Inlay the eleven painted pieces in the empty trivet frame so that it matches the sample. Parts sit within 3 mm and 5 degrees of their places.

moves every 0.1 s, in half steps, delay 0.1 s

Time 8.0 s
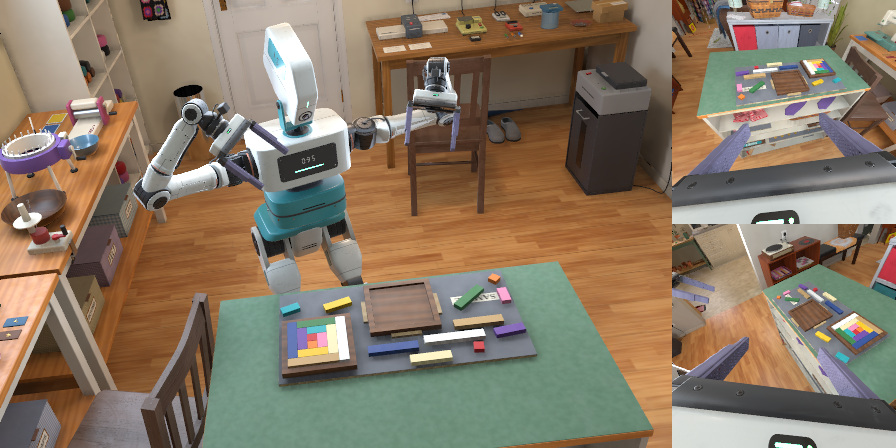C535 R436716633575563478452529417128e340733644 L548732675481562424402482510128e573750769

hold
B501500502
B502500508
B504500516
B507500524
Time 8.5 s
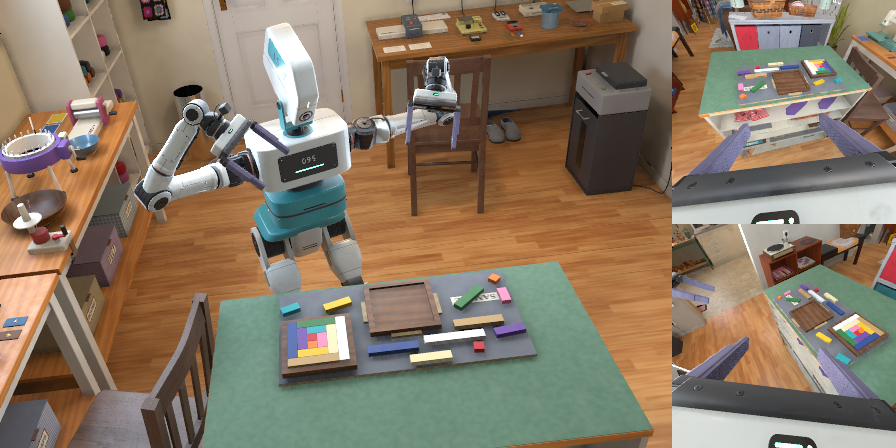C535 R437716632575563479453529416128e341733642 L549732676482563424402482509128e573750770

L502500501 B509500532
B511501540
R502500501 B513501547
B515501553
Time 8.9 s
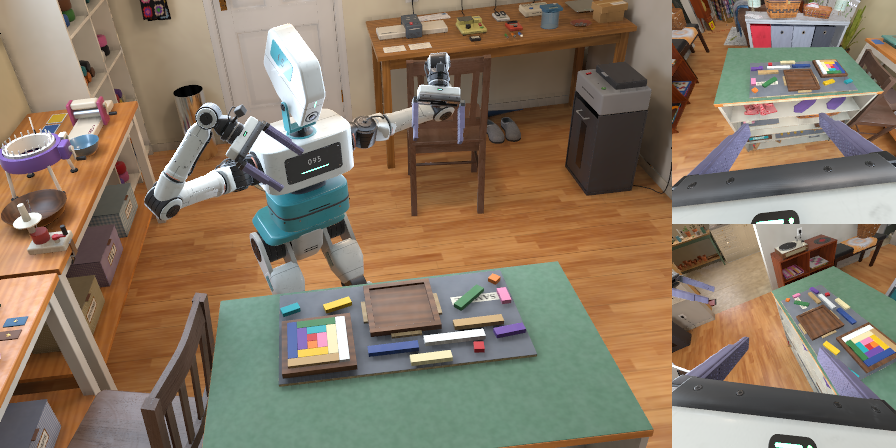C535 R450716629577563488462529412128e352733630 L557732684490562423402482498128e571750780

B516500559
B517501564
R502500501 L501500503 B519501569
B520501573
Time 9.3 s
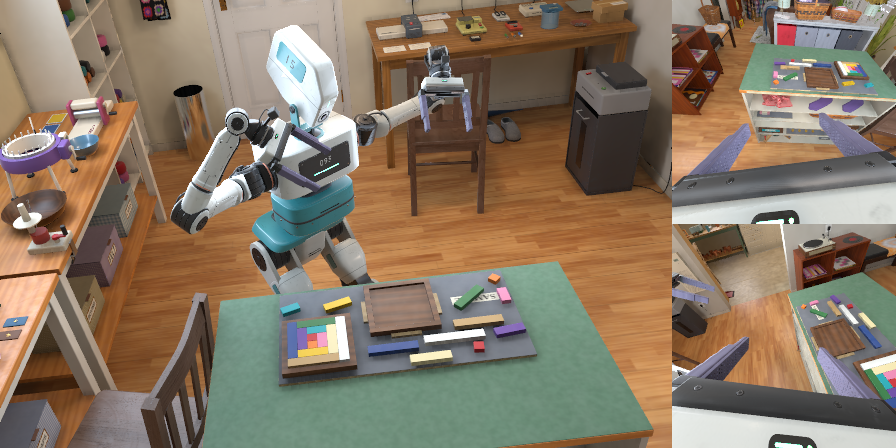C535 R473716626578563502479529406128e375733610 L568732701505562422404482480128e564750796

B521501576
B522502579
B522502581
B522502582
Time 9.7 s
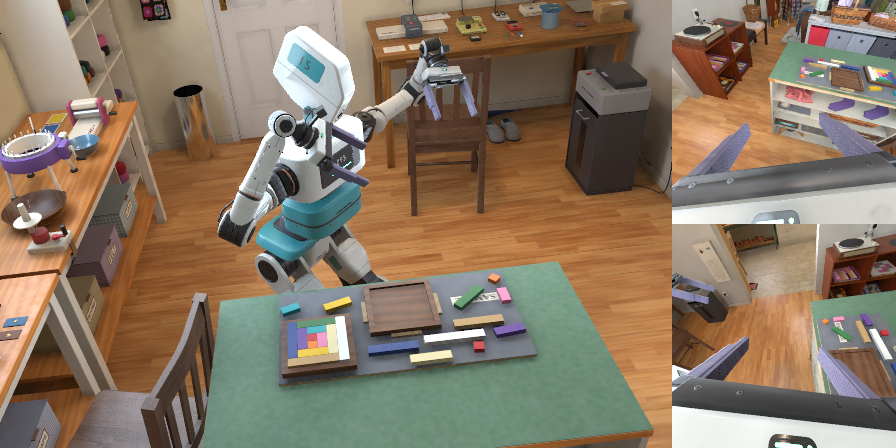C535 R503716630575563520502529404128e410733591 L577732724523562425411482458128e551750816

B522502582
B523502581
B522501580
L500502500 B521501578
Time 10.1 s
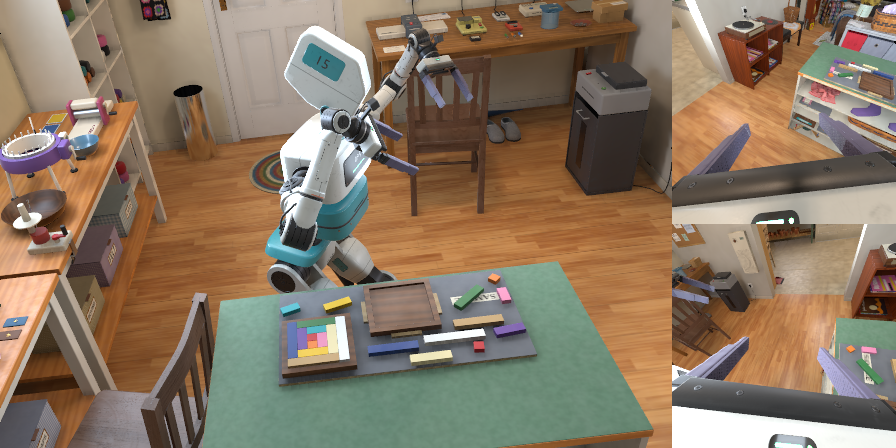C535 R532716640567563538526529408128e453733580 L581732751541562433424482437128e532750833

B520501575
B520502571
B519501566
B517501561
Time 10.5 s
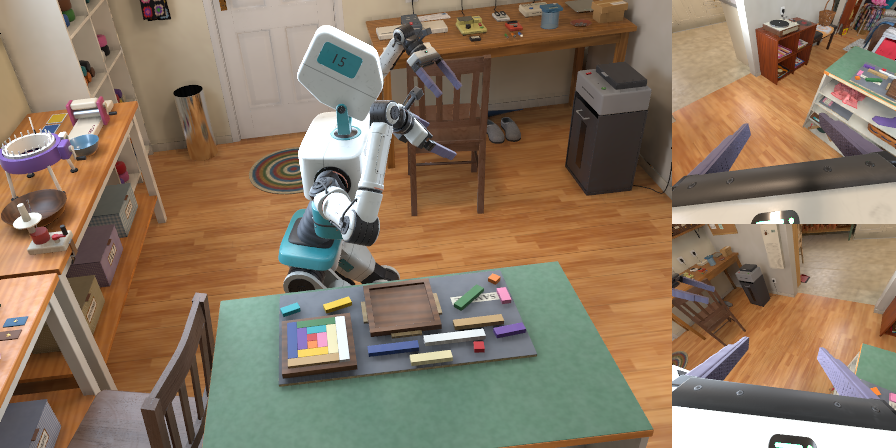C535 R556716656557563553546529416128e492733579 L578732774555562444440482422128e511749844

B515501556
B513501549
L500500500 B512500542
R499500497 L501500498 B510500535
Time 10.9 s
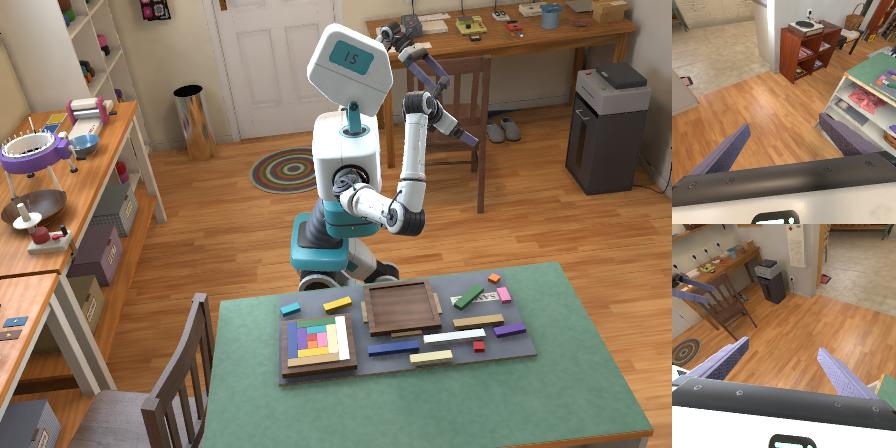C535 R570716671548563561559529424128e522733585 L573732791563562454454482413128e494749849

L501500498 B508500528
B505500521
B503500513
R499500497 L501500498
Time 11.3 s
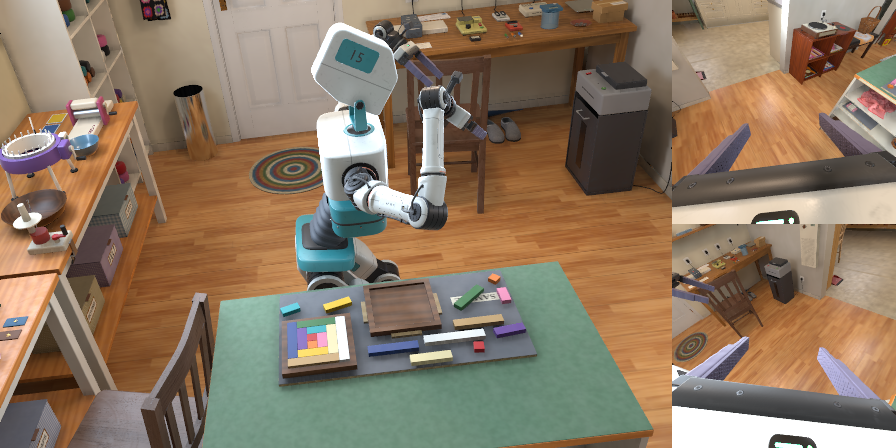C535 R576716678543563565565529429128e537733589 L569732798567562459461482410128e486750850

L501500498 B501500496
B502500488
B504500481
R500500500 B505500475
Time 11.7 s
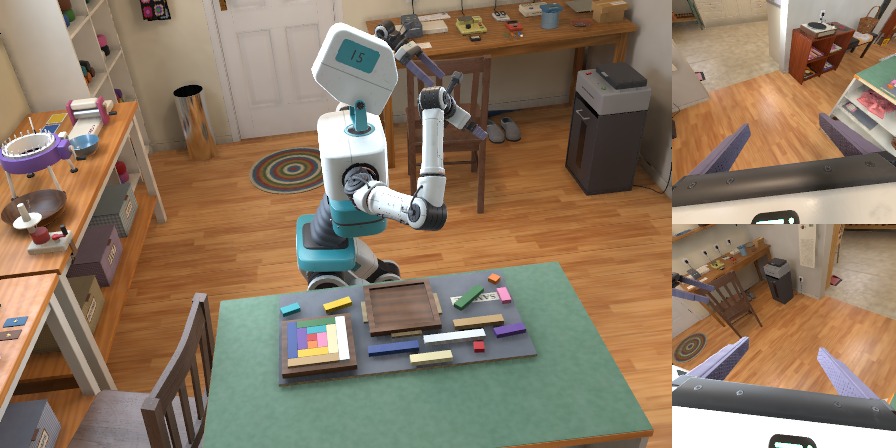C535 R576716676544563564563529428128e536734589 L572732796566562458459482410128e488750850

L501500498 B506500468
L501500498 B507500461
B509500455
R499500497 B510499450
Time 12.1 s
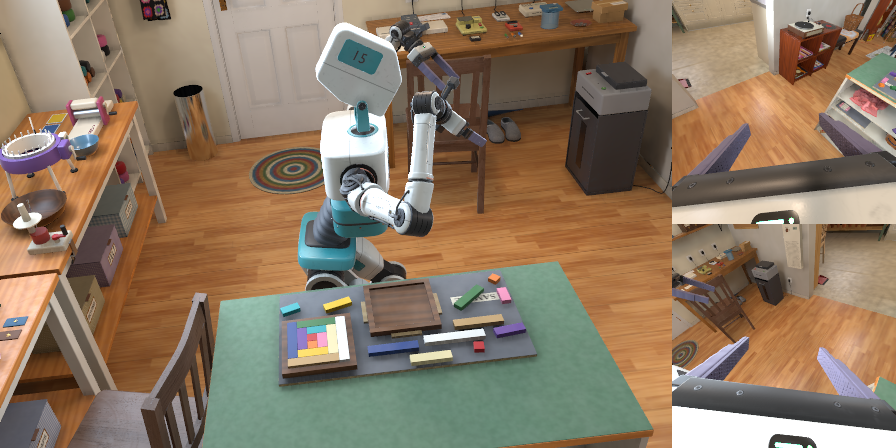C535 R574716666551563559555529422128e527734584 L583732786561562451450482415128e505750848

B511499444
B512499438
L501500498 B513500433
B513499430
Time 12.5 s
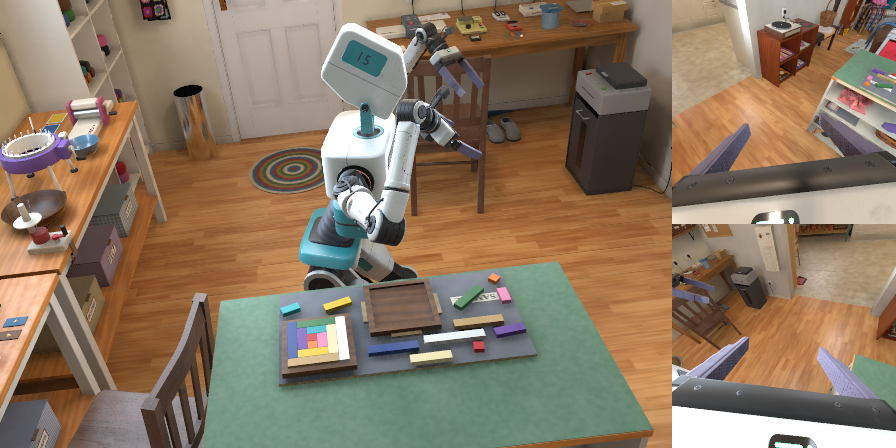C535 R570716649560563549541529413128e509734577 L600732766551563441436482425128e532750842

B514499426
B515499423
B515499421
B515499419
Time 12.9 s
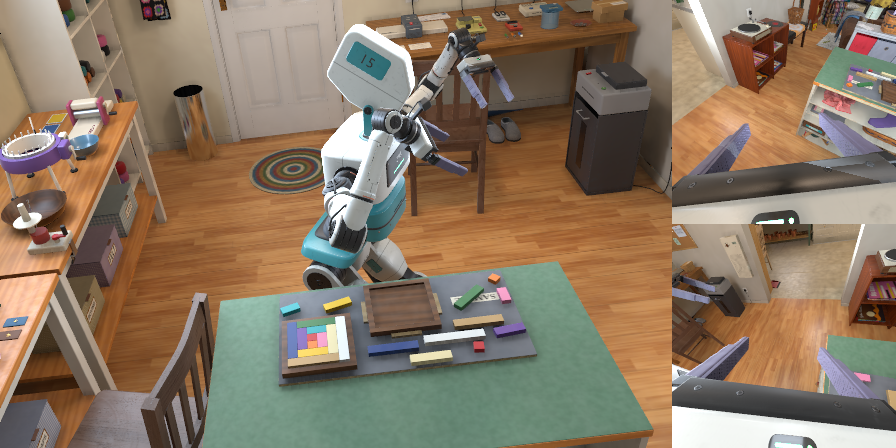C535 R560716630570563534520529406128e484734574 L616732736536563431420482442128e567750826

B516499418
B516499417
R500500500 B516499417
B516499418
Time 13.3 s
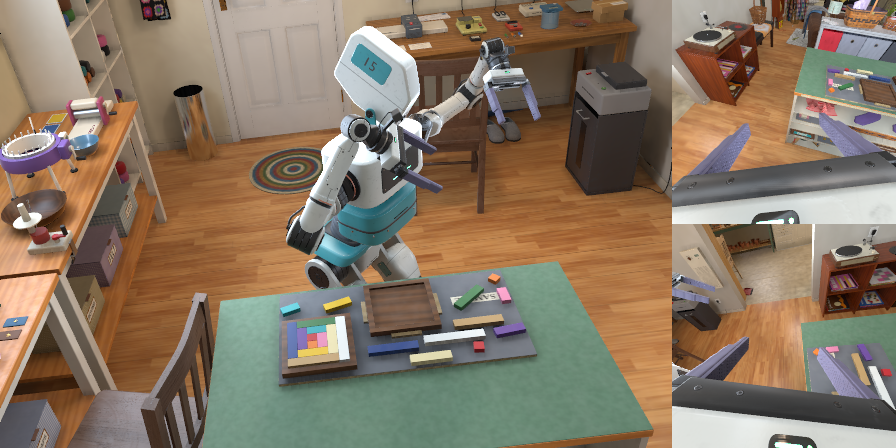C535 R544716612576563515495529404128e457734576 L625732701518563424408482464128e600750800

B516499419
B515498421
B514498424
B514499428
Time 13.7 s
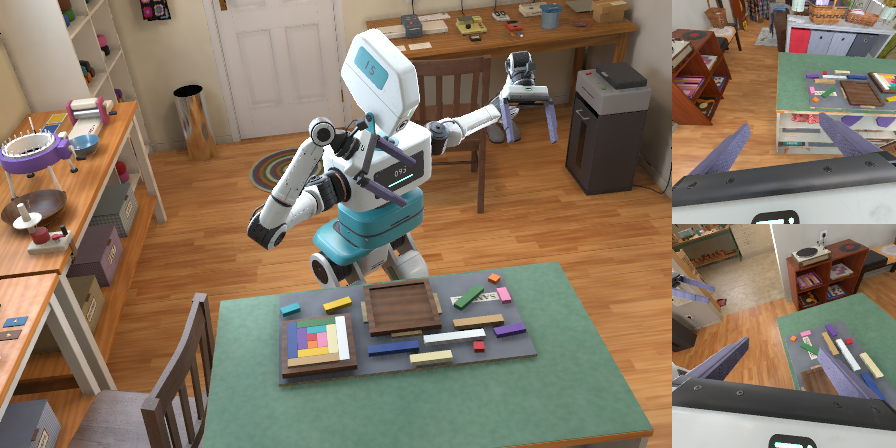C535 R524716598578563496472529408128e431734586 L624732665498563422402482488128e625750767

B513500431
B512500435
B512499440
R500500500 B511499445
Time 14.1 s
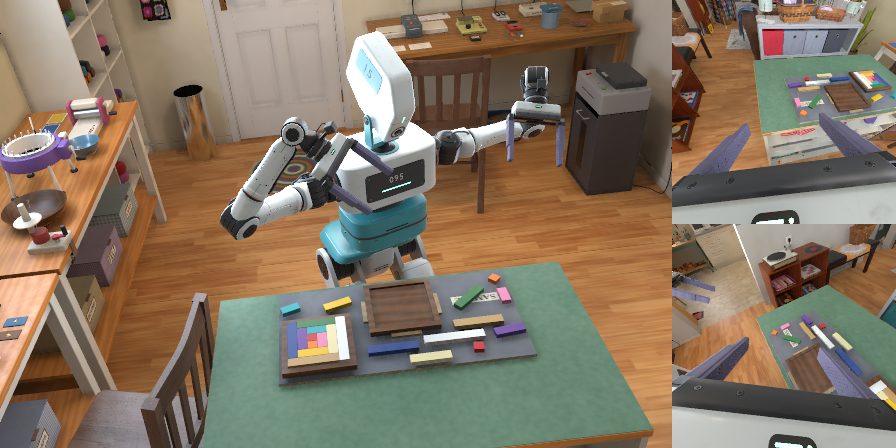C535 R505716592575563480454529416128e411734599 L617732636482563424402482508128e639750734

B509500451
B508500457
L501498503 B507500464
B506500470
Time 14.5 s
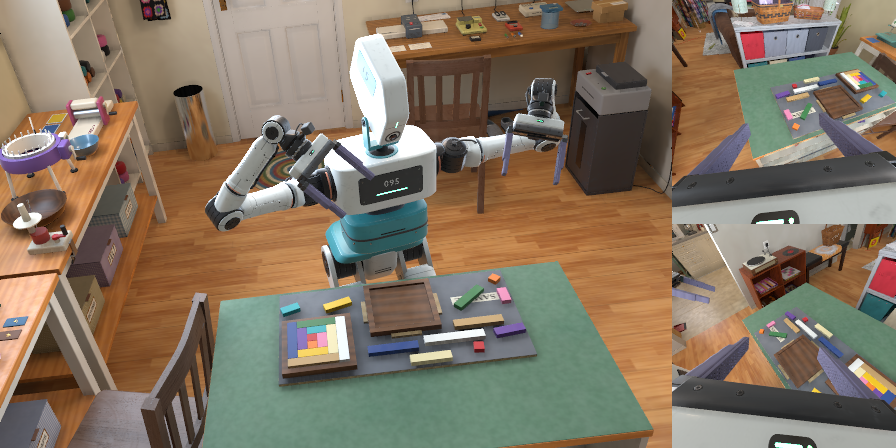C535 R492716589571563469442529424128e399734610 L609732617472563427404482522128e645750709

B504500477
R502500501 L502500501 B503500484
R503500499 L502500501 B502500491
R503500499 L502500501
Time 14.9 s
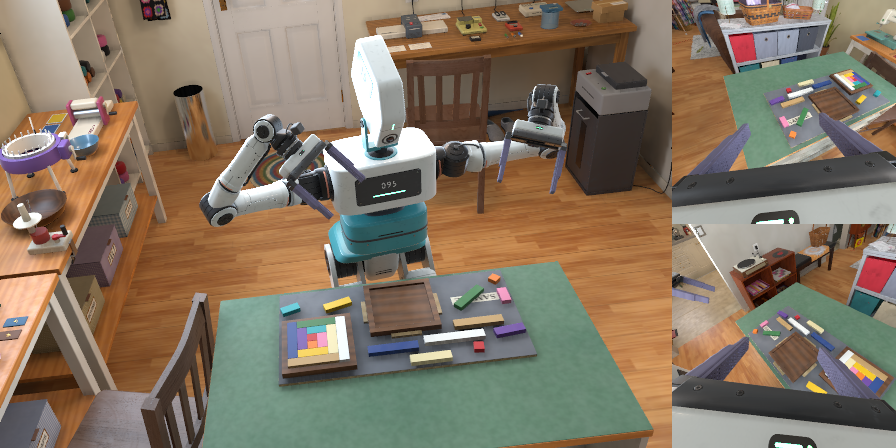C535 R486716588569563465437529427128e394734616 L604732609467563429406482528128e647750697

hold
hold
hold
hold
R500514493501494503460 L494508487501500498460
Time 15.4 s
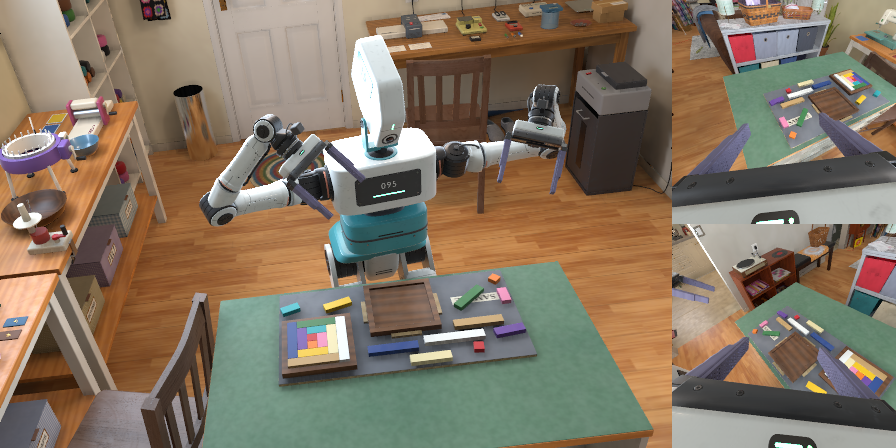C535 R486716588569563465437529428128e394733617 L604732608467562429406482528128e647750697

R501532484499488506460 L485518472502498497460
R500558469498480511460 L472532447505496496460
R501576461499472513500 L464542433506494494460
R500584455498468515500 L459546425506494494460
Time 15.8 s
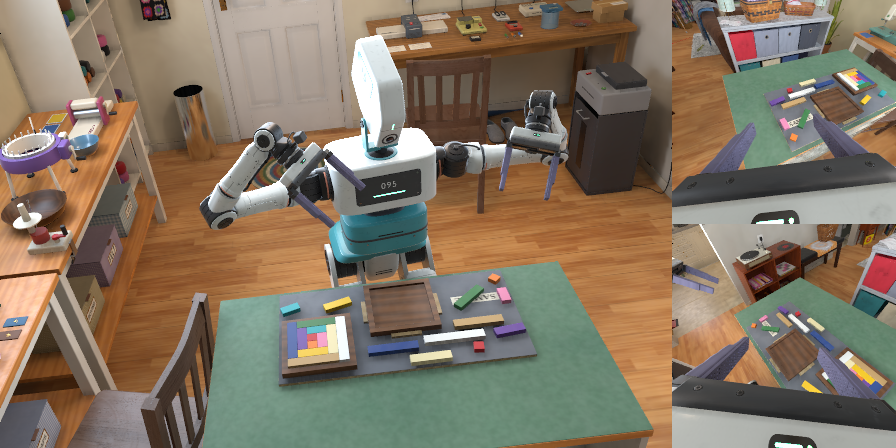C535 R486723585569566470443525422128e393737616 L601736602469565430405484527096e647753687

R500586455495468516500 L459548425507496493462
R499586457495470516500 L459548425507496493500
R499586457495470516460 L459546425506494494500
R500584455493470515465 L459546425506494494500
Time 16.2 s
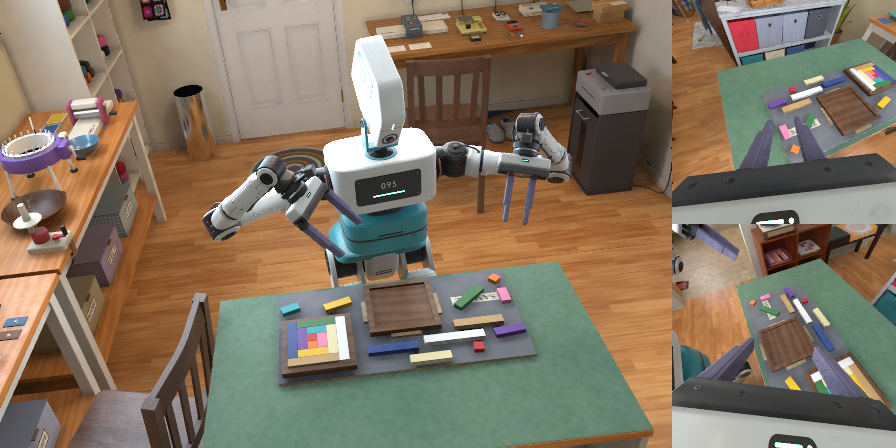C535 R486742575567573486461517410098e395745612 L592747586475570433403487522039e644756666

R500584455492470514500 L459546425506494494500
R498584454492468514500 L459548425506494494500
R498584454490468513500e520520479 L459548425506494494500
R498584454490470513500 L461546426506494494500
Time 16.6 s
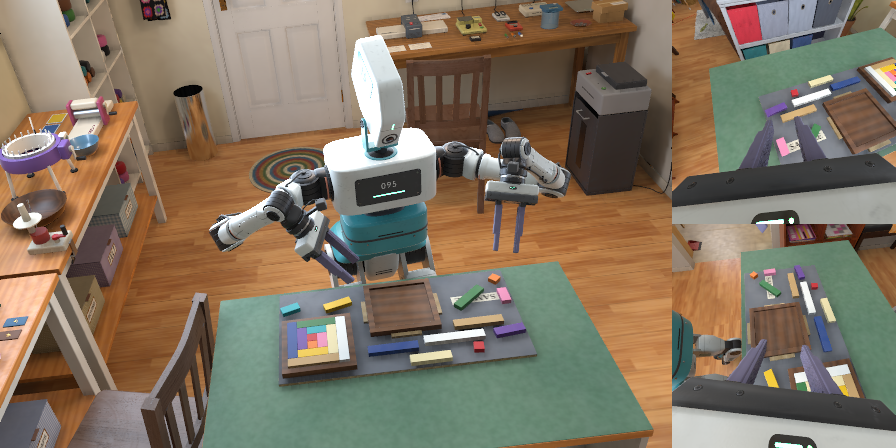C535 R486761565561579497483509402063e399751607 L583757569481575436402491517039e636758650

R497580456488472511500 L461546426506494494500
R499564464489476510500 L460548424506494494500
R499544476493484507500 L460548424506496494500
R498522487 L461546426506496494500
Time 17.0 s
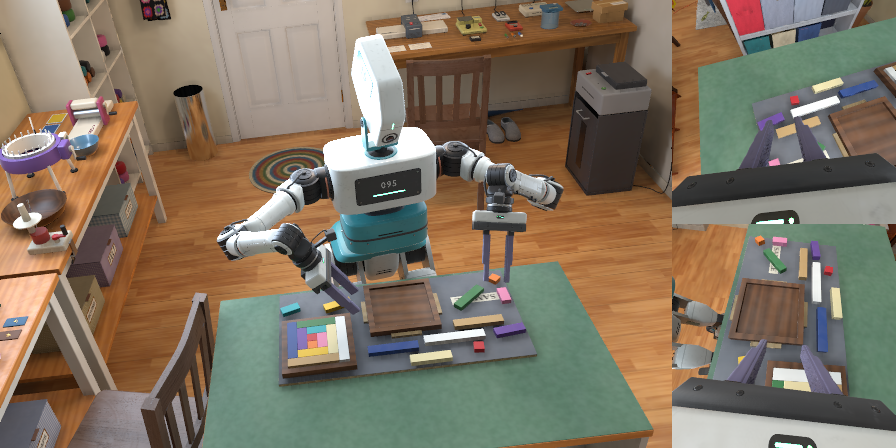C535 R486778556554584504504502400063e404755603 L574768552488579440401494513039e626758636

R500506496499498502500 L461546426506494494500
L461548426505494496500
R500498500 L463550430505494496500
L471548444505496496500
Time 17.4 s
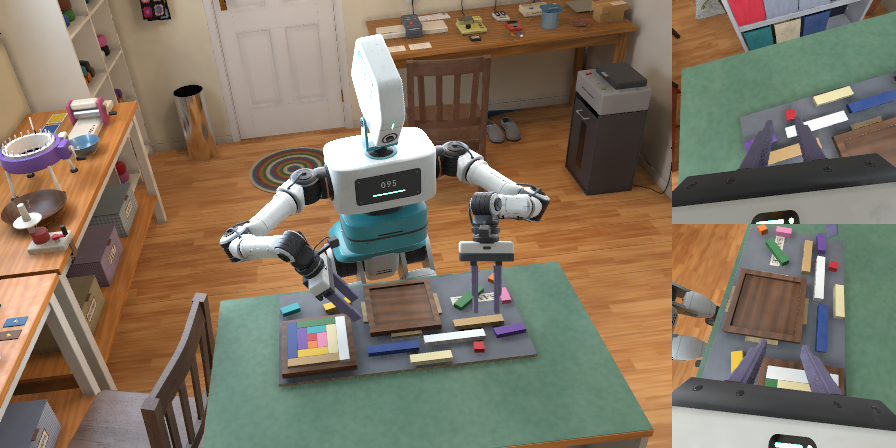C535 R486780554552585504508500400063e406756602 L565778536493583444400498509039e613758624

L480542460504496498500
L492530479
R500500500 L500518493
hold
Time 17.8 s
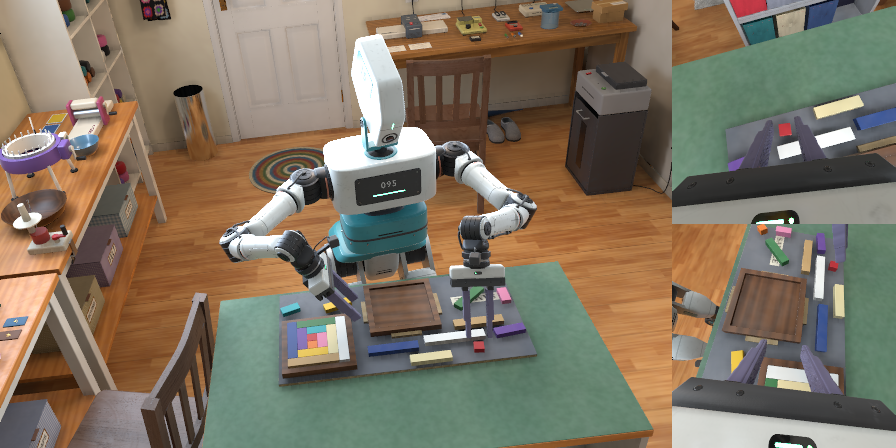C535 R485780554552585504508500400063e406756602 L561787527497585447400500506039e603759619

L500502500
hold
hold
hold
hold
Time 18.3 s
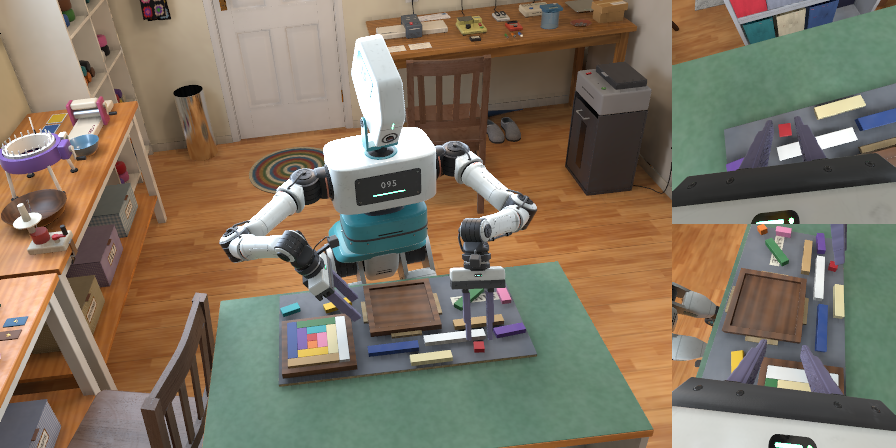C535 R485780554552585504508500400063e406756602 L561788527497584447400500506039e604760619

hold
L501512498
L502522497501500498494
L502526497
L500524500
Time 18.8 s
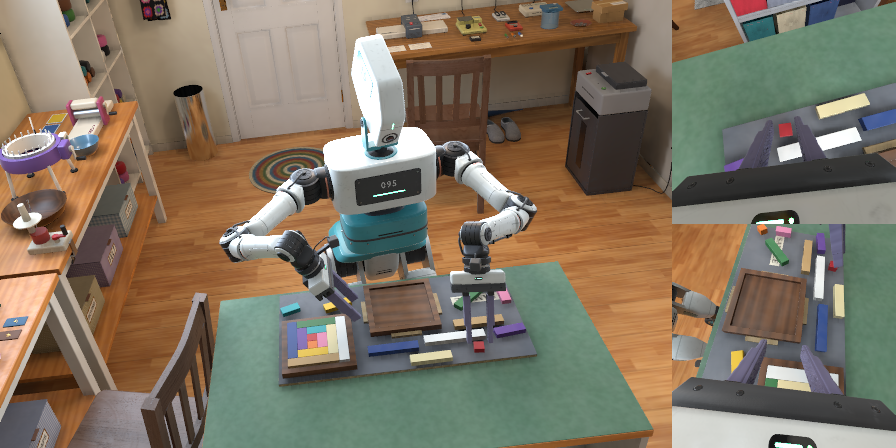C535 R485780554552585504508500400063e406756602 L561791527497585447400500506039e604761619

L500518500
L500510500
hold
hold
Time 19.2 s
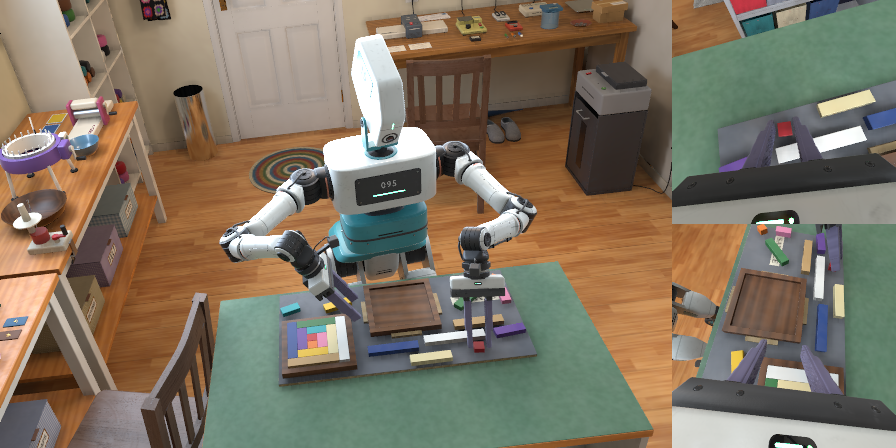C535 R485780554552585504508500400063e406756602 L561794527497585447400501506033e604763620

L501500498502500501484
hold
L500500500
hold
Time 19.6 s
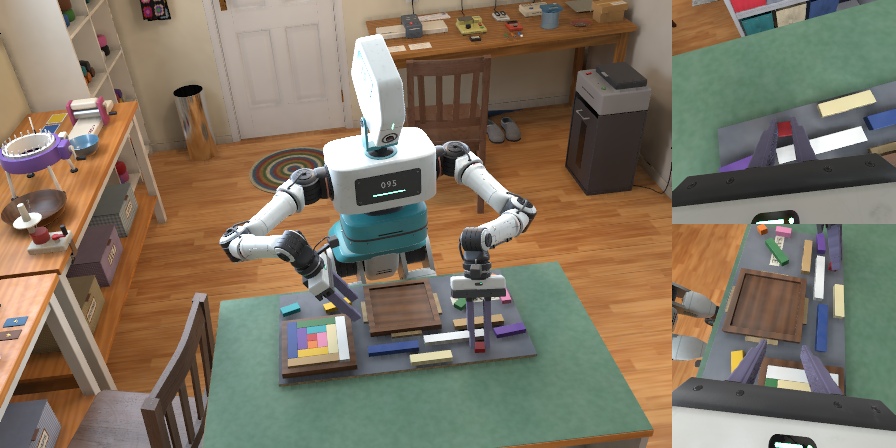C535 R485780554552585504508500400063e406756602 L561794526497585448400500506024e604762620

hold
L500500500500500500504
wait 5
L500484500
L496466502
L479448518500498500500
L461444537500496500500
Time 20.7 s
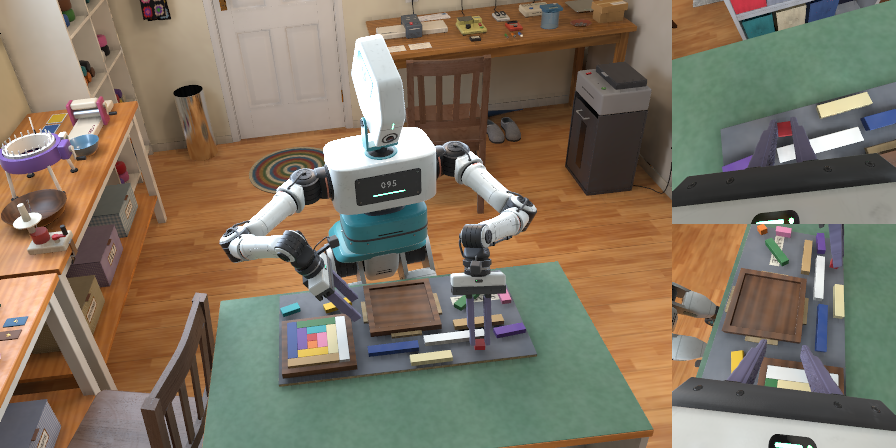C535 R485780554552585504508500400063e406756602 L561791527497585447400500506024e604761619

L444460552498496499500
L434482560500496500500
L430496563502494501500
L428500566502494501500
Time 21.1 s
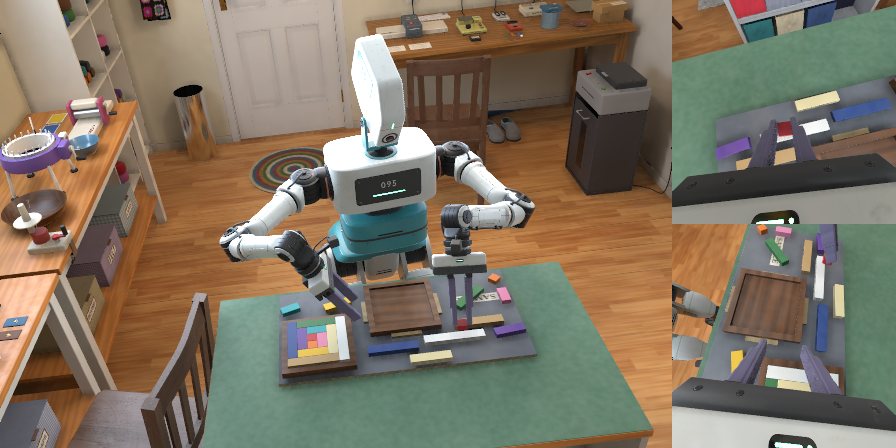C535 R485780554552585504508500400063e406756602 L549782537498584446400500503024e601757618

L428502566503496499500
L429500564503496499500
L428500563500494500500e472466488
L427500565500494500500e475438491
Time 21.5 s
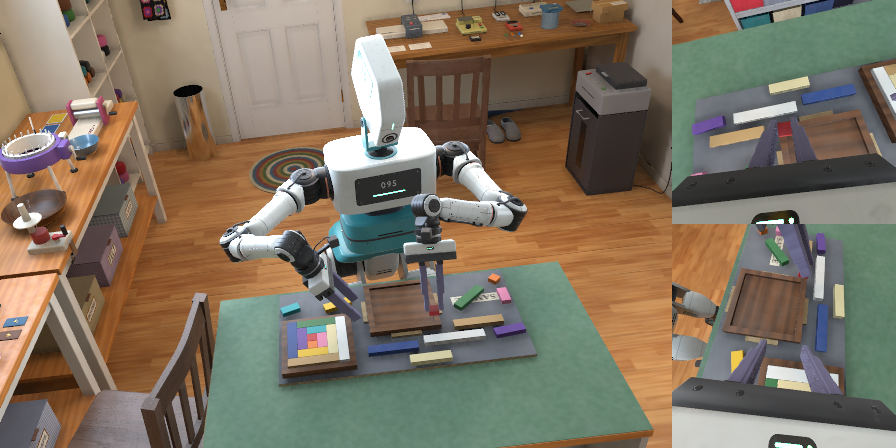C535 R485780554552585504508500400063e406756602 L534782551500585447400500499024e595757615

L428500566502496501500e471432494
L432502564502496501500e459444494
L444510552502496501500e463460496
L458516537e469474497
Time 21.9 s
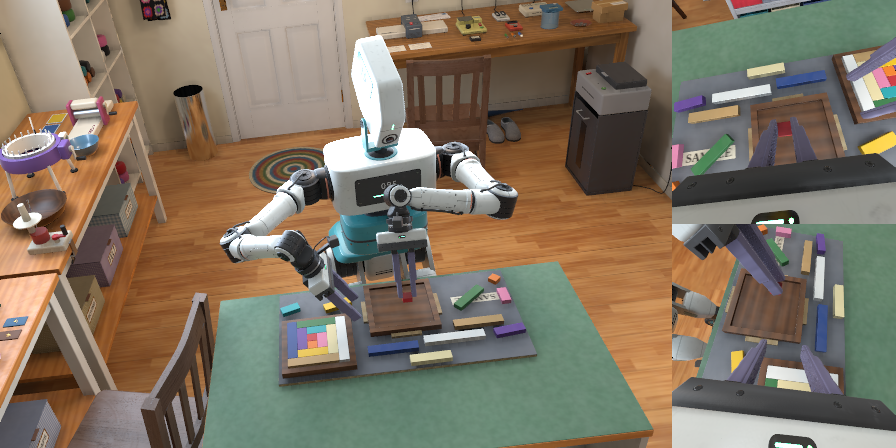C535 R485780554552585504508500400063e406756602 L518782565503584446400500495024e588744613

L478516520502498501500e482488498
L493512507e496498500
L499506502
hold
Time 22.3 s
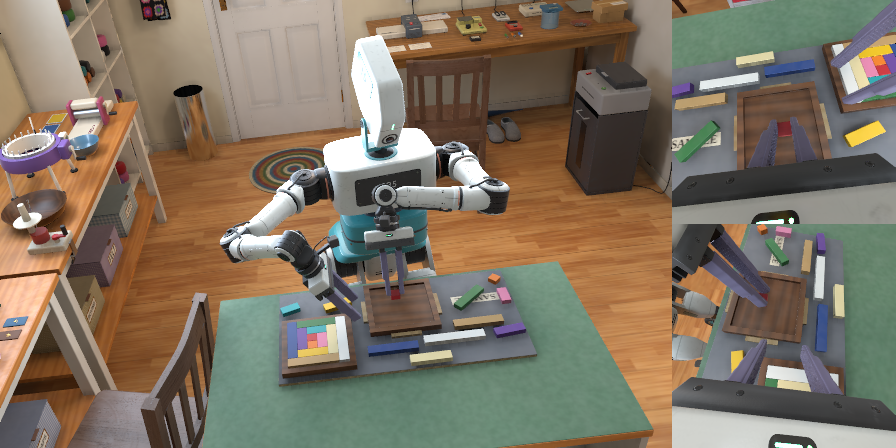C535 R485780554552585504508500400063e406756602 L512785571504585447400500493024e583741613

hold
L501500498500500500492
hold
hold
hold
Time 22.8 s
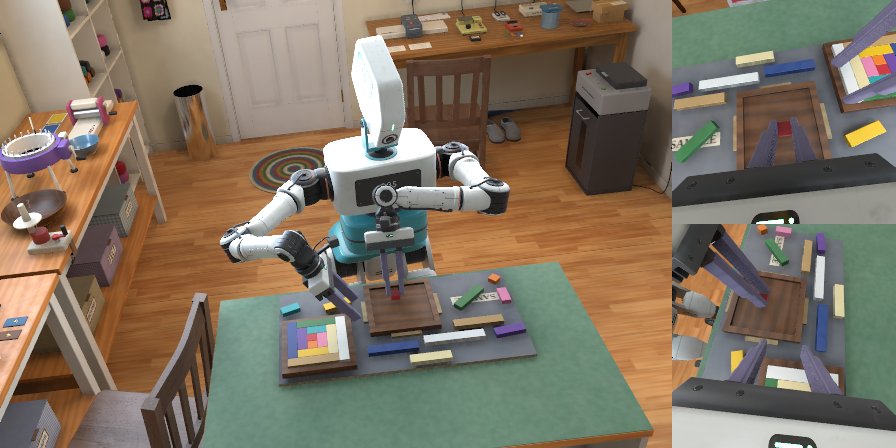C535 R485780554552585504508500400063e406756602 L512785571503585447400500493024e584741613

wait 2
L499512502
L499522502502502501500
L500524500
L500520500
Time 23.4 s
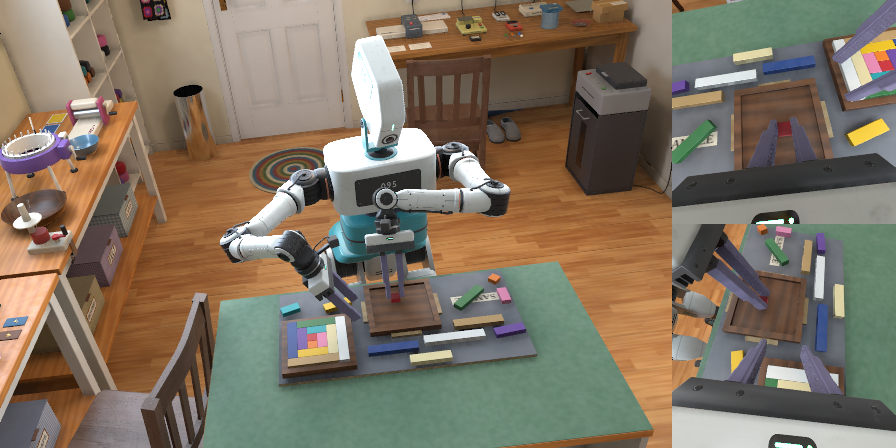C535 R485780554552585504508500400063e406756602 L512788571503585448400500494024e584742613

L498514499
L500510500500500500510
L500506500500500500508
hold
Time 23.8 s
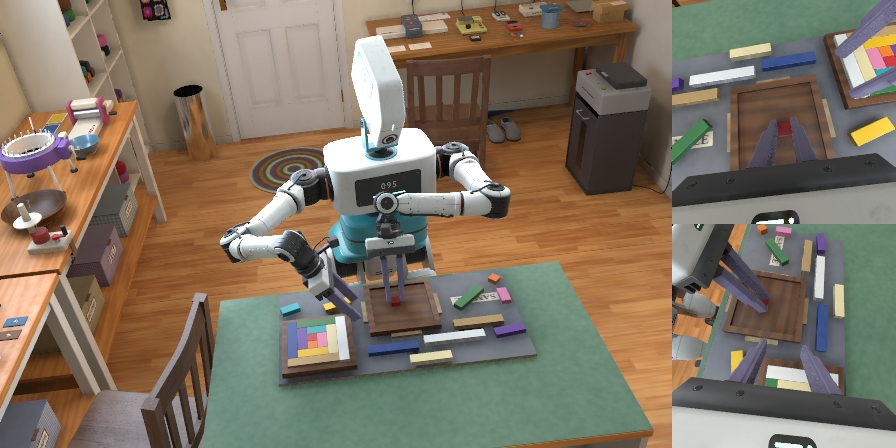C535 R485780554552585504508500400063e406756602 L512791571502585448400499494024e584744613

L500500500
hold
hold
hold
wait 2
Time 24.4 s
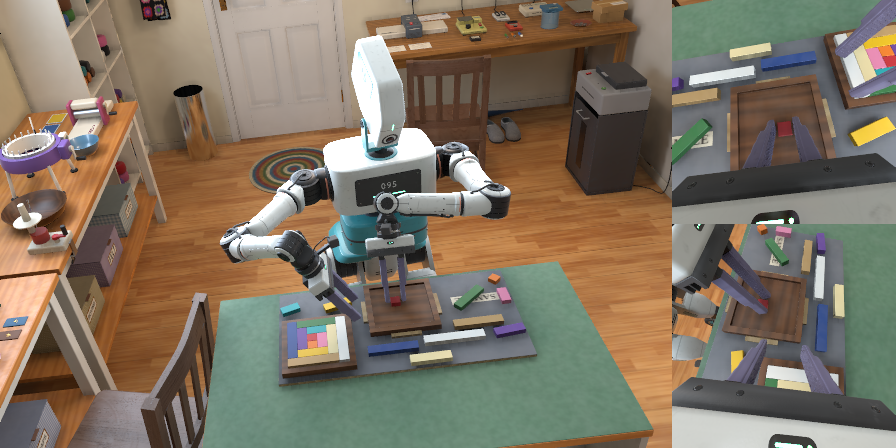C535 R485780554552585504508500400063e406756602 L512791571503585448400499494032e585744613

L502484501501498498500
L512468503501494498500
L543462510500486500500e526462511
L578466518500476500507e552444523
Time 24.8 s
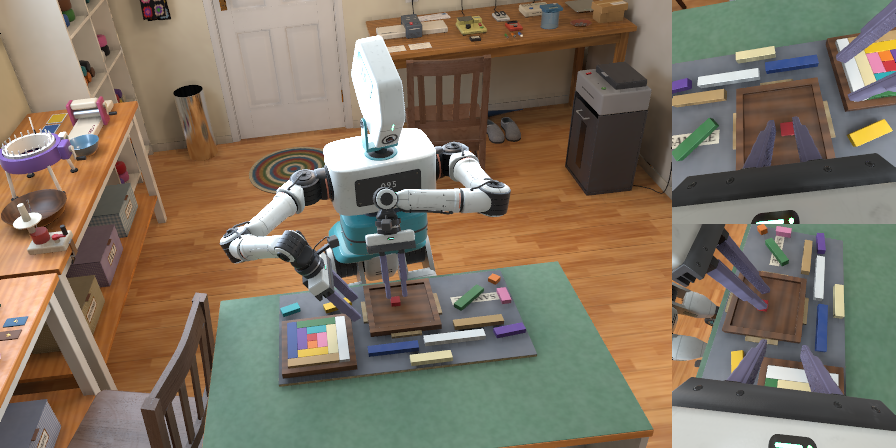C535 R485780554552585504508500400063e406756602 L514787571505585448400500491032e584742613

L597480525502472501500e565444531
L602494526503472499500e572458535
L602500526503472499500e568474535
L602500526503470499500e566472541
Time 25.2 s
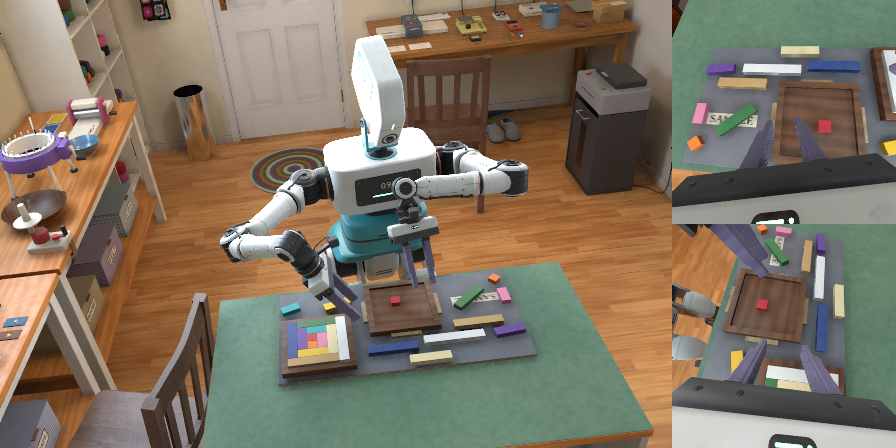C535 R485780554552585504508500400063e406756602 L535783577515586450404499471039e598731619

L602502528504470500500e564478545
L602500528504472500500
L604500527503472499500e562492548
L602500526503470499500e558482555
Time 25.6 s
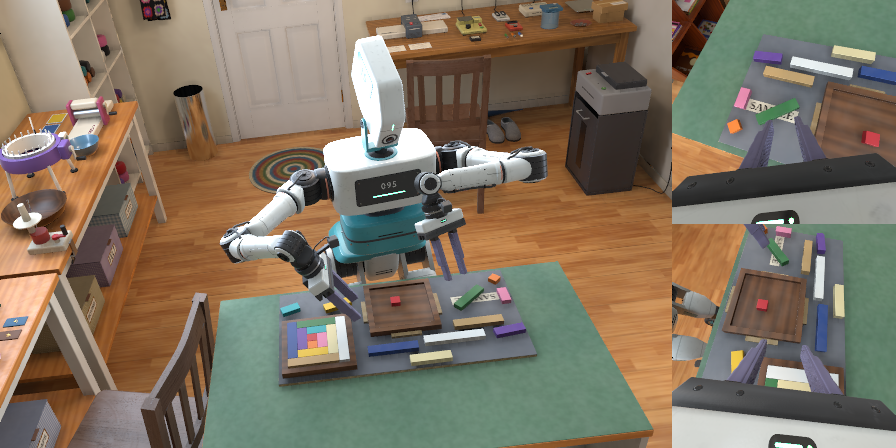C535 R485780554552585504508500400063e406757602 L558783583524587456413499451039e613728629

L599502526502470501500e557492556
L596504527502472501500
L581512522503476499500
L558518517503482499500
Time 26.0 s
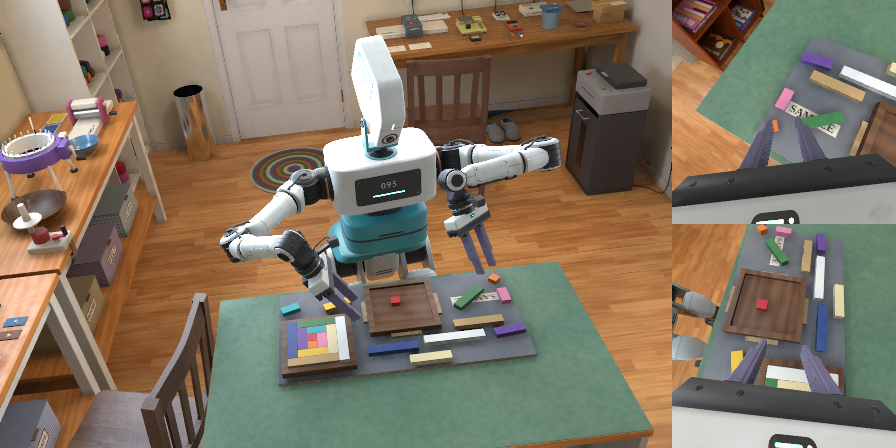C535 R485780554552585504508500400063e406756602 L579784589531587463425499434039e626727642

L530518509501490498500
L511514502
hold
hold
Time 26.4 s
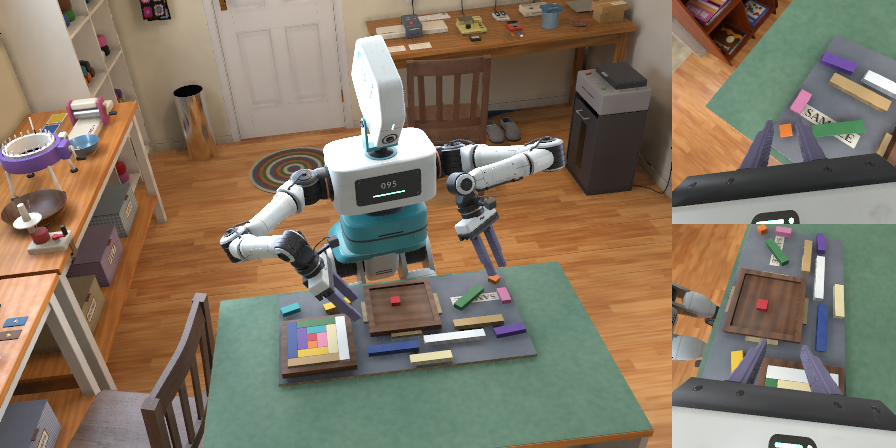C535 R485780554552585504508500400063e406756602 L585788590534587466430500429039e630730645

hold
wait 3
L499514502
L499528502500502500494
L500530500
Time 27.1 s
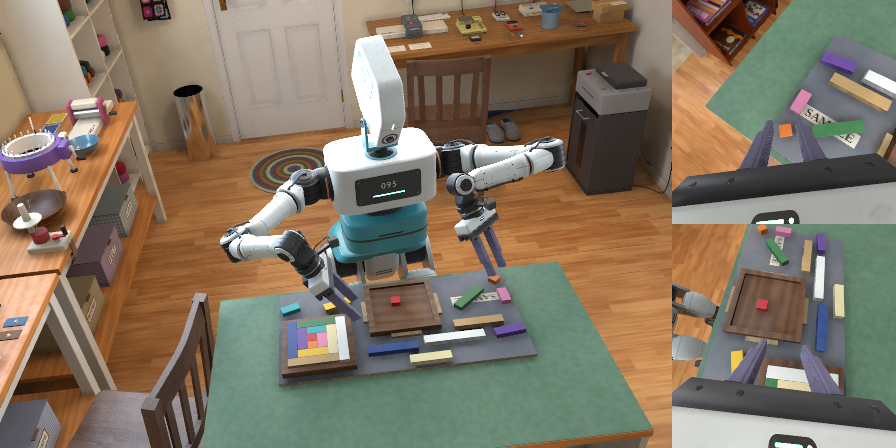C535 R485780554552585504508500400063e406756602 L585789590534587466430500429039e630731645

L500524500
L500516500
L500512500
hold
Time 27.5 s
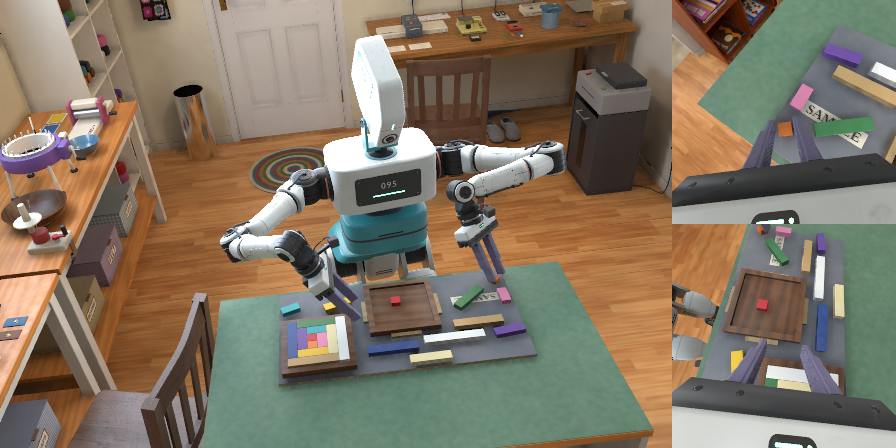C535 R485780554552585504508500400063e406756602 L585794590534587465429500430033e630733644

hold
L500500500500500500485
hold
hold
hold
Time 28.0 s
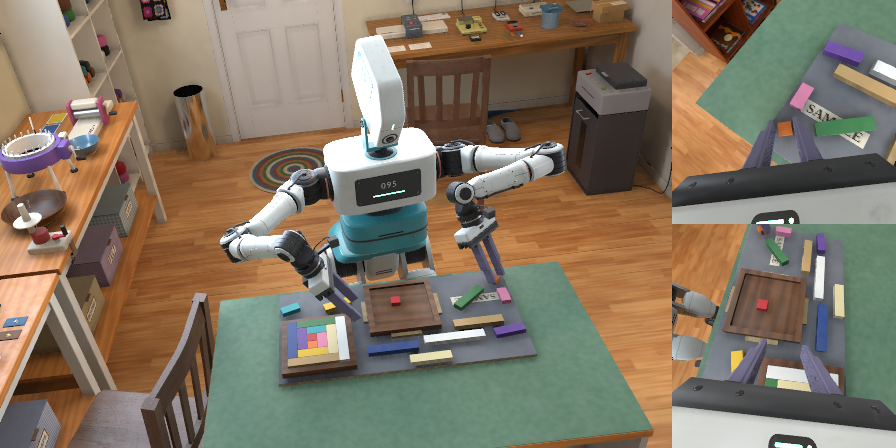C535 R485780554552585504508500400063e406756602 L585795590534587465429500430033e630734644

hold
hold
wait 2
L500480500
L494460499
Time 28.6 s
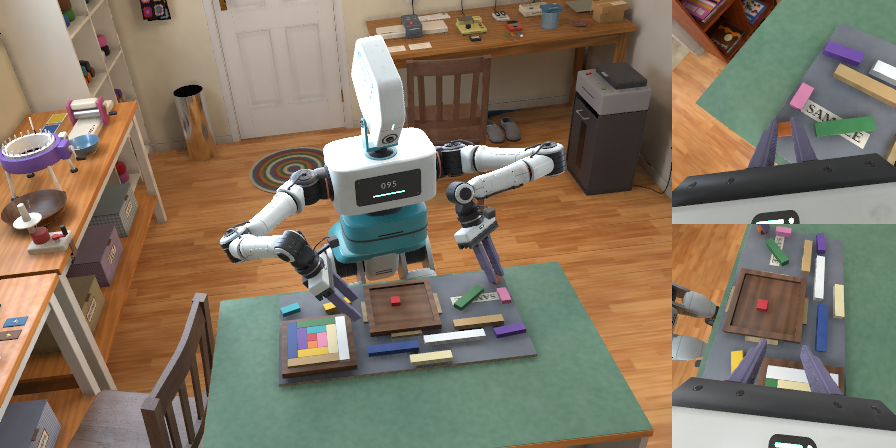C535 R485780554552585504508500400063e406756602 L585794590534587465429500430024e630734644

L467448489500510500500
L438446475500522500500e465464473
L414462468500528500500e450466459
L400484464500528500500
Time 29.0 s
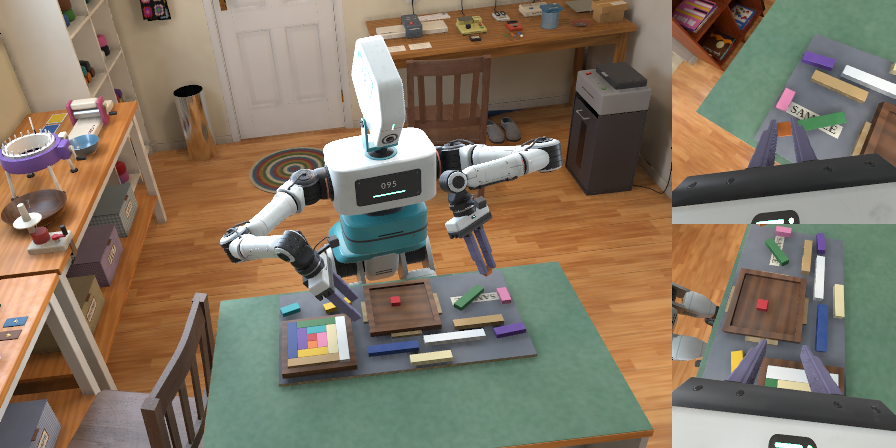C535 R485780554552585504508500400063e406756602 L576783587530587462422500438024e626728642

L395496461500528500500
L395500461499530502500
L397500462499530502500
L397500462499530502500
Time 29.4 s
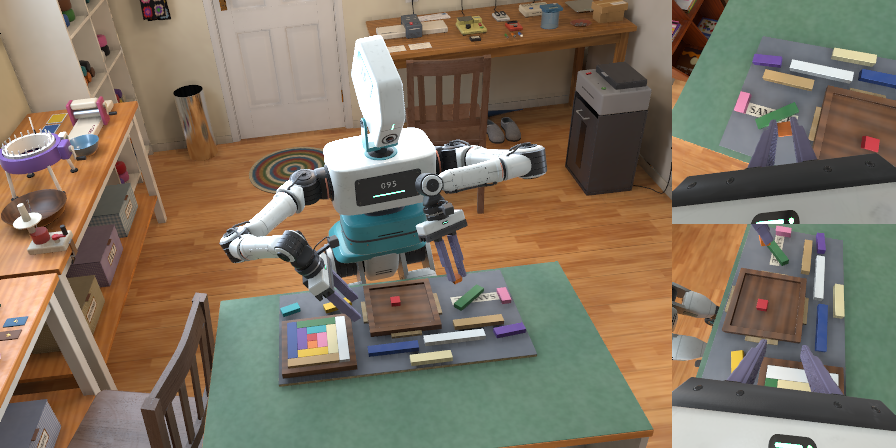C535 R485780554552585504508500400063e406756602 L553782578522588457410501456024e612725630

L394500462499530502500
L394500462497530501500e432498469
L394500462497530501500e429496474
L398502463499528502500
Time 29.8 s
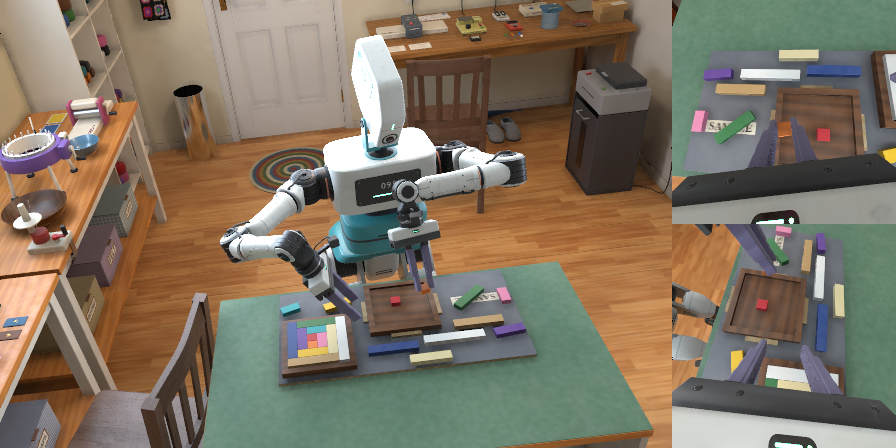C535 R485780554552585504508500400063e406756602 L529782570512588453403501477024e596725621

L416510469499524502500
L439514476499520502500
L468514487
L490512496499504502500
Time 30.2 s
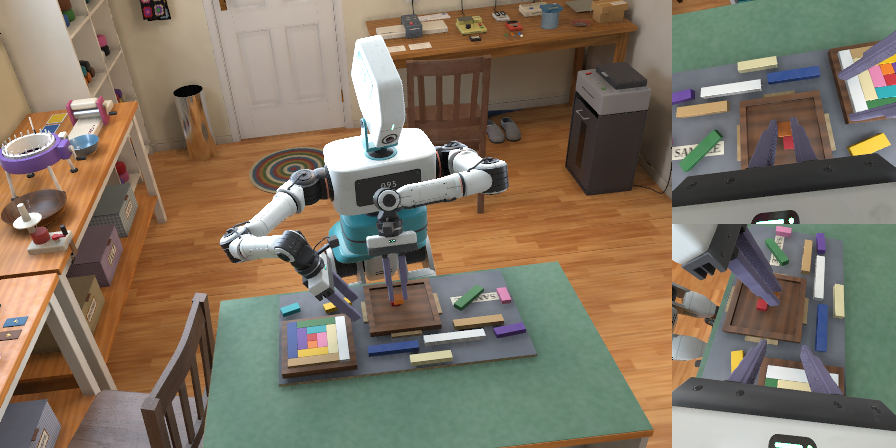C535 R485780554552585504508500400063e406756602 L513784564504588452400500493024e583727617

L500508500
hold
hold
L500500500500500500492
hold
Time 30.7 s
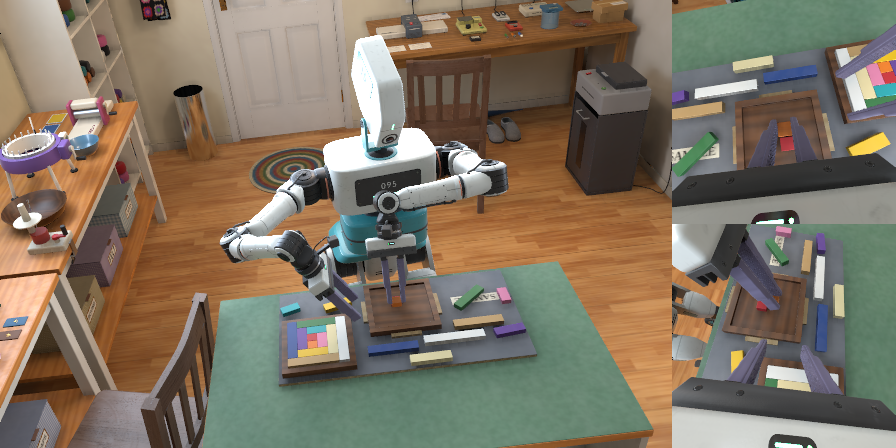C535 R485780554552585504508500400063e406756602 L512786564503587452400500494024e583728616

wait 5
L501506498
L499516497
L499524497
L500524500
L501516503
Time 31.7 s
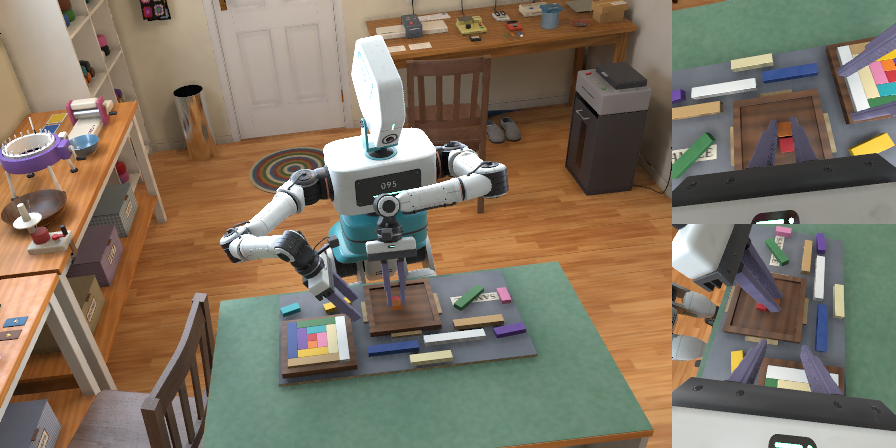C535 R485780554552585504508500400063e406756602 L512789563503587452400500494024e583729616

L501508506
L500504504
L499504502500500500510
L500502500500500500508
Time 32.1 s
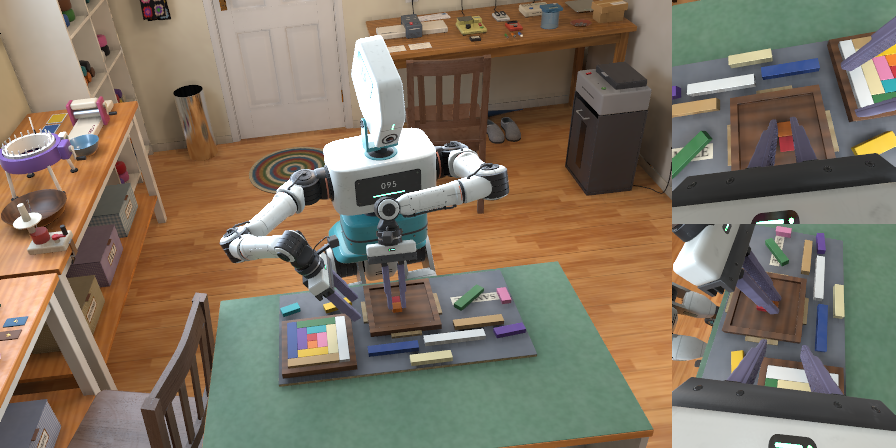C535 R485780554552585504508500400063e406756602 L512791564503587451400500494024e583730615

hold
L500500500
hold
hold
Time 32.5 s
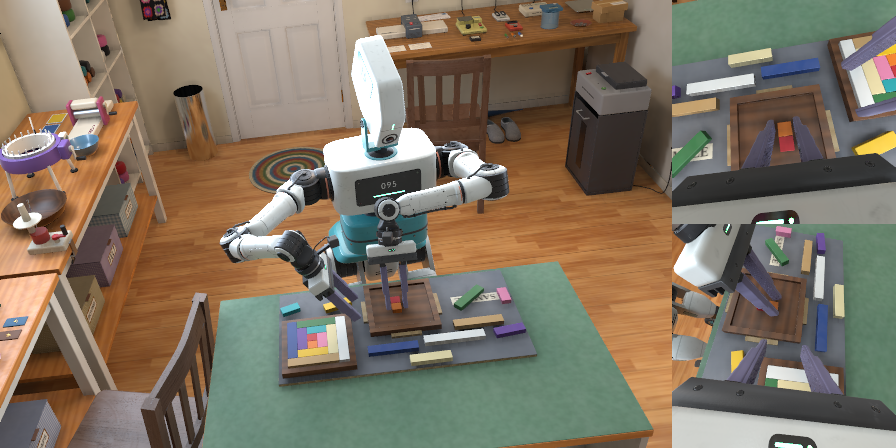C535 R485780554552585504508500400063e406756602 L513792564503587451400500494032e583730615

hold
hold
L500482500
R502500501500500500503 L508462498
R518500504 L538448493500498500500
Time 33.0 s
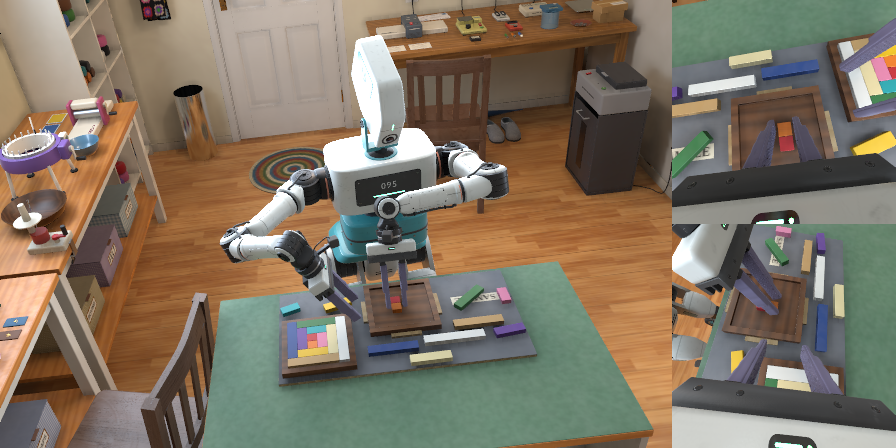C535 R485780554552585504508500400063e406756602 L512789564503587451400500494032e583730616

R541500506 L568448488500496500540
R570502513 L591466486498496499540
R593502518 L602486483498498499540
R603502520e551490471 L606498481500498500540
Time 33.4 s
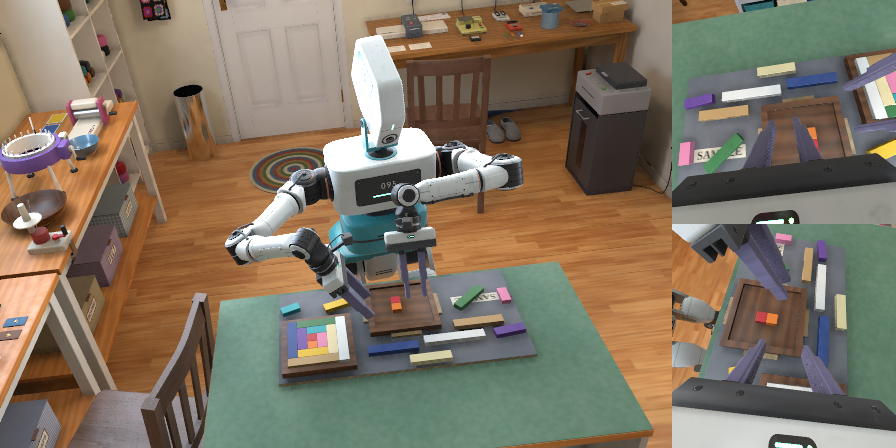C535 R497781557552585504508500400066e410756599 L528780562504587451400500492036e594726620

R606502519e558492470 L606500481500496500540
R605504521e562496473 L605500483498496499521
R604502518 L605500483498496499500
R604500518498498499500 L605500483
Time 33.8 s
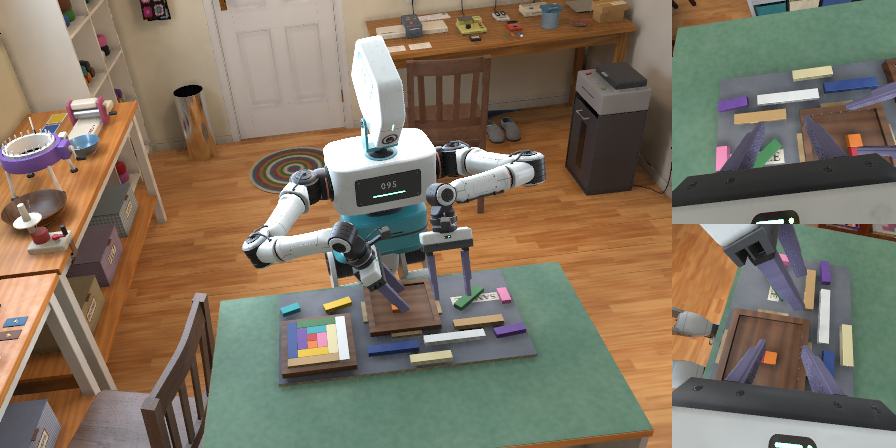C535 R520781561552585504508500400066e423755593 L552780558505587450401500490072e611729627

R605504521 L606500481498496499500
R605504521 L606500481e551512543
R603502520 L605500483498496499500e547508546
R604502518 L603498482
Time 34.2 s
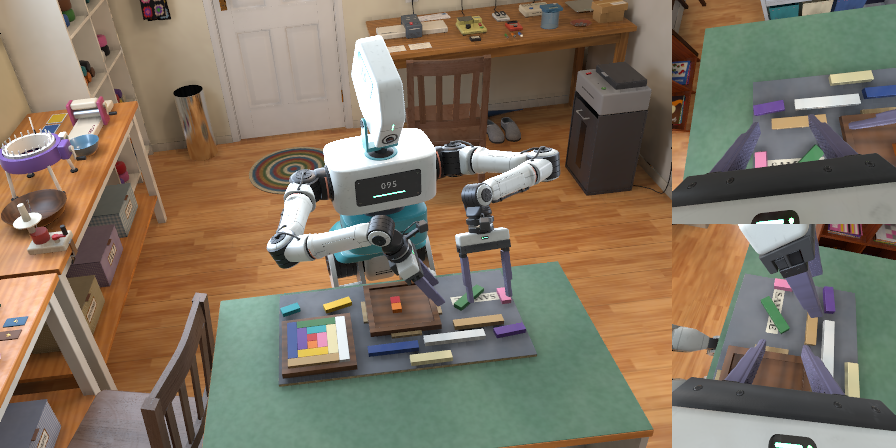C535 R543782565552586505509500400066e441753588 L575780554506586449401500487090e624733637

R606502519 L605500483500496500500
R606502519 L606500481500496500500
R603502520 L606498481498496499500
R603504520 L605500483
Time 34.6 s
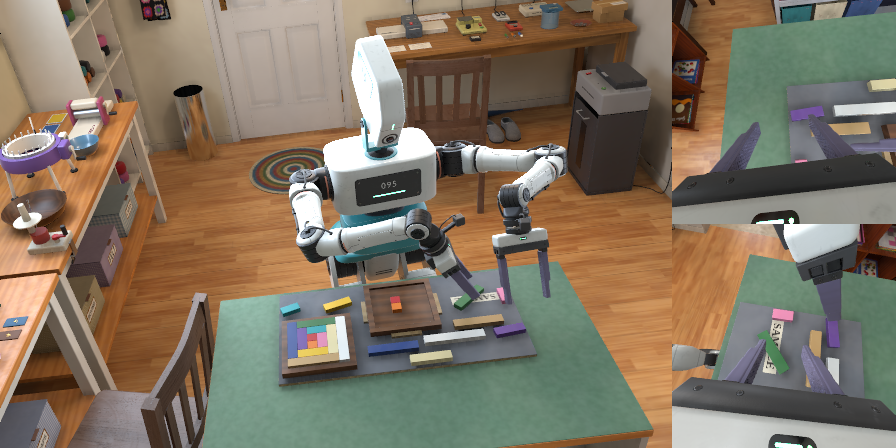C535 R566783570552586505509500400066e461750588 L598780550507586449401500485090e632736645

R602506518499500497500 L600500482498496499500
R582514516 L581500487
R559518508 L553500491498498499500
R531518503498500499500 L526500495
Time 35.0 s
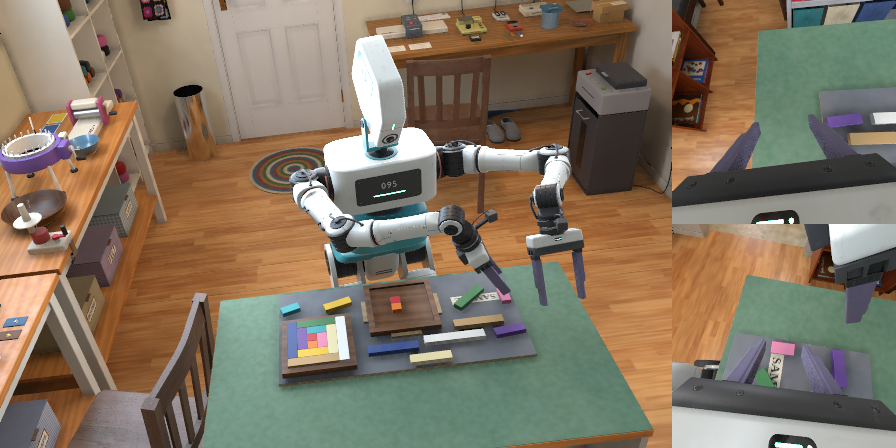C535 R586785574552585505509500400066e481748594 L618780547508586449401500483090e636739650

R509514501
R500506500
hold
L500500500
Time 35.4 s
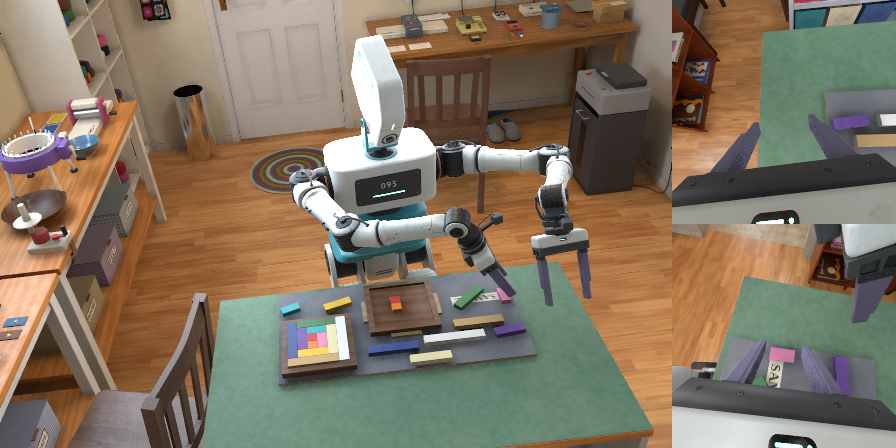C535 R588787574552585504509500400066e485749595 L620780546509585449402500483090e636740651

R500502500500500500497
hold
hold
hold
hold
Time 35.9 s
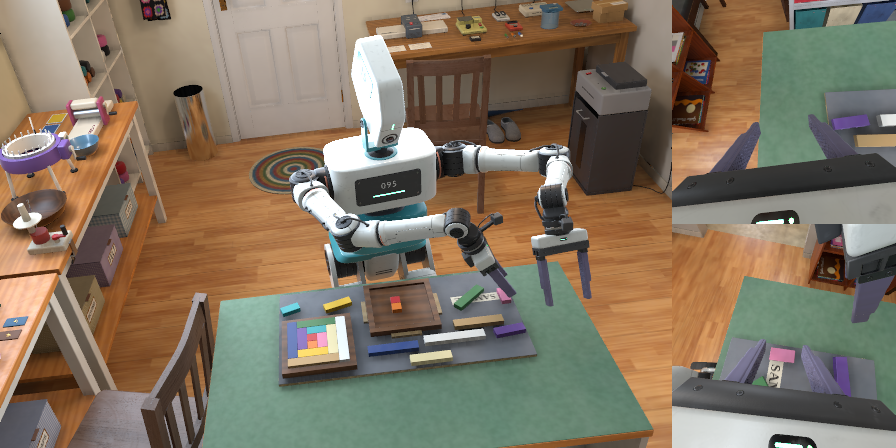C535 R588787574552585504509500400066e484749595 L620780546509585449402500483090e636740651

hold
hold
R498512499
R498524499502500501496
R500528500
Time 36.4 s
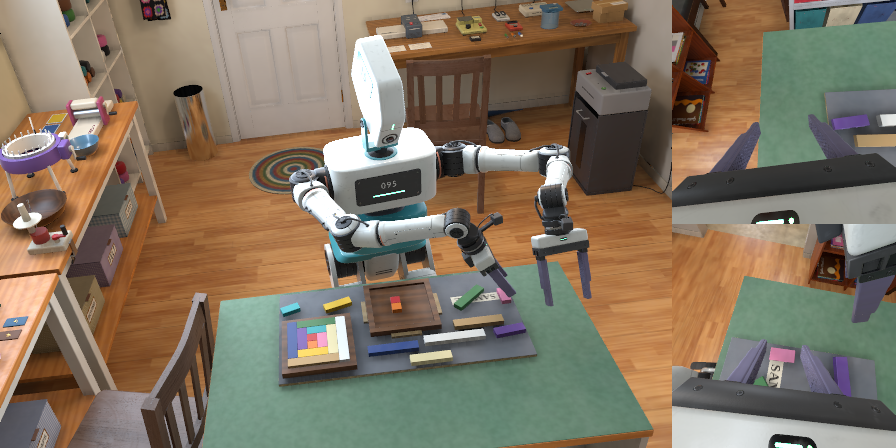C535 R588788574552585504509500400063e484749595 L620780546509585449402500483090e636740651

R502524501
R500516500
R498510499
hold
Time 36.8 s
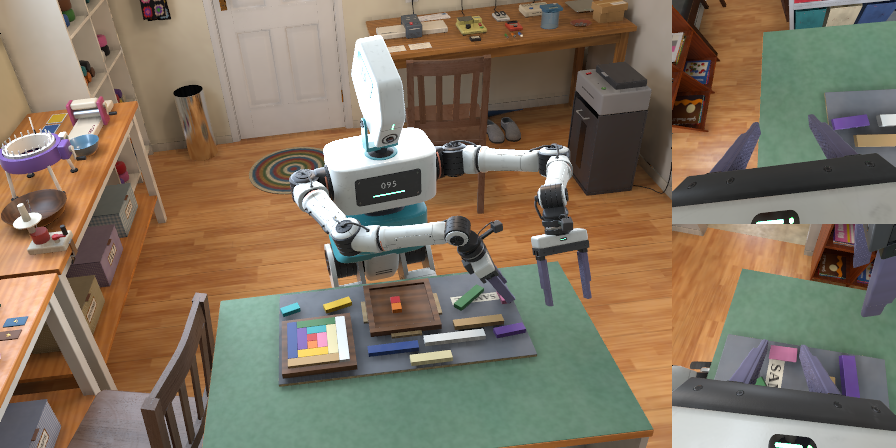C535 R588794574552585505509501400059e484752595 L620780546509585449402500483090e636740651

R500502500
R500500500500500500485
hold
hold
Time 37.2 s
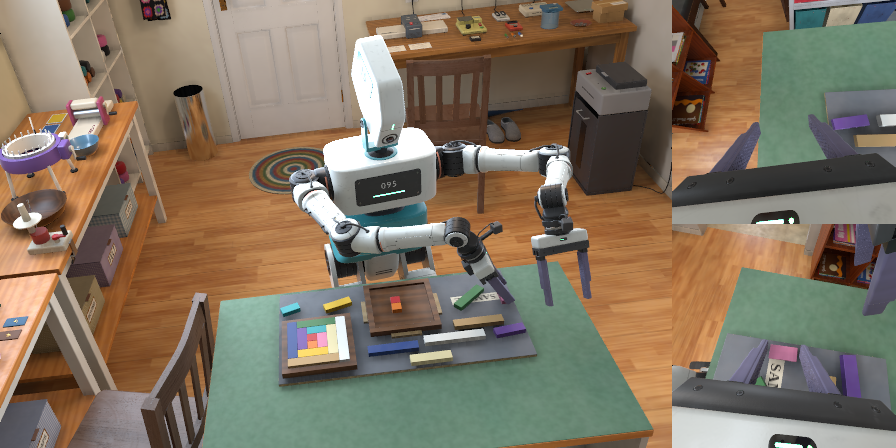C535 R588794574552585505509500400059e484752595 L620780546509585449402500483090e636740651

hold
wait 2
R500484500
R496464500
R473448498
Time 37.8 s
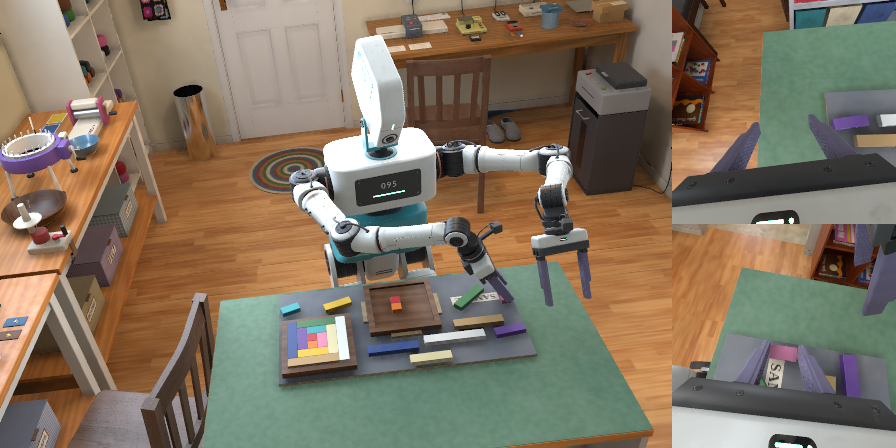C535 R588793574552585505509501400050e484752595 L620780546509585449402500483090e636740651

R446444497
R420460495
R409482495500502500500
R403496496
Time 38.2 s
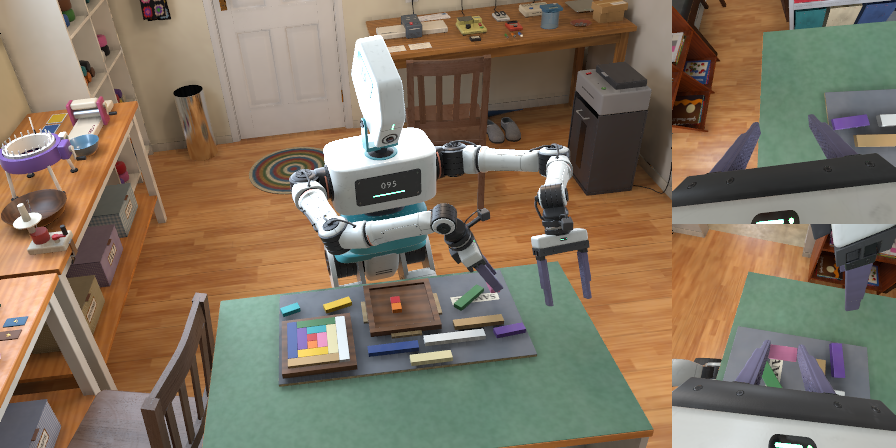C535 R577782573552585504509500400050e474748591 L620780546509585448402500483090e636740651

R401502497
R400502494
R400502494
R402502495502500501500
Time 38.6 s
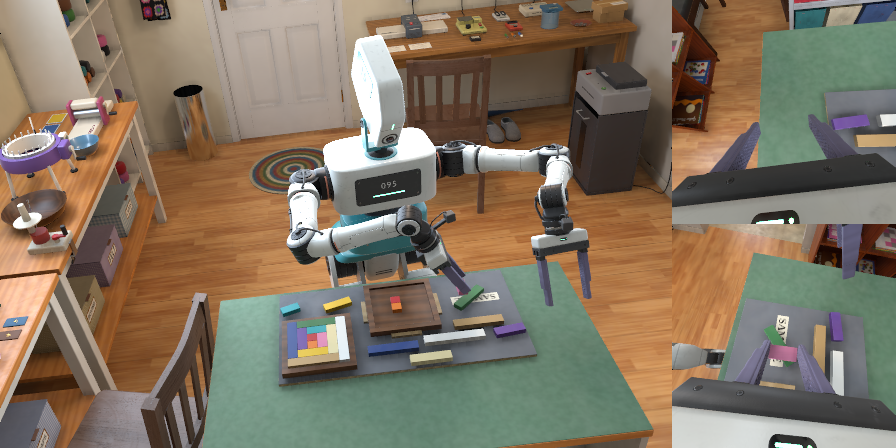C535 R556782572553585503507499400050e452751588 L620780546509585449402500483090e636740651

R402502495
R402502495502500501500
R403506496
R420510495502500501500
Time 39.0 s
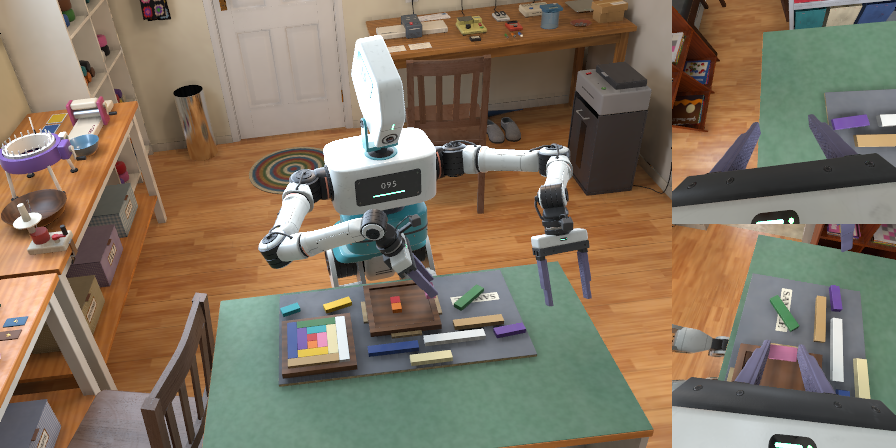C535 R534782571553585503507499400050e433754590 L620780546509585449402500483090e636740651

R443516497
R471516498
R489512498
hold
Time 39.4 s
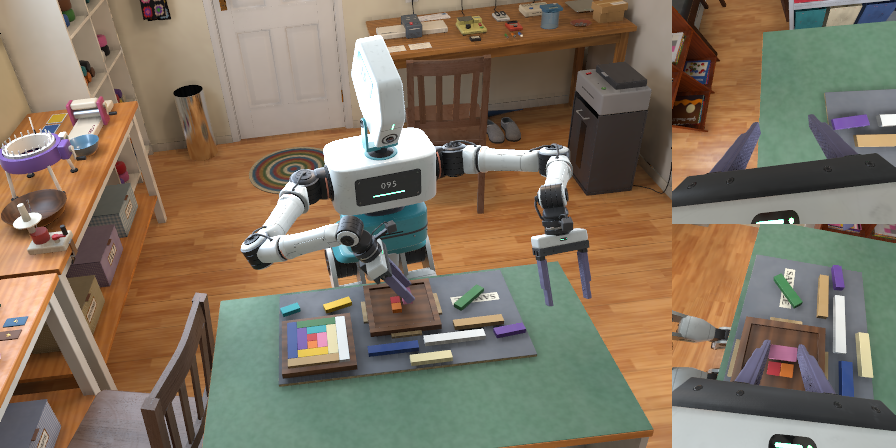C535 R521785570553585504507500400050e422756593 L620780546509585449402500483090e636740651

R500504500
R500500500500500500492
R500500500
hold
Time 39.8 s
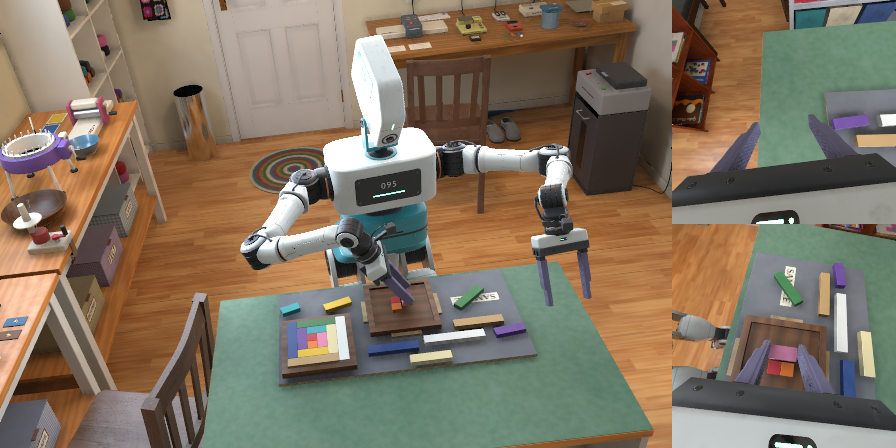C535 R521786570552585504507500400050e421757594 L620780546509585449402500483090e636740651

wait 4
R502508501
R502516501
R500524500
R498524499
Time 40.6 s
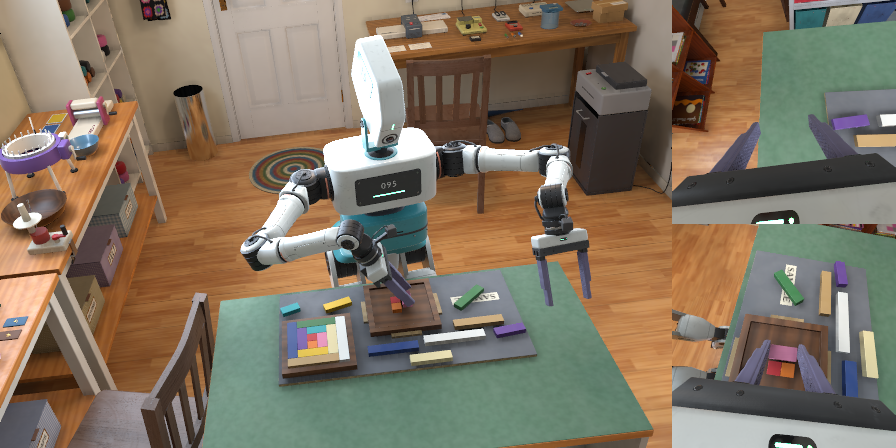C535 R521788570552585504507500400050e421758594 L620780546509585449402500483090e636740651

R497518501
R496510500
R497504498499500502500
R498502499499500502510
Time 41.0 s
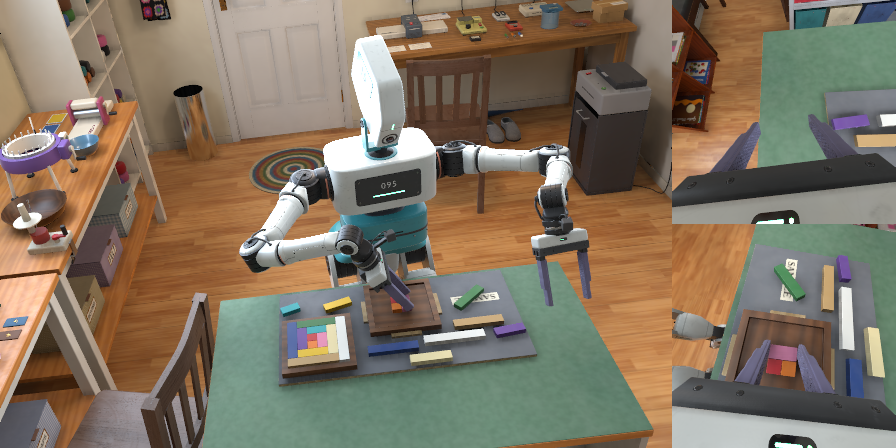C535 R521791570552585504507500400050e420760594 L620780546509585449402500483090e636740651

R500502500500500500508
hold
hold
hold
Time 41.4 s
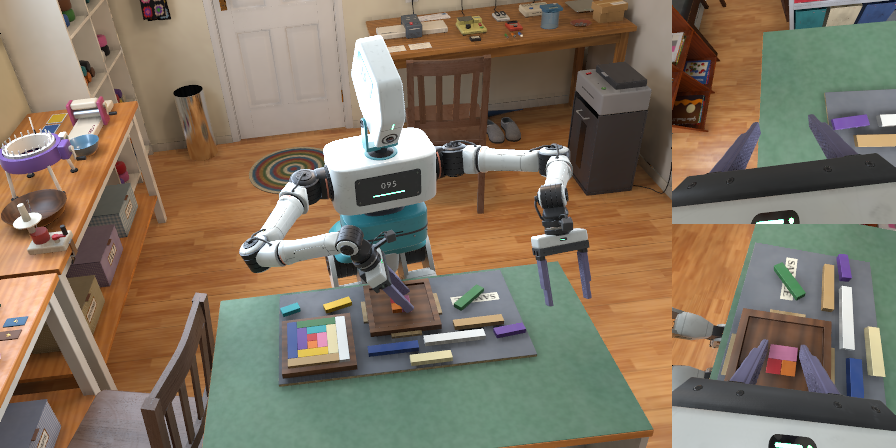C535 R521792570552585504507500400058e420760594 L620780546509585449402500483090e636740651

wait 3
R499484502500502500500
R493468500500506500500
R469464500499518502500
R445468501499528502507
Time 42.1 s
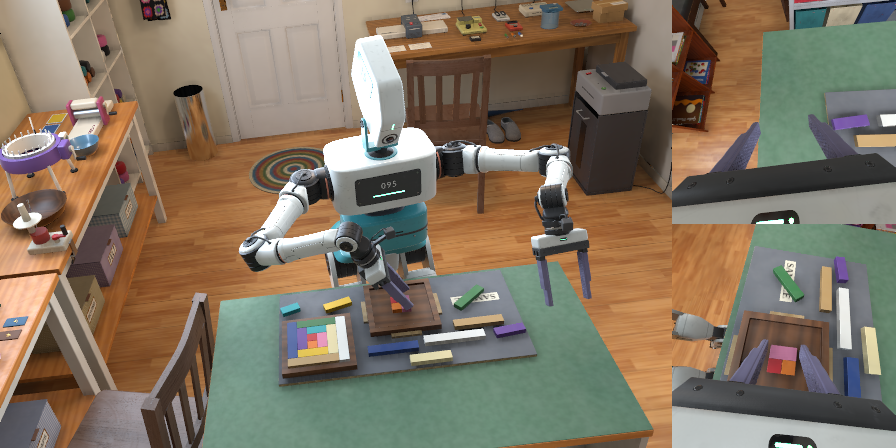C535 R520788570552585503505500400058e420758594 L620780546509585449402500483090e636740651

R431478502501532503500
R425490503502534501500
R423498502502534501500
R422500504501534503500
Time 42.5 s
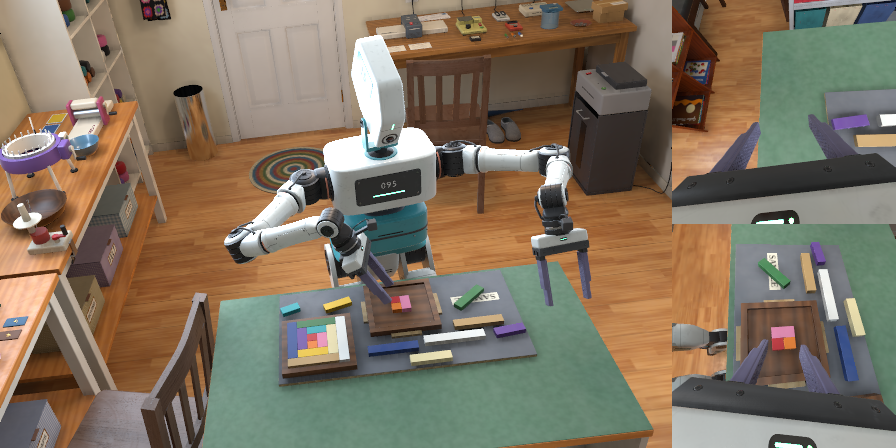C535 R506783570550586490481500402066e407755601 L620780546509585449402500483090e636740651

R422502504502534504500
R422502504502534504500
R422500504501532503500
R422500504502532501500
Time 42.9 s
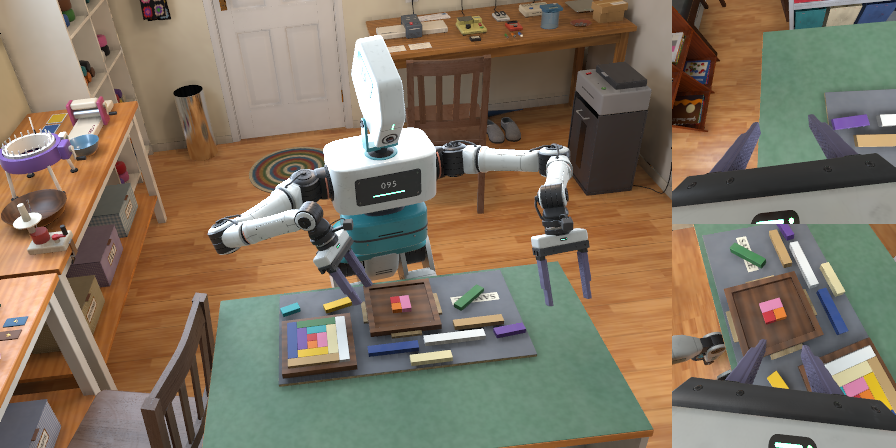C535 R489783571545587478456500410065e395754612 L620780546509585449402500483090e636740651

R422500504503534502500
R422500504503534502500
R422500504501534503500
R420502504501534503500
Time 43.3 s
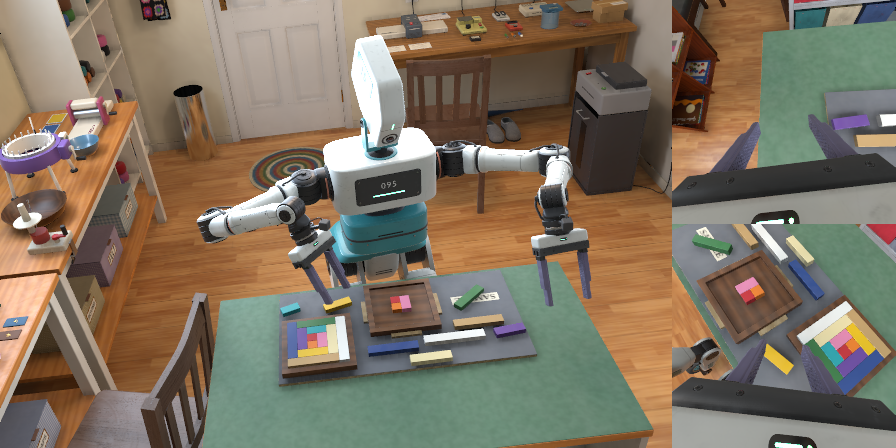C535 R472783572537587469435500424065e385753625 L620780546509585449402500483090e636740651

R420502504503534502500
R421502505503532502500
R421502505502532501500
R423506506502534501500
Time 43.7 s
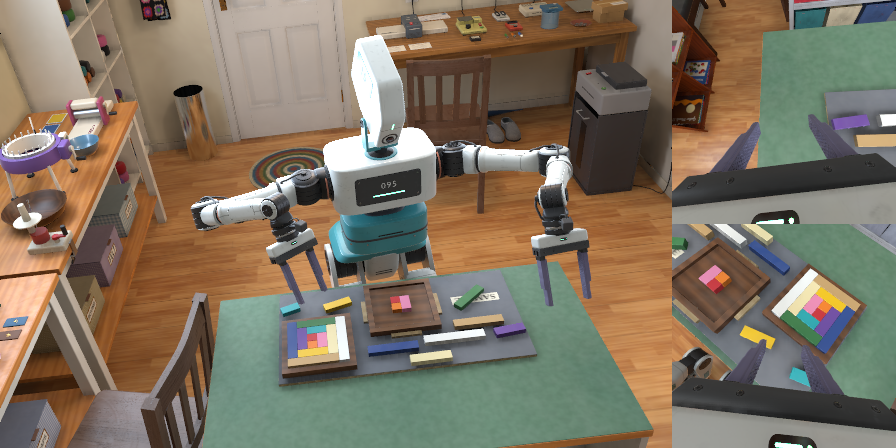C535 R454783572527588461418500443065e378752638 L620780546509585449402500483090e636740651

R437512506503528502500
R456518503502522501500
R477518500
R493514500
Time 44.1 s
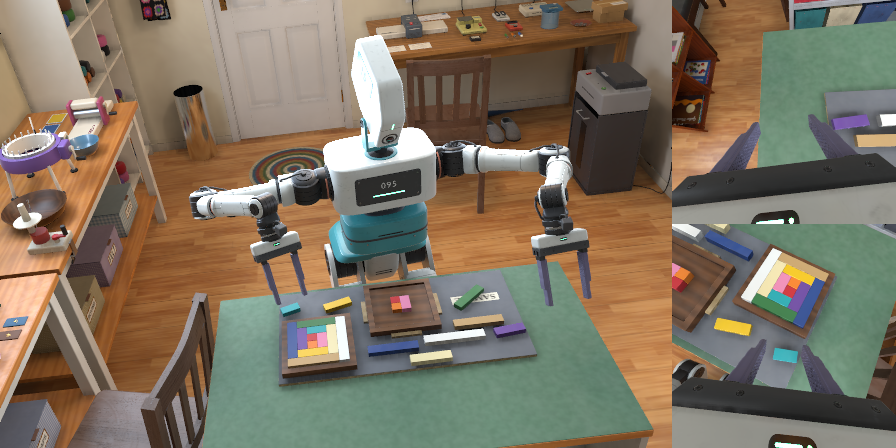C535 R440786573518589458407501462065e375750650 L620780546509585449402500483090e636740651

R500506500501500503500
hold
R500500500500500500500
R500500500
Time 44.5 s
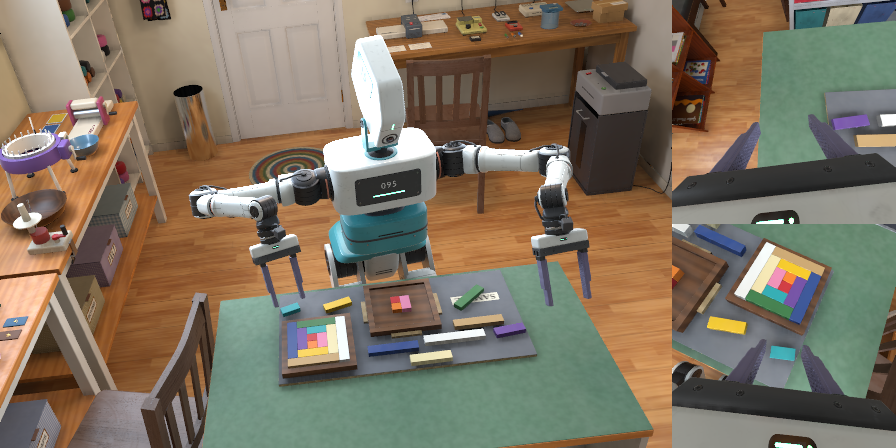C535 R439788573516589458407500464065e375750650 L620780546509585449402500483090e636740651

hold
hold
hold
R500514500
R501528498500498500494
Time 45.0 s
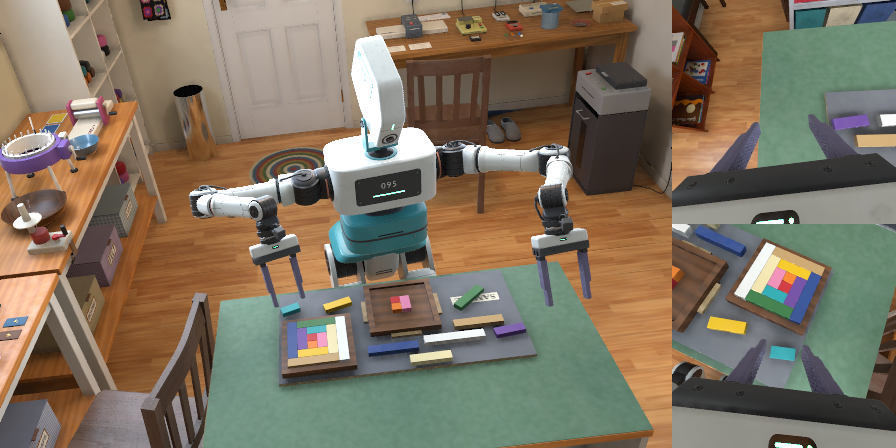C535 R439788573517589457407500464065e375750650 L620780546509585449402500483090e636740651

R501528498
R500522500
R499516502
R500512500
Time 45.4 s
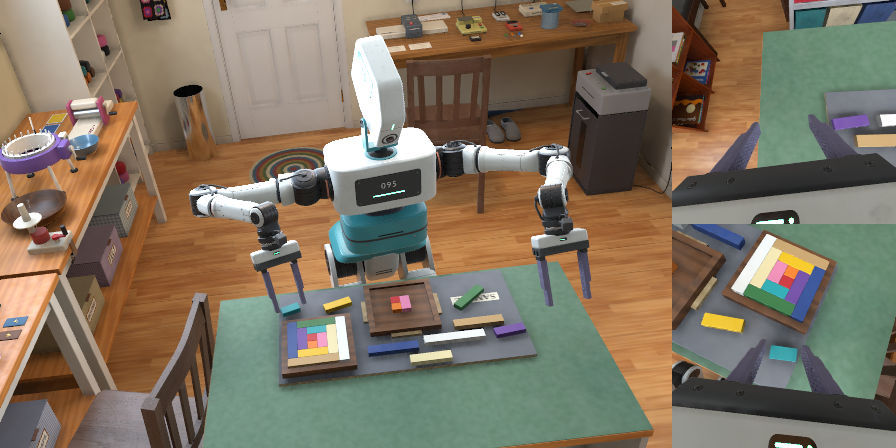C535 R439793573517589458407500463060e375750652 L620780546509585449402500483090e636740651

hold
hold
R500500500500500500485
hold
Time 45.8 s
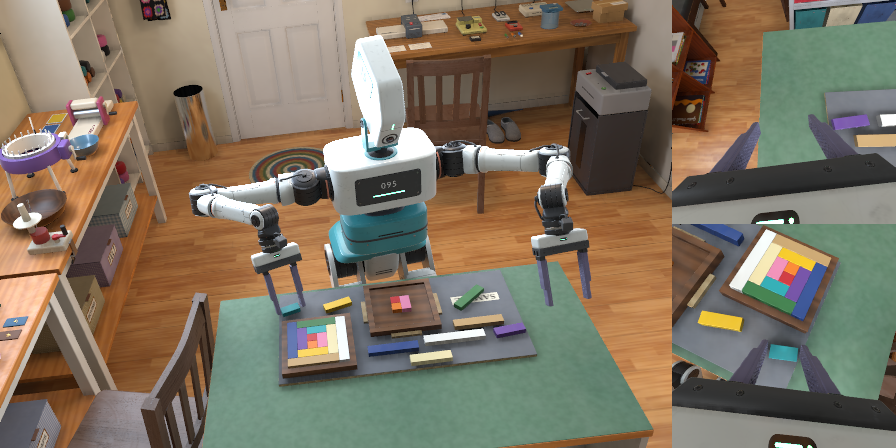C535 R439795573517589458407500463059e374750653 L620780546509585449402500483090e636740651

hold
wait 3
R500482500
R504464498500502500500
R526450493500504500500
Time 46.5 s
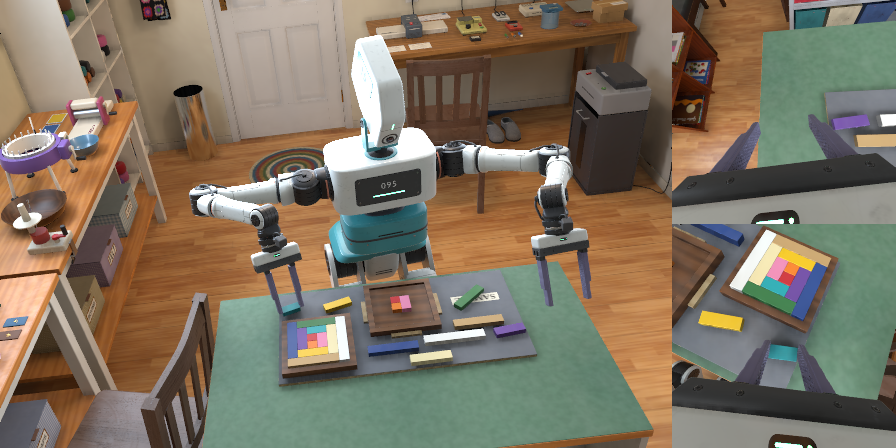C535 R439793573517589458407500463050e375750652 L620780546509585449402500483090e636740651

R551444487500508500500
R574460483500510500500e539508385 Le500502500
R589484482500512500500e553506380
R596496486499512502500e563500384 Le501496503
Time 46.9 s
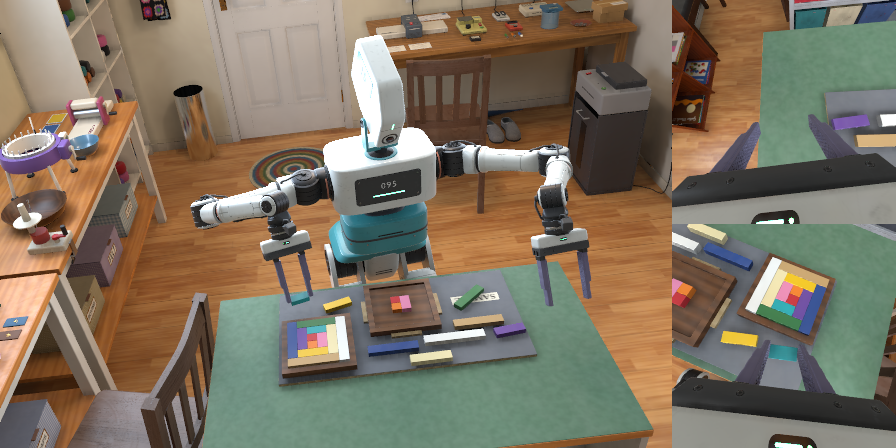C535 R450783571515589457405500468050e379752635 L620780546509585449402500483090e636740651

R598500490500510500500
R599500496500510500500
R599500500500510500500
R598500505498510499500e588474427
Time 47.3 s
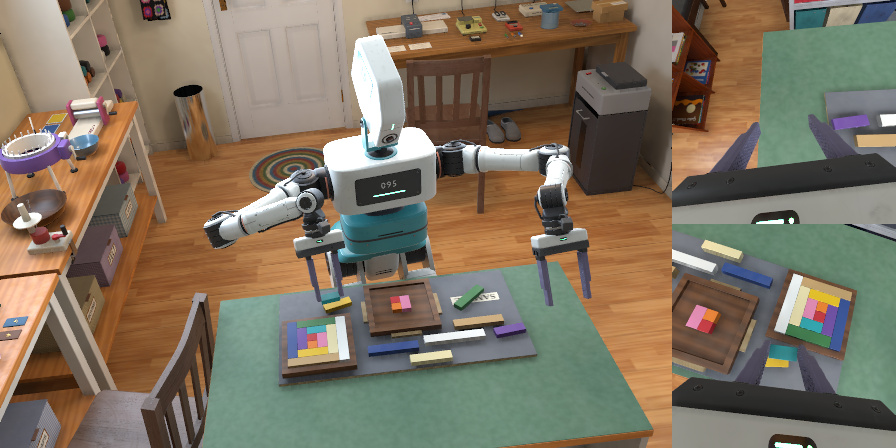C535 R471783569510589456403500476050e396751611 L620780546509585449402500483090e636739651

R597500511499510497500e584454444
R596498515499510497500e585446454 L500498500
R596500520501510498500e592440463
R593502525500510500500e595436472
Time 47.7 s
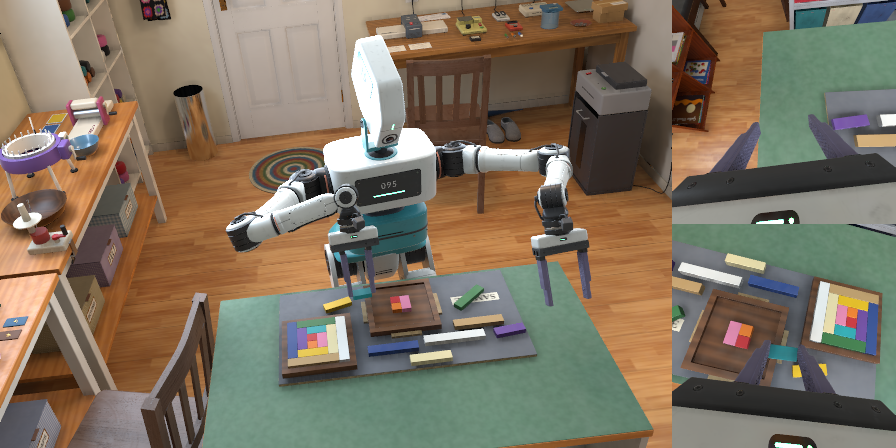C535 R492782571507589455401500484050e416743597 L620780546509585449402500483090e636739651

R589502527498510499500e594444481
R574508525499508497500e579470486
R553514521501506498500
R528516512
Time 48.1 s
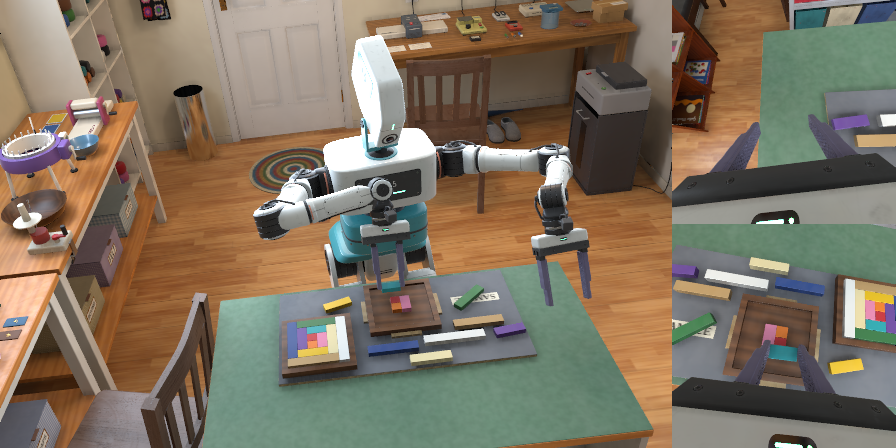C535 R511783576503589454400500492050e436732592 L620780546509585449402500483090e636739651

R510512504
R500506500
R500502500
hold
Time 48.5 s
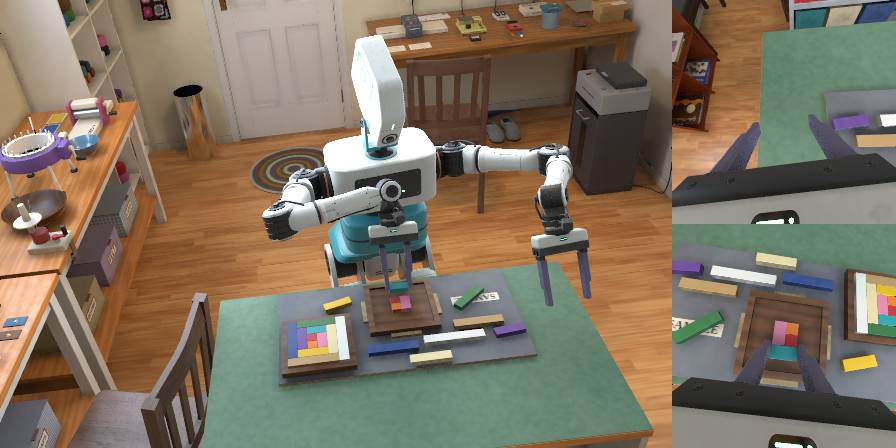C535 R515786578503589454400500494050e440732591 L620780546509585449402500483090e636739651

R500500500500500500492
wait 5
R500506500
R498514499
R498522499
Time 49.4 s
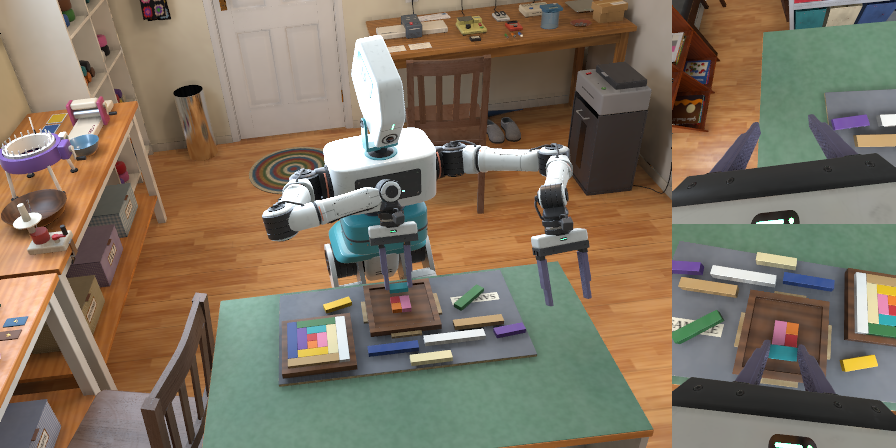C535 R515787578503589454400500494050e440733591 L620780546509585449402500483090e636739651

R500524500
R499518497
R500510496
R500504496
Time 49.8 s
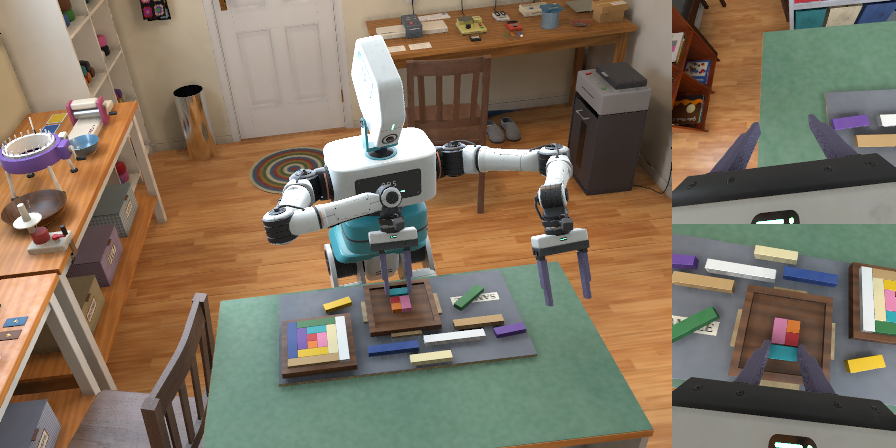C535 R515791578503589454400500494050e440735590 L620780546509585449402500483090e636739651

R501502498500500500510
R500500500500500500508
R500500500
hold
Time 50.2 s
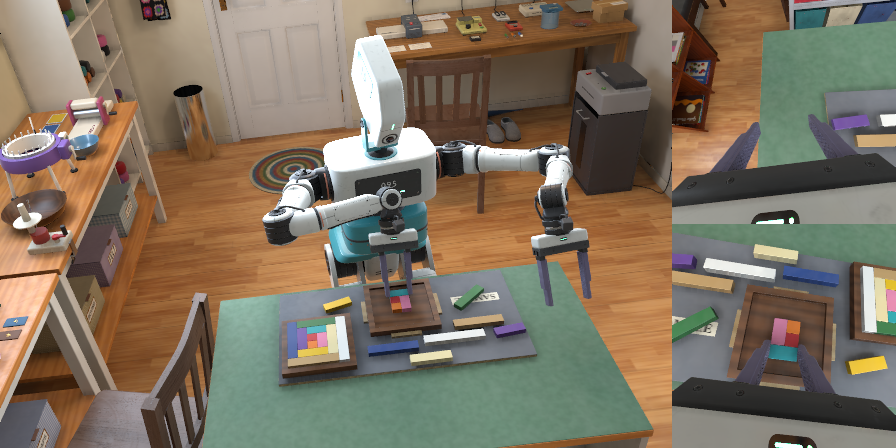C535 R515792577503589454400500494050e440736590 L620780546509585449402500483090e636739651

hold
hold
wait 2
R498484499 L485502498
R491468499500498500500 L466502493
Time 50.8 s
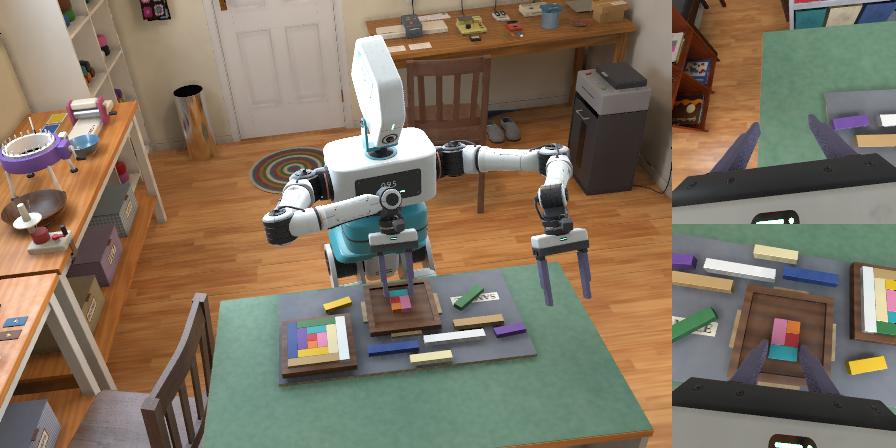C535 R515792577503589454400500493058e440736590 L620780546509585449402500483090e636739651

R463464498500492500500 L444504488
R432468495500486500531 L424508486
R413480496500484500500 L413508484
R411492496500484500500 L413508484e468488461
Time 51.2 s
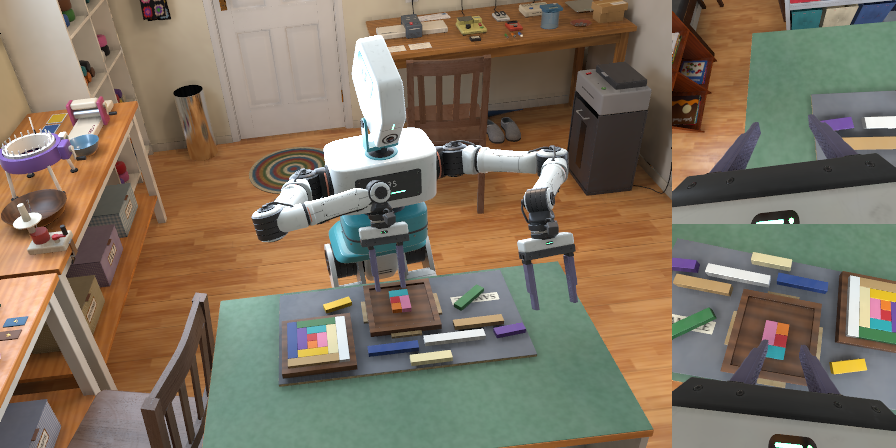C535 R507785576506589455401500488058e430734593 L608781544509585449402500483090e633739646

R411498496499484502500 L413510484e465488462
R409500495499484502500 L416512483e463492461
R409506495500484500500 L433518487
R415512497500486500500 L453520492
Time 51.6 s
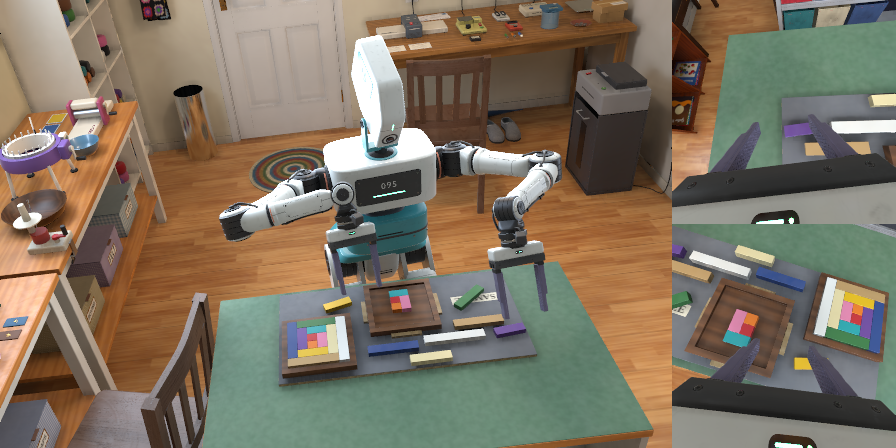C535 R487783575512588455403500475089e406739604 L590783540509585449402500482090e625736637

R438518497499488502500 L476520497
R463520498499492502500 L492514497
R484514499 L500508500
R494506499
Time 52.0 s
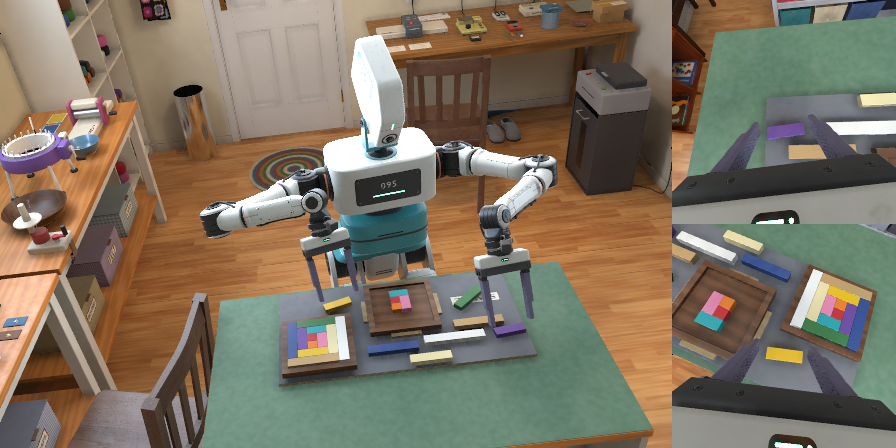C535 R473787575516588455406500466089e390745617 L583787539509585449402500483090e622737633

hold
hold
hold
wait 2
L501512498
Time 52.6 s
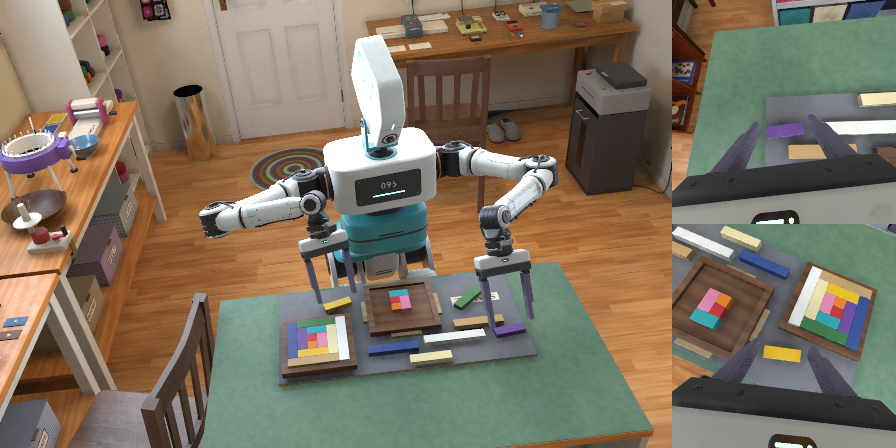C535 R472788575516588456406500466089e390746618 L583787539509585449402500483090e622738634

L501526498500500500496
L502530501
L500524500
L500516500
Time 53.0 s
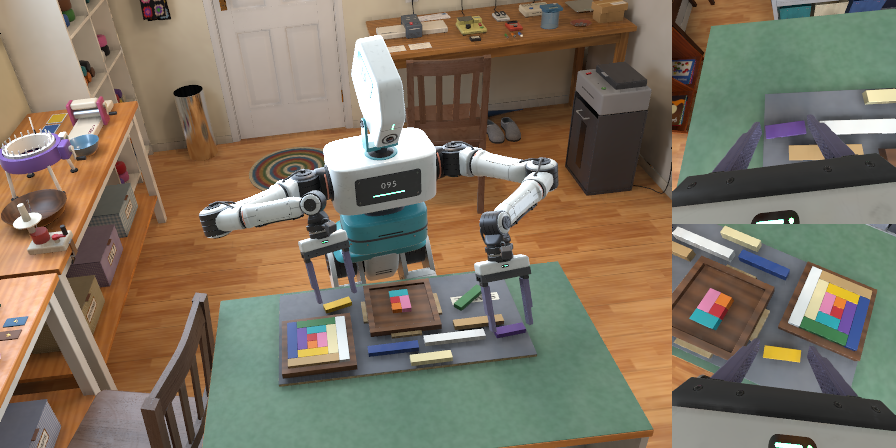C535 R472788575516588456406500466089e390746618 L583792539509585449402500483086e623740633

L500510500
L500504500
hold
L500500500500500500484
hold
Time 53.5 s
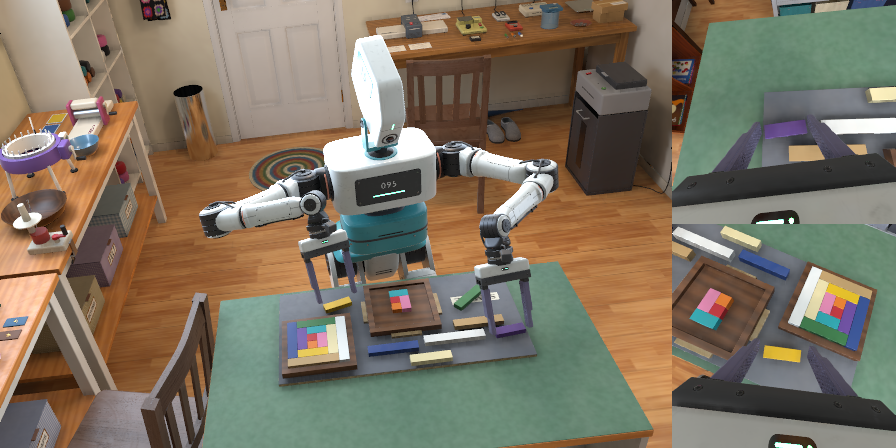C535 R472788575516588456406500466089e390746618 L583794539509585449402500483086e623741633

hold
hold
hold
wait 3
L500484500
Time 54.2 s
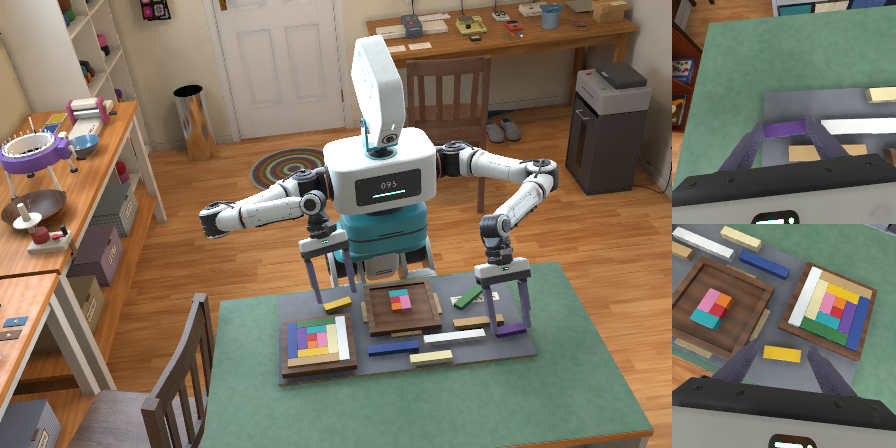C535 R472788575516588456406500466089e390746618 L583794539509585449402500483076e623741633

L497466501498502499500
L482452506500514500500
L468452510500524500500
L453462515500532500500
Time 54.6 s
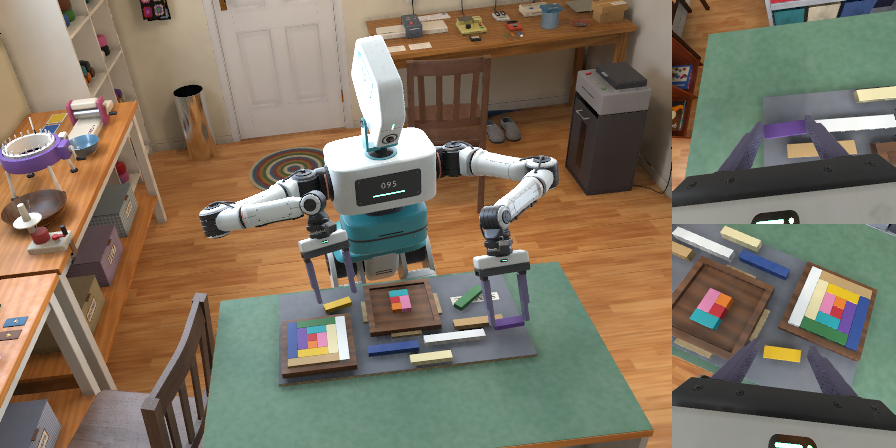C535 R472788575516588456406500466089e390746618 L581786540506585448401500490076e623738634

L443478519500534500500
L440488521499534502500
L439496523501536503500
L439500523502536501500
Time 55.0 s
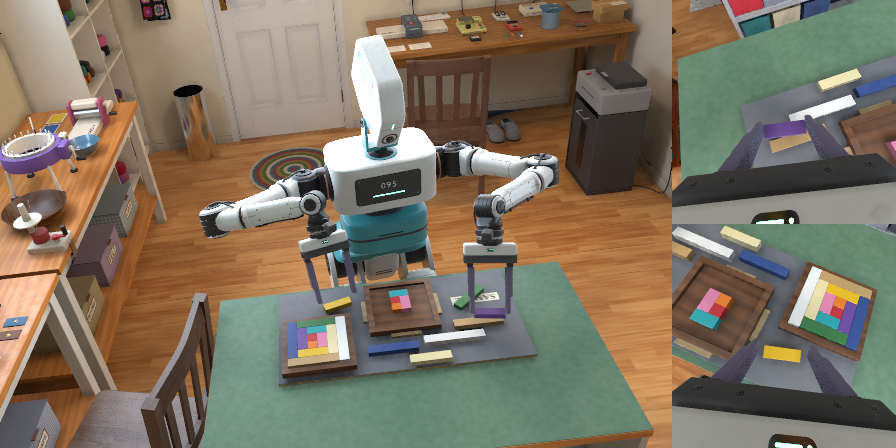C535 R472788575516588456406500466089e390746618 L568782544492585448401500515076e623737635

L439500523500536500500
L439500523500534500500e497498498
L438500525500534500500
L438500525500536500500
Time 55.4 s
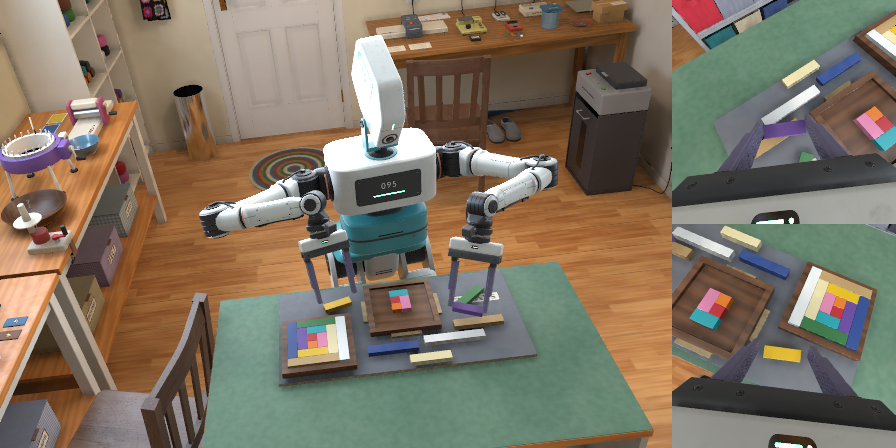C535 R472788575516588456406500466089e390746618 L555782549479585452409500541076e622738634

L439500526502536501500
L440500524502534501500
L440500524500534500500
L439500526500536500500
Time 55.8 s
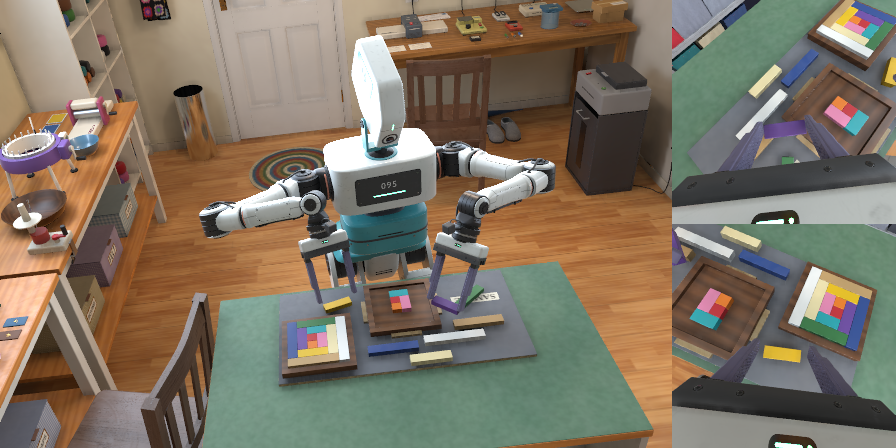C535 R472788575516588456406500466089e390746618 L541782555467585460423500564076e620739631

L439500526499536502500
L441500527499534502500
L441500527500534500500
L441500527500536500500
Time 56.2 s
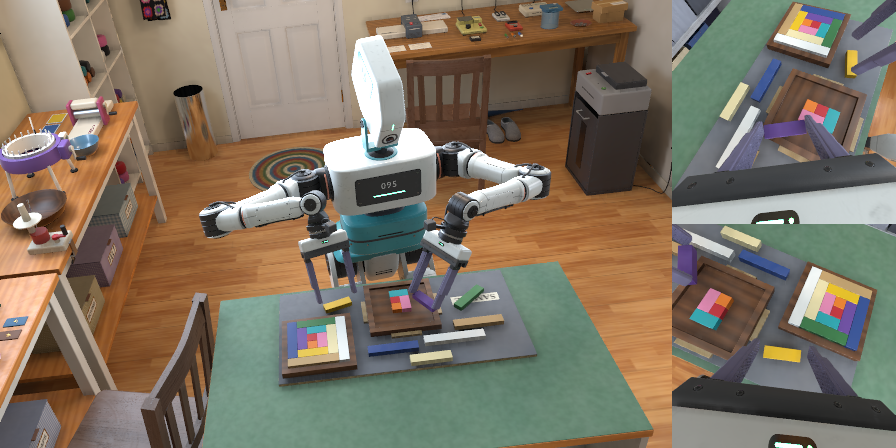C535 R472788575516588456406500466089e390746618 L528782560457585470443500582076e615741627

L441500527500536500500
L441500527500534500500
L442500525500534500500
L443504528500534500500
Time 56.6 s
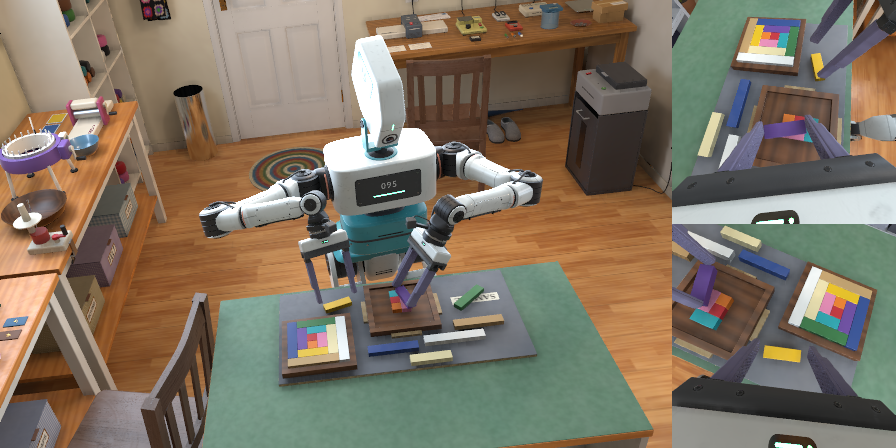C535 R472788575515588456406500466089e390746618 L515782566450585482467500594076e608742622

L444506526500534500500
L454508521500528500500
L467510515501522503500
L483512508499512502500
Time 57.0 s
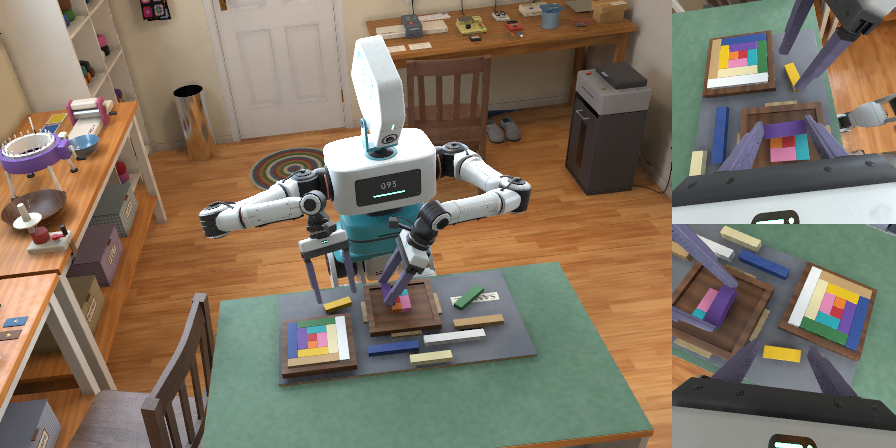C535 R472788575515588456406500466089e390746618 L504783571448585495490500599076e599744617

L495512504500504500500
L500508500
hold
hold
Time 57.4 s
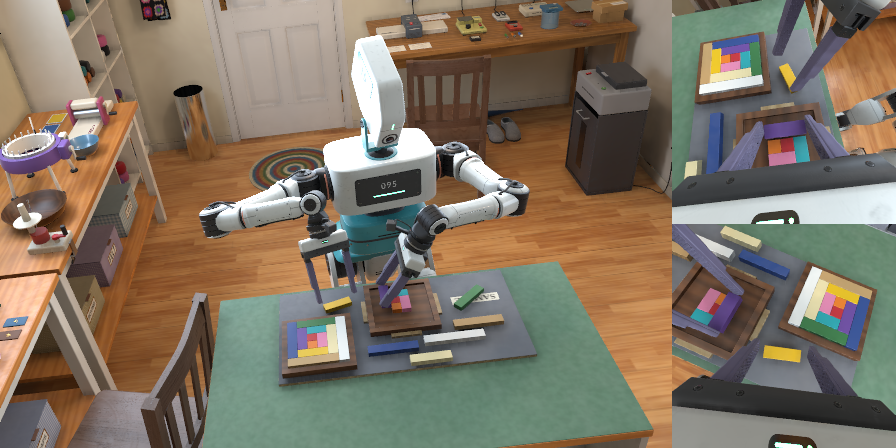C535 R472788575516588456406500466089e390746618 L503786572447585497494500600076e598746617

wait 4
L499508502
L497516501501498498500
L498524499
L498526499
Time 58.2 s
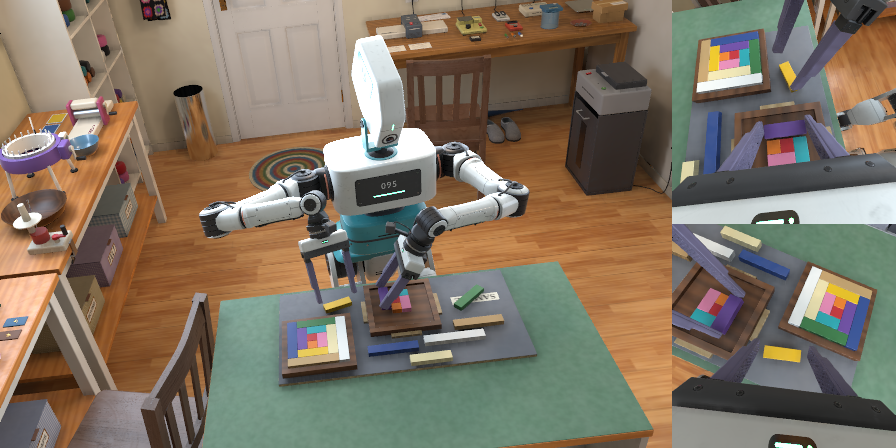C535 R472788575516588456406500466089e390746618 L502788572448585496493500600076e598746616

L502518501
L506508501
L504504500
L501504498500500500510
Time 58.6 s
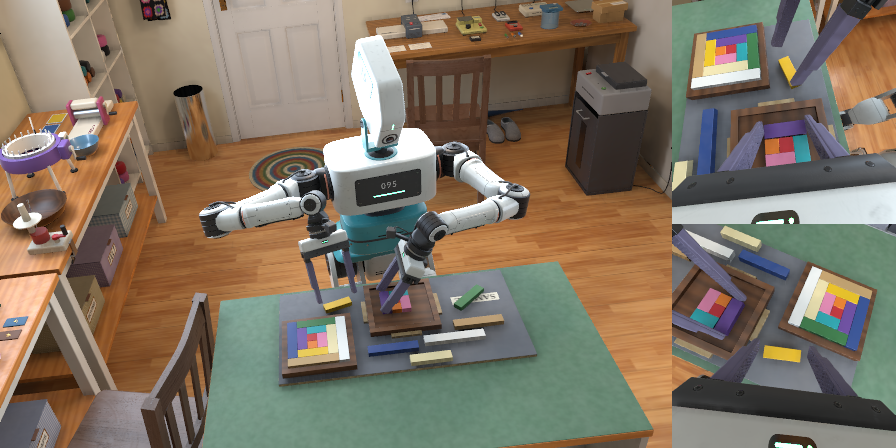C535 R472788575516588456406500466089e390746618 L503791572448585496492500600076e598748617

L500502500500500500508
hold
hold
hold
hold
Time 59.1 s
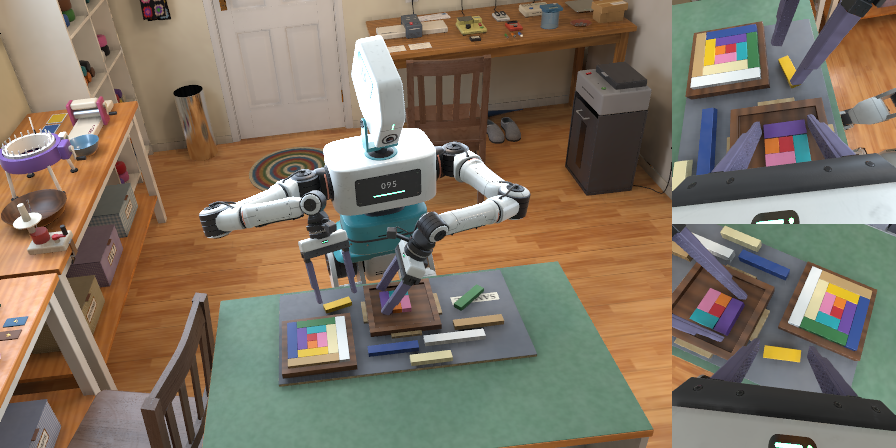C535 R472788575516588456406500466089e390746618 L503792572448585496492500600084e599749617

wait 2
R500514500 L500486500500498500500
R502526501501500498496 L501470498500494500500
R500528500 L509462496500480500500
R499524502 L520462498501468498531
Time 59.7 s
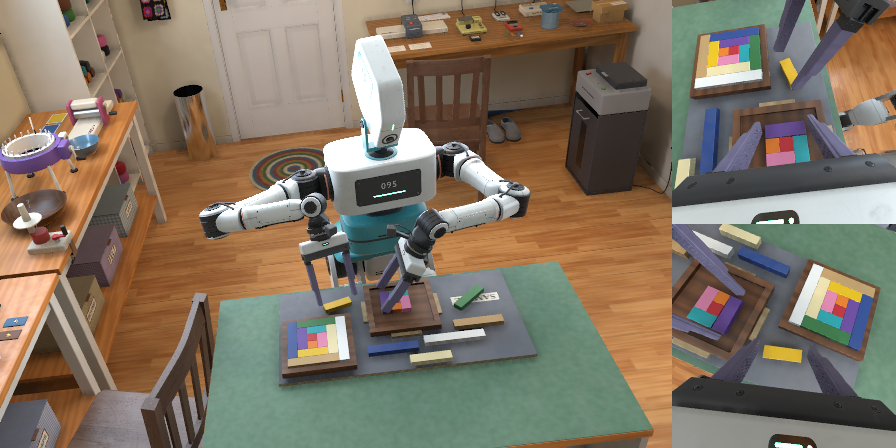C535 R473790575516588456406500466089e390747618 L503788572448585495490500600084e599747617

R499518502 L532468498499464497500
R500510500e498496503 L539476498500462500500e537468523
R501504498 L546484498500462500500
R500500500500500500484 L548488499500462500500
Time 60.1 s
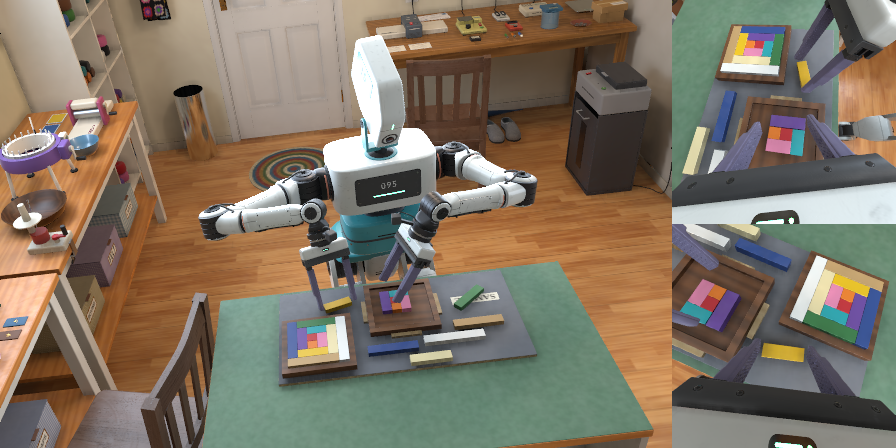C535 R472794575516588456406500466085e389748619 L509782571452586482464500593088e605740621

L548496499501462498500
L549498500501464498500
L551500501501464498500
L551502501503462499500
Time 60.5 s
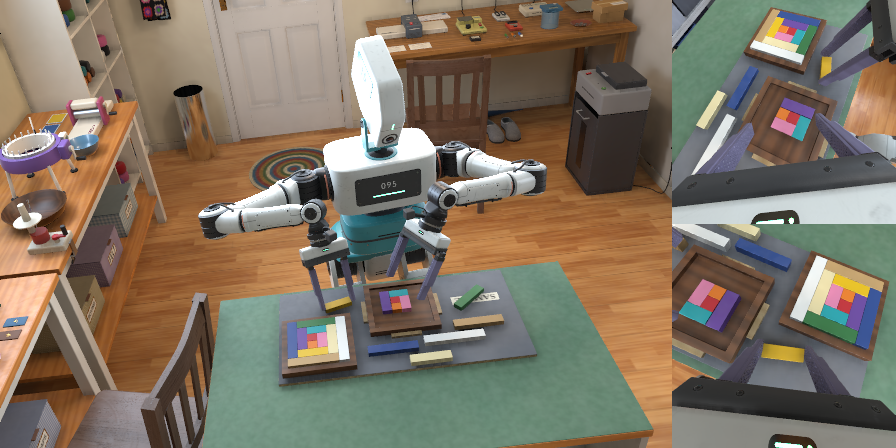C535 R472794575516588456406501466076e389747619 L520780571459586469439500580115e613736626

R500500500500500500504 L549500500501462498500
L551500501501462498500
L551500501500462500500
L551500501500464500500
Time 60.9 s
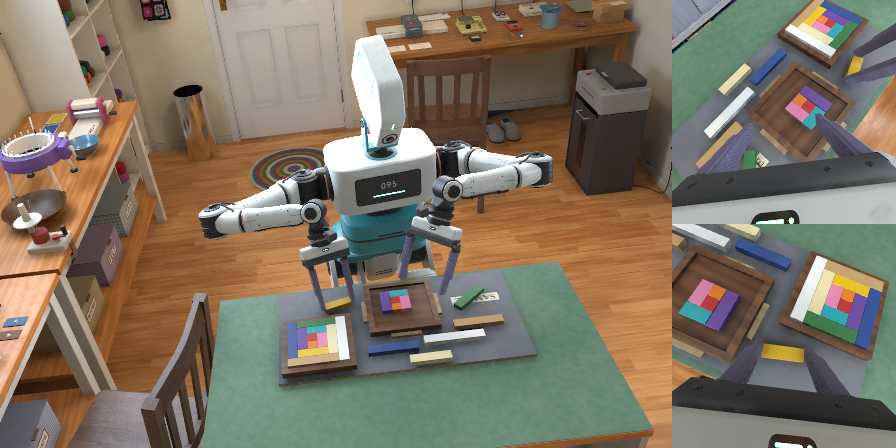C535 R472794575516588456406500466076e389747619 L531780572470586459419500559115e618733631

L550500503503464499500
L552500504503462499500e510480518
L552500504501462498500
L552500504501462498500
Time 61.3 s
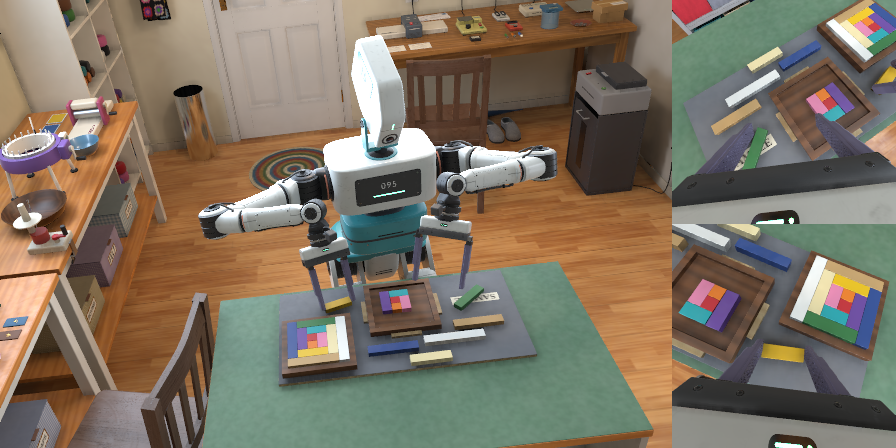C535 R472795575516588456406500466076e389747619 L542780572483587453406499533115e622730636

L552500504501462498500
L552500504500464500500
L552502504500464500500
L552502504503462499500
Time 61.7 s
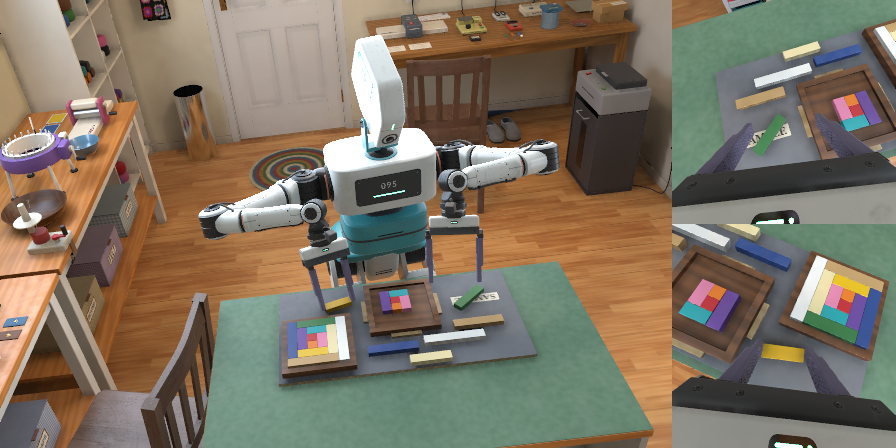C535 R472794575516588456406501466076e389747619 L554780573497587450400499505115e624728639

L551500506503462499500
L552498507501462498500
L552500507501462498500
L551500506500462500500
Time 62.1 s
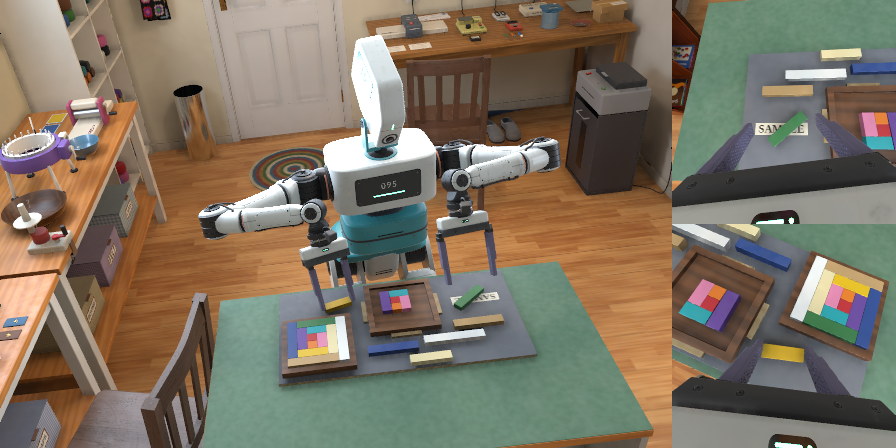C535 R472794575516588456406500466076e389747619 L565780575511587452403500476115e625727640

L551500506500462500500
L551500508500462500500
L551500508503464499500e500488507
L550500507503464499500e501490506
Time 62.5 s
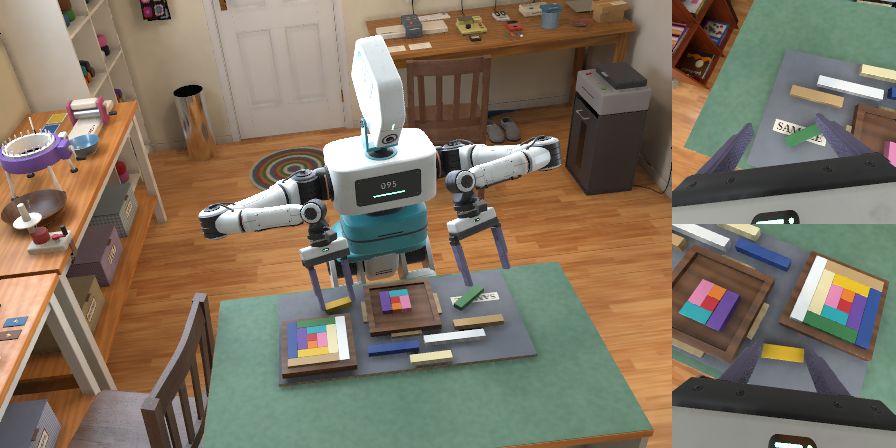C535 R472795575516588456406500466076e389747619 L577780576524587458414499449115e626727642

L538500507500470500500
L526502504500480500500
L513500501
hold
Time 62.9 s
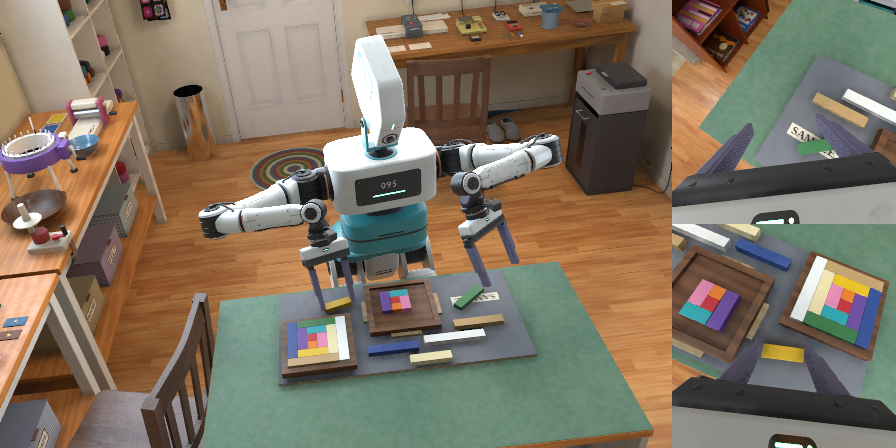C535 R472794575516588456406500466076e389747619 L585780577532588465427500432115e626726643

hold
R500484500
R504466498
R524450489499506502500
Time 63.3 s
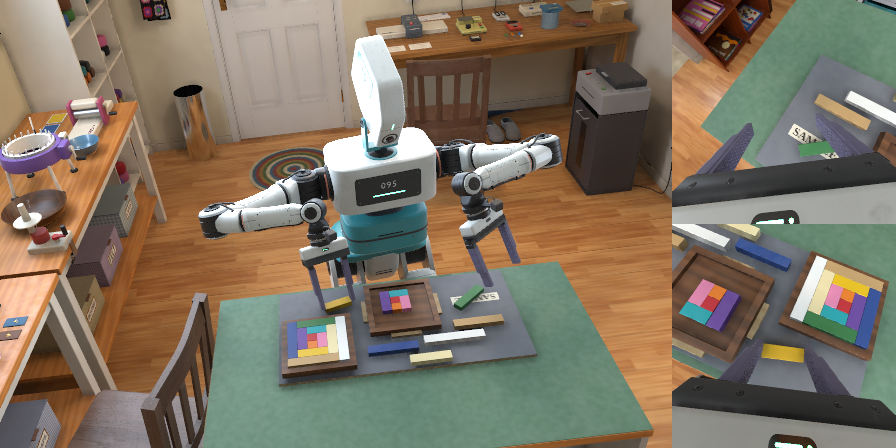C535 R472793575516588456406501466076e389747619 L586780577533588465427500431115e626726643

R549444478501512503500
R571460469500514500500
R582482464500516500500
R585496461498516499500
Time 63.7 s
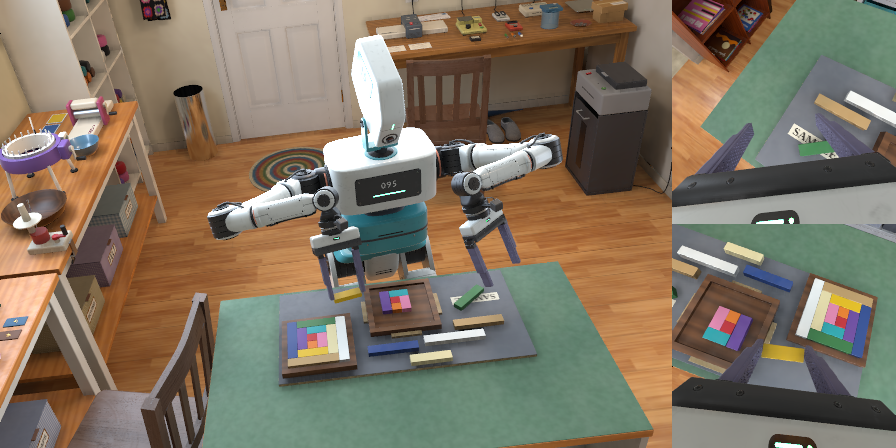C535 R482783570513589455404500473076e401741607 L586780577533588465427500431115e626726643

R590498462498516499500e597478447
R587500462498516499500e600480456
R584502463498516499500e595486465
R571510469498514499500
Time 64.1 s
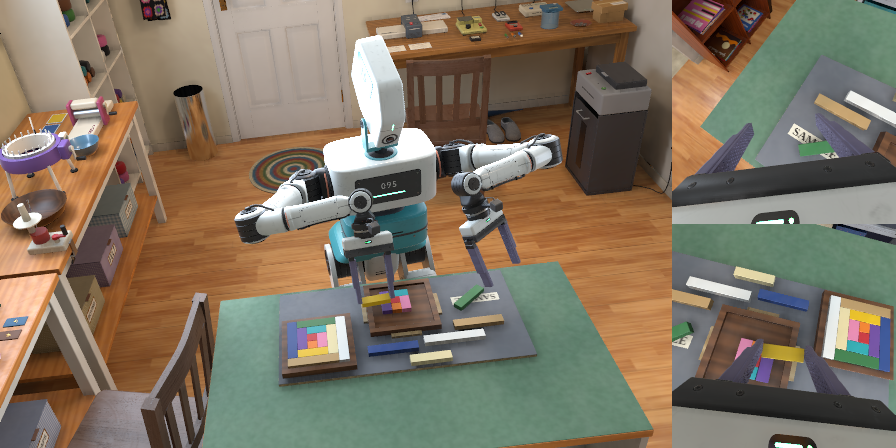C535 R501782562506589454401499486076e423736595 L586780577533588465427500431115e626726643

R553514476498510499500
R527514486
R508512495
R500508500
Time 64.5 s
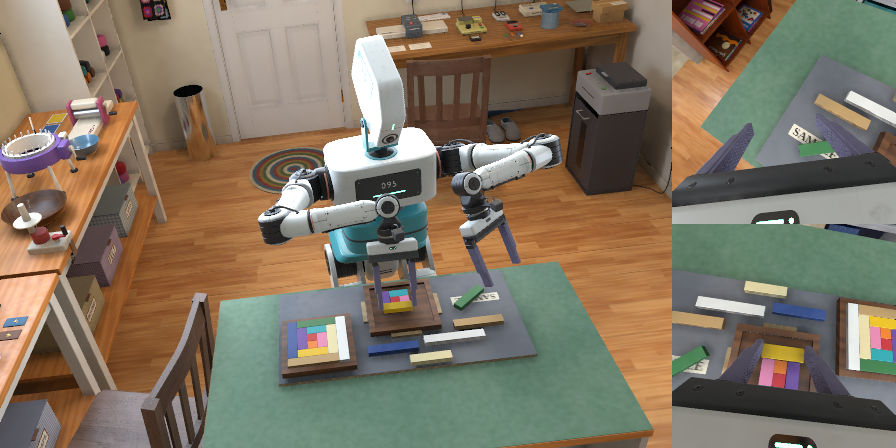C535 R513785557502589454400499494076e437736591 L586780577533588465427500431115e626726643

hold
hold
R500500500500500500492
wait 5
R498508499
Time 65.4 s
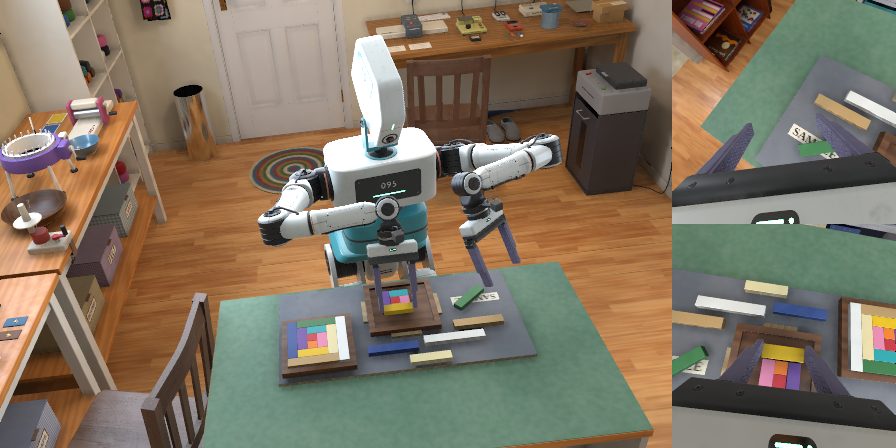C535 R513786557503588453400500493076e436736591 L586780577533588465427500431115e626726643

R498516499
R498522499
R500522500
R501516503
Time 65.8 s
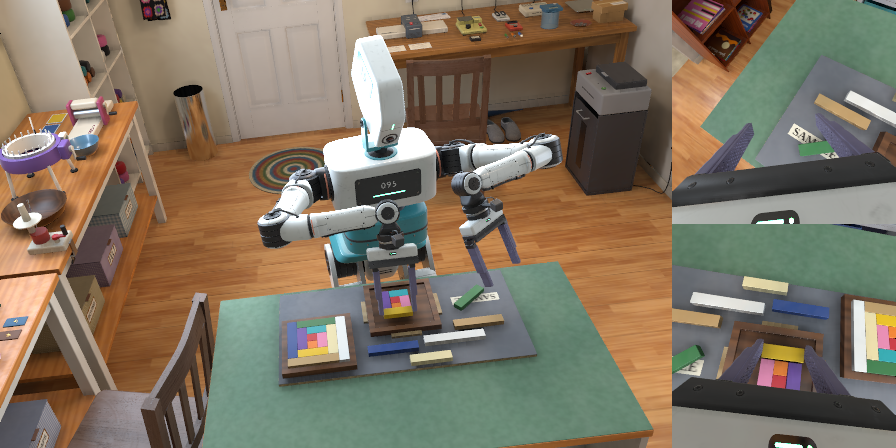C535 R513790557503588453400500493076e436738590 L586780577533588465427500431115e626726643

R500508504
R501504503
R500504500500502500510
R500502500500502500508
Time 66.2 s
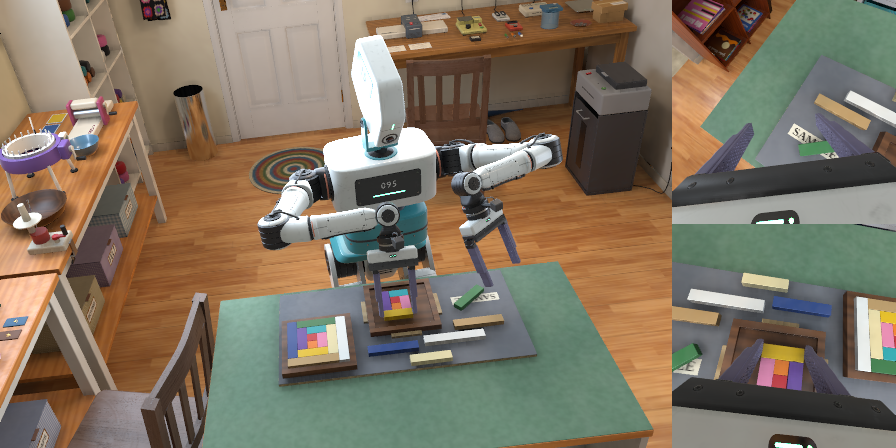C535 R513791558503588453400500493076e436739590 L586780577533588465427500431115e626726643

R500500500500500500500
hold
hold
hold
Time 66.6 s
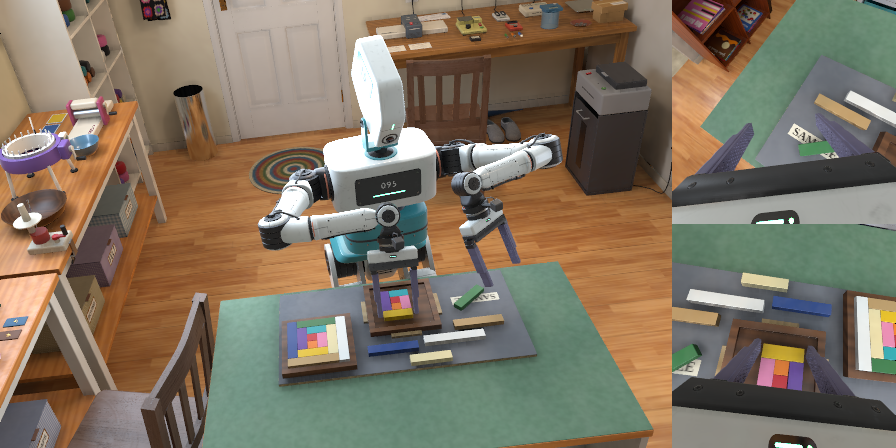C535 R513791557503588453400500494084e436739590 L586780577533588465427500431115e626726643

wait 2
R501482498
R505466489
R521462459497500501500
R535468425496500500533
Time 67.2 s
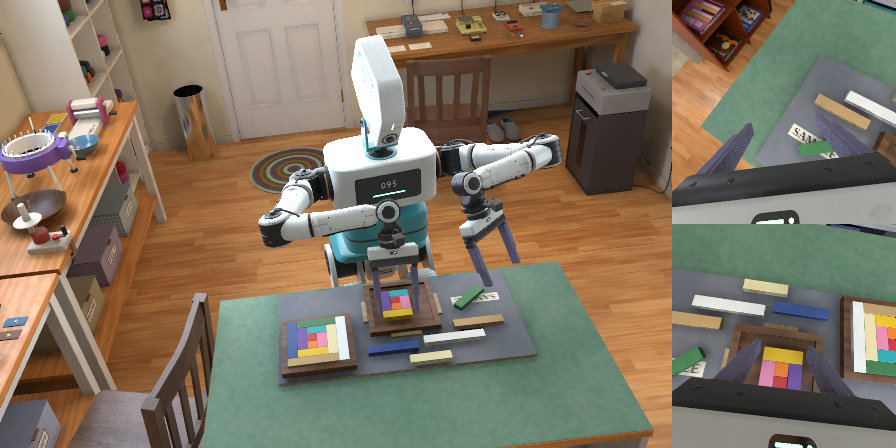C535 R514787555503588453400500494084e437737590 L586780578533588465427500431115e626726643

R543482409496498500500
R544494403494498499500
R545500401494498499500
R545502405494498499500
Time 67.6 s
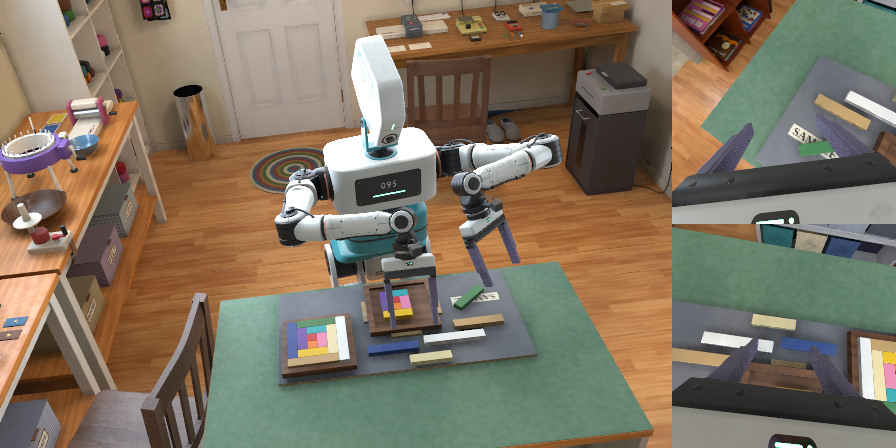C535 R523783535503587451400500493105e448737589 L586780577533588465427500431115e626726643

R536510423494500499500
R526518443493500500500
R513520468
R505514489
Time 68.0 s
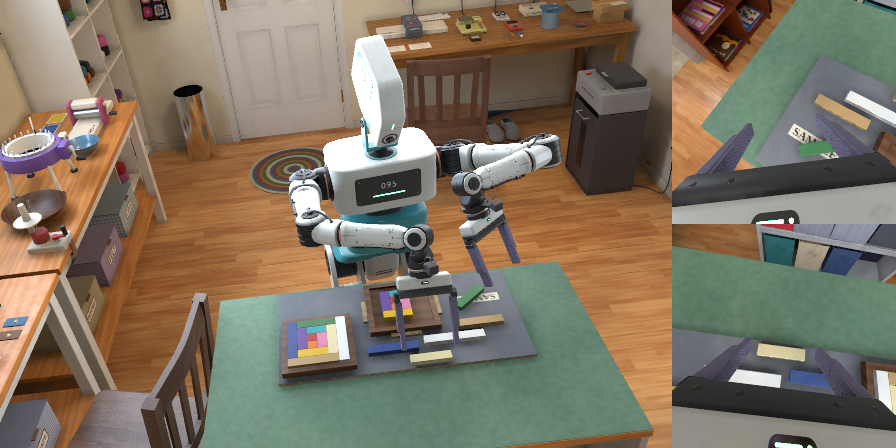C535 R530786521503586448400499493117e461739589 L586780577533588465427500431115e626726643

R501506498
hold
R500502500
hold
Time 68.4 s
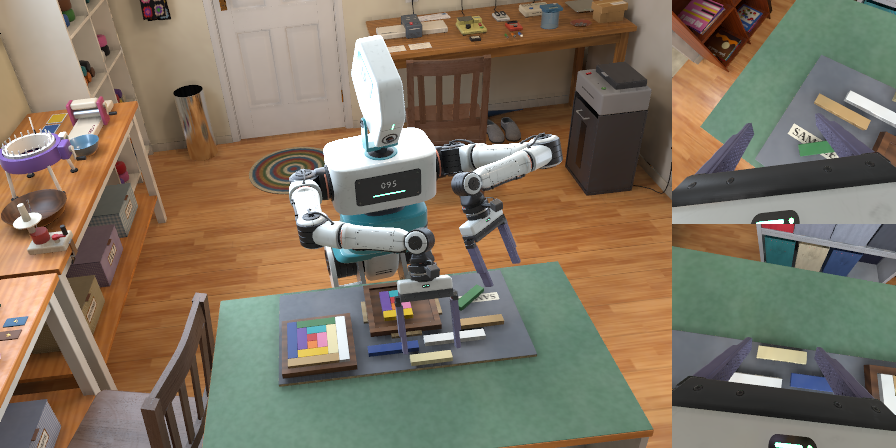C535 R530787520503585447400500493117e461740589 L586780577533588465427500431115e626726643

hold
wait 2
R500514500
R500526500501500498494
R500530500
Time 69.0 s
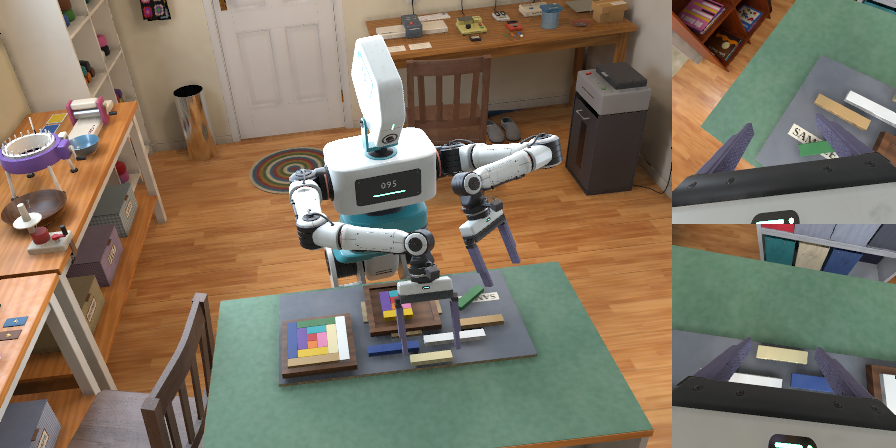C535 R530789520504585447400500493117e461740589 L586780578533588465427500431115e626726643

R500524500
R500516500
R500510500
R500506500
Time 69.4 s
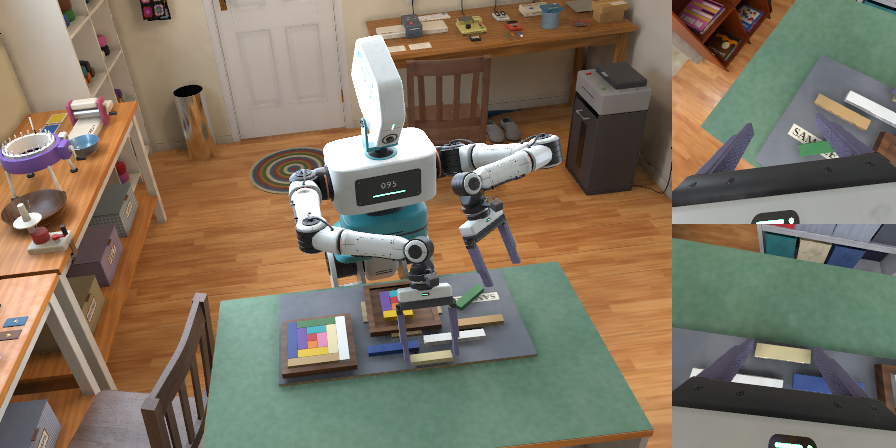C535 R530794520504585448400500493111e460743589 L586780577533588465427500431115e626726643

hold
hold
R500498500500500500484
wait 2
R500500500
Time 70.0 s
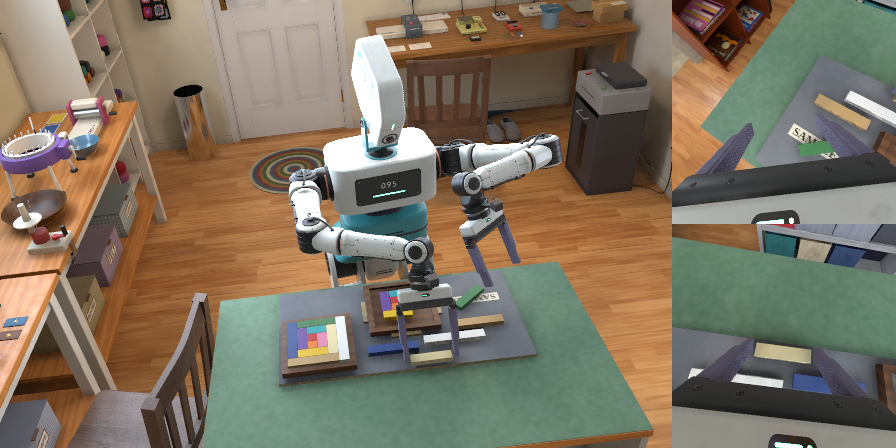C535 R530794520504585448400500493111e460743589 L586780577533588465427500431115e626726643

hold
hold
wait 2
R500482500500500500504
R499466502500496500500
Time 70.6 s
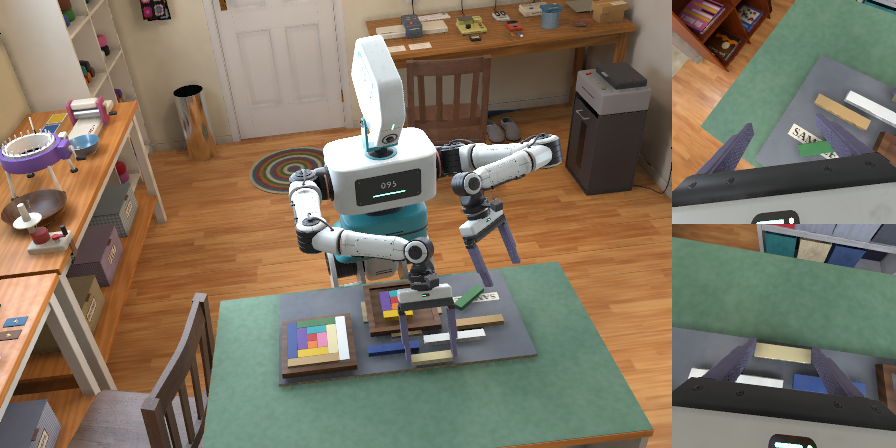C535 R530794520504585448400500493102e460743589 L586780577533588465427500431115e626726643

R501458510500486500500
R501460517500476500500
R501466524500468500500
R502478532500464500500
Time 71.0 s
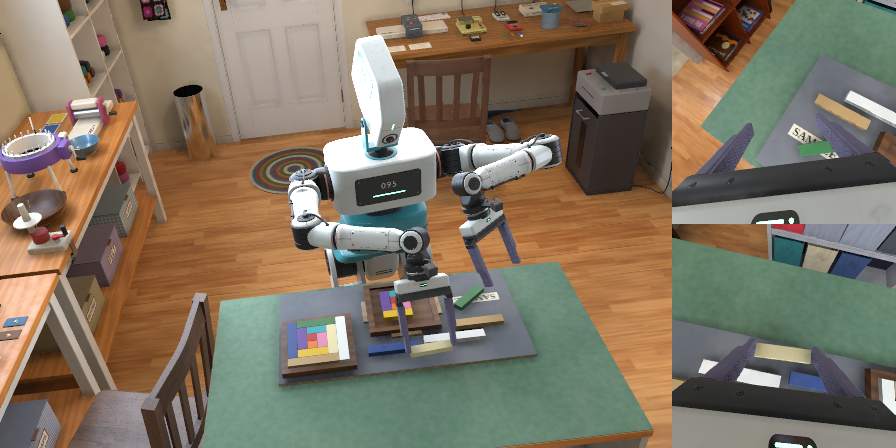C535 R530786522509585448402500483102e457740589 L586780577533588465427500431115e626726643

R500486538500464500500
R499490539500466500500
R499496539500466500500
R501498540502464501500
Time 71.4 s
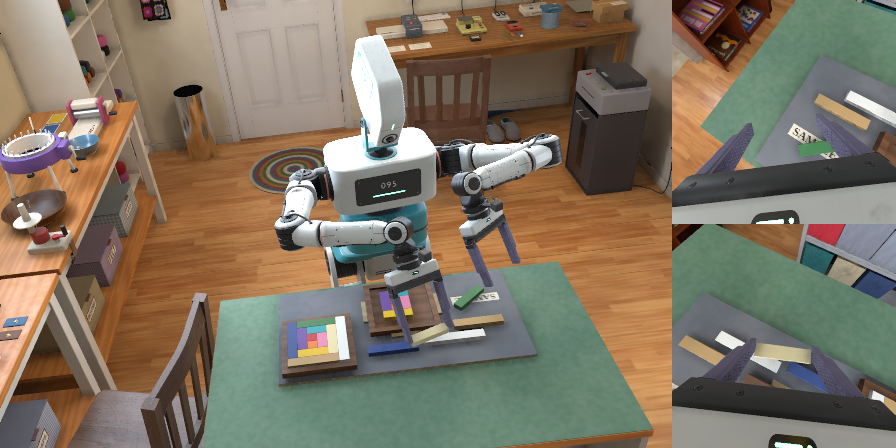C535 R530782530523585452410500457102e446740589 L586780577533588465427500431115e626726643

R501500540502464501500
R498500541503464499500
R498500541501464498500
R498500541500464500500e468506506
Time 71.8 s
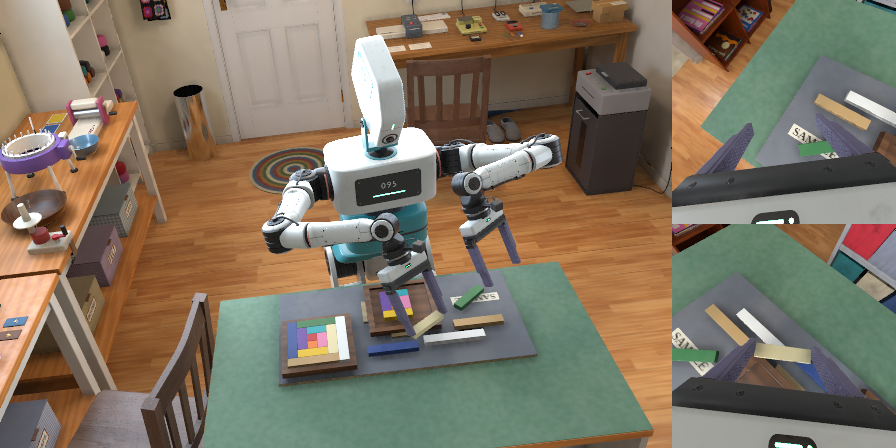C535 R530782539535585460425500434102e438742590 L586780577533588465427500431115e626726643

R499500544502466501500e472504506
R499500544502466501500e475508506
R497502543500464500500e475508506
R497500543500464500500e478512505
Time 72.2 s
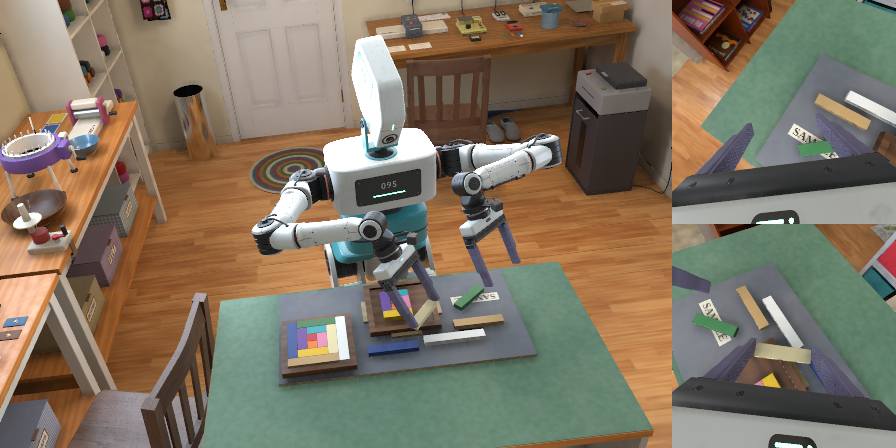C535 R530782548544585471445500417102e431744591 L586780577533588465427500431115e626726643

R497500543500464500500e481514504
R497502543502464501500
R497502543502464501500
R497502543502466501500
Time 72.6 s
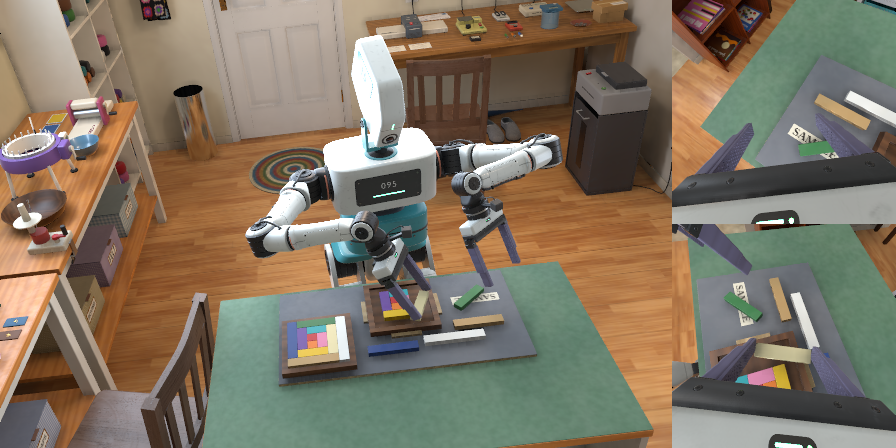C535 R529782558550585484470500405102e427746592 L586780577533588465427500431115e626726643

R494502543501466498500
R495504542501466498500
R496508533500470500500
R499512525502478501500
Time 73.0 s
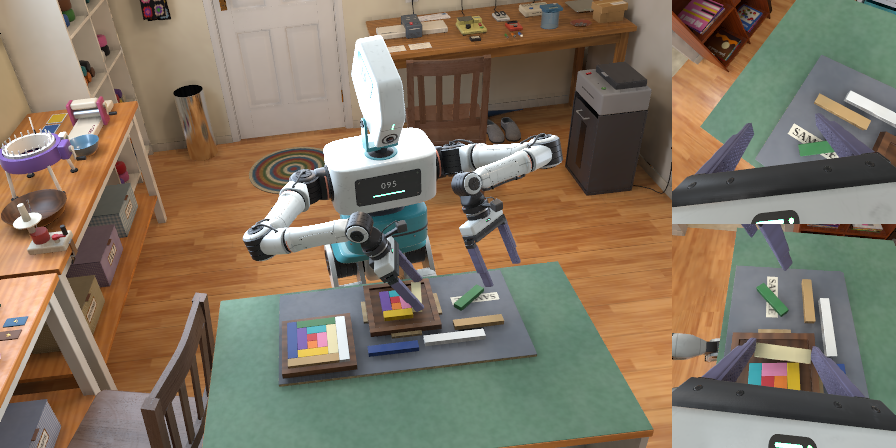C535 R528783567553585498496500400102e425749592 L586780577533588465427500431115e626726643

R499514513502488501500
R500512504
hold
hold
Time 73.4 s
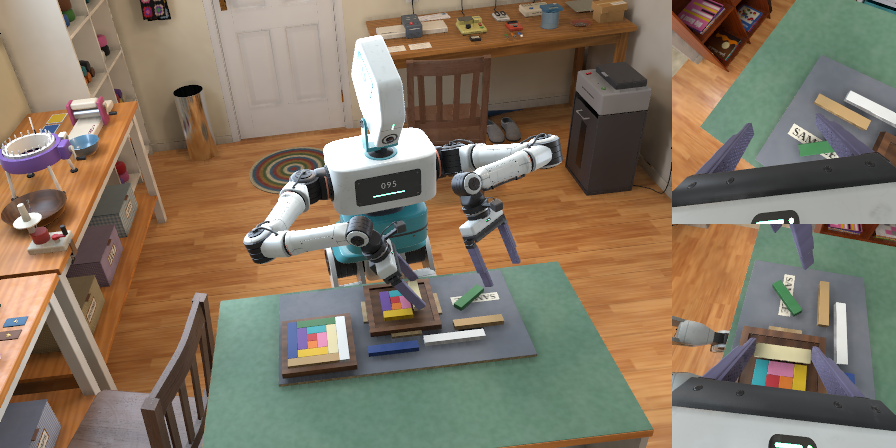C535 R528785571553585504507500400102e425751592 L586780577533588465427500431115e626726643

hold
R498500499500500500492
hold
R500500500
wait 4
R500508500499500502500
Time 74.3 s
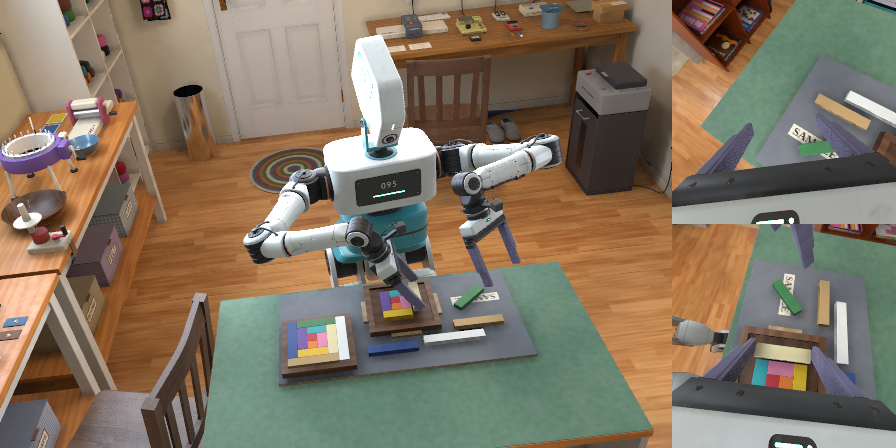C535 R528786571553585504507500400102e425751592 L586780577533588465427500431115e626726643

R500518500
R500524500
R500524500
R497516501
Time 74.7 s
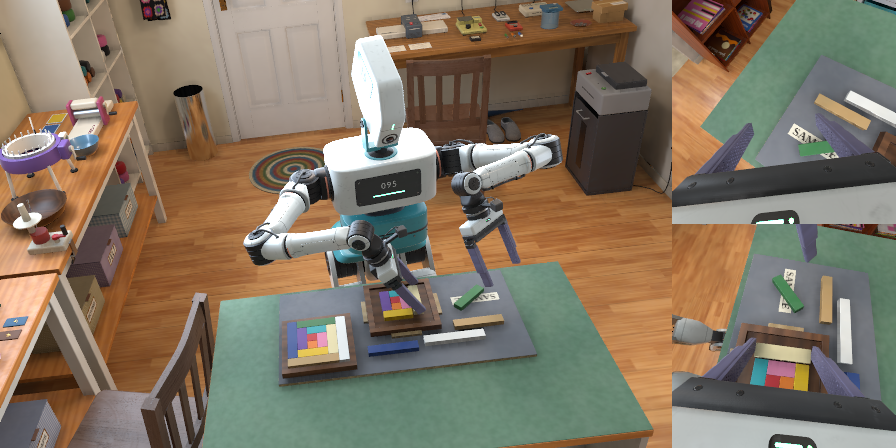C535 R528790571552585504507500400102e424752592 L586780577533588465427500431115e626726643

R496508500500502500500
R496504500
R498504499500500500510
R500502500500500500508
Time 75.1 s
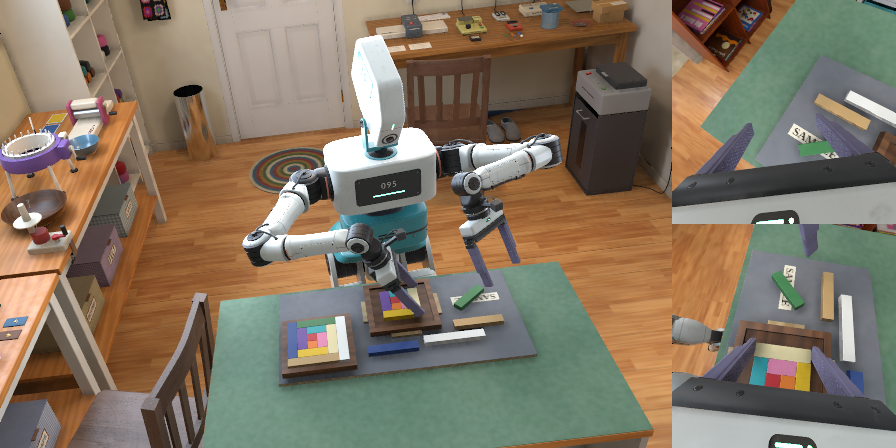C535 R527791571552585503506500400102e423753593 L586780577533588465427500431115e626726643

hold
hold
R500500500
hold
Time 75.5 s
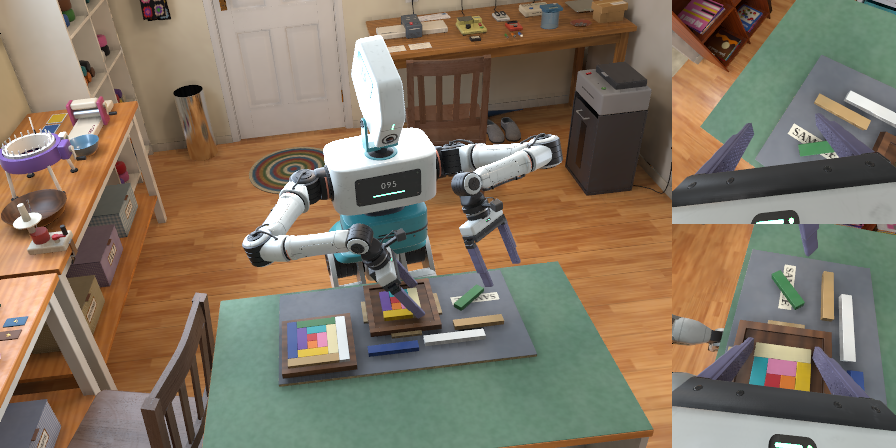C535 R527792571552585503506500400110e423754593 L586780577533588465427500431115e626726643

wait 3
R498484499 L488502497
R495470492 L473504495
R485464467 L453506492
R473466441499500502460 L438510490
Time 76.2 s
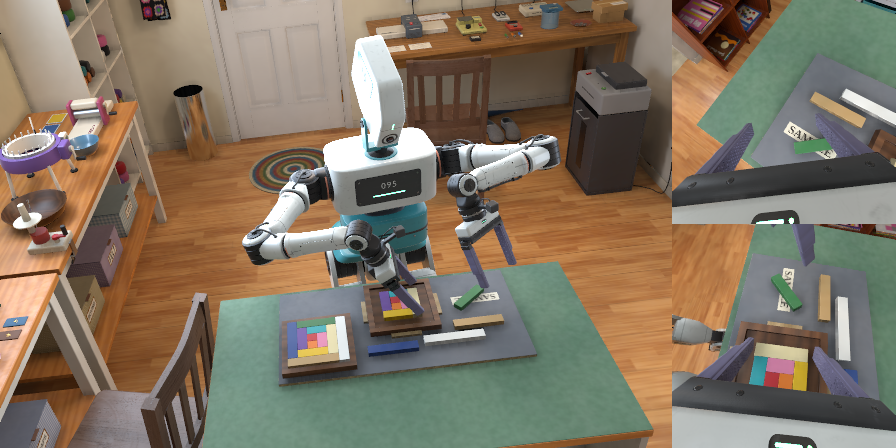C535 R526788569552585503506500400110e423752593 L582781577533588465427500431115e624725641

R466476427501500503460 L430514487
R464490421501500503460 L433516487
R464498418 L446520488
R462502417497500501460 L462522493
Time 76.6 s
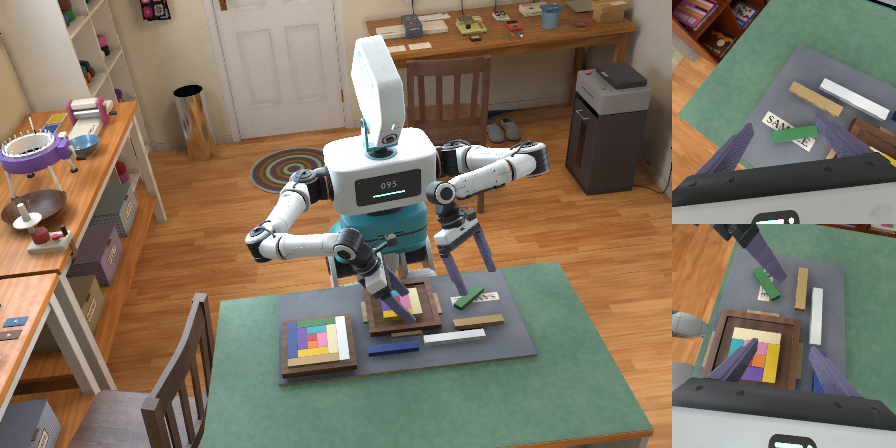C535 R519783553551586504507501400085e426750592 L567784574533588465427500431115e614725631

R462504417499500502464 L480520497
R465508424 L496514500
R474518444
R484522464 L500502500
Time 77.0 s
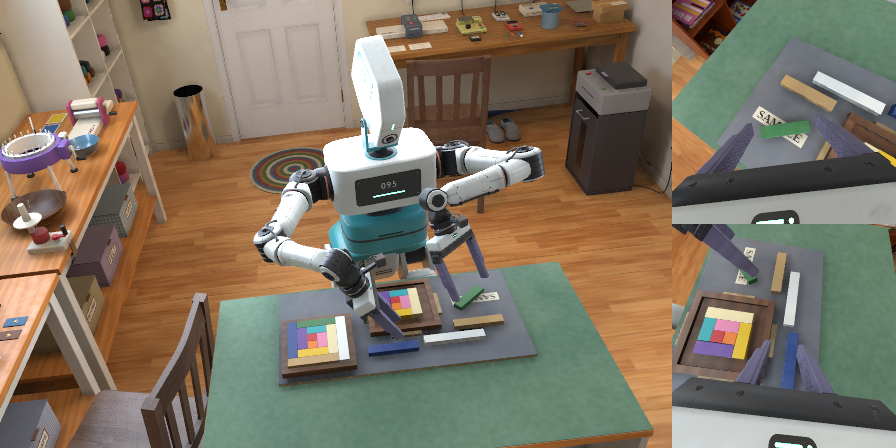C535 R511785536551586505507501400039e432749590 L564788573533588465427500431115e610726628

R493514481
hold
hold
R500500500499500502500
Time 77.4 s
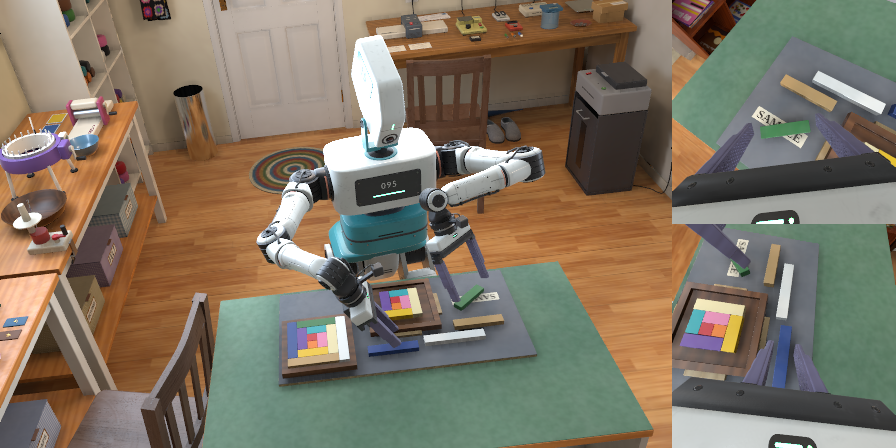C535 R509787533550586504507501400038e434749589 L564788573533588465427500431115e610726628

L500502500
L503514499
L504526500498500499496e503506499
L503528502e503506499
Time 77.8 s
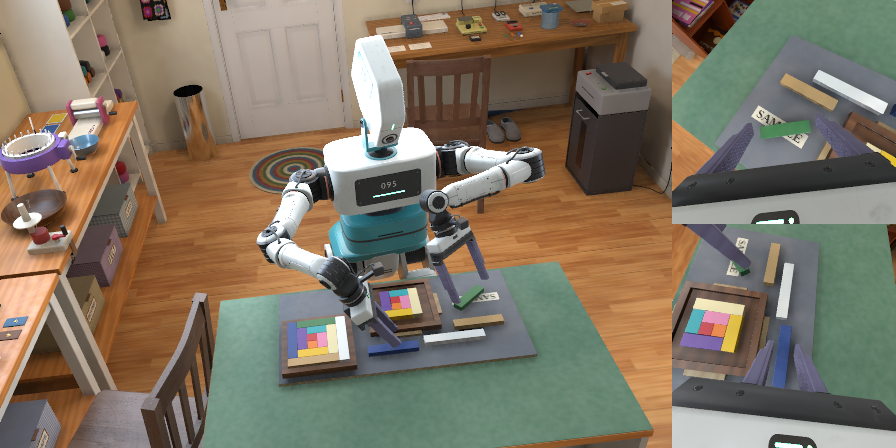C535 R509787533550587504507500400038e434749589 L564790573533588465427500431115e610727628

L502522501e501506498
L500518500
L500512500
hold
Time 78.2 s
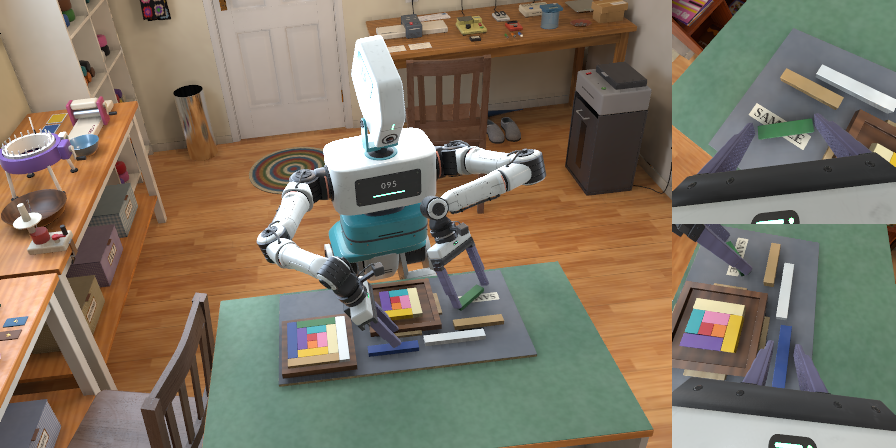C535 R509787533550587504507500400038e434749589 L564794573533587464427500431111e610728627

hold
L500500500500500500484
hold
hold
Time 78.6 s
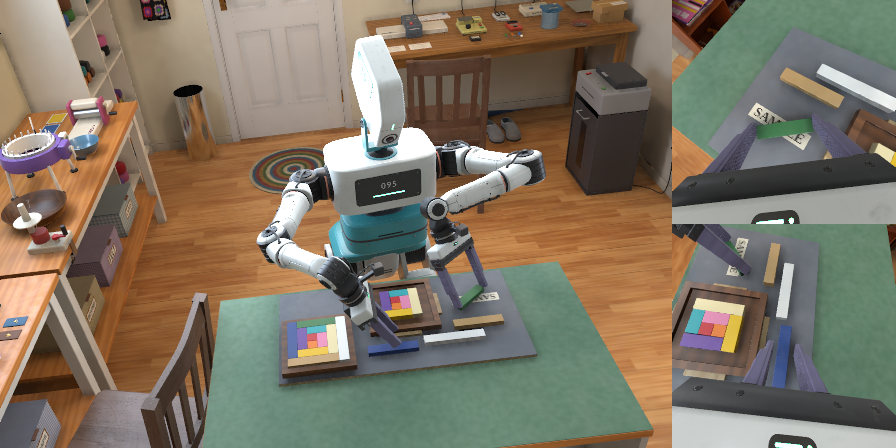C535 R509787533550587504507500400038e434749589 L564795573533587464427500431102e610728627

hold
hold
L500500500500500500504
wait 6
L500484500
L496466500
L476450504500512500500
L454446509500524500500
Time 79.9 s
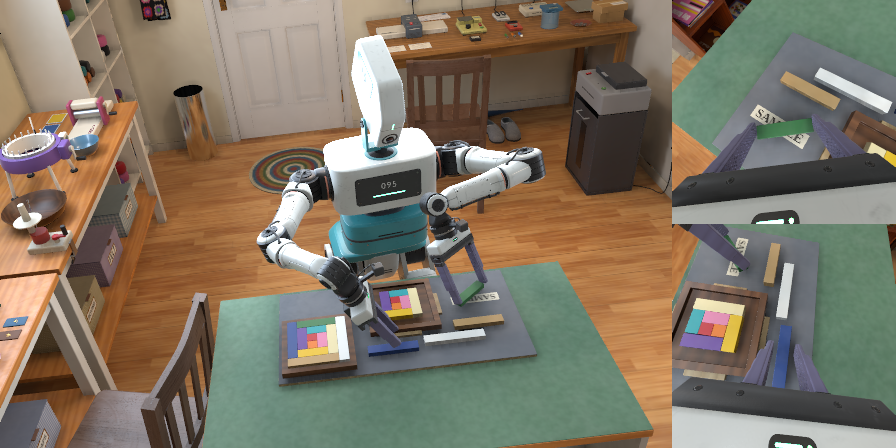C535 R509787533550587504507500400038e434749589 L563790573533587464427500432102e610727628

L434460515500530500500
L420480519500532500500
L413494519500532500500
L410498519500534500500
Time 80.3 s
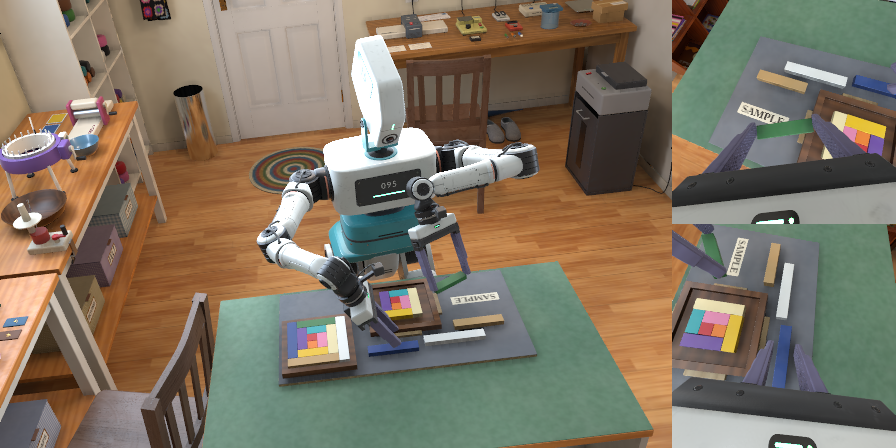C535 R509787533550587504507500400038e435749589 L548782577524587457413500451102e605723627

L412500521500534500500
L414500522500534500500
L412502521501534503500e458494488
L415504520502532501500
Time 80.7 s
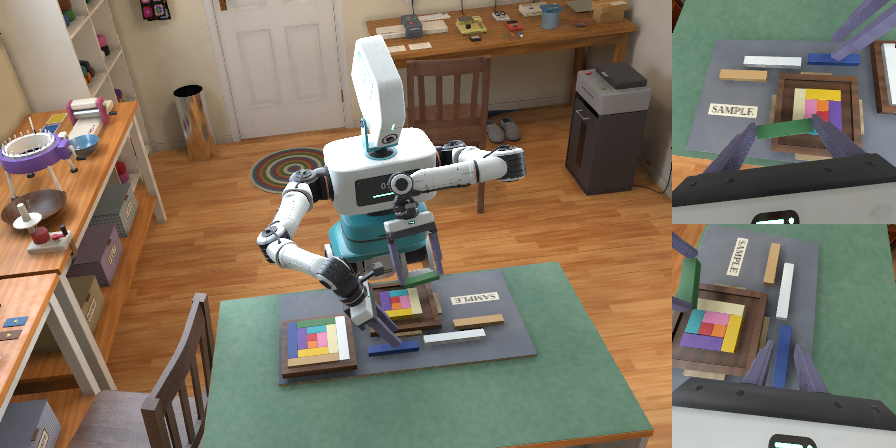C535 R509787533550587504507500400038e435749589 L528782581513587453403500475102e596722622

L431508516500528500500
R500500500 L448514512499522502500
L472514506
L492512502
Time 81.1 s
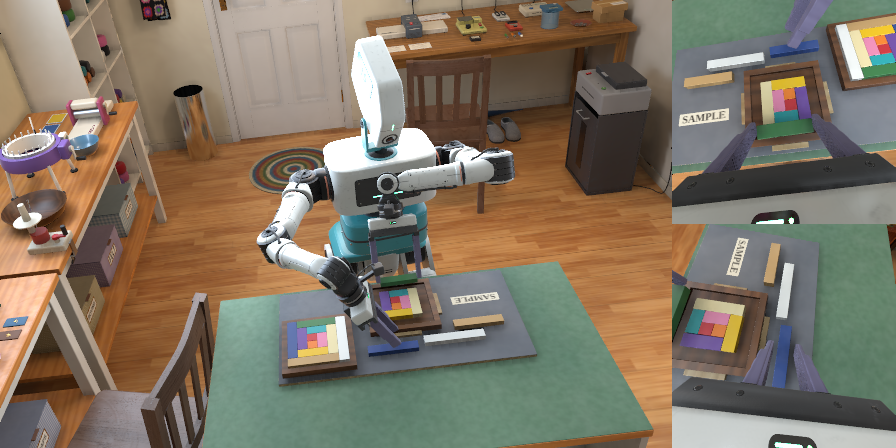C535 R509787533550587504507500400038e435749589 L515785584503587451400500493102e588722620

L500508500
hold
hold
L500500500500500500492
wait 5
L500504500
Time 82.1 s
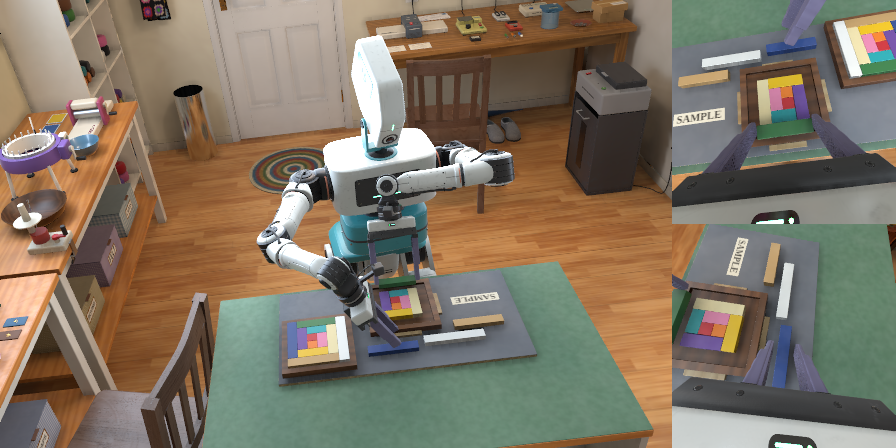C535 R509787533550587504507500400038e434749589 L514786585503587451400500493102e587722619

L500510500
L500514500
L501512498
L500508496
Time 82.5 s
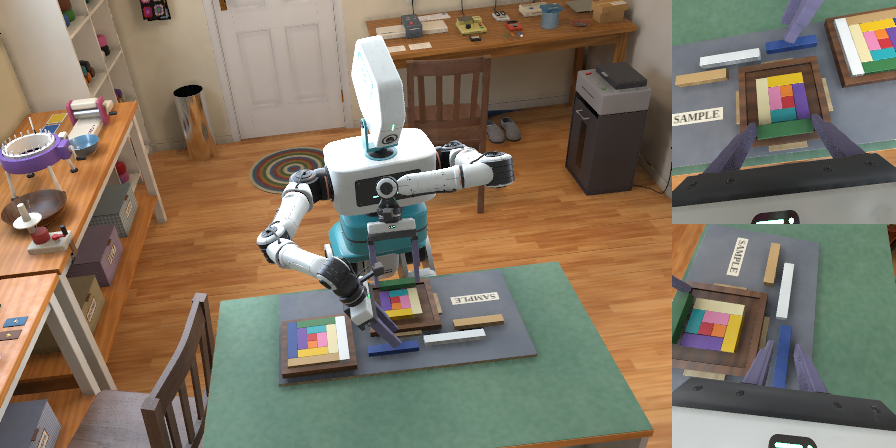C535 R509787533550587504507500400038e434749589 L514788584503587451400500493102e587723619

L501504494
L500508496
L498512499
L499512502
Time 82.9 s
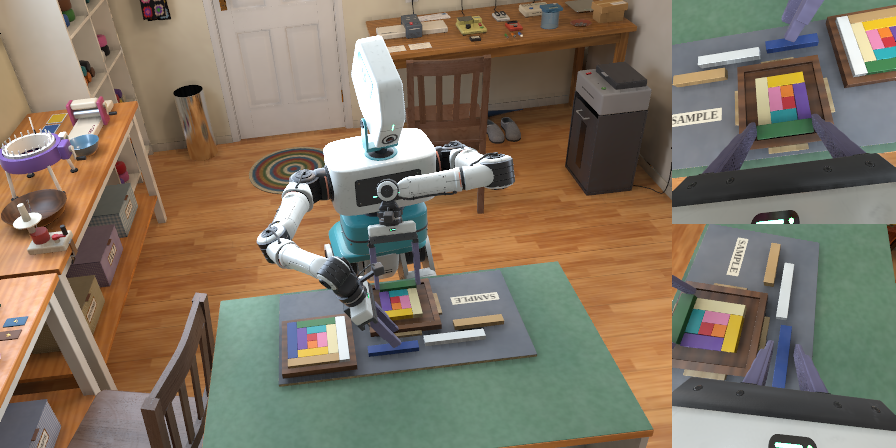C535 R509787533550587504507500400038e434749589 L515790583503587451400500493102e587724619

L501508503500500500510
L502504501500500500508
hold
hold
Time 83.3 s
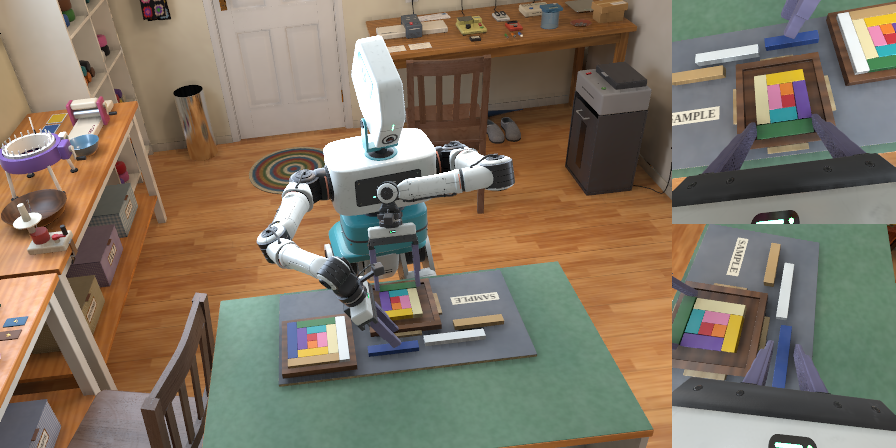C535 R509787533550587504507500400038e435749589 L515791584503587451400500493102e587725618

hold
hold
hold
hold
R500514500 L500484500
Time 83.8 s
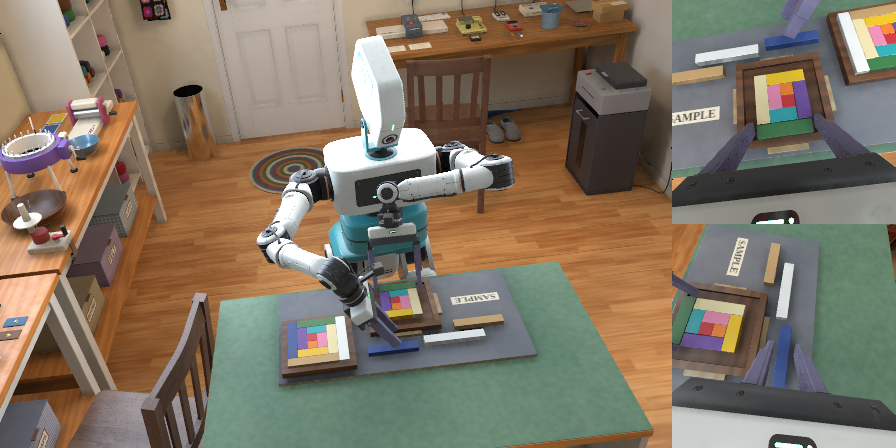C535 R509787533550587504507500400038e435749589 L515791584503587451400500493110e587725618

R500526500498500499496 L500462500
R500528500 L504436500
R500522500 L513416501
R500518500 L528412504
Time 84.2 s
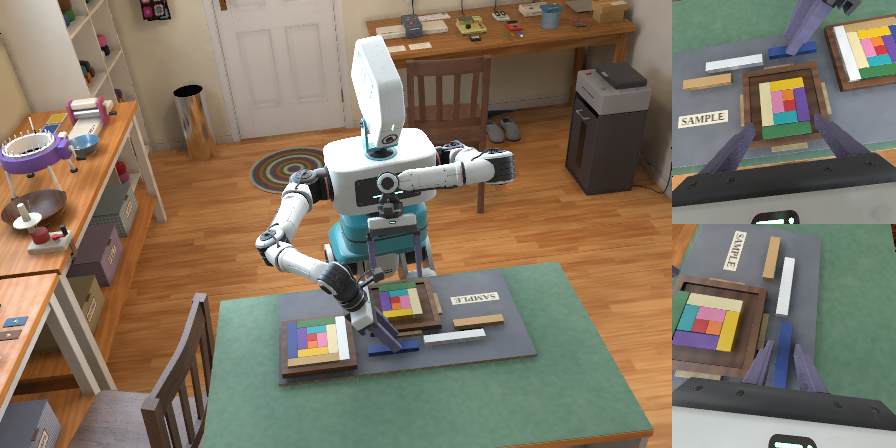C535 R510792533550586503507500400038e433752590 L515781584503587451400500493110e588722620

R498512499 L546420505
L568444507
R500502500500500500484 L585470511
R502500501 L594488511
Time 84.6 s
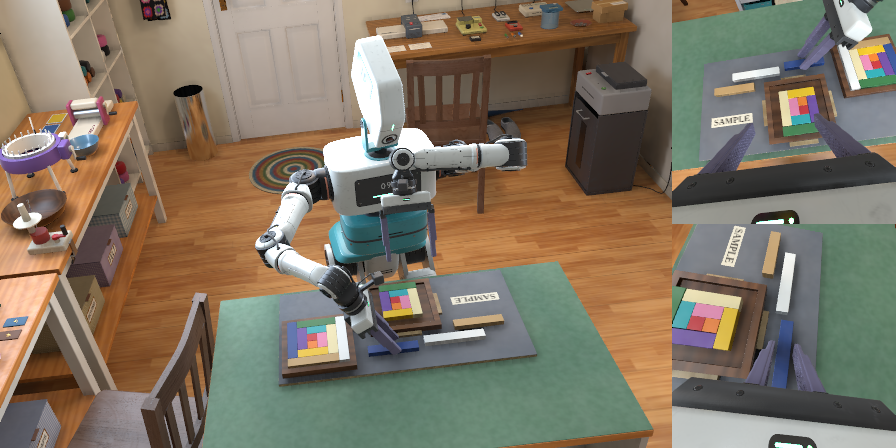C535 R509794532550586503507500400025e433753590 L527766585503587451400499493110e597716626

L596498513
L596500513498500499500e583518552
L596500513e579520559
L596500513
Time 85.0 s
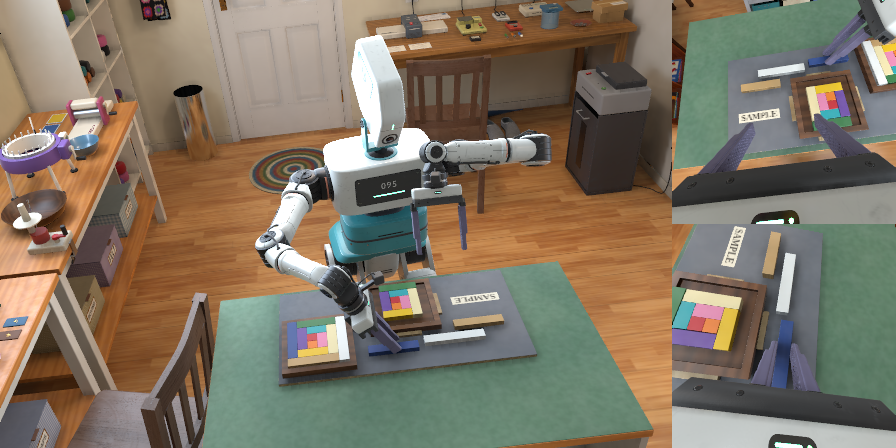C535 R509794533550586503507500400024e433753590 L549765588502587450400499494110e617720636

L597502511
L599502512
L598500514
L596500513
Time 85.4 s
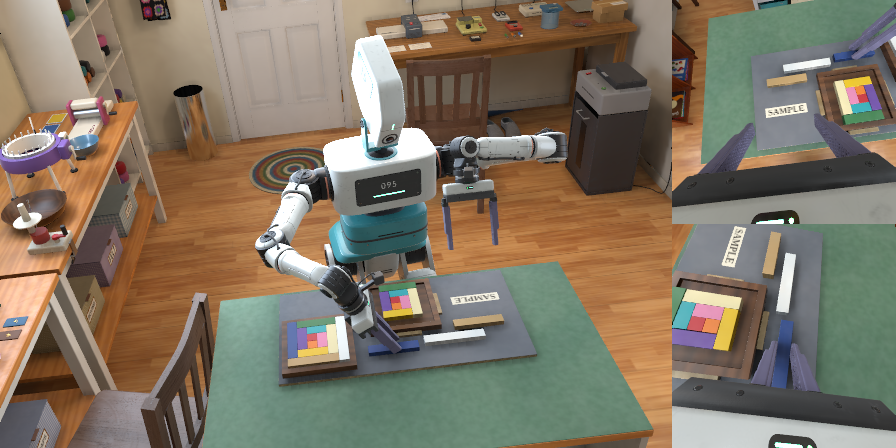C535 R509794533550586503507500400024e433753590 L570765591502587450400499494110e633728651

L591500512
L574500510
L551500506
L525500501
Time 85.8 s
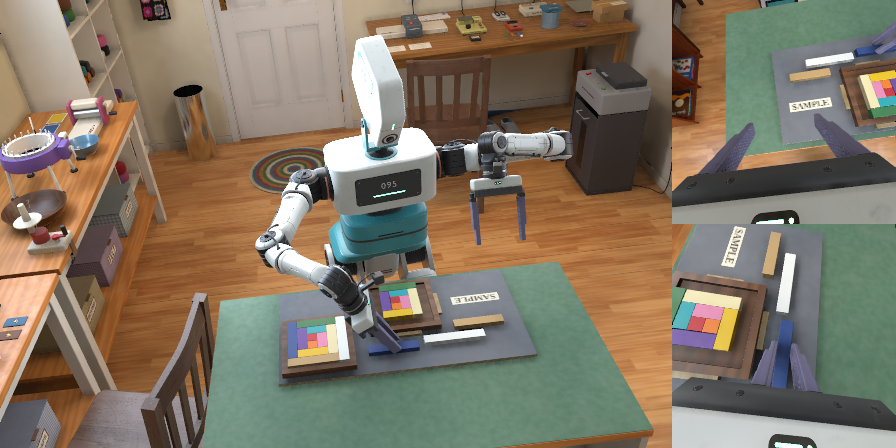C535 R510794533550586503507500400024e433753590 L588765594502587450400499494110e642736666

hold
L500500500
hold
R500498500
R500482500
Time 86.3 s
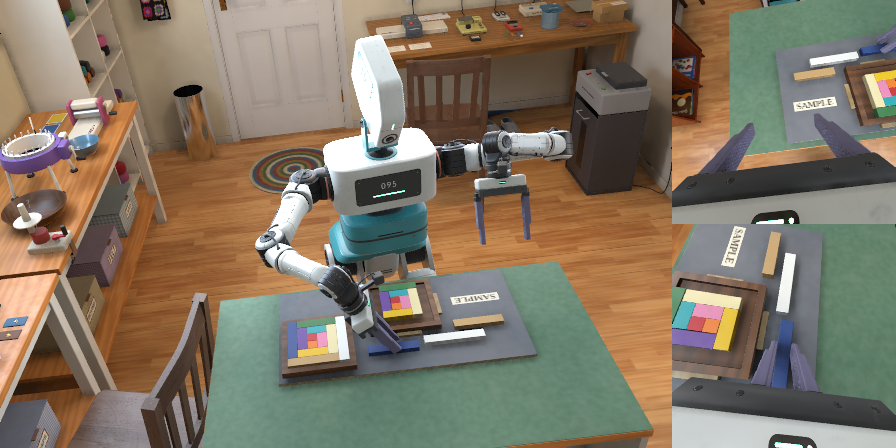C535 R509794533550586503507500400024e433753590 L590765594503587450400500494110e643737669

R500466500500502500500
R499458506499514502500
R497462512500526500500
R494470517500532500500
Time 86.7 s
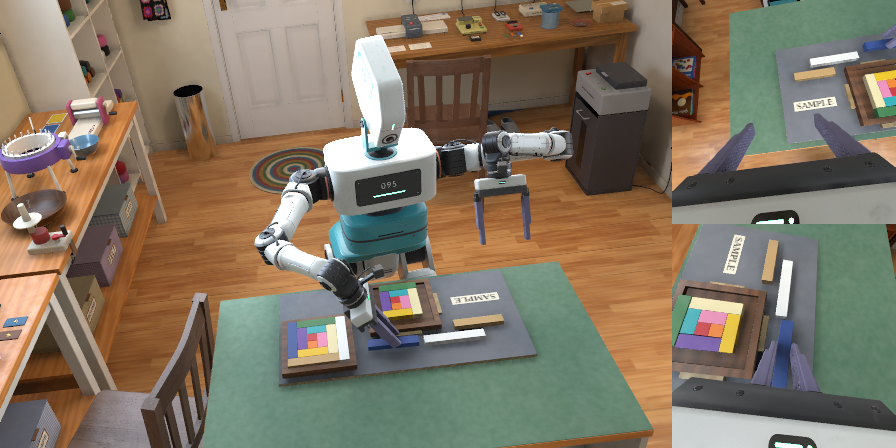C535 R509788533550587501502499400024e432750590 L590765594503587450400500493110e643737669

R495478520503534499500
R496486526503534499500e460486515
R494490529500536500500
R493492531500536500500
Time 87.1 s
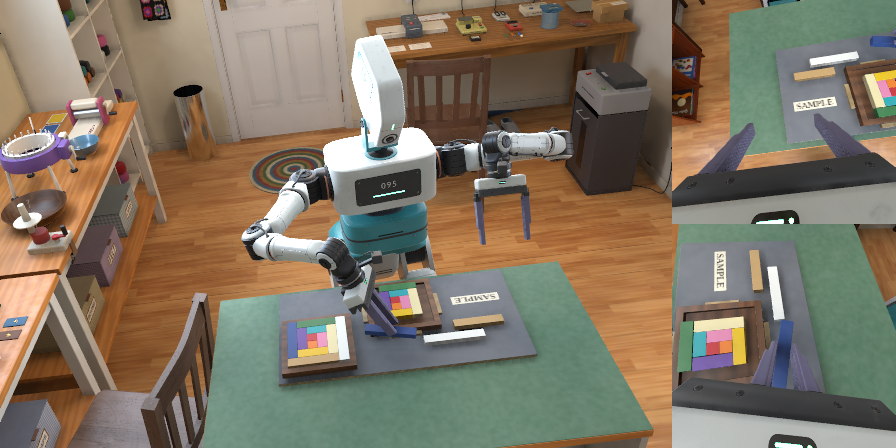C535 R508783537548587488477500403024e422748593 L590765594503587450400500494110e643737669

R491496530501534498500
R492498528501534498500
R491498530502536501500
R491500530502536501500
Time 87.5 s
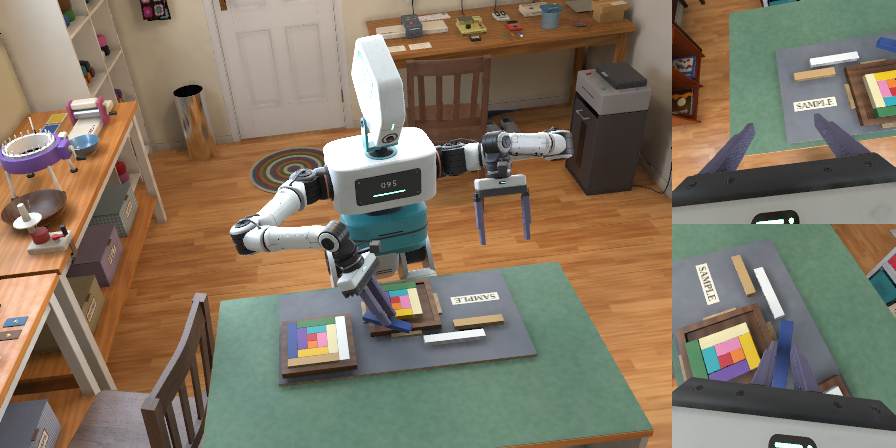C535 R506782544544586475452500413024e415746597 L590765594503587450400500494110e643737669

R493500531502536501500
R490500531500536500500
R490500531500536500500
R490500531503536499500
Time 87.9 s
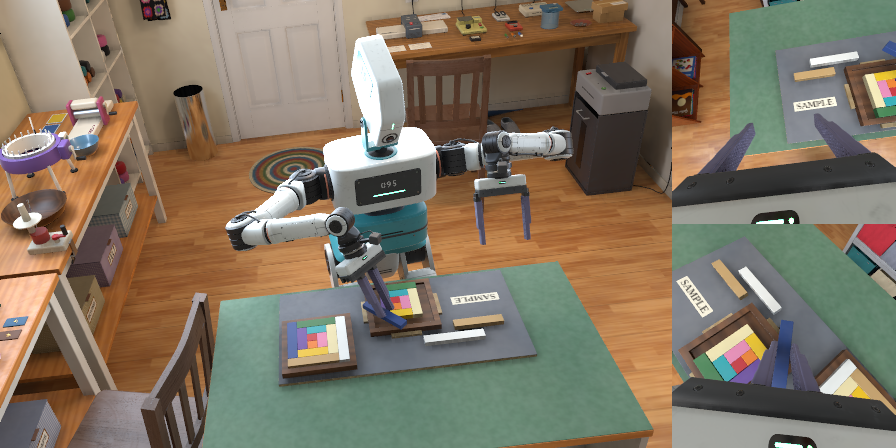C535 R505782551535586464429499429024e412743599 L590765594503587450400500493110e643737669

R490500531503534499500
R490500531500534500500
R490500531500536500500
R490502531502536501500e520478494
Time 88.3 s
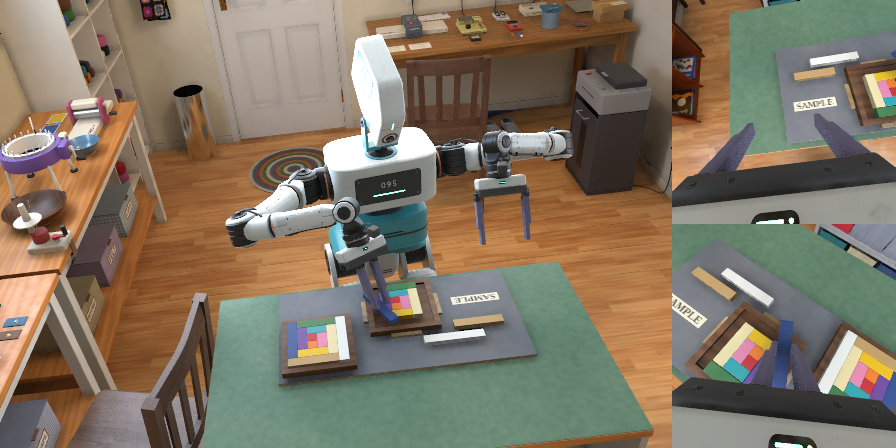C535 R502782558525586456413500450024e413741598 L590765594503587450400500493110e643737669

R489504533502536501500
R489502533500536500500
R489504533500536500500
R491508525502530501500
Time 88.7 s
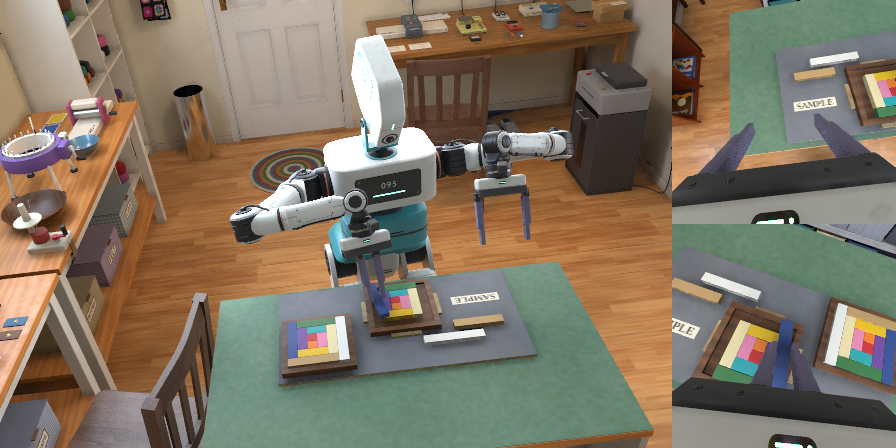C535 R500782565512586451403500476024e417737597 L590765594503587450400500494110e643737669

R496512518502522501500
R496512510502512501500
R498512503500504500500
R500508500
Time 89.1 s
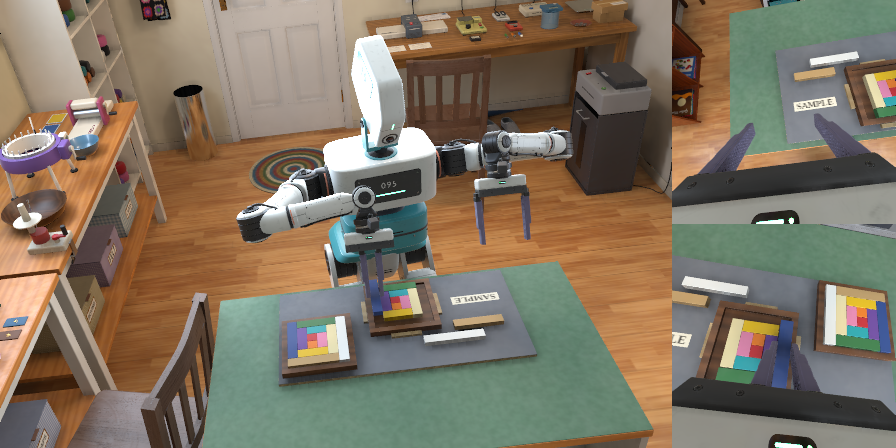C535 R498784569503587450400500493024e422736595 L590765594503587450400500493110e643737669

hold
hold
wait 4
R500506500
R502514501
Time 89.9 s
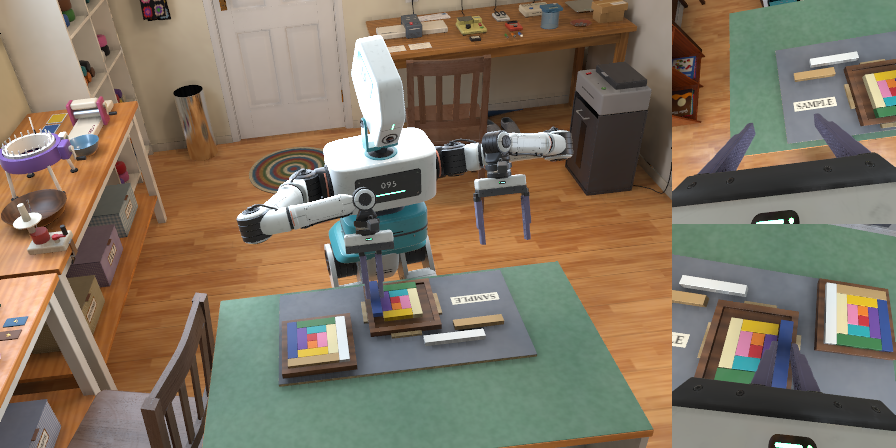C535 R498785569503587450400500493024e422736595 L590765594503587450400500493110e643737669

R502516501
R502510501
R503506499
R506504499
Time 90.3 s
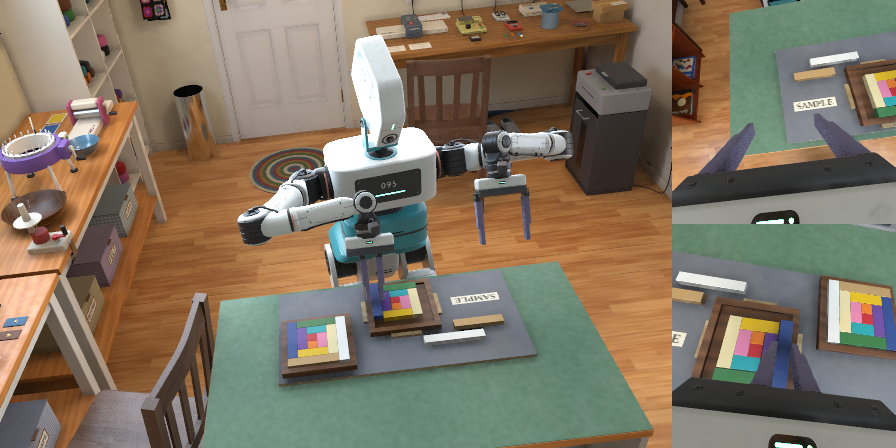C535 R499788569503587450400500493024e422737595 L590765594503587450400500493110e643737669

R504508500
R502510501
R501506503498500499500
R500502504498500499510
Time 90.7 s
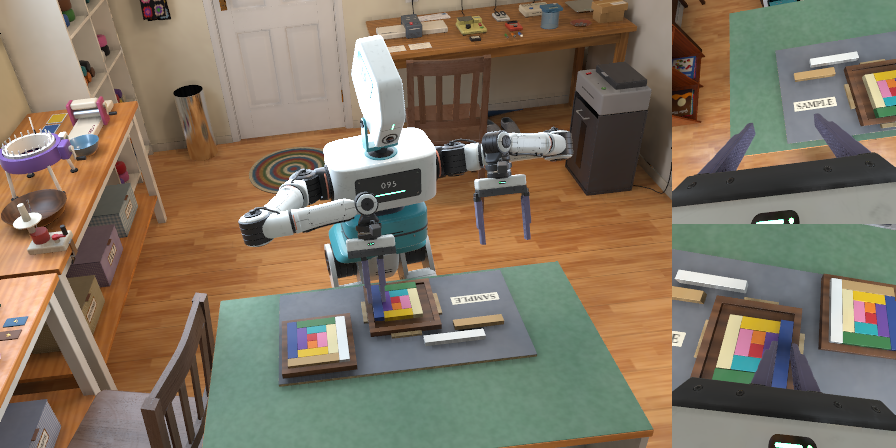C535 R499790569503587450400500493024e423738594 L590765594503587450400500493110e643737669

R498500503500500500508
hold
hold
R500500500
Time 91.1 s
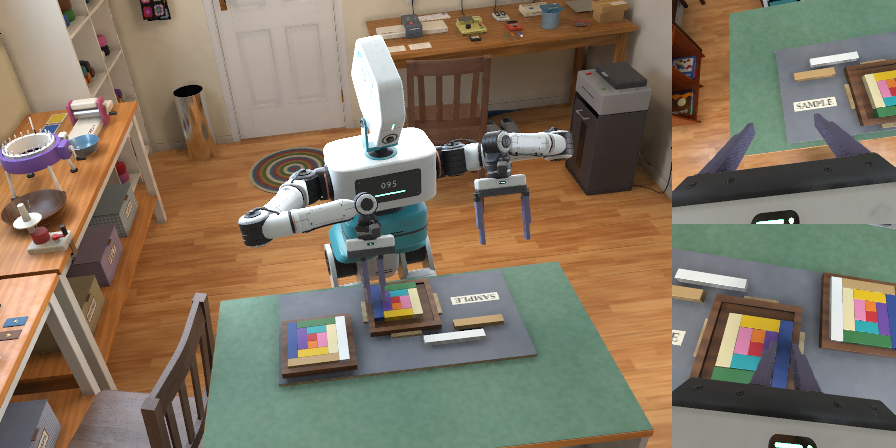C535 R499790570503586450400500493033e422738594 L590765594503587450400500493110e643737669

hold
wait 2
R503486499500498500500
R508474498500494500500
R526472493500482500500
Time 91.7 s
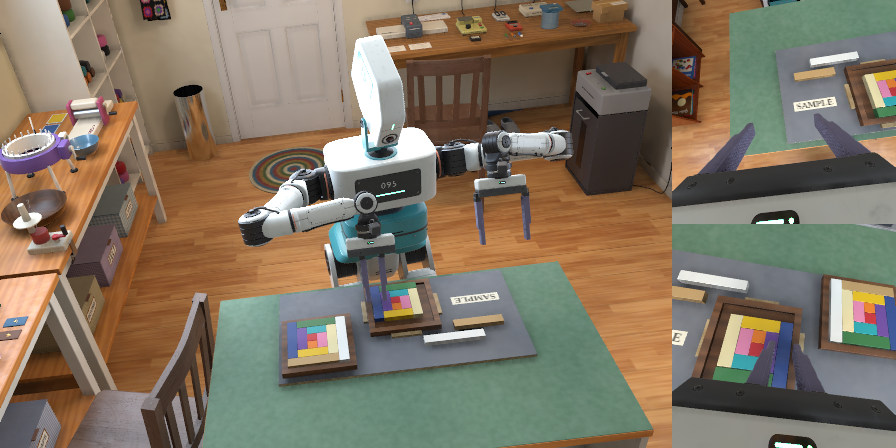C535 R500788569504586450400500492032e423738595 L590765594503587450400500493110e643737669

R542478486500470500503
R551486482498466499500
R554492482498466499500
R556496483498464499500e515502495
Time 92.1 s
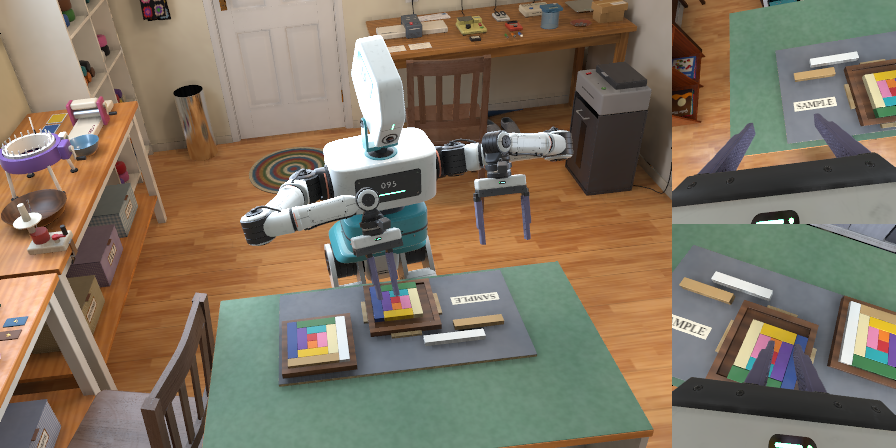C535 R509784567515586452404500471035e424737594 L590765594503587450400500493110e643737669

R556498483498464499500
R554498484498466499500
R554500484498466499500
R554500484498464499500
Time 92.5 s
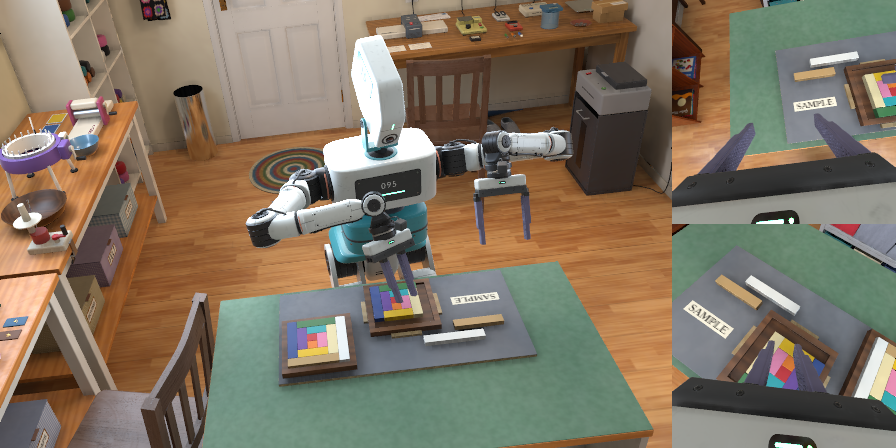C535 R521783563527586457415500447035e428738592 L590765594503587450400500493110e643737669

R554500484499464497500
R554500484499466497500
R554500484498466499500
R554500484498464499500
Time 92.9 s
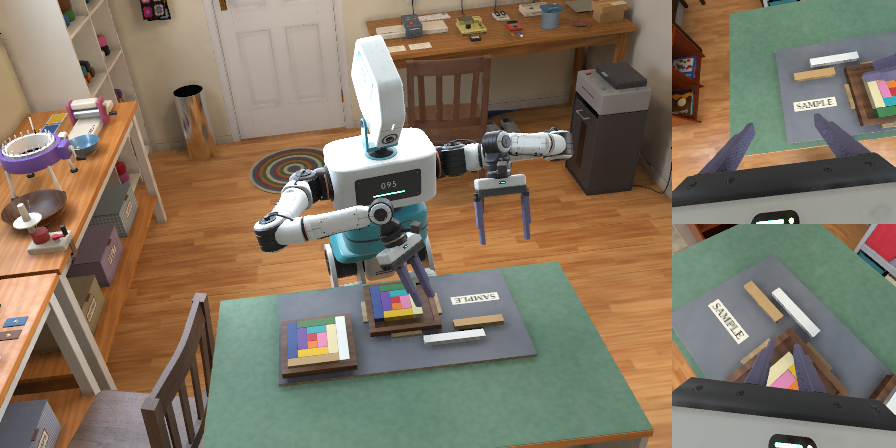C535 R533783560538586465433500426035e433741591 L590765594503587450400500493110e643737669

R552498485499464497500
R552498485499466497500
R552500485498466499500
R553500486498466499500
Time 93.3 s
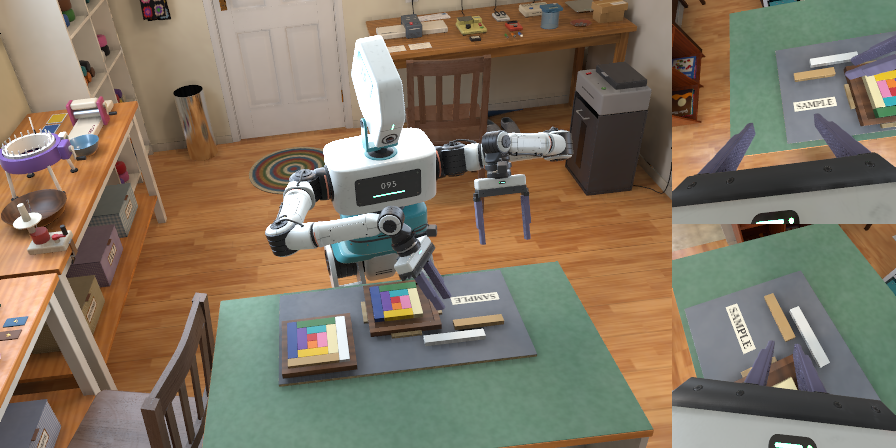C535 R545783556547585477455500411035e441744589 L590765594503587450400500493110e643737669

R552500488498466499500
R552500485498464499500
R552500485498464499500
R551502487498466499500
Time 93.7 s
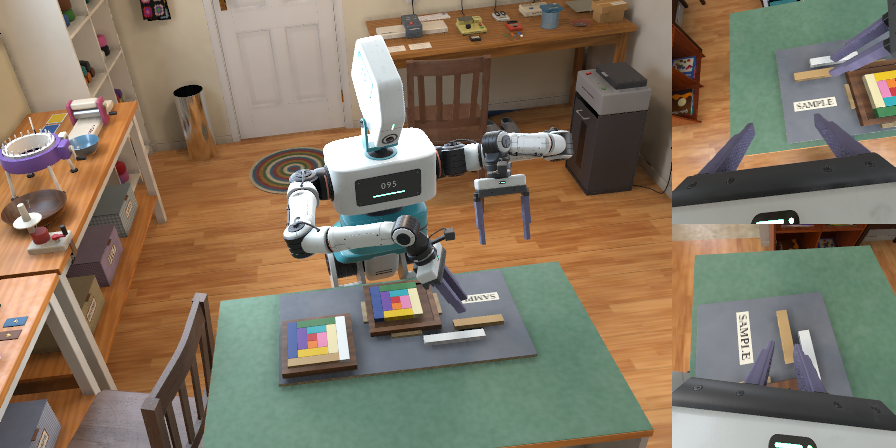C535 R556783553551585490480500402035e453746588 L590765594503587450400500493110e643737669

R548506487498466499500
R540510489499472497500
R529512492499480497500
R513514494498488499500
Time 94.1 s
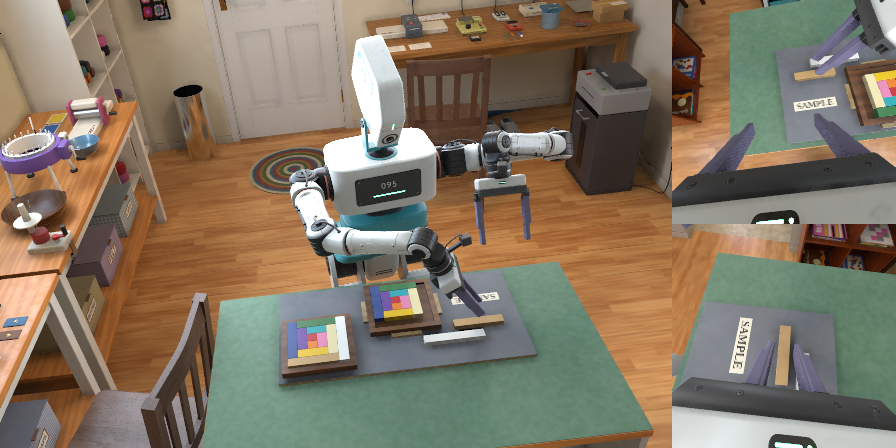C535 R566785551553585502503500400035e468746590 L590765594503587450400500493110e643737669

R504512498
hold
hold
hold
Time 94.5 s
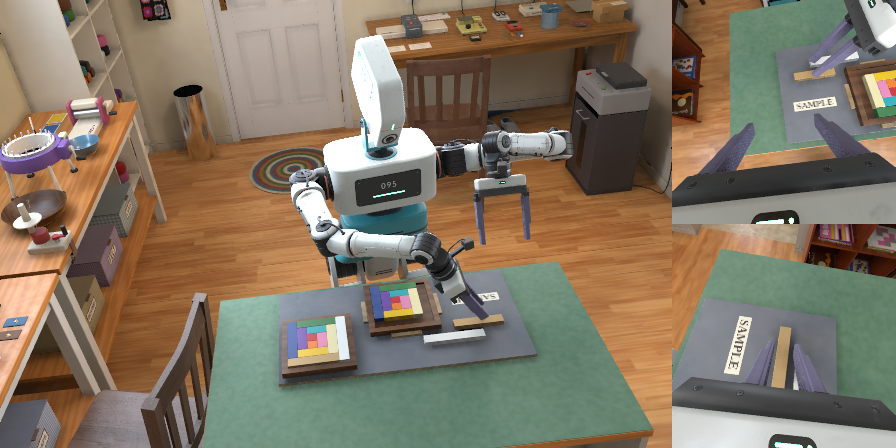C535 R567787551553584504507500400035e471747590 L590765594503587450400500494110e643737669

R500500500500500500497
hold
hold
hold
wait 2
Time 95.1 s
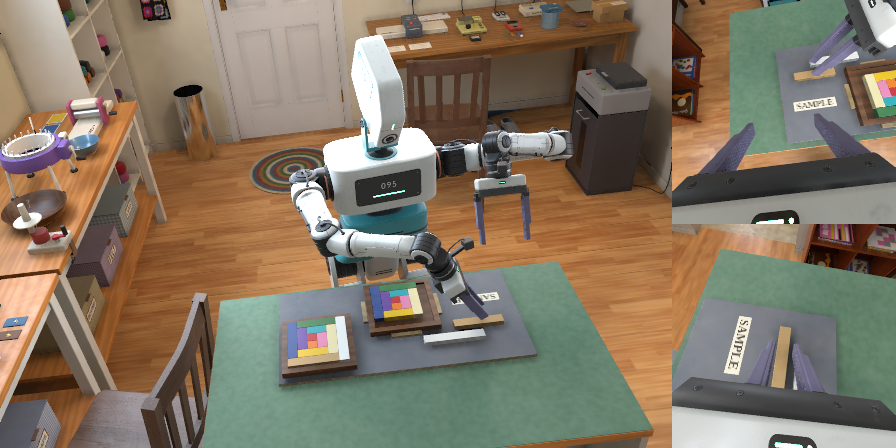C535 R567787551553584504507500400032e471747590 L590765594503587450400500493110e643737669

hold
R500514500
R497526501
R497528501
R499524502
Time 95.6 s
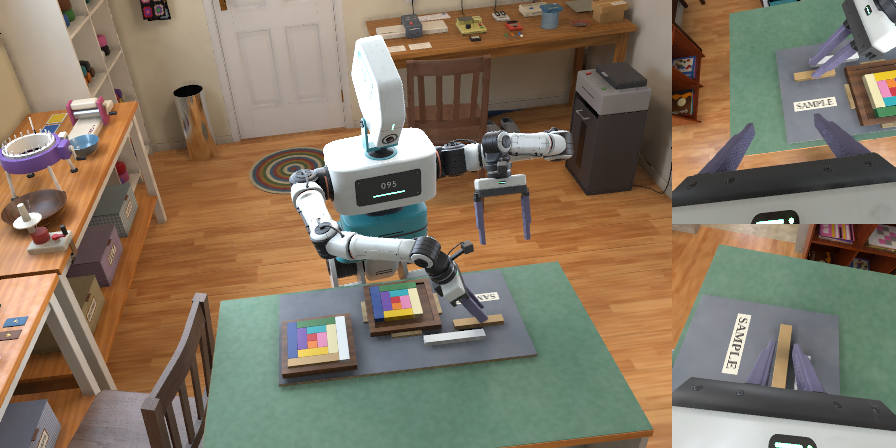C535 R567790551553584504507500400032e470749590 L590765594503587450400500494110e643737669

R500518500
R498512499
hold
hold
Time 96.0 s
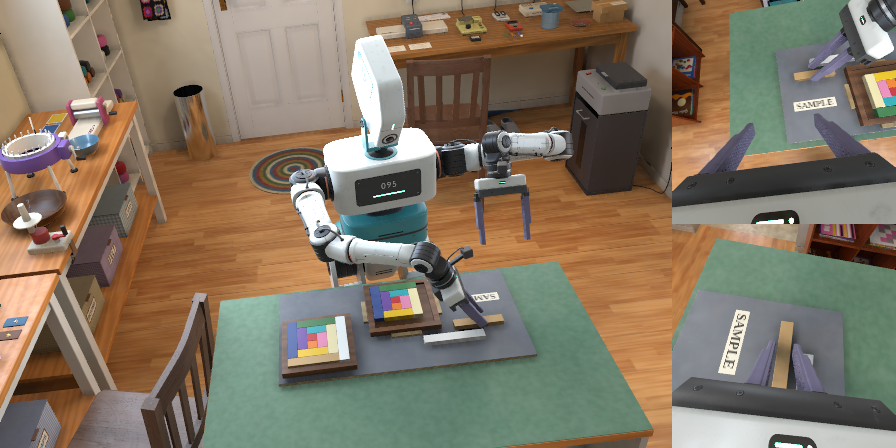C535 R567794551553584504507500400032e469751590 L590765594503587450400500493110e643737669

R500500500501502503485
hold
R502500501500500500500
R500500500
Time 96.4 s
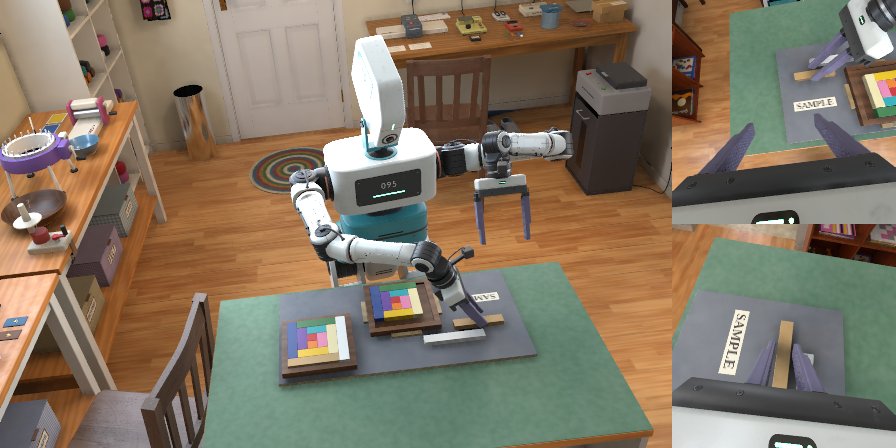C535 R567794551553585503506500400032e470751590 L590765594503587450400500493110e643737669

hold
hold
hold
R500500500
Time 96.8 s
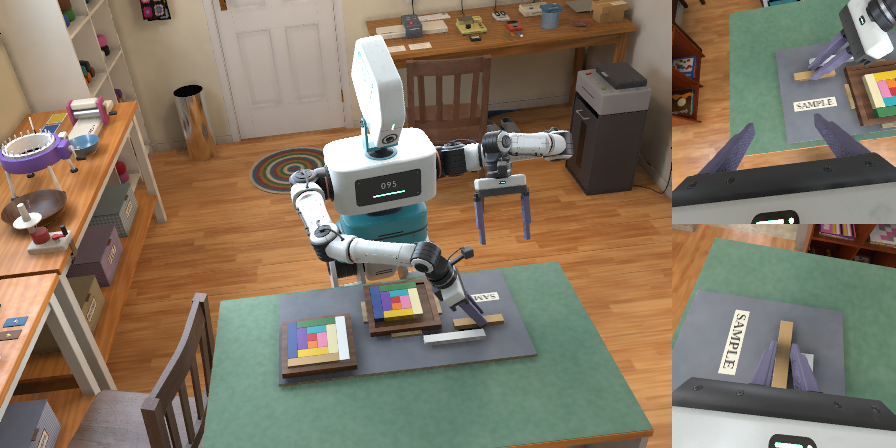C535 R567794551553585503506500400025e470751590 L590765594503587450400500493110e643737669

hold
hold
R500482500500500500504
R496462500
R468446502
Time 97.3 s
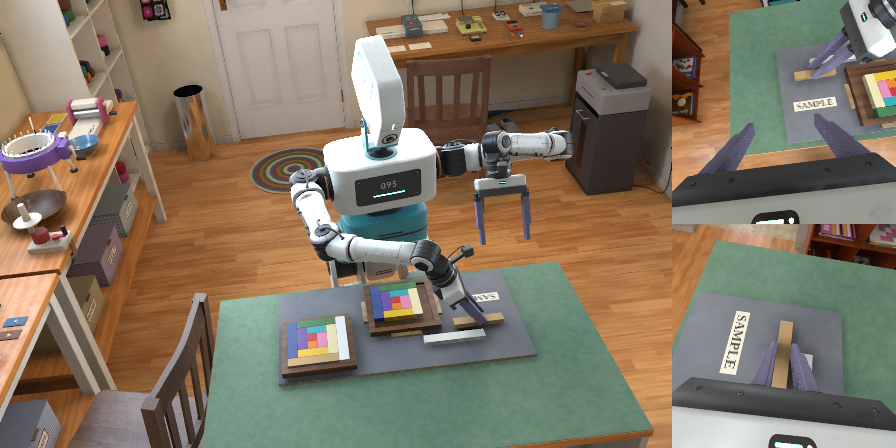C535 R566791551553585504507500400024e470750590 L590765594503587450400500493110e643737669

R435442502
R408460504
R397484507
R393498506
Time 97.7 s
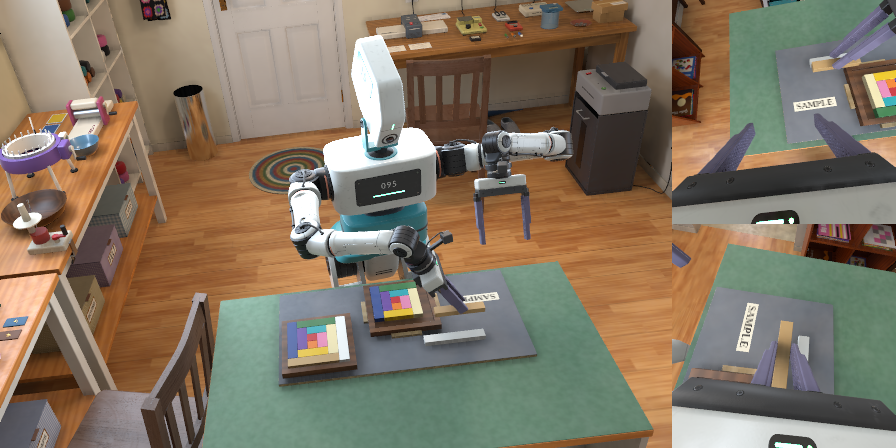C535 R551781551553585502506499400024e458747588 L590765594503587450400500494110e643737669

R393502506
R393502506
R395504506
R411510506
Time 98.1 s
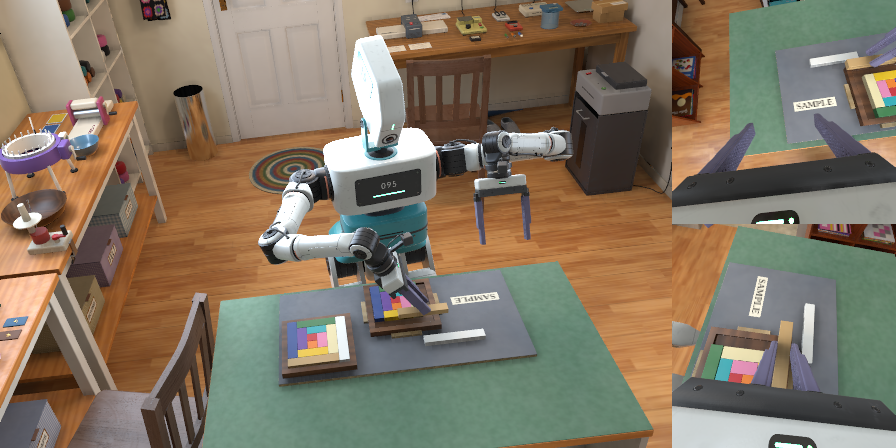C535 R528781552553585503506499400024e435750589 L590765594503587450400500494110e643737669

R434516504
R466518502
R490514501
hold
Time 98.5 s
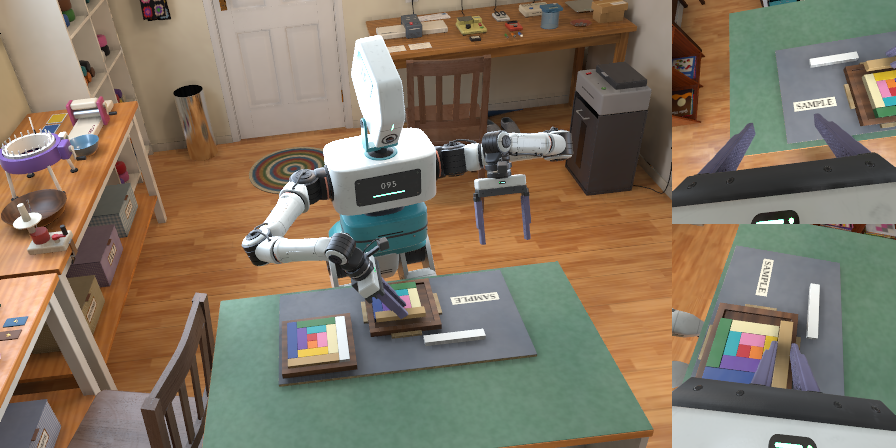C535 R516784553553585503506500400024e423753593 L590765594503587450400500494110e643737669

hold
R500500500500500500492
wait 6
R500508500
R501516498
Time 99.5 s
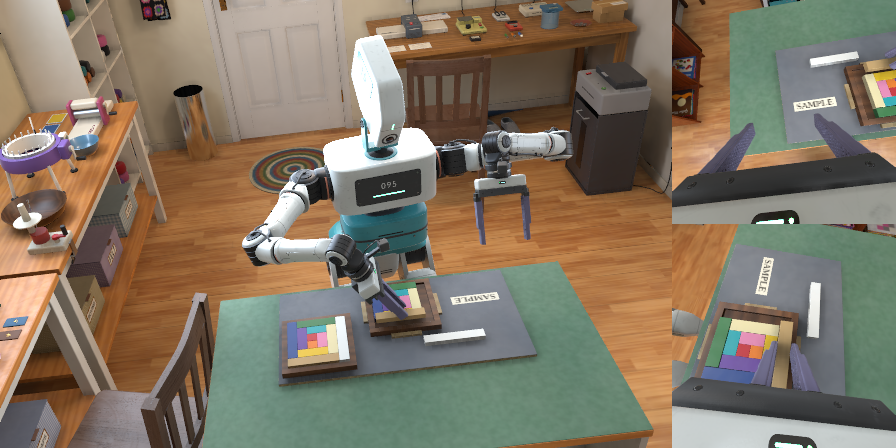C535 R516785553553585504506500400024e423753593 L590765594503587450400500494110e643737669

R501516498
R500510500
R500506504
R499506506
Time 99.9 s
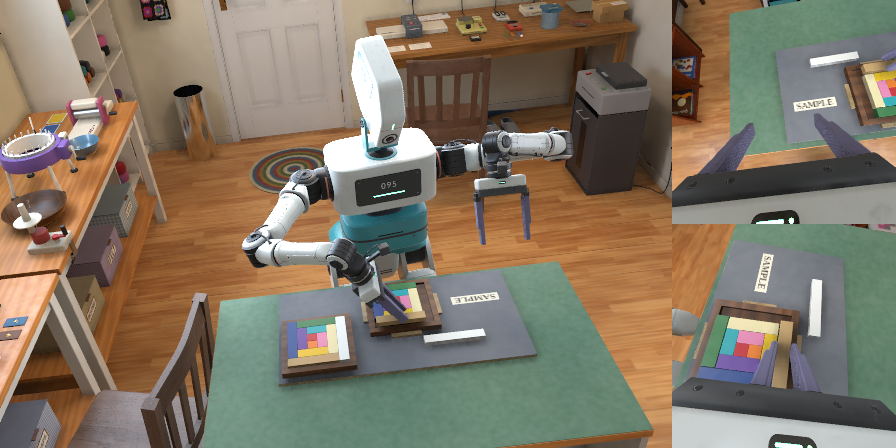C535 R516788553553585504506500400024e423754593 L590765594503587450400500494110e643737669

R500508504
R499510502
R497506501
R494502499500500500510
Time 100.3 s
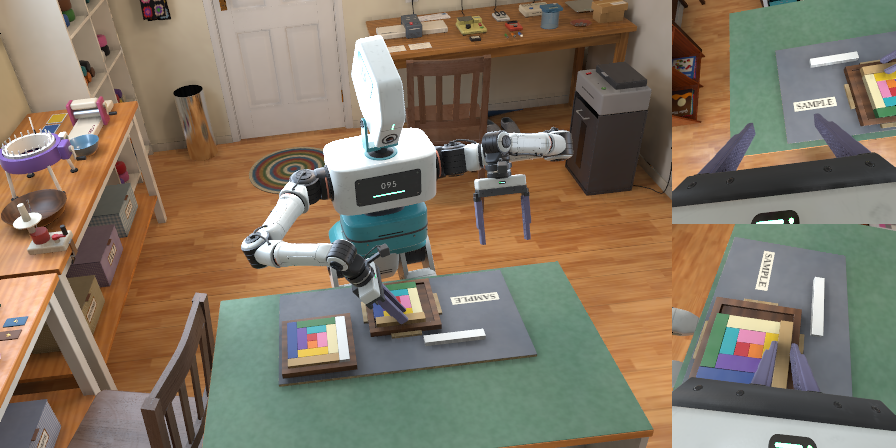C535 R516790554553585504506500400024e422755593 L590765594503587450400500494110e643737669

R497500498500500500508
hold
hold
hold
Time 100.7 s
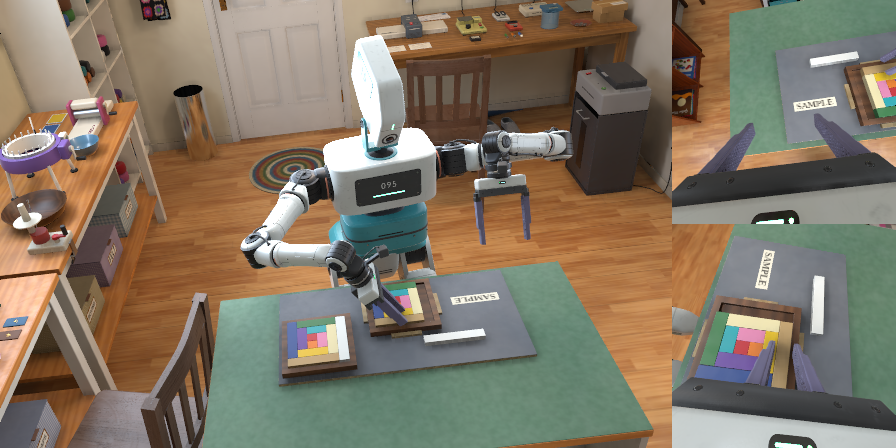C535 R515790553553585504506500400032e422756593 L590765594503587450400500493110e643737669

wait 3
R503484499
R510470495
R539468482
R568476470500500500507
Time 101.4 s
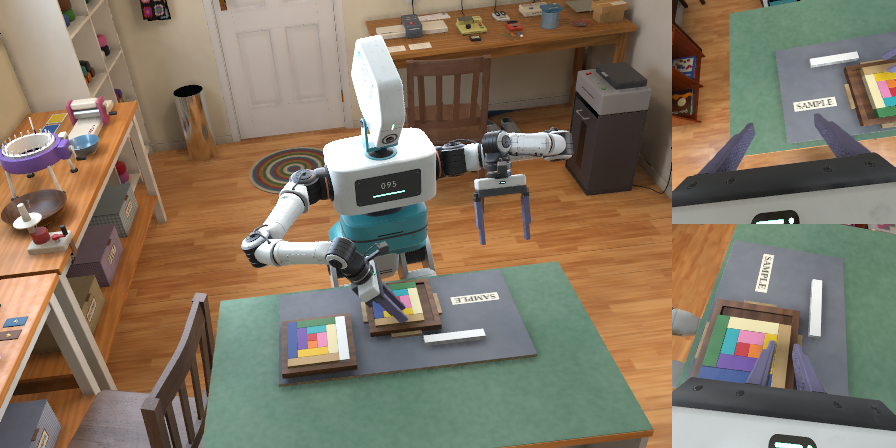C535 R516787553553585503506500400032e423754593 L590765594503587450400500493110e643737669

R584486463
R587496462
R587502462
R584504463497502501500
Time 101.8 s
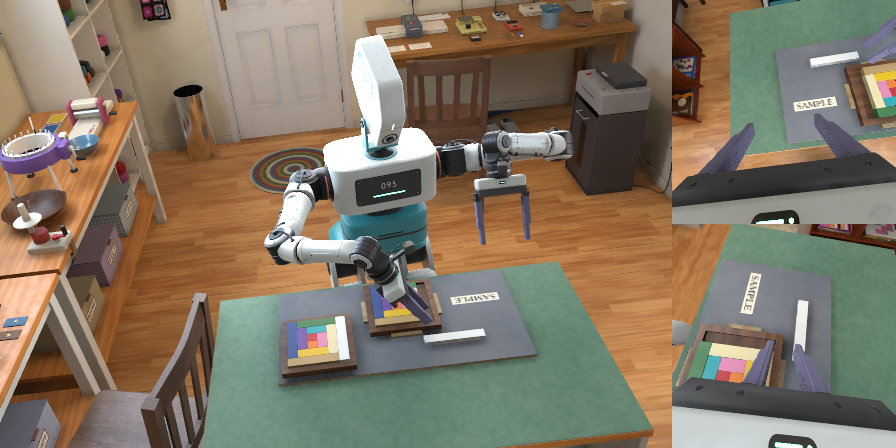C535 R533783546553585504507501400039e442750588 L590765594503587450400500493110e643737669

R569510468
R551516475
R527516484
R509512494
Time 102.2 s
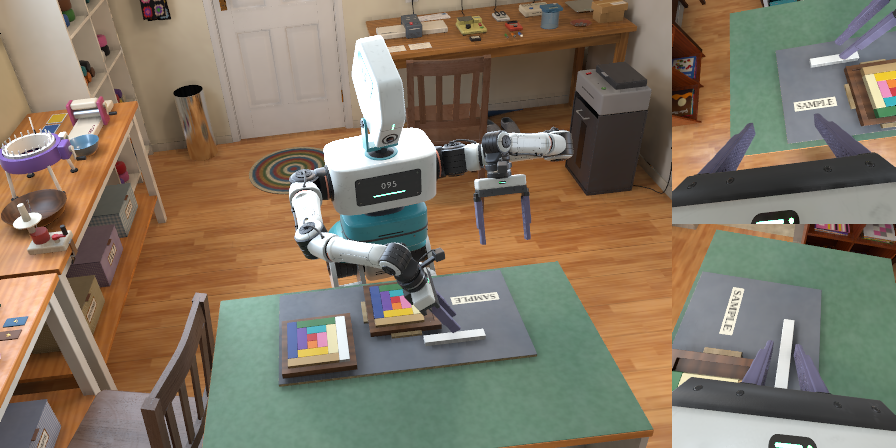C535 R548785539552585504506500400039e462747589 L590765594503587450400500493110e643737669

R501508498
R500502500
hold
hold
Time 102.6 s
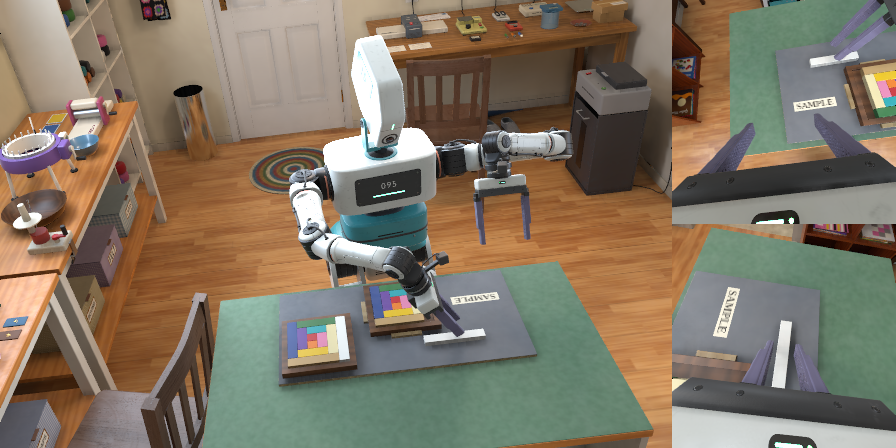C535 R549787539552585503506500400039e463748589 L590765594503587450400500494110e643737669

hold
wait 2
R500514500
R500526500500500500494
R500528500
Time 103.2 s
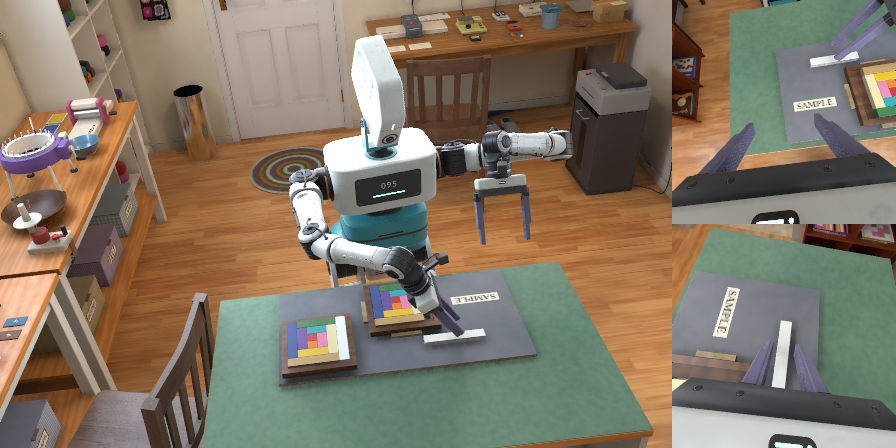C535 R549788539552585503506500400039e462748589 L590765594503587450400500493110e643737669

R500524500
R500516500
R498512499
hold
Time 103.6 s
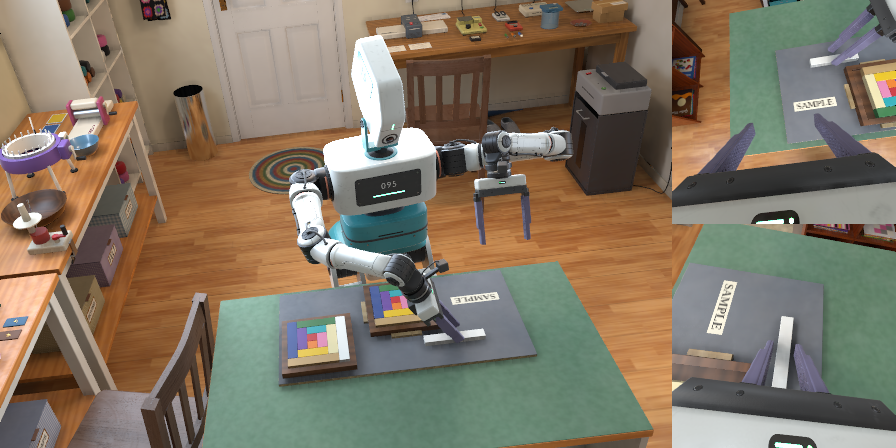C535 R549793538552585503506500400039e462751588 L590765594503587450400500493110e643737669

hold
R502500501500498500485
hold
hold
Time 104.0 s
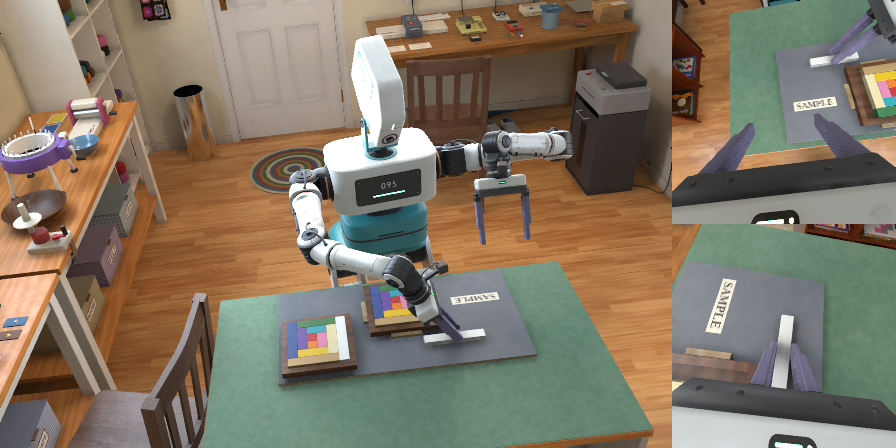C535 R549794538552585503506500400025e462752588 L590765594503587450400500493110e643737669

hold
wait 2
R500482500
R499464502500502500500
R498458503500514500500
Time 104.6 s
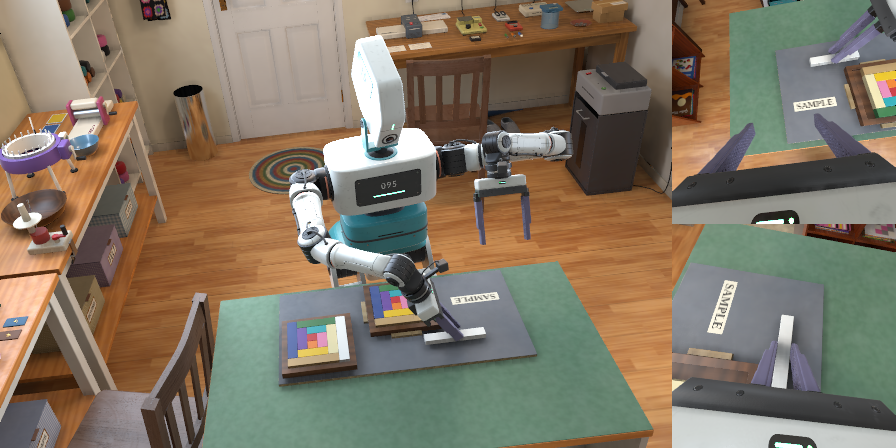C535 R549791538553585503507500400024e462751588 L590765594503587450400500493110e643737669

R496462507500526500500
R493470512500532500500
R491480518501534498500
R489486521501536498500
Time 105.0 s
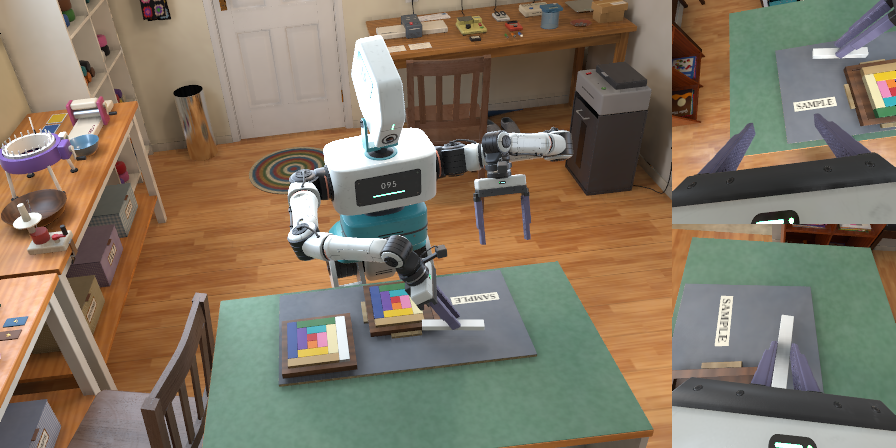C535 R548784540552585492487499401024e456747588 L590765594503587450400500494110e643737669

R488490523503536499500e461482502
R489492526503534499500
R487494525500534500500
R487496525500536500500
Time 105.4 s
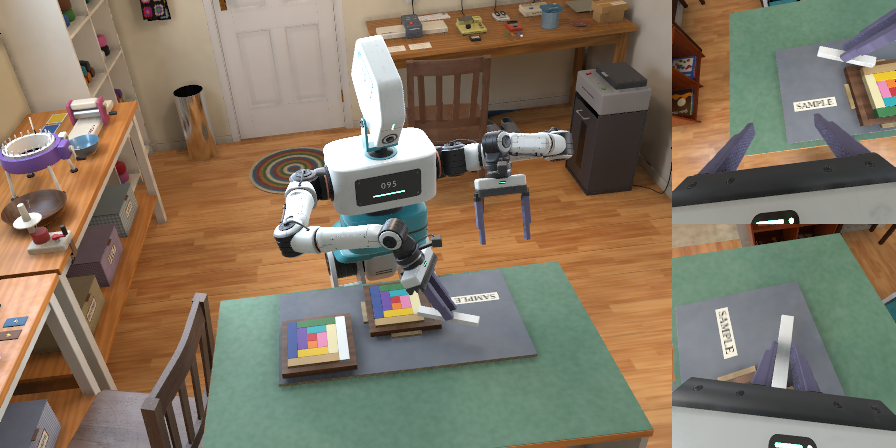C535 R546782546549585479461500408024e446744588 L590765594503587450400500494110e643737669

R487498525502536501500
R487500525502536501500
R485500524500536500500
R485500524500536500500
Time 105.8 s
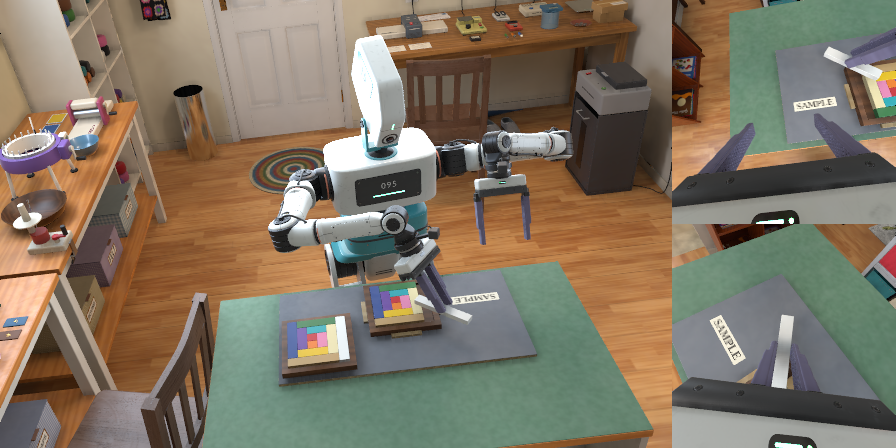C535 R543782551541585466437500422024e443741589 L590765594503587450400500493110e643737669

R486500527502536501500
R486500527502536501500
R484500525502536501500
R484500525500536500500
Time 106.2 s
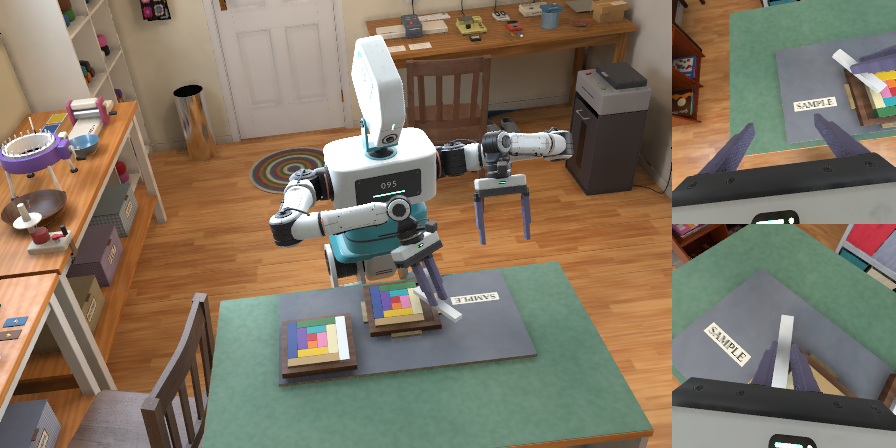C535 R539782557530585457418500442024e444737590 L590765594503587450400500493110e643737669

R485500528500536500500
R485502528502534501500
R485502528502534501500
R485504528500536500500
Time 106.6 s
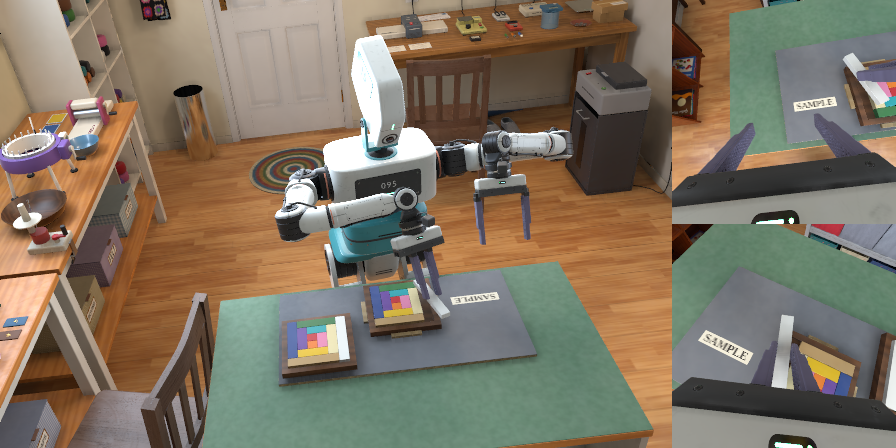C535 R536782563518585450406500466024e448733590 L590765594503587450400500493110e643737669

R486506527500536500500
R487508520500530500500
R490510515500522500500
R495512508502512501500
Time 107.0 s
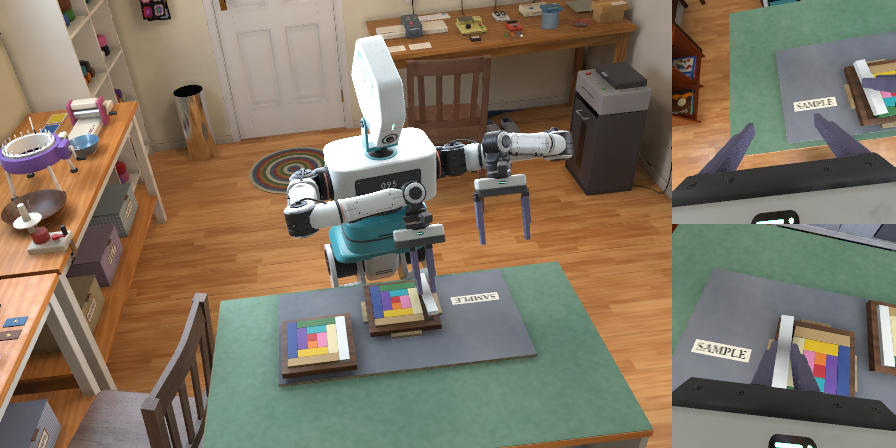C535 R533783568506585447401500490024e454731591 L590765594503587450400500493110e643737669

R498512503
hold
hold
hold
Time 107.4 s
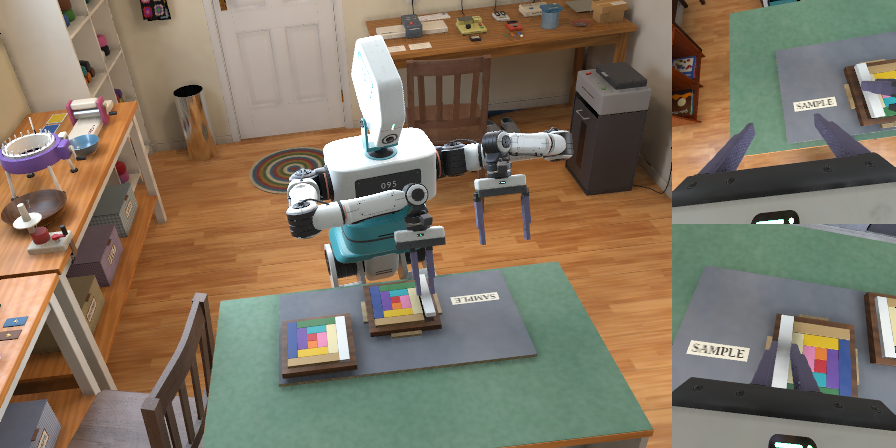C535 R532785569504585448400500493024e456732591 L590765594503587450400500494110e643737669

R500500500498500499492
hold
hold
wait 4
R502504501504500500500
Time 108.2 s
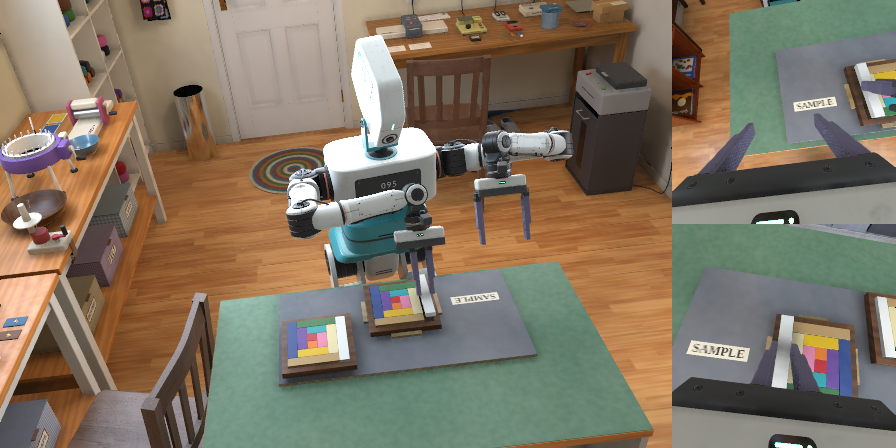C535 R532785569504585447400500493024e456732591 L590765594503587450400500493110e643737669

R502510501508502503500
R502514501
R499514502
R494508501
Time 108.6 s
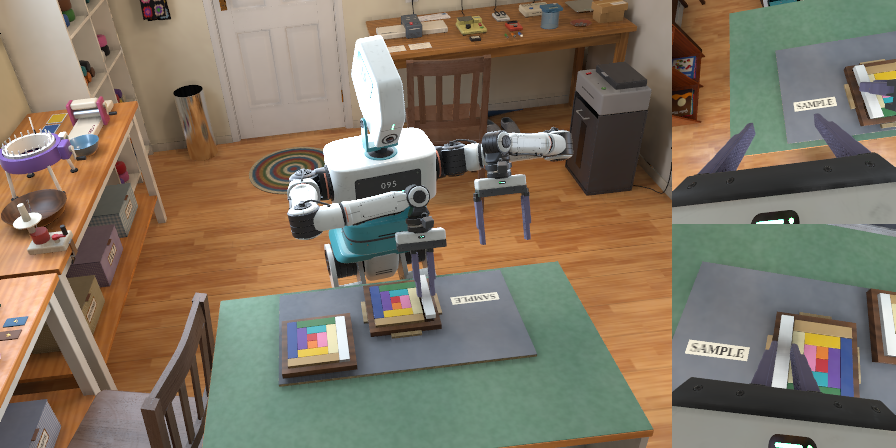C535 R533787569502587450400499494024e457733590 L590765594503587450400500493110e643737669

R493504500501500498500
R496506500
R498508499
R500506496
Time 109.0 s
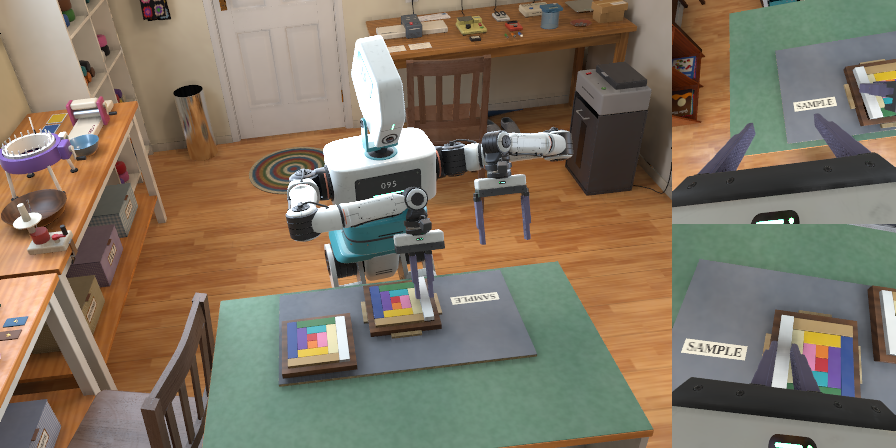C535 R532789569503587451400500494024e455734590 L590765594503587450400500494110e643737669

R501502494
R499500497496500500500
R500500500493500500500
hold
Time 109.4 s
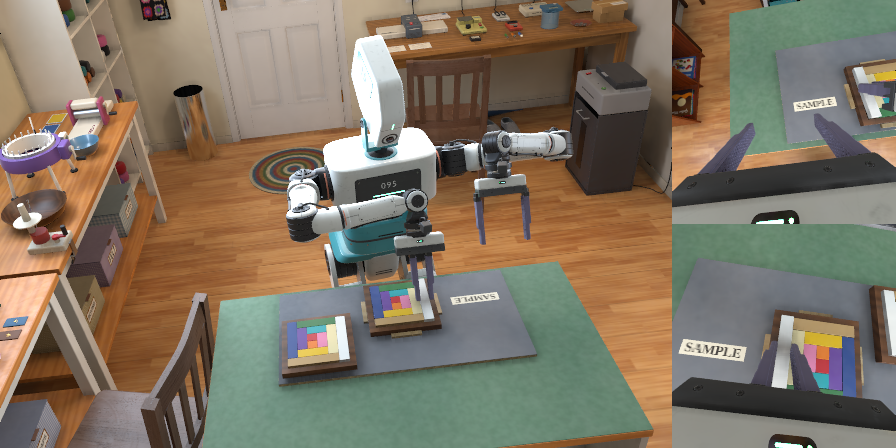C535 R532790568503586450400500494024e455734590 L590765594503587450400500493110e643737669

R500500500497500501510
R500500500498500499508
hold
hold
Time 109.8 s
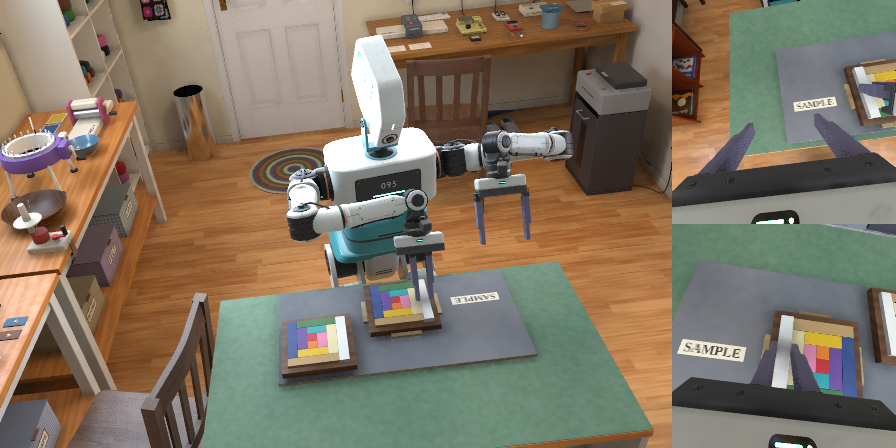C535 R532789568503585447400500494034e456734590 L590765594503587450400500493110e643737669

hold
hold
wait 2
R500486500
R500468500
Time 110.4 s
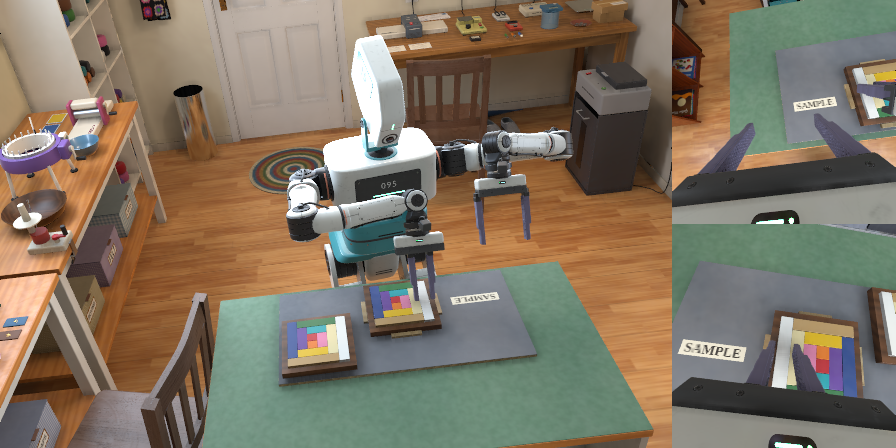C535 R532789568503585447400500494032e455734590 L590765594503587450400500494110e643737669

R501444503
R500426507500500500540
R498420518500500500540e502444520
R496424528500500500540e499430528
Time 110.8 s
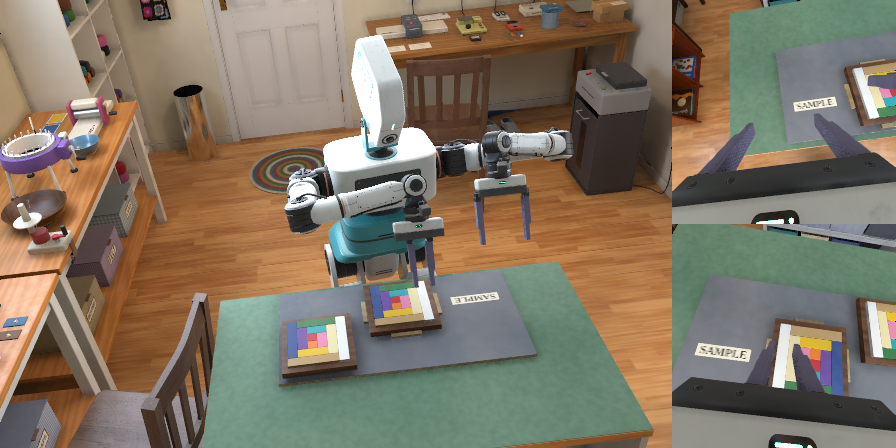C535 R532776569504585447400500494032e456729592 L590765594503587450400500493110e643737669

R495446549500500500540e498436529
R492470566500500500540e498444529 Le500494504
R491490563500500500540e501462522
R493502550502500501523
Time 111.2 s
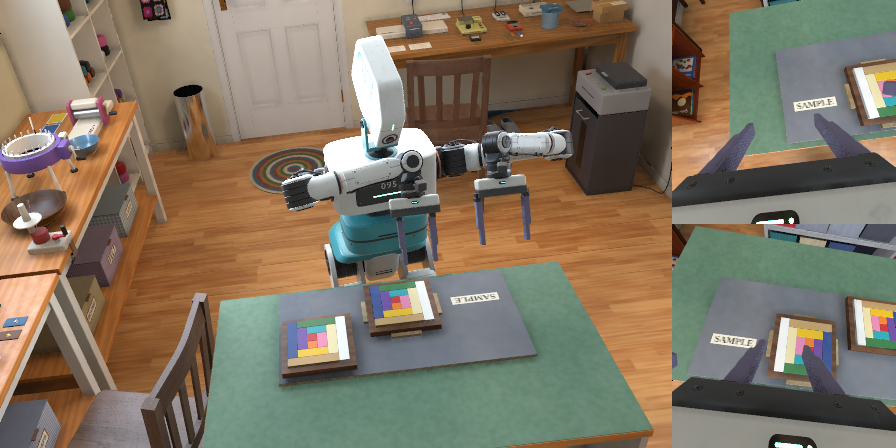C535 R530766581504585447400501494072e455715598 L590765594503587450400500493110e643736669

R496510528502500501500
R499510509
R500508500
hold
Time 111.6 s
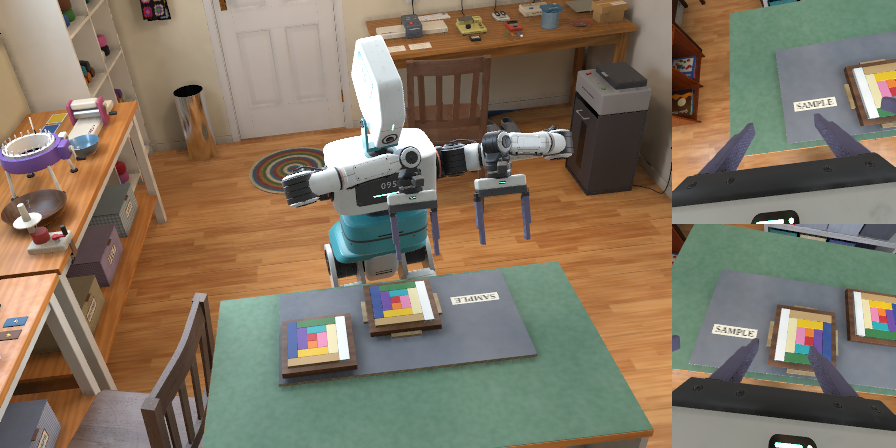C535 R530767586504585447400500494092e456713599 L590765594503587450400500493110e643736669

hold
hold
hold
hold
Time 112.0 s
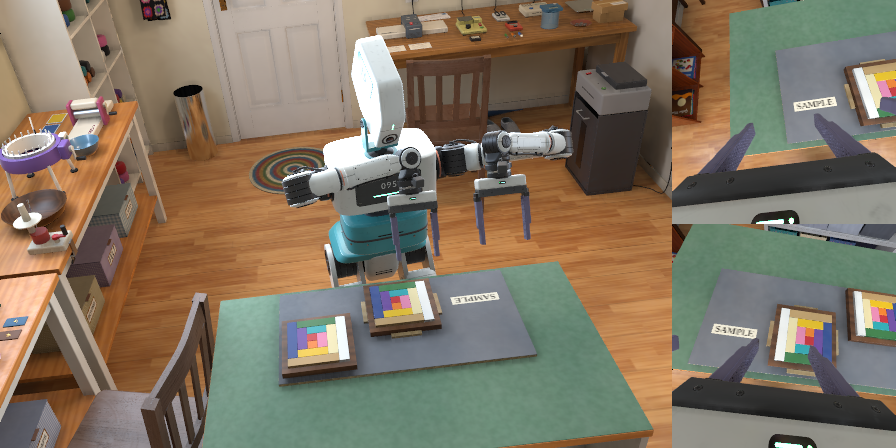C535 R530768586503585447400500494092e456713599 L590765594503587450400500493110e643736669

hold
hold
hold
hold
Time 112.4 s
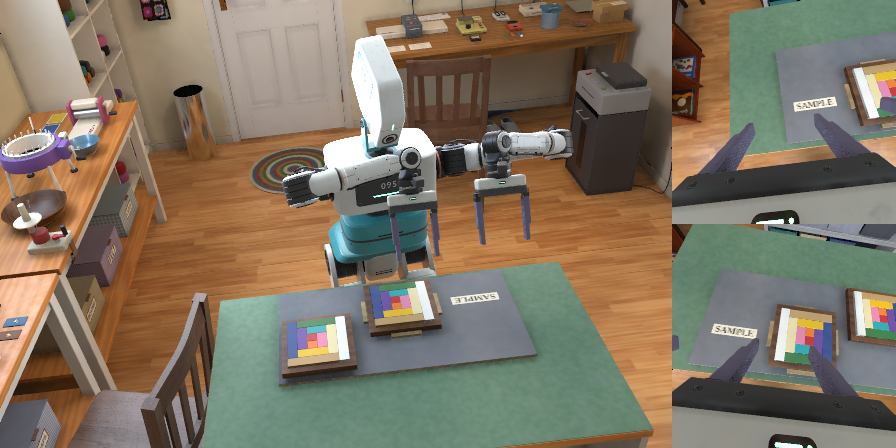C535 R530768586503585447400500494092e456713599 L590765594503587450400500493110e643736669

done
